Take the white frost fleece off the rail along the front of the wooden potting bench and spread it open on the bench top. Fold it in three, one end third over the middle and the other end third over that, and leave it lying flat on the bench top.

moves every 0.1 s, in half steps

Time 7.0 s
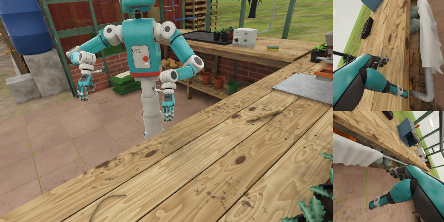C531 R408591441500600500489500401063t510492581i514569582m503570583r492570580l481569568e378560503 L495611423500600500511500599064t510508581i514431582m503430583r492430580l481431568e530578484

R501498503 L501498503
R504500502501500498500
R509500500500502491500
R519500499502506480500
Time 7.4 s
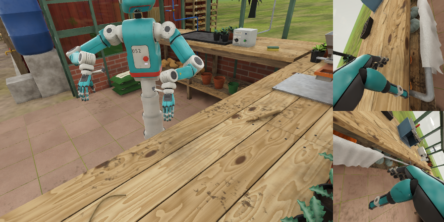C531 R410591441505600501488501401063t510492581i514569582m503570583r492570580l481569568e378560502 L495611423500600500511500599064t510508581i514431582m503430583r492430580l481431568e530578484

R530502498506510467500
R544500494510514451500e508506486
R555494491514518437500e510504482
R564484487518524425500e511506479
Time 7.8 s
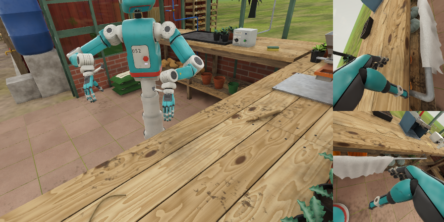C531 R420590439543590507480516403063t510492581i514569582m503570583r492570580l481569568e379562500 L495611423500600500511500599064t510508581i514431582m503430583r492430580l481431568e530578484

R570470483524530413500e515510476
R573456478530536403500e518512476
R571440470538542391500e520512472
R560424460548546382500e521510470
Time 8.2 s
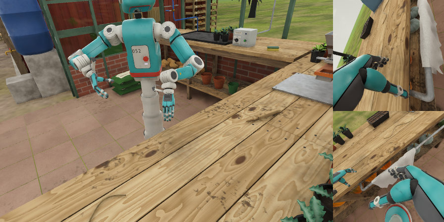C531 R435581435589545505479550416063t510492581i514569582m503570583r492570580l481569568e382564496 L495611423500600500511500599064t510508581i514431582m503430583r492430580l481431568e530579484

R545410450556546376500e523510469
R525404441563546370500e526508469
R501406430573544364500e529508468
R478414422580542361500e531508467
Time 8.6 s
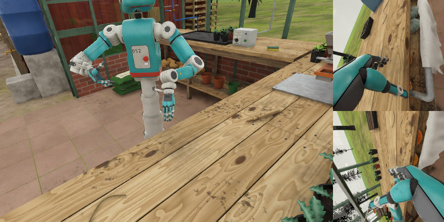C531 R440557418580451466533584456063t510492581i514569582m503570583r492570580l481569568e387565490 L495611423500600500511500599064t510508581i514431582m503430583r492430580l481431568e530578484

R460432419585538359500e531506467
R446454419586532358500e533504468
R440480422586526358500e533502468
R440504429585522359500e532500470
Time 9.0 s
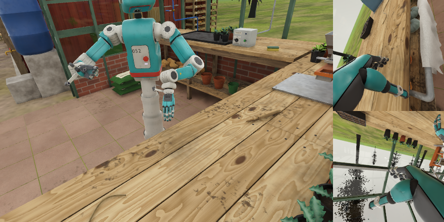C531 R427549399503446416593532483063t510492581i514569582m503570583r492570580l481569568e393566484 L495611423500600500511500599064t510508581i514431582m503430583r492430580l481431568e530578484

R447526437582518365500e533498472
R460540449577516371500e533496472
R475552462570514379500
R489554474564512387500
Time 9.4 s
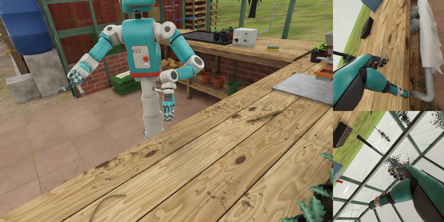C531 R418560387472514405584456468063t510492581i514569582m503570583r492570580l481569568e400566479 L495611423500600500511500599064t510508581i514431582m503430583r492430580l481431568e530579484

R500552484557510399500
R507548490550508411500
R511540497543506425500e522494485
R513532500535506439500e521496486
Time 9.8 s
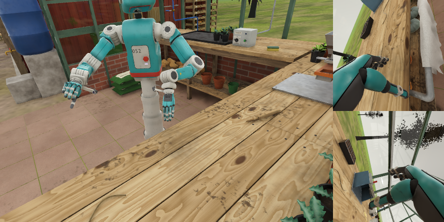C531 R420571385490560420545431443063t510492581i514569582m503570583r492570580l481569568e404565476 L495611423500600500511500599064t510508581i514431582m503430583r492430580l481431568e530579484

R516524504526504455500
R511514506518502471500
R506506506509502484500
hold
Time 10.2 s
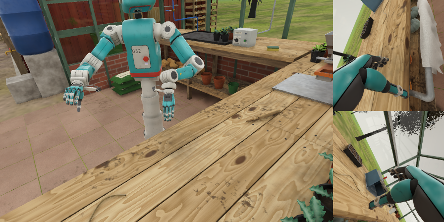C531 R422575385501569428530431434063t510492581i514569582m503570583r492570580l481569568e406565475 L495611423500600500511500599064t510508581i514431582m503430583r492430580l481431568e530579484

hold
hold
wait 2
R501496510
R502496513
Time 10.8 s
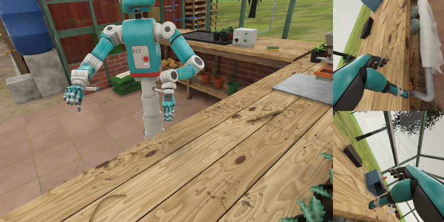C531 R422574386501569428530431434063t510492581i514569582m503570583r492570580l481569568e406565475 L495611423500600500511500599064t510508581i514431582m503430583r492430580l481431568e530579484

hold
hold
Rm500499500r500499500 Lm500501500r500501500
L495490504496496500500
Rt500503501i500497501m500497500r500497500l500498501 L488478505491492500500t500497501i500503501m500503500r500503500l500502501
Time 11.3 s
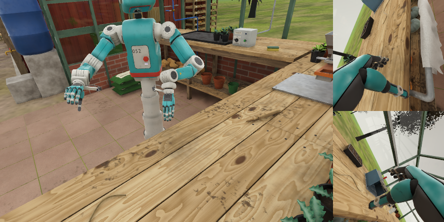C531 R422574386501569428530431434063t510492581i514569582m503569583r492569580l481569568e406566475 L495610423500600499510501600064t510508581i514431582m503431583r492431580l481431568e530579484

Rt500512503i500494502m500497501 L480462507484488500500t500488503i500506502m500503501
Rt500504501i500497501m500496500r500496500l500497501 L473448508476482498500t500496501i500503501m500504500r500504500l500503501
Rt500505501i500497501m500499500r500497500l500497501 L468440508473478499500t500495501i500503501m500501500r500504500l500503501
Rt500517501i500492502m500495500r500496500l500497502 L466438509470478500500t500483501i500508502m500505500r500504500l500503502
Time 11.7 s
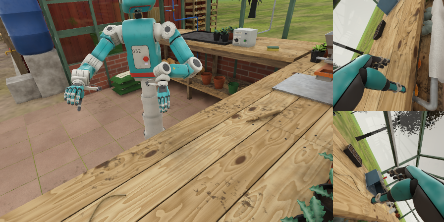C531 R422574386501569428530431434056t510499583i514565583m503565583r492565580l482565569e406566475 L489601424502599484497516599056t510501583i514435583m503435583r492435580l482435569e527581484

Rt500500499i500498499r500496500l500497502 L464436508470478500500t500500499i500502499r500504500l500503502
Rm500496500r500495500l500495502 L464436508471476498500m500504500r500505500l500505502
Rt500493498i500502498m500496499r500496500l500497501 L466438509471476498500t500507498i500498498m500504499l500503501
Rt500499499i500498500m500496500r500495500l500497501 L466438509471478498500t500501499i500502500m500504500r500505500l500503501
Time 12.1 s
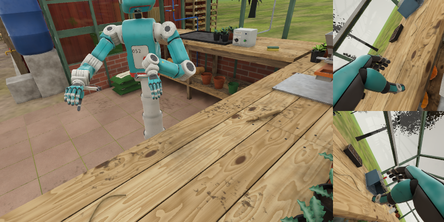C531 R422574386501569428530431434050t510501582i514562583m503561583r492560580l482560571e406566475 L482587425507593464481537591050t510499582i514438583m503440583r492440580l482440571e518583480

Rt500503500i500495500m500495500r500496500l500497501 L468440508473478499500t500497500i500505500m500505500r500504500l500503501
Rt500504500i500495500m500496500r500496500l500496501 L471444507475480500500t500496500i500505500m500504500r500504500l500504501
Rt500504500i500496500m500497500r500498500 L477458506479484500500t500496500i500504500m500503500r500502500
Rt500504500i500497500 L485472506487490500500t500496500i500503500
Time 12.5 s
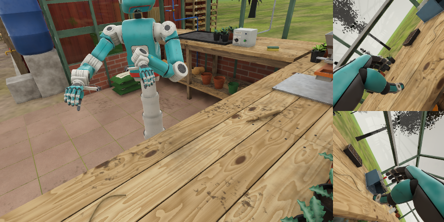C531 R422574386501569428530431434042t510504582i514557583m503556583r492555580l481557572e406566475 L476577425513586451470551581042t510496582i514443583m503444583r492445580l481443572e508582476

Rt501512499i500494499m500496499 L494486503t500488499i500506499m500504499
Rt500501500i500499500m500499500 L498494504498498499500t500499500i500501500m500501500
Rm500501500 Lm500499500
hold
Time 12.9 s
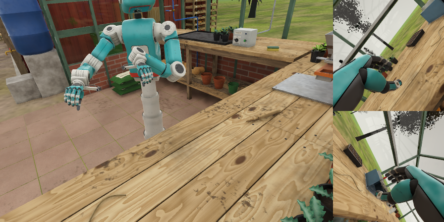C531 R422574386501569428530431434035t510509582i514554583m503554583r492555580l481556572e406566475 L475574425516584448467554577035t510491582i514446583m503446583r492445580l481444572e507581475

Rt500498500m500501500 Lt500502500m500499500
hold
L504500502
R504498505
L503498504
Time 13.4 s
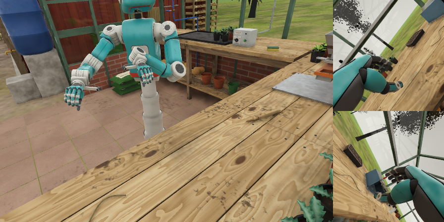C531 R422574386501569428530431434037t510507582i514554583m503555583r492555580l481556572e406566475 L475574425516584448467554577038t510493582i514446583m503445583r492445580l481444572e507581475

hold
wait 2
R503500506 L501502503
R503506506e502504496 L501508503e491516509
R503516506e502516496 L501518503e486532513
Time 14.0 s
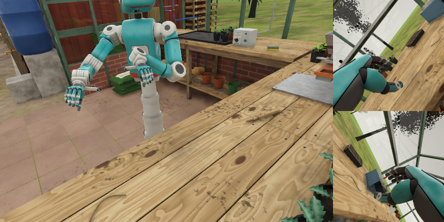C531 R423575386501569428530431434037t510507582i514554583m503555583r492555580l481556572e406566475 L475575425516584448467554577038t510493582i514446583m503445583r492445580l481444572e506583476

R502526505e502528496 L501528503e484544512
R502536505e503536495 L501536503e485550510
R503544504e503542495 L501544503e486554513
R503550504e505544496 L502550501e487556516
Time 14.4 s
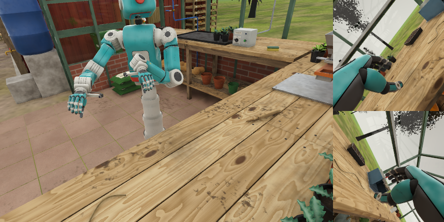C531 R422583386501569428530431434037t510507582i514554583m503555583r492555580l481556572e406574475 L475583425516584448467554577038t510493582i514446583m503445583r492445580l481444572e503593479

R502546505e502542496 L504546502e489552512
R502540505501500498500e500540496 L503540504e490548506
R502538505e500542496 L501538503e489546503
R504540505e502542496 L501542503e489548503
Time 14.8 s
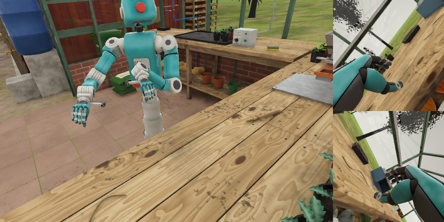C531 R422593386502569428529431434037t510507582i514554583m503555583r492555580l481556572e406584475 L475593425515584448467554577038t510493582i514446583m503445583r492445580l481444572e501604481

R504542505e502544496 L501542503e491548504
R502542505e502544496 L501542503e491548504
R502540505e500542496 L501540503e489546503
R503536504e500542496 L501538503e490544501
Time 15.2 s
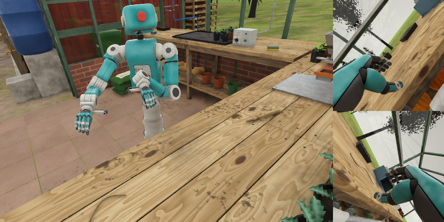C531 R422601386502569428529431434037t510507582i514554583m503555583r492555580l481556572e405594475 L475601425516584448467554577038t510493582i514446583m503445583r492445580l481444572e499614483

R503538504e501542494 L501540503e490546501
R503542504e502544496 L502544501e491548504
R502540505e500544496 L502542501e489546503
R503540504e500544496 L501540503e489546503
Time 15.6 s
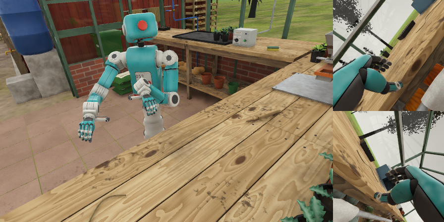C531 R422610386502569428529431434037t510507582i514554583m503555583r492555580l481556572e405605475 L475610425516584448467554577038t510493582i514446583m503445583r492445580l481444572e497625484

R503542504e500544496 L501542503e489546503
R503540504e500544496 L503542504e489546503
R503538504e500546496 L501540503e489546503
R503540504e502546496 L501540503e489546503
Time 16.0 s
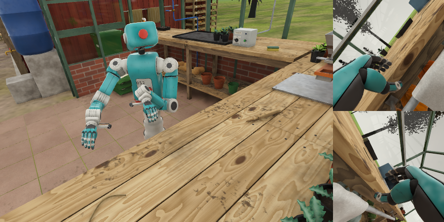C531 R422620386502569428529431434037t510507582i514554583m503555583r492555580l481556572e405615475 L475620425516584448467554577038t510493582i514446583m503445583r492445580l481444572e495635485

R503538504e500544496 L502538501e487544502
R503538504e500544496 L502540501e486544504
R503538504e500544496 L501540503e486544504
R503540504e500546496 L503540504e485544506
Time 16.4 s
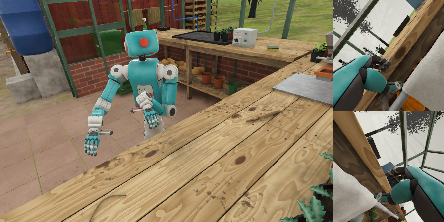C531 R423629386502569428529431434037t510507582i514554583m503555583r492555580l481556572e404625474 L475629425516584448467554577038t510493582i514446583m503445583r492445580l481444572e493645486

R502536505e500544496 L503536504e481544506
R502528505e498542495 L501528503e478540502
R503516504e498530495 L502518501e478530502
R503506504499500502500e501514494 L502508501e481514506
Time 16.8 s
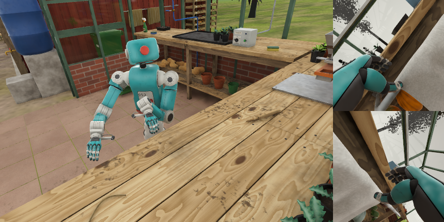C531 R423636386502569428529431434037t510507582i514554583m503555583r492555580l481556572e404634474 L475635425516584448467554577038t510493582i514446583m503445583r492445580l481444572e488653488

Le490504506
hold
hold
L502502501
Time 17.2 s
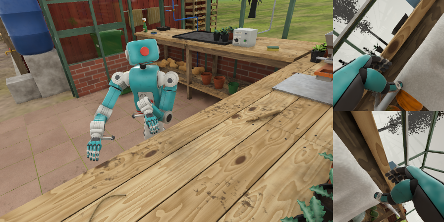C531 R423636386501569428530431434037t510507582i514554583m503555583r492555580l481556572e404635474 L475635425516584448467554577038t510493582i514446583m503445583r492445580l481444572e487653489

L502510496
L503520490e519504494
L506530485e533504489
L506534481t500498500i500501500r500501500l500501500e537502486
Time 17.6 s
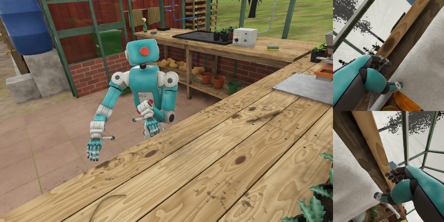C531 R423636386501569428530431434037t510507582i514554583m503555583r492555580l481556572e404635474 L476640423516584448468554577038t510493582i514446583m503445583r492445580l481444572e491654488

L505532482t500492499i500504500m500502500e535500485
L505526487t500499500i500501500m500501500e531498485
L504516493e519498490
hold
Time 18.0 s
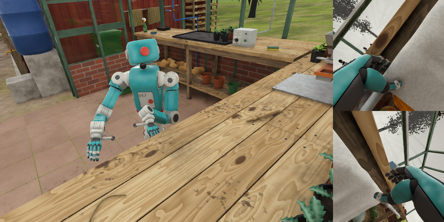C531 R423636386501569428530431434037t510507582i514554583m503555583r492555580l481556572e404635474 L476645420516584448467554577033t510490582i514447583m503446583r492446580l481445572e497654486

hold
Lt500499500i500501500m500501500r500503500l500503500
Lt501488498i500506499m500503499
Lt500497500i500503500m500503500r500503500
Lt501485497i500509499m500505500r500504500l500504500
R501498503 Lt500501500i500503500r500504500
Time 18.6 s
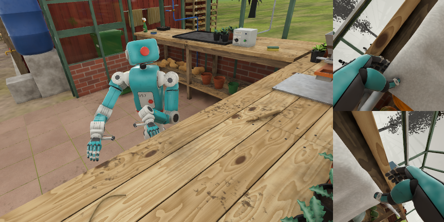C531 R423636386501569428530431434037t510507582i514554583m503555583r492555580l481556572e404635474 L476645420516584448467554577024t510484582i514450583m503450582r492450580l481449572e497654486

Lt501491498i500506499r500506500l500505500
Lt502479491i499515496m500506498r500505500l500505500
L501498503t505467480i499523492m500510497
Lt505466475i499525490m500512496r500503500e508498489
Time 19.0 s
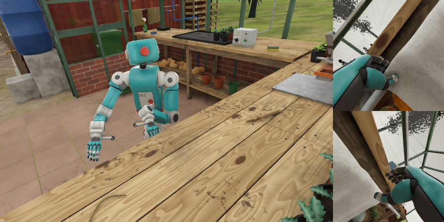C531 R422636386501569428530431434037t510507582i514554583m503555583r492555580l481556572e404634474 L476644420515584447467555577011t513474579i512453582m503454582r492455580l481455573e497654485

L503502499t503471478i501524490l501502500
L502504501t501484488i502523490m501510497r500504500l501503500e513496489
L500500504l500503500e513496489
L499500506t500485488i500525489m500511496r500504500l500503500e512496491
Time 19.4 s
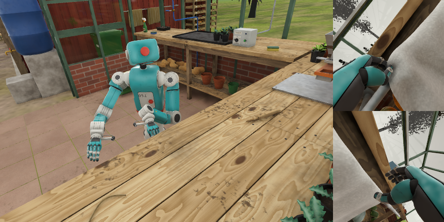C531 R423636386501569428530431434037t510507582i514554583m503555583r492555580l481556572e404634474 L477644420516584447467555577000t516460573i512455582m503457582r492458581l482458573e499653483

L499500506t500485487l500503500e509496491
L499498506t500484486i501526488m500512495e509496491
L499498506r500504499
L499498506i501526488
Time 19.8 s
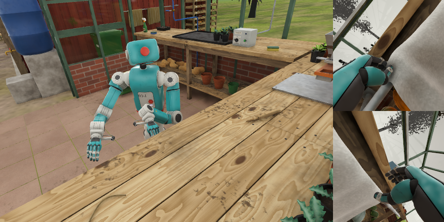C531 R423636386501569428530431434037t510507582i514554583m503555583r492555580l481556572e404635474 L476643420516584447467555577000t516460574i512455582m501458582r491459581l482461573e501652482

Lt500483485r500504499l500501500
Li501527487m502512495
hold
L498500504l500501500
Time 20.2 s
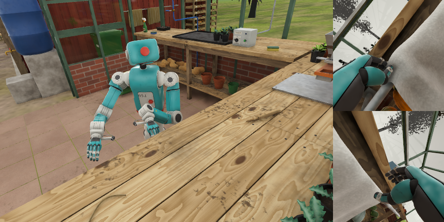C531 R423636386501569428530431434037t510507582i514554583m503555583r492555580l481556572e404635474 L476643421516584447467555577000t516460574i512455583m502458582r491461581l482461573e501652482

hold
hold
hold
hold
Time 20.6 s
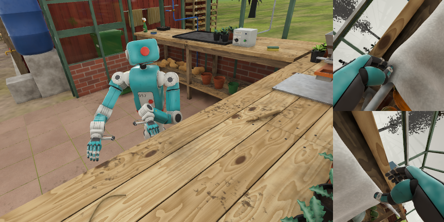C531 R423636386501569428530431434037t510507582i514554583m503555583r492555580l481556572e404635474 L476643421516584447467555577000t516460574i512455583m502458582r491461581l482462573e500652481

hold
hold
hold
hold
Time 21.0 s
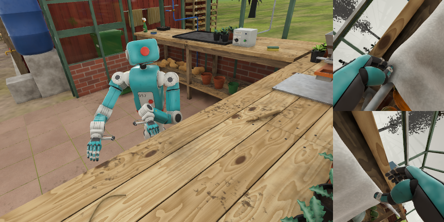C531 R423636386501569428530431434037t510507582i514554583m503555583r492555580l481556572e404635474 L476643421516584447467555577000t516460574i512455583m502458582r491461581l482462573e500652481

hold
hold
hold
hold
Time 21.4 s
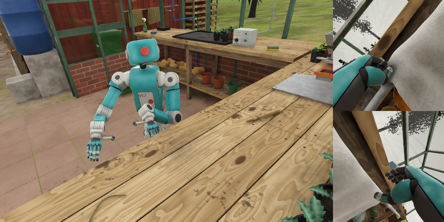C531 R423636386501569428530431434037t510507582i514554583m503555583r492555580l481556572e404635474 L476643421516584447467555577000t516460574i512455583m502458582r491461581l482462573e500652481

hold
hold
hold
hold
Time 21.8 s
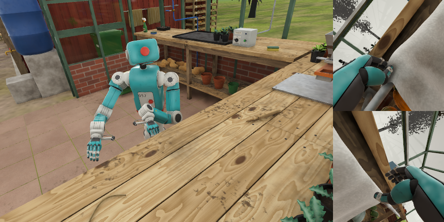C531 R423636386501569428530431434037t510507582i514554583m503555583r492555580l481556572e404635474 L476643421516584447467555577000t516460574i512455583m502458582r491461581l482462573e500652481

hold
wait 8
L504494509497512501500e522498496
L510488515497522501500e541498500
L519486519496526500500r500501500
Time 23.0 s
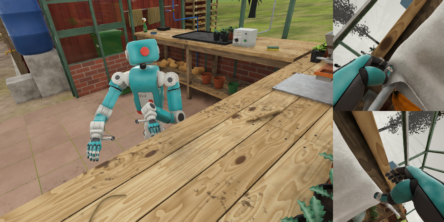C531 R422636386501569428530431434037t510507582i514554583m503555583r492555580l481556572e404635474 L477641422510583445475556579000t516460574i512455583m503465579r491463580l482462573e505652481

L528484524496526500500t500485487i501526488m500506497r500501500l500501500
L539486533496520498500t498491494i501521492m500500501
R502502501 L547492539t496498500i501516495m500497502r500501500
R502510492 L536498531
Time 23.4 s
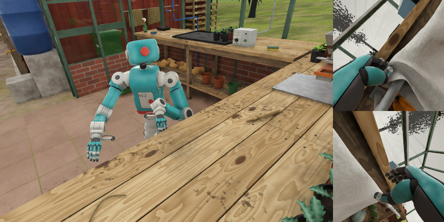C531 R423636386501569428530431434037t510507582i514554583m503555583r492555580l481556572e404635474 L485639429504582442485558580000t516460574i512455583m503465580r491464580l482463573e517652487

R501520482 L518500517t496498500r500501500
R501528473 L508500507
R502530471t500502500i500499500
R504530475501498498500t500501500i500499500
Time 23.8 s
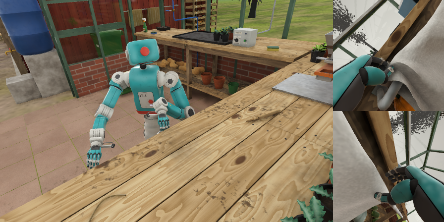C531 R423643379502569428530431434037t510508582i514554583m503555583r492555580l481556572e407631470 L487640430504582442485557580000t517461575i513456583m503464580r491465580l482463573e519652490

R502526479t500503500i500497500m500496500r500496500l500497500
R495512488499502502500t501512498i500494499
R494500499t500502500i500498500 Lt496495498
Rt501515496i500491498m500496499r500494500l500494500
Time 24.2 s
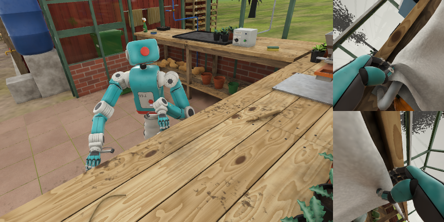C531 R422645376501569428530431434026t510514582i514550583m503551583r492551580l481553572e409624465 L487640430504582442485557580000t516462576i513456583m503464580r491465580l482463573e519652490

Rt499496500i500501500m500499500r500499500l500499500
Rm500501500r500501500
Rt500502500i500499500m500499500r500495500l500496500 Li500516495
Rt501517496i500491499m500496499 Ll500501500
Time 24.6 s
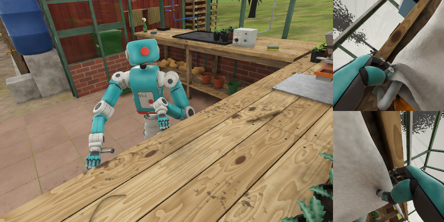C531 R422645376501569428530431434024t510515581i514548582m503550582r492549581l481549573e409624465 L487640430504582442485557580000t516462576i512456583m503464580r491465580l482463573e519652490

Rt503529489i500484496m500492498 Lt496495497m500501500
Rt504531484i499482494m500490497r500496500l501498499 Li501517494r500501500
Rt507535477i499478491m500487496r500495499l500498499
Rt508532480i499479492r500494499l500498500 Lt497494497
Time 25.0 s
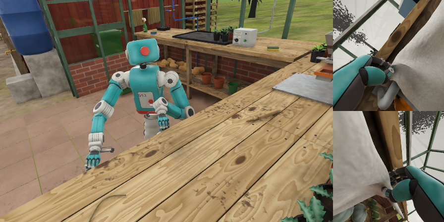C531 R422644377501569427530431435005t504529577i513545582m503544581r492545580l482545572e409624465 L487639430504582442485558580000t516463577i513456584m503465581r491466580l482464573e519652490

R503502506i500479492r500495499l500497500
R504506505t508519487i499480492m500491498r500495500l500496500
R503504506t509519487i497480492m500489498
R502504508t509520485i498479491m500488497r500494500l500497500
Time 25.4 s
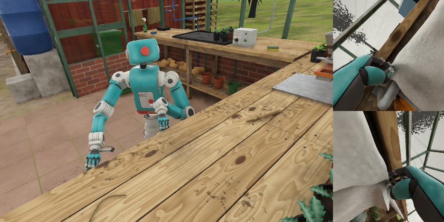C531 R423644377501569427530430435001t505533576i514543582m503545581r491544581l482541572e409625465 L487640430504582442485557580000t516463577i513456584m503465581r491466580l482464573e519652489

R501504510t510522483i499478490m500487496
R501504510t510523481i499477488m501486495r501493499l500498500
R499502511t511524480i499476488r501489496
R499502511t511525478i499475487m501485494l500498500
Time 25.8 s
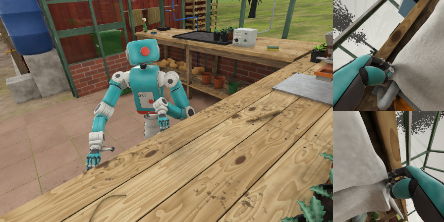C531 R423644377501569427530430435000t506534577i514543583m504545582r491542582l481539572e409627466 L487640430504582443485557580000t516462577i513456584m503465581r491466580l482464573e519652489

R499502511
hold
R499502511
hold
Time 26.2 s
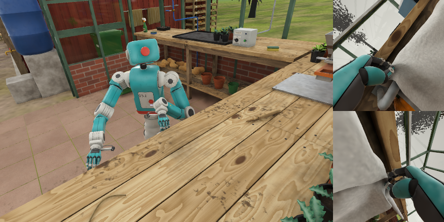C531 R423643378501569427530430435000t507534577i514543583m504545582r491541581l482538572e408628467 L487640430504582443485557580000t516463577i513456584m503465581r491466580l482464573e519652490

hold
hold
hold
hold
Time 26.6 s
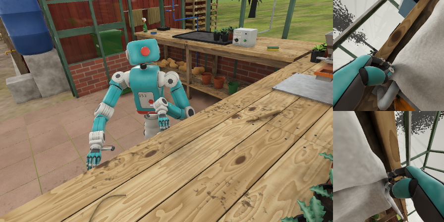C531 R423643378501569427530430435000t507534577i514543583m504545582r491541581l482538572e408628467 L487640430504582442485557580000t516462577i513456584m503465581r491466580l482464573e519652490

L496498503
hold
L496498503
hold
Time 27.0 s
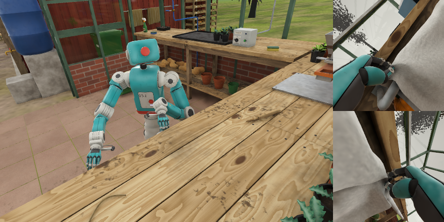C531 R423643378501569427530430435000t507534577i514543583m504545582r491541581l482538572e408628467 L487639430504582442485557580000t516462577i513456584m503465581r491466580l482464573e519652489

hold
hold
hold
hold
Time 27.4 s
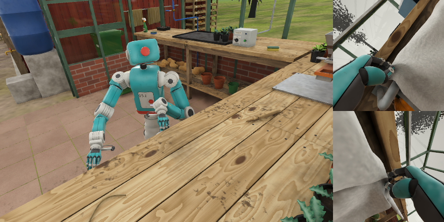C531 R423643378501569427530430435000t507534577i514543583m504545582r491541581l482538572e408628467 L487639430504582442485557580000t516462577i513456584m503465581r491466580l482464573e519652489

hold
hold
hold
hold
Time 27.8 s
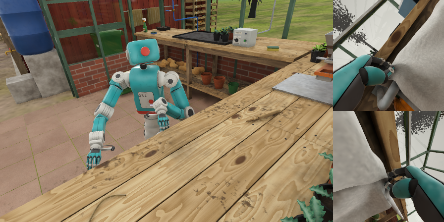C531 R423643378501569427530430435000t507534577i514543583m504545582r491541581l482538572e408628467 L487639430504582442485557580000t516462577i513456584m503465581r491466580l482464573e519652489

hold
hold
hold
hold
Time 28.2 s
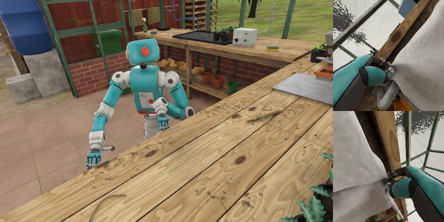C531 R423643378501569427530430435000t507534577i514543583m504545582r491541581l482538572e408628467 L487639430504582442485557580000t516462577i513456584m503465581r491466580l482464573e519652489

hold
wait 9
R496500507 L498494504e495498502
R498486508e501476498 L498480504e474496515
R498466508e503456499 L498464504e456486526
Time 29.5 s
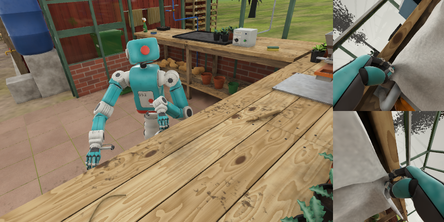C531 R423641378501569428530431434000t507534577i514539582m504545582r491538580l482538572e408626467 L487637430504582442485557580000t516463577i513456584m503465581r491466580l482464573e516652491

R498452508m499484494e504444497 L498452504e449476527
R502444508t508520485i499482491m499487496e504442497 L501446503e448468520
R503448506t506514492i499486494m500490497r501497499l500499500e504442497 L502450501e452466517
R503456506t505509496i499490496m501493498r501499500e506442497 L500456500e456464517
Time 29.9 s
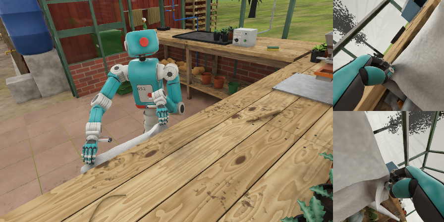C531 R422630378501569428530431434000t507534578i514539582m502543583r492536580l481537572e408614467 L487626430504582442485557580000t516463577i513456584m503465581r491466580l482464573e506646496

R502468505i499489496m501492498e512440495 L499470502e463464526
Re513458493 L501486503e467474528
Rr500498499l500499500 Le478490515
Rt505511495m501492497
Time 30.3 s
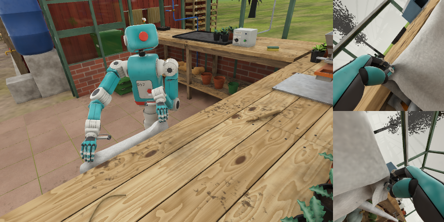C531 R422628378501569428530431434000t507533578i514539583m502542583r492536580l481536572e410606466 L487623430505582443485557580000t516463577i513456584m503465581r491466580l482464572e499641501

Ri499489495
hold
R502496508t505511494
Ri499488495m500491496
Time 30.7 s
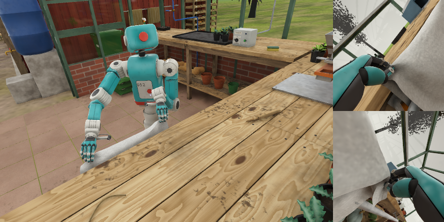C531 R422628378501569428530431434000t507533578i514539583m503543584r492536580l481536572e410606466 L487623430505582442485557580000t516463577i513456584m503465581r491466580l482464573e499641501

hold
hold
hold
hold
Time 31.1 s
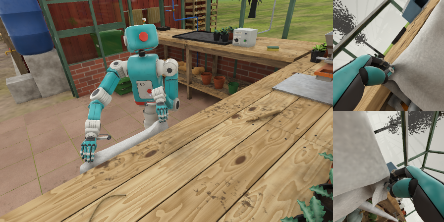C531 R422628378501569428530431434000t507533578i514539583m502542583r492536579l481536572e410606466 L487623430504582442485557580000t516463577i513456584m503465581r491466580l482464572e499641501

Rl500499500
hold
hold
hold
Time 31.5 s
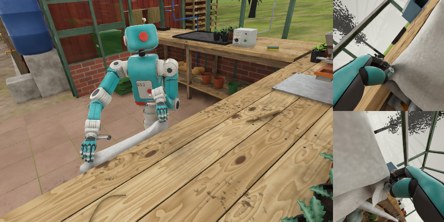C531 R422628378501569428530431434000t507533578i514539583m502542583r492536579l481535572e410606466 L487623430505582442485557580000t516463577i513456584m503465581r491466580l482464572e499641501

hold
hold
hold
hold
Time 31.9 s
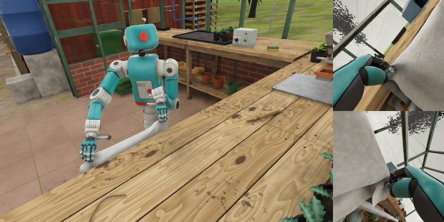C531 R422628378501569428530431434000t507533578i514539583m502542583r492536579l481535572e410606466 L487623430504582442485557580000t516463577i513456584m503465581r491466580l482464572e499641501

hold
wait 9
Le528496481
L499498502e559492466
Le573484458
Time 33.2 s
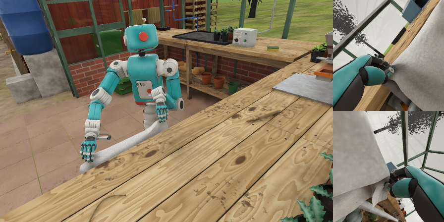C531 R422628378501569428530431434000t507533578i514539583m502542583r492536579l481535572e410606466 L486623430505582442485557580000t516463577i513456584m503465581r491466580l482464572e505640498

Le572478455
Le569470453
Le561464454
Le556460455
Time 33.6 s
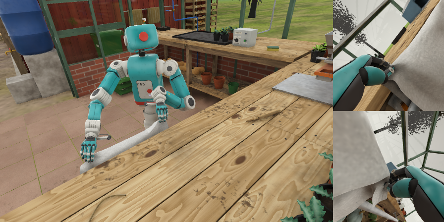C531 R422628378501569428530431434000t507533578i514539583m502542583r492536579l481535572e410606466 L486623430505582442485558580000t516463577i513456584m503465581r491466580l482464572e520635489

Le549456456
Le542454457
Le536452458
R502488508499500497500 L502490501498500504500e523462469
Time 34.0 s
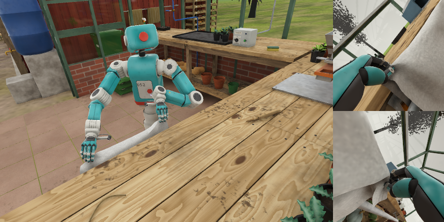C531 R423628378501569428530431434000t507533578i514539583m502542583r492536579l481535572e410606466 L487623430505582442485558580000t516463577i513456584m503465581r491466580l482464572e530625481

R501472510 L503476499496498507500e509478480
R502446513498500495500 L505454496493494512500
R502420513497502494500 L507428490488492518500
R502400513495502493500e478482502 L510412485483490523500
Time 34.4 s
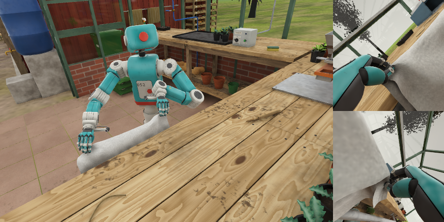C531 R423615378503568427527429435000t507533578i514539583m502542583r492536579l481535572e407607468 L488612428499578437474561575000t517463577i513456584m503465581r491466580l482464572e530621476

R502392513496502491500e480466496 L513404484480488525500
R500388513496502491500e486460492 L512402486479488527500
R501388512494500490500 L514400487480488528500
R502392513497500489500 L516402483486492522500
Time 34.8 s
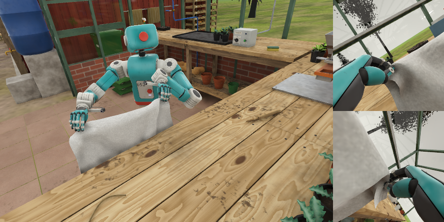C531 R423592380508565425521425437000t507533578i514539583m502542583r492536579l481535572e403600467 L491591424490567426456564564000t517463577i513456584m503465581r491466580l482464572e526616468

R504398514497502489500 L518408480491498513500e486454463
R510408515499502490500 L523412474496506503500e506442472
R514416517500504491500 L529418468506514489500e518436480
R515422519503504490500 L532420465510520481500
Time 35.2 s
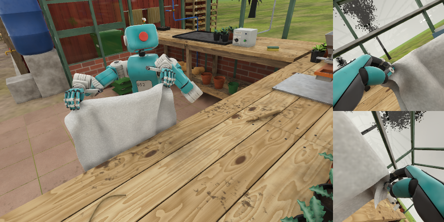C531 R425572382510565424514424437000t507533578i514539583m502542583r492536579l481535572e403590465 L496573417487568428462564567000t517463577i513456584m503465581r491466580l482464572e526604462

R515424519503504490500 L535422464512524477500
R513424518503504490500 L533424463515526476500
R513426518503504490500 L533424463515524476500
R515426519503504490500 L532424463515524476500
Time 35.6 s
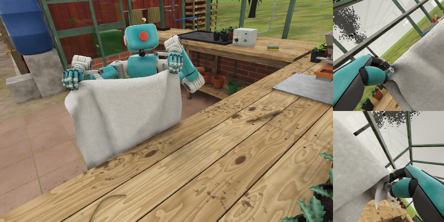C531 R428557385513566426507425434000t507533578i514539583m502542583r492536579l481535572e407581464 L503557409487578438486560579000t517463577i513456584m503465581r491466580l482464573e527589459

R515428519503504490500 L533426461513524475500
R518436526503504490500 L533436461510518482500t497492495i500518493m500502499
R524450536505504491500 L532450458501508494500t497488492i500520492m500503499
R533466545506502489500 L532468454493498505500t498485489i499522490m500504498
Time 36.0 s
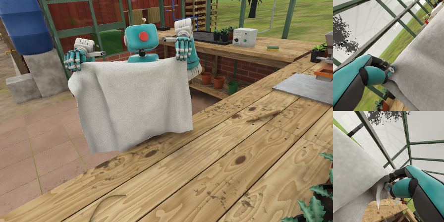C531 R433544391515567428500427432000t507533578i514539583m502542583r492536579l481535572e411571464 L510544400488581443499557582000t516462577i512456584m503466580r491466580l482464573e523573459

R539480553506502489500 L531484451484488517500t499482485i499525488m500504497
R543490560507502490500 L530494448480484524500t499484487i500523489m500503498l500501500
R545492560508502489500 L530496448480482525500t496491495i499518493m500499501r500501500
R545492560508502489500 L529496450480480525500t496494497i499517494m500498502
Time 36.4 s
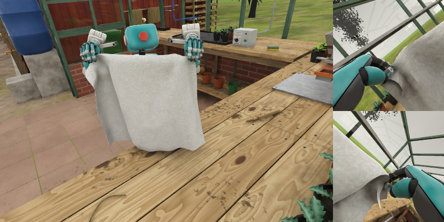C531 R442542403520570431493431428000t507533578i514539583m502542583r492535579l481535572e412571464 L517543388482570431480566572000t515462577i510457583m502467580r491466580l482465573e521572458

R545492560508502489500 L529496450479480527500
R546500559507500490500e509494500 L527502453480484524500t498493496
R547512555507498492500 L524512460484486517500
R548530551507494495500 L520524472491488509500
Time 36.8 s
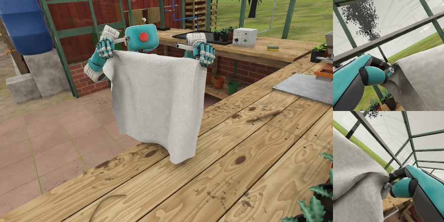C531 R453543414524572435489435424000t507533578i514539583m502542583r492535579l481535572e413570464 L523544377482558421462570561000t516463577i512457584m502466581r491467580l482465572e517570458

R552546546505492498500e501518494 L518538480496492503500
R556558544506490501500e495514497 L517548486499494497500
R557564542506488501500t505513492i499487494e497516496 L515550490502496496500
R557562542504486500500t506517490i499485493m501490496e508522493 L517550493504496493500
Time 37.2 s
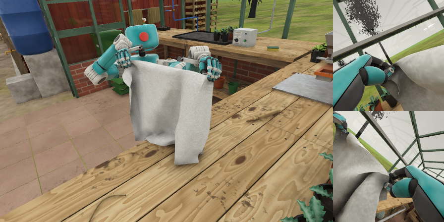C531 R465556423529575440495439421000t507533578i514539583m502542583r492535579l481535572e413573463 L528554373486559421461570559000t516463577i512457584m502466581r491467580l482465572e518574457

R561560542504484500500t507520486i499483491m501489495r500498499e515518492 L522550496507496490500
R568558543504484502500t508523482i499480489m501487494e520514493 L534550505510498485500
R574556544501482503500t509526478i499478487m501486493r500497499e530518491 L546550516516498479500t497490494i501518493m500501499
R579556543501478503500t510528474i499476485m502485492r501497499e537522490 L553550524520498475500t498487491i501520491m501502498
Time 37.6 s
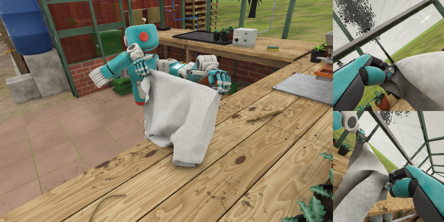C531 R480569432535576445506440420000t507534578i514539583m500541583r492534579l481535572e418577462 L537565373495568426469569565000t515463577i510457583m502466580r491467580l482465572e522578457

R581554544501476503500r501497499 L555550525521500473500t499483488i502522490m501503498
R581552544498476504500m504486493r501497499 L556550526521500473500t500481484i502524488m500504498
R581552544498476504500i498475485e545506497 L557550529521498473500t499478480i500526486m500505497
R576552541497474505500e532482504 L559554530521498473500t500476477i499528485m500506497
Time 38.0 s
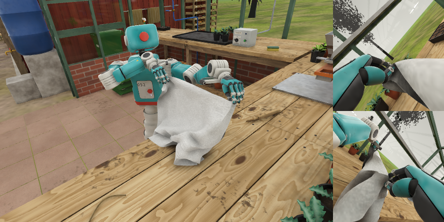C531 R498581441542577452522440423000t508535578i515540583m500541583r493533579l481535572e428580461 L550576378510578438481563576000t517462577i513457583m503468579r491467580l482465572e528581460

R570552535497472505500r500498499e527476505 L562558533520498475500i499528484l500501500
R563554531494468506500e522482505 L562562536521498477500t500476476i499529484r500501500
R557554529494464506500e521500502 L563564539520496479500
R553556529494464506500 L561566542520494484500
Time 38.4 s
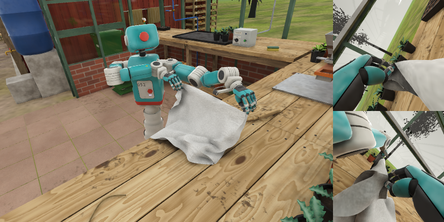C531 R512593447548578460542439432000t508535578i515540583m500541583r492532578l481535572e434576462 L565589385523584450489553584000t518462577i514457584m502470579r491467580l482466573e533585463

R551560532494468506500 L559568543516492491500
R549564536494470506500e533556502 L554570543513490498500
R546564536493470505500e529572505 L550570543511488501500
R544560537492472502500e527580510 L545566543510488503500
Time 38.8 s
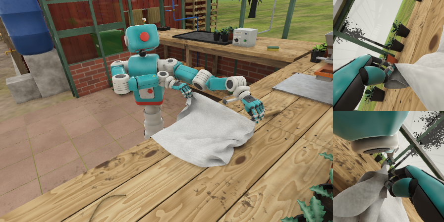C531 R523607454553578467557439446000t509535578i514541583m500541583r493531578l481535572e441587462 L577605393528587461484545588000t518462577i514457584m502470579r491468580l482466572e539591468

R540554535490472497500e525578516 L543558542507488504500
R537542533489472492500e516574520 L541546542505488503500
R532530533485470485500e511570522 L537534541504488500500
R530520532485472481500e507564524 L534526539503488499500
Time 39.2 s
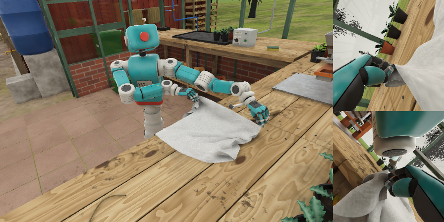C531 R531615461564572473562431463000t509535578i514542584m500540582r493531578l481535572e444603466 L586614401530589466477541588000t518462577i514457584m502470579r491468580l482466572e542595472

R528516529486472479500e509560530 L532524538501488498500
R521512525487476482500e508548527 L524518531500490500500
R513510518491484488500 L516512525500494500500
R506504510495490493500 L506506515
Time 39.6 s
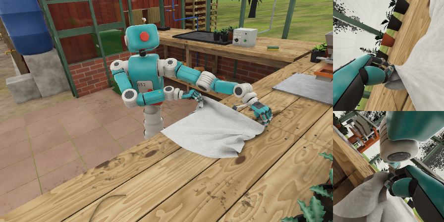C531 R536618465575563478558422476000t510535578i514543584m500539582r493531578l481535572e446613472 L592618406532589469472541587000t518462577i514457584m502470579r491468580l482466572e544596475

R499500506i499471484 L498502508500498500500
hold
hold
Rl500499500
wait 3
L494498506500500500500
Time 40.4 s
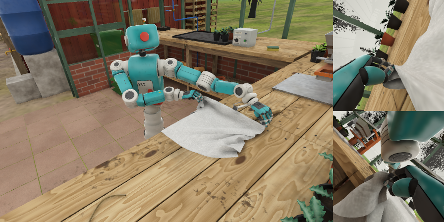C531 R536618465576562479558422477000t510535578i513543584m500539582r493531578l481534572e446614472 L592618406532589469472540587000t518462577i514457584m502470579r491468580l482466572e544596475

hold
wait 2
Lt499477477
Lt497483488i499524490m501501500r500499500l500499500
L492496502t494502501i500512497m501494503r500495500l500496500
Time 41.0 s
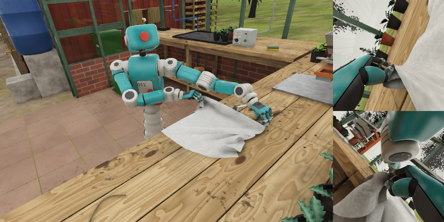C531 R536618465576562479558422477000t510535578i513543584m500539582r493531578l481534572e446614472 L593618406532590469473540587000t518462577i514457584m502469579r491467580l482466572e544596475

L491496504t492514505i500504499m500491504r500493500l500495500
Lt491519504i500500498m500489502r500493500l500493500
L492498507t492517502m500491501r500494500l500496500
Rt505524479i498474486m503489495 L492498507t495515501i500494500m500491500r500493500l501494500
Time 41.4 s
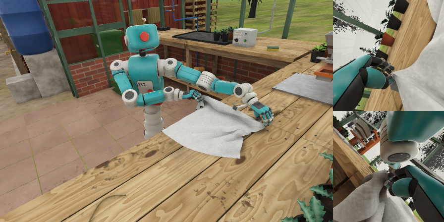C531 R536618466576562479557421477000t511535578i514542584m500539582r493531578l481534572e446614472 L592618406532590469472540587012t510480582i514459582m503458583r491460580l482459572e544597475

Rt503518488i498478491m503492497r500502501 L491498509t499507500m500496500l500494500
Rt501510495i498484494m502494498r499503502 Lt501504500i500494500m500496500r500493500l500492500
L493498508t502500500i500496500
Rt501511494i498483494m500493497 L493494510t502503500i500494500m500495500r500494500l500493500
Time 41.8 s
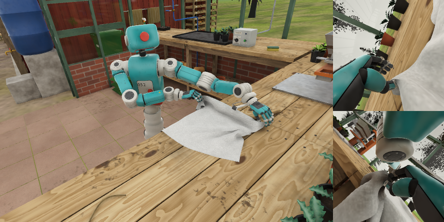C531 R536618465576562479557421477000t511534579i513542584m503538583r492533579l481534572e446614472 L592618407532590469472540587025t509487582i514453583m503452583r491453580l482452573e545598476

Rr500499500 L493482510
R499498502t501513493 L494470511t501506500i500493500m500494500r500494500l500494499
L494456511t500505500m500495500r500495500l500496500
Rt501514492r500499500l501499500 L492448511501500498500t500506500i500494500m500494500r500494500l500495500
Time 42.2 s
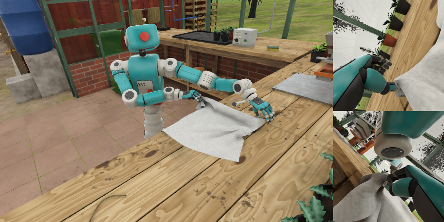C531 R536618465576562479557421477000t512533580i512542584m502537583r492533579l481534572e446614472 L591612408532590469472540587037t510492582i514445583m503446583r491445580l482444572e546596478

L480454512505506496500l500496500
L466466509507514490500t500504500i500497500m500497500r500497500l500497499
Rr500499500 L452482504511520488500t500502500i500498500m500498500
L443492501517526486500t500502500i500498500m500498500r500498500l500498499
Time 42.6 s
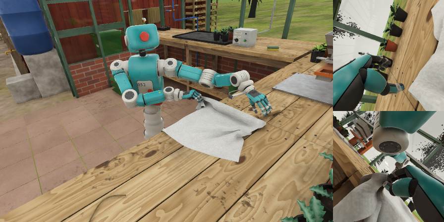C531 R536618465576562479557421477000t512533580i512542584m502537583r492532579l482533572e446614472 L586605408535589471482537591046t510497582i514441583m503441583r491441580l482441572e548595481

L437498503518528483500
Rr500499500 L437498503518528483500t500502500i500498500m500498500r500498500l500496499
L437498503517526484500
L438498501517526484500t500502500i500498500m500498500r500498500
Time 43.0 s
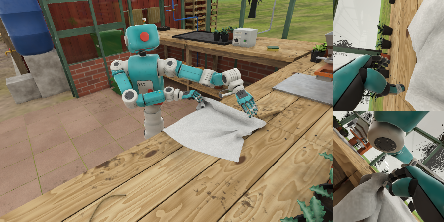C531 R536618465576562479557421477000t512533580i512542584m502537583r492531579l482533572e446614472 L573605408540588476505524597050t510499582i514439583m502439583r491439580l482439571e549596482

Rr500499500 L438500501517528484500
L440498502517528484500t500502500m500498500r501498500l500498499
L440498502517526484500i500499500m500499500
L444498502515524485500r500499500
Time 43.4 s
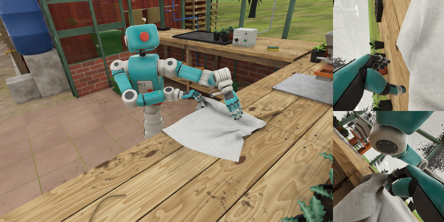C531 R536618465576562479557421477000t512533580i512542584m502537583r492530579l482533572e446614472 L561605407546586479526509596054t510501582i514438583m502437583r492437580l482437571e547596480

L459496500510518490500
L474498502508512493500
hold
L495498504
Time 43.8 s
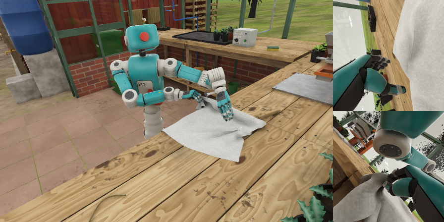C531 R536618465576562479557421477000t512533580i512542584m502537583r492530579l482533572e446614472 L555605407549585480536501593054t510501582i514437583m502437583r492437580l482437571e546596478

hold
hold
L489504494499496502500
L482510488501494503500
L484506491e490500485
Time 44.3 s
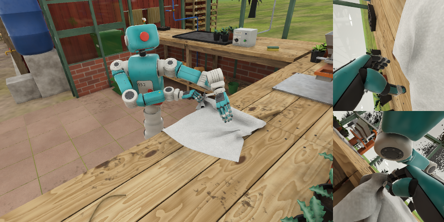C531 R536618465576562479557421477000t512533580i512542584m502537583r492530579l482533572e446614472 L553606405548586481534502594054t510501582i514437583m502437583r492437580l482437571e545597476

Le500488496
L497500501499498502500t500499500r500501500l499500500
L480512482500490504500t500493501i500503501m500502500
L458524464502482508500t500499500i500501500m500501500
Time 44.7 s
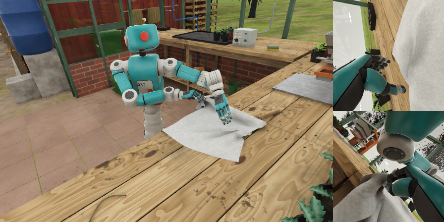C531 R536618465576562479557421477000t512533580i512542584m502537583r492530579l482533572e446613472 L552607404548586482532502595054t510501582i514437583m502437583r492437580l482438571e544596475

L462520470502486505500t500493500i500503500m500502500r500501500l500499500e470500463
Lt501488500i500506500m500503500e494488490
L498498504t500502500i500499500m501500500e504482500
Lt500505500i500499500m500501500r500501500l500501500e504482500
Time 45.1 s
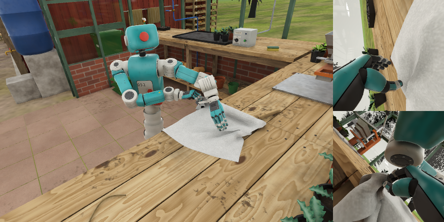C531 R536618465576562479557421477000t512533580i512542584m502537583r492530579l482533572e446613472 L547610399546588487524502597040t510491583i514442583m503440583r492438580l482437571e541594471

L482510488501492503500
L458526464502482508500r500501500
L458524464502484508500l500501501e453498456
L478510486e479488480
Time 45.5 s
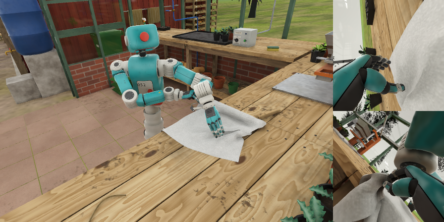C531 R536618465576562479557421477000t512533580i512542584m502537583r492530579l482533572e446614472 L542614394544590492517501599048t510498583i514440583m503440583r492439580l482439571e536593465

L496500503t500501500r500501500l500500501e497486494
L492508498500498500500t500497500i500501500m500501500e488492489
L480524487501492503500t500488500i500506500m500504500e470506479
L475532484501492503500t500496500i500502500m500502500e467508477
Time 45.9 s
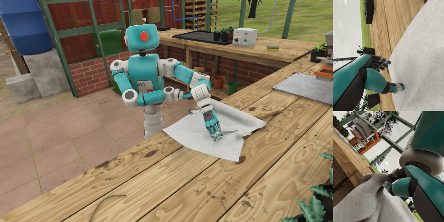C531 R536618465576562479557421477000t512533580i512542584m502537583r492530579l482533572e446614472 L539617391543590494512501599043t510495583i514442583m503442583r492440580l482441572e533592463

L484534491t500503500i500498500m500499500e478506486
L494528499e489506494
L496520503m500498500
L495508504
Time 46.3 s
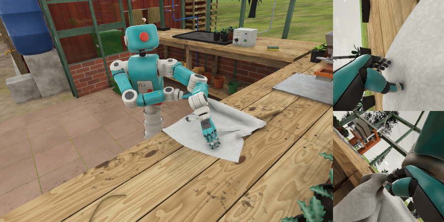C531 R536618465576562479557421477000t512533580i512542584m502537583r492530579l482533572e446614472 L537623389542590495511501599046t510497583i514441583m503441583r492440580l482440572e531593462

hold
Lt500494500i500503500m500503500r500505500l500504500
Lt501483499i500508500m500506500l500504500
Lt502475496i500513499m500508499r500505500l500503500
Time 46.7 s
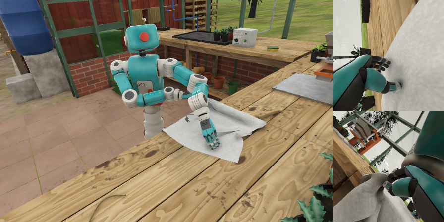C531 R536618465576562479557421477000t512533580i512542584m502537583r492530579l482533572e446614472 L537624389542590495511501599043t510495583i513441583m503442583r492443580l482443573e531594462

Lt501482496m500507499r500505500l500503499
L500500504t501492497i501511498m500509499r500511500l499509499
Lt500501500i501507499m500508500r500512500l499510499
Lt499505501i501504500l500508499
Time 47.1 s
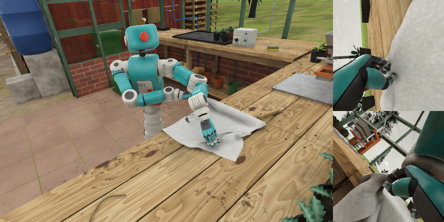C531 R536618465576562479557421477000t512533580i512542584m502537583r492530579l482533572e446614472 L537624389542590495511501599012t511475579i513454582m503454582r492454580l482454573e531594462

L497500505t499505502r500505500
Lr500503500l500503500
L494502499498506499500t500503501m500501500l500502500
L489502494497512496500r500502500l500502500
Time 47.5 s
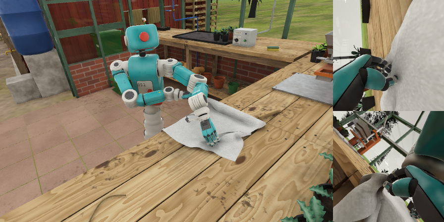C531 R536618465576562479557421477000t512533580i512542584m502537583r492530579l482533572e446614472 L537624388542590493512502599014t510480581i513456582m503456582r492459580l482458572e531594462

L498498504500500500500r500502500
Ll500501500
Li500499501
hold
Lm500501500
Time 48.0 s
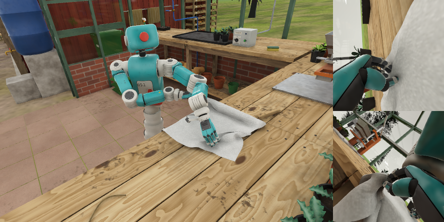C531 R536618465576562479557421477000t512533580i512542584m502537583r492530579l482533572e446614472 L537623388542590493512502599014t510481581i514457582m503458582r492461580l482460572e531594462

Ll500501500
hold
Lr500501500
hold
R498502504
R498508504
R495518504
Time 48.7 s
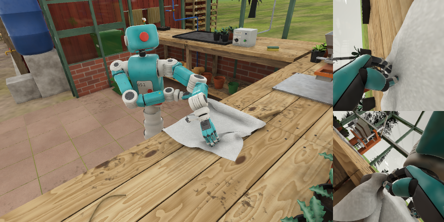C531 R536619465576562479557421477000t512533580i512542584m502537583r492530579l482533572e446614472 L537623388542590493512502599014t510481581i514457582m503458582r492462580l482461572e531594462

R495526504 L497500505
R495528504 L495500502499504497500
R498524504 L492500498499508497500
R498514504 L486500492498516495500
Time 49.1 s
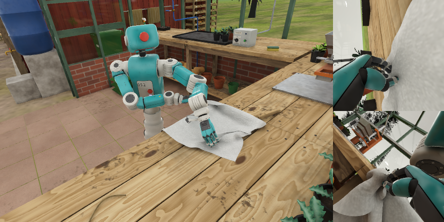C531 R536625466576562479557421477000t512533580i512542584m502537583r492530579l482533572e446619475 L536624387543590491516502599014t510482581i513458582m503458582r492462580l482461572e530594461

R496506503 L480500487498524492500
L476500482496528491500
L474502481496530491500
L476502482496530491500
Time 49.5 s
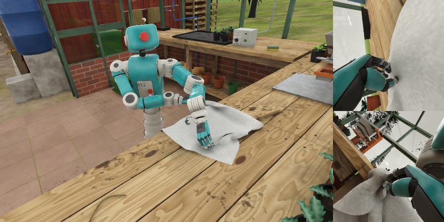C531 R536625466576562479557421477000t512533580i512542584m502537583r492530579l482533572e445619476 L533624383546587482533502594014t510482582i513459582m503458582r492462580l482461572e527594460

L477502483498528492500
L482502488498520495500
L485500494498514495500
L491500500
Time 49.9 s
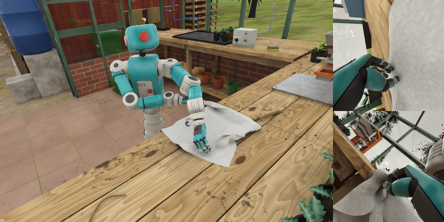C531 R536625466576562479557421477000t512533580i512542584m502537582r492530579l482533572e445619476 L529624380547584473548501588013t510482582i513461581m503458582r492462580l482461572e523593457

hold
hold
hold
hold
hold
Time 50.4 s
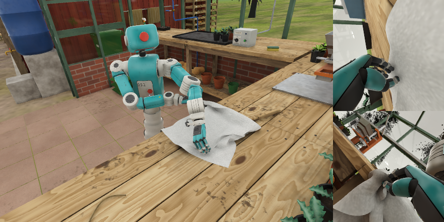C531 R536625466576562479557421477000t512533580i512542584m502537582r492530579l482533572e445619476 L529624379547584473548502588013t510482582i513461581m503458582r492462580l482461572e522593457

R496500500
R494500499
hold
hold
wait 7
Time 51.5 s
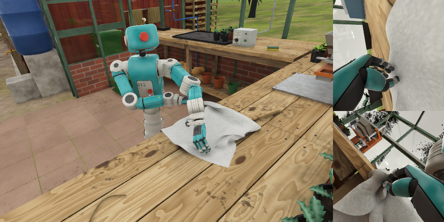C531 R535625465576562479557421477000t512533580i512542584m502537582r492530579l482533572e445619476 L529624379547584473548502588013t510482582i513461581m503458582r492462580l482461572e522593457

L499492506500502500500t500500501i501495502m500499501r500499500l500499500
L501482507t500501501i501494502m500498501r500496500l500497500
L505466512t500503500i500494500m500496500r500492500l500493500
L507454520497496501500t500499500i500500499m500499500r500495500l500495500
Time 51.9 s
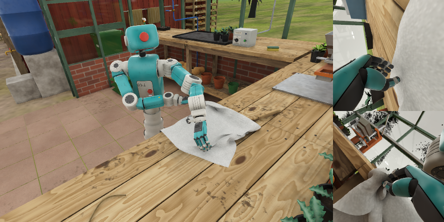C531 R535625465576562479557421477000t512533580i512542584m502537582r492530579l482533572e445620476 L530619380546584473549502587019t510484582i514454583m503455583r492457580l482456572e524592458

L513458530495490504500i500501500
L518470539493484508500t500497500i500503500m500503500r500501500l500501500
L519484549489478512500t500489497i500503499m500502499
L521494557486474513500t500497500i500503500m500503500r500502500l500502500
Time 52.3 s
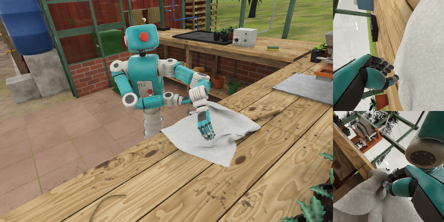C531 R535625465576562479557421477000t512533580i512542584m502537582r492530579l482533572e445620476 L534614388544586473536510593010t510477581i514458582m503458582r492457580l482456572e535592464

L522500560485470515500t501491497i500504499m500502499
L521500562487470516500t500502501i500502500m500502500r500502500l500502500
L522500560487470516500t501492497i500504499m500502499r500502500
L521500557485472515500t499503502i500501501m500502501r500502500l500502500
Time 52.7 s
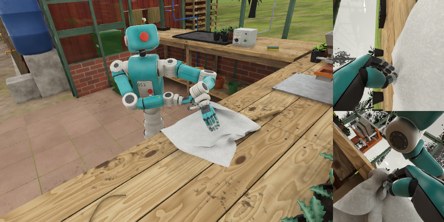C531 R535625465576562479557421477000t512533580i512542584m502537582r492530579l482533572e445620476 L539615400541587474514523596002t511473580i514462582m503460582r492459580l482458572e545594476

Rt500509495i501486495m501497498r500502500l499501500 L519506549489476512500t501492497i500503499m500502499
Rt499498500i501493497m500500499r500507501l500504500 L515516540493480510500t499505502i500498501m500499501
Rt498490502i501497499m500503500r500507500l499507500 L509526525494488506500i500499500m500500501
Rt497486503i500501499m500506501r500509500l500508500 L506534515i500498501
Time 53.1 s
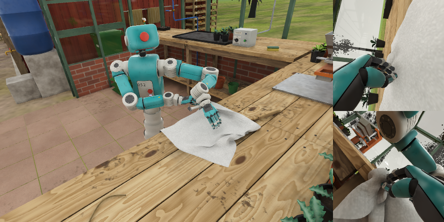C531 R535625465576562479557421477001t511527581i514539583m502538582r492536580l482538572e445620476 L543619407539588473501529596006t510476582i514461582m503460583r492460580l481459572e550593484

Rt498486502m500507501r500508500 L503532506
Rt499489501i501506500m500506501r500508501l500507500 L502524505
Rt500495500i500505500m500504500r500506501l500506500 L498514504
Rt500499500i500503500 L498504504
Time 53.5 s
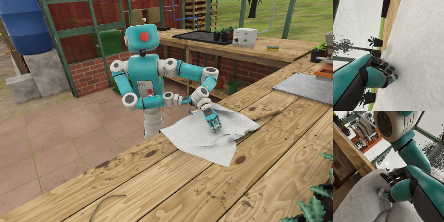C531 R535625465576562479557421477020t510515582i514545583m502545583r492545580l482546572e445620476 L543623408539588473501529596006t509477582i514460583m503461583r492460580l481459572e550594485

hold
R499498502t500498500i500503500m500503500r500504500l500504500 L499500502
Rm500503500 Lt502502500
hold
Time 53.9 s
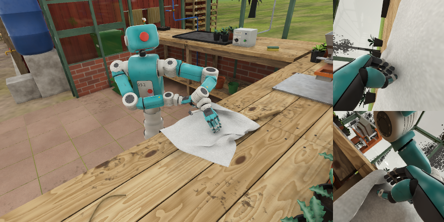C531 R535625465576562479557421477024t510514582i514548583m502548583r492549581l482550572e445619476 L543623408539588473501529596006t509476582i514460583m503461583r492460580l481459572e550594485

hold
Rt500496500i500504500m500504500r500503500l500504500 Lt502502501
R496498503
R492496502t500495500i500504500m500504500r500504500l500504500
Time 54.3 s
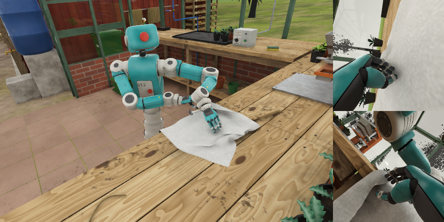C531 R535625465576562479557421477031t510511582i514552583m502552583r492552581l481553572e445619476 L543623408539588473501529596006t509477582i514460583m503461583r492460580l481459572e550594485

R479490505i500503500m500503500r500503500l500503500 Lt503503501
R464484508t500496500i500504500m500504500r500504500l500504500
R450480509
R445478509
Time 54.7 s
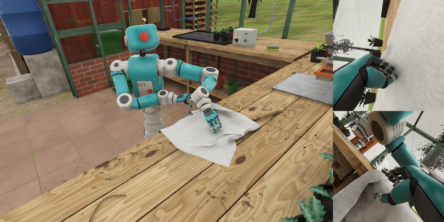C531 R527622466576562479557421477039t509507582i514556583m502556583r492556581l481558572e438619473 L543623408539588473501529596006t509477582i514460583m503461583r492460580l481459572e550594485

R457480508
R471486507r500501500
Lt504503501
R495498502
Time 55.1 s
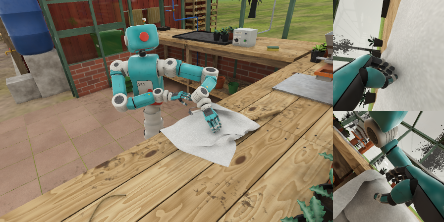C531 R522620467576562479557421477040t510506582i514556583m502556583r492557581l481558572e432618471 L543623408539588473501529596006t509477582i514460583m503461583r492460580l481459572e550594485

Rt500499500
Lt504504501
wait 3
R486496497 L503500499
R472494489499502502500 L508500493t504504502
R452490476499506506500 L515502485
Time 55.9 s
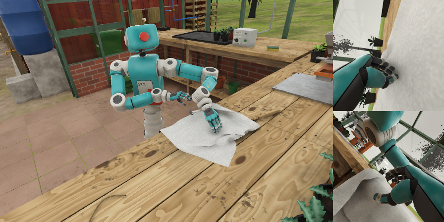C531 R519619466576562479558422477040t509505582i514556583m502556583r492557581l481558572e430617470 L544623407539588473501529596007t511478582i514460583m503461583r492460580l481459572e550594484

R435486465500506509500 L523502478
R424484456500508509500 L529504475
R419482456500508509500 L533504472t502503500e488502480
R418482458500508509500 L533504472e487498477
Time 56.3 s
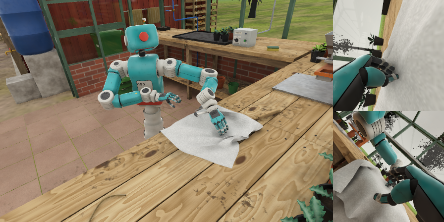C531 R504616457570567475561425474040t509505582i514556583m502556583r492557581l481558572e415609466 L549623402539588473501529596007t511477583i514460583m503461583r492460580l481459572e548595481

R418484458500508509500 L533504472t501504500e485500474
R419484456500508509500 L532504474e482506474
R419482456500508509500 L532504474t500503500
R419482456500508509500 L532502474
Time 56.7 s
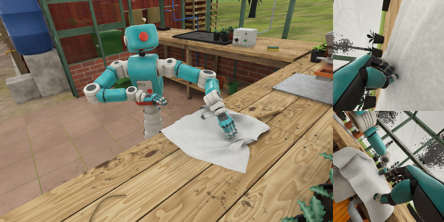C531 R486613447564571471565430470040t509505582i514556583m502556583r492557581l481558572e400599469 L556623396539588473501528596007t511478582i514460583m503461583r492460580l481459572e545595476

R421484457498508508500 L532502474
R422484460498508508500 L532502474t500502501
R427484463500508509500 L528502477
R445488471 L522502485
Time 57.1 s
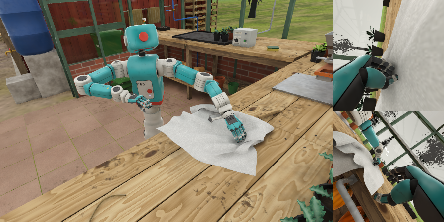C531 R470610438558574467567433467040t509505582i514556583m502556583r492557581l481558572e389589475 L563623390539588474501528596008t510478582i514460583m503461583r492460580l481459572e539595469

R467492482500502504500 L514502491
R483496493 L508502498t501502501
R496498500499502502500 Lt501502501
hold
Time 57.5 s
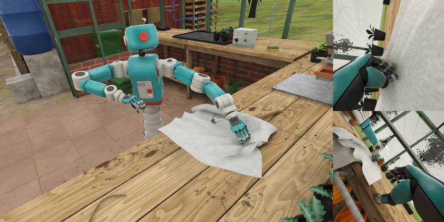C531 R465609435556576466568435466040t509505582i514556583m502556583r492557581l481558572e387586477 L565623389539588473501529596007t510478582i514460583m503461583r492460580l481459572e536594466

hold
hold
hold
R502500501
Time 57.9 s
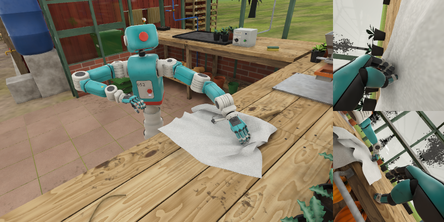C531 R465609435556576466568435466040t509505582i514556583m502556583r492557581l481558572e387586477 L565623389539588473501529596007t510478582i514460583m503461583r492460580l481459572e536594466

R504500502
hold
Lt501502500
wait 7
Lt501502501
hold
hold
hold
L499492506
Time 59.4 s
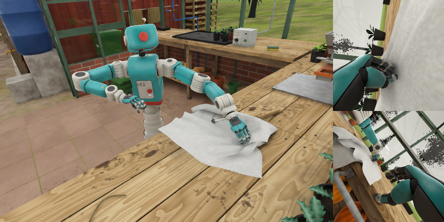C531 R465609435556576466568435466040t509505582i514556583m502556583r492557581l481558572e387586476 L565623389539588473501529596007t510477582i514460583m503461583r492460580l481459572e536594466

L498482508
L498464512500498500500t501500500
L497450519499498502500t499499500
L497452530499494506500
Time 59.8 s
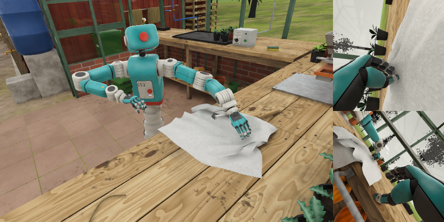C531 R466609435556576466568435466040t509505582i514556583m502556583r492557581l481558572e387586476 L565618390539588474500528596009t511479583i514460583m503461583r492460580l481459572e540592469

L496464546499488511500
L494480562498482517500
L491490575499478522500
L491496579498476524500
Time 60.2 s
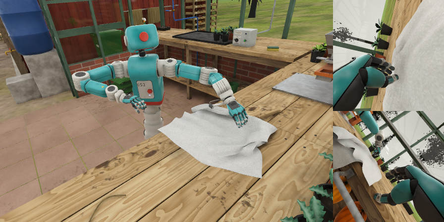C531 R466609435556576466568435466040t509505582i514556583m502556583r492557581l481558572e387586476 L564612402531592477485529595008t510478583i514460583m503461583r492460580l481459572e549590481

L489498578498476524500
L492504570499478522500
L494510558499482518500
R499500502 L498522542499490511500
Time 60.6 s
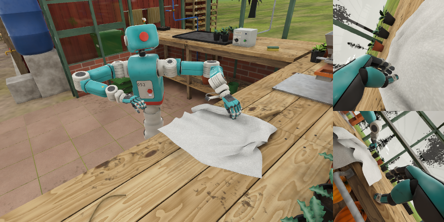C531 R466609435556576466568435466040t509505582i514556583m502556583r492557581l481558572e387586476 L563613416520596480466526590008t510478583i514460583m503461583r492460580l481459572e554587494

L500532525499496506500
L501536514
L501534510
L501524510
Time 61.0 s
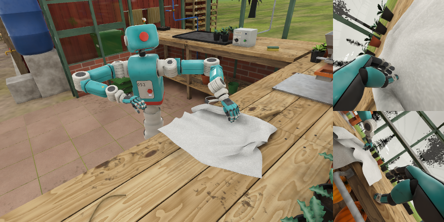C531 R466609435556576466568435466040t509505582i514556583m502556583r492557581l481558572e387586476 L563620420517596480463525590008t510478583i514460583m503461583r492460580l481459572e555586497

L501516507
hold
L498502504
Lt500500499
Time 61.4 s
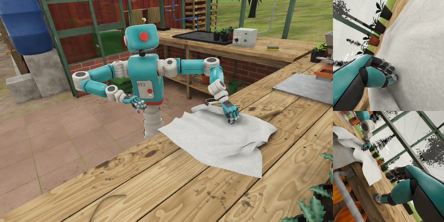C531 R466609435556576466568435466040t509505582i514556583m502556583r492557581l481558572e387586476 L563623421517596480463525590007t510477582i514460583m503461583r492460580l481459572e555586498

hold
hold
L500498500
L502498496
L510500490
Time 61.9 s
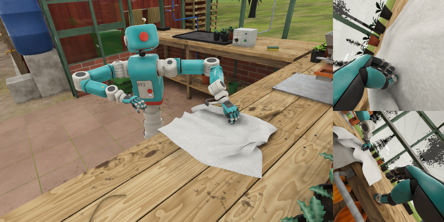C531 R466609435556576466568435466040t509505582i514556583m502556583r492557581l481558572e387586476 L564623420517596480463525590007t510478582i514460583m503461583r492460580l481459572e555586497

L517500484
L524500477t501500501
L530500471
L532500470
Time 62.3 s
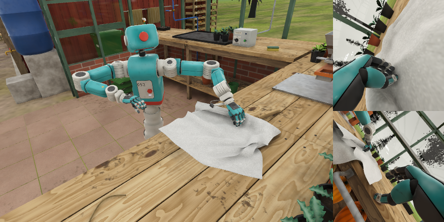C531 R466609435556576466568435466040t509505582i514556583m502556583r492557581l481558572e387586476 L569623415517596480463525590007t510478582i514460583m503461583r492460580l481459572e553589492

L533500468
L532500470
L530502473t499500500
L522502480
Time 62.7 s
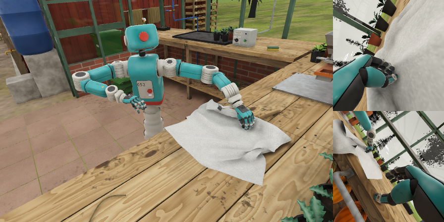C531 R466609435556576466568435466040t509505582i514556583m502556583r492557581l481558572e387586476 L576623409517597480463525590007t511477582i514460583m503461583r492460580l481459572e550592484

L513500489
L506500497
hold
Lt499501500
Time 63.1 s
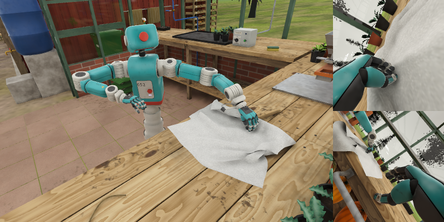C531 R466609435556576466568435466040t509505582i514556583m502556583r492557581l481558572e387586476 L578623407517596480463525590007t510477582i514460583m503461583r492460580l481459572e549593481

hold
hold
hold
hold
hold
Lt499502500
hold
hold
L498500504
Lt498502501
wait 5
L496492503t499504500m500499499r500499500l500499500
L495480502t499508500i500496500m500495499r500496500l500496500
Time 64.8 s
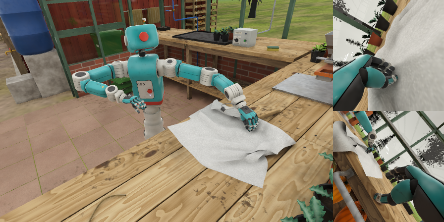C531 R466609435556576466568435466040t509505582i514556583m502556583r492557581l481558572e387586476 L577622407517597480463525590009t509479582i514460583m503461583r492460580l481458572e549592481

L490462501t500506500m500495500
L484450500t501504500i500495500m500494500r500495500l500495500
L471452495501500503500t501503500i500495500m500495500r500495500l500495500
L455462487503498504500t501504500i500494500m500495500r500494500l500494500
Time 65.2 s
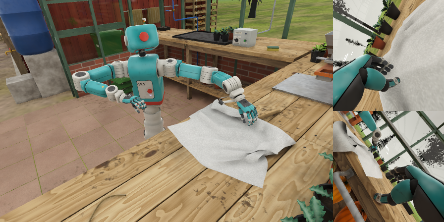C531 R466609435556576466568435466040t509505582i514556583m502556583r492557581l481558572e387586476 L573614405516597481463524590021t510485582i514454583m503453582r492453580l481452572e549590481

L435480476505498507500t500505500i500494500m500495500r500494500l500494500e482490470
L420498468505498512500i500495500m500496500
L410506465506498515500t500506500i500495500m500494500r500495500l500495500
L405510465506498515500i500496500r500496500
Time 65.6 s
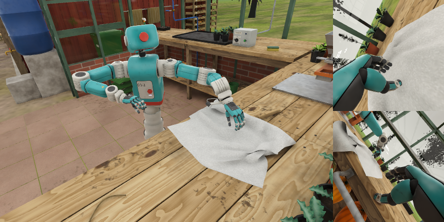C531 R466609435556576466568435466040t509505582i514556583m502556583r492557581l481558572e387586476 L556613398508599485460517590034t510491582i514447583m503447582r492447580l481446572e544589474

L405510465507498513500t500507500i500494500m500494500r500494500l501495500
L406510463507498513500r500495500l501496500
L406510463508496515500t500507500i500493500m500493500r500493500l501496499
L409510467508496515500r500494500l500495498
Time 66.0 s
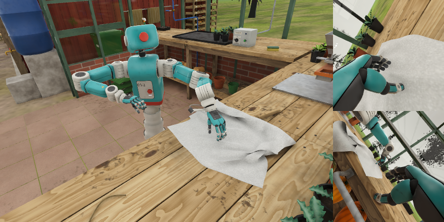C531 R466609435556576466568435466040t509505582i514556583m502556583r492557581l481558572e387586476 L537616389498600491456507590048t510498582i514440583m502440583r492440581l482440572e534590464

L416512471505498512500t500506500i500494500m500494500r500494500l500494498
L431518476504498509500m500496500
L455526487503500506500
L477528497
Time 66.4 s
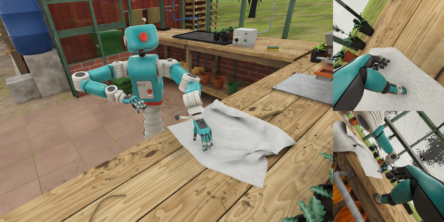C531 R465609435556576466568435466040t509505582i514556583m502556583r492557581l481558572e387586476 L524621383492599494455502589057t510503582i514435583m502436583r492435581l482435570e522590457

L492524502499500502500
L497516505
hold
L500502509
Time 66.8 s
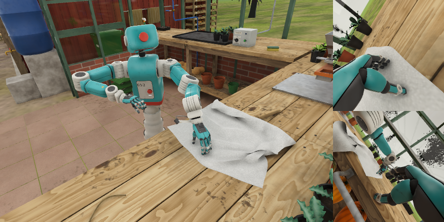C531 R466609435556576466568435466040t509505582i514556583m502556583r492557581l481558572e387586476 L524624383491599493455502589058t510503582i514435583m502435583r492435581l482435569e521591456

hold
hold
hold
Lt500499500i500501500m500501500r500506500l500505502
Lt500488501i500507501m500504500
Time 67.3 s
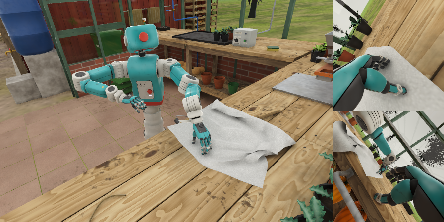C531 R465609435556576466568435466040t509505582i514556583m502556583r492557581l481558572e387586476 L524624383491599494455502589056t510502582i514436583m502436583r492438581l482437571e521592456

Lt501476500i499513501m500507500
Lt501470497i499515500m500509500r500502500l500502501
Lt502467491i500516498m500510499r500502500l500502501
Lt499504499i501503499m500507500r500509500l500509501
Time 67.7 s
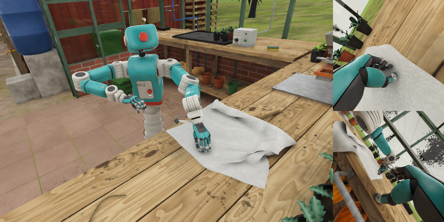C531 R465609435556576466568435466040t509505582i514556583m502556583r492557581l481558572e387586476 L524624383491599494455502589010t512470579i513454583m502446582r492442581l482441572e521592456

Lt499525502i501487500m500494501r500498500l500498499
L499498506m500491501
Lt499517500m500489500l500495499
Lt499512499m500493499
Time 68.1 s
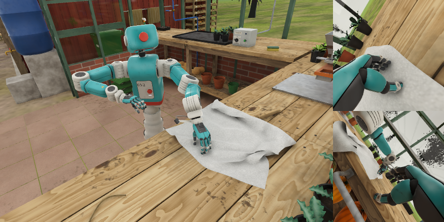C531 R465609435556576466568435466040t509505582i514556583m502556583r492557581l481558572e387586476 L524624383492599494455502589047t510496582i514440583m502438583r492440581l482439571e521591456

L499498506t500509499l500500501
Lt500506499m500501500r500499500l500499500
Lt500503500m500503501
Lt500498500
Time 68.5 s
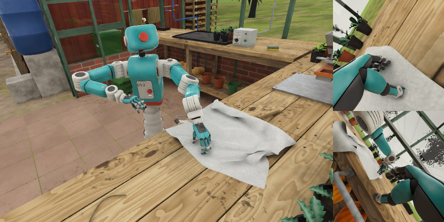C531 R466609435556576466568435466040t509505582i514556583m502556583r492557581l481558572e387586476 L524624383491599494455502589054t510503582i514440583m502438583r492439581l482439571e520591456

Lt500496500m500502500
hold
Lr500499500l500499500
L498496508
L496494507t500501500m500499500
L495492509t500507500i500493499m500493500r500493500l500494497
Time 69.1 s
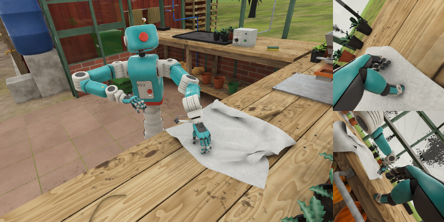C531 R466609435556576466568435466040t509505582i514556583m502556583r492557581l481558572e387586476 L524623383491599493455502589050t510499582i514440583m503439583r491438581l482438571e521591456

L493492508t500506500i500494500m500497500r500496500l500496498
Lt500505500i500494500m500494500r500495500l500495498
L496496507t500502500m500497500
hold
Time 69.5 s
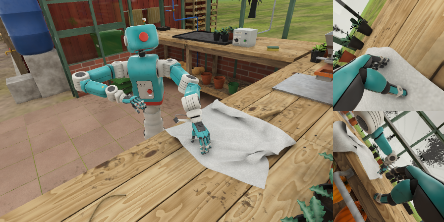C531 R466609435556576466568435466040t509505582i514556583m502556583r492557581l481558572e387586476 L523622383492599494455502589064t510506582i514432583m502433583r491432581l482433569e521591456

hold
hold
L499502506
L499504506
L498506508
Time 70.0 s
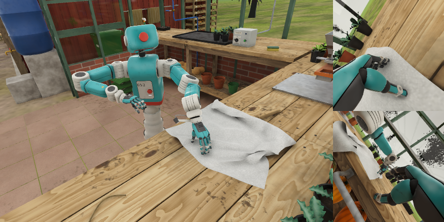C531 R466609435556576466568435466040t509505582i514556583m502556583r492557581l481558572e387586476 L523623383491599493455502589064t510506582i514433583m502432583r491432581l482432568e521591456

L498506508
hold
hold
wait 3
L499502506
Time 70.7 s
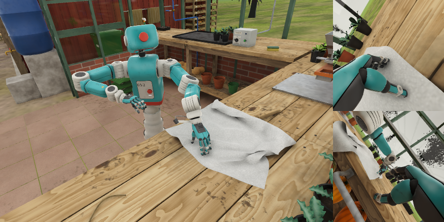C531 R466609435556576466568435466040t509505582i514556583m502556583r492557581l481558572e387586476 L523624383491599494455502589064t510506582i514433583m502432583r491432581l482432568e521592456

Lt500493501i500504500m500507500r500506499l500504502
L496504507t500487501i500510500m500512500r500511499l500508504
Lm500512500r500511500
Lt501488500i500506498m500512500r500512500l500509502
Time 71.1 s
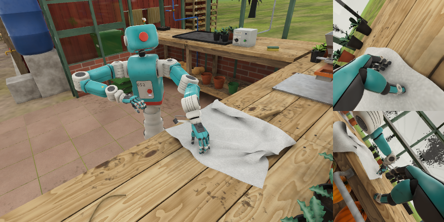C531 R465609435556576466568435466040t509505582i514556583m502556583r492557581l481558572e387586476 L523624383491599493455502589047t510499582i514443583m502442583r491443580l482440572e520592456

Lt500489500i500507499m500512500r500512500l500511501
Lt500489500i500511500m500511500r500505500l500511500
Lt500488500i500505500m500505500r500505500l500504500
L502506505i500505500m500504500l500503500
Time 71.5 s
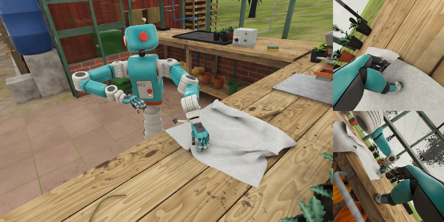C531 R465609435556576466568435466040t509505582i514556583m502556583r492557581l481558572e387586476 L523624383491599494455502589031t510492582i514451583m502451582r491452580l482450572e520592456

Lt501489499i499505499r500505500l500505500
Lt502472491i499516496m500508498r500505500l500506500
L501504503t505459477i499524490m501514495r500506500l500506500
Lt505466478i500521490m501514495r500506500l500506500
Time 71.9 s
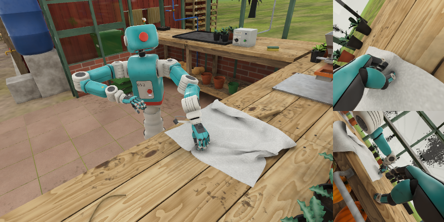C531 R465609435556576466568435466040t509505582i514556583m502556583r492557581l481558572e387586476 L523624383492599494455502589000t511471577i514462581m503461580r492459580l481457572e520592456

L499502506t499515505i501491503m500494503r500495500l500496500
L498498508t498518505i501489502m499491503r500492501
Lt498521505i501488502m499490502r501491500
Lt499509502i500494501m499492502r500496500
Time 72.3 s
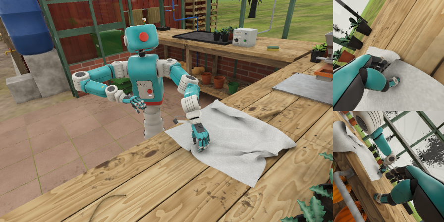C531 R465609435556576466568435466040t509505582i514556583m502556583r492557581l481558572e387586476 L523624383492599493455502589023t510485582i514451583m503453582r492452580l482453572e520592456

Li500501500m499494502r500501500
Lm499497501r500502500
Lt500502500
L502500505t500504500i500499500m500496501r500498500l500498500
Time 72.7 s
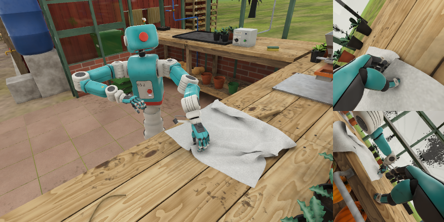C531 R465609435556576466568435466040t509505582i514556583m502556583r492557581l481558572e387586476 L523624383492599493455502589023t510486582i514453583m502452583r492454580l482452572e520592456

L502496505r500498500
L499486506t500507499i500495500m500493500r500495500l500495500
L498472508t500504500i500495500m500493500r500495500l500495500
L496460507t500502500i500495500m500498499r500495500l500495500
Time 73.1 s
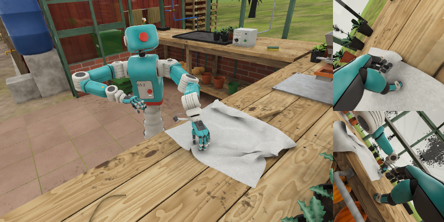C531 R466609435556576466568435466040t509505582i514556583m502556583r492557581l481558572e387586476 L523621383492599494455502589035t510492582i514449583m502445583r492449580l481448572e520590456

L487460502499504502500t500506500i500492500m501495499r500492500l500492499
L478464499497508505500t500504500i500495500m501498500r500495500l500495500
L471478498494512506500t500508500i500491500m500493500r500491500l500492498
L470490497494514506500m500495500
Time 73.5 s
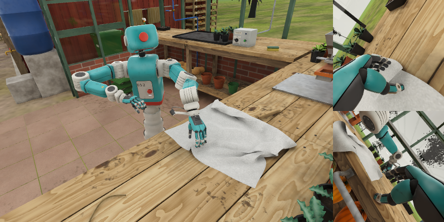C531 R465609435556576466568435466040t509505582i514556583m502556583r492557581l481558572e387586476 L518614381488599492461503592049t509498582i514440583m503440583r492439580l481438571e518587455

L479498500495510504500
hold
hold
hold
hold
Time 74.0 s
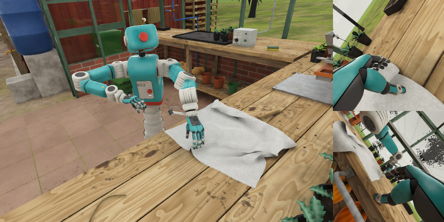C531 R466609435556576466568435466040t509505582i514556583m502556583r492557581l481558572e387586476 L517614380486599491464504593054t509501582i514437583m503437583r492437580l481436570e517587455

L498498508502506496500
L498498508503514490500t500501500i500499500m500499500r500499500l500499500
L499498511503522486500
L498496512503528481500t500501500m500498500r500499500
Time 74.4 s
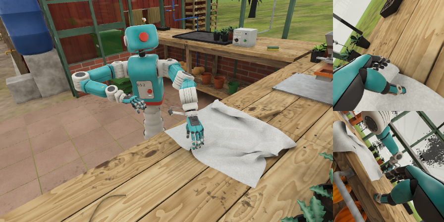C531 R465609435556576466568435466040t509505582i514556583m502556583r492557581l481558572e387586476 L517614380491599494473504596056t509502582i514436583m503437583r492436580l481436570e515586454

L498496512504532480500m500499500
L498498512504532480500t501501500i500499500m500499500r500499500l500499499
L498498512502532479500
L498496512502532479500t500501500i500499500m500499500r500499500l500498499
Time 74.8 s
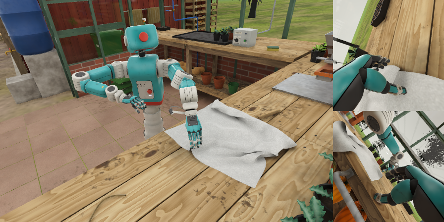C531 R465609435556576466568435466040t509505582i514556583m502556583r492557581l481558572e387586476 L517614381504600497493503600058t510503582i514435583m503436583r492435580l482436570e513584454

L500498513504532480500t500501500m500499500r500499500
L498498512504532480500t500501500i500499500m500498500r500499500
L498498512504532480500m500499500r500499500l500498499e479490498
L497498514504532480500t500501500i500499500m500499500r500499500l500498499e483492498
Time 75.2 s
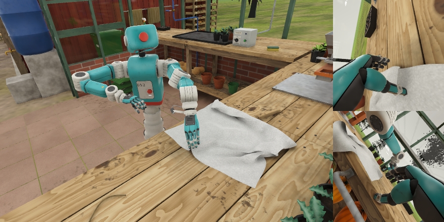C531 R465609435556576466568435466040t509505582i514556583m502556583r492557581l481558572e387586476 L517613382520598497520499598061t510504582i514434583m503434583r492434580l482435570e510582453

L499498515504532480500r500499500
L499498515504532480500t500501500i500499500m500499500r500499500
L499500515504532480500r500499500
L500500513504532480500t500501500m500499500r500499500l500499499
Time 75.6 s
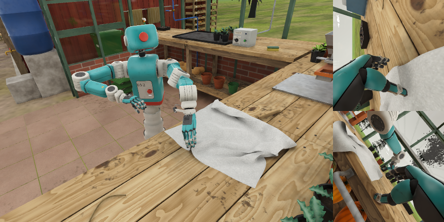C531 R465609435556576466568435466040t509505582i514556583m502556583r492557581l481558572e387586476 L517613383533594494542491590063t510505582i514432583m503433583r492433580l482434569e510582453

L500498513503530481500m500499500r500499500
L498500512503528481500
L498512512503522486500
L500524513502514492500
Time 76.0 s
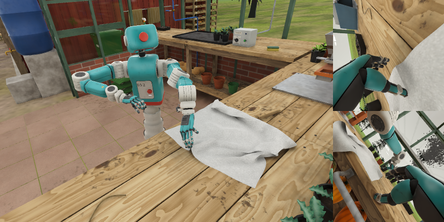C531 R465609435556576466568435466040t509505582i514556583m502556583r492557581l481558572e387586476 L518614383544589489558482580064t510506582i514432583m503432583r492432580l482435569e510582453

L501534512
L502538513
L501532512
L499522511
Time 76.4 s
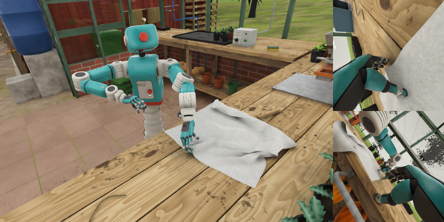C531 R466609435556576466568435466040t509505582i514556583m502556583r492557581l481558572e387586476 L518620384544589488559481578064t510506582i514432583m503432583r492432580l482435569e514589454

L500510509
hold
hold
L503500511t500499500r500501500l499499499
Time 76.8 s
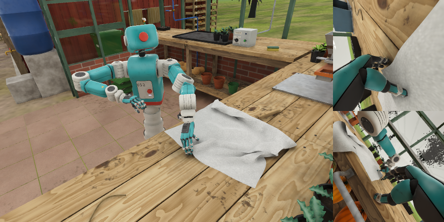C531 R465609435556576466568435466040t509505582i514556583m502556583r492557581l481558572e387586476 L518622384544589487559482578064t510506582i514432583m503432583r492432580l482435569e515589454

L508500515t500498500i500502500m500502500r500502500l499500500
L513500518t500490502i500505501m500503500r500502500
L516498520t501476501i500514503m500507500r500504500l500501500
L513498518t502462495i500522502m500511500r500506500l500502501
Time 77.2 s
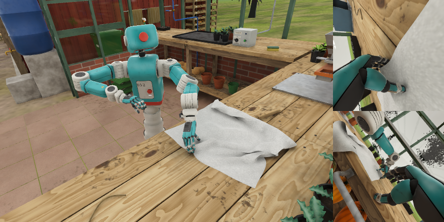C531 R465609435556576466568435466040t509505582i514556583m502556583r492557581l481558572e387586476 L520622386544589487559481578051t510496584i513435583m503436583r492435580l482436570e520591456

L507496513t503463490i500522501m500511500l500502501
Lt499512499i501501498m500504500r500506500l500504501
L498494504
L498494504t498527503m500497500r500502500l500501501
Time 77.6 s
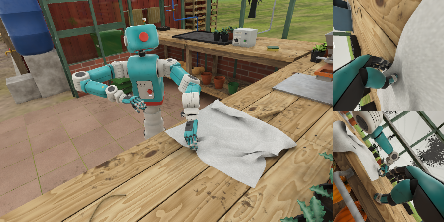C531 R466609435556576466568435466040t509505582i514556583m502556583r492557581l481558572e387586476 L522622386544589488559481578029t510484582i513447583m503444583r492442580l482441572e521591457

L498494504t500508500i500499500m500502500r500504500l500503500
L498496504t500502500i500501500m500502500r500502500l500502500
L498496504t500497500i500504500m500504500r500504500l500504500
L498496504t501488498i500506499r500505500l500505500
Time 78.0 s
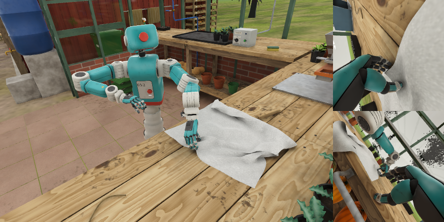C531 R466609435556576466568435466040t509505582i514556583m502556583r492557581l481558572e387586476 L522621386544589488559481578038t510493582i514445583m503445583r492444580l482444572e520590456

L498494504t500496500i500504500m500505500
Lt500493499i500504499m500504499r500507500l500506500
L500496504t501483495i500511498m500508498r500507500l500506500
L500496504t500495499i500503500m500502500r500505500
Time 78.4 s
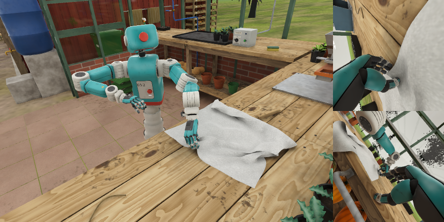C531 R466609435556576466568435466040t509505582i514556583m502556583r492557581l481558572e387586476 L522621385544589488559481578019t510481581i514453582m503451582r492453580l482451572e518589455

L497496505t502482494i500510498m500506499r500504500l500504500
L496500507t504474484i500517494m500510497r500504500l500504500
L495502509t505470479i500520491m500512496
L495504509t504477482i498517491m500511496r500504500l500504500
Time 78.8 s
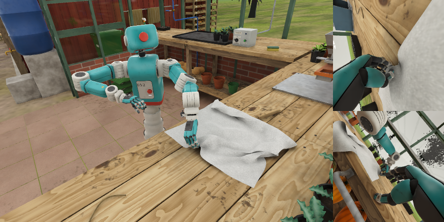C531 R465609435556576466568435466040t509505582i514556583m502556583r492557581l481558572e387586476 L521621385544589488559481578000t512467576i516461581m503458581r492457580l482456572e518589455

L495504509t504479483i498518491r500504500l500504500
L495504509t505478481i499520490m501511496r500504500l500504500
L495504509r500504500l500503500
L495504509t505477479i499521489m501511495l500503500
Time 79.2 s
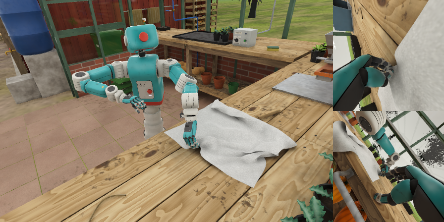C531 R465609435556576466568435466040t509505582i514556583m502556583r492557581l481558572e387586476 L521622385544589488559481578000t511466577i514460581m502460581r492461581l482460572e518590455

L495502509t505476478i499522488m501512495r500504499
L495502509l500502500
Lt505475478
Ll500501500
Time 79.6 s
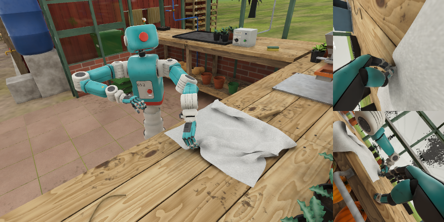C531 R465609435556576466568435466040t509505582i514556583m502556583r492557581l481558572e387586476 L520622385544589488559481578000t511466577i514461582m504460582r491463581l482463572e518591455

L498500508i499523487m499512494
Lt505475477
Lr501503499
Lm501512494l500501500
hold
Lm501512494
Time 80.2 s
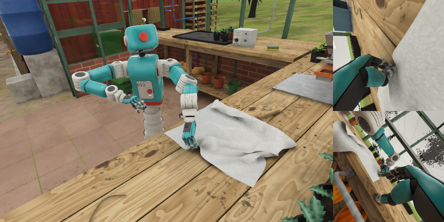C531 R465609435556576466568435466040t509505582i514556583m502556583r492557581l481558572e387586476 L520623385544589488559481578000t511466577i514461582m502461582r492463581l482465572e518591455

L504496509498500504500
L511492513496500507500r500504499
L519488515496500512500i499524487
L525484516496502516500
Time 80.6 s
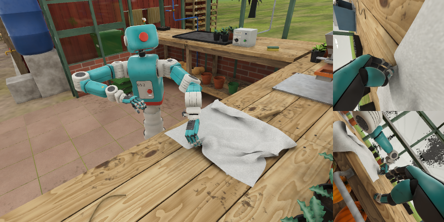C531 R466609435556576466568435466040t509505582i514556583m502556583r492557581l481558572e387586476 L523621386539591486560487578000t511466578i514460583m500462582r491464581l482465572e522592457

L525482516495502518500t506474476i499524486m503511494l500501500
L524484518496502516500m503511494
L524484518496500516500
L525482516495500518500i499525486r501503500e518492510
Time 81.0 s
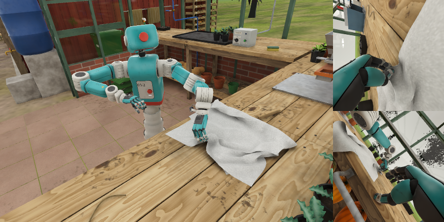C531 R466609435556576466568435466040t509505582i514556583m502556583r492557581l481558572e387586476 L528618389527595482562497578000t512466578i514460583m502462582r491465581l482466572e528592460

L525482516495502518500m502512494e516488509
L526480519496502516500
L521472525494500515500t505473475i499525485r500502499
L518464530493500512500m503511494l500501500
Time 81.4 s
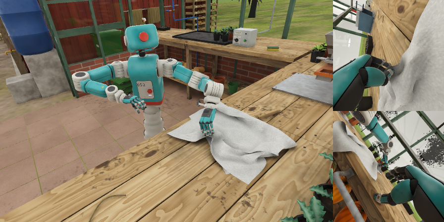C531 R466609435556576466568435466040t509505582i514556583m502556583r492557581l481558572e387586476 L533613392515596478562507578000t512466578i514460583m500463582r492467581l482466572e533590463

L513466530493500508500i499526485
L508474523494500506500m502512493
L504486514r500501500
hold
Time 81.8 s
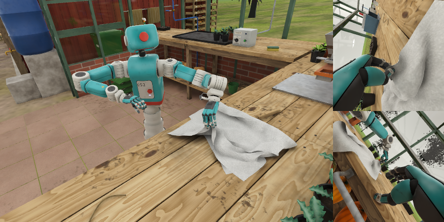C531 R466609435556576466568435466040t509505582i514556583m502556583r492557581l481558572e387586476 L535609395512596476562512577000t514465578i514460583m505462583r492468580l482467572e538590467

L497498505
hold
hold
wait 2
L503494504498498499500
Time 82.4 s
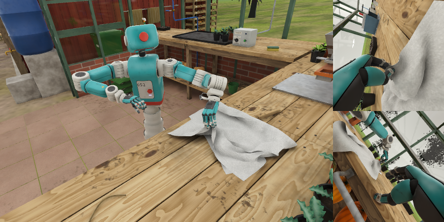C531 R466609435556576466568435466040t509505582i514556583m502556583r492557581l481558572e387586476 L535609396512596476562512577000t514465578i514460583m505462583r492468580l482467572e539590468

L511488506496494495500
L522480510492486493500
L530474512490480490500
L536470513486478488500
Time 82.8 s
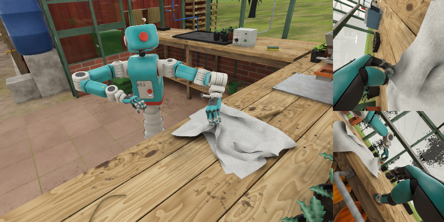C531 R466609435556576466568435466040t509505582i514556583m502556583r492557581l481558572e387586476 L540605396519594473555513582000t514465578i514460583m505462583r492468580l482467572e541590470

L541474513487480486500
L550492513491484486500
L559514513495488488500
L568534516499494490500
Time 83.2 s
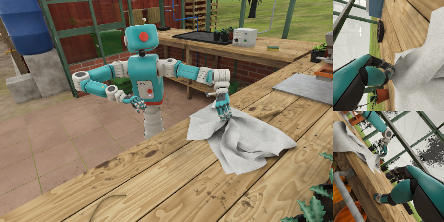C531 R466609435556576466568435466040t509505582i514556583m502556583r492557581l481558572e387586476 L549603398530590469547514587000t514465578i514460583m505463583r492468580l482467572e545589475

L575546518501496489500
L578540524503492490500
L580526529502486492500
L582506537501476494500
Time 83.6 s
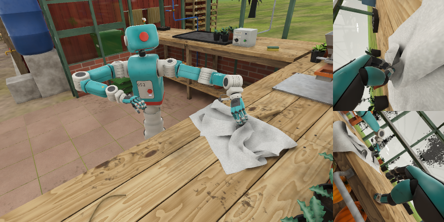C531 R466609435556576466568435466040t509505582i514556583m502556583r492557581l481558572e387586476 L568612403539588473542510590000t514465578i513460583m505463583r492468580l482467572e546591477

L582492542500470496500
L579484543499466497500
L576482541501468498500
L555486532501476498500
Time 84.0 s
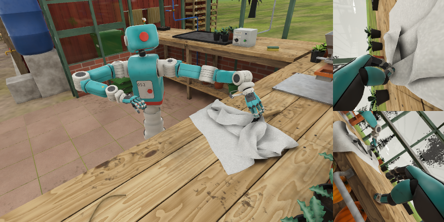C531 R466609435556576466568435466040t509505582i514556583m502556583r492557581l481558572e387586476 L586609411546587483520509598000t515465578i513460583m505463582r492468580l482467572e547588478

L533492523501484498500
L516494513
hold
L495498504
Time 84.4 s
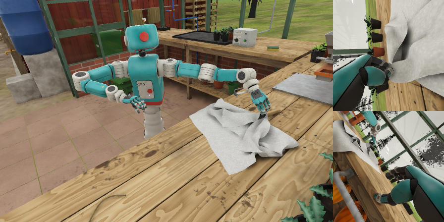C531 R466609435556576466568435466040t509505582i514556583m502556583r492557581l481558572e387586476 L592608414547587487513508599000t515465578i513460583m505463582r492468580l482467572e546586477

hold
hold
hold
hold
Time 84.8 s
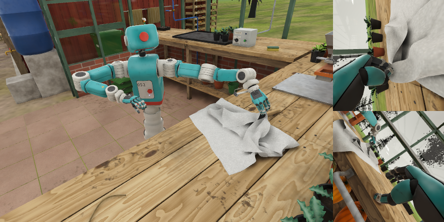C531 R466609435556576466568435466040t509505582i514556583m502556583r492557581l481558572e387586476 L592608414547587487513508599000t515465578i513460583m505463582r492468580l482467572e547587477

L494498506
hold
L494498506
hold
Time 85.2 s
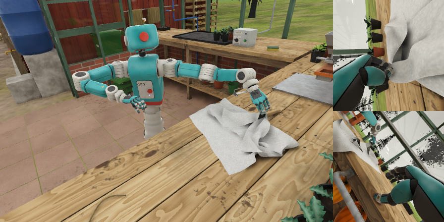C531 R466609435556576466568435466040t509505582i514556583m502556583r492557581l481558572e387586476 L591608414547587487513508599000t515465578i513460583m505463582r492468580l482467572e547587478

hold
L495498504
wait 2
L501498507497496501500
L506498510494490503500
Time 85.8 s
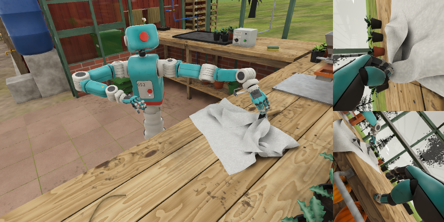C531 R466609435556576466568435466040t509505582i514556583m502556583r492557581l481558572e387586476 L592608414547587487511509599000t515465578i513460583m505463582r492468580l482467572e547587478

L512498516489482508500
L519498519484478512500
L524500522482474513500
L524500522479472514500
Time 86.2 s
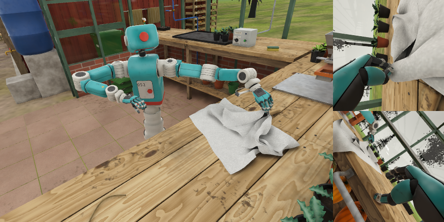C531 R466609435556576466568435466040t509505582i514556583m502556583r492557581l481558572e387586476 L597609418542589484493521597000t515464578i513460583m505464582r492468580l482467572e549588481

L524498522479472514500
L524500522481472515500
L524500522481472515500
L525500525482470513500
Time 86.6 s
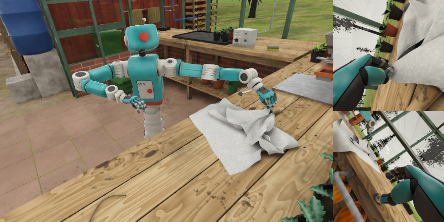C531 R466609435556576466568435466040t509505582i514556583m502556583r492557581l481558572e387586476 L602609422536591479470533590000t516464577i513460583m504465581r492468580l482467572e551589485

L525500525482470513500
L524498522479472514500
L524498522479472514500
L526500523481472515500
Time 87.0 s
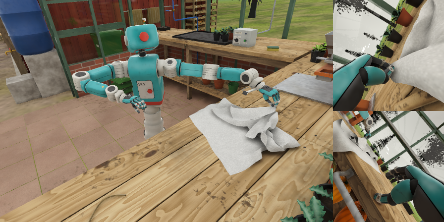C531 R466609435556576466568435466040t509505582i514556583m502556583r492557581l481558572e387586476 L608609426532591473448541575000t517463577i513460583m504468580r492468580l482467572e552589488

L525500525482472513500m499507496
L525500525482472513500
L528502536485472510500t499477477m500503498
L532504547486474509500t497479479l500501500
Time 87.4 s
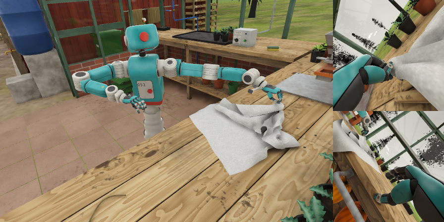C531 R466609435556576466568435466040t509505582i514556583m502556583r492557581l481558572e387586476 L615610431530590468431543558000t522455571i512467581m503474576r492468580l482467572e552589488

L535506562491476504500t495483484m500500501
L538506573495476502500t495494496i499513492r500501500
L540508578497478501500t495497499i499508495
L539508575497480501500t495495498i499509495m500501500
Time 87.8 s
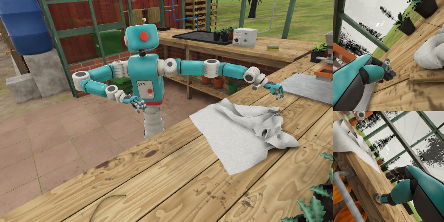C531 R466609435556576466568435466040t509505582i514556583m502556583r492557581l481558572e387586476 L624611446534589470422544543000t521449567i513475577m503474577r492469580l482468572e554587495

L522504548500486500500t495494495i499510493r500499500
L505500521t494493494m500501499l500499500
Lt494493494i499511492m500501499
Lt494494495i499510494
L495498504t493501501i499505499m500498502
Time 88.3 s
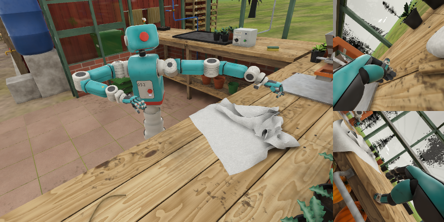C531 R466609435556576466568435466040t509505582i514556583m502556583r492557581l481558572e387586476 L626612450535589472420544540000t522448567i513476577m503475577r492468580l482467572e554586496

L488490505500502500500t492507505i499499502m500495503
L478480504502506501500t492513507i500497503m500494504
L457464504504512502500t492513507i500497502m500494503r500499500l500499500
L436446502507518504500t493517508i500496502m500494503r500497500l500497500
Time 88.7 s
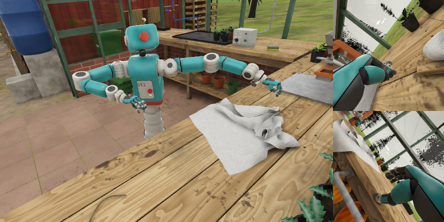C531 R466609435556576466568435466040t509505582i514556583m502556583r492557581l481558572e387586476 L622608450533590471421543544000t520456571i512469582m503469581r492468580l482467572e555579502

L419442499509522505500t492523509i500490503m499491502r500493500l500493500
L413446492507524504500t492523509i500488503m499492502r500493500l500492500
L408462480505524503500i500488502r500494500
L405482469504524502500m500497500
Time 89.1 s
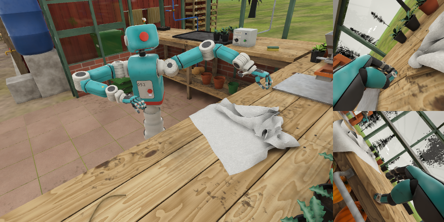C531 R466609435556576466568435466040t509505582i514556583m502556583r492557581l481558572e387586476 L607598448527592472427539557002t516472579i512461584m503461583r492461580l482459572e551566512

L402496458503524499500i500497500r500498500
L401502456503524499500i500498500
L399506455503524499500t499500501i501498499
L402506454501524498500i501498499
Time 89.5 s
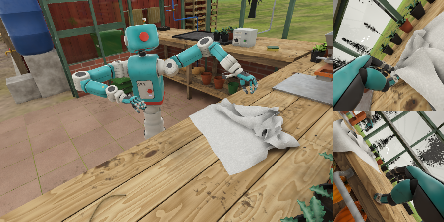C531 R466609435556576466568435466040t509505582i514556583m502556583r492557581l481558572e387586476 L584597438522593470440537571011t512480581i512460584m503459583r492459580l482458572e550563513

L402506454501524498500t499499501i501498499
L402506454501524498500i501498499
L405512453501522498500t499499500i501498498
L409520453501522498500t499498500i501499498m500501500r500501500
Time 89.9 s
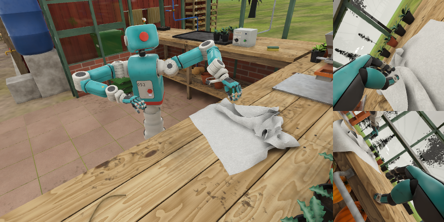C531 R466609435556576466568435466040t509505582i514556583m502556583r492557581l481558572e387586476 L563599427518593467454537580010t511480582i513461584m503459583r492459580l482458572e552567507

L416532453500520500500
L425542453500518500500i500499500
L435550456500514500500t500497499i500502500r500501500l500501500
L440556459500512500500t501490496i500506498m500503499
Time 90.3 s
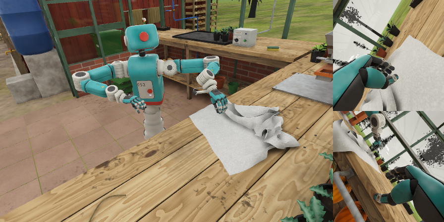C531 R466609435556576466568435466040t509505582i514556583m502556583r492557581l481558572e387586476 L547608416514593466465537586008t510478582i514460583m503460583r492460580l482458572e554587495

L448554465499512502500t500496499i500502499m500501499
L459548475499510502500t501492497i500503498m500503499
L475542487t501488495i499506498m500503499
L490536497500502500500m500503499
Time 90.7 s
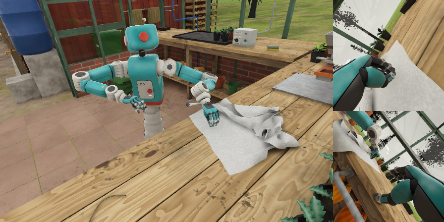C531 R466609435556576466568435466040t509505582i514556583m502556583r492557581l481558572e387586476 L539619409512593465470537588000t510469579i514464581m503463581r492460580l482459572e549603488

L496528503t499508503i500497501m500498501
L500518504t500510504
L498508504
L498502504i500499501
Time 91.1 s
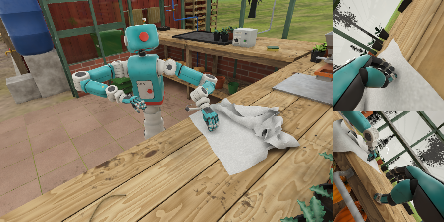C531 R466609435556576466568435466040t509505582i514556583m502556583r492557581l481558572e387586476 L539623409511593465470537588004t509475582i514461582m503461582r492460580l482459572e549605488

hold
Lt501504500
Lt501504501
L499500502t501505501
hold
L497502496t501505502
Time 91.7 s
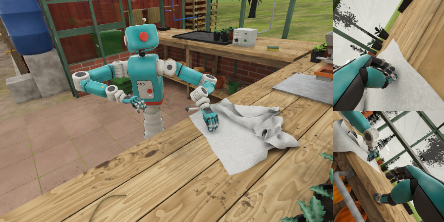C531 R466609435556576466568435466040t509505582i514556583m502556583r492557581l481558572e387586476 L539623409511593465470537588005t509475581i514461583m503461582r492460580l482459572e549605488

L493502487498502499500t501506502
L491502475
L489504462498502499500t502506501
L486504454498504499500t502506501
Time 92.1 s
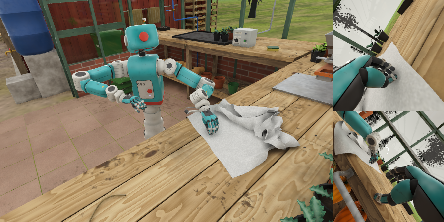C531 R465609435556576466568435466040t509505582i514556583m502556583r492557581l481558572e387586476 L537623403511592464472538588005t509476582i514461583m503461582r492460580l482459572e545608483

L484504453498506499500t502507501
L484504453496506500500
L484504453t503507502
L483504452498504499500t503507502
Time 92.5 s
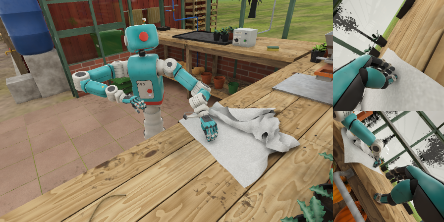C531 R465609435556576466568435466040t509505582i514556583m502556583r492557581l481558572e387586476 L534623393510592462475540588006t509476581i514461583m503461582r492460580l482459572e538610475

L480504453498506499500
L475504457496506498500t503508502
L468504462496506498500
L464504465496506498500
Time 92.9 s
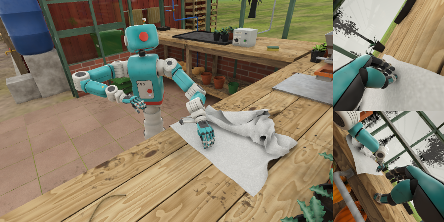C531 R466609435556576466568435466040t509505582i514556583m502556583r492557581l481558572e387586476 L529623383509591460479541589006t509476582i514461583m503461582r492460580l482459572e531609467

L462504466496506500500
L462504466496506500500t504509502
L461504467496506500500
L463504468496506500500
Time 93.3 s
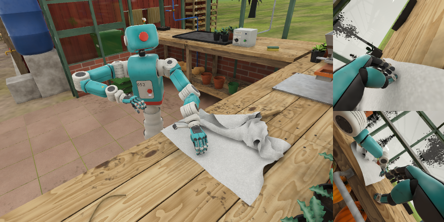C531 R465609435556576466568435466040t509505582i514556583m502556583r492557581l481558572e387586476 L521623376508590457483544588006t509476582i514461583m503461582r492460580l482459572e522606461

L464504469496506498500t504510502
L469504474496506498500
L477504483
L488504493
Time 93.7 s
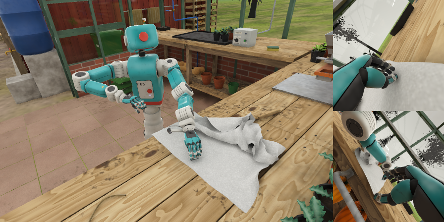C531 R465609435556576466568435466040t509505582i514556583m502556583r492557581l481558572e387586476 L516623370507589455486546588006t510477582i514461583m503461582r492460580l482459572e514601456

L495504502
Lt504510503
hold
Lt504511502
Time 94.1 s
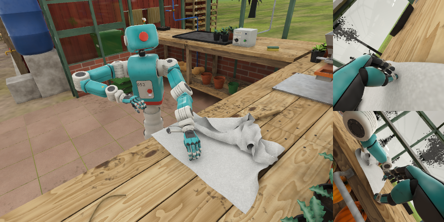C531 R465609435556576466568435466040t509505582i514556583m502556583r492557581l481558572e387586476 L515623370507589455486546588005t510476583i514461583m503461582r492460580l482459572e513600455

hold
Lt504512501
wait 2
Lt504512502
hold
Lt504513502
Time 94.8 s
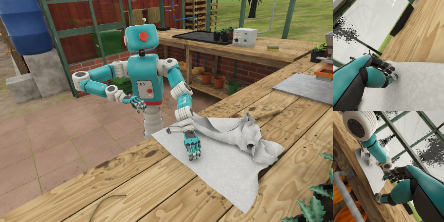C531 R465609435556576466568435466040t509505582i514556583m502556583r492557581l481558572e387586476 L515623370507589455486546588006t510477582i514461583m503461582r492460580l482459572e513600455

L499500506i500499500
L501492507t504514501m500499500
L504478514t503516501i500497500m500497501r500497500l500497500
L509460521t501513500m500497500
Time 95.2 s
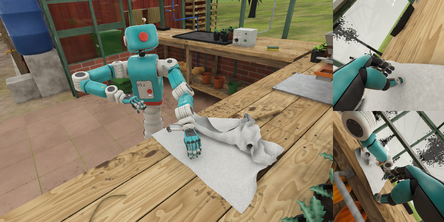C531 R465609435556576466568435466040t509505582i514556583m502556583r492557581l481558572e387586476 L516620371507589455486545588021t513490583i514459583m503459583r492459580l482457572e514601456

L521448532497496501500t498503499i500495500m500495500r500495500l500495500
L537452545498492499500t497494499
L553460554498486499500t497495499i500495500m500494500r500495500l500495500
L563466559500482500500i500496500m500496500e559504534
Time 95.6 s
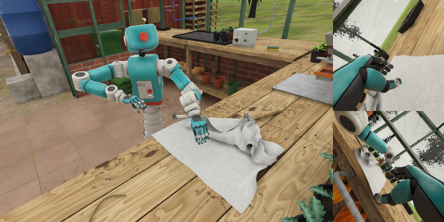C531 R466609435556576466568435466040t509505582i514556583m502556583r492557581l481558572e387586476 L525611380511589455480547586024t510487582i514454583m503453583r492453580l482452572e525604461

L571474563498480499500t499502500i500495500m500495500r500494500l500495500
L576482561498478499500i500496500r500496500
L579492556498476499500t500504500i500495500m500495500r500495500l500495500
L581502553498476499500t500503500l500496500
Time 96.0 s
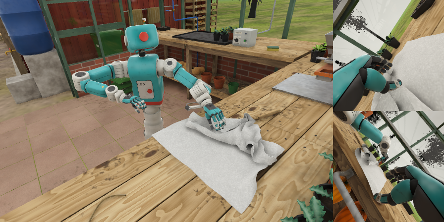C531 R466609435556576466568435466040t509505582i514556583m502556583r492557581l481558572e387586476 L542608392519588456466548581032t510490582i514448583m503448583r492448580l482446572e538605471

L582508551496474498500t500505500i500495500m500495500r500495500l500495500
L581508548496474498500m500496500
L568506542496478498500t500504500i500497500r500497500
L547504530498486499500t500502500i500498500m500498500r500498500l500499500
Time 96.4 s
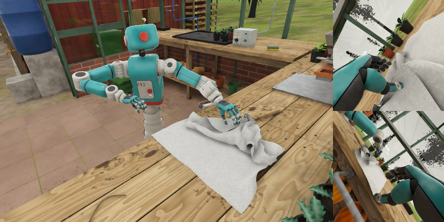C531 R466609435556576466568435466040t509505582i514556583m502556583r492557581l481558572e387586476 L558610401527587458454550573041t510495582i514444583m503444583r491444580l482442572e545604480

L528502520500492500500l500499500
L510502510500496500500
hold
hold
hold
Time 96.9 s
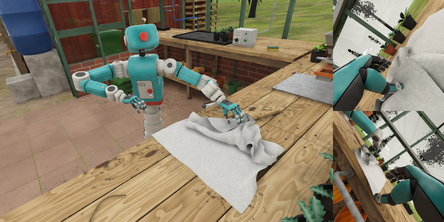C531 R466609435556576466568435466040t509505582i514556583m502556583r492557581l481558572e387586476 L560610402528587459452550572042t510495582i514443583m503443583r491443580l482441572e547603482

hold
hold
L501498503
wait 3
L497498501505500503500t500497500m500501500r500501500l500501500
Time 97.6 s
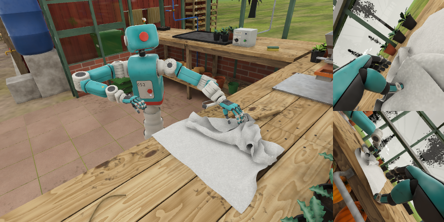C531 R466609435556576466568435466040t509505582i514556583m502556583r492557581l481558572e387586476 L560610402528587459452550572042t510495582i514443583m503443583r491443580l482441572e547603482

L496496495512500504500t501488499i500505500m500503500r500503500l500503500
L492494489519500508500t500494500i500502500m500502500
L490492485524500511500t501480496i500511499m500507499r500504500l500504500
L488492484527500512500t500498500i500502500m500501500r500503500
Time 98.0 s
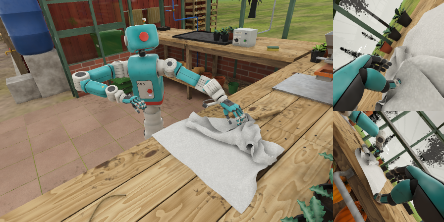C531 R466609435556576466568435466040t509505582i514556583m502556583r492557581l481558572e387586476 L559610400523593470449537578028t510485582i514448583m503446582r492446580l482445572e543602476

L487492486527502512500t501487497i500508499m500505500r500504500l500504500
L489494487525502513500t499508501i500499500m500502500
L490500490521500511500m500502500
L491510495515500506500i500498500
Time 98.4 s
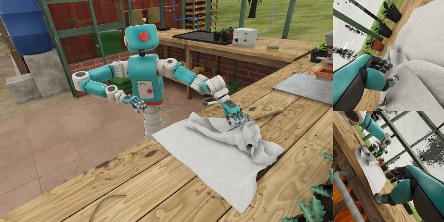C531 R466609435556576466568435466040t509505582i514556583m502556583r492557581l481558572e387586476 L557610397513598488447517583023t510483581i514451583m503450582r492450580l482449572e536596467

L495518502
L497524505
L498526508
L497522505
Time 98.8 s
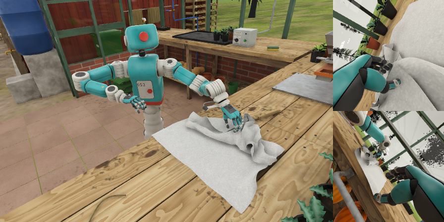C531 R466609435556576466568435466040t509505582i514556583m502556583r492557581l481558572e387586476 L557614396512599491447515584027t509487582i514451583m503450582r492450580l482449572e536598466

L497514505
L497506505
hold
hold
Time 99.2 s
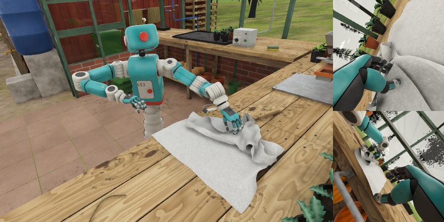C531 R466609435556576466568435466040t509505582i514556583m502556583r492557581l481558572e387586476 L557617397512599491447515584027t509487582i514451583m503450582r492450580l482449572e536599467

hold
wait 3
L495500504t501498500i500501500r500506500l500505500
L495502504t501488498i500506499m500503500
L495502504t500496500i500504500m500504500r500504500l500503500
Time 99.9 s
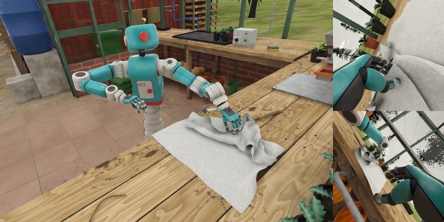C531 R466609435556576466568435466040t509505582i514556583m502556583r492557581l481558572e387586476 L556617397512599491447515584026t510486582i514451582m503450582r491453580l482452572e536599467

L494502506t500497500i500504500m500504500r500503500l500503500
Li500503501m500504500
L496502507t501495499i500502500m500501500r500504500l500504500
Lt503478491i500511496m500506498
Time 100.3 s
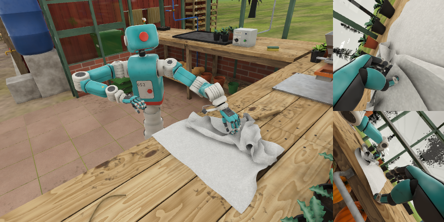C531 R466609435556576466568435466040t509505582i514556583m502556583r492557581l481558572e387586476 L556618397512599490447515584015t510481581i514457583m503455582r492457580l482455572e536600468

Lt505466478i499519491m500511496r500503500l500503500
Lt506469475i499520489m501512495r500502500l500503500
L497498505t505475479m501510496r500503500l500503500
Li498519490r500504500l500503500
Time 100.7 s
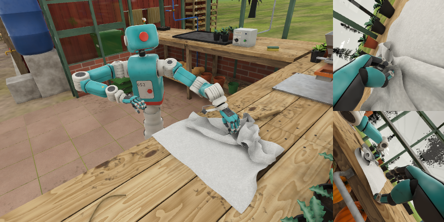C531 R466609435556576466568435466040t509505582i514556583m502556583r492557581l481558572e387586476 L556618397512599491447515584000t512467577i515461581m503460581r491460581l482459572e536600468

L497496505t505476479i498520489m500510495
Li499521489m500511495r500503499l500502500
Lt505475478r500503499l500502500
L497498505i499522488m499511495l500502500
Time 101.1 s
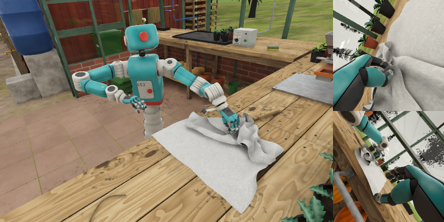C531 R466609435556576466568435466040t509505582i514556583m502556583r492557581l481558572e387586476 L556618397512599491447515584000t512466577i514461582m505460582r491463581l482462572e536600468

Lt505475477m498511495r501503500
Ll500501500
Li499523487m501512494l500501500
hold
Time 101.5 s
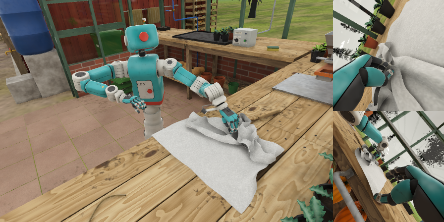C531 R466609435556576466568435466040t509505582i514556583m502556583r492557581l481558572e387586476 L556618397512599491447515584000t512466577i513461582m502461582r492464581l482464572e537600468

Lt505474476r500502499
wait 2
Ll500501500
Li498523487
L497494505
L497490510502500501500
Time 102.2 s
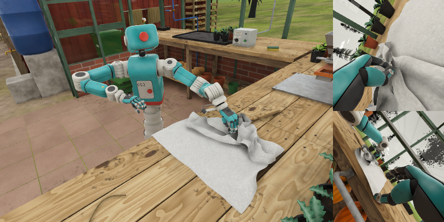C531 R466609435556576466568435466040t509505582i514556583m502556583r492557581l481558572e387586476 L556618397512599491447515584000t513466578i514461582m506461582r492466580l481465572e537600468

L497480514502502501500
L496472520502502501500
L495466522502504501500
L496464525504504502500
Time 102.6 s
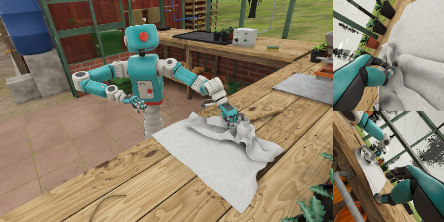C531 R466609435556576466568435466040t509505582i514556583m502556583r492557581l481558572e387586476 L555612401511599492448513585000t513466578i514462582m506461582r492466580l482465572e538599469

L495466531504504502500
L496472541504506502500
L498482554503508504500
L501490562503508504500e539496550
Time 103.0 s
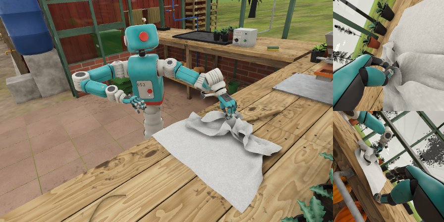C531 R466609435556576466568435466040t509505582i514556583m502556583r492557581l481558572e387586476 L555607407510599494451510587000t512466578i514462582m506461582r492466580l482465572e543598474

L501494566504508502500
L501496566504508502500m497512493r500501500
L498496554502508501500
L498496538502506501500
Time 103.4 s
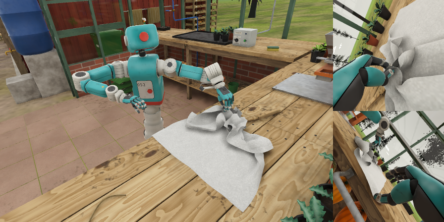C531 R466609435556576466568435466040t509505582i514556583m502556583r492557581l481558572e387586476 L555606421508600495457508590000t512466578i514462582m507461582r492466580l482465572e551594488

L498498520
hold
L499500506
hold
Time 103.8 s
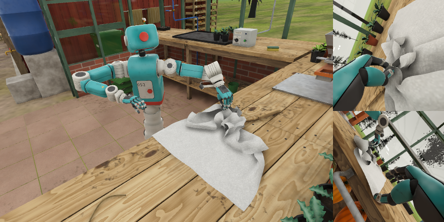C531 R466609435556576466568435466040t509505582i514556583m502556583r492557581l481558572e387586476 L555606423507600496458507591000t512466578i514462582m507461582r492466580l482465572e553592490

hold
hold
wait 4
L506500515501502498500
L510500524499504497500e511448533
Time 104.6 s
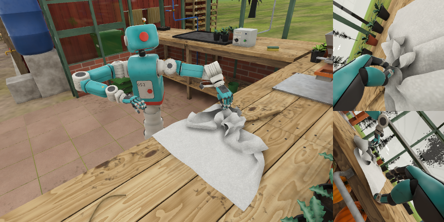C531 R466609435556576466568435466040t509505582i514556583m502556583r492557581l481558572e387586476 L555606423507600496458507591000t512466578i514462582m507461582r492467580l482465572e553591491

L512498532499504497500e509398550
L516498538501504498500e498398549
L520498543500504500500
L524498547501506498500
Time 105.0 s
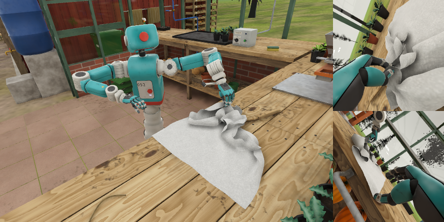C531 R466609435556576466568435466040t509505582i514556583m502556583r492557581l481558572e387586476 L559606430509600496462507592000t512466578i514462582m507461583r492467580l482465572e553572502

L532500558501506498500
L536500565501508498500
L535498566500508496500
L534498564500508496500
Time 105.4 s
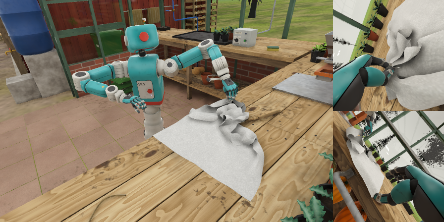C531 R466609435556576466568435466040t509505582i514556583m502556583r492557581l481558572e387586476 L565606441510599496466507594000t511465578i514462582m507461582r492467580l482465572e551565514

L533498561502508496500
L526498548502506496500
L516500534501504498500
L508500518
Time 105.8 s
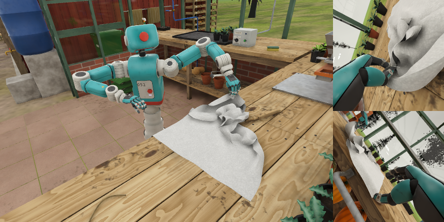C531 R466609435556576466568435466040t509505582i514556583m502556583r492557581l481558572e387586476 L572606453512599496471507595000t511465578i514462582m507461582r492467580l482465572e549565522

L502498508
hold
hold
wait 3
L497496501
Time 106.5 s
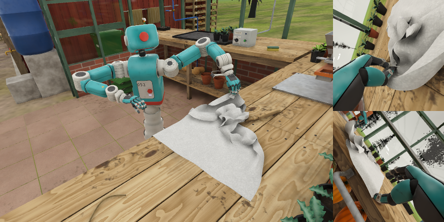C531 R466609435556576466568435466040t509505582i514556583m502556583r492557581l481558572e387586476 L572606453512599496471507596000t511465578i514462582m507461582r492467580l482465572e549565523

hold
L499498502
hold
L499498502
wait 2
R505500496502504501500t500501500r500499500l500499500
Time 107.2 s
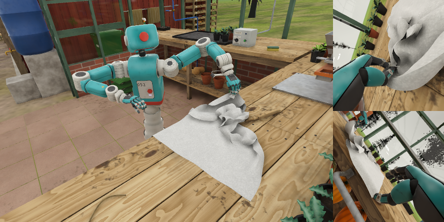C531 R466609435556576466568435466040t509505582i514556583m502556583r492557581l481558572e387586476 L572606453512599496471507596000t511465578i514462582m507461582r492467580l482465572e549565523

R514500487504508505500t500504500i500497500m500497500r500496500l500496500
R526502473508512507500t501512499i500494500
R536504463511516508500t500504500i500496500m500495500r500496500l500495500
R544506456512520511500t500505500i500497500m500497500r500497500
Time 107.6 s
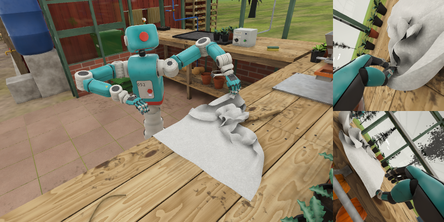C531 R471610429549580466567440457029t510513582i514551583m502553583r492553581l481553572e394583471 L572606453512599496471507596000t511465578i514462582m507461582r492467580l482465572e549565523

R545504454512522511500t501516496i500490498m500493499r500495500l500495500
R546504452514524512500t500506499i500496499m500498499
R546506452514524512500t502518494i500489498m500493499r500494500l500495500
R546506452512522511500t500498501i500501501m500499500
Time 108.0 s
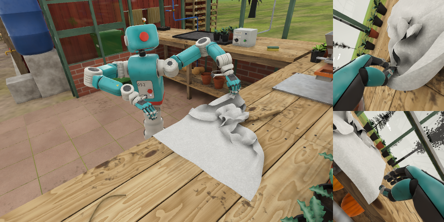C531 R480611420537587467564450442014t510522580i514545582m502548582r492548581l481549572e410577464 L572606453512599496471507596000t511465578i514462582m507461582r492467580l482465572e549565523

R543506455512522511500t501509497i500495499m500497499r500495500l500496500
R537510461510518510500t499492503i500500501m500497501
R529516468508514507500t500504499i500496499m500498500r500497500l501497500
R519524478503508504500t499494503i500500501m500498501
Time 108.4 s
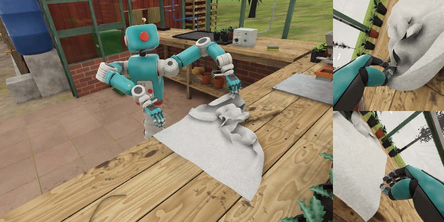C531 R489614409525592470558461429007t511525580i514541582m502544582r492542581l482544572e428573462 L573606453512599496471507596000t511465578i514462582m507461582r492467580l482465572e549565523

R511530488t500505498i500497499m500498499r500497500l500497500e527540492
R506534494500500500500t502517492i500491497m500494498l500498500e514544491
R505532496t500501500i500500501m500499500e511542497
R503524499t501506498i500497499m500498500e511534497
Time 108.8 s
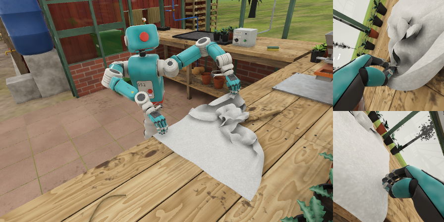C531 R491621407524592470558462428000t511533578i514537581m502540581r492540581l482541572e431581461 L572606453512599496471507596000t511465578i514462582m507461582r492467580l482465572e549565523

R502516501t499490504i500501501m500500501e507526499
Rt500503499i500497499m500499500e507512499
Rt500493503i500502501m500501501
Rt500494502m500500501
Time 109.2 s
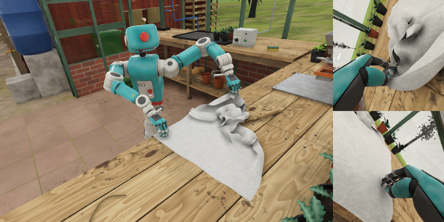C531 R492624406524592470558462428000t510529580i514537582m502540582r492540581l482541572e432584461 L572606453512599496471507596000t511465578i514462582m507461582r492467580l482465572e549565523

Ri500502501
hold
Rt500496501
R494500506t500495501
R492500507
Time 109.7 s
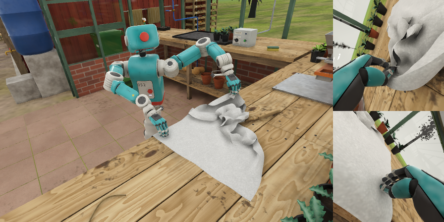C531 R492623406524592470558462428004t510525582i514539583m502540583r492540581l482541572e431584461 L572606453512599496471507596000t511465578i514462582m507461582r492467580l482465572e549565523

Rt499494501
Rt499494501
hold
Rt499493502
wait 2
R498502504t498492501
R495502502500502500500 L497500505
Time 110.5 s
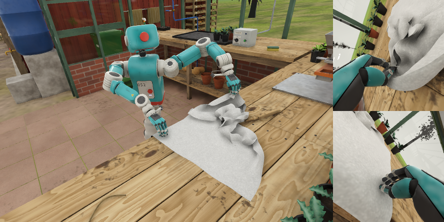C531 R491623406524592470557462428005t511524582i514539583m502540583r492540581l482541572e431584461 L572606453512599496471507596000t511465578i514462582m507461582r492467580l482465572e549565523

R487502495500504500500e498514499 L497502510501500498500
R479502489498506499500t498492502e491520500 L495504513
R469502481496508498500t498492502e489520499 L491506520503500499500
R463504476496510498500e492520498 L491510525503498499500
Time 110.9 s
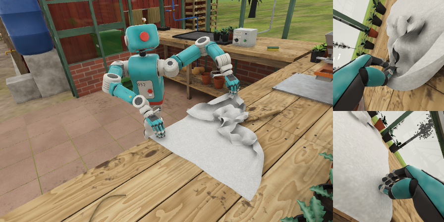C531 R488623403523592468554461426006t511523582i514539583m502540583r492540581l482541572e429586460 L572607456512599497471506596000t511465578i514462582m507461583r492467580l482465572e548564525

R462504473496512498500t497492501e493522501 L492510527504498497500
R461504472496512498500t496491501e493524501 L492510527504498497500
R461504472496512500500t495491501 L494510528504498497500
R461504472496512500500 L492512527
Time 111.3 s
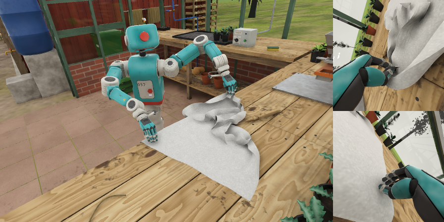C531 R481623397522591464548458423006t512523582i514539583m502540583r492540581l482541572e426590460 L571609461514599500470504595000t511465578i514462582m507461583r492467580l482465572e545563528

R461502472496512498500 L492512527503498499500
R461502472496512498500t495491502 L492510527505498498500
R461504472496512498500 L491510529
R461504472496512500500 L491510529504498497500
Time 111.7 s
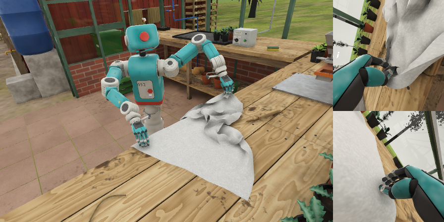C531 R474623391520590461541456420006t510523582i514539583m502540583r492540581l482541572e426591461 L569612466515599503469502595000t511465577i514462582m507460583r492467580l481465572e543562532

R462502473496510500500t495490501 L493510526
R467502477498510499500 L493508521503498499500
R476504485498508499500 L495506518
R483504493 L495504513501500498500
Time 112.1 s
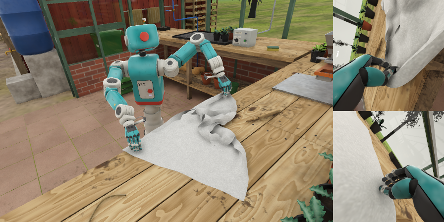C531 R467623385518589457535454418007t509522582i514539583m502540583r492540581l482541572e429592461 L568614471516599505468500595000t511465577i514462582m507460583r492466580l481465572e541561534

R489504499
hold
R496504503500502500500t497491501 L499498502
hold
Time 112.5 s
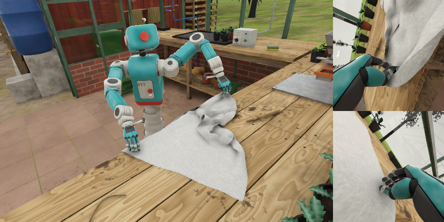C531 R466623384518589457534454418007t509522582i514539583m502540583r492540581l482541572e429592461 L568615472516599505468500595000t511465577i514462582m507460583r492466580l481465572e541561535

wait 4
Rt497491501
L496500503502500501500
L492506511504500500500
Rt498491502 L485512519508498502500
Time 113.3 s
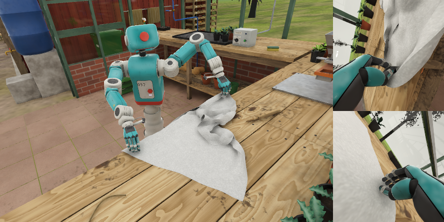C531 R466623384517589457534454418007t509522582i514539583m502540583r492540581l482541572e429592461 L567615473516598507468499595000t511465577i514462582m507460583r492466580l481465572e541561535

L478520529514496503500
L473526533518496505500m497513493
L470528534518498505500
Rt498491501 L475524530514498503500t505475478m499513493
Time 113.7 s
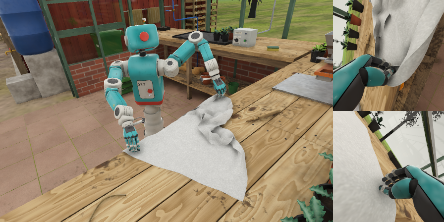C531 R466623384517589457534454418007t510523582i514539583m502540583r492540581l482541572e429592461 L562620479512597518466487593000t511465577i514461583m500460583r492467580l481465572e539559535

L485516519508498502500t503484489i499517492m503509496r500498500l500498500
Rt498492501 L493506510504498502500t500503501i499504498m503501499r500492501l500495500
L495502504502500501500t499515505i500498500m502497500r500493500l500493500
Lt499517505i501498500m501497500r500492500l500493500
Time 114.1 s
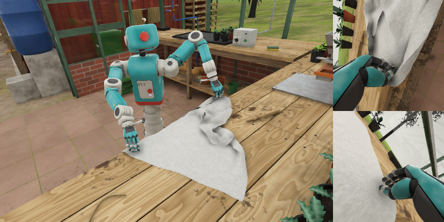C531 R466623384517589457534454418007t510522582i514539583m502540583r492540581l482541572e429592461 L560623482511597523465482592000t511469579i513459583m502459583r492462580l481461572e539558535

Lt499517504i501498500l500495500
L499498502t500506501l501497500
hold
Lt500501500i500497500m500497500r500496500l500496500
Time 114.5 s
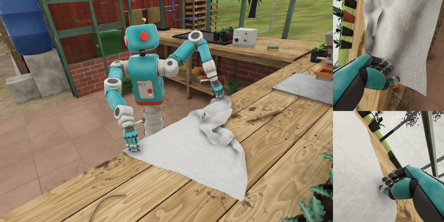C531 R466623384517589457534454418007t510522582i514539583m502540583r492540581l482541572e429592461 L560623482511597523465482592016t510483583i514457583m503457583r492457580l482456572e539558535

Ll500496500
Lt500502500
hold
hold
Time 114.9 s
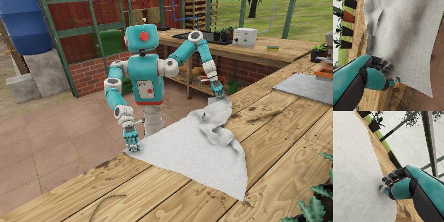C531 R466623384517589457534454418007t510522582i514539583m502540583r492540581l482541572e429592461 L560623482511597523465482592020t510484583i514454583m503454583r492453580l482453572e539558535

hold
Rt498493502 Lt500503500i500496500m500496500r500497500l500496500
hold
hold
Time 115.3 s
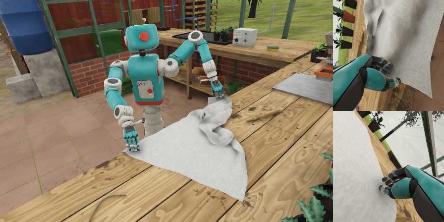C531 R466623384517589457534454418007t510523582i514539583m502540583r492540581l482541572e429592461 L560623482511597523465482592023t510486583i514452583m503452583r492452580l482451572e539558535

hold
Rt499492501
hold
Rt499492500 Lt500504500i500497500m500497500r500496500l500497500
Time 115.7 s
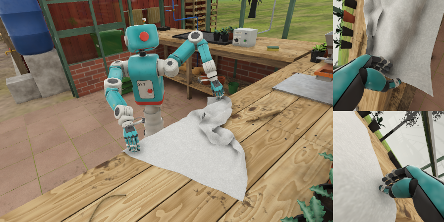C531 R466623384517589457534454418006t510523583i514539583m502540583r492540581l482541572e429592461 L560623482511597523465482592027t510487583i514450583m503450583r492450580l482449572e539558535

hold
Lr500497500
Ll500499500
Lt500502500i500498500m500498500r500498500l500498500
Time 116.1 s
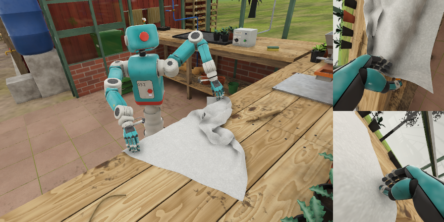C531 R466623384517589457534454418007t510522581i514539583m502540583r492540581l482541572e429592461 L560623482511597523465482592034t510491583i514447583m503447583r492447580l481445572e539558535

Ll500498500
hold
hold
Rt499493502
hold
Rt499494502
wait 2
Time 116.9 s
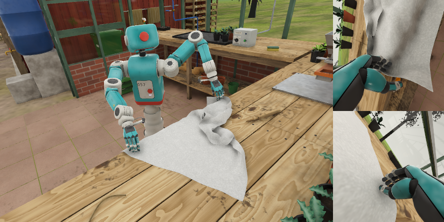C531 R466623384517589457534454418007t510523582i514539583m502540583r492540581l482541572e429592461 L560623482511597523465482592037t510492583i514446583m503446583r492445580l481444572e539558535

L504490502i500499500m500499500e507526517
L507480504t500501500r500499500l500499500e508546527
L509472505e506550531
L513464505t500502500i500499500m500499500r500499500l500498500e505540521
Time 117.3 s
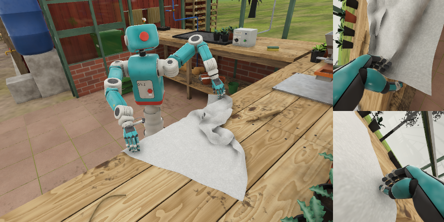C531 R466623384517589457534454418006t510523582i514539583m502540583r492540581l482541572e430592461 L562619482511597523465482592038t510493583i514445583m503445583r492444580l481443572e539565540

L515460506e502528513
L515460506i500499500m500499500r500499500e502516505
L512468504l501500500e504512502
Rt499492501 L507476504e504508500
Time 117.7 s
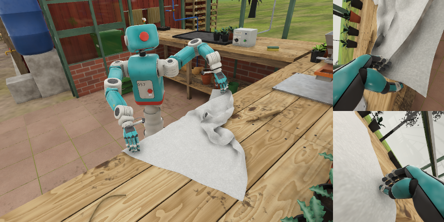C531 R466623384517589457534454418006t510523582i514539583m502540583r492540581l482541572e429592461 L565612483511597523465482592040t510494583i514444583m503444583r492443580l481442572e540570542

L503486504
hold
Lr499500500
Ll501500499
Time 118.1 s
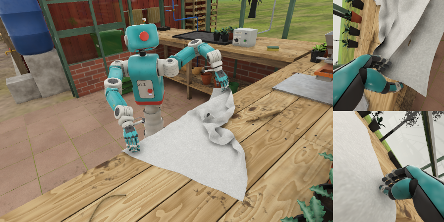C531 R466623384517589457534454418007t510523582i514539583m502540583r492540581l482541572e430592461 L565610483511597523465482592040t510494583i514444583m503444583r492443580l482442572e540570542

Rt500493502
hold
hold
hold
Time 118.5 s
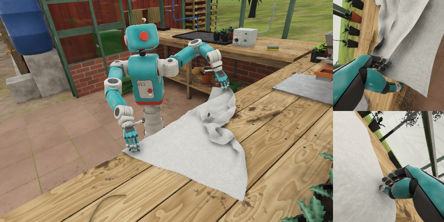C531 R466623384517589457534454418006t510523582i514539583m502540583r492540581l482541572e430592461 L565610483511597523465482592040t510494583i514444583m503444583r492443580l482442571e540570542

Lr499501500l501500500
hold
Rt500492501
Ll501500501
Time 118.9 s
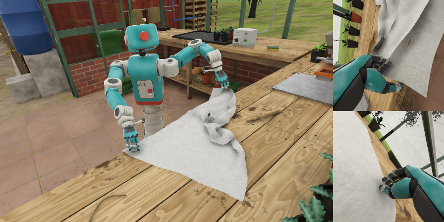C531 R466623384517589457534454418006t510523582i514539583m502540583r492540581l482541572e430592461 L565610483511597523465482592040t510494583i514444583m503444583r491443580l481442572e540570542

hold
hold
Lr500500501
Ll501498499
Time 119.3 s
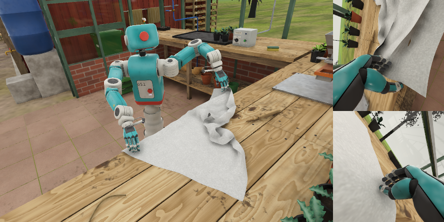C531 R466623384517589457534454418007t510523582i514539583m502540583r492540581l482541572e430592461 L565610483511597523465482592040t510494583i514444583m503444583r491443580l481442572e540570542

hold
hold
hold
Lr500500499
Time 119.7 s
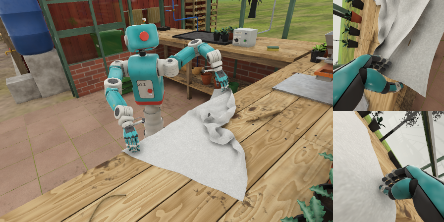C531 R466623384517589457534454418007t510523582i514539583m502540583r492540581l482541572e430592461 L565610483511597523465482592040t510494583i514444583m503444583r492443581l482443572e540570542

Ll501497498
Ll501496498
Ll500496498
Lr499500500l500496498
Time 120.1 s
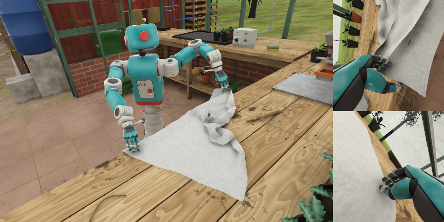C531 R466623384517589457534454418007t510523582i514539583m502540583r492540581l482541572e430592461 L565610483511597523465482592040t510494583i514444583m503444583r492443580l482442572e540570542

Ll499495497
Lr499501500l499495497
Ll499495497
Ll499495497
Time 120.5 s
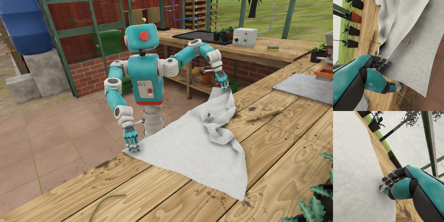C531 R466623384517589457534454418007t510523582i514539583m502540583r492540581l482541572e430592461 L565610483511597523465482592040t510494583i514444583m503444583r492443580l481439571e540570542

Ll499495497
Ll499495497
Ll500496497
Ll500497497
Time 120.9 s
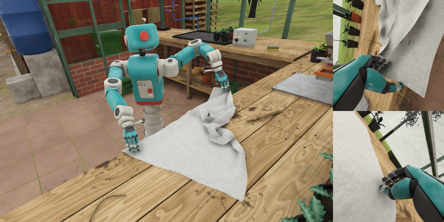C531 R466623384517589457534454418007t510523582i514539583m502540583r492540581l482541572e430592461 L565610483511597523465482592040t510494583i514444583m503444583r491443580l480436570e540570542

Ll501503501
Ll501504501
Ll501504501
Ll501502500
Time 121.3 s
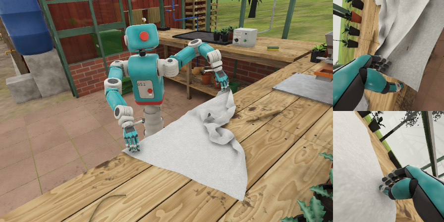C531 R466623384517589457534454418007t510523582i514539583m502540583r492540581l482541572e430592461 L565610483511597523465482592040t510494583i514444583m503444583r492445580l481441572e540570542

hold
Ll501500499
Rt500493502 Ll501498498
Lr500498501l500497498
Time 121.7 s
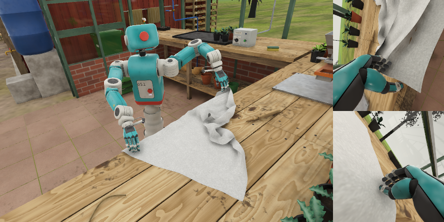C531 R466623384517589457534454418006t510523582i514539583m502540583r492540581l482541572e430592461 L565610483511597523465482592040t510494583i514444583m503444583r492445580l481442572e540570542

Ll500496497
Ll500495497
hold
Ll501498499
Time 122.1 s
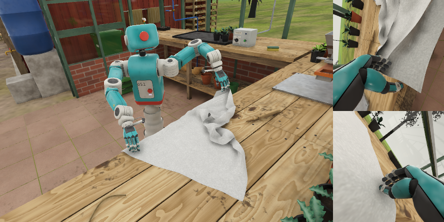C531 R466623384517589457534454418006t510523582i514539583m502540583r492540581l482541572e430592461 L565610483511597523465482592040t510494583i514444583m503444583r492443581l481438570e540570542

Lr500500499l500499499
Rt500492502 Ll501500500
Ll501501500
Ll501503502
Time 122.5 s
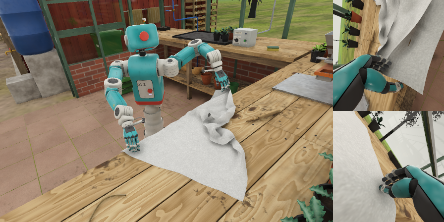C531 R466623384517589457534454418006t510523583i514539583m502540583r492540581l482541572e430592461 L565610483511597523465482592040t510494583i514444583m503444583r492443580l481438570e540570542

Rt500491501 Lr499500500l501504502
Ll501504502
Lr499500500l501504502
Ll501504502
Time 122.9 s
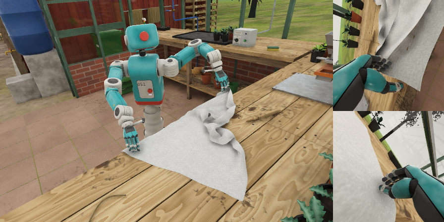C531 R466623384517589457534454418006t510523582i514539583m502540583r492540581l482541572e430592461 L565610483511597523465482592040t510494583i514444583m503444583r492444580l481441572e540570542

hold
Rt500491501
Ll501500500
hold
Ll501499499
Ll501499499
Ll501498499
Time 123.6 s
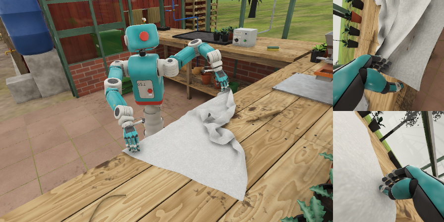C531 R466623384517589457534454418007t510523582i514539583m502540583r492540581l482541572e430592461 L565610483511597523465482592040t510494583i514444583m503444583r492444580l482443573e540570542

Ll501498499
Ll501498499
Lr500499500l501497498
Lt500502500i500499500m500499500l501498498
L505498503498500499500t500501500l501497498
L512494507496500498500t500502500i500498500m500498500r499497500l500495498e503516504
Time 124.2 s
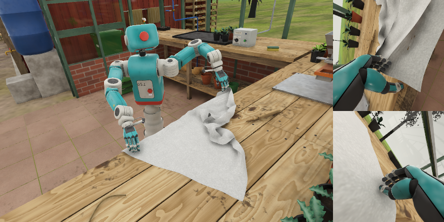C531 R466623384517589457534454418007t510523582i514539583m502540583r492540581l482541572e430592461 L566610483511597522465483592042t510495583i514443583m503443583r492443580l482443572e540570542

L526492512494500499500l500494497e503528506
L540488515490502497500t500503500i500497500m500497500r499495500l500493497e506536506
L545484513488502496500l500494497e508532502
L545480506488502498500t500503500i499497500m500497500r499496500l500493497
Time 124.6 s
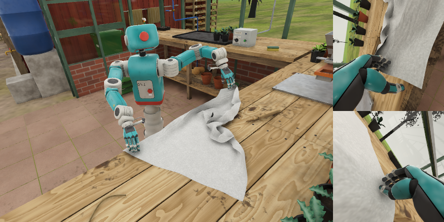C531 R466623384517589457534454418007t510523582i514539583m502540583r492540581l482541572e430592461 L575608485513598515466490594048t509498583i514440583m503440583r492438580l481438571e541577544

L534474491488504496500l500494497
L523464474490504497500t500502500i500497500m500497500r499498500l500494497
Rt499492502 L515460463492504498500m500498500l501497498
L513460459493504496500t500502500
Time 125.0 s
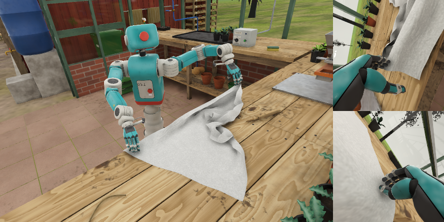C531 R466623384517589457534454418007t510523582i514539583m502540583r492540581l482541572e430592461 L580600479515599508469497595053t509500583i514437583m503437583r491435580l481432568e544577539

L510466465493504496500l501501500
L505474473r500501500l500502501
L501484485498502499500l500502502
hold
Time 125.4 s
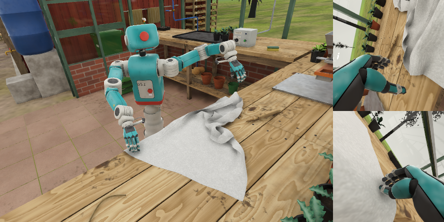C531 R466623384517589457534454418007t510523582i514539583m502540583r492540581l482541572e430592461 L582596473517598505471500596055t509502583i514437583m503437583r491436580l481433569e547575534

Ll501503502
hold
hold
hold
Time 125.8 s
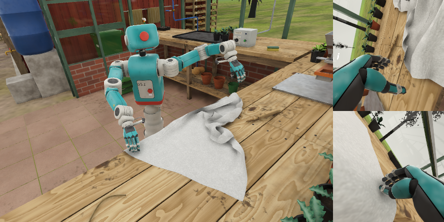C531 R466623384517589457534454418007t510523582i514539583m502540583r492540581l482541572e430592461 L582596473517598505471500596055t509502583i514437583m503437583r491436580l482436570e547575534

hold
hold
hold
hold
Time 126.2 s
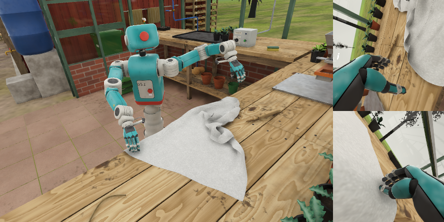C531 R466623384517589457534454418007t510523582i514539583m502540583r492540581l482541572e430592461 L582596473517598505471500596055t509502583i514437583m503437583r491436580l482436570e547575534

hold
Rt500492501
hold
hold
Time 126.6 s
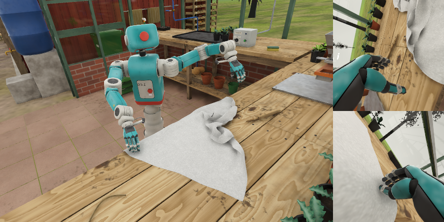C531 R466623384517589457534454418007t510523582i514539583m502540583r492540581l482541572e430592461 L582596473517598505471500596055t509502583i514437583m503437583r491436580l482436570e547575534

Rt499492501
hold
hold
hold
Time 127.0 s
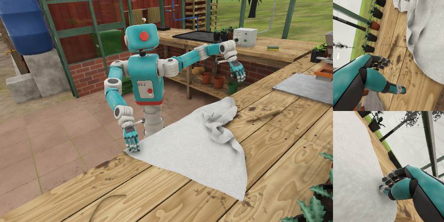C531 R466623384517589457534454418007t510523581i514539583m502540583r492540581l482541572e430592461 L582596473517598505471500596055t509502583i514437583m503437583r491436580l482436570e547575534

hold
hold
hold
hold
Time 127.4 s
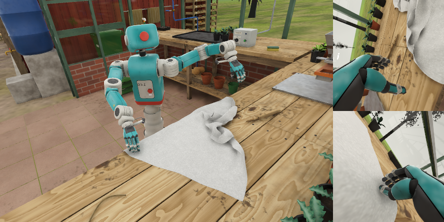C531 R466623384517589457534454418007t510523581i514539583m502540583r492540581l482541572e430592461 L582596473517598505471500596055t509502583i514437583m503437583r491436580l482436570e547575534

Rt499493502
hold
hold
hold
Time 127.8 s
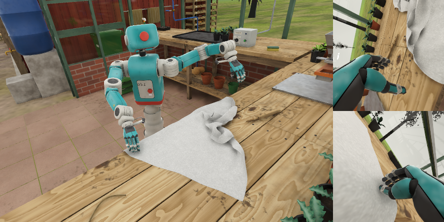C531 R466623384517589457534454418007t510523582i514539583m502540583r492540581l482541572e430592461 L582596474517598505471500596055t509502583i514437583m503437583r491436580l482436570e547575534

L491502495496498500500r500501500
L482508488494494499500t501495501i500502500m500502500r500502500l500501501
L465516477489488499500t501479500i499511501m500506500
L452522467485484499500t500498500i500502500m500502500r500503500l500502501
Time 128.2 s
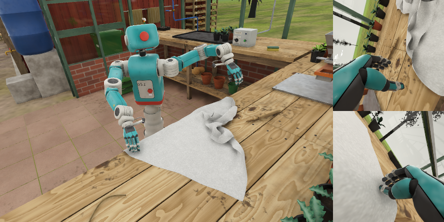C531 R466623384517589457534454418007t510523582i514539583m502540583r492540581l482541572e430592461 L577599469517599500465506594039t510491584i514443584m503441583r491438580l482438571e547575535

L443528462483480498500t500503499
L442530460481480497500t500502499i500500499m500502499r500503500l500501501
L440530459480480498500t500502499i500500499m500501500
L440530459480480498500t500491500i500505500m500504500r500502500l500502501
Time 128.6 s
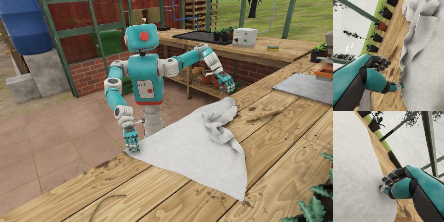C531 R466623384517589457534454418006t510523582i514539583m502540583r492540581l482541572e430592461 L565605460520598490452518586043t510495583i514442583m503442583r491441580l482440572e547575534

L442530460482480499500t500501499i500501500m500501500
L447526463482482499500t500492499i500506500m500503500r500501500
L459518471485486499500t500504499i500499500m500499500
L473510483489490499500t500504500m500499500
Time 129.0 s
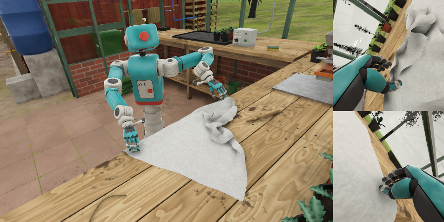C531 R466623384517589457534454418007t510523582i514539583m502540583r492540581l482541572e430592461 L555610452523596482443528577037t510491582i514445583m503444583r491442580l482441572e552578525

L486504492496494500500m500499500
hold
hold
hold
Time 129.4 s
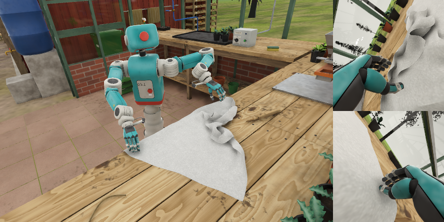C531 R466623384517589457534454418007t510523582i514539583m502540583r492540581l482541572e430592461 L554611451523596481442529576042t510495582i514444583m503443583r491442580l482441572e553578523

L497498501501508498500r500501500
L496498495505516496500t500498500l500501500
L491498491507524492500t500499500m500501500l499500500e501502494
L489496487509530491500t500498500i500501500r500501500l500501500e503502495
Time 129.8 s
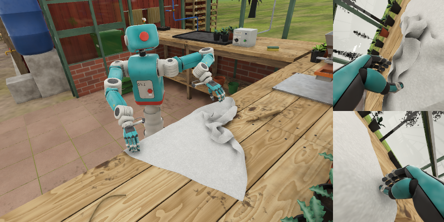C531 R466623384517589457534454418007t510523582i514539583m502540583r492540581l482541572e430592461 L554611450524595482451528582041t510494582i514444583m503443583r491443580l482442572e553578523

L490496485509534491500t500499500e502502492
L490496485509536491500i500501500
L490494485509536491500m500501500
L490494485509534491500t500499500r500501500l500501500
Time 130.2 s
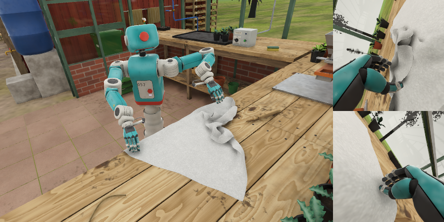C531 R466623384517589457534454418007t510523582i514539583m502540583r492540581l482541572e429592461 L552610446525595482479523595039t510493582i514444583m503444583r491444580l482443572e553578522

L490496485509534491500
L488496484509536491500r500501500
L488496484509536491500i500501500m500501500
L489496487509534491500t500499500i500500499r500501500l500501500
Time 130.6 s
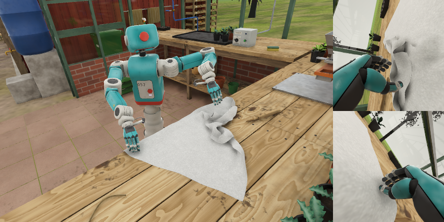C531 R466623384517589457534454418007t510523582i514539583m502540583r492540581l482541572e429592461 L550609443527595483505517598038t510493582i514445583m503445583r491445580l482444572e553577519

L489496487509534491500t500493500i500503500m500502500
L490496485509534491500t500499500i500501500m500501500r500501500
L490496485509536491500
L490496485509536491500m500501500r500501500
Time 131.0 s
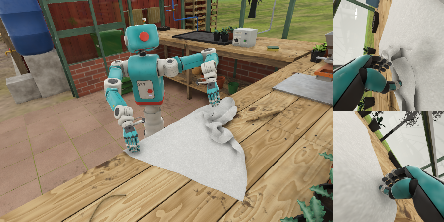C531 R466623384517589457534454418007t510523582i514539583m502540583r492540581l482541572e429592461 L548609439528594482531509595035t510491582i514446583m503446583r491446580l482445572e554577515

L489496487509536491500
L489496487510534490500t500498500i500501500r500501500l500501500
L490496485510534490500t500499500
L488496484509536491500r500501500
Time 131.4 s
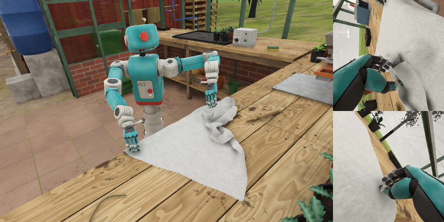C531 R466623384517589457534454418007t510523582i514539583m502540583r492540581l482541572e429592461 L546608436529594482554499584034t510490582i514447583m503447583r492446580l482446572e555579509

L487496486509536491500i500501500
L489498487509532491500m500501500
L491506491508526493500
L496516495505518496500
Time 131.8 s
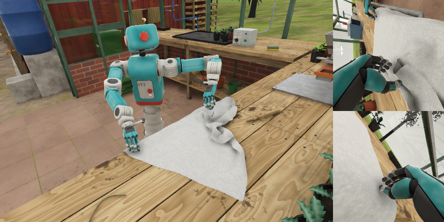C531 R466623384517589457534454418007t510523582i514539583m502540583r492540581l482541572e429592461 L544609433530594481571491570033t510490582i514448583m503448583r492447580l482446572e555582502

L498524499502508496500
L499530502
L499534502500500500500
L499534502
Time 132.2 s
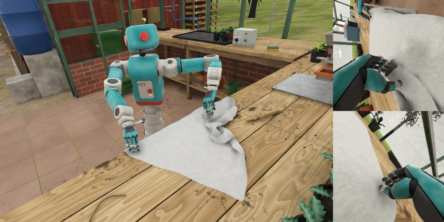C531 R466623384517589457534454418007t510523582i514539583m502540583r492540581l482541572e429592461 L544615432531593481572490568033t510490582i514448583m503448583r492447580l482446572e555582502

L498528504
Rt499493501 L498520504
hold
hold
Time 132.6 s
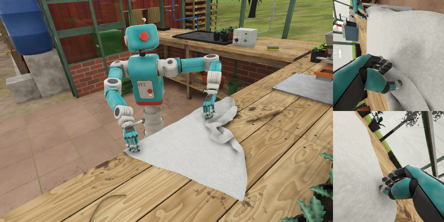C531 R466623384517589457534454418007t510523582i514539583m502540583r492540581l482541572e429592461 L544620433530593481572490568033t510490582i514448583m503448583r492447580l482446572e555582502

hold
L499500502t500496500i500502500m500501500r500506500l500506500
L500504504t500490498i500505499m500503499
L500506504t500497500i500502500m500501500r500506500l500506500
L500506504t501492499i500505500m500504500r500504500l500504500
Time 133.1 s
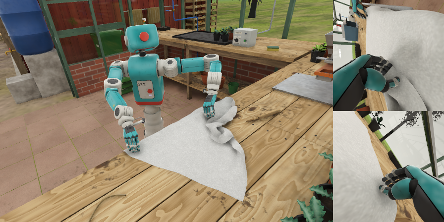C531 R466623384517589457534454418007t510523582i514539583m502540583r492540581l482541572e429592461 L545621433530593481572490568024t510484582i514451582m503450582r492453580l482452572e555582502

L500504504t500501500i500500501m500500501l500502500
L502502505t500493499i500504500m500502500r500502500l500502500
Lt499500501i500504500m500505500
L503500504t500498501i500506500r500504500l500504500
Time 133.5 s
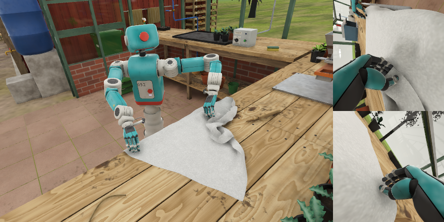C531 R466623384517589457534454418007t510523582i514539583m502540583r492540581l482541572e429592461 L545621433530593481572490568017t510480581i514455583m503452583r492456580l482454572e555582503

L502500505t500499501i500505500m500505500
L502500505t500499500i500501500m500501500r500505500l500505500
Rt499494502 Lt501491497i500504498m500503499r500505500l500505500
Lt500499500i500501500m500501500r500501500l500501500
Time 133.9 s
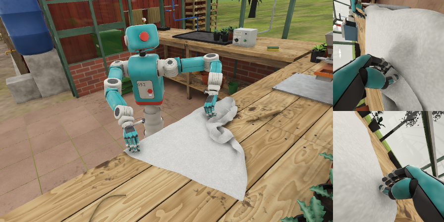C531 R466623384517589457534454418007t510523582i514539583m502540583r492540581l482541572e429592461 L546622434530593481572490568008t510476581i514460582m503458582r492462580l482460572e555582503

Lt500494498i500504499m500502499r500502500l500502500
Lt499501501i500501501m500504500r500499500l500499500
Rt499493501 Lt500496499i500502500m500502500r500502500l500502500
Lt501489496i500505498m500503499r500502500l500502500
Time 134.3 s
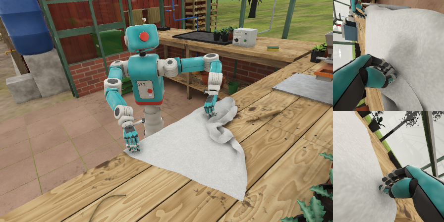C531 R466623384517589457534454418006t510523582i514539583m502540583r492540581l482541572e429592461 L546622434530593481572490568003t510474581i514462582m503460582r491462580l481461572e555582503

Lt503481491i500510496m500505498r500503500l500504500
Lt502484492
Lr500502500
hold
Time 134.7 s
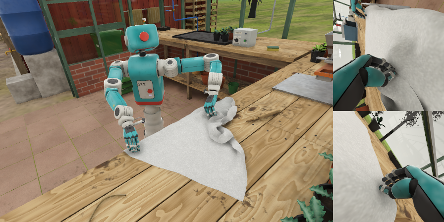C531 R466623384517589457534454418006t510523582i514539583m502540583r492540581l482541572e429592461 L546622434530593481572490568000t511470580i515464582m503462582r491465580l481464573e555582503

Lm500505499r500502500l500501500
Rt499492501 Lt501486493i498509496m500505498
hold
hold
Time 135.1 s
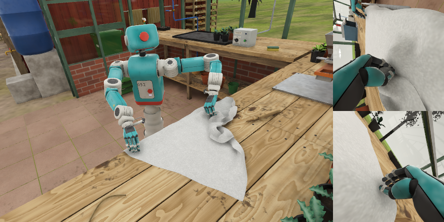C531 R466623384517589457534454418007t510523582i514539583m502540583r492540581l482541572e429592461 L546622434530593481572490568000t510468579i513463582m502464581r492467580l482465573e555582503

Ll501501500
Li500510496
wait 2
L499492502t502487493
L502484501
L505474503499498502500
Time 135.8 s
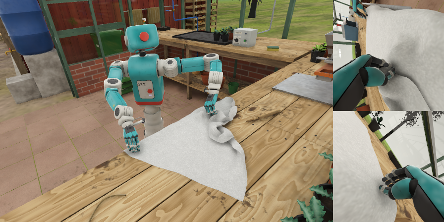C531 R466623384517589457534454418007t510523582i514539583m502540583r492540581l482541572e429592461 L546620434530593481572490568000t511468579i513463582m502464581r492467580l482466573e555582503

L508466502496496503500
L511460501496494503500
Rt499493501 L511458501
L516458500497494501500r500501500
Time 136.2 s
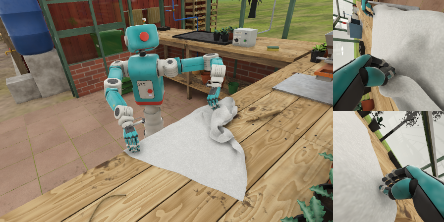C531 R466623384517589457534454418007t510523582i514539583m502540583r492540581l482541572e429592461 L549611433529594481570493571000t511468579i513463582m502464581r492467580l482466573e555581504

L522458496496492503500
L533456493495488502500
L541456488493486501500
L546456486493484501500
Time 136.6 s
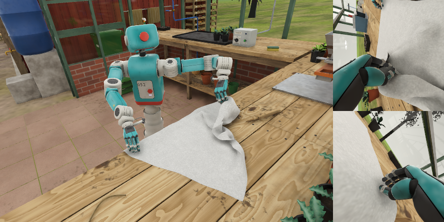C531 R466623384517589457534454418007t510523582i514539583m502540583r492540581l482541572e429592461 L557602431530593479563497577000t511468579i513462582m502464581r491468580l482466573e555582502

L548456487493484501500
L549456485491484500500
L549456485491484500500
Rt499494502 L549456485491482500500
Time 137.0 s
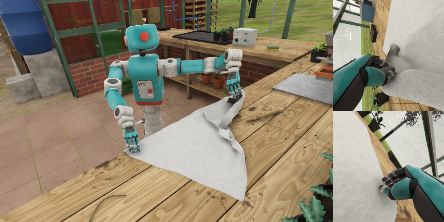C531 R466623384517589457534454418007t510523582i514539583m502540583r492540581l482541572e429592461 L568593428532592478554502584000t511468579i513462582m502464581r491468580l482466573e554584495

L548456487493482501500
L548458487494484499500
L543462487494486499500
L530470491494488499500
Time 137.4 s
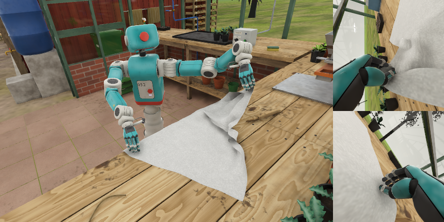C531 R466623384517589457534454418006t510523582i514539583m502540583r492540581l482541572e429592461 L578585424534591477544506590000t512468580i513462582m502464581r492468580l482466573e550582483

L518480496
Rt499493501 L509490500498496499500
hold
hold
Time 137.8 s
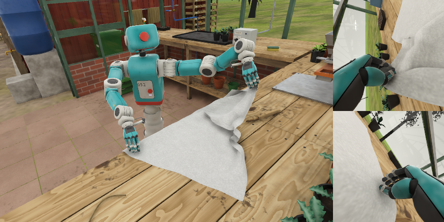C531 R466623384517589457534454418006t510523582i514539583m502540583r492540581l482541572e429592461 L580583424535591477542507591000t512468580i513462582m502464581r492468580l482466573e548579480

hold
Rt499493501
hold
L494500506
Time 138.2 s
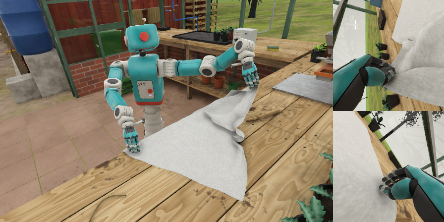C531 R466623384517589457534454418006t510523582i514539583m502540583r492540581l482541572e429592461 L580583424535591477542507591000t512468580i513462582m502464581r492468580l482466573e548579481

hold
Rt499493502 L495500504
hold
hold
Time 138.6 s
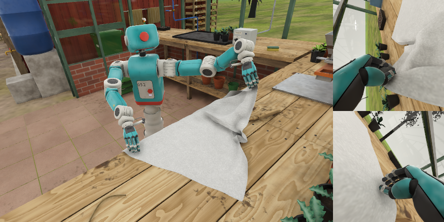C531 R466623384517589457534454418006t510523582i514539583m502540583r492540581l482541572e429592461 L580583424535591477541507591000t512468580i513462582m502464581r492468580l482466573e549580481

hold
hold
hold
Rt499492501
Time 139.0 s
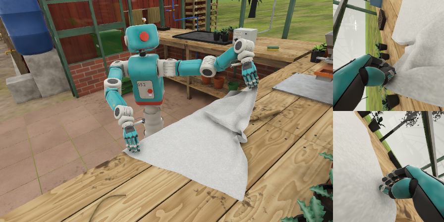C531 R466623384517589457534454418006t510523582i514539583m502540583r492540581l482541572e429592461 L580583424535591477541507591000t512468580i513462582m502464581r492468580l482466573e548580481

hold
hold
hold
hold
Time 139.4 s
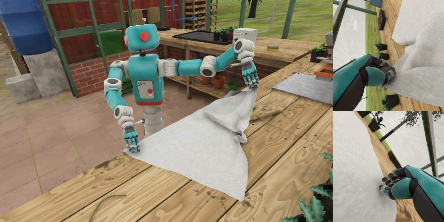C531 R466623384517589457534454418006t510523582i514539583m502540583r492540581l482541572e429592461 L580583424535591477541507591000t512468580i513462582m502464581r492468580l482466573e549580481

hold
Rt500492502 L501502503499496502500
L507504504496490503500
L518508505493480505500
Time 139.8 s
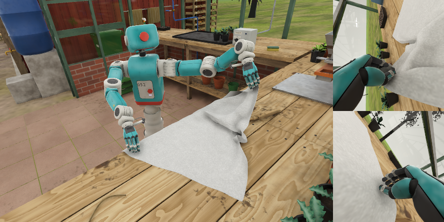C531 R466623384517589457534454418006t510523582i514539583m502540583r492540581l482541572e429592461 L581584424535591477537509593000t512468580i513462582m502465581r492468580l482466573e549580481

L526514507492474507500
L529516505491470509500
L531516505490468510500i500511495
L531518505490466510500
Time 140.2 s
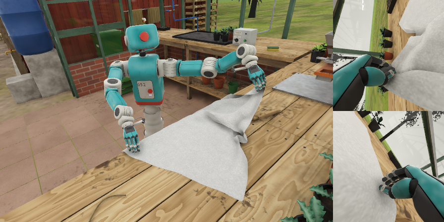C531 R466623384517589457534454418006t510523582i514539583m502540583r492540581l482541572e429592461 L588588425533592479514518597000t513468579i514462582m503465581r492468580l482466573e550582484

L533518506490466510500
Rt499491501 L531516505489466508500
L531516505489466508500
L531516505491466509500
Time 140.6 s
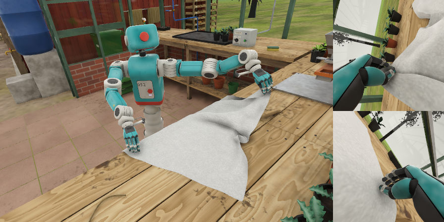C531 R466623384517589457534454418007t510523582i514539583m502540583r492540581l482541572e429592461 L596592425532592480488525596000t513467579i514462582m503466580r492468580l482466573e551584485

L531516505490468510500
L531518505488468509500
L532520508489468508500m500501500
L529524513489470508500
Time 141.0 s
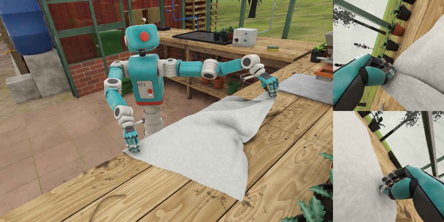C531 R466623384517589457534454418007t510523582i514539583m502540583r492540581l482541572e429592461 L603595426531593480467530590000t514467579i514462582m503466580r492468580l482466573e550584484

L527528517485472506500
L527532521485474503500
L527534526485476503500i499512495
L526536528485476503500
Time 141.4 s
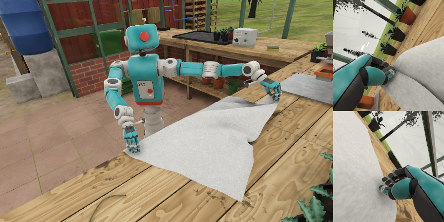C531 R466623384517589457534454418007t510523582i514539583m502540583r492540581l482541572e429592461 L610603430532592476447538576000t514467579i514462582m503467580r492468580l482466573e552587488

L525536525485476503500
L525536525485476503500l500501499
Rt500492502 L524536527485476503500
L524534527485478503500
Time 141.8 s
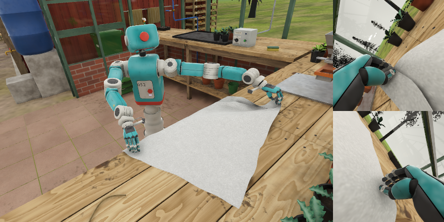C531 R466623384517589457534454418006t510523582i514539583m502540583r492540581l482541572e429592461 L617611435534590472434545561000t514467579i513462582m503467580r492468580l481466572e553589492

L522532523486478504500
L515524519490484501500
L509514514493490501500m500501500
L501506510497494501500
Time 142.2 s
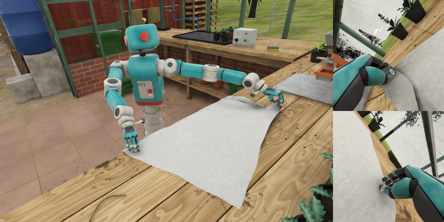C531 R466623384517589457534454418006t510523582i514539583m502540583r492540581l482541572e429592461 L620616437536588469428547551000t514467579i513462583m503467581r492468580l481466572e553591490

hold
Rt500491501
hold
hold
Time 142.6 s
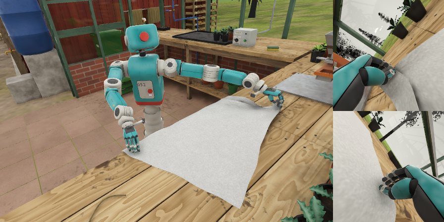C531 R466623384517589457534454418007t510523582i514539583m502540583r492540581l482541572e429592461 L620616437536588470427547550000t514467579i513462582m502467581r492468580l481466572e553591490

hold
hold
Rt499491502
hold
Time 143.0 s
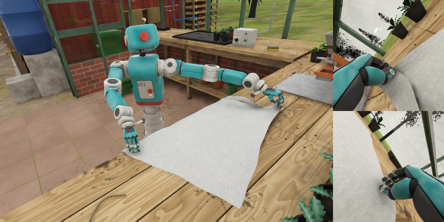C531 R466623384517589457534454418007t510523582i514539583m502540583r492540581l482541572e429592461 L620616437536588470427547550000t514467579i513462582m502467581r492468580l481466572e553591490

hold
hold
L500498509498498499500
L501498514
L506498523499494502500
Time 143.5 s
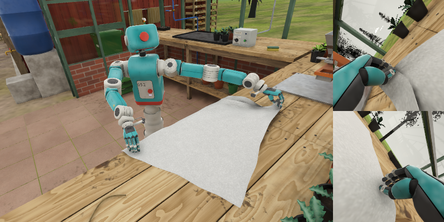C531 R466623384517589457534454418007t510523582i514539583m502540583r492540581l482541572e429592461 L621616438536588469427547549000t514467579i513462582m502467581r492468580l481466572e553591491

L509498530499492502500
L511498535499490502500
L511498538497490501500
L513498539497490501500
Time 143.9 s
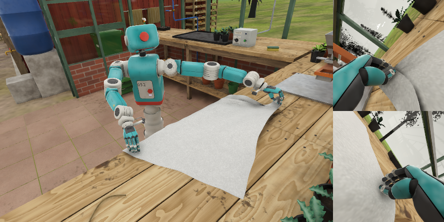C531 R466623384517589457534454418007t511523582i514539583m502540583r492540581l482541572e429592461 L624616444537588471423547544000t514467579i513462582m502467581r492468580l481466572e554589494

L513498539499490502500
L512498536499490502500
L512498536500490500500
L509500530500492500500t498487493
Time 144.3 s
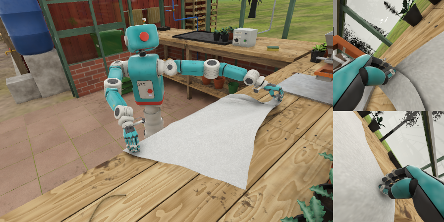C531 R466623384517589457534454418006t512523582i514539583m502540583r492540581l482541572e429592461 L627616451538589473420546538000t515467579i513462583m502467581r492468580l481466572e554588495

Rt496491501 L505498521
Rt495491501 L500498513500498500500
Rt494491501 Ll501501500
Rt494492501 Li500513495r500499501
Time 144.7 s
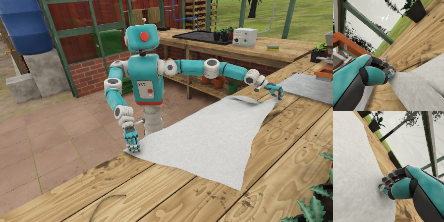C531 R466623384517589457534454418007t512523582i514539583m502540583r492540581l482541572e429592461 L628616453538589474419546537000t514466579i513462583m502467581r492468580l481467572e554587496

Rt494492501
hold
Lm501501499
Rt495492502
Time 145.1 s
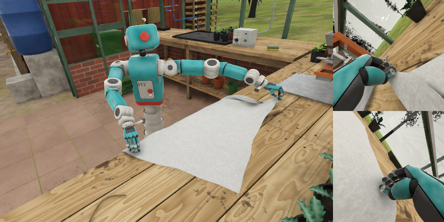C531 R466623384517589457534454418006t510523581i514539583m502540583r492540581l482541572e429592461 L629616453538589474419546537000t515467579i515462583m503467581r492468580l482467572e554587496

hold
hold
Rt495491501
hold
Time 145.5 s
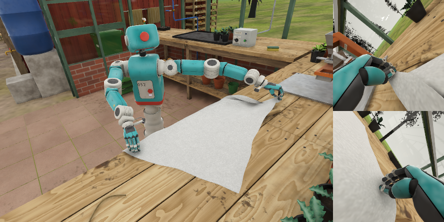C531 R466623384517589457534454418006t510524582i514539583m502540583r492540581l482541572e429592461 L628616453538589474419546537000t515467579i515462583m503467581r492468580l482467572e554587496

hold
hold
hold
hold
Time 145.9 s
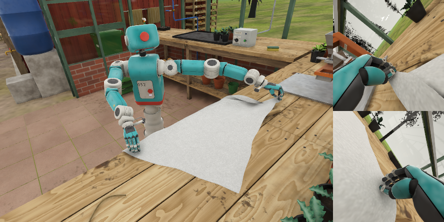C531 R466623384517589457534454418006t510523582i514539583m502540583r492540581l482541572e429592461 L628616453538589474419546537000t515467579i515462583m503467581r492468580l482467572e554587496

hold
Rt495490501
hold
Lt497488493i498512495
Lt496495498i498508498m499499501r500498500l500498500
L494500506t495507502i499500500m499494502r500493500l500494500
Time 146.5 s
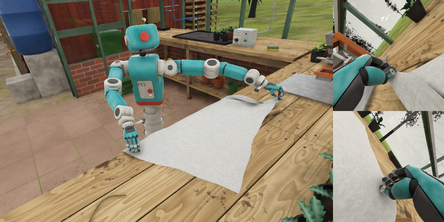C531 R466623384517589457534454418006t510523582i514539583m502540583r492540581l482541572e429592461 L629616453538589474419546537000t515468580i514461584m503466581r492467580l482466572e554587496

Rt496490501 Lt495512503i500498500m499493502r500491500l500493500
L493502505t494516502i500495499m500490501r500492500l500491500
L492502507t496514500i500494499m500493500r500493500l500493500
L493502508t499509500i500493500m500493500r500492500l500492500
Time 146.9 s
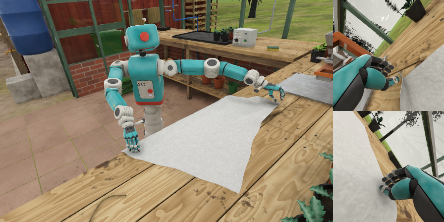C531 R466623384517589457534454418007t509523581i514539583m502540583r492540581l482541572e429592461 L628617453538589474419546537018t509484582i514456582m502456583r492457580l482456572e554587496

Lt500504500r500494500l500494500
L493500505t501504500i500494500m500494500r500493500l500493500
Rt498491502 L493502505m500496500
L493498508t500505500i500495500m500495500r500495500l501495500
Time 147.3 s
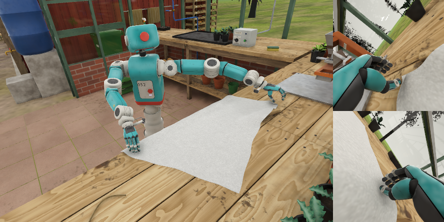C531 R466623384517589457534454418007t509523582i514539583m502540583r492540581l482541572e429592461 L628618454538589474419546537029t510488582i514450583m502450583r492449580l482449572e555587497

L495492513t500504500l500496500
L497480519502502501500t500504500i500496500m500496500r500496500l500496500
Rt499491502 L499466527505504503500
L499458531507506504500t500503500i500497500m500497500r500497500
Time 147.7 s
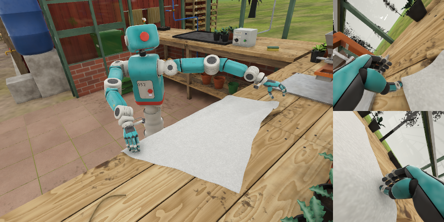C531 R466623384517589457534454418006t509523582i514539583m502540583r492540581l482541572e429592461 L629613457536590475419544539037t510492582i514446583m502445583r492445580l482444572e555583498

L496454532507506504500l500498500
Rt499490501 L485452528508510502500t501500500i500501500m500501500r500501500l500499500
L463456519508514502500t500499500i500501500m500501500r500501500l500501500
L443460513509516505500t500496500r500503500l500503500
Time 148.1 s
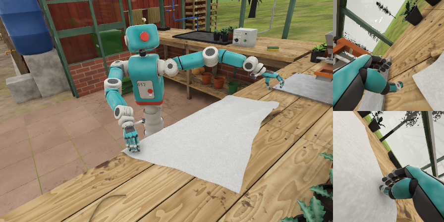C531 R466623384517589457534454418006t509523582i514539583m502540583r492540581l482541572e429592461 L626605461533592478421540547038t510493582i514445583m502445583r492445580l482443572e554574505

L429462509509518505500t500489499i500505500m500502500
Rt500490502 L422462506510520503500t500498500i500501500m500501500r500504500l500503500
L421464503510520503500t501492499i500506500m500504500
L431468501509518505500t500499500i500501500m500501500r500503500l500503500
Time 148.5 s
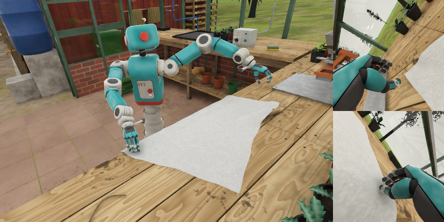C531 R466623384517589457534454418006t510523582i514539583m502540583r492540581l482541572e429592461 L609596463527594480428533561027t510485582i514450583m502448583r492449580l482447572e548559514

L449476502507514504500t500492498i500505499m500502499
L470486502504510502500t500503501i500501500m500502500
L486494501t500504501
Li500499500
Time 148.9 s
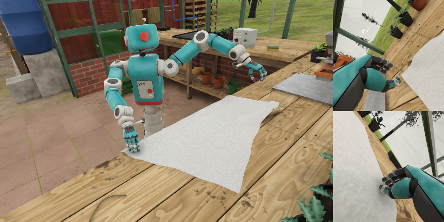C531 R466623384517589457534454418006t510523582i514539583m502540583r492540581l482541572e429592461 L603594462525595481431531566026t510486582i514451583m502450583r492450580l481449572e545556518

Rt500489501 Li500499500
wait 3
L499496502
Rt501490502
hold
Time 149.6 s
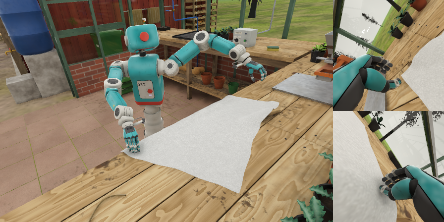C531 R466623384517589457534454418007t510523581i514539583m502540583r492540581l482541572e429592461 L603593462525595481431531566027t510488582i514451583m502450583r492450580l481449572e545556518

hold
hold
Le507512504
Le514526512
Le517534516
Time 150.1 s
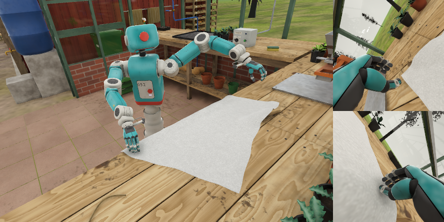C531 R466623384517589457534454418007t510523581i514539583m502540583r492540581l482541572e429592461 L603593462525595481431531566027t510488582i514451583m502450583r492450580l481449572e546558520

Rt501491503 Le517538514
Le517542511
Le519548508
R499504506 Le514540503
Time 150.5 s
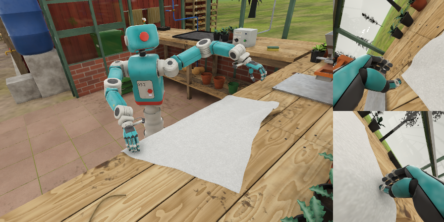C531 R466623384517589457534454418006t510524583i514539583m502540583r492540581l482541572e429592461 L603593462525595481431531566027t510488582i514451583m502450583r492450580l481449572e549567523

Rt501490501
hold
Rt501489501
Rt501489501
Li500501500m500501500
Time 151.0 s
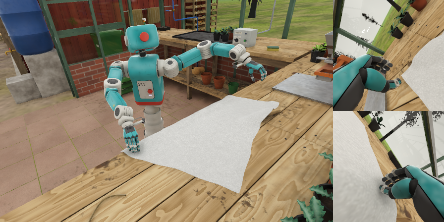C531 R466623384517589457534454418006t510523582i514539583m502540583r492540581l482541572e429592461 L604593462525595481431531566027t510488582i514451583m502450583r492450580l481449572e550569524

L492502498
Rt502489502 L482508488498502499500t500498500m500501500r500502500l500502500
L466520470t500495499i500502500m500501500r500503500l500503500
L450530455498504499500t501488497i500505499m500503499r500504500l500505500
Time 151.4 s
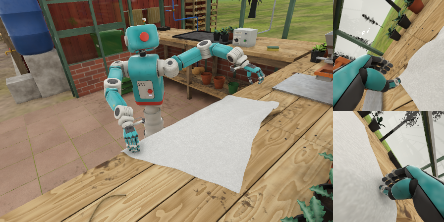C531 R466623384517589457534454418007t510523582i514539583m502540583r492540581l482541572e429592461 L599596457525595480432532566023t510484582i514452583m502452583r492452580l481451572e550569523

Rt502490502 L437538443496506500500t500497500i500502500m500501500r500503500
L431542438496506500500t500492498i500504499m500503499r500504500l500504500e515520472
L429544437496506500500t499501501i500503500m500504500
Rt501490502 L430542435494506499500t499499501r500504500l500503500
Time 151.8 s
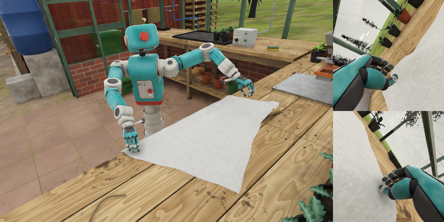C531 R466623384517589457534454418007t510523582i514539583m502540583r492540581l482541572e429592461 L585606444524594477436534569013t510479581i514457582m502456582r492457580l481456572e552572518

L433542439i500503501m500504501r500504500l501503500
L435542440496504500500t500498501i500503501m500504501
L446542453496504500500t500498500i500501500m500501500l500502500
L463542468496504498500t501490497i500505498m500503499l500501500
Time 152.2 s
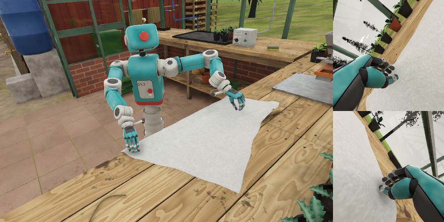C531 R466623384517589457534454418007t510523582i514539583m502540583r492540581l482541572e429592461 L573615432524593473438536569008t510477582i514460583m502459583r492460580l482459572e555578508

L481542485t500499500i500501500m500502500
L493540496t500502500
Rt501491502 L497532501
L498522504
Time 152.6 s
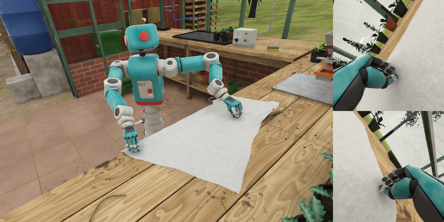C531 R466623384517589457534454418007t510523582i514539583m502540583r492540581l482541572e429592461 L571623430525593472438537570007t510477582i514461583m502461583r492460580l482459572e555581504

L498510504
Lt500501501
hold
Lt500503502
hold
Lt500505502
Rt500490502 L502502501t500506501
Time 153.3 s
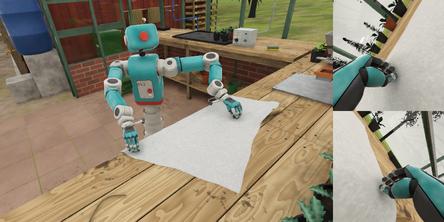C531 R466623384517589457534454418006t510523582i514539583m502540583r492540581l482541572e430592461 L571623430525593472438537569004t510474582i514460583m502461583r492460580l482459572e555582504

L502502496
Rt500489501 L504502488500502500500t500507501
L506502476t500507501
L509502466498504499500
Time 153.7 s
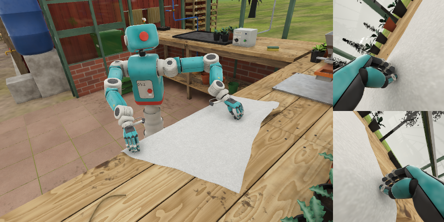C531 R466623384517589457534454418006t510523582i514539583m502540583r492540581l482541572e430592461 L572623427524593472439537570005t509476582i514461583m502461583r492460580l482459572e555583502

L510504460496504498500t501507502
L510504456497504496500
L511502454497506496500t502507502
L512504457496506498500t502508502
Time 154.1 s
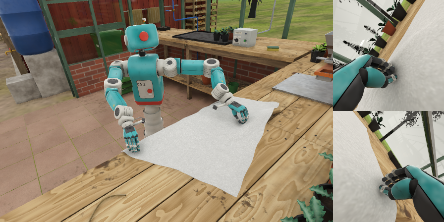C531 R466623384517589457534454418007t510523581i514539583m502540583r492540581l482541572e430592461 L575623418525592470442539571006t509476582i514461583m502461583r492460580l482459572e554588495

L510504456496506498500
Rt500490502 L509504455t503508502
L507504454496504498500
L504504454496506498500
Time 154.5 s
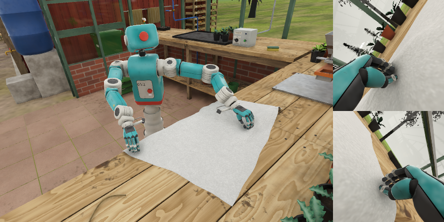C531 R466623384517589457534454418007t510523581i514539583m502540583r492540581l482541572e430592461 L577623409525591467445541572006t509477582i514461583m502461583r492461580l482459572e551592487

L504504454497506496500t504508501
L504504454497506496500
L504504454496506498500
L502504458496504498500
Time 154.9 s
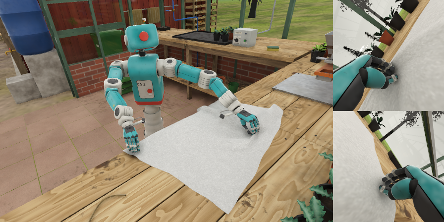C531 R466623384517589457534454418007t510523582i514539583m502540583r492540581l482541572e430592461 L578623399525590464449544574007t510477582i514461583m502461583r492461580l482459572e545595476

L501504469496502498500
L499504481496502498500
Rt500491502
L500502500
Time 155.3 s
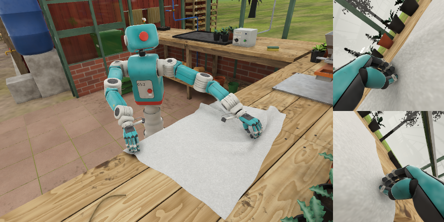C531 R466623384517589457534454418007t510523582i514539583m502540583r492540581l482541572e430592461 L578623394525589462450545574006t511477581i514461583m502461583r492461580l482459572e540596470

Lt502509503
hold
hold
Rt499491502 Lt501509502
hold
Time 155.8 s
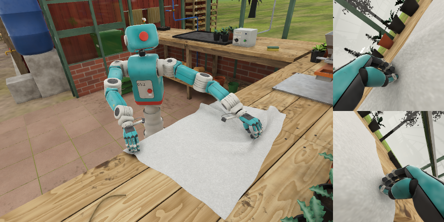C531 R466623384517589457534454418006t510523582i514539583m502540583r492540581l482541572e430592461 L578623394525589462450546574006t511477583i514461583m502461583r492461580l482459572e540596470

hold
Lt500510501
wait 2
Lt500510501
L498502504
L499496506
L497484510t499510502
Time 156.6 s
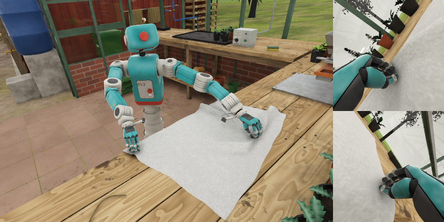C531 R466623384517589457534454418007t510523582i514539583m502540583r492540581l482541572e430592461 L578623394525589462450545574007t511477582i514461583m502461583r492461580l482459572e540596470

L495468513
L495458522t499501500
L494458536500498500500t500494499
L492466553502494501500t500492499
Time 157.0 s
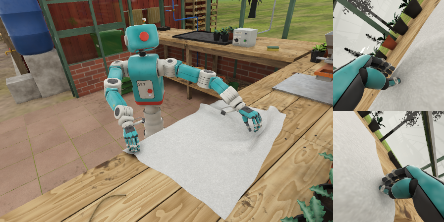C531 R466623384517589457534454418007t510523582i514539583m502540583r492540581l482541572e429592461 L578617397525589462450545574014t510485583i514461583m502461583r492461580l482459572e546593477

L490476569504492502500t500494499
L489482583503490504500
L487484591503490504500
L486486590504490502500
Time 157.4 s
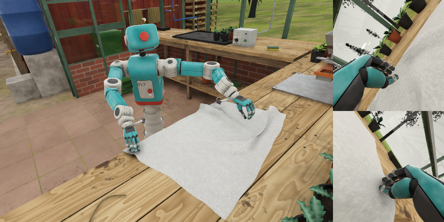C531 R466623384517589457534454418007t510523582i514539583m502540583r492540581l482541572e429592461 L576612414526590466444543571007t510478582i514461583m502461583r492460580l482459572e554587493

L486486590504490502500e514466571
Rt499490501 L488486589503490504500
L488488589503490504500
L488488589505490503500
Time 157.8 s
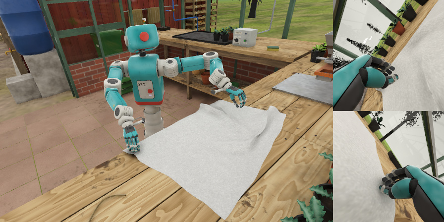C531 R466623384517589457534454418007t510523582i514539583m502540583r492540581l482541572e429592461 L574609433527591470438541567007t510478582i514461583m502461583r492460580l482459572e555580510

L487488586505490503500
L490488574504492502500
L494490553502494501500
L496494532
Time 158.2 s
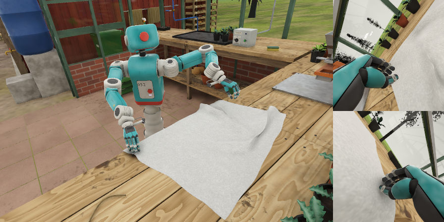C531 R466623384517589457534454418006t510523582i514539583m502540583r492540581l482541572e429592461 L572607448527593474433538564007t510478582i514461583m502461583r492460580l482459572e552574523

hold
hold
hold
Rt500490502
L498500504500498500500
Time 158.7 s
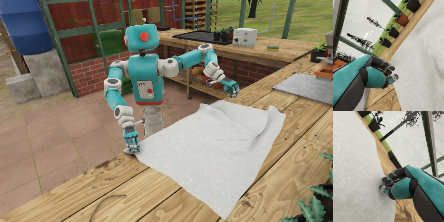C531 R466623384517589457534454418006t510523582i514539583m502540583r492540581l482541572e429592461 L572607450527593474433538564007t510478582i514461583m502461583r492460580l482459572e551574524

L498504508
L498510517501498503500
L501520532501496503500
L501530544502494501500
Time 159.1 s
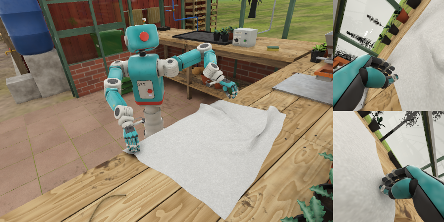C531 R466623384517589457534454418006t510523582i514539583m502540583r492540581l482541572e429592461 L572610454527593475431536562007t510478582i514461583m502461583r492460580l482459572e550573527

L501538548502492501500
L499540547503492504500
L500540534
L500538521502498501500
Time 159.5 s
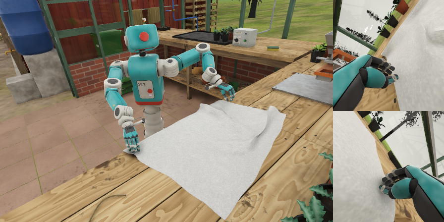C531 R466623384517589457534454418006t510523582i514539583m502540583r492540581l482541572e429592461 L572618462526594478428534560007t510478582i514461583m502461583r492460580l482459572e548574532

L503534506
L509526496
L517514489
L524506486
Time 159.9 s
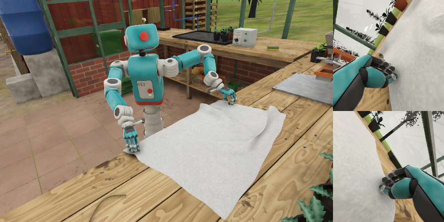C531 R466623384517589457534454418006t510523582i514539583m502540583r492540581l482541572e429592461 L575623461526594478427534560004t510475581i514461583m502461583r492460580l482459572e550577530

L527504483
Rt499489502 L528502481t500504501
L528502481t500505502
L528502481t500506502
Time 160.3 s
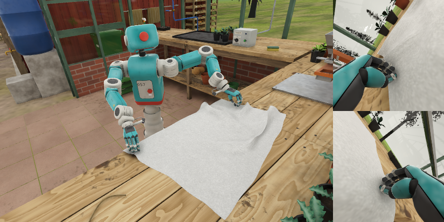C531 R466623384517589457534454418006t510524582i514539583m502540583r492540581l482541572e430592461 L581624457526594478427534559003t510474581i514461583m502461583r492460580l482459572e551577526

Rt499489501 L528502481t500507502
Rt499488501 L528502481t500508502
L528502481
L527502483t500508502
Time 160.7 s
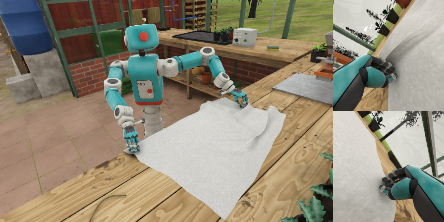C531 R466623384517589457534454418007t510523581i514539583m502540583r492540581l482541572e430592461 L587623453526594478427534560004t510475581i514461583m502461583r492460580l482459572e553578521

L520502488t499509502
L514502491t499509502
Lt499509502
L503504499
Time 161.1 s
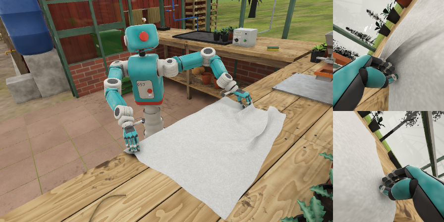C531 R466623384517589457534454418007t510523581i514539583m502540583r492540581l482541572e430592461 L589623452526594478427534560006t510477582i514461583m502461583r492460580l482459572e554578519

Rt499489502
hold
Rt499490502 Lt499508502
hold
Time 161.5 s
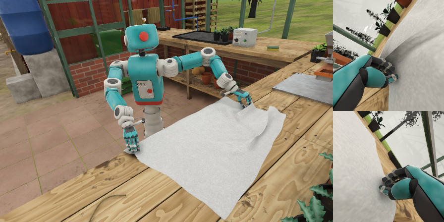C531 R466623384517589457534454418007t510523581i514539583m502540583r492540581l482541572e430592461 L589623451526594478427534560006t510477582i514461583m502461583r492460580l482459572e554578519

hold
R499498506t499491502 L499498502t499509501
R498490508t499490502i500501500m500501500r500501500l500501500 L498490504t499510501i500499500m500499500r500499500l500499500
R499476511t500490502 L493472508
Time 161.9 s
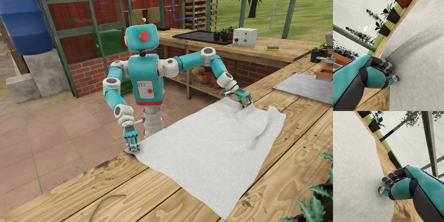C531 R466622384517589457534454418013t509517583i514540583m502540583r492540581l482542572e428591461 L590622451526594479427534560013t509483583i514460583m502461583r492460580l482459572e554578519

R496466516t500492501r500502500l500501500 L488456514t499507500i500499500m500498500r500498500l500498500e494492519
R497460523498498499500t500502500i500501500 L486450513t500497499i500499500r500499500l500499500e494490515
R504464530498496499500t500505499i500502500m500502500r500502500l500502500 L488454505501502498500t501496499i500497500m500497500r500497500l500497500
R521478541497492496500t500506499 L489468492506506497500m500497500
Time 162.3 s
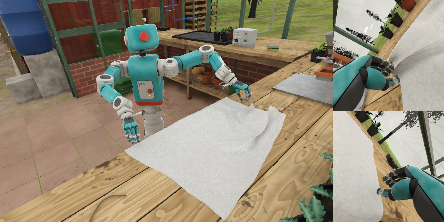C531 R467614389518588457535453419015t509517583i514541583m502541583r492542581l482543572e422586460 L587613453527594479428534561015t509483583i514458583m502458583r492458580l482456572e552575523

R535490553498488495500t501502499i500503500m500503500r500503500l500503500 L489480478510508499500t501501500i500495500m500495500r500495500l500495500
R542496561497484494500 L489488469513508498500t500502500
R546498566495482493500t500498500i500503500m500503500r500503500l500503500 L491492466514510496500t500504500i500495500m500495500r500495500l500495500
R548498567495482493500t500498500 L489494465514510496500
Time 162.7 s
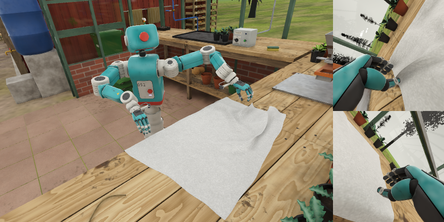C531 R477614401528586457542449425017t510517583i514545583m502545583r492545581l482546572e416588461 L586610446527595487433529568023t510485582i514453583m502453583r492452580l482451572e553575517

R550500568495482493500t500497500i500503500m500503500r500503500l500503500 L489494465514510496500t500504500i500496500m500496500r500496500l500496500
R551500566495482493500 L489494465512510495500t500504500i500497500m500497500r500497500l500497500
R549500565495482493500t500497500i500503500m500503500r500503500l500503500 L489494465512512495500t500504500i500496500m500496500r500496500l500496500
R549500565495482493500 L489494465514512496500t500504500i500496500m500496500r500496500l500496500
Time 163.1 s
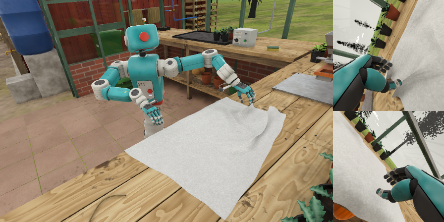C531 R488614415538582458548444433023t510514582i514548583m502548583r492548581l482549572e415593462 L584609438530595493440524576032t510490582i514448583m502448583r492448581l482446572e555578509

R549500565497482494500t500497500i500503500m500503500r500502500l500503500 L489494465514510496500t500504500i500496500m500496500r500496500l500496500
R549500565497482494500 L489494465514510496500t500504500i500496500m500496500r500496500l500496500
R549500565495482493500t500497500i500503500m500503500r500503500l500503500 L489494465514510496500t500505500i500496500m500496500r500496500
R549500565495482493500e525516500 L488494464514510496500t500505500i500496500m500496500r500496500l500497500
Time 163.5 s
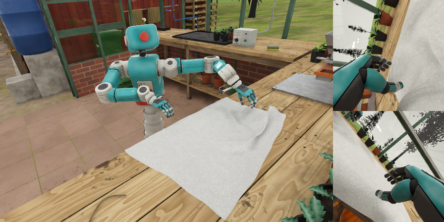C531 R499614428547579461554439442029t510511583i514551583m502551583r492551581l482553572e419598462 L582609430532595501446517583042t510495583i514443583m502443583r492443581l481442572e555583499

R549500565495482493500t500497500i500503500m500503500r500503500l500503500e530514500 L489494465514510496500t500506500i500495500m500495500r500495500l500496499
R549500565494482494500 L489494465512510495500
R549500565494482494500t500497500i500503500m500502500r500503500l500502500 L489496467512510495500t500505500i500495500m500495500r500495500l500496498
R549500565495482493500 L489496467514510496500
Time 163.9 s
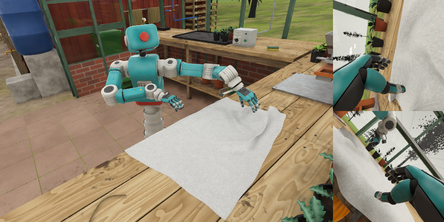C531 R510614442555575464558434452035t510508583i514554583m502554583r492554581l482555572e425602462 L581608422535593508453510588054t510501583i514438583m502438583r492437581l482438571e552589488

R549500565495482493500t500497500i500502500m500503500r500503500l500503500 L489494467514510496500t500505500i500495500m500495500r500495500l500495498
R546498561495482493500l500502500 L489494467514510496500
R544498558497484494500i500502500e537510507 L489494469511510497500i500498500m500497500r500497500
R533500545497488496500e529504505 L489494478508508498500i500499500
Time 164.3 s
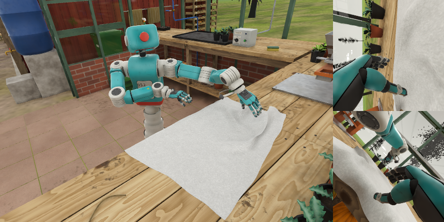C531 R520614454563572469560430461040t510506583i514556583m502556583r492556581l482557572e433606464 L579607414537592514460502591062t509505582i514433583m502433583r492433581l481434569e546590477

R520500531497492496500e518502505 L491496488506506497500
R508498515e510502503 L495498497
R501498507500498500500e504502502 L496498503
hold
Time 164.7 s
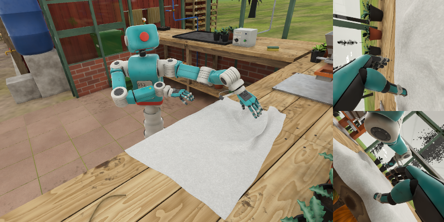C531 R522614457564571471561430463040t510506583i514557583m502556583r492556581l482557572e435606465 L578607413539591515461501592062t510505582i514433583m502433583r492433581l481433569e544589474

hold
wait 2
R498500499
L497500505
R499498502
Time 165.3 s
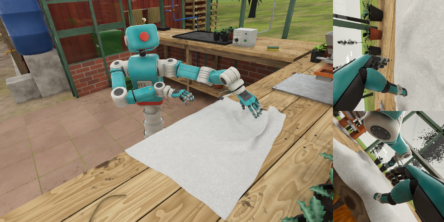C531 R522614456564571471561430463040t510506583i514557583m502556583r492556581l482557572e435606465 L579607413539591515461501592062t510505582i514433583m502433583r492433581l481433569e544589474

hold
L497498505
hold
R496500498500502500500t500503500i499498500m500498500r500499500l500499500 L497498505
R494500490503504504500t501513498i499493499m500496499
R493500480505508507500t500503500i500496500m500496500r500496500l500496500
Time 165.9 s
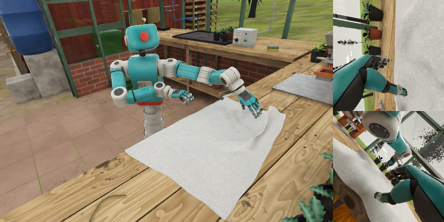C531 R522614455564571470561430462038t510508583i514555583m502555583r492556581l482557572e435606465 L579607413539591515461501592062t510505582i514433583m502433583r492433581l481433569e544589474

R491500470505512512500t501513497i500492499m500494499l500497500
R490502463506514515500t500499500i500497500m500496500r500496500l500496500
R489502462509514514500t501510498i500495499r500496500l500497500
R489502462509514514500t499498501i500498500m500497500r500495500l500496500e507468492
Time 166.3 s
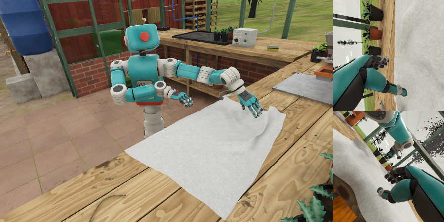C531 R520615447553579469563439452021t510517581i514548582m502549582r492551581l482552572e436601463 L579607413539591515461501592062t510505582i514433583m502433583r492433581l481433569e544589474

R489502462506514515500t501511497i500494499m500497499r500496500l500496500
R489502462506514515500t499499501i500498501m500496500r500495500l500496500
R489502462509514514500t500503500i500499500m500499500r500496500l500496500
R489502462509514514500t501512496i500494498m500496499r500495500l500495500
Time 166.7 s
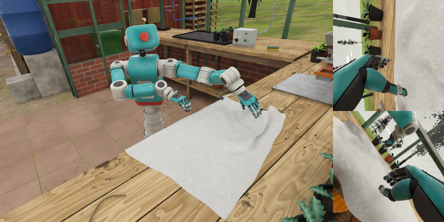C531 R518616438541586469564448443014t510521581i514544582m502545582r492545581l482547572e438595462 L579607413539591515461501592062t510505582i514433583m502433583r492433581l481433569e544589474

R489502462507514513500t500500501i500496501m500496501r500496500l500495500
R490506467505512512500t499498502i500498501r500496500l500495500
R491516475504508509500i500499501m500497501
R492526482503504506500t500507498i500496499m500497499
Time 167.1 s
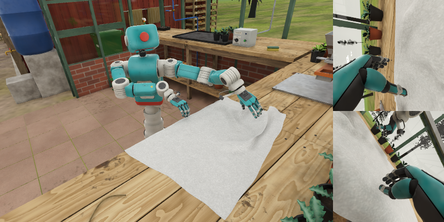C531 R516617431532590469562456436008t510523582i514540583m502542583r492541581l481542572e440593463 L579607413539591515461501592062t510505582i514433583m502433583r492433581l481433569e544589474

R491530486501502503500t500499500i500499500m500498500
R487526486500502500500t500498500
R480514478500502500500t500496501
R477506472500504500500
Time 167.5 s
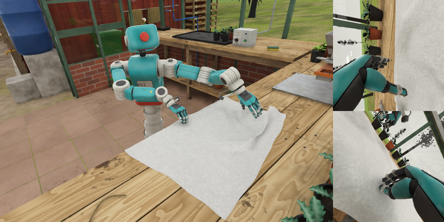C531 R514623426529591470562458434005t510524582i514539583m502540583r492540581l481541572e440595463 L579607413539591515461501592062t510505582i514433583m502433583r492433581l481433569e544589474

R474502468
R475500466500504500500t499497501
R473500465500504500500t498496501
R475500466500504500500t498495501
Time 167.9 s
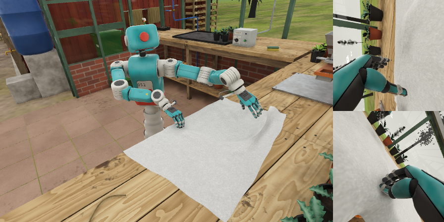C531 R509623419528591469560458432004t511525581i514539583m502540583r492540581l481541572e438595462 L579607413539591515461501592062t510505582i514433583m502433583r492433581l481433569e544589474

R472500467498504499500
R472500467498504499500t497494501
R473500465500504500500
R473500465500504500500
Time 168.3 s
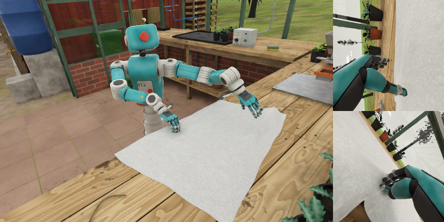C531 R504623411528591468558458430005t511524581i514539583m502540583r492540581l481541572e437594462 L579607413539591515461501592062t510505582i514433583m502433583r492433581l481433569e544589474

R474500468t497494502
R477500472499504502500
R480502478e515508506
R485502490500502500500t497494501e512512504
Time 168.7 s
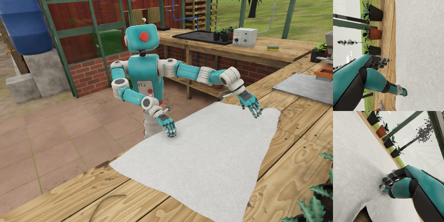C531 R500623404527591467557458429005t510524582i514539583m502540583r492540581l481541572e439594463 L579607413539591515461501592062t510505582i514433583m502433583r492433581l481433569e544589474

Rt497493501
R495502504
hold
hold
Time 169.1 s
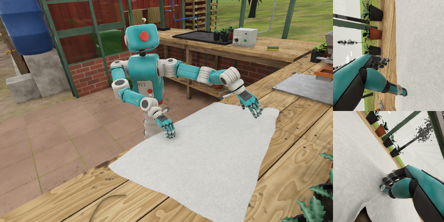C531 R499623403527591467556458429006t510524582i514539583m502540583r492540581l481541572e439595463 L579607413539591515461501592062t510505582i514433583m502433583r492433581l481433569e544589474

Rt497492501
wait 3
Rt497492501
Rt497491501l500501500
R497496510498500499500
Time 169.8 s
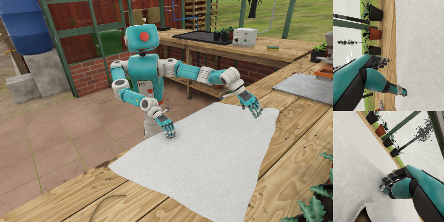C531 R499623403527591467556458429006t510523582i514539583m502540583r492540581l481541572e439595463 L579607413539591515461501592062t510505582i514433583m502433583r492433581l481433569e544589474

R494486515496500498500t497489501i500502500m500502500r500502500l500502500
R492470523495500497500t498490500
R493456530492500493500t500496500i500504500m500504500r500504500l500504500
R495456543488500489500t502503499
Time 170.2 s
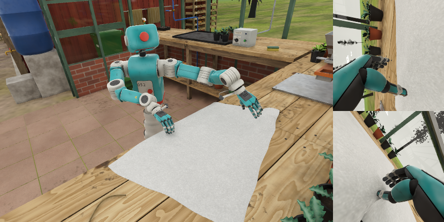C531 R498618406529589464555454430019t507513583i514541583m502542583r492542581l481543572e433594461 L579607413539591515461501592062t510505582i514433583m502433583r492433581l481433569e545589474

R496464554484500487500t502502500i500505500m500505500r500505500l500505500e458508498
R498478572479500484500t502501500i500504500e460528503
R502490585476498482500t501497500i500506500m500506500r500505499l500506500e465552511
R504496593473498479500t501497500r500504499e476566519
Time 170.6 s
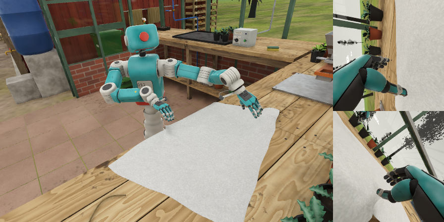C531 R498613417537581454550441437021t509515582i514546583m502546583r492547581l481548572e424600462 L579607413539591515461501592062t510505582i514433583m502433583r492433581l481433569e545589474

R504498593471500478500t500496500i500504500m500504500r500504500l500504500e487568525
R506504585471500478500t500495500i500504500m500504500r500505500l500504500e495568529
R507512572471500478500i500504500m500504500r500505500l500504500e503568533
R510520558471500478500t500495500i500505500m500505500r500505500l501505500e509566539
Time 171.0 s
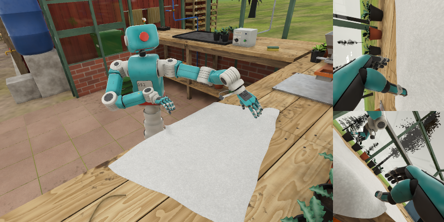C531 R500613436550560438537420453033t510509582i514552583m502553583r492553580l481554572e422615468 L579607413539591515461501592062t510505582i514433583m502433583r492433581l481433569e544589474

R514528546471500478500t500496500i500505500m500504500r500504500e513560543
R515532540471498478500t500495500i500505500m500505500r500505500l501503500e516552543
R513532534473498479500t500496500i500504500m500504500r500504500l500503499
R511524526481500485500
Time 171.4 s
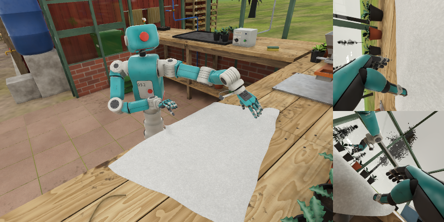C531 R503619444559538428523407470044t510504582i514558583m502558583r492559580l482559572e425626477 L579607413539591515461501592062t510505582i514433583m502433583r492433581l481433569e544589474

R506514519487500491500
R501504510
hold
hold
hold
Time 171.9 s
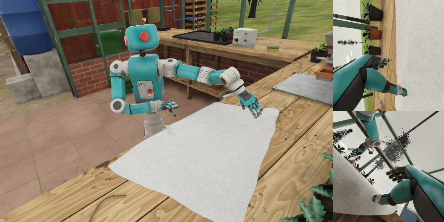C531 R504621446560531426519405475046t510503582i514559583m502559583r492560580l482560572e426628479 L579607413539591515461501592062t510505582i514433583m502433583r492433581l481433569e544589474

hold
R500498500505502498500
R503498495514506499500r500499500
R507496492524512497500t501506500i500496500m500498499
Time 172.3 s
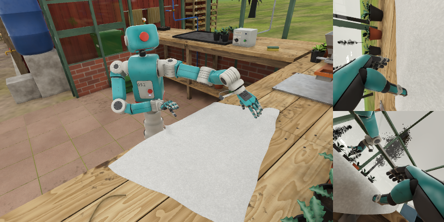C531 R505621445558536427517407468046t510503582i514559583m502559583r492559580l482560572e427628480 L579607413539591515461501592062t510505582i514433583m502433583r492433581l481433569e544589474

R508496489530514496500t500499500i500499500m501500500l500499500
R509496487532514495500t501507500i500495500m500497500
R509494487534516496500t500499500i500501500m500499500r500499500e533488493
R509494487534516496500e532476479
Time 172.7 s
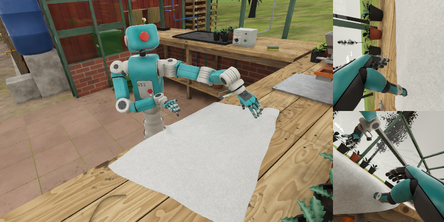C531 R507621443552550431511416447039t510507583i514556583m502557583r492559580l482558572e434628480 L579607413539591515461501592062t510505582i514433583m502433583r492433581l481433569e544589474

R509496487534516496500i500502500r500499500e530470473
R508496486534516496500e529466475
R509496487532516495500r500499500l499501500e530464478
R509498487530514496500t500506500i500496500m500498500e528468481
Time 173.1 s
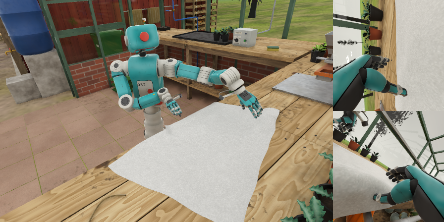C531 R509621439546566441500433426043t510505583i514558583m502557583r492558580l482558572e440622475 L579607413539591515461501592062t510505582i514433583m502433583r492433581l481433569e544589474

R509502487524510497500t500499500i500499500m500499500e524472486
R509508487514506499500t500508499i500495500m500497500e516480491
R508512486t500498499i500501500m500501500e512486495
R509514487i500502500e511488497
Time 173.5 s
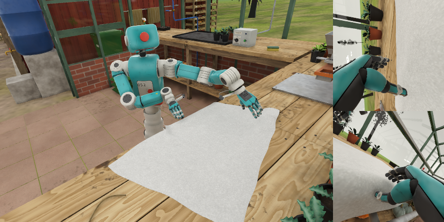C531 R512623436544571445496440420037t510508582i514555583m502556583r492557580l481558572e443617473 L579607413539591515461501592062t510505582i514433583m502433583r492433581l481433569e544589474

R509516487e511488497
R507514490
R506508494
R501504498
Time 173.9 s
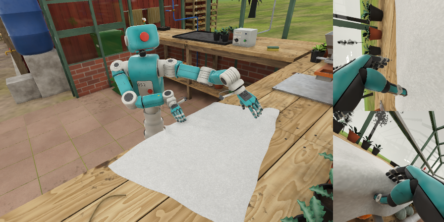C531 R514626433544571445496440420042t510505582i514557583m502557583r492557580l481558572e445616473 L579607413539591515461501592062t510505582i514433583m502433583r492433581l481433569e544589474

hold
hold
Rt500499501
hold
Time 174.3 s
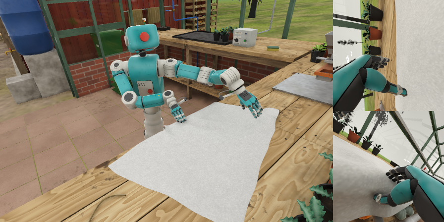C531 R514626433544571445496440420042t510504582i514557583m502557583r492557580l481558572e445616473 L579607413539591515461501592062t510505582i514433583m502433583r492433581l481433569e544589474

hold
hold
Rr500498500l500499500
Rt501509500i500495500m500497500r500494500l500495500
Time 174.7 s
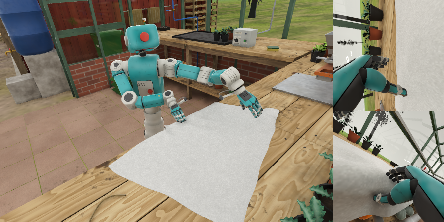C531 R514626433544571445496440420042t510504583i514557583m502557583r492556580l482557573e445616473 L579607413539591515461501592062t510505582i514433583m502433583r492433581l481433569e544589474

Rt501519497i500490499m500494499
Rt502527494i500486498m500492499l500496499
Rt502520495i500488498m500491499r500493500l500494500
Rt503511497i500493499r500491500l500492500
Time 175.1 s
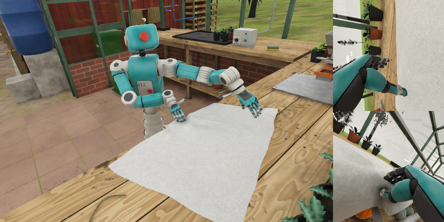C531 R513626434544571445496440420015t507520580i514543581m502547582r492550580l481550572e445616473 L578607414539591515461501592062t510505582i514433583m502433583r492433581l481433569e544589474

Rt503505499i500498500m500495500r500491500l500492500
Rt503502500l500494500
Rt503501501i500501501r500497499l500496500
Rt503501501
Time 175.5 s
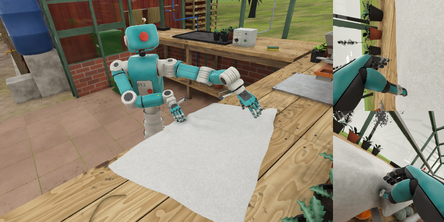C531 R513626434544571445497440420017t507516581i514543582m502544582r491548581l481542572e445616473 L578607413539591515461501592062t510505582i514433583m502433583r492433581l481433569e544589474

R502502501501500498500t503501501m500500501
R500502500m500499501r500499500l501498500
R500502500
hold
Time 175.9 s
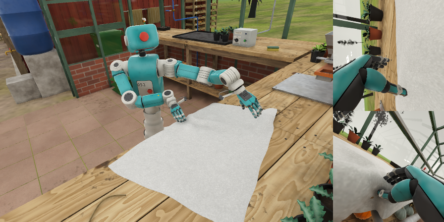C531 R513626434544571445496440420019t508515582i514543582m502545582r491549580l482541572e445616473 L579607413539591515461501592062t510505582i514433583m502433583r492433581l481433569e544589474

hold
Rt502503499l500499500
hold
Rt502502500
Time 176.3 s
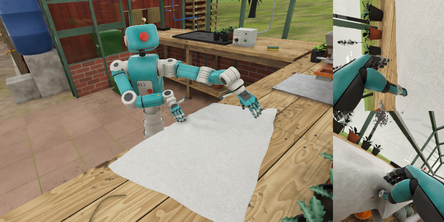C531 R514626434545571445496440420019t508514582i514543582m503545582r491549580l482540572e445616473 L579607413539591515461501592062t510505582i514433583m502433583r492433581l481433569e544589474

hold
hold
hold
hold
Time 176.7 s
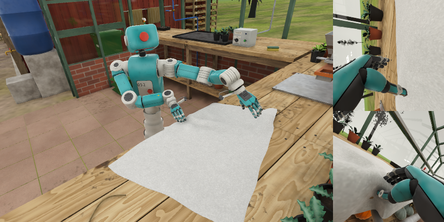C531 R514626434545571445496440420020t508514582i514543582m503545583r491549580l482540572e445616473 L579607413539591515461501592062t510505582i514433583m502433583r492433581l481433569e544589474

hold
hold
hold
hold
hold
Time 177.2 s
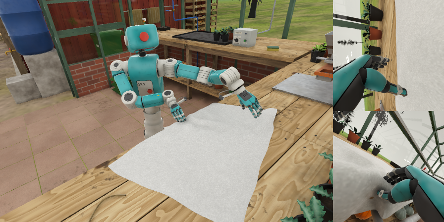C531 R514626434545571445496440420020t508514582i514543582m503545583r491549580l482540572e445616473 L579607413539591515461501592062t510505582i514433583m502433583r492433581l481433569e544589474

hold
hold
hold
hold
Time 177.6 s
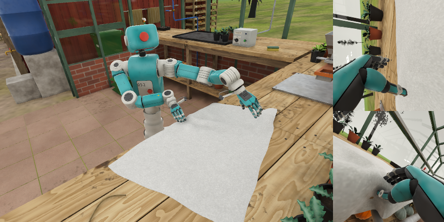C531 R514626434545571445496440420020t508514582i514543582m503545583r491549580l482540572e445616473 L579607413539591515461501592062t510505582i514433583m502433583r492433581l481433569e544589474

hold
R501504498t501502500i500501500m500500501r501500500l500501500
Rt501500500i500504500m500502500r500501500l499506500
R501504498t501495500i500510500m500508500r500505500l498512500
Rt501494500i500510500m500509500r500506500l500513500
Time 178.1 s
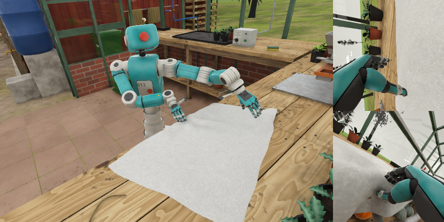C531 R514626434545571445496440420026t509512582i514548582m503548583r492550580l481544572e446616473 L579607413539591515461501592062t510505582i514433583m502433583r492433581l481433569e544589474

Rt501494500r500506500l501513500
Rl501510499
Rt502498500l501504499
Rt501502500i500499500r500495500l500495500
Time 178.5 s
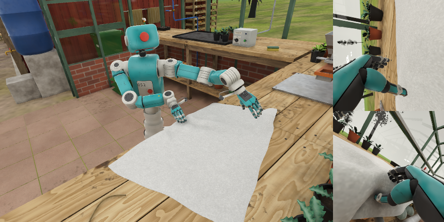C531 R514626433544571445496441420039t509506582i514554582m503554583r492556580l482558572e446616473 L579607413539591515461501592062t510505582i514433583m502433583r492433581l481433569e544589474

R497496505t501515498i500493500m500496499r500493500l500492500
Rt502529492i500485498m500492498r500493500
R495496504t505540481i499478494m500487497r500495500l500496500
R496496503t508539476i499478491m500486496r500494500l500495500
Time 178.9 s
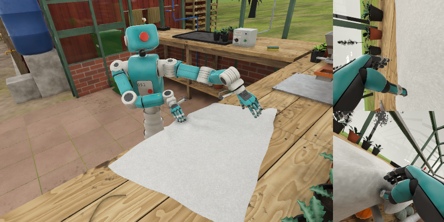C531 R513626434545571445496440420010t506524578i513540581m503546581r492549581l482550572e445616473 L578607414539591515461501592062t510505582i514433583m502433583r492433581l481433569e544589474

R498496499t508528484i500485494r500493500l500493500
R498496499t507520490i499492498m500495500r500492500l500493500
R498496499t506516493i499496500r500494499l500494500
R497496501t506511496i500497500m500499501l500495500
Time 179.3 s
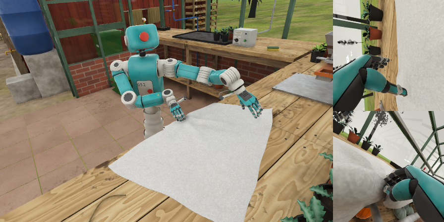C531 R513625435545571445496440420000t505528579i513535580m502539580r492545581l482543572e445616473 L579607413539591515461501592062t510505582i514433583m502433583r492433581l481433569e544589474

R496496503t506506499i500499501m500500502l500495500
R496496503t505502500i500501501r500498499
Rt504504500i500499500r500499500l500497500
R495498504t504506499i500497500m500499500
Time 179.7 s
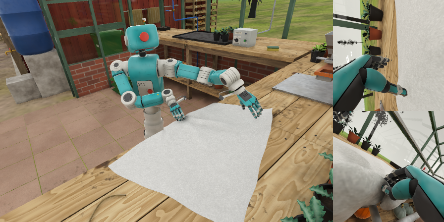C531 R513624435545571445496440420002t507526580i514537582m502539582r492541580l482537572e445616473 L579607413539591515461501592062t510505582i514433583m502433583r492433581l481433569e544589474

Rt504508498i500496499m500498500
R498498504t503509496i500495498m500497499r500499500l500499500
Rt503511496i499494498m501496499l500498500
Rt503512495i499493498r500498499
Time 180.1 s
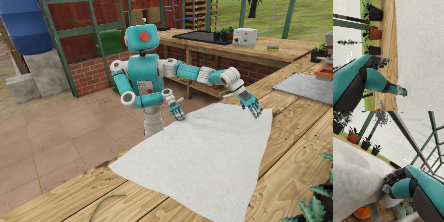C531 R513624435545571445496440420000t508527581i514537582m502538582r492541580l482535572e444616473 L579607413539591515461501592062t510505582i514433583m502433583r492433581l481433569e544589474

Rt504513494i499493497
Rt504515493i500491496m500495498
Rt504517492i500491496m500494498
Ri499490496
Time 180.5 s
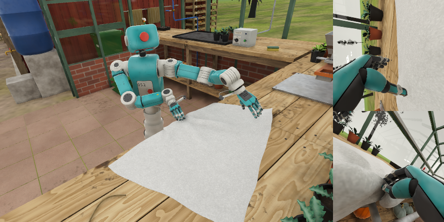C531 R513624435545571445496440420000t508527581i515536582m503538583r492540579l482534572e444616473 L579607413539591515461501592062t510505582i514433583m502433583r492433581l481433569e544589474

Rt504517491m500494497
Rt504518491l500499500
Rt505520490i500488495m500493497r500499500
Rt505518491i501490495
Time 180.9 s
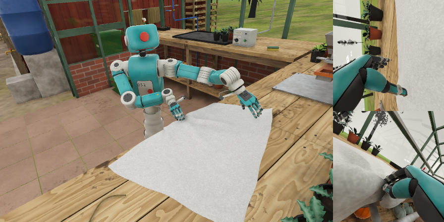C531 R513624435545571445496440420000t507528581i512536582m502538583r492539579l482534572e444616473 L579607413539591515461501592062t510505582i514433583m502433583r492433581l481433569e544589474

Rt506521488i501487494m501492496
Rt506524486i501486493m501491496r500498500
Rt505520489i500488495m500492497r500499500
Rt504518491i499489495m500493497
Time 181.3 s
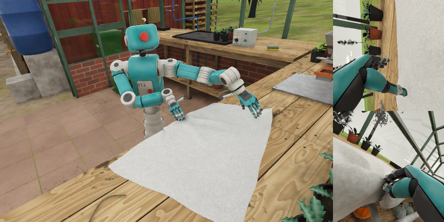C531 R513624435545571445496440420000t508528581i514536582m503538583r492539580l482533572e444616473 L579607413539591515461501592062t510505582i514433583m502433583r492433581l481433569e544589474

Rt505521488i499487494m500492496r500498500l499499500
Rt505525484i498485492m500490495r500498499
Rt507528481i500482491m500489495r500497499
Rt508530477i500480489m501488494r500496499
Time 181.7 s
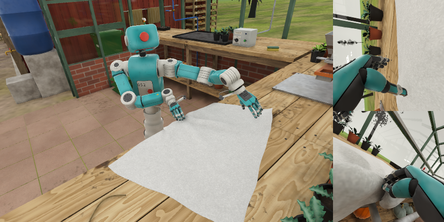C531 R513624435545571445496440420000t508528581i514536582m502538583r492538580l482532572e444616473 L579607413539591515461501592062t510505582i514433583m502433583r492433581l481433569e544589474

Rt508531475
Rt508532474i499479488m502487493
Rt509533473i499478487r501496499
Rt509533471i499478486
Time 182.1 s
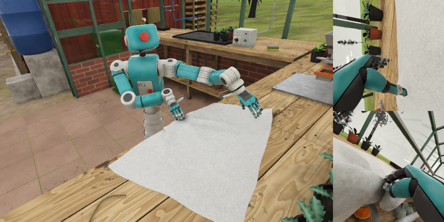C531 R513624435545571445496440420000t508529581i514536583m502538583r492537579l481532572e444616473 L579607413539591515461501592062t510505582i514433583m502433583r492433581l481433569e544589474

Rt509534470i498477485m500486492
Rt509534469m500485492r500496498l500499500
hold
hold
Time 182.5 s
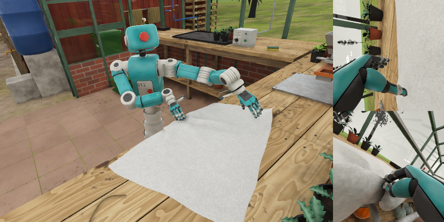C531 R513624435545571445496440420000t509529581i514536583m503538583r492536579l481532572e444616473 L579607413539591515461501592062t510505582i514433583m502433583r492433581l481433569e544589474

hold
Ri498476485
hold
hold
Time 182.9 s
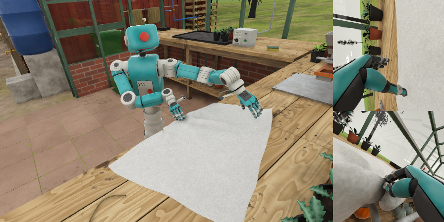C531 R513624435545571445496440420000t509529581i514536583m503538583r492535579l481531572e444616473 L579607413539591515461501592062t510505582i514433583m502433583r492433581l481433569e544589474

Rt509535468
Ri498475484m501484491l501499500
hold
hold
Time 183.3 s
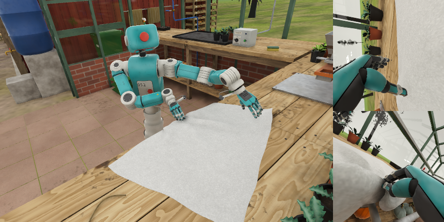C531 R513624435545571445496440420000t509529581i514536583m503537583r492535579l482531572e444616473 L579607413539591515461501592062t510505582i514433583m502433583r492433581l481433569e544589474

Rt509536467
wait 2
R496500503
R495498504 L495498502499504502500
R492494507501500503500 L493500501498510504500m500499500
R486486509502500505500 L488500498497518505500t500494502i500502501m500501500
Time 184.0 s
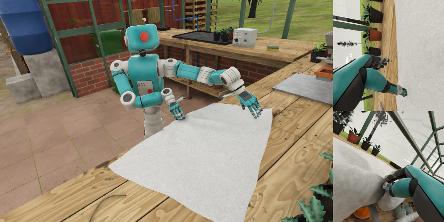C531 R512624435544571446497441420000t509529581i514536583m503537584r492534579l482530572e444616473 L578607413538591514464501593062t510505582i514433583m502433583r492433581l481433569e545589474

R480478512501500507500t507532476i498479488m501487493r500499500 L483502498497526505500t500499500i500501500r500501500l500501500
R475476514501500507500t505525486i498484492m501489495 L482502495496530507500t500494501i500502501
R475478514501498507500t504520490i499486494m501491496r500500501e482482483 L482502495498532508500t500501499i500500499r500502500l500501500
R472482514502498508500e478480481 L482502495498534508500t500498501i500501501
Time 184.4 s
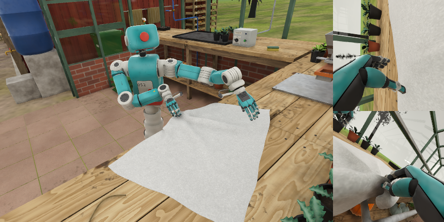C531 R507619437540574446501441419000t510528582i515536583m506537584r492535579l482530572e440614470 L575608411535594504485501599056t510500583i514435583m502434583r492434581l481435569e545590476

R466488516501498510500t503521489e475488487 L481504494499534506500t500493501i499504501m500503500l500500501
R464492517501498510500r500498499e471488487 L480504496502532505500t500501500i500501500m501500500
R462494516501496510500e468482483 L480504496502532505500t500495501i500504501m500502500r500501500l500501501
R462494516501496510500e468484487 L480504496502534505500t500504499i500497499m500500499
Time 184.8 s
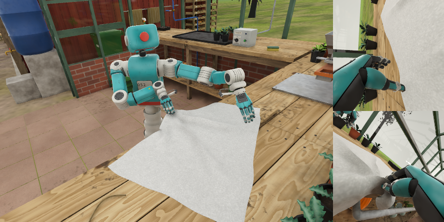C531 R500618440536577448506442418000t508528582i513536583m503537584r492535579l482530572e434611467 L572609408531595497509501600053t510499584i514437584m503435583r492435581l481435569e545590474

R462494516500498509500e470492493 L480504496502534505500t500496500i500501500m500503499r500501500
R462494516500498509500 L480504496502532505500t500505499i500498499m501500500
R465494515500498509500 L483504498502530505500t500497500i500503500m500503500r500501500l500501500
R474496511501498507500 L487502500501522503500t500504498i500500499m500500501
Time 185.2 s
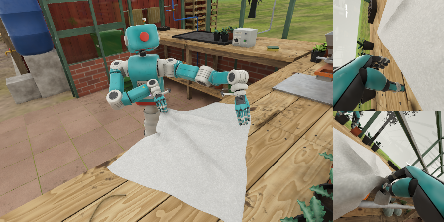C531 R493617443532580449512443419000t508528582i513536583m503537584r491535579l482530572e428610466 L568610406525596491532500595052t510499583i514437583m503437583r492436581l481436570e541587470

R483498507 L487502502500514500500t500497500i500501500m500502500
R491498504 L491500504500508500500t500503499i500499500m500499500
Li500499500l501501501
R498498504
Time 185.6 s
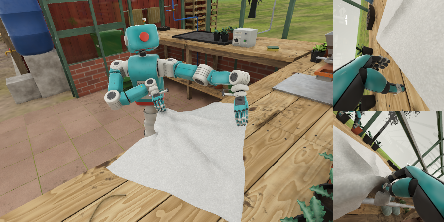C531 R490617444531581449513444418000t508528582i513536583m503537584r491535579l482530572e426610466 L567611405524597489539500592052t510500582i514437583m503437583r492436581l482436570e539585468

hold
Ll500499500
hold
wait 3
L499506515
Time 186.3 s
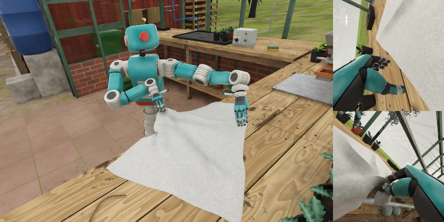C531 R490617444531581449513444418000t508528582i513536583m503537584r491535579l482530572e426610466 L567611405524596489539500592054t510501582i514437583m503437583r492436581l482437570e539585468

L501514523t500499500r500501500l499500500
L504524530t501493500i500503500m500502500
L506530535t501500500i500500499m500501500r500501500l500501500
L507532538t500493500i500503500m500503500
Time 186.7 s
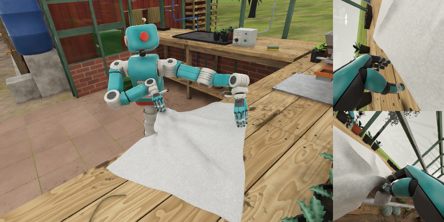C531 R490617444531581449513444418000t508528582i513536583m503537584r491535579l482530572e426610466 L569616411524596490539500592050t510498582i514439583m503438583r492437581l482439571e545592475

L506532535t500503500i500499500m499500500
L503530524m500499500
L500530513i500499500m500499500
L498524508
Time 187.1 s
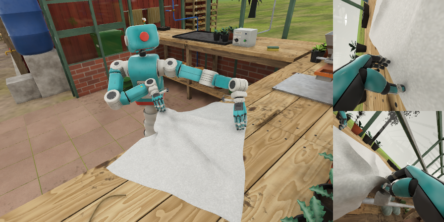C531 R490617444531581449513444418000t508528582i513536583m503537584r491535579l482530572e426610466 L571623415524596489539500592052t510500582i514438583m503438583r492437581l482439571e548595481

L497516505
L495508504
hold
hold
hold
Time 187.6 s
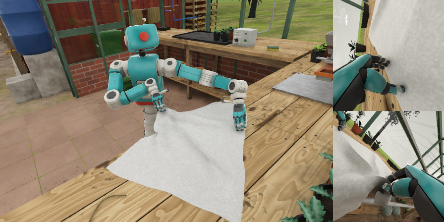C531 R490617444531581449513444418000t508528582i513536583m503537584r491535579l482530572e426610466 L570624415524596489539501592052t509500582i513438583m503438583r492437581l482439571e548596482

Li502501500
hold
Lt502500500
L498504504t501493500i501510501m500508500r500507500l500506501
Lt501489500i501513501m500512500r500511500l500511501
Lt501488500m500511500r500511500l500505500
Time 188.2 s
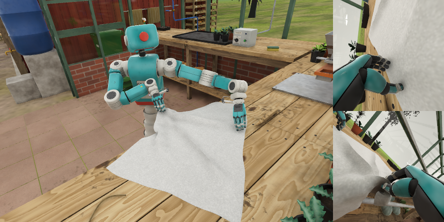C531 R490617444531581449513444418000t508528582i513536583m503537584r491535579l482530572e426610466 L570624415524596489539501592041t509494582i513441583m503447583r492446581l482448573e548596482

Lt501495500i501504500m500500499r500505500l500502499
L499504506t502488498i501509499m500501499r500503500l499501499
Lt502480496i501514499m500504499r500503500l500503500
Lt502479495i501516498m500506499l500503500
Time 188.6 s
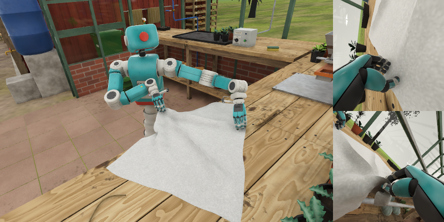C531 R490617444531581449513444418000t508528582i513536583m503537584r491535579l482530572e426610466 L570624415524596489539501592023t510480580i513446583m502450582r492451581l482450572e548596482

Lt502485495i501516498m500507499r500505500l500504500
Lt502488496i500515498m501507500r500506500l500506500
Lt501492497i500511498m500506500r500506500l500506500
L495502504t500494498i500508499m500505500r500505500l500505500
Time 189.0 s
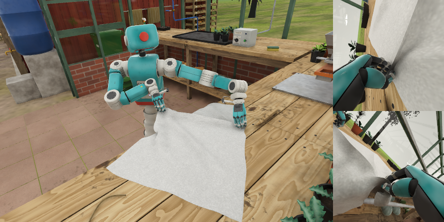C531 R490617444531581449513444418000t508528582i513536583m503537584r491534579l482530572e426610466 L570624415524596489539501592002t511470578i514459581m503458581r492457581l482456572e549596482

Lt500493498i500508499m500505500r500505500l500505500
Ll500504500
Lt501492497i500508498m500504499r500504499l500504500
Lt501491496i500509497m500505498r500503499l500503500
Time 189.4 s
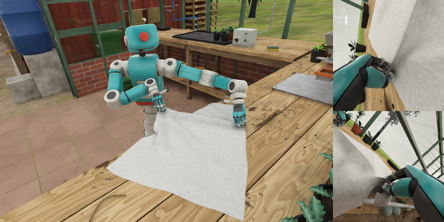C531 R490617444531581449513444418000t508528582i513536583m503537584r491534579l482530572e426610466 L570624415524596489539501592000t511470578i514460582m503460582r492462581l482460572e549596482

Lr500503500
Lt501491496l500502500
Li499509497m500505499
hold
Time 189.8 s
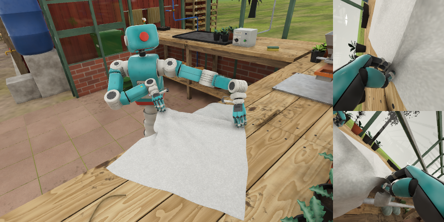C531 R490617444531581449513444418000t508528582i513536583m503537584r491534579l482530572e426610466 L570624415524596489539501592000t511470578i514460582m502461582r492464581l482463572e549596482

Lt501490495i499510497
Lm501506498r500502500l500501500
hold
L498500504t502489495i500510496
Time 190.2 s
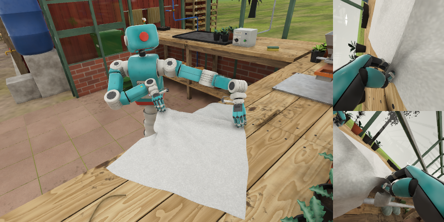C531 R490617444531581449513444418000t508528582i513536583m503537584r491534579l482530572e426610466 L570624415524596489539501592000t510470579i513461582m503462583r492465581l481464572e549596482

L497496505l500501500
R498494504499500502500 L494486506m500506497
R496490503 L492474507500498500500i500511496
R494480503498498504500 L487460507498498504500
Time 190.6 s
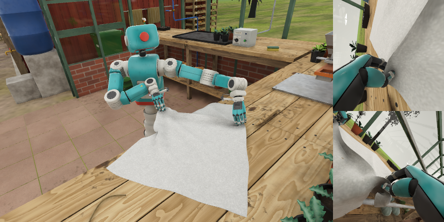C531 R490615444530581449514443419000t508528582i513536583m503537584r491534579l482530572e426610465 L569620415524597490538501592000t511469579i513460582m502463582r492466581l481465572e549595482

R488468505499498506500 L485446508495498509500r500501500
R485452506497498510500 L481436510491498516500t501489495
R481440506495498513500e500458484 L480428512490498522500m501505498l500501500
R478432506494496515500e497450485 L482422513488498523500i500512496
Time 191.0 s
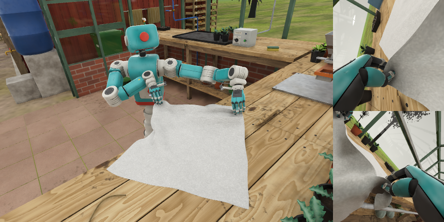C531 R487605444524582447520443420000t508528582i513536583m503537584r491534579l482530572e426604463 L566606416512598484536511592000t511469579i513460583m503463582r492467581l481466572e550591483

R477426506492496514500e493452487 L482418513486498522500t501489494
R478418504490494510500e488448489 L482412517482494520500t501488494m500506498r500501500
R477412501486492504500e480434491 L482408524478492520500i499513495l501501500
R475404500485490499500e463418496 L484402530475490516500
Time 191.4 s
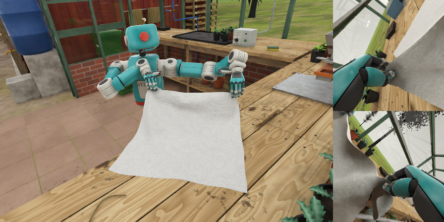C531 R482587444522578442527438427000t508528582i513536583m503537584r491534579l482530572e424592461 L562588419498596470529529591000t512469579i516461583m503466582r492468581l482466572e551587485

R475400500483490493500e452406506 L485400533474488515500m500505498r500501499l500501500
R476398498482488490500e449410518 L485400535474486515500t500487493l500501500
R476400498482488490500e456438519 L486400538474486515500r500501500
R479406498481486492500e466466516 L488406543471486512500i497513495
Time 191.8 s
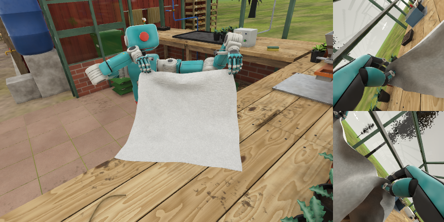C531 R478566443532569435529428437000t508528582i513536583m503537584r491534579l482530572e414574463 L559566426493587452516549586000t512469579i516461583m502467582r492469580l482467572e552584489

R484414496482482490500e473482513 L491416554471484507500
R489424494485480490500 L495426568470480504500
R492432493485478490500 L495430577470480502500t501486493l500501500
R494434494483476489500 L493434580470480502500r500501500
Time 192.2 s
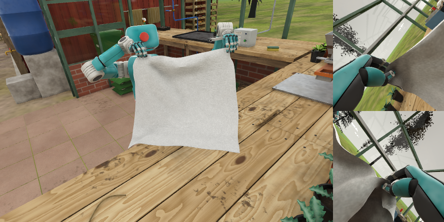C531 R477549441547559434532419451000t508528582i513535583m503537584r492534579l482530572e409571465 L559550440499574433504567574000t512469580i515461583m502467582r492469581l482468572e555580503

R492434493483476489500 L496436580470480502500i498514494m501503498
R497440494485476490500 L497440580470480502500m501504498
R504446497489476492500 L498446583472478501500
R511456508492476493500 L502458592474476502500
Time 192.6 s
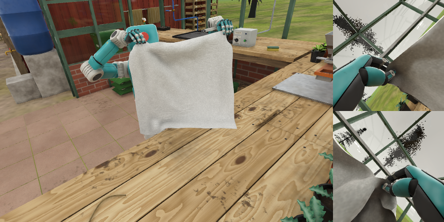C531 R477537440562549439534413465000t508528582i513535583m503537584r492534579l482530572e408570466 L559538456510559420492581558000t513469580i517461583m503467582r492470581l482469572e554578518

R522466519494474494500 L505468600476474503500
R530476525496474498500 L507476604478474504500
R531480526500476500500 L508482600479476505500
R524484522500480500500 L506486585484480505500
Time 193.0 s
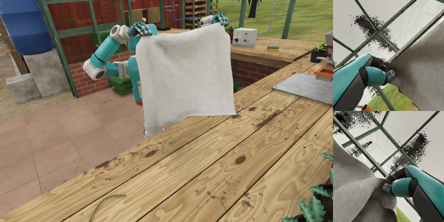C531 R483532445572547449538412472000t508528582i513535583m503537584r492534579l482530572e412568465 L560533475523547415482588543000t513469580i517461583m503467582r492470581l482469572e550582530

R517490516500486500500 L503490561489486503500
R509494509500492500500 L500492534495490502500
L500496513
hold
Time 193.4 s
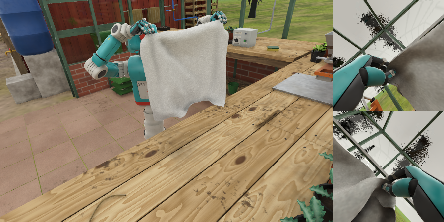C531 R486531447575547454540412475000t508527582i513535583m503537584r492534579l482530572e414567465 L561532483529543414477590537000t513469580i517461583m503468582r492470581l482469572e548584534

R498500504 L498498504
hold
hold
hold
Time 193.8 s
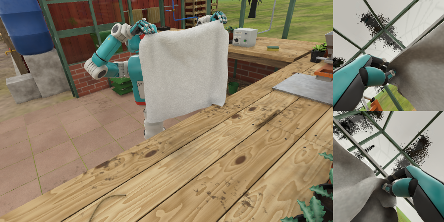C531 R486531447575547454540412475000t508527582i513535583m503537584r492534579l482530572e414567465 L561532483529543414477590537000t513469580i517461583m503468582r492470581l482469572e548584535

hold
L497498501
hold
hold
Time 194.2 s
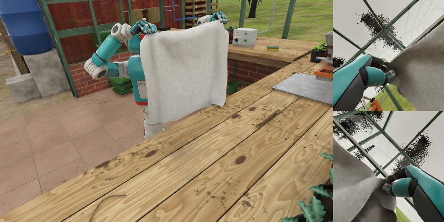C531 R486531447575547454540412475000t508527582i513535583m503537584r492534579l482530572e414567465 L561531483529543414477590537000t513469580i517461583m503468582r492470581l482469572e548583534

hold
hold
hold
hold
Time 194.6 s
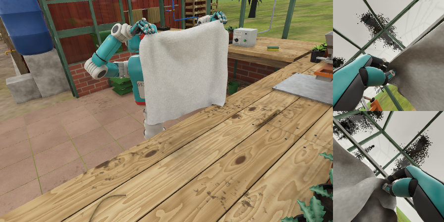C531 R486531447575547454540412475000t508527582i513535583m503537584r492534579l482530572e414567465 L561531483529543414477590537000t513469580i517461583m503468582r492470581l482469572e548583534

hold
hold
hold
hold
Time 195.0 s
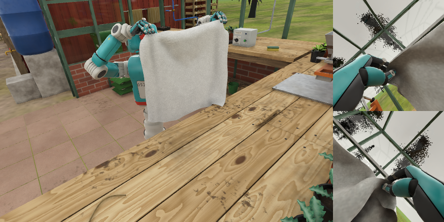C531 R486531447575547454540412475000t508527582i513535583m503537584r492534579l482530572e414567465 L561531483529543414477590537000t513469580i517461583m503468582r492470581l482469572e548583534

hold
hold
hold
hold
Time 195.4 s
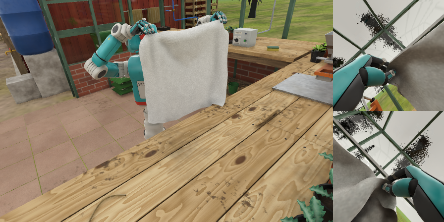C531 R486531447575547454540412475000t508527582i513535583m503537584r492534579l482530572e414567465 L561531483529543414477590537000t513469580i517461583m503468582r492470581l482469572e548583534

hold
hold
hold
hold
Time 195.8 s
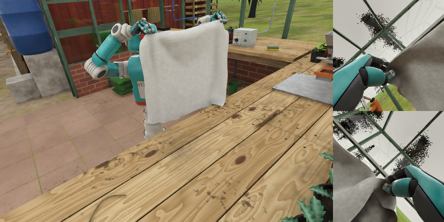C531 R486531447575547454540412475000t508527582i513535583m503537584r492534579l482530572e414567465 L561531483529543414477590537000t513469580i517461583m503468582r492470581l482469572e548583534

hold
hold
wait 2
R503502506500498500500 L501502512501500503500
R509508509500496500500 L504506522502498505500
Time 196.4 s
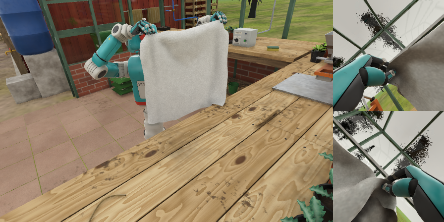C531 R486531447576547455540412475000t508527582i513535583m503537584r492534579l482530572e414567465 L561532484528543414476590538000t513469580i517461583m503468582r492470581l482469572e548584535

R514520512501494503500 L507520533507496508500
R516538513503494506500 L507536538513496514500
R512564511504496509500 L506562531520498518500
R507584508506496510500e484542491 L504582518524502518500e496544503
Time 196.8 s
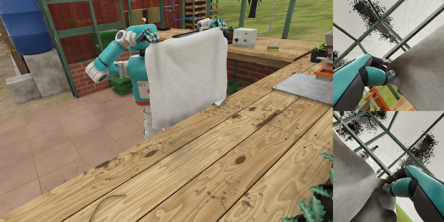C531 R490542449575552459546415475000t508528582i513535583m503537584r492534579l482530572e414572464 L563543491525556421466582547000t513469580i517461583m503468582r492470581l482469572e546588538

R502596505507496513500 L502596508529506518500
R501602503509496514500 L503600504532508520500e499552488
R499604502509498514500 L503602504532508520500e502552480
R499604502509498514500 L502602501532508517500e496552482
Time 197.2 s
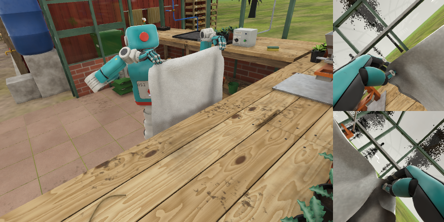C531 R490564449570561464554421471000t508528582i513535583m503537584r492534579l482530572e410583463 L564565491511575434459564565000t513469580i517461583m503468582r492470581l482469572e546599536

R498604499508498515500 L500600496533510515500e487546495
R497602496508498515500t505524487i500485493m500490495 L500600491533512515500e480540503
R495602493509500516500t505522489i500487494m500491495 L499600488534512514500e480536503
R495602493509500516500 L499600486535512512500e485540490
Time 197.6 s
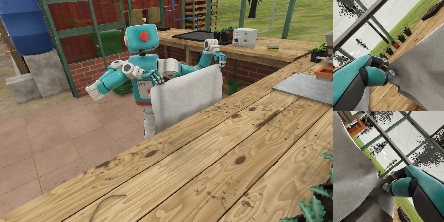C531 R490587448563571469563430467000t508528582i514535583m504537584r492534579l482530572e408595464 L564587489498589454459541582000t513469580i517461583m503468582r492470581l482469572e542609536

R496598491508500515500 L500598484533512511500e486536488
R496590491506500515500 L497590485528512511500e485528494
R497568494505500512500 L499568490522510510500e489520494
R496544498505500507500 L498542495515506506500e497514489
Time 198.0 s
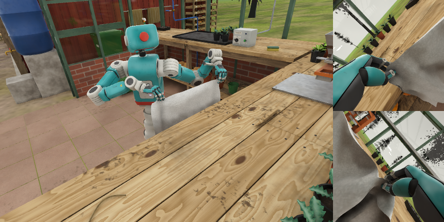C531 R489604446556578472569438464000t509528582i515535583m504537584r492534579l482530572e406603467 L564605486487595472464522591000t513468580i517461583m503468582r492470581l482469572e539616534

R497520501 L498518499e499508488
R497506501
L499498502
hold
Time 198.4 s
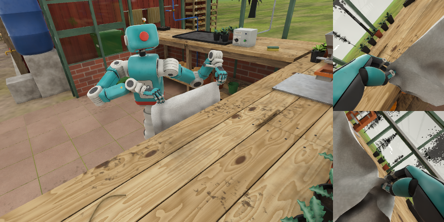C531 R489606446555579473570438463000t509528582i515535583m504537584r492534579l482530572e406604467 L564606486487596474464520591000t513468580i517461583m503468582r492470581l482469572e538617533

hold
hold
hold
hold
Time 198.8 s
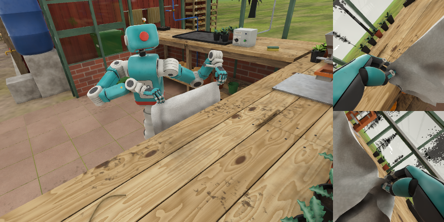C531 R489606446555579473570438463000t509528582i515535583m504537584r492534579l482530572e406604467 L564606486487596474464520591000t513468580i517461583m503468582r492470581l482469572e538617533

hold
hold
hold
hold
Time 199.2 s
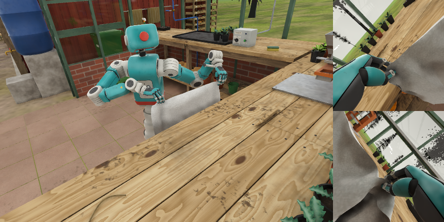C531 R489606446555579473570438463000t509528582i515535583m504537584r492534579l482530572e406604467 L564606486487596474464520591000t513468580i517461583m503468582r492470581l482469572e538617533

hold
hold
hold
hold
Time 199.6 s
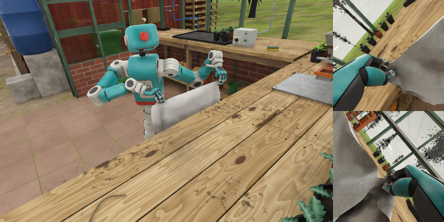C531 R489606446555579473570438463000t509528582i515535583m504537584r492534579l482530572e406604467 L564606486487596474464520591000t513468580i517461583m503468582r492470581l482469572e538617533

hold
hold
R499502493499500502500 L499502493
R501506482499502502500 L502506480499500497500
R502512467501502503500 L506514460498500495500
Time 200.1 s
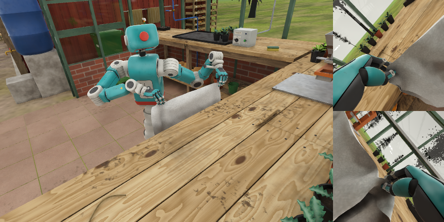C531 R489607443554579472570439463000t509528582i515535583m504537584r492534579l482530572e406604467 L564607483488596474464520591000t513468580i517461583m503468582r492470581l482469572e539617532

R504518454503502504500 L510518444497500494500
R504520446501504503500 L510520435497500494500
R504522443501504503500 L510522431498498492500
R504520443501504503500 L508520430498498492500
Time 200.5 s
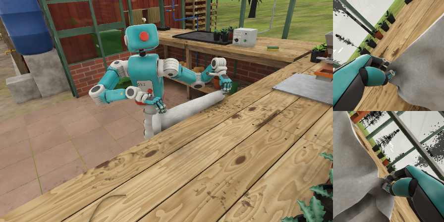C531 R491612431552581472571441460000t509528582i515535583m504537584r492534579l482530572e409602465 L567612468493596472465524591000t513469580i517461583m503468582r492470581l482469572e541617528

R503516445501504503500 L508516430497500494500e523484478
R501512448501506503500 L509512428497500494500e528472481
R501508453502508501500 L509508428495500493500e529470472
R500506454500508500500 L508506427494498494500
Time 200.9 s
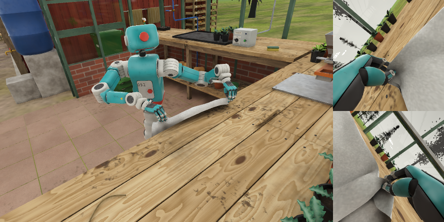C531 R492614419549582471570443457000t509528582i515535583m504537584r492534579l482530572e414598463 L570615452498595470466527590000t513469580i517461583m503468581r492470581l482469572e546613523

R498506453500508500500 L508504427494498494500
R498504453500510500500 L509504425494500494500
R499504456498510499500 L509504428494500494500e525458454
R498504458497510501500 L508502431495500493500e526444457
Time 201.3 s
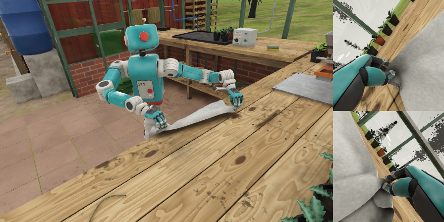C531 R492616408547582467567443452000t509528582i515535583m504537584r492534579l482530572e420595461 L572616436502594467467532589000t513469580i517461583m503468581r492470581l482469572e551606514

R498502462497510501500 L507502433497500494500e522436455
R497502469497508501500 L505502437497500494500t499486492e516438449
R496502473496508503500 L503502440498502495500e508444443
R495502475496510503500 L502502442499502493500e504444438
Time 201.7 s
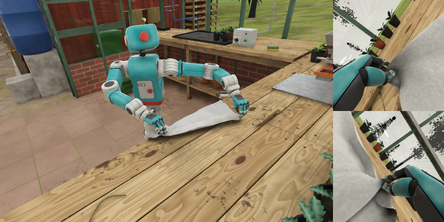C531 R491617400544582463564442449000t509528582i515536583m504537584r492534579l482530572e427595461 L574617422506594465469534589000t513469580i517461583m503468581r492470581l482469572e555594504

R497500476496510503500 L501500444498502492500
R496500478496510503500 L500502445499502493500
R496502482498508504500 L502500451498502495500
R497502489499506502500 L499498463498502495500
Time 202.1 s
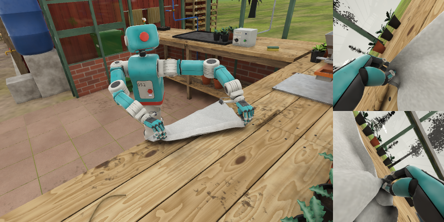C531 R491618394540582459562443446000t509528582i515536583m504537584r492534579l482530572e436596462 L575618410510593465472536589000t513469580i517461583m503468581r492470581l482469572e553585491

R496500495 L496498478
L495498493e494500481
Le498504492
hold
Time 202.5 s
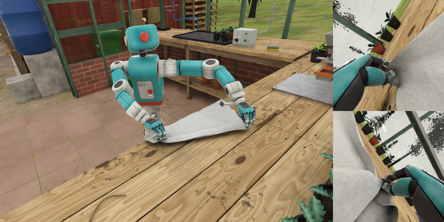C531 R491618393539582458562443446000t509528582i515536583m504537584r492534579l482530572e441596463 L575618407510593465473537589000t513469580i517461583m503468581r492470581l482469572e552585487

L495496504
hold
hold
hold
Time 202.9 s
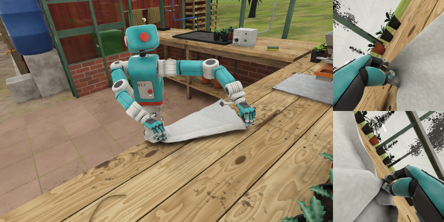C531 R491618393539582458562443446000t509528582i515536583m504537584r492534579l482530572e440595463 L575618407510593465473537589000t513469580i517461583m503468581r492470581l482469572e552584487

hold
hold
L493498508
hold
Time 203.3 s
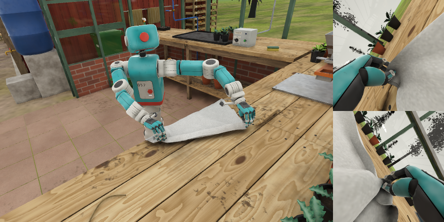C531 R491618393539582458562443446000t509528582i515536583m504537584r492534579l482530572e440595463 L575618408510593465473537589000t513469580i517461583m503468581r492470581l482469572e552585487

hold
hold
hold
hold
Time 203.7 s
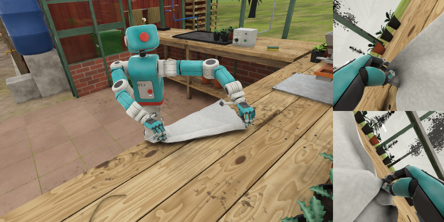C531 R491618393539582458562443446000t509528582i515536583m504537584r492534579l482530572e440595463 L575618408510593465473537589000t513469580i517461583m503468581r492470581l482469572e552585487

hold
hold
hold
hold
hold
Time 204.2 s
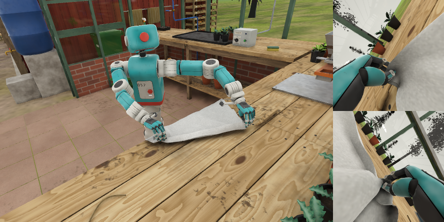C531 R491618393539582458562443446000t509528582i515536583m504537584r492534579l482530572e440595463 L575618408510593465473537589000t513469580i517461583m503468581r492470581l482469572e552585487

hold
L496498503502500501500
L497498501504500500500t499490495i497511496m499501499r500498500l500498500
L499500497508500502500t497500500i497505498m499496501r500494500l499494501
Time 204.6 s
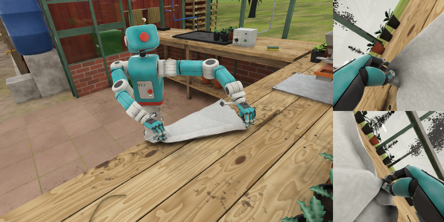C531 R491618393539582458562443446000t509528582i515536583m504537584r492534579l482530572e440595463 L575619407510594467473535590000t513469580i517460584m503468581r492469580l482468572e551584486

L498502495512500504500t497510502i498499499m499490501r499489500l500491500
L499502493512500502500t497512502i498498499m500490501r500490500l500491500
L499500493511500501500t497513502i498497499m500491501r500493500l500493500
L498500495510500503500t499508501i499495500m500495501r500495500l500495500
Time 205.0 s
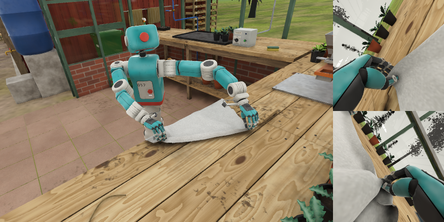C531 R491618392539582458562443446000t509528582i515536583m504537584r492534579l482530572e440595463 L576619405508597475472526592013t510481582i514458582m502457583r492458580l481457573e548584480

L498500495507500504500t500506500i500494500m500495500r500494500l500494500
L498498495l500495499
L498496495t500504500i500495500m500495500r500495500l500494499
L498494495501500498500t500504500
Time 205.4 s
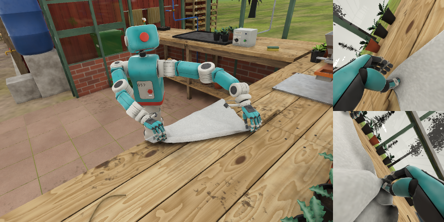C531 R491618392539582458562443446000t509528582i515536583m504537584r492534579l482530572e440595463 L577620402506597477472524593024t510486582i514452583m502452583r491452580l481451572e545585475

L497492496t500505500i500495500m500495500r500495500l501495500
L496486498498500499500i500497500
L496476500494500499500t500505500i500496500m500496500r500495500l500495500
L491462504492500498500m500497500l500497500
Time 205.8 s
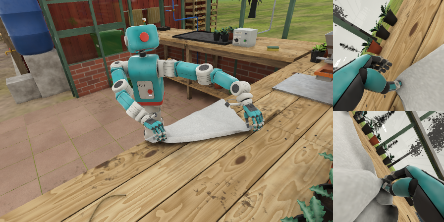C531 R491618392539582458562443446000t509528582i515536583m504537584r492534579l482530572e440595463 L577616400507597475472526592034t510491582i514447583m502447583r491447580l482445572e542585471

L487450507490500497500t500504500i500496500m500496500r500496500l500496500
L480448507488500496500t500503500
L469454506490500497500t500503500i500497500m500497500r500497500l500497500
L447468505496504498500i500498500
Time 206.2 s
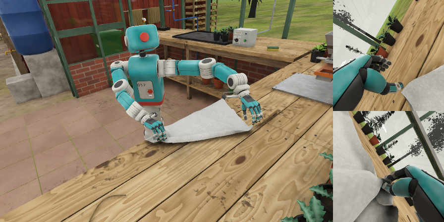C531 R491618393539582458562443446000t509528582i515536583m504537584r492534579l482530572e440595463 L573606400509595469473532591041t510495582i514444583m502443583r491443580l482441572e546580477

L424480502t500502500i500497500m500498500r500498500
L409486501504506502500t500502500i500498500m500498500l500499500
L405490499505506503500t500502500i500498500m500498500r500498500l500498499
L405490499506506501500t500502500
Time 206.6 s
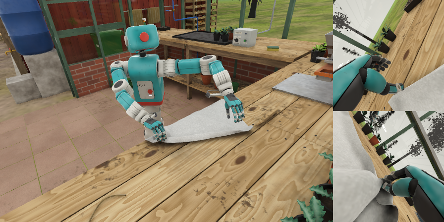C531 R491618393539582458562443446000t509528582i515536583m504537584r492534579l482530572e440595463 L555604399507596471477530593046t510497582i514441583m502441583r491441580l482440572e548577480

L405490499504506500500t500502500i500498500m500498500r500498500l500498499
L405490499504506502500
L408492498504506502500t500502500i500498500m500498500r500498500
L425494500504506502500
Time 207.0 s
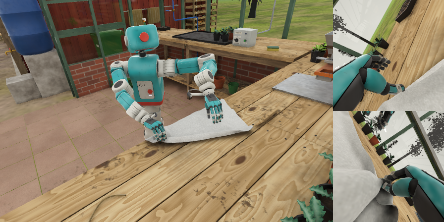C531 R491618392539582458562443446000t509528582i515536583m504537584r492534579l482530572e441595463 L536602398505596474481527594050t510499582i514439583m502439583r491439581l482440572e545574477

L444494502504504502500
L471496503
L489498503
hold
hold
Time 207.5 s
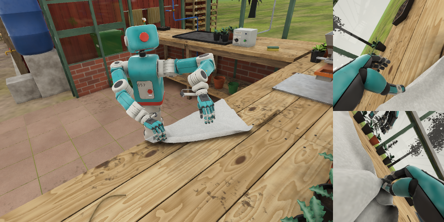C531 R491618393539582458562443446000t509528582i515536583m504537584r492534579l482530572e441595463 L531602397504597475481525595051t510499582i514439583m502439583r491438580l482440572e543573475

hold
hold
L501498503
hold
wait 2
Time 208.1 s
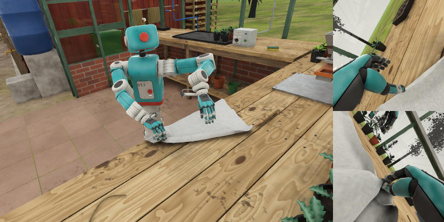C531 R491618392539582458562443446000t509528582i515536583m504537584r492534579l482530572e441595463 L531602397504597475481525595051t510499582i514439583m502439583r491438580l482440572e543573475

L484510500508500502500t500499500i500501500m500501500r500501500
L468522496515502506500r500502500l500499500
L454532493520502509500t501492500i500504500m500502500
L445536493524500511500t500498500i500503500m500502500r500502500l499500500
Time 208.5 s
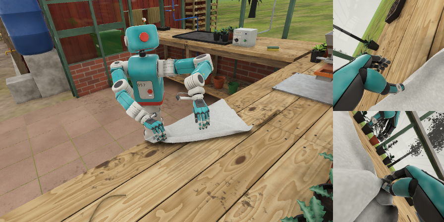C531 R491618392539582458562443446000t509528582i515536583m504537584r492534579l482530572e441595463 L524607396499599486481513597045t510495582i514441583m502440583r491440580l482440572e539573471

L445538493523500512500t500493500i500504500m500503500l500501500
L451540494521502511500t500499500i500501500m501500500r500502500
L469540499512502507500t500501500m500501500
L487538502505500503500m500501500
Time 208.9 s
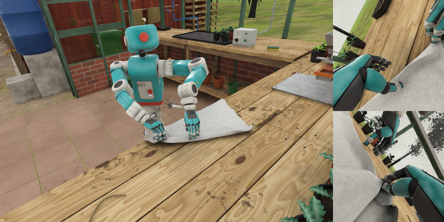C531 R491618392539582458562443446000t509528582i515536583m504537584r492534579l482530572e441595463 L516615394493600499482500598041t510494582i514443583m503442583r491442580l482441572e533575464

L497538505
L499536506t500501500i500501500r500503500l500503500
L498524508t500493500i500504500m500501500
L497512510t500496500i500505500m500505500r500504500l500505500
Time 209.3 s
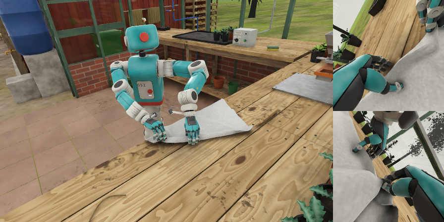C531 R491618392539582458562443446000t509528582i515536583m504537584r492534579l482530572e441595463 L516623395492600499481499598041t510494582i514444583m503443583r491444580l482443572e533578464

L497504510t500496500r500503500
L497500510t500495500i500504500m500503500r500505500l500504500
L497498510t500497500i500503500m500504500
L497498510t500495499i500503500m500502500r500505500l500505500
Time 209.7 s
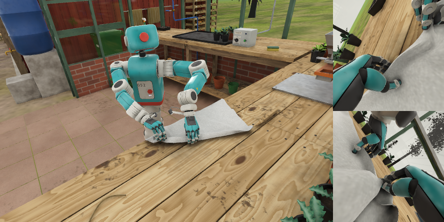C531 R491618392539582458562443446000t509528582i515536583m504537584r492534579l482530572e441595463 L515623396492600499481499598029t510488582i514450583m503449583r491450581l482448572e534578464

L499498511t500497500i500504500m500504500
L499498511t500496500i500502500m500501500r500505500l500505500
L496498512t501490498i500505499m500503499r500504500
L496498512t500496500i500505500m500505500r500506500l500505500
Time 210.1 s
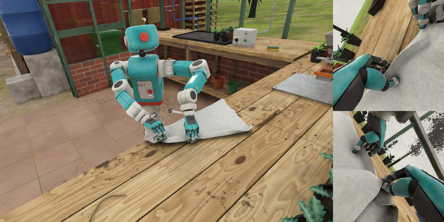C531 R491618392539582458562443446000t509528582i515536583m504537584r492534579l482530572e441595463 L515623397492600499481499598018t510481581i514454582m503452582r491455581l482454572e535578465

L497498510t500497500
L497498510t499499501i500503501m500504501r500505500l500505500
L497498510t500498500i500504500m500505500
L497498510t500496500i500506500m500505500r500506500l500504500
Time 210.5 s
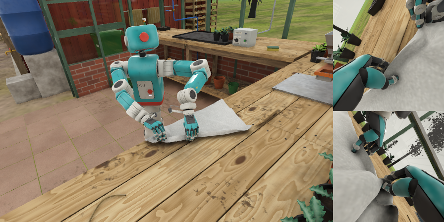C531 R491618392539582458562443446000t509528582i515536583m504537584r492534579l482530572e441595463 L515623398492600499481499598012t510479582i514458583m503458583r491460581l482459572e536578466

L497498510t500495500i500506500m500506500r500506499l500504500
L497500510i500507500m500505500r500507499l500504500
L498500508t500495500i500508499m500506500r501507499l500504500
Lt500493500i500509498m500506500l500504500
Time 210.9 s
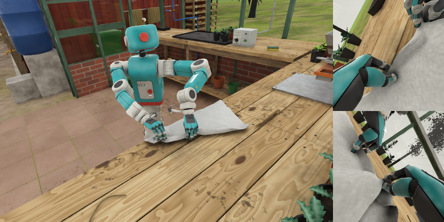C531 R491618393539582458562443446000t509528582i515536583m504537584r492534579l482530572e441595463 L515623399492600499481499598004t511477583i514463584m503464583r491466581l482464572e536578466

Lt499493499i500509497m500506499r501506499l500505500
Lt499494499m500507499l501505500
Lt500490497i499506498m500503498
Lt501482493i498509496m501504497
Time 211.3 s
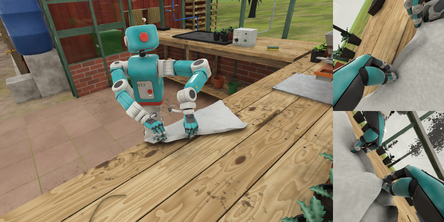C531 R491618393539582458562443446000t509528582i515536583m504537584r492534579l482530572e441595463 L515623399492600499481499598000t511477584i515466583m502468584r492469581l482469572e536578466

Lt502474489i497513494m501506496
Lt502473487i497514493
hold
hold
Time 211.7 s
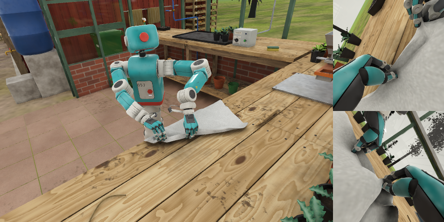C531 R491618393539582458562443446000t509528582i515536583m504537584r492534579l482530572e441595463 L515623399492600499481499598000t511475583i515466583m501468583r492469581l482470572e536578466

hold
hold
hold
hold
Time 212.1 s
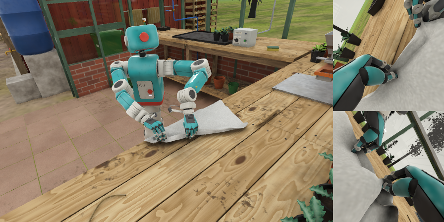C531 R491618393539582458562443446000t509528582i515536583m504537584r492534579l482530572e441595463 L515623399492600499481499598000t511475583i515466583m501468583r492469581l482470572e536578466

hold
hold
hold
hold
hold
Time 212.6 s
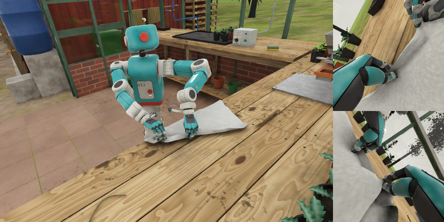C531 R491618393539582458562443446000t509528582i515536583m504537584r492534579l482530572e441595463 L515623399492600499481499598000t511475583i515466583m501468583r492469581l482470572e536578466

L501494498497498496500
L505490491496498495500
L506486485491496495500
L507484483491496495500
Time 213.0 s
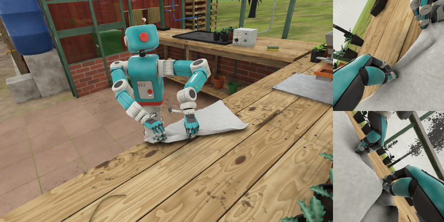C531 R491618392539582458562443446000t509528582i515536583m504537584r492534579l482530572e441595463 L516622397495600496480503598000t511475583i515466583m501468583r492469581l482470572e535577466

L509484484491496495500
L507488488493496496500
L503492495
Rt504523487i498485493m499490495
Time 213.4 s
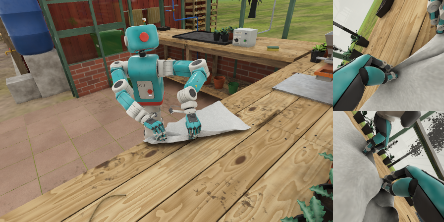C531 R491618393539582458562443446000t509528582i515536583m504537584r492534579l482530572e441595463 L518620393498600491477508597000t511475583i515466583m501468583r492469581l482470572e534577465

Rt505527483i497482491m499488494r501499500
Rt506530479i498480489m500487493r501498499
Rt507533474i498478487m500486492
Rt507534471i497476486m499485491r500498499
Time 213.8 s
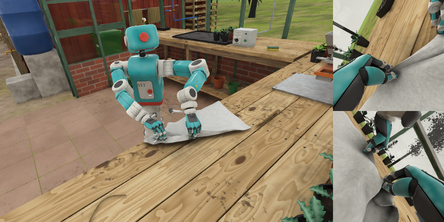C531 R491618393539582458562443446000t510529582i514536583m504537584r492533579l482530572e441595463 L518620393498600491477508597000t511475583i515466583m501468583r492469581l482470572e534577465

Rt508535468i497475484m500484491
Rt508536466i497474483m501484490r500498499
hold
Rt508536466
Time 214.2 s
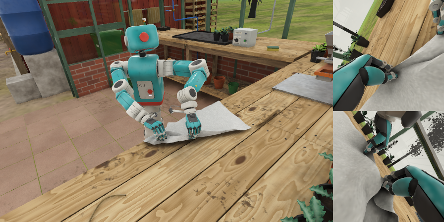C531 R491618393539582458562443446000t511530581i515536584m502534583r492531578l482530572e441595463 L518620393498600491477508597000t511475583i515466583m501468583r492469581l482470572e534577465

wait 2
Rm502487492
hold
Rt507535469i496474484m502488492
Rt503525483i497482490m501493495r500502501l499503500
Rt500506497i498494497m501500499r499505502l499506500
Rt499494501i499500499m501503500r499507503l499507500
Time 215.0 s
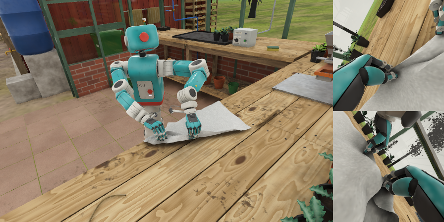C531 R491618393539582458562443446000t511531581i515538584m502534583r492532578l482533572e441595463 L518620393498600491477508597000t511475583i515466583m501468583r492469581l482470572e534577465

Rt499493501m501503500l500506500
Rt498493501i499497499m500503500
Rt498493500i499501499m500504500r500503500l500504500
Rt499497500i499502499 L496498503
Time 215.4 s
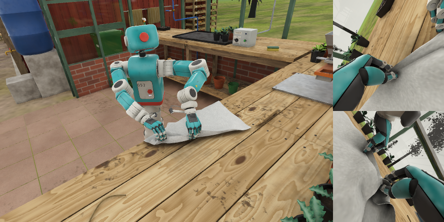C531 R491618392539582458562443446005t510523582i514538583m503538583r491538581l482539572e441595463 L518620393498600491477508597000t511475583i515466583m501468583r492469581l482470572e534577465

Rt500496500i500505499m500504500r500505500l500505500 L495498502
Ri500504500m500503500
Rt500496500i501505501m500505500r500505500l500505500 L496498503
Rt500497500 L496498503
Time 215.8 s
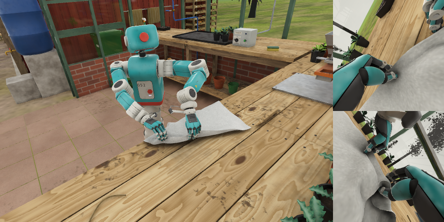C531 R491618392539582458562443446014t510519582i514543582m503543583r491543580l482544572e441595463 L517620393498600491477508597000t511475583i515466583m501468583r492469581l482470572e533577464

Rt500495500i500505500m500505500r500505500l500505500
L494500503
R494496511t500495500i500505500m500505500r500505500l500505500
R492492511498502499500t500496500 L496498503
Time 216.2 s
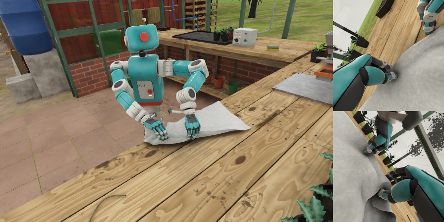C531 R491618392539582458562443446024t510514582i514548583m503548583r491548581l482550572e440595463 L517620393498600491477508597000t511475583i515466583m501468583r492469581l482470572e533577464

R490482510498504499500t500495500i500504500m500504500r500504500l500504500e474490493
R484468509496506498500e465474490
R476458510497508496500t500496500i500503500m500503500r500504500l500504500e455464491
R474454511496508495500e459458492
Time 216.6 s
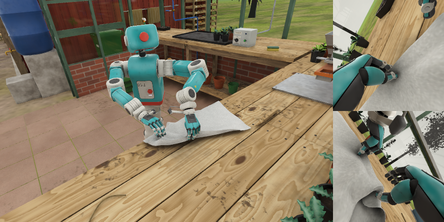C531 R488612392538581455559441445033t510509582i514552583m503552583r491553581l482554572e432591461 L517620392498600491477508597000t511475583i515466583m501468583r492469581l482470572e533577464

R469456511496510495500t500498500i500503500m500503500e459464496
R455466512498512495500i500502500l500501500
R439472512499512493500t500499500r500501500l500501500
R423478513498514495500
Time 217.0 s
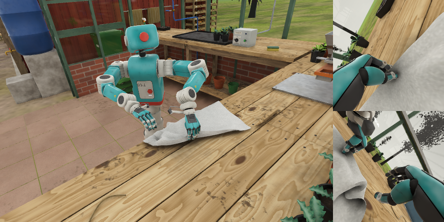C531 R481605393538579451553438442037t509508582i514555583m503555583r491555580l482556572e421586461 L517620393498600491477508597000t511475583i515466583m501468583r492469581l482470572e533577464

R414482513497516494500t500499500i500501500r500501500
R414486513497516494500
R415488511498514495500t500499500i500501500m500501500r500501500l500501500
R416486509498514495500
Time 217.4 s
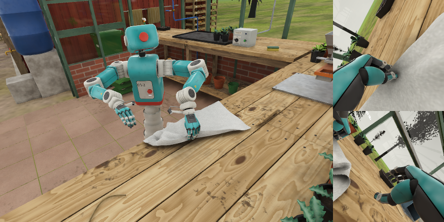C531 R463602394535576446544435438038t509507582i514555583m503555583r491556580l482557572e405590464 L517620393498600491477508597000t511475583i515466583m501468583r492469581l482470572e533577464

R423486508498512495500
R437490507499510497500
R458494507499508497500
R481496506
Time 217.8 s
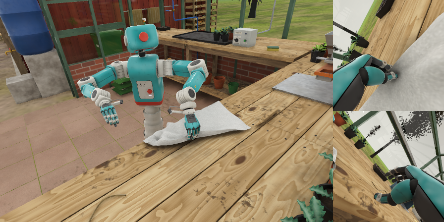C531 R448599394533575442536433435039t509506582i514556583m503556583r491556580l482558572e397590469 L517620393498600491477508597000t511475583i515466583m501468583r492469581l482470572e533577464

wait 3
R500500504
hold
R501500507
hold
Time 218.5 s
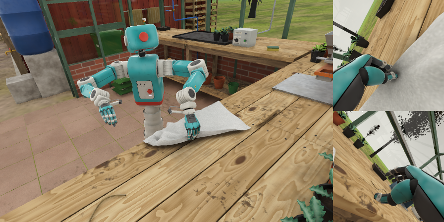C531 R447599394533574442535433435039t509506582i514556583m503556583r491556580l482558572e396590469 L517620393498600491477508597000t511475583i515466583m501468583r492469581l482470572e533577464

hold
R500500504
hold
L499498502498500499500
L501500494496498498500
L506502485495494497500
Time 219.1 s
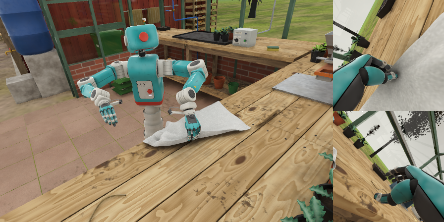C531 R447599394533574442535433435039t509506582i514556583m503556583r491556580l482558572e396591469 L517620391499599490476509597000t511475583i515466583m501468583r492469581l482470572e532577463

L512502474492492498500
L514502469490492497500
L514502466488490496500
L514502466486490497500
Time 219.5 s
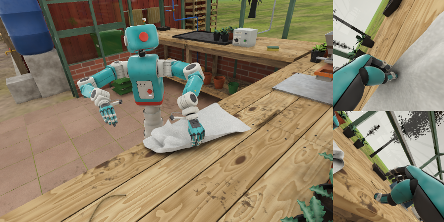C531 R447599394533574442535433435039t509506582i514556583m503556583r491556580l482558572e396591469 L520621383502598483470517594000t511475583i515466583m501468583r492469581l482470572e527580460

L514502469481490497500
L515502472478490495500
L516502475472488494500
L515500476467488494500
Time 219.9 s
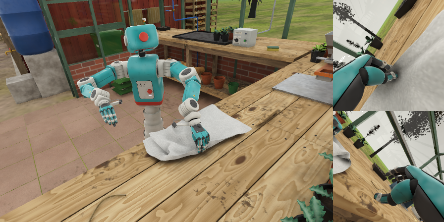C531 R447599394533574442535433435039t509506582i514556583m503556583r491556580l482558572e396591469 L524621376507594466464534587000t511476583i515466583m501468583r492469581l482470572e523584457

L513500475466490495500
L512500477468492496500
L509500484475492496500
L506502494483494498500
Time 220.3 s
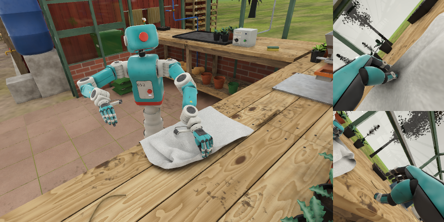C531 R447599394533574442535433435039t509506582i514556583m503556583r491556580l482558572e396591469 L527621370513585448460552576000t511475583i515466583m501468583r492469581l482470572e517589455

hold
L502500505496500498500
hold
hold
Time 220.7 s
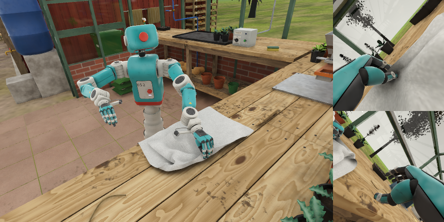C531 R447599394533574442535433435039t509506582i514556583m503556583r491556580l482558572e396591469 L527621369513583446460554574000t511475583i515466583m501468583r492469581l482470572e515591454

hold
hold
hold
hold
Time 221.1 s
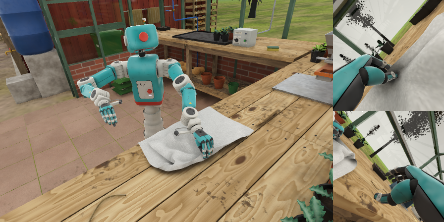C531 R447599394533574442535433435039t509506582i514556583m503556583r491556580l482558572e396591469 L527621369513583446460554574000t511475583i515466583m501468583r492469581l482470572e515591454

hold
hold
hold
hold
hold
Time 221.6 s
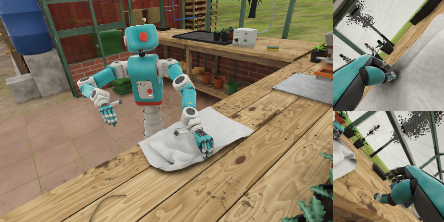C531 R447599394533574442535433435039t509506582i514556583m503556583r491556580l482558572e396591469 L527621369513583446460554574000t511475583i515466583m501468583r492469581l482470572e515591454

hold
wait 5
R507502504l500499500
R514506503502502501500t501501500r500498500l500497500
R525512504504502502500t501510499i500495500m500497500
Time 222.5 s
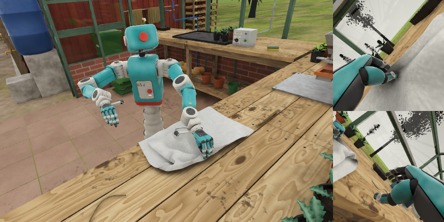C531 R449600394532575442535434434039t510507582i514556583m503556583r491555580l482556572e397591469 L527621369514583446460554574000t511475583i515466583m501468583r492469581l482470572e515591454

R535516507504502502500t500504500m500495500r500495500l500496500
R542520507504504502500t500510499i500495500m500496500
R543522505504504502500t502521494i500488498m500492499r500495500l500496500
R543522505505504503500t500505500i500496500m500498500
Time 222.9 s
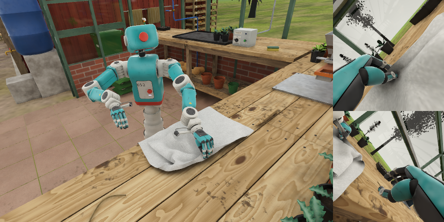C531 R456604395530577443534436431020t510519581i514548583m503550583r491551581l482552572e403595466 L527621369513583446460554574000t511475583i515466583m501468583r492469581l482470572e515591454

R542520507t501513496i500490498m500494499r500496500l500496500e535506485
R542520507504504502500t499491503i500502501m500498501
R542522507505504503500t499494502i500500501m500496500r500496500l500495500
R542522507505502503500t500499501i500499500m500499500
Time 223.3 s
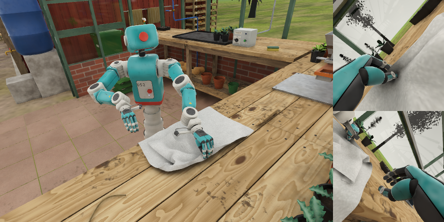C531 R466610396527580446534440428015t510520582i514544583m503545583r491546581l482547572e410597464 L527621369513583446460554574000t511475583i515466583m501468583r492469581l482470572e515591454

R541520504504502502500t500500501i500497500m500496500r500495500l500496500
R540520506504504502500t501511497i500494498m500497499l500497500
R537518507504504502500t500499500i500499500m500497500
R527514505504502502500t500506498i500497499m500498499l500498500
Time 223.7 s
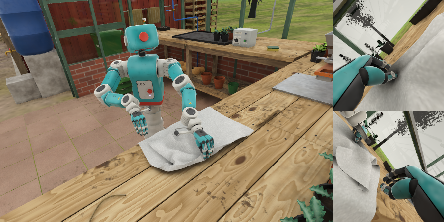C531 R474614396524581447533442425006t511525581i514540582m503542582r491542581l482543572e417600463 L528621369513583446460554574000t511475583i515466583m501468583r492469581l482470572e515591454

R516508504t499495501i500503501m500501500
R507504504t500505499i500498500m500499500
Rt501512495i500494498m500497499
Rt502517492i499491496m500495498
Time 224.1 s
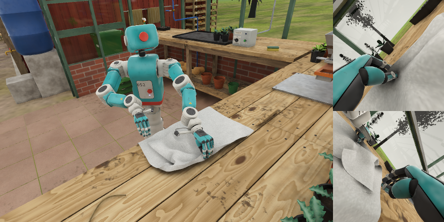C531 R476615396524582448533443425000t510531579i514537581m503540581r491542580l482542572e420600462 L528621369513583446460554574000t511475583i515466583m501468583r492469581l482470572e515591454

Rt500492503i500503501m500500501
Rt500488504
hold
hold
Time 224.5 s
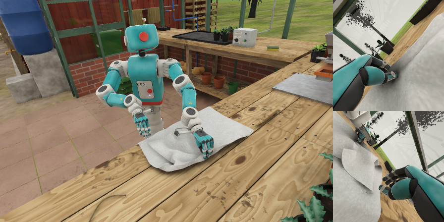C531 R476615396524582448533443425008t510522582i514540583m503540583r491542580l482542572e420600462 L528621369513583446460554574000t511475583i515466583m501468583r492469581l482470572e515591454

R496496503
hold
hold
hold
R506508501t500499500i500501500m500501500r500501500l500501500
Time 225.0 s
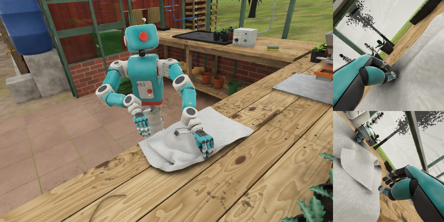C531 R476615396524582448533443425009t510521582i514541583m503540583r491542580l482542572e420600462 L528621369513583446460554574000t511475583i515466583m501468583r492469581l482470572e515591454

R513516498t500498500i500502500m500502500l500502500
R515524497
R514526496
R505522498
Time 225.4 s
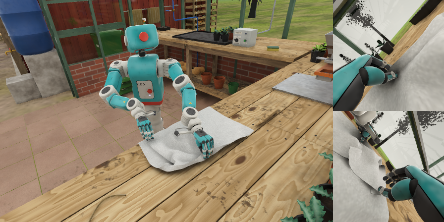C531 R479619395524582448533443425013t510519582i514542583m503542583r491542581l482544572e424602463 L528621369513583446460554574000t511475583i515466583m501468583r492469581l482470572e515591454

R493516501
R483508502
R474502502
R470498497
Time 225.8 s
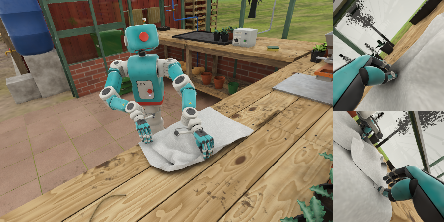C531 R476622394524582448533443425013t510519582i514543583m503542583r491543581l482544572e422604463 L528621369513583446460554574000t511475583i515466583m501468583r492469581l482470572e515591454

R470498493
R469498490
R470498488
R472498489500502500500
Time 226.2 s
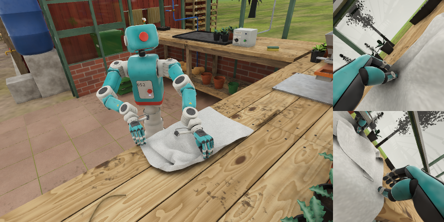C531 R470622391524582448533443425013t510519582i514543583m503542583r491543581l482544572e419602463 L528621369513583446460554574000t511475583i515466583m501468583r492469581l482470572e515591454

R479498493
R488498498
hold
hold
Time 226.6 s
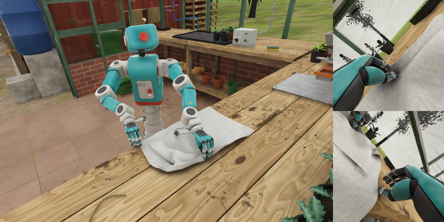C531 R467622390523582448533443425013t510519582i514543583m503542583r491543581l482544572e419602463 L528621369513583446460554574000t511475583i515466583m501468583r492469581l482470572e515591454

hold
hold
hold
R501500507
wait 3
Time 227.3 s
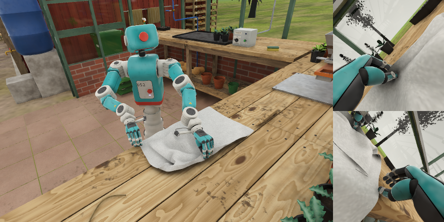C531 R467622390524582448532443425013t510519582i514543583m503542583r491543581l482544572e418602463 L528621369513583446460554574000t511475583i515466583m501468583r492469581l482470572e515591454

R507492508
R516486513
R526484519
R532486520
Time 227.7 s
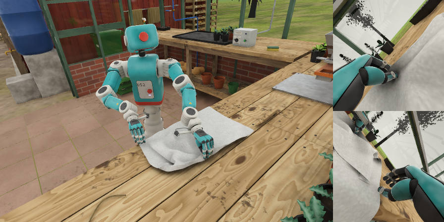C531 R472619392523582448532443425013t510519582i514543583m503542583r491543581l482544572e419602463 L528621369513583446460554574000t511475583i515466583m501468583r492469581l482470572e515591454

R538492518e523492494
R538498514e530494496
R528506511
R519514508
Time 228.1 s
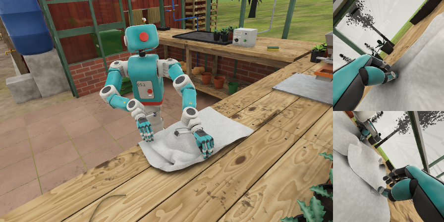C531 R479620394523582448532443425013t510519582i514543583m503542583r491543581l482544572e424602462 L528621369513583446460554574000t511475583i515466583m501468583r492469581l482470572e515591454

R507518504
R501516503
R498508504
hold
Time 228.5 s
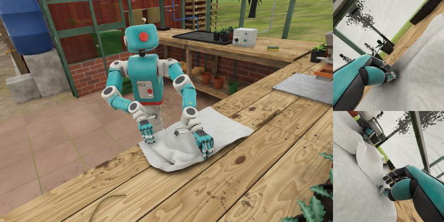C531 R480623394523582448532443425011t510522581i514543583m503542583r491543581l482544572e426603463 L528621369513583446460554574000t511475583i515466583m501468583r492469581l482470572e515591454

Rt500497501
Rt500496501
hold
Rt500495502
Rt500494502
R496500503
R492502502t500493501
R485502503
R477502501t498492501
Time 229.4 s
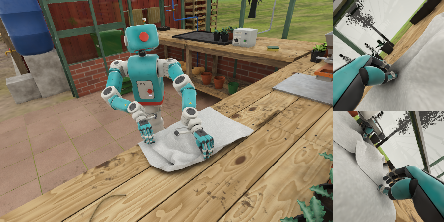C531 R478623394524582448533443425010t512522582i514543583m503542583r491543581l482544572e425603463 L528621369513583446460554574000t511475583i515466583m501468583r492469581l482470572e515591454

R472500501t497491501
R470500497
R468500492t496490501
R467500489
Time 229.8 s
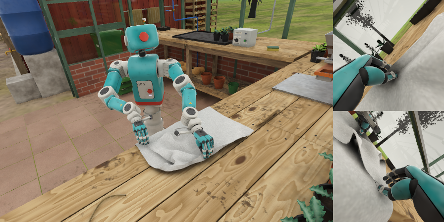C531 R473623393524582448533443425011t512521581i514543583m503542583r491543581l482544572e421603463 L528621369513583446460554574000t511475583i515466583m501468583r492469581l482470572e515591454

R470500488t496490502
R472502489t495490502
R477502492t495490501
hold
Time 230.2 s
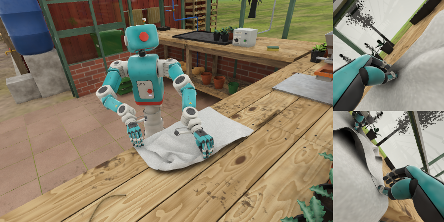C531 R468622390524582448532443425012t512521582i514543583m503542583r491543581l482544572e419602463 L528621369513583446460554574000t511475583i515466583m501468583r492469581l482470572e515591454

Rt494489501
hold
Rt493489501
hold
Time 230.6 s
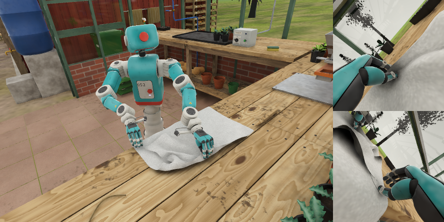C531 R468622390524582448532443425012t511520582i514543583m503542583r491543581l482544572e419602463 L528621369513583446460554574000t511475583i515466583m501468583r492469581l482470572e515591454

Rt493488501
hold
hold
hold
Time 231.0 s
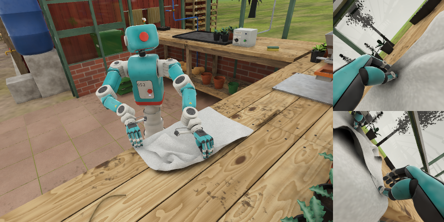C531 R468622390524582448532443425012t510520582i514543583m503542583r491543581l482544572e419602463 L528621369513583446460554574000t511475583i515466583m501468583r492469581l482470572e515591454

Rt494487500
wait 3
R492502502t494487501 L498498508
R488504498
R485504494
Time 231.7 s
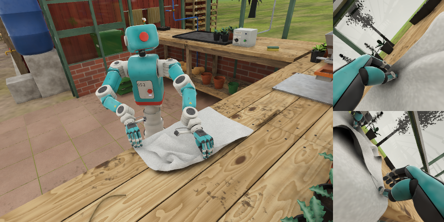C531 R468622390524582448533443425013t510520582i514543583m503542583r491543581l482544572e419601463 L527621369513583446460554574000t511475583i515466583m501468583r492469581l482470572e516591454

R482504490t495487501
R481504490t495486501
R481504490
R481504490
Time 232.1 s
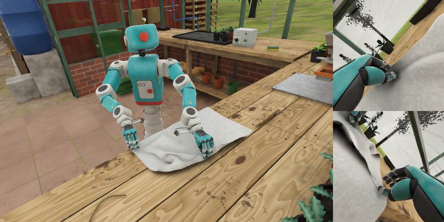C531 R465622387524582448532443425013t511520582i514543583m503542583r491543581l482544572e419600462 L527621369513583446460554574000t511475583i515466583m501468583r492469581l482470572e515591454

R481504490t493486501
R480504491
R480504491t492486501
R482504495t491486501
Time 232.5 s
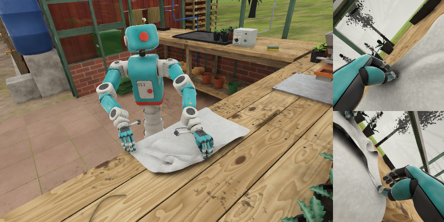C531 R462622384524582448532443425012t513520582i514543583m503542583r491543581l482544572e421598462 L527621369513583446460554574000t511475583i515466583m501468583r492469581l482470572e515591454

R486504497
Rt489486500
hold
Rt489486500
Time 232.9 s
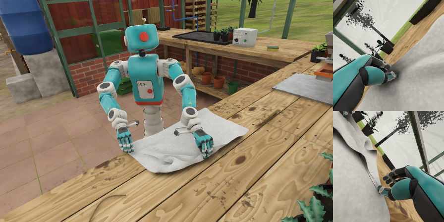C531 R460622383524582448532443425012t511520582i514543583m503542583r491543581l482544572e421597461 L527621369513583446460554574000t511475583i515466583m501468583r492469581l482470572e515591454

Rt489486500
hold
hold
R494502506
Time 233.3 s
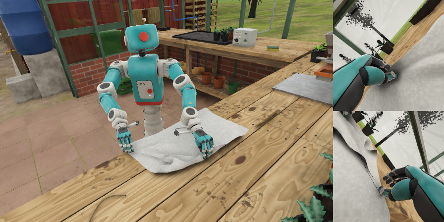C531 R461622383524582448532443425012t509520582i514543583m503542583r491543581l482544572e421597461 L527621369513583446460554574000t511475583i515466583m501468583r492469581l482470572e515591454

hold
hold
R494504506t492486500
Rt493486500
hold
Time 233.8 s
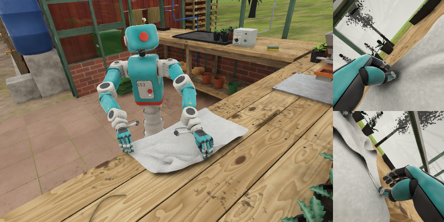C531 R460622383524582448532443425013t509520581i514543583m503542583r491543581l482544572e421597461 L527621369513583446460554574000t511475583i515466583m501468583r492469581l482470572e516591454

hold
Rt493486501
R496502507t494486501
R495496509
R495490509
R494480511
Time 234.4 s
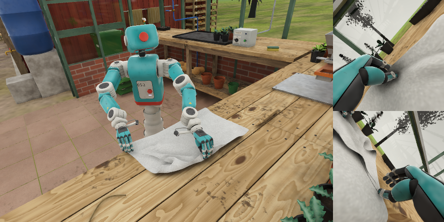C531 R460621383524582448532443425018t507515582i514543583m503542583r491543581l482544572e420596461 L527621369513583446460554574000t511475583i515466583m501468583r492469581l482470572e516591454

R494468515t497492500
R489456521t503504500
R484452525t505510500
R486458522t505511500
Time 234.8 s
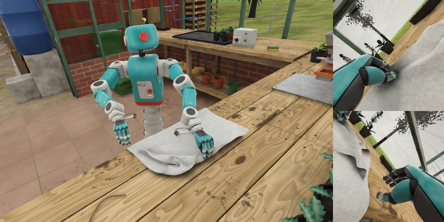C531 R458615385523582448532443425023t506510583i514543583m503542583r491543581l482544572e414593462 L527621369513583446460554574000t511475583i515466583m501468583r492469581l482470572e516591455

R491470516
R496486512e496484500
R498496508e500488500
Re505496498
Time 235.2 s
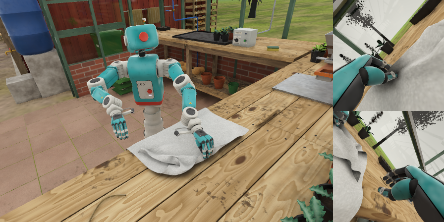C531 R457609387524582448533443425014t509519582i514543583m503542583r491543581l482544572e411590462 L527621369513583446460554574000t511475583i515466583m501468583r492469581l482470572e516591454

hold
hold
hold
R502498505
R502496505e504502497 L497496510e503504499
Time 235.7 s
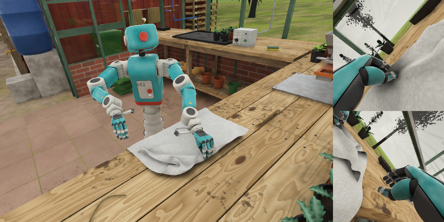C531 R457609387524582448533443425013t509519582i514543583m503542583r491543581l482544572e411590462 L527621369513583446460554574000t511475583i515466583m501468583r492469581l482470572e515591454

Re502506496 Le510506499
R499498506e500512496 Le513508500
Re498514495 Le513512498
Re498516495 Le512514499
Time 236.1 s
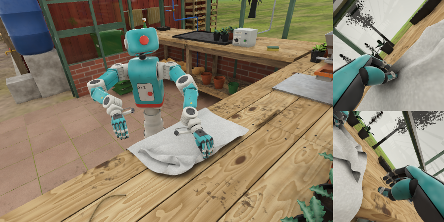C531 R457609387524582448532443425013t509519582i514543583m503542583r491543581l482544572e410592462 L527621369513583446460554574000t511475583i515466583m501468583r492469581l482470572e519592455

Re500516496 Le510518499
R497498505e501516494 Le505518498
Re503516495 L499498506e502518496
R499502506e503514495 L499500506e497516496
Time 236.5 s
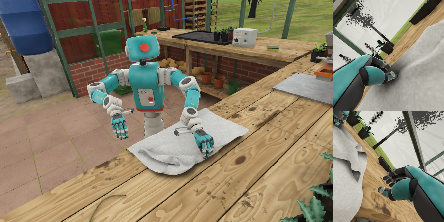C531 R457609387523582448533443425013t509519582i514543583m503542583r491543581l482544572e409595461 L527621369513583446460554574000t511475583i515466583m501468583r492469581l482470572e522595455

Re505510496 Le496514495
hold
hold
hold
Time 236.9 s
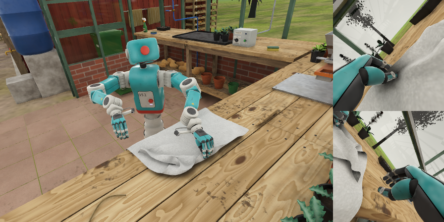C531 R457609387523582448533443425013t509519582i514543583m503542583r491543581l482544572e409596461 L527621369513583446460554574000t511475583i515466583m501468583r492469581l482470572e523595455

hold
R508506502502506501500t500499500i500501500m500502500r500502500l500501500
R517512498502514501500t500496500i500504500m500504500r500505500l500504500
R528520495502522501500m500504500
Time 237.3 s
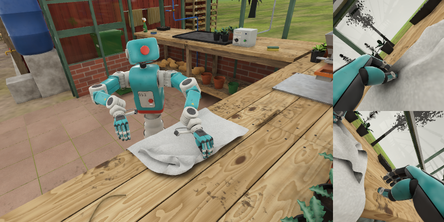C531 R459611386521583447529443423016t509518582i514544583m503544583r491545581l482546572e412597460 L527621369514583446460554574000t511475583i515466583m501468583r492469581l482470572e523596455

R534526491502528501500t501495500i500505500m500504500r500504500l500505500
R537526490504530502500t501496500i500504500m500504500r500504500l500504500
R537526490504528502500t500497500i500503500
R530524491502520501500i500502500m500502500
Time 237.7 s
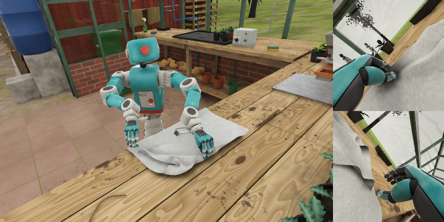C531 R467617383508584446512446417027t510513582i514549583m503549583r491550581l482551572e425600458 L528621369513583446460554574000t511475583i515466583m501468583r492469581l482470572e523596455

R522524494500512500500
R511518497
R504512500500502500500
hold
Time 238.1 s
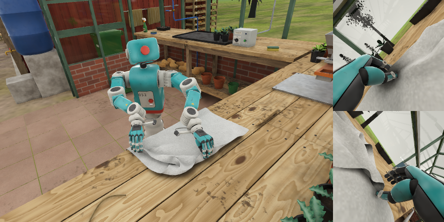C531 R470621381505584446509446416028t510512582i514550583m503550583r491550581l482551572e434602459 L527621369513583446460554574000t511475583i515466583m501468583r492469581l482470572e523595455

R499502506
hold
hold
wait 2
R495498509
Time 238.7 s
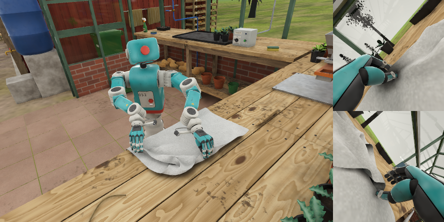C531 R470621381505584446509446416028t510512582i514550583m503550583r491550581l482551572e434602459 L527621369513583446460554574000t511475583i515466583m501468583r492469581l482470572e523596455

hold
hold
R496498507
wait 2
R497500505t500501500i500499500m500499500r500499500l500499500
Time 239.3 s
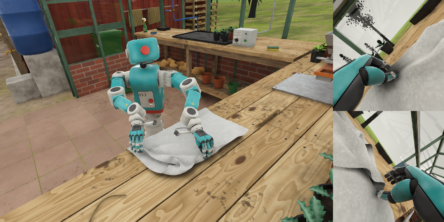C531 R470621381505584446509446416028t510512582i514550583m503550583r491550581l482551572e434602459 L527621369513583446460554574000t511475583i515466583m501468583r492469581l482470572e523596455

R498500504t500503500i500496500m500497500r500497500l500497500
R499502502t501510498m500497499
Rt500504500i500496500m500495500r500495500l500496500
R498502504t501510497i500496499m500497499
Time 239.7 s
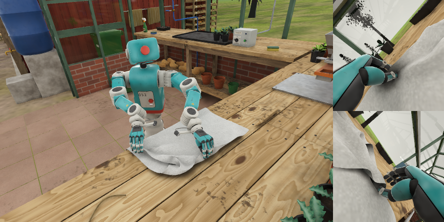C531 R471621380505584446509446416018t510519582i514546583m503546582r491547581l482548572e436602459 L527621369513583446460554574000t511475583i515466583m501468583r492469581l482470572e523596455

R500502504t502518493i500490497m500495498r500495500l500496500
Rt500504499i500497500m500499500r500495500l500495500
R498502508t501511496i499493498m500496499l500495500
Rt499493504i500500502m500498502
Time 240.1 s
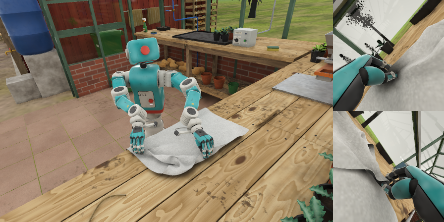C531 R471622380505584446509446416001t511530579i513539581m503542581r491541581l482542572e438602460 L527621369513583446460554574000t511475583i515466583m501468583r492469581l482470572e523596455

R497502510t499495503i500499501m500497501r500497500l500497500
R497502510i500498501m500497501
Rt501511496i500493498m500496499r500495500l500496500
R497500510t504528484i499485493m500492496r500496500l500496500
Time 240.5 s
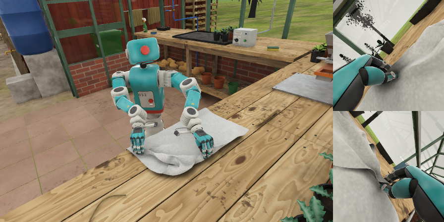C531 R471622380505584446509446416000t510527581i514537582m503538582r491537581l482538572e437603460 L527621369513583446460554574000t511475583i515466583m501468583r492469581l482470572e523596455

R497500510t507535469i499479486m501488493r500496500l500496500
hold
R495500509t507532471i496478487m502489494
Rt508529473i498478487
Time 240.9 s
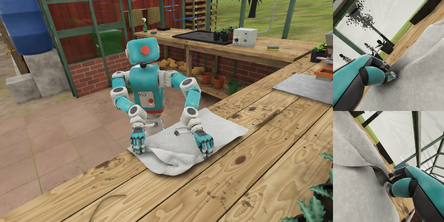C531 R471623380505584446509446416000t509533579i515538582m500538582r491534581l482535572e437603460 L527621369513583446460554574000t511475583i515466583m501468583r492469581l482470572e523596455

Rl500499500
Ri498477486r500499500
Rm503488494
Rt508529473
hold
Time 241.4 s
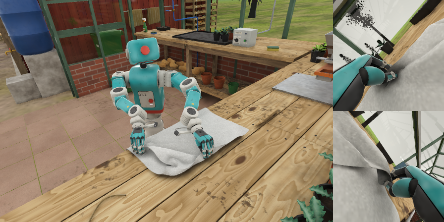C531 R471623380505584446509446416000t510534579i515538582m504539583r491533581l482534572e437603459 L527621369513583446460554574000t511475583i515466583m501468583r492469581l482470572e523596455

hold
hold
hold
R498490508498500499500t505526477i497479488m497488493
R500480509496500500500t504523482i497481490m497489494
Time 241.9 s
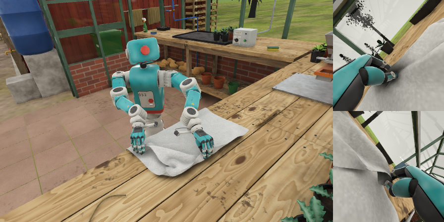C531 R471622380506584446509446417000t511534579i515538582m505539583r491533581l482534572e437603459 L527621369513583446460554574000t511475583i515466583m501468583r492469581l482470572e523596455

R503466511491500500500t504520486i498483492m499490495
R506454510488500498500t504518488i498484493m501491496
R506448510488500498500t504516490i498485494m502492497
R508444511487500500500t504515491i499486494
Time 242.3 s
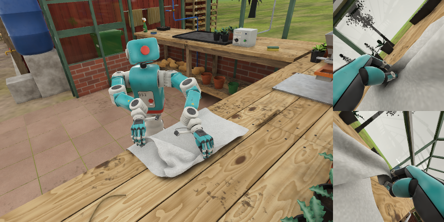C531 R473612381506579439508439422000t510533579i516538583m502539583r491533581l482534572e435600459 L527621369513583446460554574000t511475583i515466583m501468583r492469581l482470572e523596455

R508442511485498499500t503515491l500499500
R512442511483496498500t503515492m501493497r500499500
R515442510484494496500t504514492i500487494
R518440512484492496500
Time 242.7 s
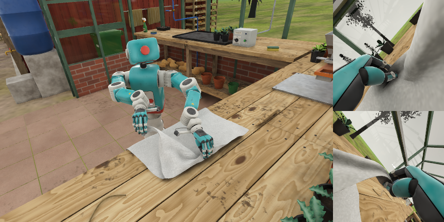C531 R477600382510571430509430429000t510532579i516537583m502540583r491532581l482533572e436595460 L527621369513583446460554574000t511475583i515466583m501468583r492469581l482470572e523595455

R520438513481490497500i499488495
R520440513481488497500t502515492
R518440512483488498500
R518446512484490496500t503515492
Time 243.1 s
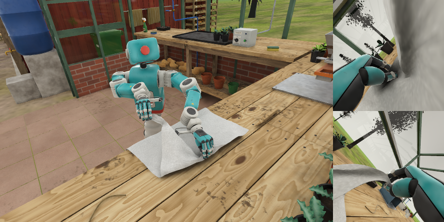C531 R482587383517562423513421440000t509531580i515538583m502540583r491532581l482533572e438591461 L527621369513583446460554574000t511475583i515465583m501468583r492469581l482470572e523595455

R514458512488492498500
R506472510492496498500
R501486507496498498500
hold
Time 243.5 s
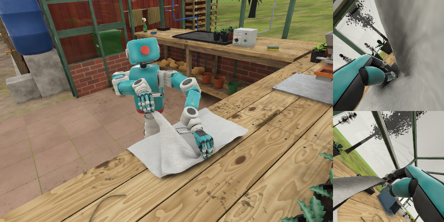C531 R484582383520558421514418444000t509531580i514539583m502541584r491531581l482533572e441589462 L527621369513583446460554574000t511475583i515465583m501468583r492469581l482470572e523595455

hold
R495500509
hold
hold
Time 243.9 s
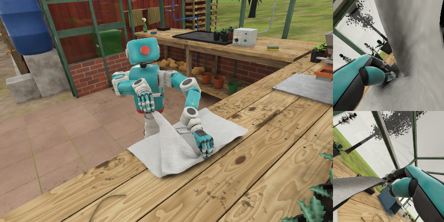C531 R484582383520558421514418444000t509531580i514539583m502541584r491531581l482533572e441589462 L527621369513583446460554574000t511475583i515465583m501468583r492469581l482470572e523595455

hold
hold
hold
R493500508
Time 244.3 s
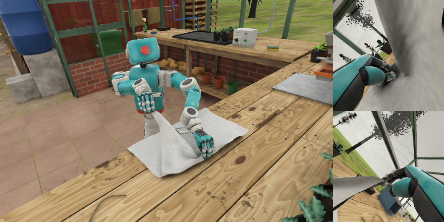C531 R484582383520558421514418444000t509531580i514539583m502541584r491531581l482533572e441589462 L527621369513583446460554574000t511475583i515465583m501468583r492469581l482470572e523595455

hold
hold
hold
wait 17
R492504507501504498500
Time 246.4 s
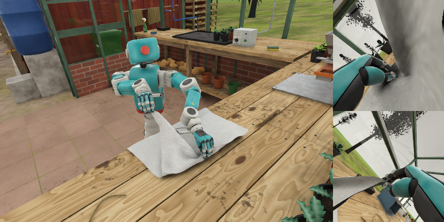C531 R484582383520558421514418444000t509531580i514539583m502541584r491531581l482533572e441589462 L527621369513583446460554574000t511475583i515465583m501468583r492469581l482470572e523595455

R486510504503506495500
R477518501506512489500
R467524498508518486500e496506495
R463528496510520485500
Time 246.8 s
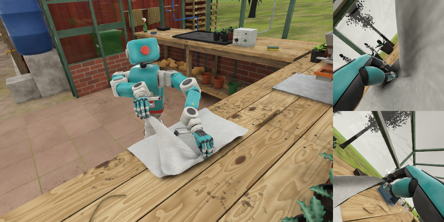C531 R479587382516560422502421439000t509531580i514539583m502541584r491531581l482533572e439591461 L527621369513583446460554574000t511475583i515465583m501468583r492469581l482470572e523596455

R463530496510520485500
R465534497512520486500
R467536498512516486500
R472538501513512489500
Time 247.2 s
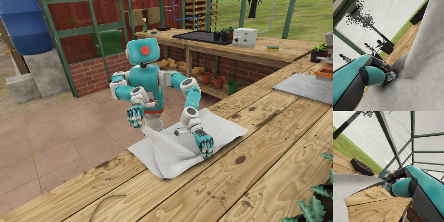C531 R473594380513565425486427433000t508531580i514539583m502541584r491531581l482533572e438593460 L527621369513583446460554574000t511475583i515465583m501468583r492469581l482470572e523596455

R474540502512510491500
R476540503512510491500
R478538502511508492500
R485528503508506493500
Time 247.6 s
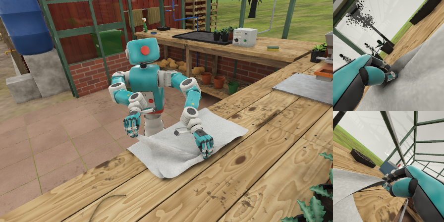C531 R469603379512571431477434429000t508531580i514539583m502541584r491531581l482533572e436597460 L527621369513583446460554574000t511475583i515465583m501468583r492469581l482470572e523596455

R488518505505504496500
R492508507503502499500
hold
hold
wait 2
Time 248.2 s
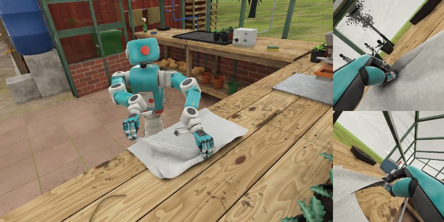C531 R468605379512572432475435428000t508531580i514539583m502541584r491531581l482533572e436598459 L527621369513583446460554574000t511475583i515465583m501468583r492469581l482470572e523596455

R493502508
R490508510500502500500
R484518512500504500500
R482526513500504500500
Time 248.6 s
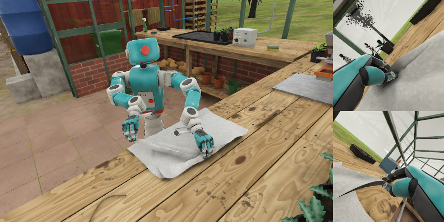C531 R466607380511572432474435428000t508531580i514539583m502541584r491531581l482533572e433599459 L527621369513583446460554574000t511475583i515465583m501468583r492469581l482470572e523596455

R480530512500506500500
R479532514500506500500
R482532513499506502500 L498500508
R483532514501506503500 L496502507
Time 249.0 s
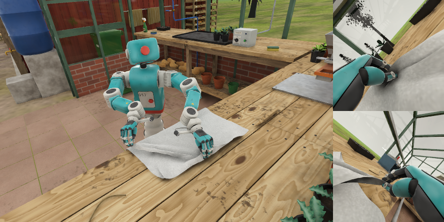C531 R463614381508572431472435429000t508531580i514539583m502541584r491531581l482533572e429603458 L527621369513583446460554574000t511475583i515465583m501468583r492469581l482470572e523596455

R488534514502504505500 L496502507
R491532513502504505500e496510503 L494502506
R494524511500504504500 Li497515493
R493512508 L497502505500500500500
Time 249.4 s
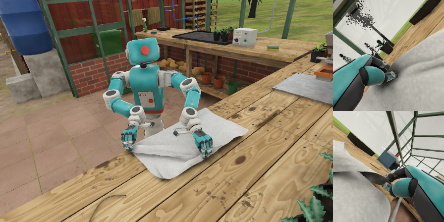C531 R461621383503573431472435430000t508531580i514539583m502541584r491531580l482533572e427606458 L527622369513583446460554574000t511474583i515465584m501467583r492469581l482470572e523596455

R496506507
hold
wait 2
Lt502477489i498514494m502505497
Lt501487495i499508497m502501498r500498500l499496501
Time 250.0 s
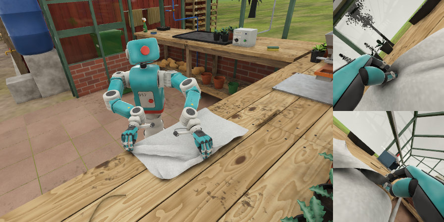C531 R461621383502573431472435430000t508531580i514539583m502541584r491531580l482533572e427606459 L527622369513584447460554574000t511474583i515465584m502467583r492469581l482470572e523596455

L501498503t500499498i499499499m501495499r500493500l499491501
L502496501t499502499i499497499m500495500r500491501l499493500
L501494503t498507499i499492499m500491500r500490499l500490500
L501494503i500493499m500495500r500495499l499494500
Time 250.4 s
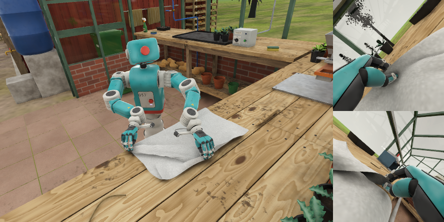C531 R461621383502573431472435430000t508531580i514539583m502541584r491531580l482533572e427606458 L527622368513584447460554574006t511477582i514461583m503461583r491460581l481461572e522596455

L499494502t498510499i500493500m500494500r500494499l500494500
L499494502t498509499i500495500m500495500r500495500l500494499
L501490503t498510499i500495501m500494500r500494500l501494500
L502484505t499509499i500495500m500494500r500494500l501493500
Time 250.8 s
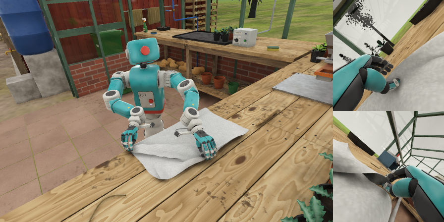C531 R461621383502573431472435430000t508531580i514539583m502541584r491531580l482533572e427606458 L528620367513583447460554574024t509488581i514454583m503454583r491453580l481453572e520597454

L502474505
L501464510t501501501i500497500m500497500r500497500l500496500
L500456521t501497501i500498500m500498500r500498500
L503454533498500499500t501497501i500498500m500498500r500498500
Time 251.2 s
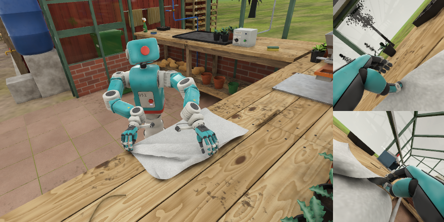C531 R461621383502573431472435430000t508531580i514539583m502541584r491531580l482533572e427606458 L529614368513583447460554574033t510492582i514449583m503449583r491449580l482447572e521593455

R497498505 L501454548
L500454559496500500500i500498500m500499500l500499500
L499456561496500500500i500499500
L497460555e536480535
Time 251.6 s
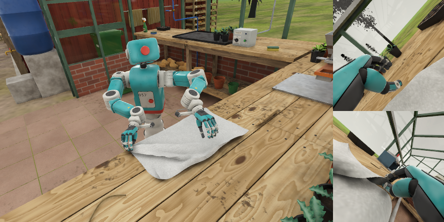C531 R461621383502573431472435430000t508531580i514539583m502541584r491531580l482533572e427606458 L529605376514582445460556573033t510491582i514448583m503448583r491448580l482446572e533587463

L496468541498500499500e518482521
L496480528
L499490515
hold
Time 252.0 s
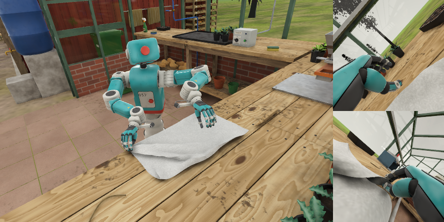C531 R461621383502573431472435430000t508531580i514539583m502541584r491531580l482533572e427606458 L529599384514581444460557572033t510490582i514447583m503448583r491447580l482446572e537584468

hold
hold
R494498506
R493498510499502502500
R489498512498504504500
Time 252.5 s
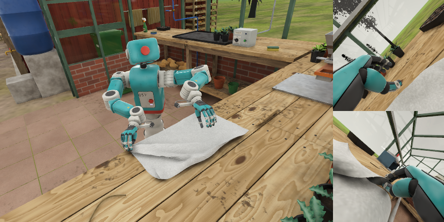C531 R461621383502573431472434430000t508531580i514539583m502541584r491531580l482533572e426606458 L529600384514582444460557572033t510490582i514447583m503448583r491447580l482446572e537584468

R485498515498506504500
R482498517496508503500
R482498517496508503500
R483498518498508504500
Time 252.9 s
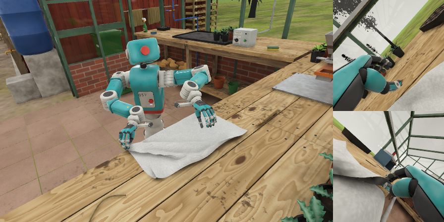C531 R458621385497571430470432433000t508531580i514539583m502541584r491531580l482533572e423607459 L529600384514582444460557572033t510490582i514447583m503448583r491447580l482446572e537584468

R484498517498506504500
R486500513496504503500
R491500509497504501500
R494498506
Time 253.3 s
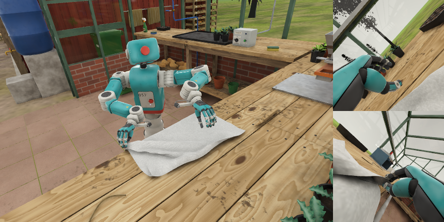C531 R455621388492570429469430435000t508531580i514539583m502541584r491531580l482533572e421607459 L529600384514582444460557572033t510490582i514447583m503448583r491447580l482446572e537584468

hold
hold
hold
hold
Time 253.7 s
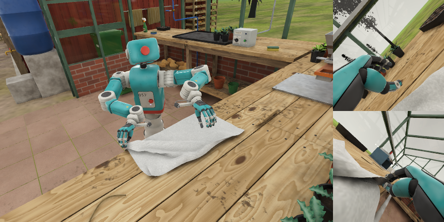C531 R455621388492570429469430435000t508531580i514539583m502541584r491531580l482533572e421607459 L529600384514582444460557572033t510490582i514447583m503448583r491447580l482446572e537584468

R499498502
R500498500
hold
hold
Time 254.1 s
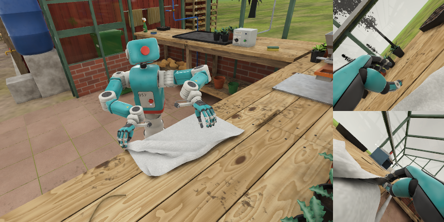C531 R455621387492570429469430435000t508531580i514539583m502541584r491531580l482533572e422607459 L529600384514582444460557572033t510490582i514447583m503448583r491447580l482446572e537584468

hold
hold
hold
hold
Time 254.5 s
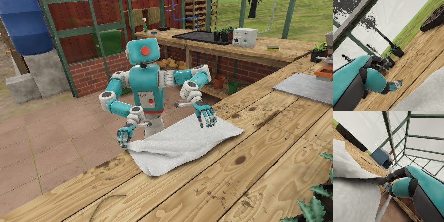C531 R455621387492570429469430435000t508531580i514539583m502541584r491531580l482533572e422607459 L529600384514582444460557572033t510490582i514447583m503448583r491447580l482446572e537584468

hold
hold
hold
hold
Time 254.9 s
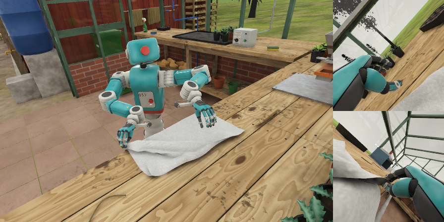C531 R455621387492570429469430435000t508531580i514539583m502541584r491531580l482533572e422607459 L529600384514582444460557572033t510490582i514447583m503448583r491447580l482446572e537584468

R498498504500496500500 L480506498501506498500t500499500i500501500m500501500r500501500l500501500
R497498505500492500500 L460514490502510496500t500495500i500503500r500504500l500505500
R495498504500488500500 L436524479503516495500t500496500i500505500m500504500l500503500
R496498503500484500500 L420530475503522495500t500494500i500503500m500502500r500505500l500505500
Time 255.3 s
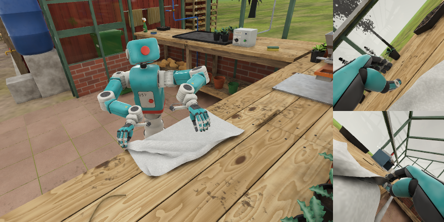C531 R455621387496570429472431434000t508531580i514539583m502541584r491531580l482533572e419607459 L522603381512582444467556576028t510487582i514450583m503449583r491450580l482449572e533585464

R498498504500484500500 L412534473503524495500i500504500m500504500r500505500
R497498505500484500500 L412534473504524493500t500496500i500505500m500505500r500505500
R498498504500482500500 L413534471502524492500t500496500m500505500r500505500l500504500e434514462
R496498503500482500500 L415534472502524492500t500496500i500505500m500505500r500505500l500504500
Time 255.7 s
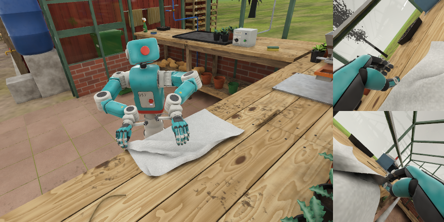C531 R455621387505570429481431431000t508531580i514539583m502541584r491531580l482533572e415607460 L503610374506583445484556581018t510483582i514456583m503455583r491456580l481453573e523588457

R495500504500486500500 L426534478504520493500t500496500i500505500m500505500l500505500
R497500505500490500500 L441536484503516495500t500496500m500505500l500504500
R500498504498494499500 L465534493501510498500t500495498i500503499m500502499
L485534499t500499500i500501500m500502500
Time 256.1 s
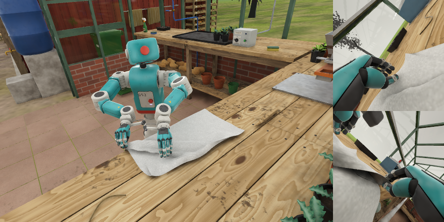C531 R455621388510570429486431429000t508531580i514539583m502541584r491531580l482533572e412607460 L491617369503584446495554584009t510478582i514460583m503460583r491460580l481458573e512592452

R501498503 L497530501t500494498i500504499m500502499
R504498502 L504524502t501487496i499507498m500504499
R506498501500502500500 L512514499497498501500t500502500i500499500m500499500
R511498501500504500500 L519506499495496502500t500506502i500497501m500499501l500501500
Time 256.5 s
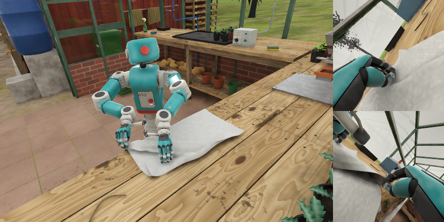C531 R456621387510570429486430430000t508531580i514539583m502541584r491531580l482533572e413607460 L491623367502584445495555583000t510471580i513464582m503462582r491460580l481459573e511596451

R511500501500506500500 L524502497495496502500
R513500500500506500500 L526500498495496502500
R513500500500504500500 L525500495495496502500t498505502l501500500
R512498499500504500500 L525500495495494502500
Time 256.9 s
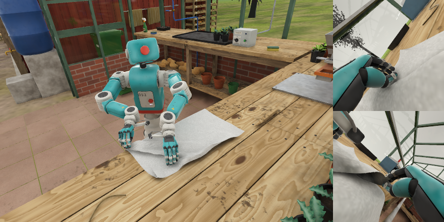C531 R459621387508570429483430430000t508531580i514539583m502541584r491531580l482533572e417608459 L496623365503581442492558581004t512474581i514461583m503461583r491460580l482460573e512598451

R512498499500506500500 L525500495495494502500t497506502
R512498499500506500500 L524500497496496500500
R511498501 L521502500496498500500t496507501
R508498502500502500500e514494499 L515502501497498501500t496507501
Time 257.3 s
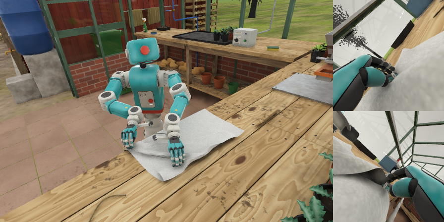C531 R461621386505570429481431431000t508531580i514539583m502541584r491531580l482533572e422608459 L501623363504580440489560579004t512475582i514461583m503461583r491460580l482459573e511600451

L510502503t496508501
Lt496508501
Lt495509502
hold
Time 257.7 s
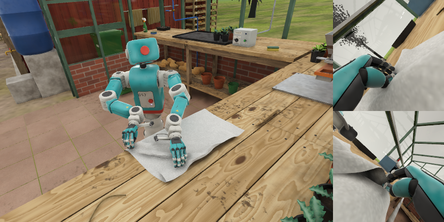C531 R462621386505570429481431431000t508531580i514539583m502541584r491531580l482533572e422607459 L502623363504579439488561578004t511475581i514461583m503461583r491460580l482459573e510601451

Lt495510502
hold
Lt495511501
hold
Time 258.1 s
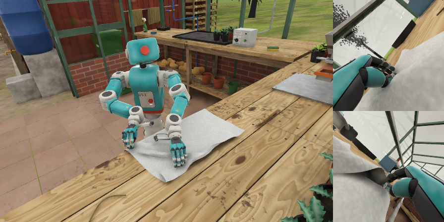C531 R462621386505570429481431431000t508531580i514539583m502541584r491531580l482533572e422607459 L502623363504579439488561578004t510475581i514461583m503461583r491460580l482459573e510600451

Lt495512501
Lt495512502
Lt495512502
Lt495513502
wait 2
R495500504497504496500 Lt495514502
R490500506494506490500
R483500507492510485500 Lt495515502
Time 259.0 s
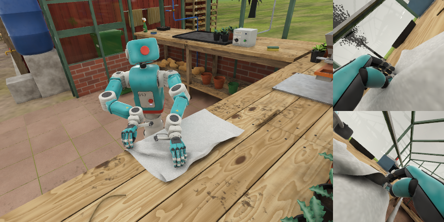C531 R460621386506568427475430433000t508531580i514539583m502541584r491531580l482533572e422607459 L502623363504579439488561578005t510476581i514461583m503461583r491460580l482459573e510600451

R478500506492512482500
R481498506492510482500
R485498506494508485500 Lt495516502
hold
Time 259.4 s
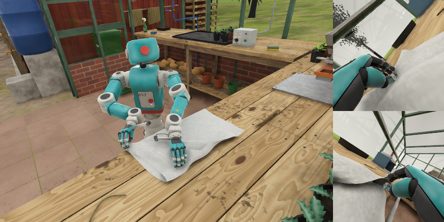C531 R457621387508564423463430438000t508531580i514539583m502541584r491531580l482533572e420610459 L502623363504579439488561578005t510476582i514461583m503461583r491460580l482459573e510600451

R496500503498502499500
R498498504
R498498504
R498498504500500500500r500501500 Lt494517501
Rt503511495i499489496m500491496r500502500l499501500
Rt502500499i499496498m500496497r500507500l500504500
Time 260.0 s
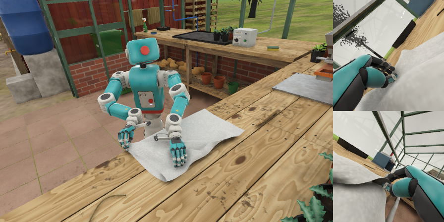C531 R457621387508563423462430439000t508531580i514539583m502541584r492531580l482534572e420610459 L502623363504579439488561578006t510476582i514461583m503461583r491460580l482459573e510600451

R497496501t502492501i499500499m500498498r500509500l500506500
R497494501t502488502i499504499m501501498r500510500l499508500
R499494502t501488502i500505500r500512501l500504500
R500494500t500491501i500507500m501503498r500514501l500506500
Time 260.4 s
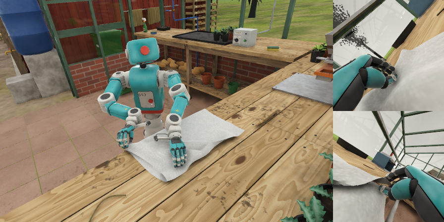C531 R457621386508563423462430439013t510520582i514541582m503545584r492539579l482541572e420610459 L502623363504579439488561578006t510476581i514461583m503461583r491460580l482459573e510600451

R500492500t500496500m500502498r500513501l500506500
R496492503t500497500m500501498r500513501l500506500
R485492508501496503500i500502500m500498498l500504500
R473490513501494507500t500498500m499496498r500510501l500503500
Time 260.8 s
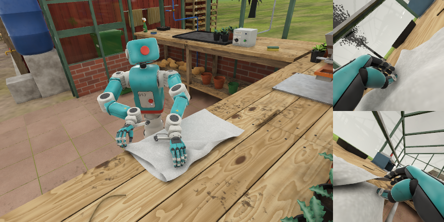C531 R456619386509563423464430438024t510515582i514546582m504553583r492547579l482547572e418609459 L502623363504579439488561578006t510476581i514461583m503461583r491460580l482459573e510600451

R464488517500492509500m499494498
R459488521501490510500t500499500i500501500r499508501e446486512 L502502508t494517502
R459484526503484511500m500499501r499496500e441480516 L501494510
R461478529502480513500t500499500i500502500m500501501r500494500l500501500 L501484514
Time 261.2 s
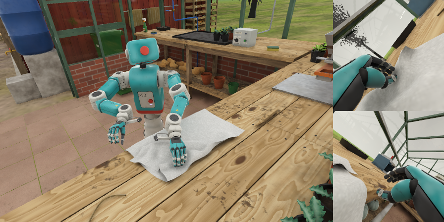C531 R448617390510565425474429435023t510514582i514547582m503547581r492555580l482549572e407606462 L502622363504579439488561578008t508479583i514461583m503461583r491460580l482459573e511600451

R462472536503474515500t500499500m500502501r500494500 L501470519t497514501
R464468542503470515500t500498500r500498500l500502500 L500458521t499509500
R466464545503468515500l500501500e462486520 L498452521t503495500e511468506
R467466544503468515500e448464542 L498454521t504488499e505472507
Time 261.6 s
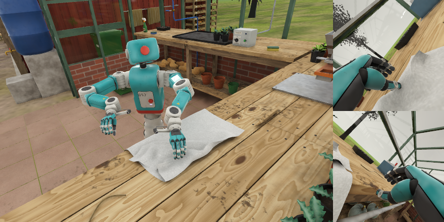C531 R441611397518568429496428430026t510513582i514549582m503549582r492550580l482551572e393602469 L502615365504579439489561578020t506491584i514461583m503461583r491460580l482459573e515594453

R473474533502474513500e460462535 L499464518t504487499e504480505
R481482522502482508500 L500476513e498486504
R492492511 L501488507t501496499e492496498
hold
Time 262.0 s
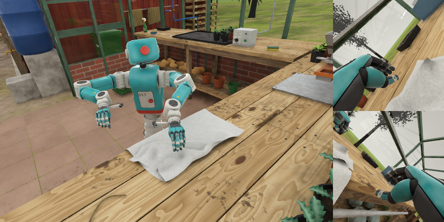C531 R437607402523570433511429430027t510512582i514549582m503549582r492550580l482551572e386596475 L502609367504579439488561578008t509479583i514461583m503461583r491460580l482459573e517590454

hold
hold
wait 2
L501500507
R504500502 L501500510
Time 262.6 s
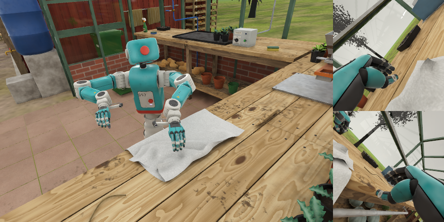C531 R436607402523570433511430430027t510512582i514549582m503549582r492550580l482551572e386596475 L502609367504579439489561578007t510478582i514461583m503461583r491460580l482459573e517590454

hold
hold
hold
R500500504496500500500m500501500 L505496516494498499500i500499500m500499500l500499500
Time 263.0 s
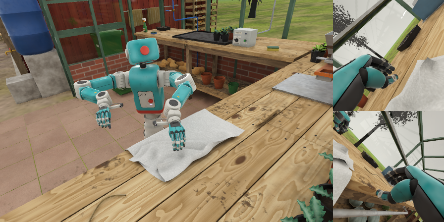C531 R437607402523570433511430430027t510512582i514549582m503549582r492550580l482551572e387596475 L502609367504579439488561578007t510478582i514461583m503461583r491460580l482459573e517590454

R499502506491500500500t500499500i500501500r500501500l500501500 L509492530488498498500t500502500i500497500m500497500r500498500l500497500
R495504509486500497500 L514484551480498496500
R494506511478500495500t500499500i500502500m500501500r500501500l500502500 L518478567472498494500t500504500i500496500m500496500r500496500l500496500
R496510512474502493500t500499500r500501500 L520472577464498494500
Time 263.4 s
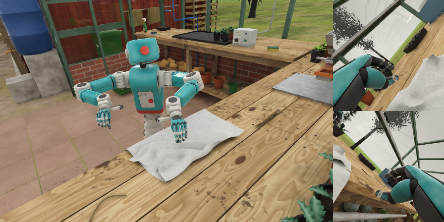C531 R436608403524562426509422438028t510512582i514550582m503550582r492551580l482552572e385601476 L505606376508569428489572569012t510480582i514458583m503458583r491458580l482456573e529590460

R494512511474502493500t500499500m500502500r500501500 L521472579463498493500t500504500i500497500m500497500r500496500l500496500
R494510511474502493500t500499500r500501500 L521472579463498493500i500498500m500498500e549510540
R494510511473502495500t500498500i500501500r500501500l500501500 L519472578463498493500t500504500i500497500m500497500r500497500l500497500
R494510511472502494500r500501500 L519472578463496493500i500497500m500497500
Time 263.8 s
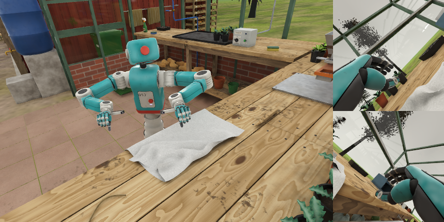C531 R435610404526548416504413451031t510511582i514551582m503552582r492551580l482553572e384611478 L509600390512550414492587549019t510483582i514455583m503455583r491454580l482453573e542592470

R494510511472502494500i500502500m500501500r500502500l500501500 L521472579463496493500t500504500i500496500m500496500r500497500l500497500
R494510511472502494500l500501500 L521476579464496492500
R493512510473502492500t500498500i500502500m500502500r500502500l500502500 L519484578464496492500t500504500i500496500m500496500r500496500l500496499
R493514508471502491500 L515498581464494492500
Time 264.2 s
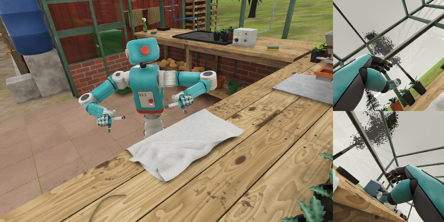C531 R434612406526529408499405470033t510509582i514553582m503553582r492553580l482554572e385619480 L514594406516524404496597524027t509487582i514451583m503451583r491451580l482450573e549598480

R495514509469504490500t500498500i500502500m500502500r500502500l500502500e518530496 L512512584464492492500t500504500i500496500m500496500r500496500l500496500
R495514509467506489500 L509524584465490493500
R495516509467506489500t500498500i500502500m500502500r500502500l500502500 L509530584465488493500t501504500i500496500m500496500r500496500l500498500
R496516507468504487500 L507532583466488491500l500497500
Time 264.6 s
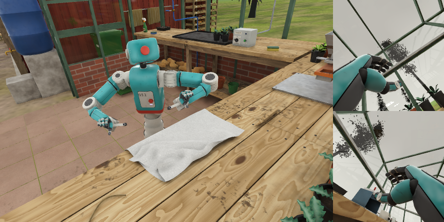C531 R433615407524502403490401495038t509507582i514555582m503555582r491555580l482557572e389626480 L517598426524494403501600495036t510492582i514446583m503446583r491446580l482445572e552603486

R498516508468504487500 L507534583466488491500t500503500r500497500
R498514508472504489500 L507538579471488491500i500499500m500499500e498524504
R497510505477504492500l500501500 L507542572475488491500t500501500e500528504
R498506504483504493500 L505536553483490493500e498528504
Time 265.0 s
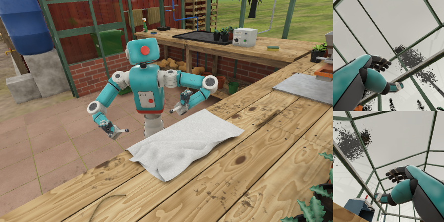C531 R432618408521481404482403515040t509506582i514556582m503556582r491556580l482558572e395631478 L519605443531472409509596474041t510494582i514444583m503444583r491443580l482442572e552608489

R499504502490502497500 L502528535490494497500e496526503
R499502502493502496500 L502522526495494497500e497526510
R498502504493502496500 L502520526495494497500e499528518
R498502504495500497500 L503522529495494497500e499530522
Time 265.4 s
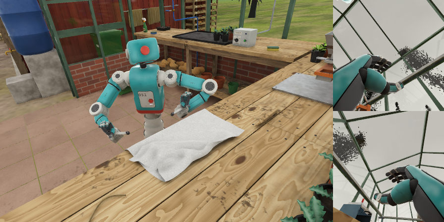C531 R432618408519475405480405521040t509506582i514556582m503556582r491556580l482559572e398632476 L520609449534467412512594469041t510494582i514444583m503444583r491443580l482442572e552613491

R499502502492500498500 L503526531493494496500e498534529
R499504502490502497500 L503530536491492495500e495538534
R499504502491502495500 L506532540491492495500e494538540
R499508506488504496500 L509538546488490496500e490542552
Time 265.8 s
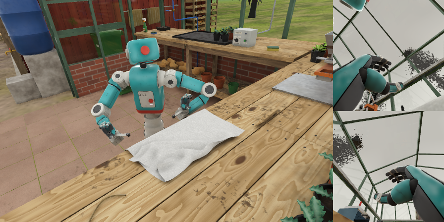C531 R432619408517468407477407528040t509506582i514556582m503556582r491556580l482559572e401633475 L521616456538460417516592464041t510494582i514444583m503444583r491443580l482442572e552621498

R500514509485506494500 L512546554487490495500e484548568
R501518514484508496500 L517550557488488493500e475548580
R502522517486508497500 L521550554488488493500e467544582
R500518516488508496500 L517540544489492494500e467534566
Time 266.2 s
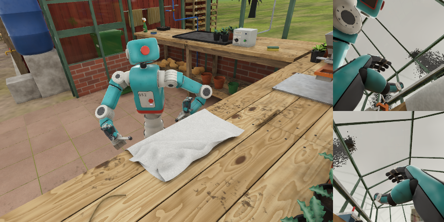C531 R433623410512458410476411539040t509506582i514556582m503556582r491556580l482559572e406636474 L524626468543451424523587457041t510494582i514444583m503444583r491443580l482442572e547630514

R501512512492506498500 L512528529491494495500e473524547
R501506507 L505514516e483514523
R500502504498500499500 L501504507e493506508
hold
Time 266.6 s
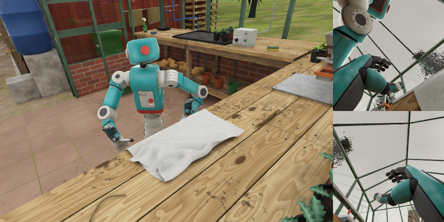C531 R433625412509454412476413543040t509506582i514556582m503556582r491556580l482559572e409637474 L526630472543447427527585454041t510494582i514444583m503444583r491443580l482442572e543633521

hold
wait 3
R496498503 L498498499
L496498498
R496498503
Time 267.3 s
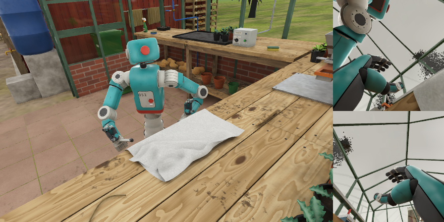C531 R433625412509454412476413543040t509506582i514556582m503556582r491556580l482559572e408637474 L526630471543447427526585454041t510494582i514444583m503444583r491443580l482442572e543633520

hold
hold
R499498502 L499500502
R499504502 L499506502
R499516502e503520499 L499516502501500498500e499516497
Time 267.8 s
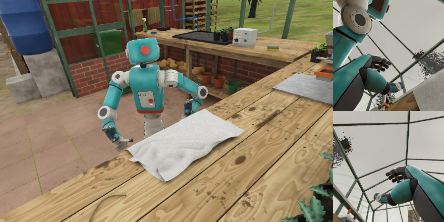C531 R432625412509454412476413543040t509506582i514556582m503556582r491556580l482559572e409637474 L526631471543447427526585454041t510494582i514444583m503444583r491443580l482442572e542634520

R499530502e497538501 L499528502e503528495
R497540501e496550500 L499538502e503540495
R499548502e498552499 L499546502e496546498
R498556504500500500500e504554500 L499556502e491554500
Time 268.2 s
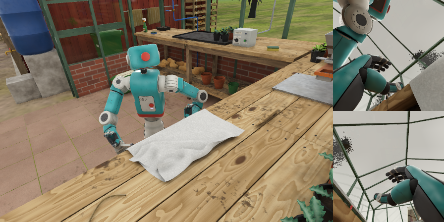C531 R432633411509454412476413543040t509506582i514556582m503556582r491556580l482559572e408647474 L526637471543447427527585455041t510494582i514444583m503444583r491443580l482442572e542641520

R498550504e503550499 L499550502e491550500
R498542504e499546497 L499542502e496544500
R499540502e497546496 L499540502e496542498
R499542502e497548496 L499542502e496542498
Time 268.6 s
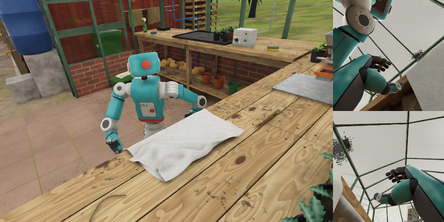C531 R432645411509454411476413543040t509506582i514556582m503556582r491556580l482559572e408657474 L526649471543447427527585455041t510494582i514444583m503444583r491443580l482442572e541651520

R499542502e496548498 L499542502e496544498
R498540504e496548498 L499542502e496542500
R498538504e495544497 L498538504e497540501
R499536502e495544497 L498538504e498540499
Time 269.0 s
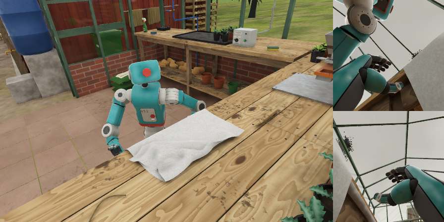C531 R432653411509455411476413542040t509506582i514556582m503556582r491556580l482559572e407667474 L526657471543447427527585455041t510494582i514444583m503444583r491443580l482442572e540660520

R499540502e497546496 L499540502e496542500
R499542502e496548498 L499542502e496544500
R498542504e496548498 L499542502e496544500
R498538504e496548498 L499540502e496542500
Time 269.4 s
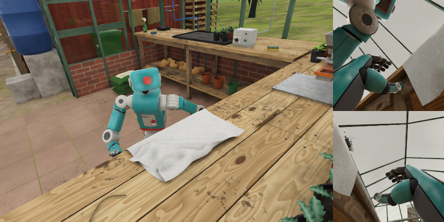C531 R432663411509454411476413543040t509506582i514556582m503556582r491556580l482559572e405677474 L526668471543447427527585455041t510494582i514444583m503444583r491443580l482442572e540669521

R499536502e496546498 L499538502e496540500
R501532503e495544497 L499534502e497538501
R500520504e490538497 L499522502e502530501
Re494522499 L499510502
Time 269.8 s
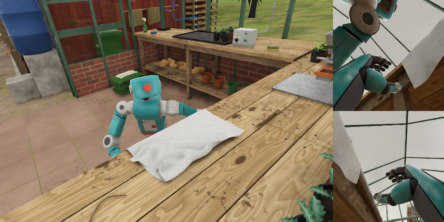C531 R432669412509454411476413542040t509506582i514556582m503556582r491556580l482559572e403687474 L526674471543447427527585455041t510494582i514444583m503444583r491443580l482442572e539676521

hold
hold
hold
L499500502
hold
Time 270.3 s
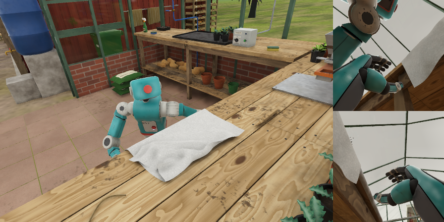C531 R432670412509454411476413543040t509506582i514556582m503556582r491556580l482559572e403687474 L526675471543447427527585455041t510494582i514444583m503444583r491443580l482442572e539676521

R501498498498500499500 L501500498498498499500
R506498494496500498500 L504498493e494510499
R513494489496498495500 L510496482495496497500e490516497
R518490483495498493500 L515496472493494496500e486522492
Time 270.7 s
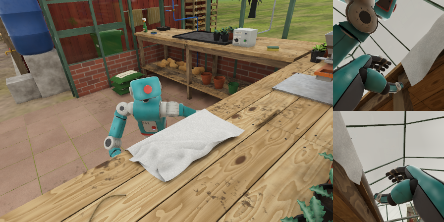C531 R434669410509452413474414545040t509506582i514556582m503556582r491556580l482559572e406687472 L527674468544444429529583453041t510494582i514444583m503444583r491443580l482442572e538678521

R522488476495498493500 L517496464491492495500e484528487
R525488475495496493500 L518494462491492495500e484530483
R525488475493496492500 L517494464492492493500e484530480
R522488476493498492500 L518494467492492493500e488526475
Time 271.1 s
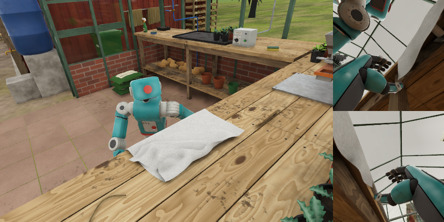C531 R439667405508448415469418547040t509506582i514556582m503556582r491556580l482559572e415685466 L531673461545439435535579450041t510494582i514444583m503444583r491443580l482442572e535684518

R517492482495498493500 L515496472493494496500
R510494490 L508498481495496497500
R506494497499498497500 L503498490
L501498498
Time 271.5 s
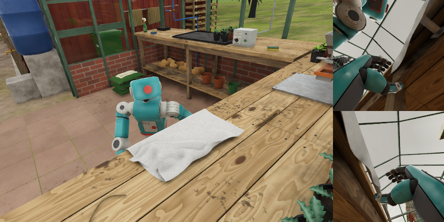C531 R442666401507446416465420549040t509506582i514556582m503556582r491556580l482559572e421683463 L534673457546436439538577448041t510494582i514444583m503444583r491443580l482442572e535686514

hold
hold
R503496499t501501500i500499500m500499500r500499500l500499500 L495498502t500499500i500501500m500501500r500501500l500501500
R507492495r500497500l500496500 L491496500t500494500i500503500m500502500r500503500l500503500
R511490492t501507500i500496500m500498500 L489494499t500497500m500503500
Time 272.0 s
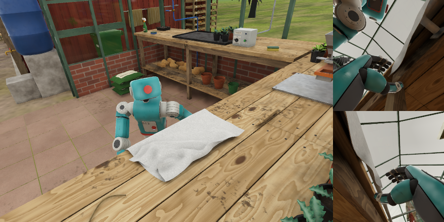C531 R443665400507446416465420548039t510506582i514555582m503555582r491555580l482557572e423683463 L533673456546436439538577449038t510493582i514445583m503445583r491444580l482444572e535686514

R513488493t500505500i500495500m500496500r500496500l500497500 L489492499t500493500i500504500r500505500l500504500
R509486496t500501500i500499500m500499500r500497500l500497500 L492492498t500498500i500503500m500504500
R504486500t500507499i500496500m500497500r500494500l500494500 L494492499t500494499i500503500m500502500r500506500l500505500
R501486503t500504500i500495500m500496500r500496500l500496500 L496490500t500497500i500504500m500505500
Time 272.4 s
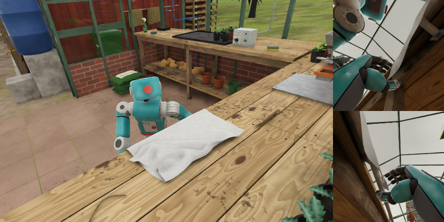C531 R445663399507446416465420548032t510510582i514552582m503553582r491551580l482553572e425681461 L532672456546436439538577449030t510488582i514449583m503448583r491449580l482448572e534687514

R501486503t500504500m500495500r500495500l500496500 L497490501t500495500i500503500m500501500r500505500l500505500
R501488503t500503500i500496500m500496500r500496500l500496500 L500492500t501489498i500506499m500504499r500504500l500504500
R500492504i500497500m500496500 L500492500t500499500i500501500m500501500
R498494504t500503499i500499500m500499500r500497500l500496500 Lt500492498i500505499m500504499
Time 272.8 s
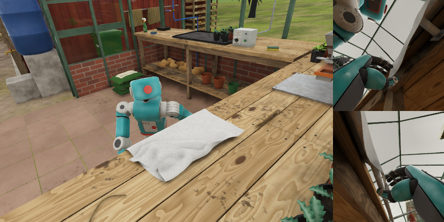C531 R446661399507446416465420548020t510516582i514546582m503547582r492545580l482547572e424681461 L531670455546436439538577449017t511479581i514454582m503452582r491455580l482454572e535686514

Rt500511497i500495499m500498499r500497500l500496500 Lt499503501i500501500m500504500
Rt501518494i500491498m500496499r500497500 Lt500496499i500502500m500501500r500503500l500503500
Rt502518493i500490497m500495499 Lt500502501i500502501m500503501
Ri500492498m500495499r500497500l500498500 Lt500498500i500501500m500501500r500503500l500504500
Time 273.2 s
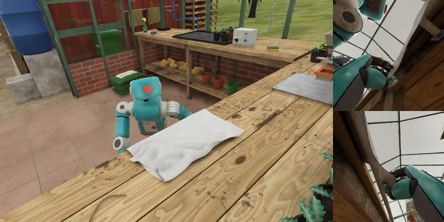C531 R446661398507446416465420548000t511531578i514539581m503543581r492542580l482543572e424681461 L531670455546436439538577449013t510478581i514456582m503455583r491457580l482456572e535686514

Rt501507497m500496499r500497500l500497500 Lt501491497i500505499m500503499r500503500
Rt501507498i499493498r500497500l500497500 Lt500498500i500502500m500501500r500504500l500504500
Rt501508497i499492497m500497499r500497500l500497500 Lt501494498i500505499m500503499
Rm500497500l500497500 Lt499504502i500501501m500502501
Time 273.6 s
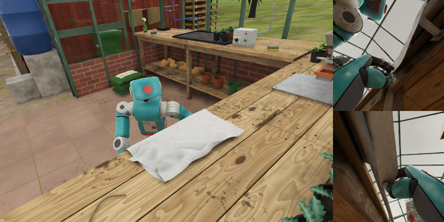C531 R446661398507446416465420548000t511532578i514539582m503540581r491539580l482540572e424681461 L531670455546436439538577449006t511474580i514460582m503457582r491461580l482460572e535686514

Rt501508496i500491497r500498500 Lt500497499i500502499m500501499l500501500
Rm500497500r500498500 Lt501489496i500506498m500503499r500501500l500501500
Rt501509496i500490497l500499500 Lt502482492i500509496m500505498r500502500l500502500
Rm500497499r500498500l500498500
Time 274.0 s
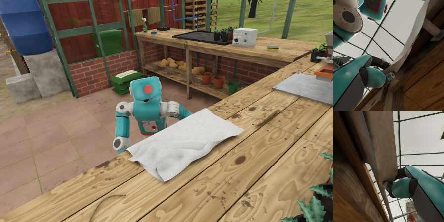C531 R446661399507446416465420548000t511533578i514539582m502538581r491536580l482538572e424681461 L531670455546436439538577449000t511471580i514462582m503460581r491462581l482461572e535686514

R498496504t501510495i499490496 Li499509497
Rt501511495i499489496m501497499r500498500l500498500 Lm500504499r500502500l500502500
hold
Lt503487493i499510496
Rt501511494m500496499r500499500l500499500 Lr500501500
Ri498488495 Lm501504499l500501500
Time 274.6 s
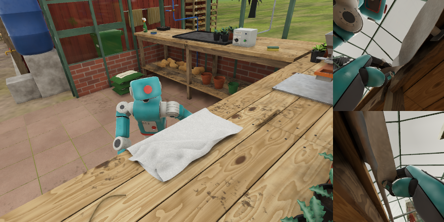C531 R446660398507446416465420548000t512533579i515538583m503536582r491533580l482535572e424681461 L531670455546436439538577449000t509469580i514463582m502462582r491466581l481464572e535686514

Rt500512493l500499500
Rr500499500 Lr500501500
Rl500499500 Lt503486493m500504498
L498496504
R495494509503500504500 L494494506502502501500i499511496
R491490513508496507500 L491492513505506503500
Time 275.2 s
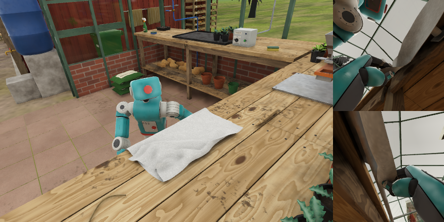C531 R446660399508448415466418547000t512533579i515538583m503536582r491532580l482533572e422681461 L531669456546437438537577449000t509468580i513463582m503463582r491467581l481465572e535686514

R485482519516492513500 L485488524512512507500m500505498r500501500l500501500
R481476526522490519500 L481484531515516510500t504486492
R480472532523490524500 L478480536517520511500
R480470532525488525500 L477480538518520510500t504485492i500512495
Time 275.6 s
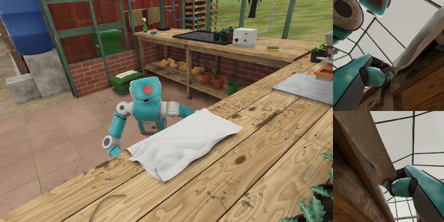C531 R442656404521464409476408531000t512534579i515538583m503536582r491532580l482533572e406683467 L527666462541448425525585455000t509468580i513463583m502463582r491467581l481466572e537679522

R480466532526488523500 L476478540519520508500
R482464533526490523500 L476476540519520508500
R483464532526490523500t501511494 L478476536517520507500
R485466528524492522500 L480476532515520506500
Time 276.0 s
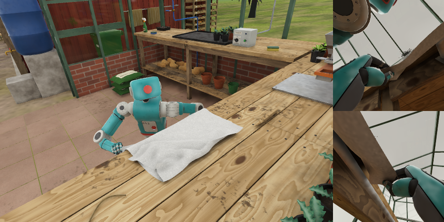C531 R439649410532487406492401511000t511534578i515538583m503536582r491532580l482533572e391679475 L522662469532461414514592464000t508468580i511462583m502463582r491468581l481466572e539668529

R490474522517494518500 L484482525511516506500
R494482515510496510500m500497498 L489488517507510504500
R496490507504498505500i498487495 L495494509
hold
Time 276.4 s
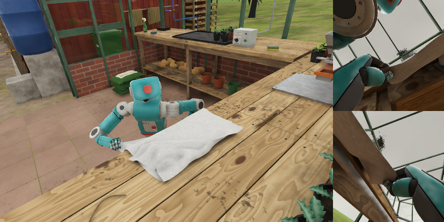C531 R437647413535496406499400504000t511535578i514538583m502536581r491532580l482533572e385675478 L519660472527466410510594467000t508468580i511462583m502463582r491468581l481466572e540661531

hold
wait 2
R501500503 L501500503
R502500501
L501500503
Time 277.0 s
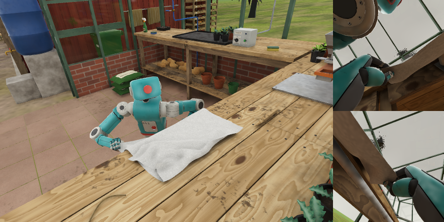C531 R438647412535496406499400504000t510535578i511538583m502536581r491532580l482533572e385675478 L520660472527466410510594467000t508468580i511462583m502463582r491468581l481466572e540661531

R501498503
hold
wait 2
R499494502 L501496503
R501486503e509502505 L501486503e500492500
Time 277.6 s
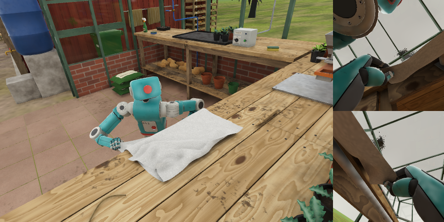C531 R438646412535496406499400504000t510535578i511538583m502536581r491532580l482533572e385675478 L520659472527466410510594467000t508468580i511462583m502463582r491468581l481466572e540661531

R501474503e518500510 L499476502e502482501
R500462504e520490513 L501464503e502474501
R500452504e519480510 L501456503e504466502
R501444503e519474506 L499446502e505460503
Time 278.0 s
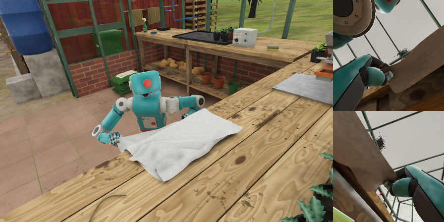C531 R438637413535496406499400504000t510535578i511538583m502536581r491532580l482533572e389673480 L520651472527465410510594467000t508468580i511462583m502463582r491468581l481466572e540655532

R499446502e518472505 L499448502e505462503
R499454502e515470506 L501454503e504466502
R499458502e515470506 L501456503e504468502
R499460502e513468505 L499460502e503470499
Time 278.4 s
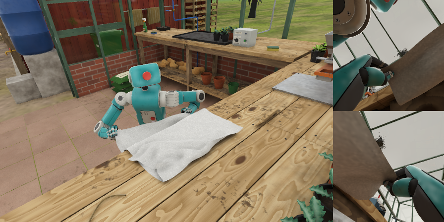C531 R438627413535496406499400504000t510535578i511538583m502536581r491532580l482533572e392666481 L520641472527466410510594467000t508468580i511462583m502463582r491468581l481466572e541646533

R501458503e513468505 L499460502e503470499
R501458503e513466505 L499460502e502470501
R499458502e513464505 L501458503e502468501
R499456502e512462504 L501456503e502466501
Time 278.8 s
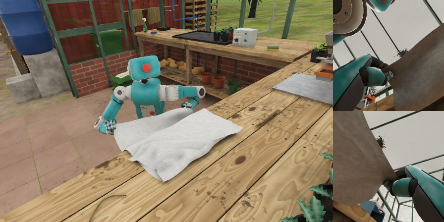C531 R438619413535496406499400504000t510535578i511538583m502536581r491532580l482533572e394659483 L520632472528466410510594467000t508468580i511462583m502463582r491468581l481466572e541639534

R499456502e512462504 L499456502e502466501
R499454502e512462504 L499454502e503466499
R501456503e510462503 L499456502e503466499
R501458503e508462502 L499458502e503468499
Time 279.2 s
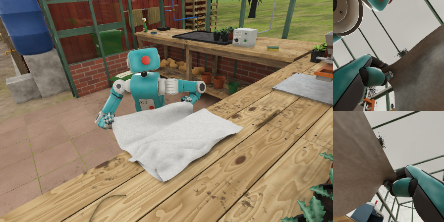C531 R438610413535496406499400504000t510535578i511538583m502536581r491532580l482533572e397651484 L520623472527466410510594467000t508468580i511462583m502463582r491468581l481466572e542631534

R499462502e507462504 L499462502e500470500
R499460502e507460504 L499460502e500468500
R499458502e505456503 L499458502e503466499
R499464502e503454504 L499464502e501468498
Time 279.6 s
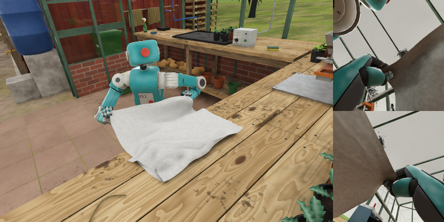C531 R438601413535496406499400504000t510535578i511538583m502536581r491532580l482533572e398642484 L520615472527466410510594467000t508468580i511462583m502463582r491468581l481466572e542624535

R499476502e500460504 L499476502e498476499
R499488502e499478502 L499488502
hold
hold
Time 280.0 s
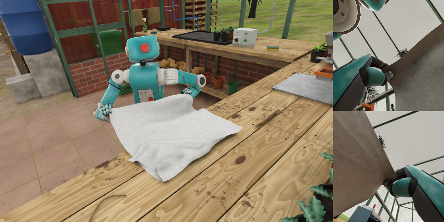C531 R438600412535496406499400504000t510535578i511538583m502536581r491532580l482533572e398637485 L520613472527466410510594467000t508468580i511462583m502463582r491468581l481466572e542621534

R499496502500500500500
hold
hold
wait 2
L501498503
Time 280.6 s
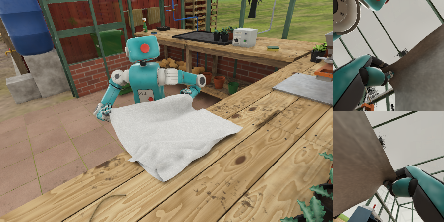C531 R438599412535496406499400504000t510535578i511538583m502536581r491532580l482533572e398637485 L520613472527466410510594467000t508468580i511462583m502463582r491468581l481466572e542621535

hold
R503494499504500502500 L505494496500498500500
R507488492508498502500 L512488486498496499500
R516476483512498504500 L522478471498494499500
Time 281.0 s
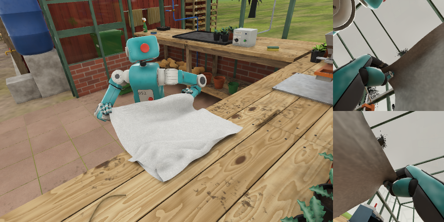C531 R439599411536499407500400501000t510535578i511538583m502536581r491532580l482533572e399637484 L521612471529465411510594467000t508468580i511462583m502463582r491468581l481466572e543620534

R524468477515496506500 L534472459496492498500
R527464471520496509500 L540466451496490500500
R526464469523496508500 L542464448496488500500
R527466467525496509500 L542462448500488500500
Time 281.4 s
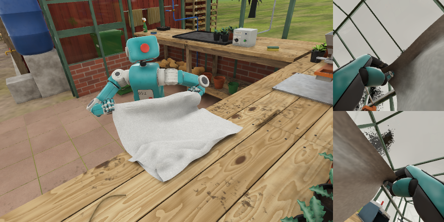C531 R445591404538516409506401485000t510535578i511538583m502536581r491532580l482533572e396625475 L530604459535463414514593465000t508468580i511462583m502463582r491468581l481466572e546621528

R530468466525496509500 L541460449504486502500
R533470463524498511500 L540458451509486505500
R536472463522498510500 L542456452512486507500
R534474462522498510500 L542458452518486510500
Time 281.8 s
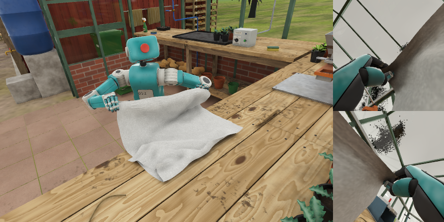C531 R452587397538532413513405471000t510535578i511539583m502536581r491532580l482533572e398609467 L539597449544469416514595472000t508468580i511462583m502463582r491468581l481466572e548621522

R536478463523498508500 L539462453521486511500e516486466
R534484466521498507500 L538470455525488513500e516480466
R533488468519498508500 L540478456527490517500e515480467
R532494474517498507500 L539486457529492518500e512480465
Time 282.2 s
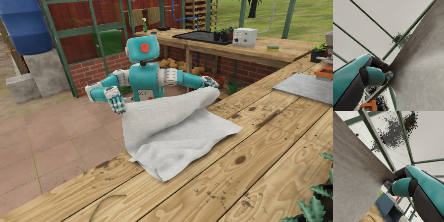C531 R460584388536549420520413456000t510535578i511539583m502536581r491532580l482533572e407596462 L549591437554492416504600493000t508468580i511462583m502463582r491468581l481466572e551618515

R530498478515498506500 L538494459529492518500e513476468
R526502482513498505500 L533504463530494521500
R522504489511498506500 L530514466530496521500
R519508494511500506500 L529520468530496521500
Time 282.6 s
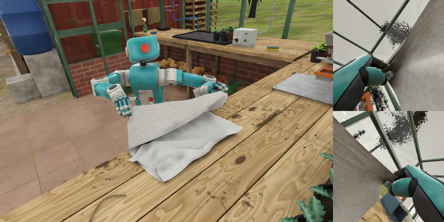C531 R466585384535557426524418448000t510535578i511539583m502536581r491532580l482533572e415589461 L557593429557517420490598514000t508467579i511462583m502463582r491468581l481466572e553614510

R519510494512500504500 L528522470530496521500l501501500
R519510494512500504500 L527524471530496521500r500501500
R518510496511500506500 L527528471529496522500
R517512502511498506500 L526534473529498522500
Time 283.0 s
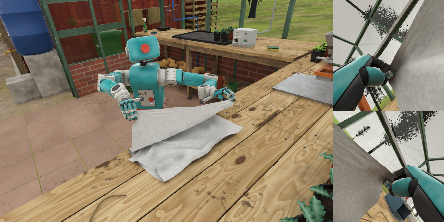C531 R471587382532565431527424441000t511535578i511539583m502536581r491532580l482533572e423585461 L563600422554543428474590534000t508467579i511462583m502463582r491468581l482467572e554610506

R517514507511498506500 L522538476529498522500
R516518509512498504500 L521542477530496521500
R518518510510498503500 L521546477528496520500
R517518511510498503500 L521546477527498521500
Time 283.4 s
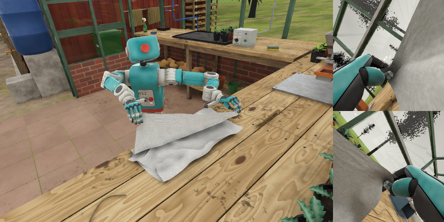C531 R474590382531570436530429437000t511535578i511539583m502536581r491532580l482533572e429583461 L567609417548563439462578549000t508467579i511462583m502463582r491468581l482467572e555606501

R516518513509496505500 L519542478525498520500
R511516513507496504500 L513532484519498515500
R508510511506498501500 L508518493511498508500
R501504510 L503508499507498504500
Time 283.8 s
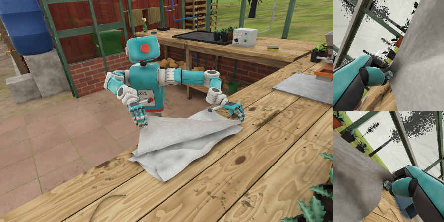C531 R478594383531575441534433433000t511535578i511539583m502536581r491532580l482533572e432584461 L571617413540576450452565559000t508467579i511462583m502463582r491468581l482467572e555602496

hold
R497500510 L498498504500500500500
hold
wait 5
L496496503
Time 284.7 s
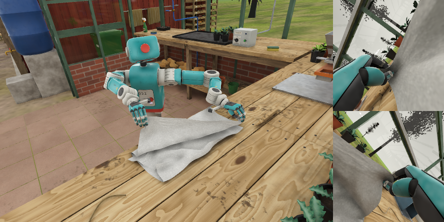C531 R478594383531575441533433433000t511535578i511539583m502536581r491532580l482533572e432584461 L571617413540577450452564560000t508467579i511462583m502463582r491468581l482467572e555602496

hold
hold
hold
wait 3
R500502509 L500500504504500502500
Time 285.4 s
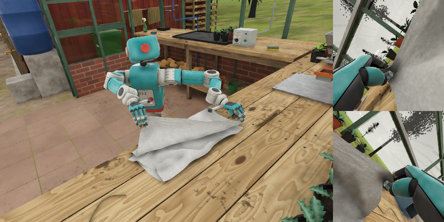C531 R478594383531575441533433433000t511535578i511539583m502536581r491532580l482533572e432584461 L570617413540577450452564560000t508467579i511462583m502463582r491468581l482467572e555602496

R503502511e505510496 L500504504508500507500
R507504513e502512496 L501506503512500511500
R509504514e503510499 L501508503516500513500
R509504514e505508498 L501508503518500512500
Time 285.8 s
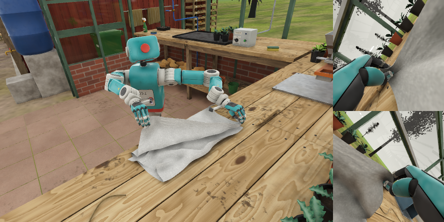C531 R480595384531575441533433433000t511535578i511539583m502536581r491532580l482533572e432585461 L571619413534584458447554566000t508467579i511462583m502463582r491468581l482467572e554601495

R509504514e507504499 L501506503515500510500
R505502512e504506502 L502502501510500507500t503492496i502510496m501504498r500498500l499498500
R501500512e502508496 L503498499t502504501i502503498m501499499r500493500l499494500
L504496497t502512503i502497500m500496500r500491500l499491500
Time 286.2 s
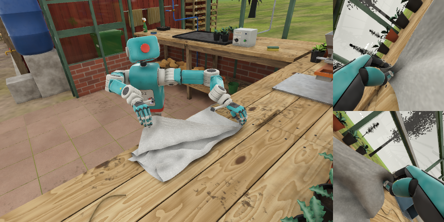C531 R481595385531575441533433433000t511535578i511539583m502536581r491532580l482533572e433586461 L571620413530588464445547569000t509468579i513462583m503461582r491464581l481464572e554599493

L502498496t501515503i501495500m500495500l500490500
L502498496t501516502i501493500m500494500r500492500l500494500
L504496497t500509501i500495500l500494500
L505496496t500505500i500496500m500496500r500494500l501495500
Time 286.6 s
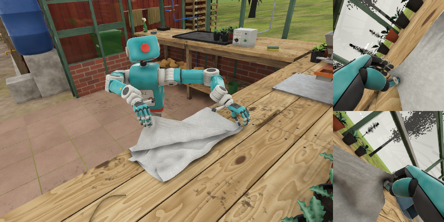C531 R481595385531575441533433433000t511535578i511539583m502536581r491532580l482533572e432586461 L573620411530588464445547569019t510484582i514455583m503455582r491456581l481454572e554598492

L507496492t500503500i500496500m500496500r500495500l501495500
L510496490
L512496486t500503500i500497500m500497500r500497500l500497500
L510488485498502499500
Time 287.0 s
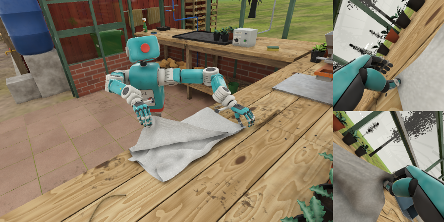C531 R481595385531575441533433433000t511535578i511539583m502536581r491532580l482533572e432586461 L575620408530588463445547569026t510487582i514451583m503451582r491451581l482450572e553595489

L505480487496504498500t500502500i500498500m500498500r501498500l500497500
L497464489495508497500
L490450493493510496500t500502500m500499500r500498500
L488452496494510494500m500499500
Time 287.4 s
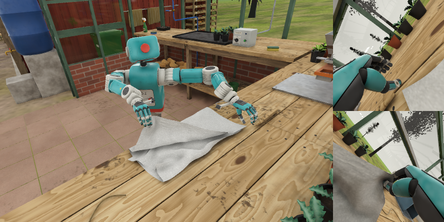C531 R481595385531575441533433433000t511535578i511539583m502536581r491532580l482533572e432586461 L575612405529586458450551570030t510489582i514449583m503449582r492449581l482448572e552593487

L491464500496508495500t500501500
L495480502496504498500
hold
hold
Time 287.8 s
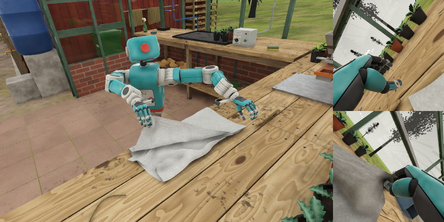C531 R481595385531575441533433433000t511535578i511539583m502536581r491532580l482533572e432586461 L574608404529585456453553570030t510489582i514449583m503449583r492448581l482447572e552592487

hold
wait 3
L497496505
L501496507
L504494509499498502500
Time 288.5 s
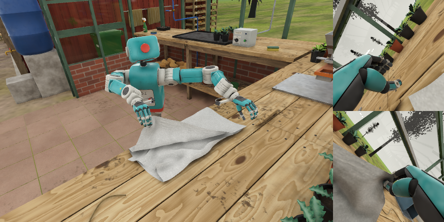C531 R481595385531575441533433433000t511535578i511539583m502536581r491532580l482533572e432586461 L574608405529585456453553570030t510489582i514449583m503449583r492448581l482447572e552593488

L509494514498496504500
L509494516497496505500
L510494519497496505500
L514494521496494507500
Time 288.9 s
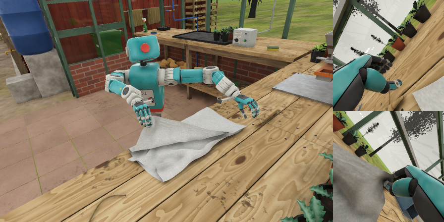C531 R481595385531575441533433433000t511535578i511539583m502536581r491532580l482533572e432586461 L577608407528585455449552568030t510489582i514449583m503449583r492448581l482447572e553594489

Re504506500 L514496521497494510500e501496507
L514498521497494510500e500496509
L511500522496494512500e501504510
L506506522497496514500e501508507
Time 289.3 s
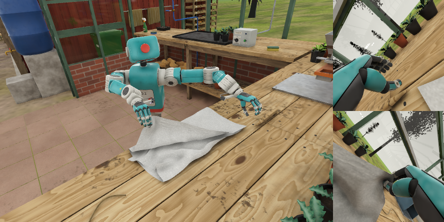C531 R481595385531575441533433433000t511535578i511539583m502536581r491532580l482533572e432586461 L580607411523586454442550564030t510489582i514449583m503449583r492448581l482447572e554595492

L501508519496496516500e501508507
L497510514495498518500
L491512509496502520500
L482514504495504522500e500506500
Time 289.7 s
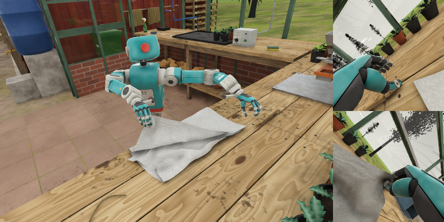C531 R481595385531575441533433433000t511535578i511539583m502536581r491532580l482533572e432586461 L580610413512587452435543562030t510489582i514449583m503449583r492448581l482447572e554598494

L472512496493506521500e499500497
L463510489494508519500e498484492
Re504502500 L454506484496512520500e495524479
L447500480494514519500e494492481
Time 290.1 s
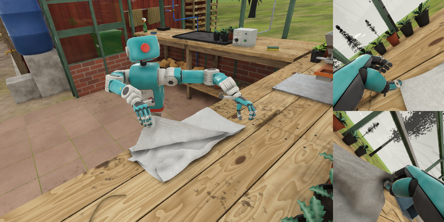C531 R481595385531575441533433433000t511535578i511539583m502536581r491532580l482533572e432586461 L574612410498586448433537564030t510489582i514449583m503449583r492448581l482447572e554598493

L431496472493520521500e494494474
Re504504500 L413488462492526523500e486550454
Re504504500 L407482461491528520500e482552449
R496502507 L420472468493524512500
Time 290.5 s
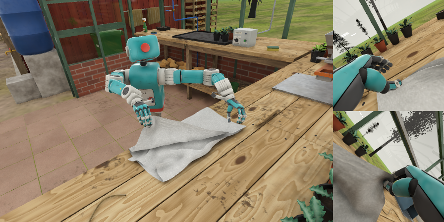C531 R481595385531575441533433433000t511535578i511539583m502536581r491532580l482533572e432586461 L561611404481582446437532571030t510489582i514449583m503449583r491448581l482447572e553596489

Re504504500 L426462476494520506500e481550451
Re504504500 L429458480494520503500e479546450
Re504504500 L432456484493520501500e480544453
Re504504500 L436452488492520498500e479538455
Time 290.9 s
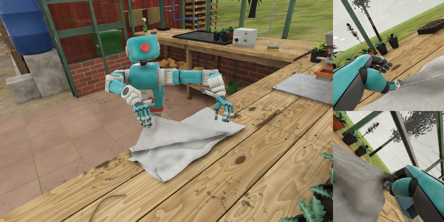C531 R481595384531575441533433433000t511535578i511539583m502536581r491532580l482533572e432586461 L546603398469579446447533578030t510489582i514449583m503449583r491448581l482447572e551594483

L442452494493518496500e484474480
L447454497493516496500e484452487
L454454500493512496500e483436498
L462458502494510494500e479432500
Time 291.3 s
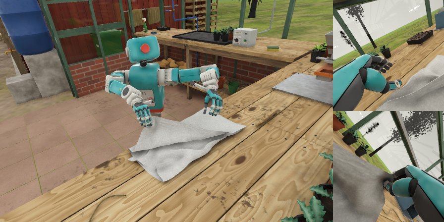C531 R481595384531575441533433433000t511535578i511539583m502536581r491532580l482533572e432586461 L534594396464577447459538583030t510489582i514449583m503449583r491448581l482447572e548586481

L468462505495510493500e478438499
L472470505497508494500e478452499
L477476506497506496500e481466497
L483480507497504496500e486478497
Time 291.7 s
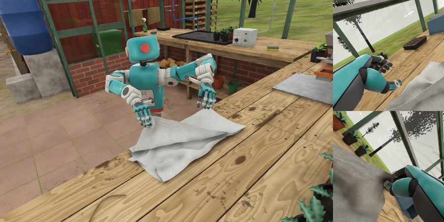C531 R481595384531575441533433433000t511535578i511539583m502536581r491532580l482533572e433586461 L527586396464577447466543584030t510489582i514449583m503449583r491448581l482447572e544575482

L487486507
L490492506
hold
hold
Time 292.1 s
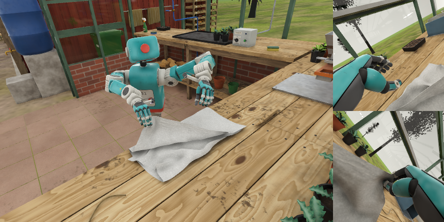C531 R481595384531575441533433433000t511535578i511539583m502536581r491532580l482533572e433586461 L525584396464577446468544584030t510489582i514449583m503449583r491448581l482447572e543574483

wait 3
L497502505
hold
L497500505498500499500
hold
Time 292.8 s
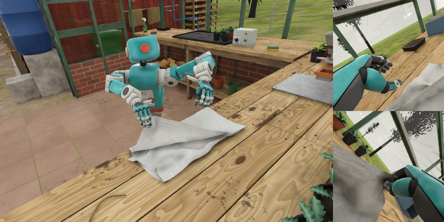C531 R481595384531575441533433433000t511535578i511539583m502536581r491532580l482533572e433586461 L525584396464576446468544584030t510489582i514449583m503449583r491448581l482447572e543574483

hold
R497500510498498499500 L501496519497498501500
R496500512496494498500 L506492535495496502500
R494500515495490497500e483512493 L512490561486490504500
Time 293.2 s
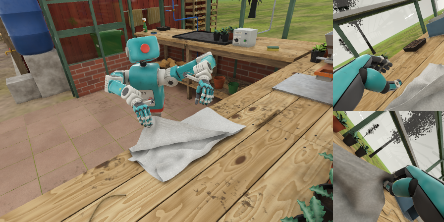C531 R481595385532574441534432435000t511535578i511539583m502536581r491532580l482533572e431586461 L526584399465575444466546582030t510489582i514449583m503449583r491448581l482447572e546575486

R493500517491486495500e474520493 L519486583481486506500
R495502518489484494500e474526493 L519484595478486506500
R494502515489484494500 L513488589479486509500
R495502513491488495500 L502506564483490514500
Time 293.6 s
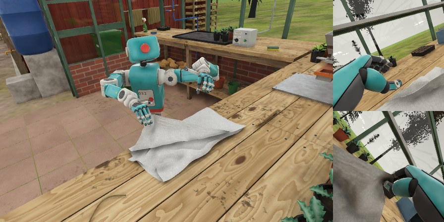C531 R481595387541568440538427443000t511535578i511539583m502536581r491532580l482533572e426590459 L530581416468564430456555571030t510489582i514449583m503449583r491448581l482447572e554598494

R496500512494492494500 L489524533489494517500
R497500510497494496500 L475544496495500522500
L461556467501508528500i500499500e496514495
Rm501497499 L453550456506514522500e501480489
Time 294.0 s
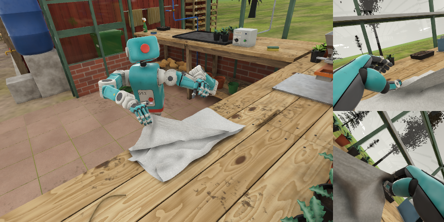C531 R481595387546566440539425447000t511535578i511539583m502536581r491532580l482533572e424591459 L525589416458554427447550568031t510489582i514449583m503449583r491448581l482447572e552612491

L454534455509518514500t500501500m500499500l500499500e496474470
L458514457512522507500
Ri502486494 L457498458514528499500i500499500r500499500
L452490458515532494500
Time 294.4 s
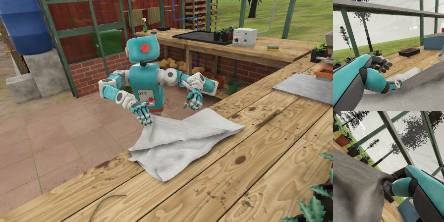C531 R481595387546566440539425447000t512534579i512539583m503535582r491532580l482533572e424591459 L516593406444557440456541580032t510490582i514448583m503448583r491448581l482447572e549609482

Rt501511494 L449488459515532494500t500501500m500499500l500499500
L450486462515532494500
L454486464512528495500
Rr500499500 L465490472509520496500
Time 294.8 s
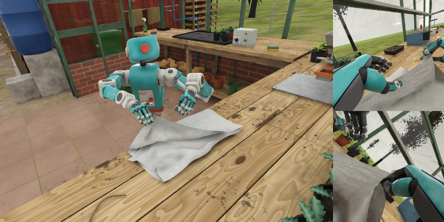C531 R481595387546566440539425447000t513534579i515539583m503535581r491532580l482533572e424591459 L506591397435565460477533591034t510491582i514448583m503447583r491447581l482446572e539608468

L476494485506514497500
Rm500497499l500499500 L488496496
hold
hold
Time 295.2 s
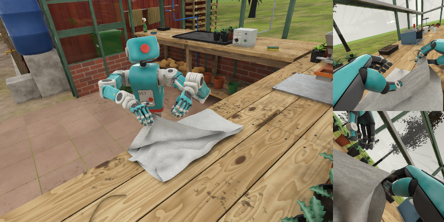C531 R481595387546566440539425447000t513535579i515539583m503534581r491531580l482533572e424591459 L503590395434567466483531594034t510491582i514448583m503447583r491447581l482446572e536607464

hold
hold
hold
L498498504
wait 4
L492502502
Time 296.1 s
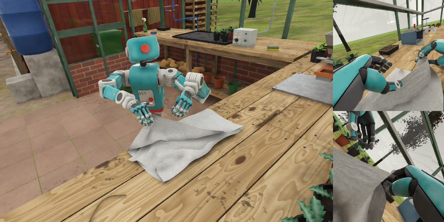C531 R481595387546566440539425447000t513535579i515539583m503534581r491531580l482532572e424591459 L503590395434567466483531594034t510491582i514448583m503447583r491447581l482446572e536607464

L484506500t500499500i500501500r500501500l500501500
L471514498m500501500
L462520495m500500501l500502500
L455524494t501492499i499504500m500502500r500501500
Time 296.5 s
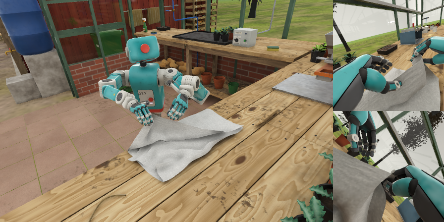C531 R481595387546566440539425447000t513535579i515539583m503534581r491531580l482532572e424591459 L498593394434567466483531594032t510490582i514449583m503447583r491448581l482447572e534608463

L455522494t500497500i500502500m500504500r500503500l500502500
L462520495t500493499i500504499m500503499r500502500
L470516497t500498500i500503500m500505500r500505500l500503500
L481508501t500497500m500501500l500504500
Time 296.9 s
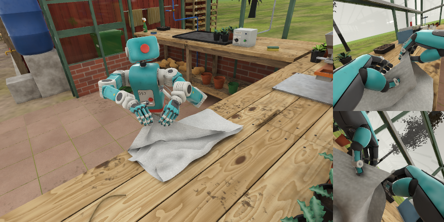C531 R481595387546566440539425447000t513535579i515539583m503534581r491531580l482532572e424591459 L490598392434567466483531594022t510484582i514453582m503451582r492451581l482449572e530611461

L492502502t501490498i500506499m500503499r500506500l500506500
Lt500498500i500501500m500501500r500505500l500506500
Lt500491498i500505499m500504500r500505500l500505500
Lt499503502i500500501r500500499l500501500
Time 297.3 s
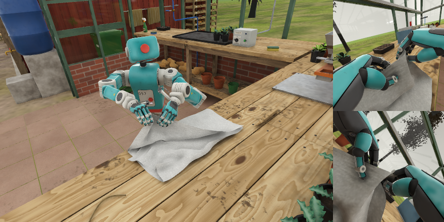C531 R481595387546566440539425447000t513535579i515539583m503533581r491531580l482532572e424591459 L489598392434567466483531594013t510478581i514456582m503454582r491458581l482456573e530611461

Lt500499500i500502500m500501500r500502500l500502500
Lt500502501i500501500m500503500r500501500l500501500
Lt500495499i500503500m500502500r500504500l500504500
Lt500501500i500501500m500503500r501500500l500500499
Lt500494498i500503499r500503500l500503500
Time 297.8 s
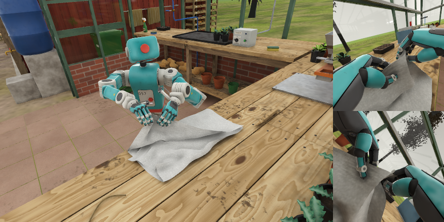C531 R481595387546566440539425447000t513535579i515539583m503533581r491531580l482532572e424591459 L489598392434567466483531594008t510477581i514459582m503458582r492460580l482459572e530611461

Lt500500501i500502500m500503500r500501500l500501500
Lt500497500i500502500m500501500r500503500l500503500
Lt501491497i500505499m500503499r500503500l500503500
Lt500498500i500501500m500501500r500504500l500504500
Lt501494498i500503499m500503499
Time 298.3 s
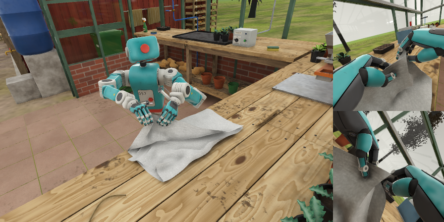C531 R481595387546566440539425447000t513535579i515539583m503533581r491531580l482532572e424591459 L489598392434567466483531594001t510473581i514462582m503461582r492464581l481463572e530611461

Lt500499502i500503501m500504501r500506500l501506500
Lr500506500
Lt499497501i500505500m500504501r500506499l501505500
Lt500494499i500508498m500506500
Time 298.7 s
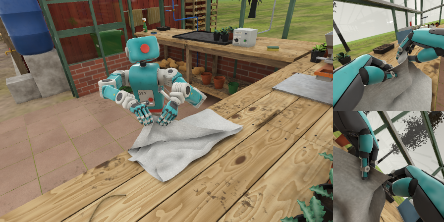C531 R481595387546566440539425447000t513535579i515539583m503533581r491531580l482532572e424591459 L489598392434567466483531594000t510474583i514464584m503465583r491470581l482469573e530611461

Lt500493498m500506499
Lt500491498i499505499m500503499
Lt501482494i498508497m501504497
Lt503474489i498512495m501506496
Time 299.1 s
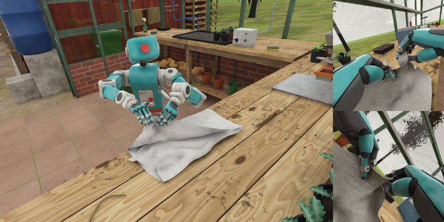C531 R481595387546566440539425447000t513535579i515539583m503533581r491531580l482532572e424591459 L489598392434567466483531594000t509474583i514466583m503466584r491471580l482470572e530611461

Lt504471486i498514493m501508495
hold
hold
hold
Li497515493
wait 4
Rt500509495i499488495m500499499r500501500l499501500
Rt498499500i499494497m500502500r500504500l499504500
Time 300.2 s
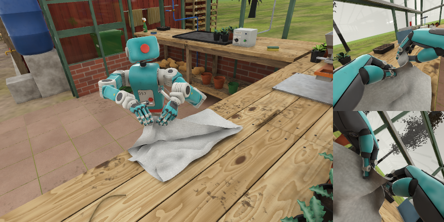C531 R481595387546566440539425447000t513534579i515539583m503533581r491531580l482533572e424591459 L489598392434567466483531594000t510471583i515465584m503465584r491472580l482470572e530611461

Rt497490503i499499499m500505501r500507500l500505500
Rt497488503i498500499m500506501r500507500l500507500
Rt498488504m500506502
Rt499492501i500502500m500504501r500504500l500505500
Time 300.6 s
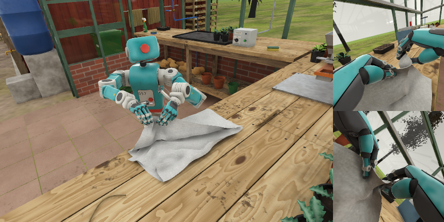C531 R481595387546566440539425447005t510524582i514539582m503539582r491539580l482539572e424591459 L489598392434567466483531594000t510471583i515465584m503465584r491472580l482470572e530611461

Ri500503500m500503500r500504500l500504500
hold
Rm500501500
Rt500497500i500503500m500503500r500503500l500503500
Rl500503500
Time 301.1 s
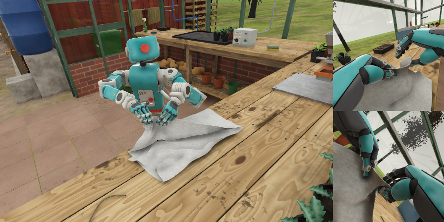C531 R481595387546566440539425447013t510519582i514542582m503543583r491543580l482544572e424591459 L489598392434567466483531594000t510471583i515465584m503465584r491472580l482470572e530611461

Rt500497500i500503500m500503500r500503500l500503500
R495498509t500496500i500504500m500503500r500504500l500504500
R493496508t500497500r500503500l500503500
R488488505t500497500i500503500m500503500r500503500l500503500
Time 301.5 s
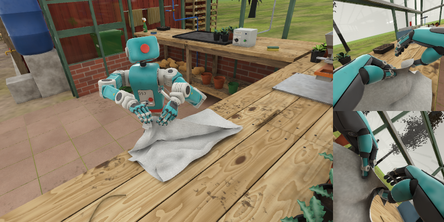C531 R480595387546566440539425447021t510515582i514547582m503546582r491547580l482548572e424590459 L489598392434567466483531594000t510471583i515465584m503465584r491472580l482470572e530611461

R478478502
R468468501t500498500i500502500m500502500l500502500e494490503
R461462501r500501500e489502499
R452462513t500498500i500502500m500502500r500502500l500502500e469494503
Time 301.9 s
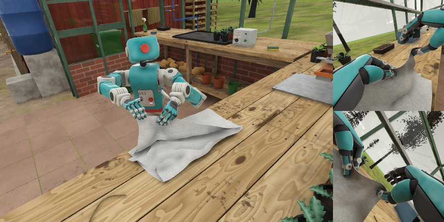C531 R474589385545566440539425447026t509513582i514549582m503549582r491549580l482551572e423586460 L489598392434567466483531594000t510471583i515465584m503465584r491472580l482470572e530611461

R442462528e443480513
R431464544t500498500i500502500m500502500r500502500l500502500e422468526
R423470558e410468540
R422474565t500498500i500502500m500502500r500502500l500502500
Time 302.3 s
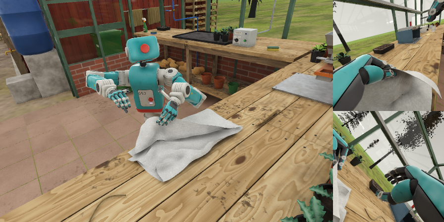C531 R460581392546566440539425447030t509511582i514551582m503551583r491551580l482553572e407579466 L489598392434567466483531594000t510471583i515465584m503465584r491472580l482470572e530611461

R426476565
R438482555t501498500
R458486541
R478492524
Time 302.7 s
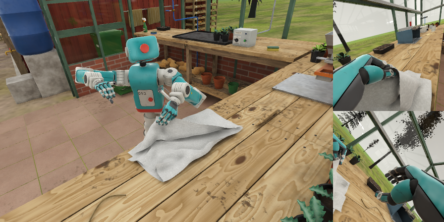C531 R447577402546566440539425447033t510509582i514552582m503552583r491553580l482554572e393578475 L489598392434567466483531594000t510471583i515465584m503465584r491472580l482470572e530611461

hold
R499500506
hold
L498498504
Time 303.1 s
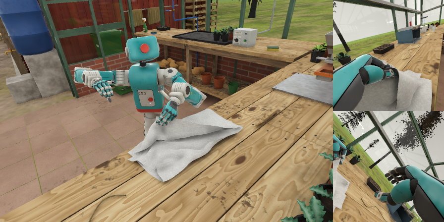C531 R445576403546566440539425447033t510509582i514552582m503552583r491553580l482554572e392578476 L489598392434567466483531594000t510471583i515465584m503465584r491472580l482470572e530611461

hold
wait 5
L502500496497498496500
L506502489496496491500
L510504478493492483500
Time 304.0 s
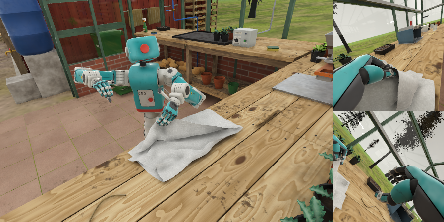C531 R445576403546566440539425447033t510509582i514552582m503552583r491553580l482554572e392578476 L489599390436568464483533593000t510471583i515465584m503465584r491472580l482470572e529611460

L513504468491488475500
L515506460488486471500
L516506458487484470500
L518508458488484468500
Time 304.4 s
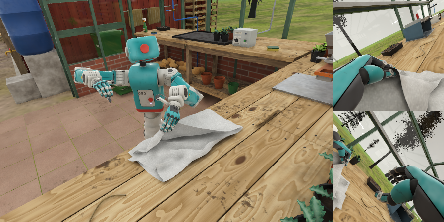C531 R445576403546566440539425447033t510509582i514552582m503552583r491553580l482554572e392578476 L493600382455576453481543588000t510471583i515465584m503465584r491472580l482470572e525608457

L518510458488484471500
L517516459488484471500
L515522463487486473500
L514532466488488475500
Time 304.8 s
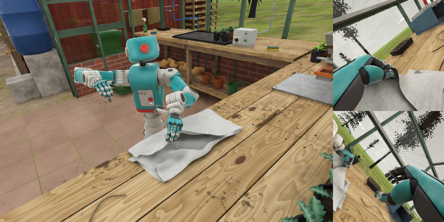C531 R445576403546566440539425447033t510509582i514552582m503552583r491553580l482554572e392578476 L498604372477579443482554582000t510471583i515465584m503465584r491472580l482470572e519606454

L513538468490488476500
L513542471491490479500
L512542477493492483500
L509540484495494484500
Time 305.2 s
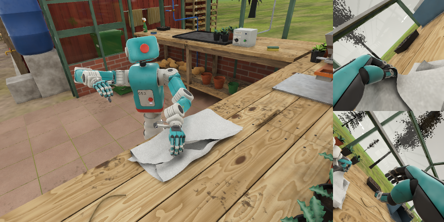C531 R445576403546566440539425447033t510509582i514552582m503552583r491553580l482554572e392578476 L501613364494578437485562577000t510471583i515465584m503465584r491472580l482470572e513607452

L506536489496494486500
L504526497498496492500
L503516504498498495500
hold
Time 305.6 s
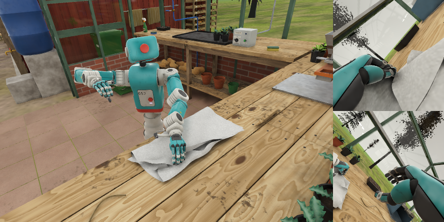C531 R445576403546566440539425447033t510509582i514552582m503552583r491553580l482554572e392578476 L502619361501576436488564576000t510471583i515465584m503465584r491472580l482470572e507607451

L500502509
hold
hold
hold
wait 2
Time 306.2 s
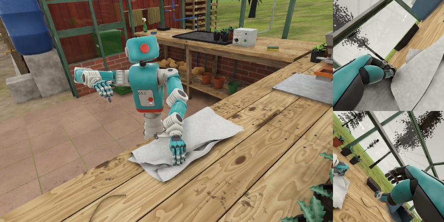C531 R445576403546566440539425447033t510509582i514552582m503552583r491553580l482554572e392578476 L502620361501576436488564576000t510471583i515465584m503465584r491472580l482470572e507607451

L501496507l499499500
L502496505496502500500t502481491i497511495m500506496r500498501l499498500
L499496506493502501500t500493497i498504498m500501498r500495501l499495500
L499496506493502501500t500507499i500496499m500494499r500490501l499488500
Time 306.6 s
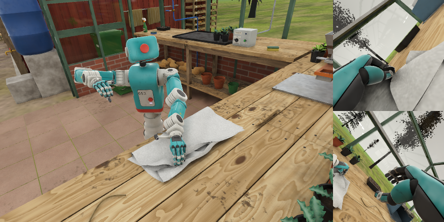C531 R445576403546566440539425447033t510509582i514552582m503552583r491553580l482554572e392578476 L502619361501574433489566574000t509471582i512463584m502464583r491468581l483469573e506606451

L499496506495502502500t501506499i502500499m501498499r500493500l499493500
L499494506493502501500t501512499i501493499m501492499r500491500l500490499
L499494506493502501500t501508500i500495500m500496500l499492500
L498494508493500501500t500507500i500493500m500493500r500492500l500494500
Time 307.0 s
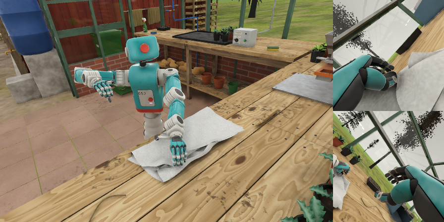C531 R445576403546566440539425447033t510509582i514552582m503552583r491553580l482554572e392578476 L502619360499572430489569571013t510480582i514458583m503458582r491459581l482458573e503605451

L497494510493500501500t500505500i500495500r500494500l500494499
L500490509495502502500
L501486510495502502500m500498500r500497500l500496500
L500478509495502502500l500498500
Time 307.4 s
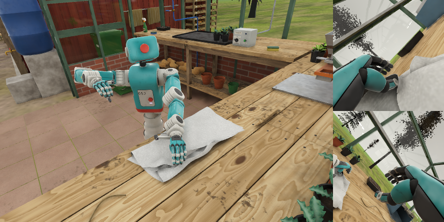C531 R445576403546566440539425447033t510509582i514552582m503552583r491553580l482554572e392578476 L501616359498568427489573568022t510485582i514453583m503453583r491453581l482451572e503604451

L501472512495502502500
L500464513
L500460513
L500466513
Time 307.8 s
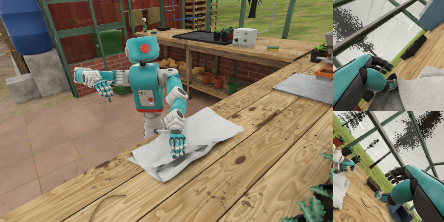C531 R445576403546566440539425447033t510509582i514552582m503552583r491553580l482554572e392578476 L501609359497567426489574567023t510485582i514453583m503453583r491452581l482451572e507604451

L501476512
L499488511
hold
hold
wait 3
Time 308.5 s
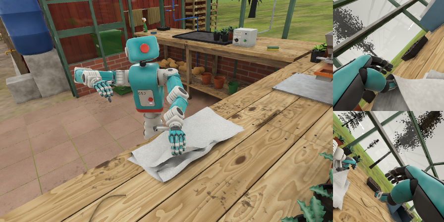C531 R445576403546566440539425447033t510509582i514552582m503552583r491553580l482554572e392578476 L501607360497567426489574567023t510485582i514453583m503453583r491452581l482451572e508603451

L500498509e496488498
Le499484497
hold
Le496488498
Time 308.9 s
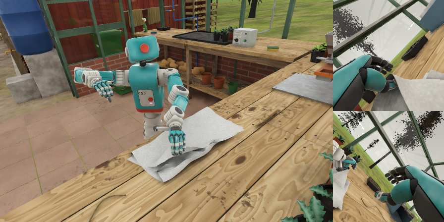C531 R445576403546566440539425447033t510509582i514552582m503552583r491553580l482554572e392578476 L501607360497567426489574567023t510485582i514453583m503453583r491452581l482451572e509602451

hold
Le496488498
hold
Le494488499
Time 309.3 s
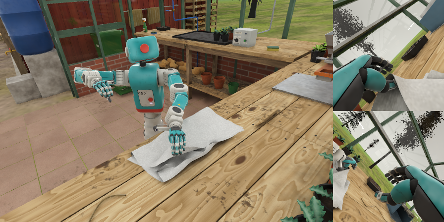C531 R445576403546566440539425447033t510509582i514552582m503552583r491553580l482554572e392578476 L501607360497567426489574567023t510485582i514453583m503453583r491452581l482451572e509599451

hold
Le490488497
hold
hold
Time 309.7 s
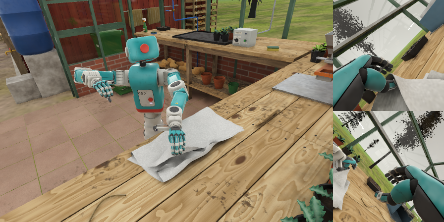C531 R445576403546566440539425447033t510509582i514552582m503552583r491553580l482554572e392578476 L501607360497567425489574567023t510485582i514453583m503453583r491452581l482451572e509596451

hold
hold
hold
L501512510
L501524512503500499500
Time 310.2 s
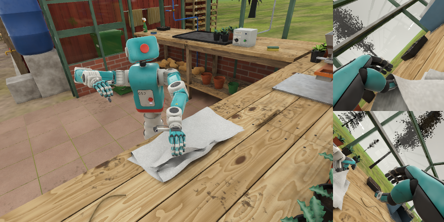C531 R445576403546566440539425447033t510509582i514552582m503552583r491553580l482554572e392578476 L501609360497567426489574567023t510485582i514453583m503453583r491452581l482451572e509597451

L501538512
L501546512504498500500r500503500l500503500
L503542520506502501500t500494500i500503500m500502500r500506500l500506500
L506528531508508502500t500501500i500499500m499500500r500502500l500502500
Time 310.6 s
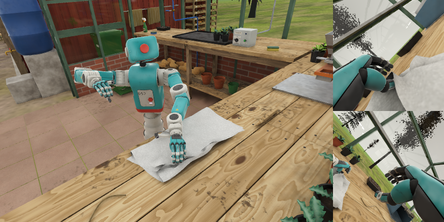C531 R445576403546566440539425447033t510509582i514552582m503552583r491553580l482554572e392578476 L502617361496570429490571570019t510483582i514454583m503454583r491456581l482455572e511601451

L512514541509514505500t500494499i500503499m500502499r500504499l500504500e560490514
L513504548508516507500t500501500i500501500m499500500r500502499l500501500e560478519
L509498550506512506500t500494499i500504500m500502500r500503500l500503500e556482526
L503496549505508503500t500499501i500502501m500503501r500499500l500499500
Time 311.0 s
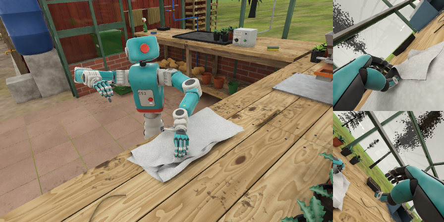C531 R445576403546566440539425447033t510509582i514552582m503552583r491553580l482554572e392578476 L504618370487573433494567574015t510480581i514457582m502455582r491458580l481457572e525597456

L499494540t500495500i500502500m501501500r500501500l500502500
L497494530t500501501m500502500r500499500l500498500
Lm500501500
L498498508
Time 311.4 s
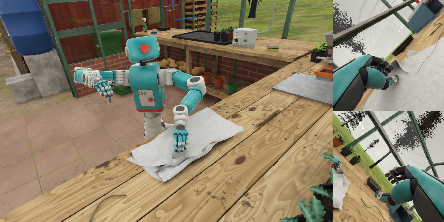C531 R445576403546566440539425447033t510509582i514552582m503552583r491553580l482554572e392578476 L503618375486574434495566575013t510480582i514458582m503457583r491458580l481455572e531596460

Li500499500
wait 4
L499496502
hold
hold
L500498504
hold
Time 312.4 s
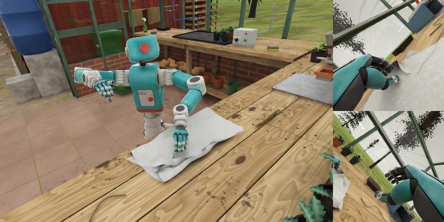C531 R445576403546566440539425447033t510509582i514552582m503552583r491553580l482554572e392578476 L503618375486574434495566575014t510481582i514457582m503457583r491458580l481455572e531596460

L495498509500502500500
L489498517
L479500527502504501500
L469500536503504499500
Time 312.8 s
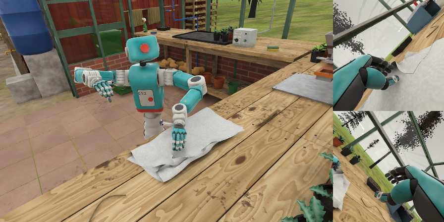C531 R445576403546566440539425447033t510509582i514552582m503552583r491553580l482554572e392578476 L501618378485574434496566575014t510481582i514457582m503457583r491458580l481455572e532595461

L469504531503504499500
L475510521
L482514508
L490512501
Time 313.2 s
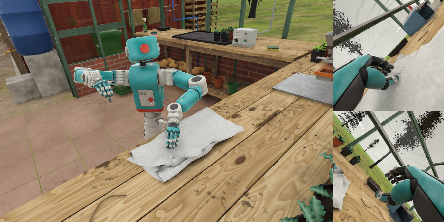C531 R445576403546566440539425447033t510509582i514552582m503552583r491553580l482554572e392578476 L496620382484575436497565576014t510481582i514457582m503457583r491457580l481455572e533596461

L496508500
hold
hold
hold
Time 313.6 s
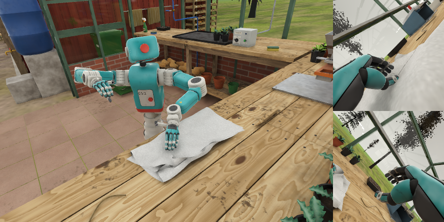C531 R445576403546566440539425447033t510509582i514552582m503552583r491553580l482554572e392578476 L495621381484575436497565576014t510481582i514457582m503457583r491457580l481455572e532597461

L506492497498510499500t500503500i500498500m500498500r500497500l500498500
L513484489497520501500t500506500i500495500m500495500r500494500l500495500
L517480482495524502500m500495500
L522480476495524502500t500505500i500495500m500495500r500495500l500495500
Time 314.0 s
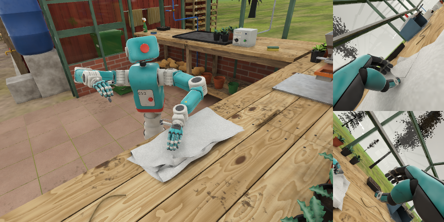C531 R445576403546566440539425447033t510509582i514552582m503552583r491553580l482554572e392578476 L498618378475573437507567574023t510486582i514453582m503453583r491452580l481451572e533597461

L527488467497516501500t500504500m500496500
L528496461i500497500m500497500r500497500l501497500
L515504463498502499500
L505508471l500499500
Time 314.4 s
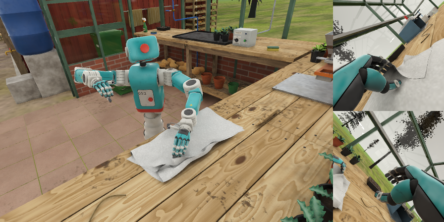C531 R445576403546566440539425447033t510509582i514552582m503552583r491553580l482554572e392578476 L502618369471572437511567573030t510489582i514449582m502449583r491449580l482447572e526598457

L493506480500500500500
L484502487
L479500493
L479498498
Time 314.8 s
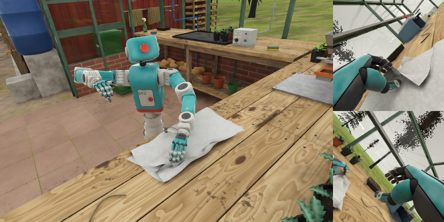C531 R445576403546566440539425447033t510509582i514552582m503552583r491553580l482554572e392578476 L499619365471573438511567573030t510489582i514449582m502449583r491449580l482447572e517600453

L484496505
L487494511
hold
L496498512
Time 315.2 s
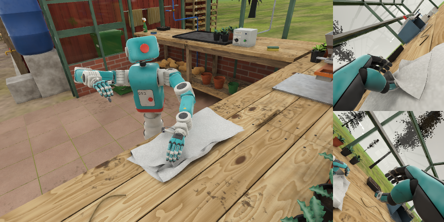C531 R445576403546566440539425447033t510509582i514552582m503552583r491553580l482554572e392578476 L497618365471573438511567573030t510489582i514449582m502449583r491449580l482447572e516599453

hold
L500498509
Lt500498500r500504500l500504500
L500498509t501493499i500503500m500502500r500506500l500506500
L499498511t500496500i500504500m500504500r500504500l500503500
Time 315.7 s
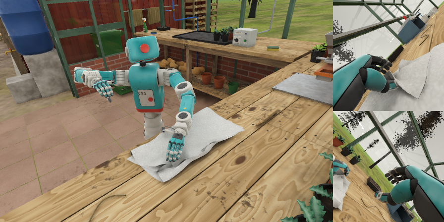C531 R445576403546566440539425447033t510509582i514552582m503552583r491553580l482554572e392578476 L497618365471573438511567573029t510488582i514449582m502449583r491451580l481449572e517599453

L497496514t500493499m500503500r500503500l500503500
L496496516t501486496i500507499m500505499r500503500l500503500
L496496516t502479492i500511497m500506498r500504500l500504500
L497498514i500510497m500506498r500504500l500504500
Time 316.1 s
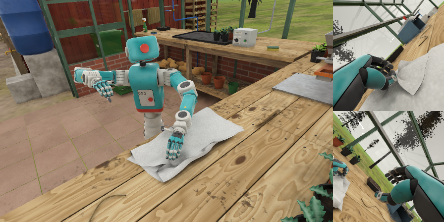C531 R445576403546566440539425447033t510509582i514552582m503552583r491553580l482554572e392578476 L497618367471573438511567573006t511472579i514458581m503455582r491456580l481455572e520598454

L498500512t501490496i500507498m500505499r500504500l500504500
L499500511t500496499m500504499
L499500511i499505499m500503500r500503500l501503500
Lt499512506i500499502m500501502r500501500l501501500
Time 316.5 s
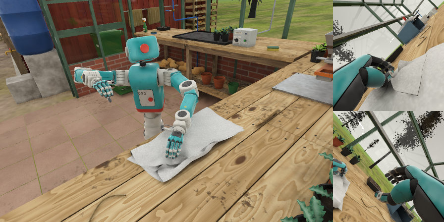C531 R445576403546566440539425447033t510509582i514552582m503552583r491553580l482554572e392578476 L496618368471573438511567573000t511466576i514461581m503461581r491460580l481459572e522598455

Lt499510505i500497502m500497502r500502500l500502500
Lt500499500i500502499m501500500r500503500l500503500
Lt500505501i500501500m500500501r501500500l500499500
L501496507t500501501m500501500r500503500l500503500
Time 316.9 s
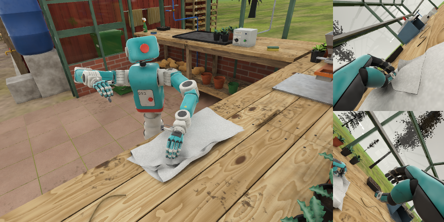C531 R445576403546566440539425447033t510509582i514552582m503552583r491553580l482554572e392578476 L496618368471573438511567573002t510473580i514461582m503460583r492462580l482460572e522598455

L503490511t500497500i500502500m500501500r500502500
L505484516m500501499r500502500l500502500
L509478521t500500499i500499500m500498500r500497500l500497500
L517480523t500513502i500491501m500492501r500492500l500491500
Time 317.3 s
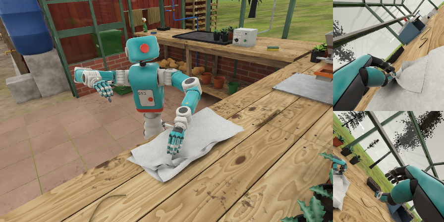C531 R445576403546566440539425447033t510509582i514552582m503552583r491553580l482554572e392578476 L498615371471573438511567573001t510472580i514462582m503460582r492462580l482461572e525595457

L525490525t500517502i500489501m500490501r500489500l500488500
L529498522t500515501i500490500m500492500r500490500
L527500517t500509500i500494500m500494500r500491500l500492500
L518500512m500497500
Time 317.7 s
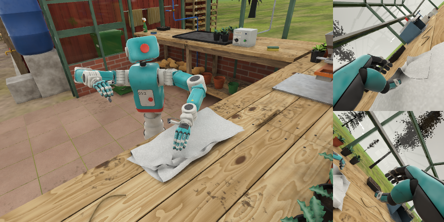C531 R446576403546566440539425447033t510509582i514552582m503552583r491553580l482554572e392578476 L504615374471573438511567573028t510488582i514450583m503450583r491450581l481449572e531594460

hold
Li500499500
hold
hold
L488502514500494500500t500496500i500502500m500501500r500502500l500502500
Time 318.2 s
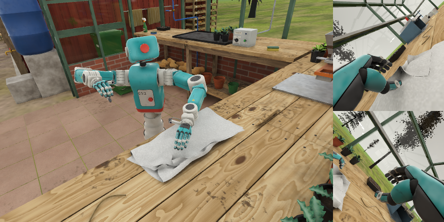C531 R446576403546566440539425447033t510509582i514552582m503552583r491553580l482554572e392578476 L504615375471573438511567573030t510489582i514449583m503449583r491448580l481447572e532595461

L474506527503488499500t500490498i500505499m500503499r500505500l500505500
L464510537505482498500t500498500i500501500m500501500
L459512542505480498500t500493499i500504500m500503500r500505500l500505500
L463512535505482498500t500499501m500504500
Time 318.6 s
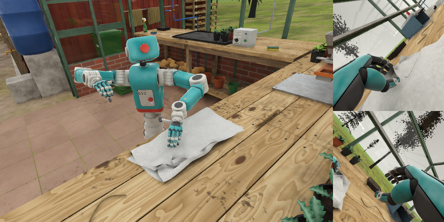C531 R445576403546566440539425447033t510509582i514552582m503552583r491553580l482554572e392578476 L497617382480575437502565576020t510482581i514453583m503452583r491454581l481453572e534594462

L472514522503486499500t500501500i500501500m500501500
L484516505503492499500t500494498i500504499m500502499
L492516493t500501500i500500501m500501500
L496510486500500500500t500493499i500504500m500502500
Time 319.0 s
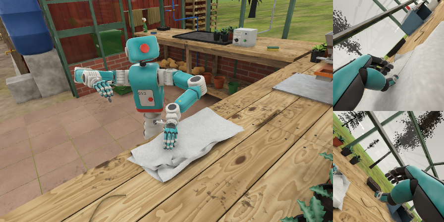C531 R445576403546566440539425447033t510509582i514552582m503552583r491553580l482554572e392578476 L494621382484576437498563577016t510480581i514455583m503454582r491455581l481454572e532595460

L499502486t501488496i500507498m500504499r500504500l501504500
L499500486t500503501i500502500m500499500r500501500l501501500
L499498486i500497501m500500501r500499500l500499500
L496498486
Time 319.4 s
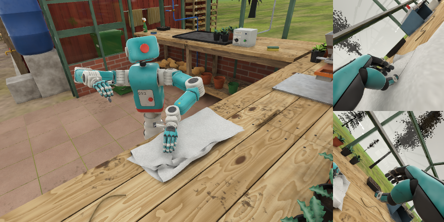C531 R445576403546566440539425447033t510509582i514552582m503552583r491553580l482554572e392578476 L494621378483576437498564577015t510480582i514457583m503455583r491456581l482455572e529596459

L498498487i500498500
L499498488
L499498493
L499498497
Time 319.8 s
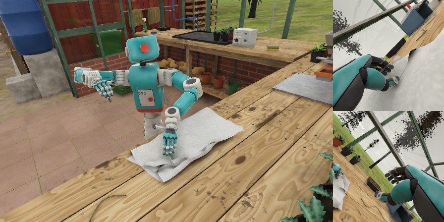C531 R445576403546566440539425447033t510509582i514552582m503552583r491553580l482554572e392578476 L493621375483576437498564577017t510483582i514456583m503456583r491455581l482454572e526596457

hold
hold
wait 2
L499500497498498499500
L498500492
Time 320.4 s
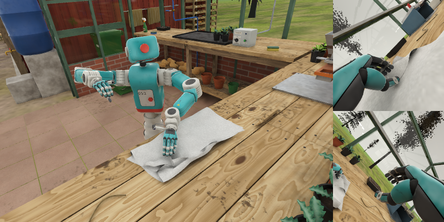C531 R445576403546566440539425447033t510509582i514552582m503552583r491553580l482554572e392578476 L493621374484576436498564577017t510483582i514456583m503456583r491455581l482454572e526597457

L496498486498496499500
L498498483498494499500
L499498481498494499500
L499498481498496499500
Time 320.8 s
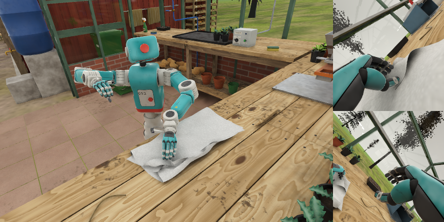C531 R445576403546566440539425447033t510509582i514552582m503552583r491553580l482554572e392578476 L493621370487575435496565576017t510483582i514456583m503456583r491455581l482454572e521598454

L499498481498496499500
L498498483498494499500
L498498483
L500498484498496499500
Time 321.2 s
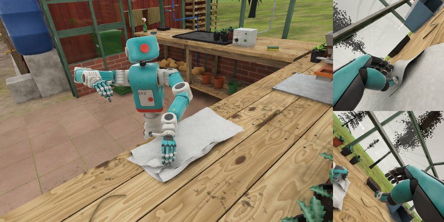C531 R445576403546566440539425447033t510509582i514552582m503552583r491553580l482554572e392578476 L493621364489575434494565575017t510483582i514456583m503456583r491455581l482454572e514599452

L500498487498496499500
L499498493497496501500
L500496500
hold
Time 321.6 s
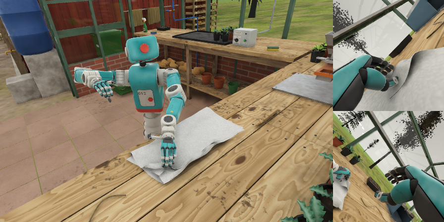C531 R445576403546566440539425447033t510509582i514552582m503552583r491553580l482554572e392578476 L493621361491574433492566574017t510483582i514456583m503456583r491455581l482454572e506601451

hold
hold
hold
L501490510
L501480510
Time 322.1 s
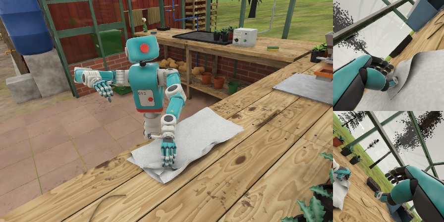C531 R445576403546566440539425447033t510509582i514552582m503552583r491553580l482554572e392578476 L493620361491574433492566574017t510483582i514456583m503456583r491455581l482454572e506600451

L501472512
L500470516501502498500
L501478532503502499500e542466511
L499488552504504502500e566466517
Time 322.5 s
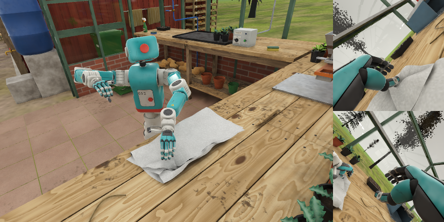C531 R445576403546566440539425447033t510509582i514552582m503552583r491553580l482554572e392578476 L493615365490575434493565575017t510483582i514456583m503456583r491455581l482454572e511595452

L501498566503506504500e574478522
L498502567504508502500e560490523
L496504557e543494521
L497504544502504501500e528498515
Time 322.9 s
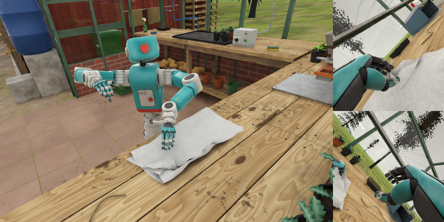C531 R445576403546566440539425447033t510509582i514552582m503552583r491553580l482554572e392578476 L492615376487576436495564577017t510483582i514456583m503456583r491455581l482454572e525591457

L497500526
hold
hold
hold
L515492515503498499500t500496499i500502499m500502499r500502500l500502500
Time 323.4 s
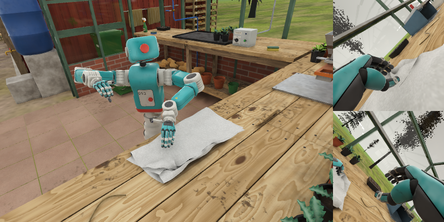C531 R445576403546566440539425447033t510509582i514552582m503552583r491553580l482554572e392578476 L492615379486576436495564577017t510483582i514456583m503456583r491455581l481454572e528591458

L532482529507496499500t501490498i500505499m500503499r500505500l500505500
L553472545509492500500t500498500i500501500m500501500
L570470556512488499500t500494498i500503499m500502499
L581482564512484499500t499501501i500502501m500503500
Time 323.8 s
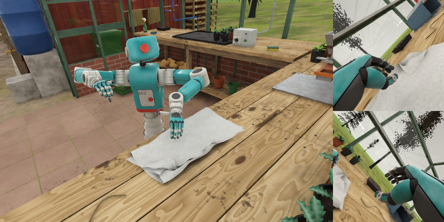C531 R445576403546566440539425447033t510509582i514552582m503552583r491553580l482554572e392578476 L503610387489580440491559580009t510477581i514459582m503458582r491460581l481459572e537587466

L584496568513480498500t500497499i500501500m500501500
L586506569514478499500t501490496i500505498m500503499
L586508569514478499500t500499500i500501500m499500500
L586508569513478498500t501495498i500504499m500502499
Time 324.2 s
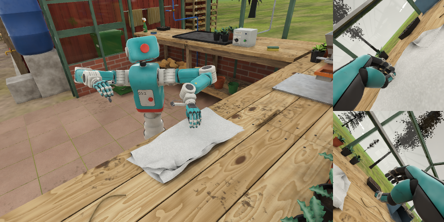C531 R446576403546566440539425447033t510509582i514552582m503552583r491553580l482554572e392578476 L521611401498585448479551583000t511471579i514463581m503461582r491460581l481459572e548590480

L586508569513478498500t501490496i499507498m500503499
L586508569513478498500t500502501i500499500m500500501
L582510567513478498500t500503502i500499501m500499501
L571514559510482499500t500508503i500497501
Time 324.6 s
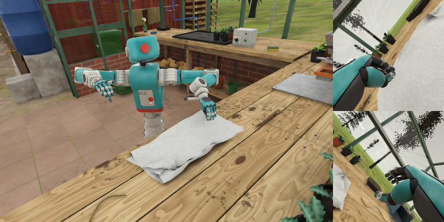C531 R446576403546566440539425447033t510509582i514552582m503552583r491553580l482554572e392578476 L539614416507590456466544583000t510471580i514463582m502461582r491460581l481459572e554599495

L555520546507486499500i500498501
L534528530505492498500
L518532517
L510532510
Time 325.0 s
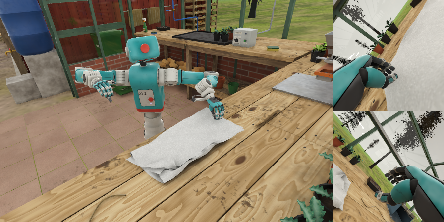C531 R446576403546566440539425447033t510509582i514552582m503552583r491553580l482554572e392578476 L548619423510591460461540583006t510477582i514461583m503461582r491460581l481459572e555605502

L508526511
L510516515
L517504518
L523500524t499503501
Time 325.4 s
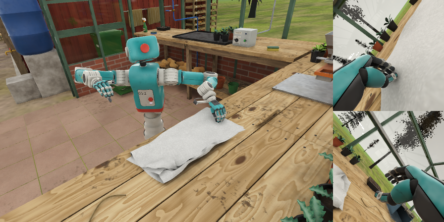C531 R446576403546566440539425447033t510509582i514552582m503552583r491553580l482554572e392578476 L550623425510591460461540583004t511474581i514460583m503461582r491460581l481459572e555607506

L528500529e496522525
L529500530t498505502
L531500531t497506502
L530500532
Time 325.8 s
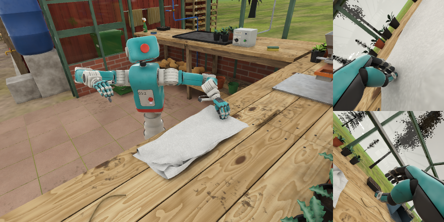C531 R446576403546566440539425447033t510509582i514552582m503552583r491553580l482554572e392578476 L557623431510591460461541583004t512474582i514460583m503461582r491460581l481459572e554612512

L529500531t496507501
L525500525t496508501
L519500519t495509501
L510500510
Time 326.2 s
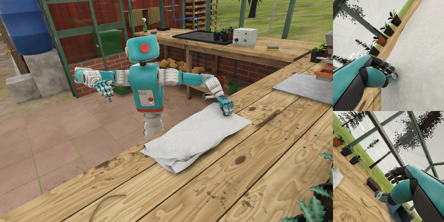C531 R446576403546566440539425447033t510509582i514552582m503552583r491553580l482554572e392578475 L562623436510591460461541583005t511475581i514460583m503461582r491460581l481459572e552613517

hold
Lt496509502
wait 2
L501502498t496509501
L503500495t496510501
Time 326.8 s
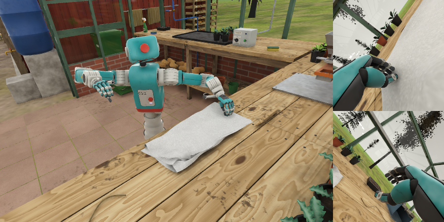C531 R445576403546566440539425447033t510509582i514552582m503552583r491553580l482554572e392578475 L563623436511591460461541583007t510477582i514460583m503461582r491460581l481459572e552613517

L502488492
L501472489t496508501
L494456485497502501500
L485450481497506501500t502498500i500498500m500498501r500498500l500498500
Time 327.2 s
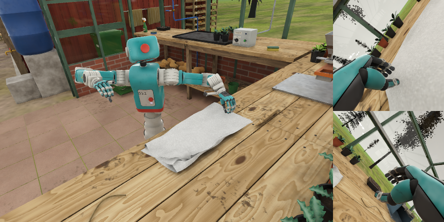C531 R446576403546566440539425447033t510509582i514552582m503552583r491553580l482554572e392579475 L562617433510591460462541583015t506485583i514460583m503461582r491460581l481459572e553611514

L466460461493516501500t503495499
L448476440490526501500t503497499i500496500m500496500r500496500l500496500
L440488427487532502500
L436492420486534504500t501503500i500496500m500496500r500496500l500496500
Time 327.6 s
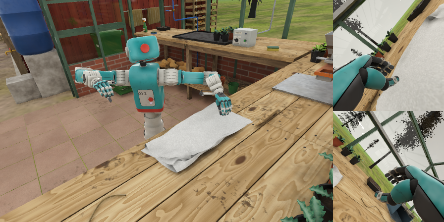C531 R446576403546566440539425447033t510509582i514552582m503552583r491553580l482554572e392578476 L552612419500588452477547586015t509482582i514457583m503457583r491456581l481455572e555605505

L435494419485536503500
L435494419486536501500t500504500i500496500m500496500r500496500l500496500
L435494419487536502500
L434494421486536504500t500503500i500497500m500496500r500497500l500496500e468458417
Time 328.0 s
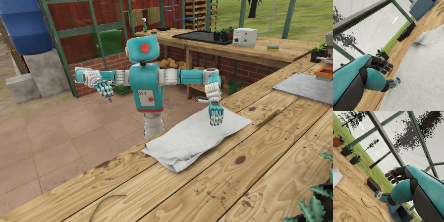C531 R446576403546566440539425447033t510509582i514552582m503552583r491553580l482554572e392578476 L538611401484583447499554584023t510486582i514452583m503453583r491452581l481451572e553597490

L437496423486534504500i500498500
L441498427486528501500
L440510434487524502500t500501500
L445518443492522502500
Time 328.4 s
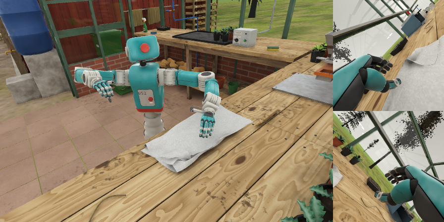C531 R446576403546566440539425447033t510509582i514552582m503552583r491553580l482554572e392578476 L526613385472578444515561578027t510487582i514451583m503450583r491451581l481449572e545595473

L457518458494516503500
L467514473495512502500
L481506490
hold
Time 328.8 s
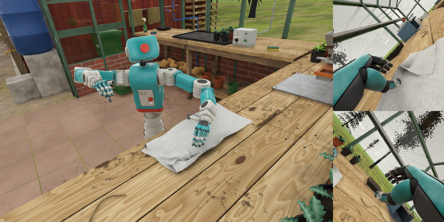C531 R446576403546566440539425447033t510509582i514552582m503552583r491553580l482554572e392578476 L520615379467576444520564575027t510487582i514451583m503450583r491451581l481449572e537601465

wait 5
L497496505
hold
hold
hold
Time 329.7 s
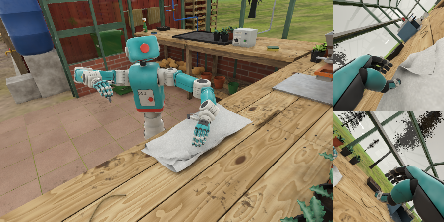C531 R446576403546566440539425447033t510509582i514552582m503552583r491553580l482554572e392578476 L520615379467576444520564575027t510487582i514451583m503450583r491451581l481449572e538601465

L492502498497500501500t500501500i500499500m500499500r500499500
L488506493496502503500t500503500i500497500m500498500r500497500l501498500
L484508487496502503500
L482510483495502502500t500503500i500497500m500498500r500497500l500497500
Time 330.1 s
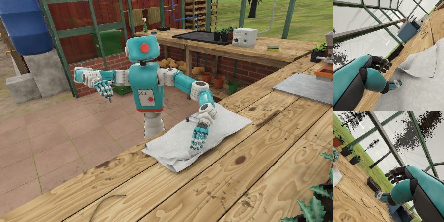C531 R446576403546566440539425447033t510509582i514552582m503552583r491553580l482554572e392578476 L518617376465574443520566573032t510490582i514448583m503449583r491448581l482447573e535603463

L479508484495504502500
L478508486i500499500
L479506489497500501500
L479502489
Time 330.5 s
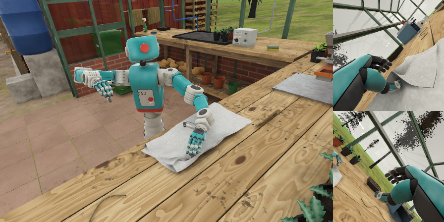C531 R445576403546566440539425447033t510509582i514552582m503552583r491553580l482554572e392578476 L514619372464572441520568571034t509491582i514447583m502448583r491447581l482445573e527605458

L481498490
L478498495
L478498502
L479498509
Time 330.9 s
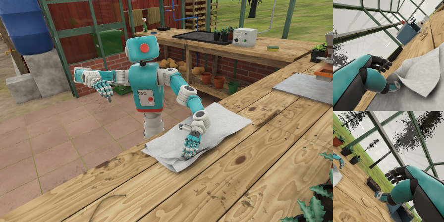C531 R445576403546566440539425447033t510509582i514552582m503552583r491553580l482554572e392578476 L510619369464572441520568571034t509491582i514447583m502448583r491447581l482445573e518604454

L480498516
L481498522
L484496521
L487496516
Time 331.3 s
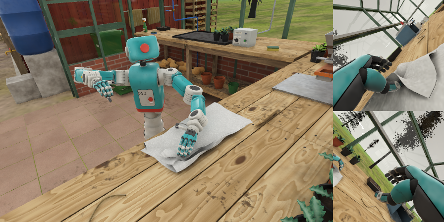C531 R446576403546566440539425447033t510509582i514552582m503552583r491553580l482554572e392578476 L507619371464572441520568571034t509491582i514447583m502448583r491447581l482445573e526605457

L492496511
hold
hold
hold
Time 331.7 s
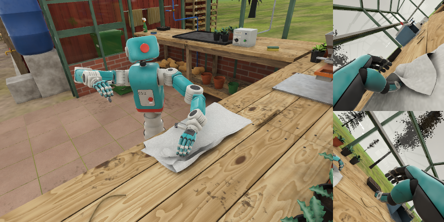C531 R445576403546566440539425447033t510509582i514552582m503552583r491553580l482554572e392578476 L506619372464572441520568571034t509491582i514447583m502448583r491447581l482445573e527605458

L503498511
L507496517
L511496522
L512496525501498498500t501498500i500501500m500501500r500505500l500504500
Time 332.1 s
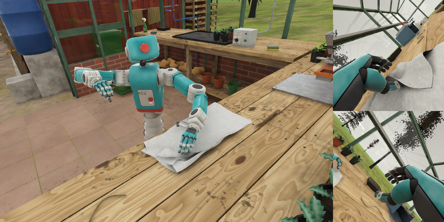C531 R445576403546566440539425447033t510509582i514552582m503552583r491553580l482554572e392578476 L508619374464572441520568571034t509491582i514447583m502448583r491447581l482445573e530605460

L506494526504494497500t501492499i500504499m500502499r500506500l500507500
L498498529504492497500t500499500i500501500m500501500r500503500l500502499
L492500527503492499500t500493499i500504500m500503500r500504500l500504499
L490502527503494499500t499500500i500500501m500499500r500501500l500501500
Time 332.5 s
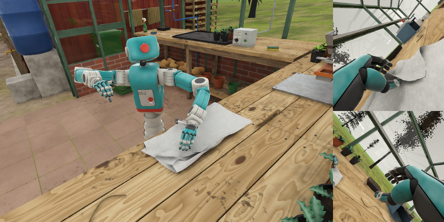C531 R446576403546566440539425447033t510509582i514552582m503552583r491553580l482554572e392578476 L508619379468574441517566574026t510486582i514450583m503450583r491453581l481451572e536599464

L490504522t500493499i500503500m500501500r500503500l500503500
L490504518t501489497i500507498m500503499r500503500l500503500
L492502511t500503500i500500499m500501500r500497500l500497500
Lt500507501
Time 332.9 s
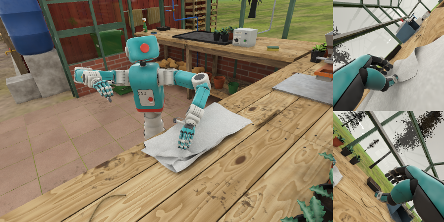C531 R446576403546566440539425447033t510509582i514552582m503552583r491553580l482554572e392578476 L507620381469575441516565574020t510482581i514453582m503451582r491453581l481452572e537594465

Li500496501
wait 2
Lt500501500i500499500m500499500r500499500l500499500
L496498503t500502500i500498500m500498500r500498500l500498500
L496498500
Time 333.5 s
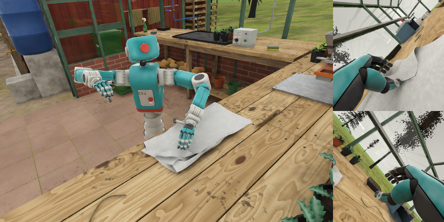C531 R446576403546566440539425447033t510509582i514552582m503552583r491553580l482554572e392578476 L507620381469575441516565574029t510488582i514450583m502450582r491449581l481448572e537595465

L495498497500498500500t500502500
L494498494500494500500
L494496490499492502500i500499500m500499500r500499500l500499500
L495496488497494501500
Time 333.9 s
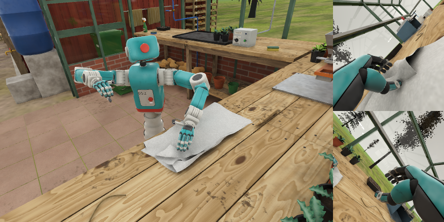C531 R446576403546566440539425447033t510509582i514552582m503552583r491553580l482554572e392578476 L507620379470574440513565575032t510490582i514449583m502448582r491448581l481447572e535593463

L493498487498494499500t500501500i500499500
L492496489500492500500l501499500
L492494489500492500500i500499500r500499500
L495496493498494499500
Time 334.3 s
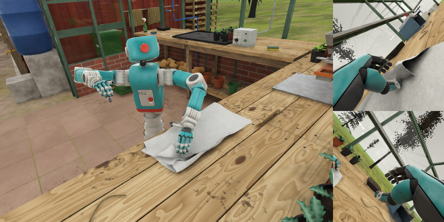C531 R446576403546566440539425447033t510509582i514552582m503552583r491553580l482554572e392578476 L506620375473574439510566575033t510491582i514448583m502448582r491448581l482446572e531592460

L496496495497496501500
L496496498
L496498503500498500500
L497498505
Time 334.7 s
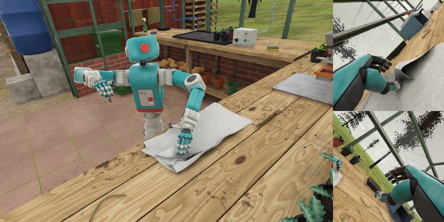C531 R445576403546566440539425447033t510509582i514552582m503552583r491553580l482554572e392578476 L505620373474574437508566575034t510491582i514447583m502448582r491447581l482446572e529592459

hold
hold
hold
L499496511t500501500i500499500m500499500r500499500l500499500
L497494514t500502500i500498500m500497500r500498500l500498500
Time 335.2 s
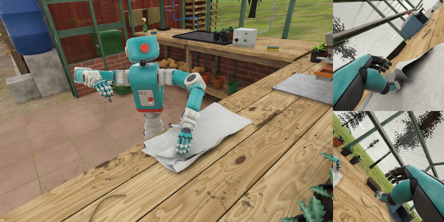C531 R445576403546566440539425447033t510509582i514552582m503552583r491553580l482554572e392578476 L505620374475574437508566575034t510491582i514447583m502447582r491446581l482445572e529592459

L495494518504504497500
L493494517508508498500t500502500i500498500r500498500l500498500
L488496514514514496500
L485496510517518493500t500502500m500499500
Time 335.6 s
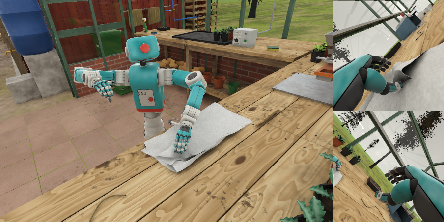C531 R445576403546566440539425447033t510509582i514552582m503552583r491553580l482554572e392578476 L504619376472579445515560578039t510493582i514445583m502445582r491444581l482443572e530590460

L486498509520518493500
L487500507517514493500t500499500i500501500m500501500r501501500l500501500
L486500504511510497500
L490498501
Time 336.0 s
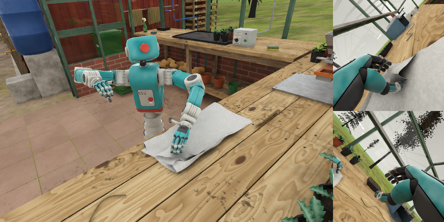C531 R445576403546566440539425447033t510509582i514552582m503552583r491553580l482554572e392578476 L502620377470585456524551582038t510493582i514445583m502445582r492445581l482443572e528592459

L495498502
hold
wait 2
L498498508t500499500i500502500m500502500r500502500l500502500
L498500508t501494500i500503500m500501500r500506500l500506500
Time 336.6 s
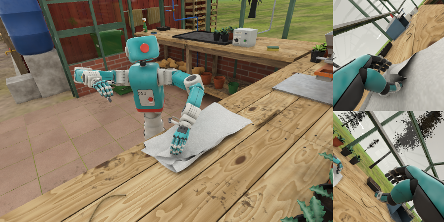C531 R445576403546566440539425447033t510509582i514552582m503552583r491553580l482554572e392578476 L501620376470585456524551582037t510492582i514446583m502446582r492445581l482444572e528593458

L500500509t500496500i500504500m500504500r500504500l500504500
L499500511t500494500m500502500r500505500l500505500
L499500511t500497500i500504500m500504500l500502500
L500500509t500496500m500501500r500504500l500504500
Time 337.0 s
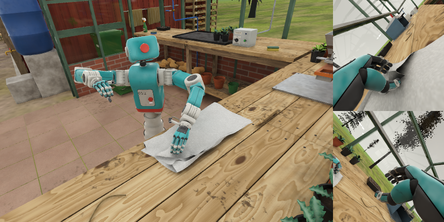C531 R445576403546566440539425447033t510509582i514552582m503552583r491553580l482554572e392578476 L501620377470585456524551583027t510487582i514450583m502449583r492451581l482450572e529593459

L500500509t501489498i500507499m500503500r500504500l500504500
L499500511t500496500i500505500m500505500r500505500l500504500
L499500511t500498500i500504500l500503500
L499500511t499499501i500504500m500505500r500504500l500505500
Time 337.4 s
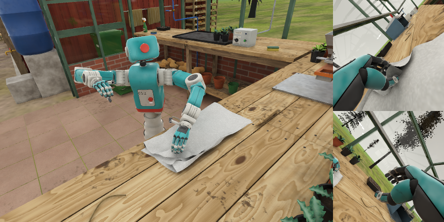C531 R445576403546566440539425447033t510509582i514552582m503552583r491553580l482554572e392578476 L502621378470585456524551582016t510480581i514456583m502453583r492456581l482454572e530592459

L500500509i500504500m500505500
L500500509t500497500i500504500m500505500r500505500l500505500
L499500511t500496500i500504500m500505500
L499500511t500495500i500505500m500505500r500506499l500505500
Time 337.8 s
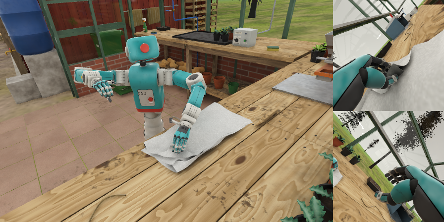C531 R445576403546566440539425447033t510509582i514552582m503552583r491553580l482554572e392578476 L502621379470585456524551582008t510478582i514461583m502460583r492461581l482460572e531592460

Li500505500m500505500r500506499l500506500
L498498508t500495500i500505500m500505500r500505500l500506500
Lt500494500i500505499m500505500r500505500l501506500
L499498506t500493500i500506499m500505500r500505500l501505500
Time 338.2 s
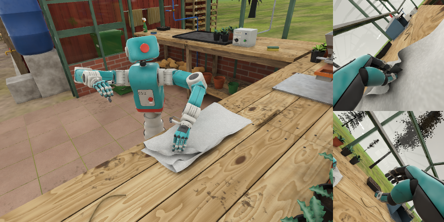C531 R445576403546566440539425447033t510509582i514552582m503552583r491553580l482554572e392578476 L502621380470585456524551582001t510476583i514465583m502466583r492467581l481467573e531591460

Lt500491499i500506498m500506500
Lt500496499r500504499
Lt501486496i499505498m501504498
Lt502476491i498509496m501505496
Lt504469486i498513494m501507495
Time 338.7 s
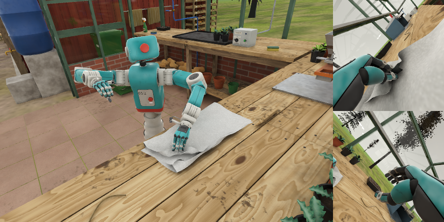C531 R445576403546566440539425447033t510509582i514552582m503552583r491553580l482554572e392578476 L502621380470585456525551582000t510476584i515465583m502467584r491470581l482470572e531591460

Lt504469486m501508495
hold
hold
Li500516493
hold
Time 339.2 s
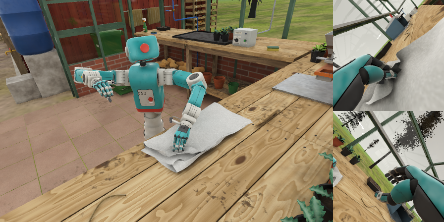C531 R445576403546566440539425447033t510509582i514552582m503552583r491553580l482554572e392578476 L502622380470585456525551582000t510474583i513464584m503466584r491470581l482470572e531592460

L496490503504498497500
L496482498506496497500
L496474495509494496500
L497472496512490495500
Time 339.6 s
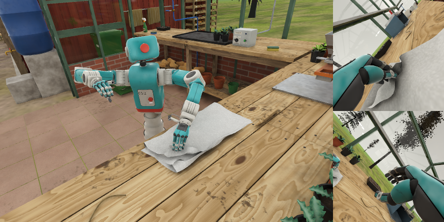C531 R445576403546566440539425447033t510509582i514552582m503552583r491553580l482554572e392578476 L502618378474588460523546586000t510474583i513464584m503466584r491470581l482470572e528588459

L496472495510488494500
L495474493508486493500e465486485
L495478488503478495500e465490488
L496484486499472497500
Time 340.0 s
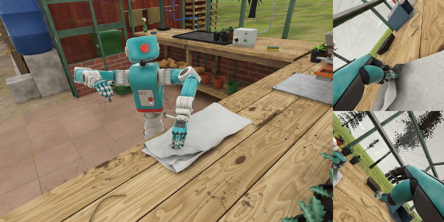C531 R445576403546566440539425447033t510509582i514552582m503552583r491553580l482554572e392578476 L502614375483591461512541590000t510474583i513464584m503466584r491470581l482470572e522583458

L495486488496476498500
L495490493498482499500
L496494500498488499500
hold
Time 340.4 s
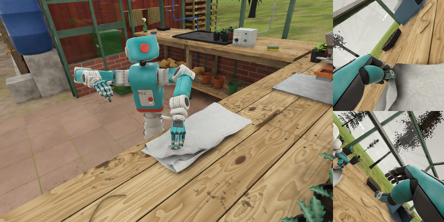C531 R445576403546566440539425447033t510509582i514552582m503552583r491553580l482554572e392578476 L501612373488590459502542591000t510474583i513464584m503466584r491470581l482470572e516580456

L499498506499500502500
hold
hold
hold
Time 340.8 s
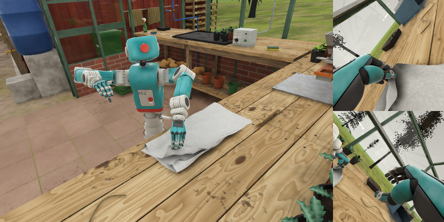C531 R445576403546566440539425447033t510509582i514552582m503552583r491553580l482554572e392578476 L501612372487590459502542591000t510474583i513464584m503466584r491470581l482470572e516580456

L497502501496496500500
L497506494492492498500
L493510487488488498500
L493510483483486498500
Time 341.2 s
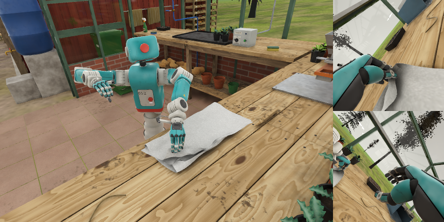C531 R445576403546566440539425447033t510509582i514552582m503552583r491553580l482554572e392578476 L501613369491587452497548588000t510474583i513464584m503466584r491470581l482470572e513582455

L493512483482488499500
L494516485482490499500
L495520488482492499500
L496520491482492499500
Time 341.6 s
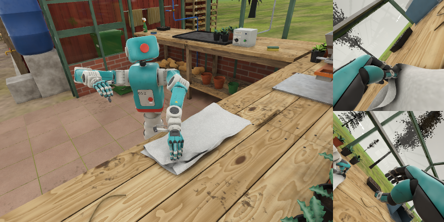C531 R445576403546566440539425447033t510509582i514552582m503552583r491553580l482554572e392578476 L500617364496580441491559580000t510474583i513464584m503466584r491470581l482470572e509589452

L498518495485494499500
L501516498489496499500
L500510504
hold
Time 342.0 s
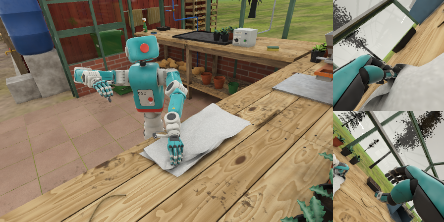C531 R445576403546566440539425447033t510509582i514552582m503552583r491553580l482554572e392578476 L500619362498577436490564576000t510474583i513464584m503466584r491469581l482470572e506596451

hold
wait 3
L501498507497500501500i499516493r501502499l499499500
Lt502478491i500512495m500506496r500500499l499498500e497516501
L500496509t500489496i500506498m500501498r500496500l499495500
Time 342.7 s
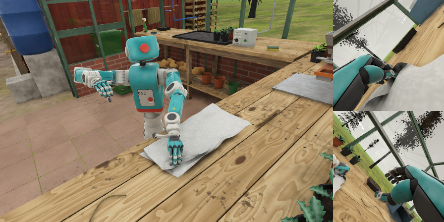C531 R445576403546566440539425447033t510509582i514552582m503552583r491553580l482554572e392578476 L500619361497576435489564576000t512474583i517464584m502466584r491468581l483470572e506597451

L502496508498500499500t499505499i499495499m500493499r500493499l499488500
L500496509t498500498i497500499m500499499r501496499l499495500
L500496509497498501500t499509498i498492498m500491499r501490499l499489499
L500494509497498501500t499505499i499496499m500496499r501494500
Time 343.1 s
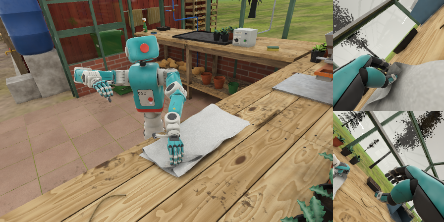C531 R445576403546566440539425447033t510509582i514552582m503552583r491553580l482554572e392578476 L500619361498575434489565575009t510478582i514460582m502460582r492460580l481460573e506598451

L501494507t500508500i500492500m500492500r500491500l500491500
L501494507498500499500t500506501i500494501m500494501r500494500l500494500
Lt500506501i500494501m500494501r500494500l501494500
L500496509497500501500t500505500i500496500m500496500r500496500l500495500
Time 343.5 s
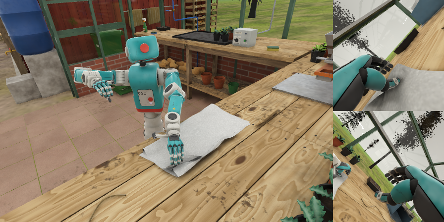C531 R445576403546566440539425447033t510509582i514552582m503552583r491553580l482554572e392578476 L500618360498575433489566574024t510486582i514452583m503452583r492452580l482451573e504599451

hold
L499498511
hold
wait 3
L505500516503498499500
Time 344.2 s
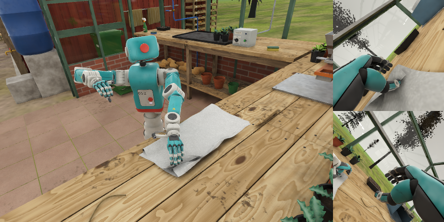C531 R445576403546566440539425447033t510509582i514552582m503552583r491553580l482554572e392578476 L499618360498574433489567574027t510488582i514451583m502451583r492450580l481449573e503599451

L506498522501498498500
L507496533
L509494541497498501500t500498500i500501500m500501500r500504500l500504500
L514494542499496502500t500499500r500501500l500501500
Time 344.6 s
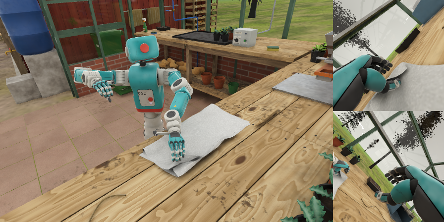C531 R445576403546566440539425447033t510509582i514552582m503552583r491553580l482554572e392578476 L501617364499574433488567574027t510488582i514451583m502451583r492450580l481449573e515593453

L516496538502496501500r500502500l500502499
L519500533504496500500t501494499i500503499m500502499
L522502526507496499500t500496500i500504500m500504500r500503500l500503500
L524502522506496501500t500495499i500503500m500502500r500503500
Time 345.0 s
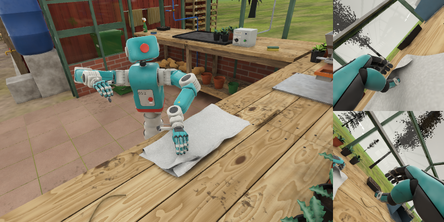C531 R445576403546566440539425447033t510509582i514552582m503552583r491553580l482554572e392578476 L505617371501576435485565575020t510483582i514454582m502453582r492453580l481452572e523590456

L524502522506496501500t500498501i500503501m500503501r500504500l501504500
L526502523506494501500t500499500i500501500m500501500r500503500
L527502521506494501500t501493498i500504499m500503499r500504500l500504500
L525502520506496501500t500499500i500502500m500501500l500503500
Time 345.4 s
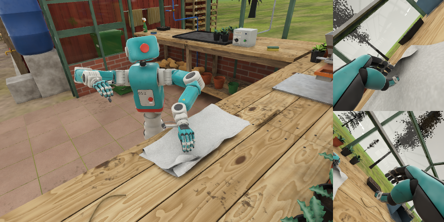C531 R445576403546566440539425447033t510509582i514552582m503552583r491553580l482554572e392578476 L511618375503579438482561577014t510480581i514457582m503456582r492458580l482456572e528589459

L522500519504496500500t500494498i500504499m500502499r500503500
L517500516504498500500t499500501i500503500m500504500
L511500513503498499500t500498500i500502500m500501500l500501500
Lt501491497i500504498m500502499
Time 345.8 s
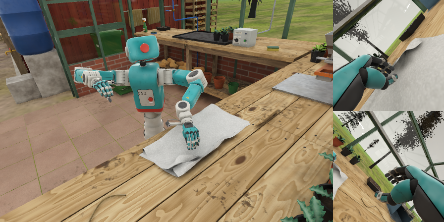C531 R446576403546566440539425447033t510509582i514552582m503552583r491553580l482554572e392578476 L515618378504580441480559578008t510477581i514460582m503459582r492460580l482459572e531588461

Lt500499500i500499500m500501500
Lt501494498i500503499m500503499
Lt500504501i500498501m500499500
Lt500494498i500503499m500501499
Lt499503501i500498501m500499501
L501498503t500495498i500502499m500502500
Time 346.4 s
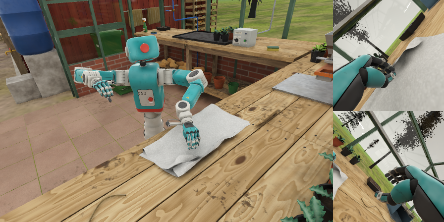C531 R445576403546566440539425447033t510509582i514552582m503552583r491553580l482554572e392578476 L515618378504580441480559578000t510471580i514462581m503460581r492461580l482459572e531588461

Lt501489495i500506498m500504499
Lt502486493i500508497
Lt502489495m500503499
Lt500511505i500498502m500498502
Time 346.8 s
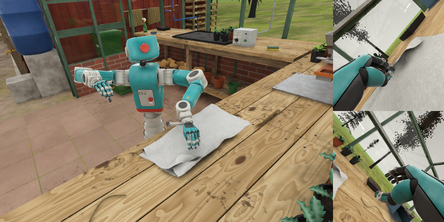C531 R445576403546566440539425447033t510509582i514552582m503552583r491553580l482554572e392578476 L515618378504580441480559578000t510466577i515463581m502463581r492461580l482459572e531588461

Lt500512505
L496500503i500498501
L494502499i499499500
L487502495500498500500
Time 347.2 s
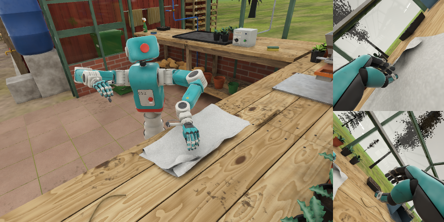C531 R445576403546566440539425447033t510509582i514552582m503552583r491553580l482554572e392578476 L515619377504580441480559578006t510477582i514461583m502461583r492461580l482459572e531589461

L478504490498496499500
L473506488497496501500
L474506486497496501500
L479504484
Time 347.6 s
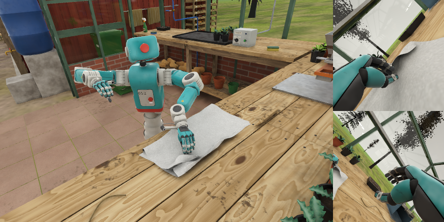C531 R445576403546566440539425447033t510509582i514552582m503552583r491553580l482554572e392578476 L510620374506580440478560577007t510477582i513461583m502461583r492461580l482459572e526590457

L486502483496498498500
L493502483
L498500483496500500500
L501498485494500499500
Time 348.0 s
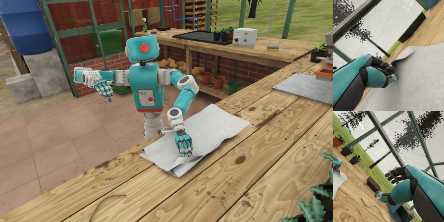C531 R445576403546566440539425447033t510509582i514552582m503552583r491553580l482554572e392578476 L508621369507578438477561576007t510477582i513461583m502461583r492461580l482459572e520593454

L505496487
L507496488496500500500
L506496489494500499500
L507496490
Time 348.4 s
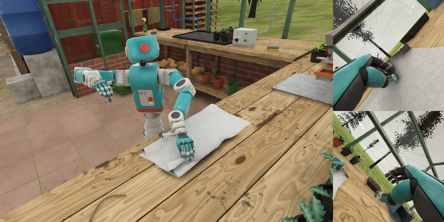C531 R445576403546566440539425447033t510509582i514552582m503552583r491553580l482554572e392578476 L509620365507576436478564574007t510477582i513461583m502461583r492461580l482459572e516595453

L508496493496500498500
L507496495496500500500
L504496500
L503498504498498499500
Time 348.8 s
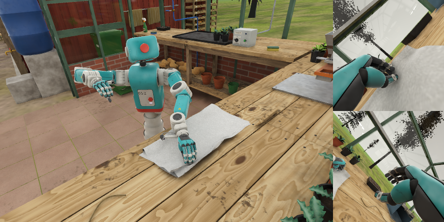C531 R445576403546566440539425447033t510509582i514552582m503552583r491553580l482554572e392578476 L511620362508574434478566572007t510477582i513461583m502461583r492461580l482459572e512598452

L501498507
hold
hold
hold
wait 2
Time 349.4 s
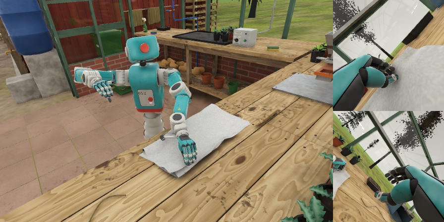C531 R445576403546566440539425447033t510509582i514552582m503552583r491553580l482554572e392578476 L511620362509574433478567571007t510478582i513461583m502461583r492461580l482459572e511598452

L501490512m500499500r500499500l500499500
L500480516t500502500i500498500m500497500r500498500l500498500
L502466522l500498500
L504454527t500504500i500496500m500496500r500496500l500496500
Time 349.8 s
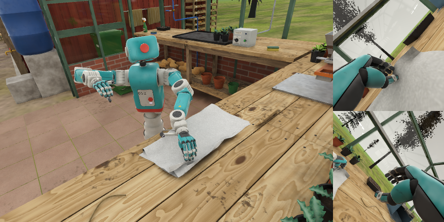C531 R445576403546566440539425447033t510509582i514552582m503552583r491553580l482554572e392578476 L511616363509574433478567571010t510479582i513459583m502459583r492459580l482458572e515595453

L507448538500502500500
L508446552498504499500t500505500i500495500m500496500r500495500l500496500
L512448570498504499500t500505500i500495500m500495500r500495500l500495500
L514450583496506498500e568464550
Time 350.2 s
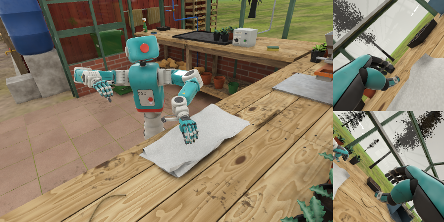C531 R445576403546566440539425447033t510509582i514552582m503552583r491553580l482554572e392578476 L513605373508573433479567571020t510484582i514454583m502454583r492454580l482453572e528586460

L515452590497506496500t500506500i500494500m500494500r500494500l500494500
L515454594497506496500t500504500i500496500m500496500r500496500l500496500
L513456593499508497500t500508500i500492500m500493500r500493500l500494500
L514454592498508499500t500504500i500497500m500497500r500497500l500497500
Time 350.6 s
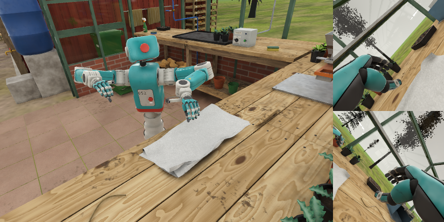C531 R446576403546566440539425447033t510509582i514552582m503552583r491553580l482554572e392578476 L517595392506572431484569570032t510490582i514448583m502448583r492448580l482446572e543583474

L516454593497508496500t500509500i500492500m500492500r500492500l500492499
L515456594497508496500t500505500i500496500m500495500r500496500l500496500
L511462597497508496500t500508500i500492500m500492500r500492500l500493498
L510466599496510495500t500507500i500493500m500493500r500493500l500495498
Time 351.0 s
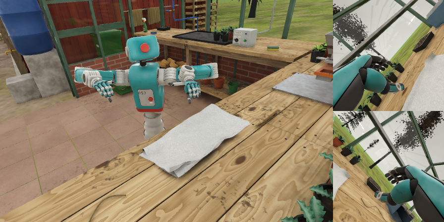C531 R446576403546566440539425447033t510509582i514552582m503552583r491553580l482554572e392578476 L519587409504571429489571570045t510497583i514442583m502441583r492442580l481440572e552589488

L512470600496512495500t500507500i500493500m500493500r500493500l500495498
L512472600496512495500t500507499i500495499m500493500r500493500l500495497
L510472596496510495500i500496499e510540544
L509474589497510496500m500497500r500496500l500497498e505528541
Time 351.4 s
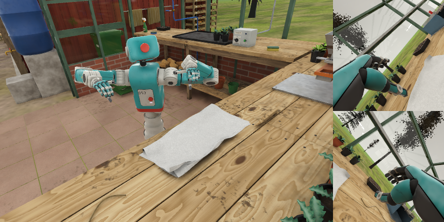C531 R446576403546566440539425447033t510509582i514552582m503552583r491553580l482554572e392578476 L522580433500568426498574568064t510506582i514433583m502432583r492431581l482434569e555601499

L509480568499508497500i500497499e503518533
L505486546499504497500
L501492523498502499500
L498496508
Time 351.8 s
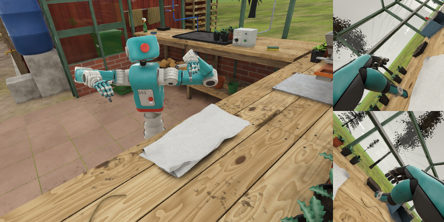C531 R446576403546566440539425447033t510509582i514552582m503552583r491553580l482554572e392578476 L523577443498567426501574567064t510507581i514431582m502431583r492429581l482434569e555604504

hold
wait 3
Lt504499501i500497499m500499500
Lt521486501i501491496m500494499r500499499
Lt537466493i502485492m500487497r499491496l499498499
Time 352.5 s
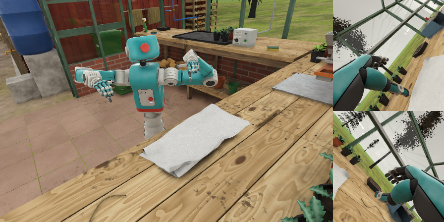C531 R446576403546566440539425447033t510509582i514552582m503552583r491553580l482554572e392578476 L523577443498567426501574567064t516505582i514428581m502429583r492429580l482433569e555604504

Lt535448480i503481487m501479492r498484492l496493495
Lt513442470i503482486m501479489r498482489l493489491
Lt491454472m500485491r498485488l493488490
Li501495494m500490492r499491492
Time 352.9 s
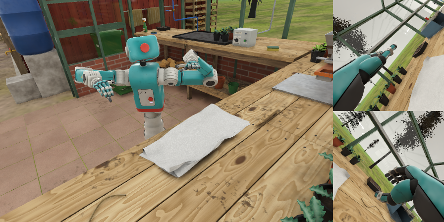C531 R446576403546566440539425447033t510509582i514552582m503552583r491553580l482554572e392578476 L523577443498567426501574567026t548442555i517408567m503405573r489410569l476424562e555604504

Lt491491495i501498498m500494495r499495495
Lt496497499i500498498
R500506504e500522491 L499504502t497498500l500499498e498496508
R501520503e498564478 L499518502i500499498e500500521
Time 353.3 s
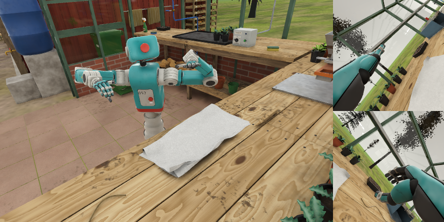C531 R446577403546566440539425447033t510509582i514552582m503552583r491553580l482554572e392579475 L523577443498567426501574567020t538432549i517405564m503399568r489405564l474420558e555604505

R501536503e500596470 L499534502e500508530
R499546502e503606470 L497544501e496516532
R498546504e508600473 L497546501i500499499e493510537
R497538505e511588476 L498538504e492502541
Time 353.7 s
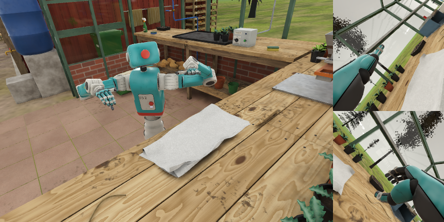C531 R446586403545566440539425447033t510509582i514552582m503552583r491553580l482554572e392600470 L523586442498567426501574567019t536431549i517406565m503399568r488405564l474420558e555606513

R499522506e517572477 L499524506e491498529
Re517544482 Li500499498e492490519
R500498504
L500498504
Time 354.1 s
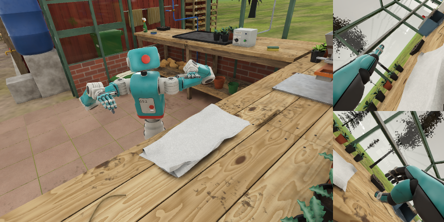C531 R446589403545566440539425447033t510509582i514552582m503552583r491553580l482554572e394610466 L523589443498567426501574567019t536431549i517406565m503399568r488405564l474420558e553605519

R498498504 Li500499499
hold
Le497490501
Li500499498e490472519
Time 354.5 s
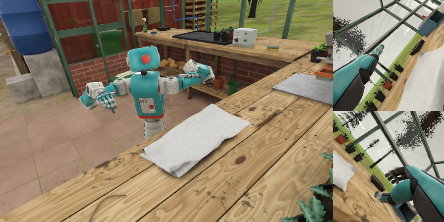C531 R446589403546566440539425447033t510509582i514552582m503552583r491553580l482554572e394610467 L523589443498567426501574567020t536431549i517405564m503399568r488405564l474420558e552604520

Le478452536
Le469442540
Li500499499e462438536
Le459440530
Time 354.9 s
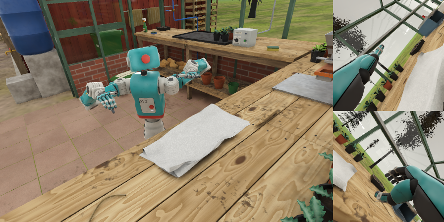C531 R446589403546566440539425447033t510509582i514552582m503552583r491553580l482554572e394610467 L523589443498567426501574567019t536431549i517406565m503399568r488405564l474420558e546593528

Le458444523
Le460450515
Le472466505
hold
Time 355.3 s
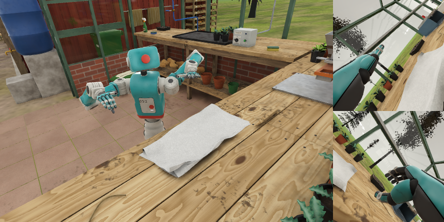C531 R446589403546566440539425447033t510509582i514552582m503552583r491553580l482554572e394610467 L523589443498567426502574567020t536431549i517405563m503399568r488405564l474420558e537583533

hold
hold
hold
Le520516488
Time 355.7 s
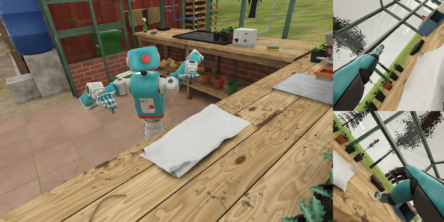C531 R446589403546566440539425447033t510509582i514552582m503552583r491553580l482554572e394610467 L523589443498567426501574567020t536431549i517405563m503399568r488405564l474420558e537583533

Le535532482
Le543544475
Le544548469
Le542550464
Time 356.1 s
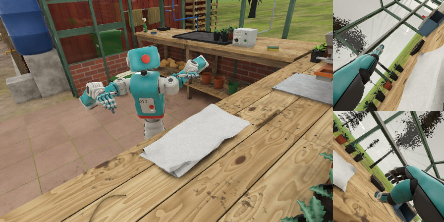C531 R446589403546566440539425447033t510509582i514552582m503552583r491553580l482554572e394610467 L523589443498567426501574567020t536431549i517405563m503399568r488405564l474420558e544592530

Le538552459
Le534552455
L497500501e528546452
L491504491504500500500e522524451
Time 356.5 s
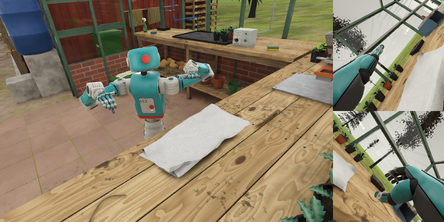C531 R446589403546566440539425447033t510509582i514552582m503552583r491553580l482554572e394610467 L523589442498567426501574567020t536431549i517405563m503399568r488405564l474420558e551602521

L486510476511502501500
L474518452518504501500
L462526432524504502500
L459532421529504502500e491556323
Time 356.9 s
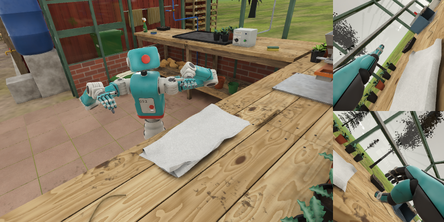C531 R446589403546566440539425447033t510509582i514552582m503552583r491553580l482554572e394610467 L518593433496576435503565576020t536431549i517405563m503399568r488405564l474420558e555604502

L458536418530504503500e463566325
L453538418532506504500
L449536418530506503500
L455538419527506501500
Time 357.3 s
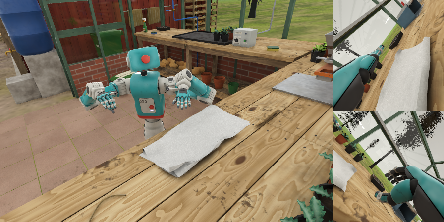C531 R446589403546566440539425447033t510509582i514552582m503552583r491553580l482554572e394610467 L508603413491589456504544590020t536431549i517405563m503399568r488405564l474420558e545614472

L465540422522504501500
L500500500500500500500
hold
hold
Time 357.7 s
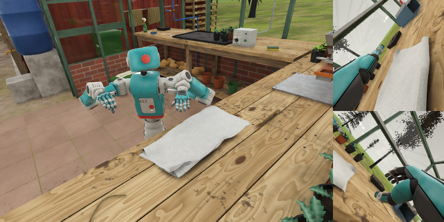C531 R446589403546566440539425447033t510509582i514552582m503552583r491553580l482554572e394610467 L508603413492590456504544590020t536431549i517405563m503399568r488405564l474420558e543614469

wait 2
R500498504 L500498504
R500486504e510500494 L500486504e492498493
R500468504e520494493 L500470504e487488491
R500456504e523480492 L500456504e485474490
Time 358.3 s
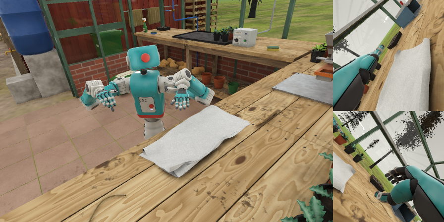C531 R446586403546566440539425447033t510509582i514552582m503552583r491553580l482554572e396609466 L508600413491590456504544590020t536431549i517405563m503399568r488405564l474420558e542613468

R499452506e524476493 L500450504e482470488
R500456504e523474494 L499454502e482472488
R499468502e520478497 L497466501e487476495
R498484499e518492496 L497484501e488490493
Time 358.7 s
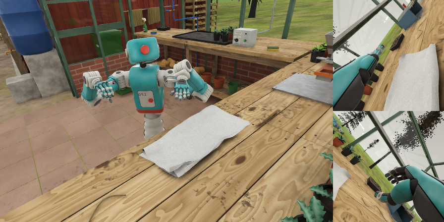C531 R446577403546566440539425447033t510509582i514552582m503552583r491553580l482554572e400603465 L508591413491590456504544590020t536431549i517405563m503399568r488405564l474420558e539607467

Re511502497
R499500502 L499500502
hold
R499498506
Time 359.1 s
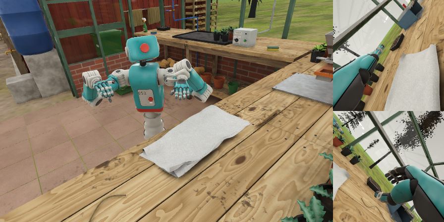C531 R446577403546566440539425447033t510509582i514552582m503552583r491553580l482554572e401604465 L508590413491590456504544590020t536431549i517405563m503399568r488405564l474420558e539607467

hold
Le510488507
Le522470519
Le524464522
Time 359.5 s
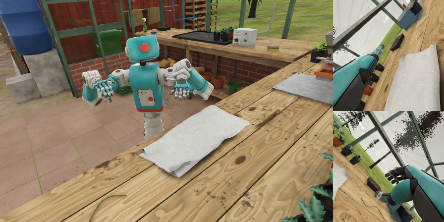C531 R446577403546566440539425447033t510509582i514552582m503552583r491553580l482554572e400604465 L508590413492590456504544590020t536431549i517405563m503399568r488405564l474420558e541604469

Le523464524
Le518462521
Le514468517
Re504500497 Le509470514
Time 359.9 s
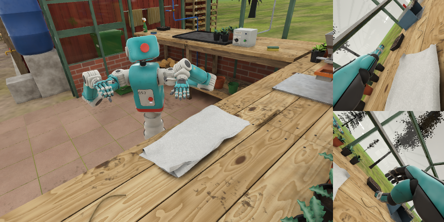C531 R446576403546566440539425447033t510509582i514552582m503552583r491553580l482554572e401604465 L508590413491590456504544590020t536431549i517405563m503399568r488405564l474420558e546596474

Le504470514
Le504472514
Le501474510
Le501476510
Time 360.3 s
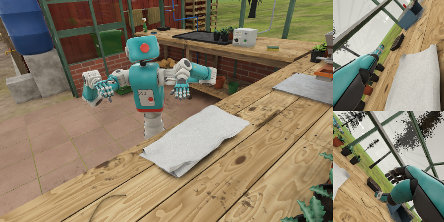C531 R446577403546566440539425447033t510509582i514552582m503552583r491553580l482554572e401604465 L508590413491589456504544590020t536431549i517405563m503399568r488405564l474420558e547590478

Le501478510
Le498476508
Le498476508
Le497472510
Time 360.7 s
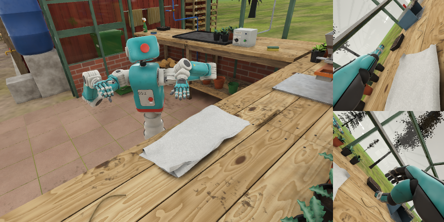C531 R446576403546566440539425447033t510509582i514552582m503552583r491553580l482554572e401604465 L508590413491590456504544590020t536431549i517405563m503399568r488405564l474420558e548585481

hold
hold
hold
hold
L498506495
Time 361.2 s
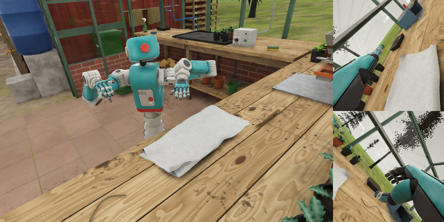C531 R446577403546566440539425447033t510509582i514552582m503552583r491553580l482554572e401604465 L508590413491590456504544590020t536431549i517405563m503399568r488405564l474420558e547583482

L497516485503500499500
L493532471504502500500
L491544459507502499500
L493550451507502499500
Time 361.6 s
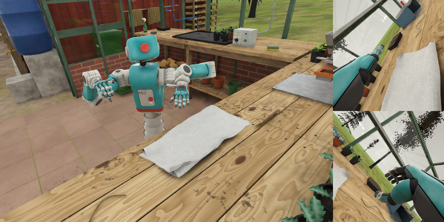C531 R446577403546566440539425447033t510509582i514552582m503552583r491553580l482554572e401604465 L507597406491591459505541591020t536431549i517405563m503399568r488405564l474420558e545583478

L492554448507502499500
L490554447507502499500e466502457
L490554447507502499500e462502457
L490554447504502500500e458508455
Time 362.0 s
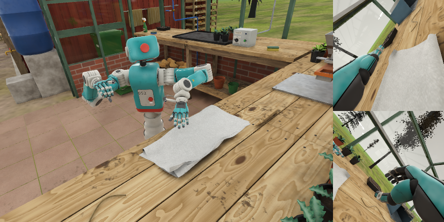C531 R446577403546566440539425447033t510509582i514552582m503552583r491553580l482554572e401604465 L506607396491593464506536593020t536431549i517405563m503399568r488405564l474420558e539584470

L492554448504502500500
L493552451507502499500
L492546452507502499500
L494536460
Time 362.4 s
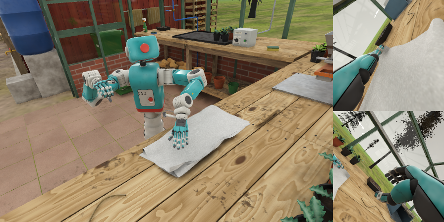C531 R446577403546566440539425447033t510509582i514552582m503552583r491553580l482554572e401604465 L504620383490595470508531595020t536431549i517405563m503399568r488405564l474420558e530588461

L499524468
L503514474500500500500
L502508479
L503504481
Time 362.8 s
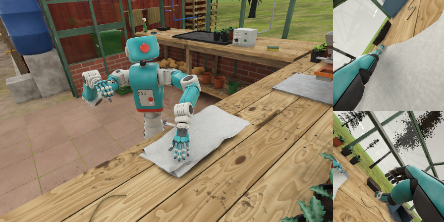C531 R446576403546566440539425447033t510509582i514552582m503552583r491553580l482554572e401604465 L505624376490595471508530595020t536431549i517405563m503399568r488405564l474420558e523593456

L504506484
L502508488
L501512494
L501514503
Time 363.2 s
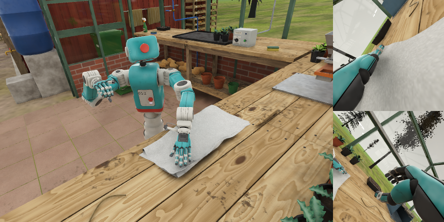C531 R446577403546566440539425447033t510509582i514552582m503552583r491553580l482554572e401604465 L505626371490595471508530595020t536431549i517405563m503399568r488405564l474420558e514597452

L500514509
L500514509
L500514509l499498498
L499512511
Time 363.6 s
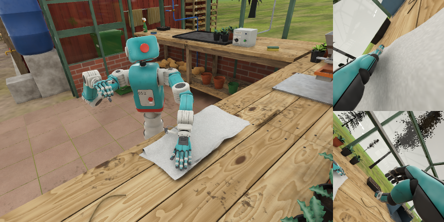C531 R445576403546566440539425447033t510509582i514552582m503552583r491553580l482554572e401604465 L506629371490595470508531595020t536431549i517405563m503399568r489403563l474417555e513599452

L499510511l499500500
Lr500502503l499502502
hold
Lr499503504l499504505
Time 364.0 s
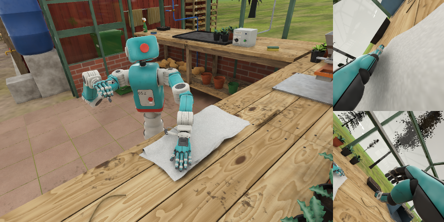C531 R445577403546566440539425447033t510509582i514552582m503552583r491553580l482554572e401604465 L505630371491595470509531595020t536431549i517405563m503399568r489402562l474415551e513600452

Lr499504505l499506507
hold
Lr499504505l499507508
hold
Ll499507508
Lr499503503l499508508
Ll499508509
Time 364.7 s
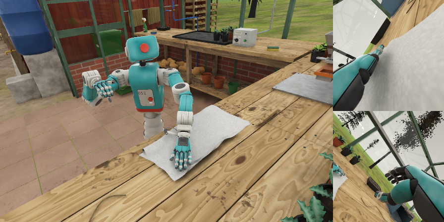C531 R445576403546566440539425447033t510509582i514552582m503552583r491553580l482554572e401604465 L505630371491595469509532594020t536431549i517405563m503399568r488403564l474417553e513600452

Ll499509509
L501502510r499504504l499509509
L501494510r500502502l499504504
L500478513r501499499
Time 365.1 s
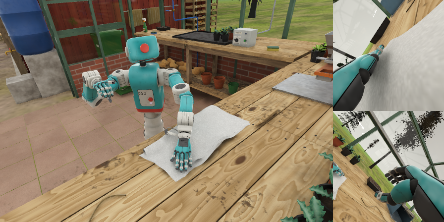C531 R446577403546566440539425447033t510509582i514552582m503552583r491553580l482554572e401604465 L506630371490595470508530595020t536431549i517405563m503399568r488407567l473425562e513600452

L499468515r501498498l501497498
L498462517l501496496
L498458520r500499499
L500450534498498499500l500497497
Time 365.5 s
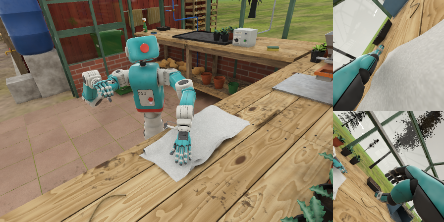C531 R445576403546566440539425447033t510509582i514552582m503552583r491553580l482554572e400604465 L506623372490595470508530595020t536431549i517405563m503399568r489405565l474421559e517595453

L502442551494498499500l500498498e561446531
L502438567491498500500
L500434575492498502500
L498432579492498502500
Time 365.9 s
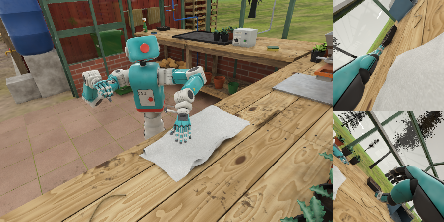C531 R446576403546566440539425447033t510509582i514552582m503552583r491553580l482554572e400604465 L507612382491594466507535594020t536431549i517405563m503399568r488404564l474419557e532583463

L499430577491498500500
L499430577491498500500
L500430575491498500500
L501432573491498500500
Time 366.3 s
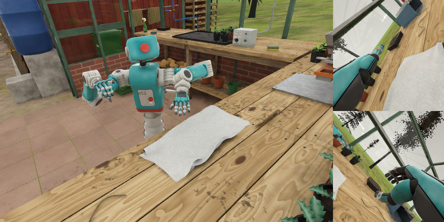C531 R446576403546566440539425447033t510509582i514552582m503552583r491553580l482554572e401604465 L507595399492591458505542591020t536431549i517405563m503399568r488404564l474419557e542580474

L501438566491498500500
L499454552494500499500e512490525
L500470534496500500500
L499484518
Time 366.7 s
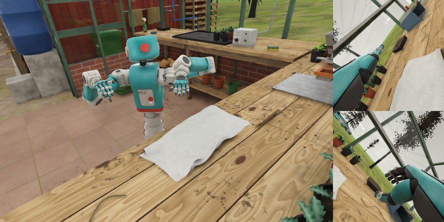C531 R446576403546566440539425447033t510509582i514552582m503552583r491553580l482554572e401604465 L507585410492588453504547588020t536431549i517405563m503399568r488404564l474419557e545579481

hold
hold
hold
hold
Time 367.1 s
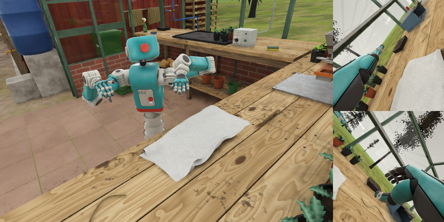C531 R446577403546566440539425447033t510509582i514552582m503552583r491553580l482554572e401604465 L507584410492588453504547588020t536431549i517405563m503399568r488404564l474419557e546579481

hold
hold
hold
hold
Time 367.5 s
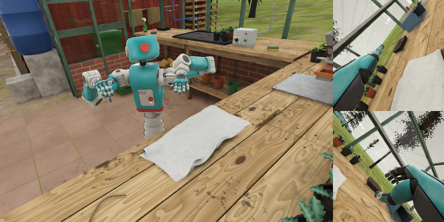C531 R446576403546566440539425447033t510509582i514552582m503552583r491553580l482554572e401604465 L507584410492588453504547588020t536431549i517405563m503399568r488404564l474419557e546579481

done
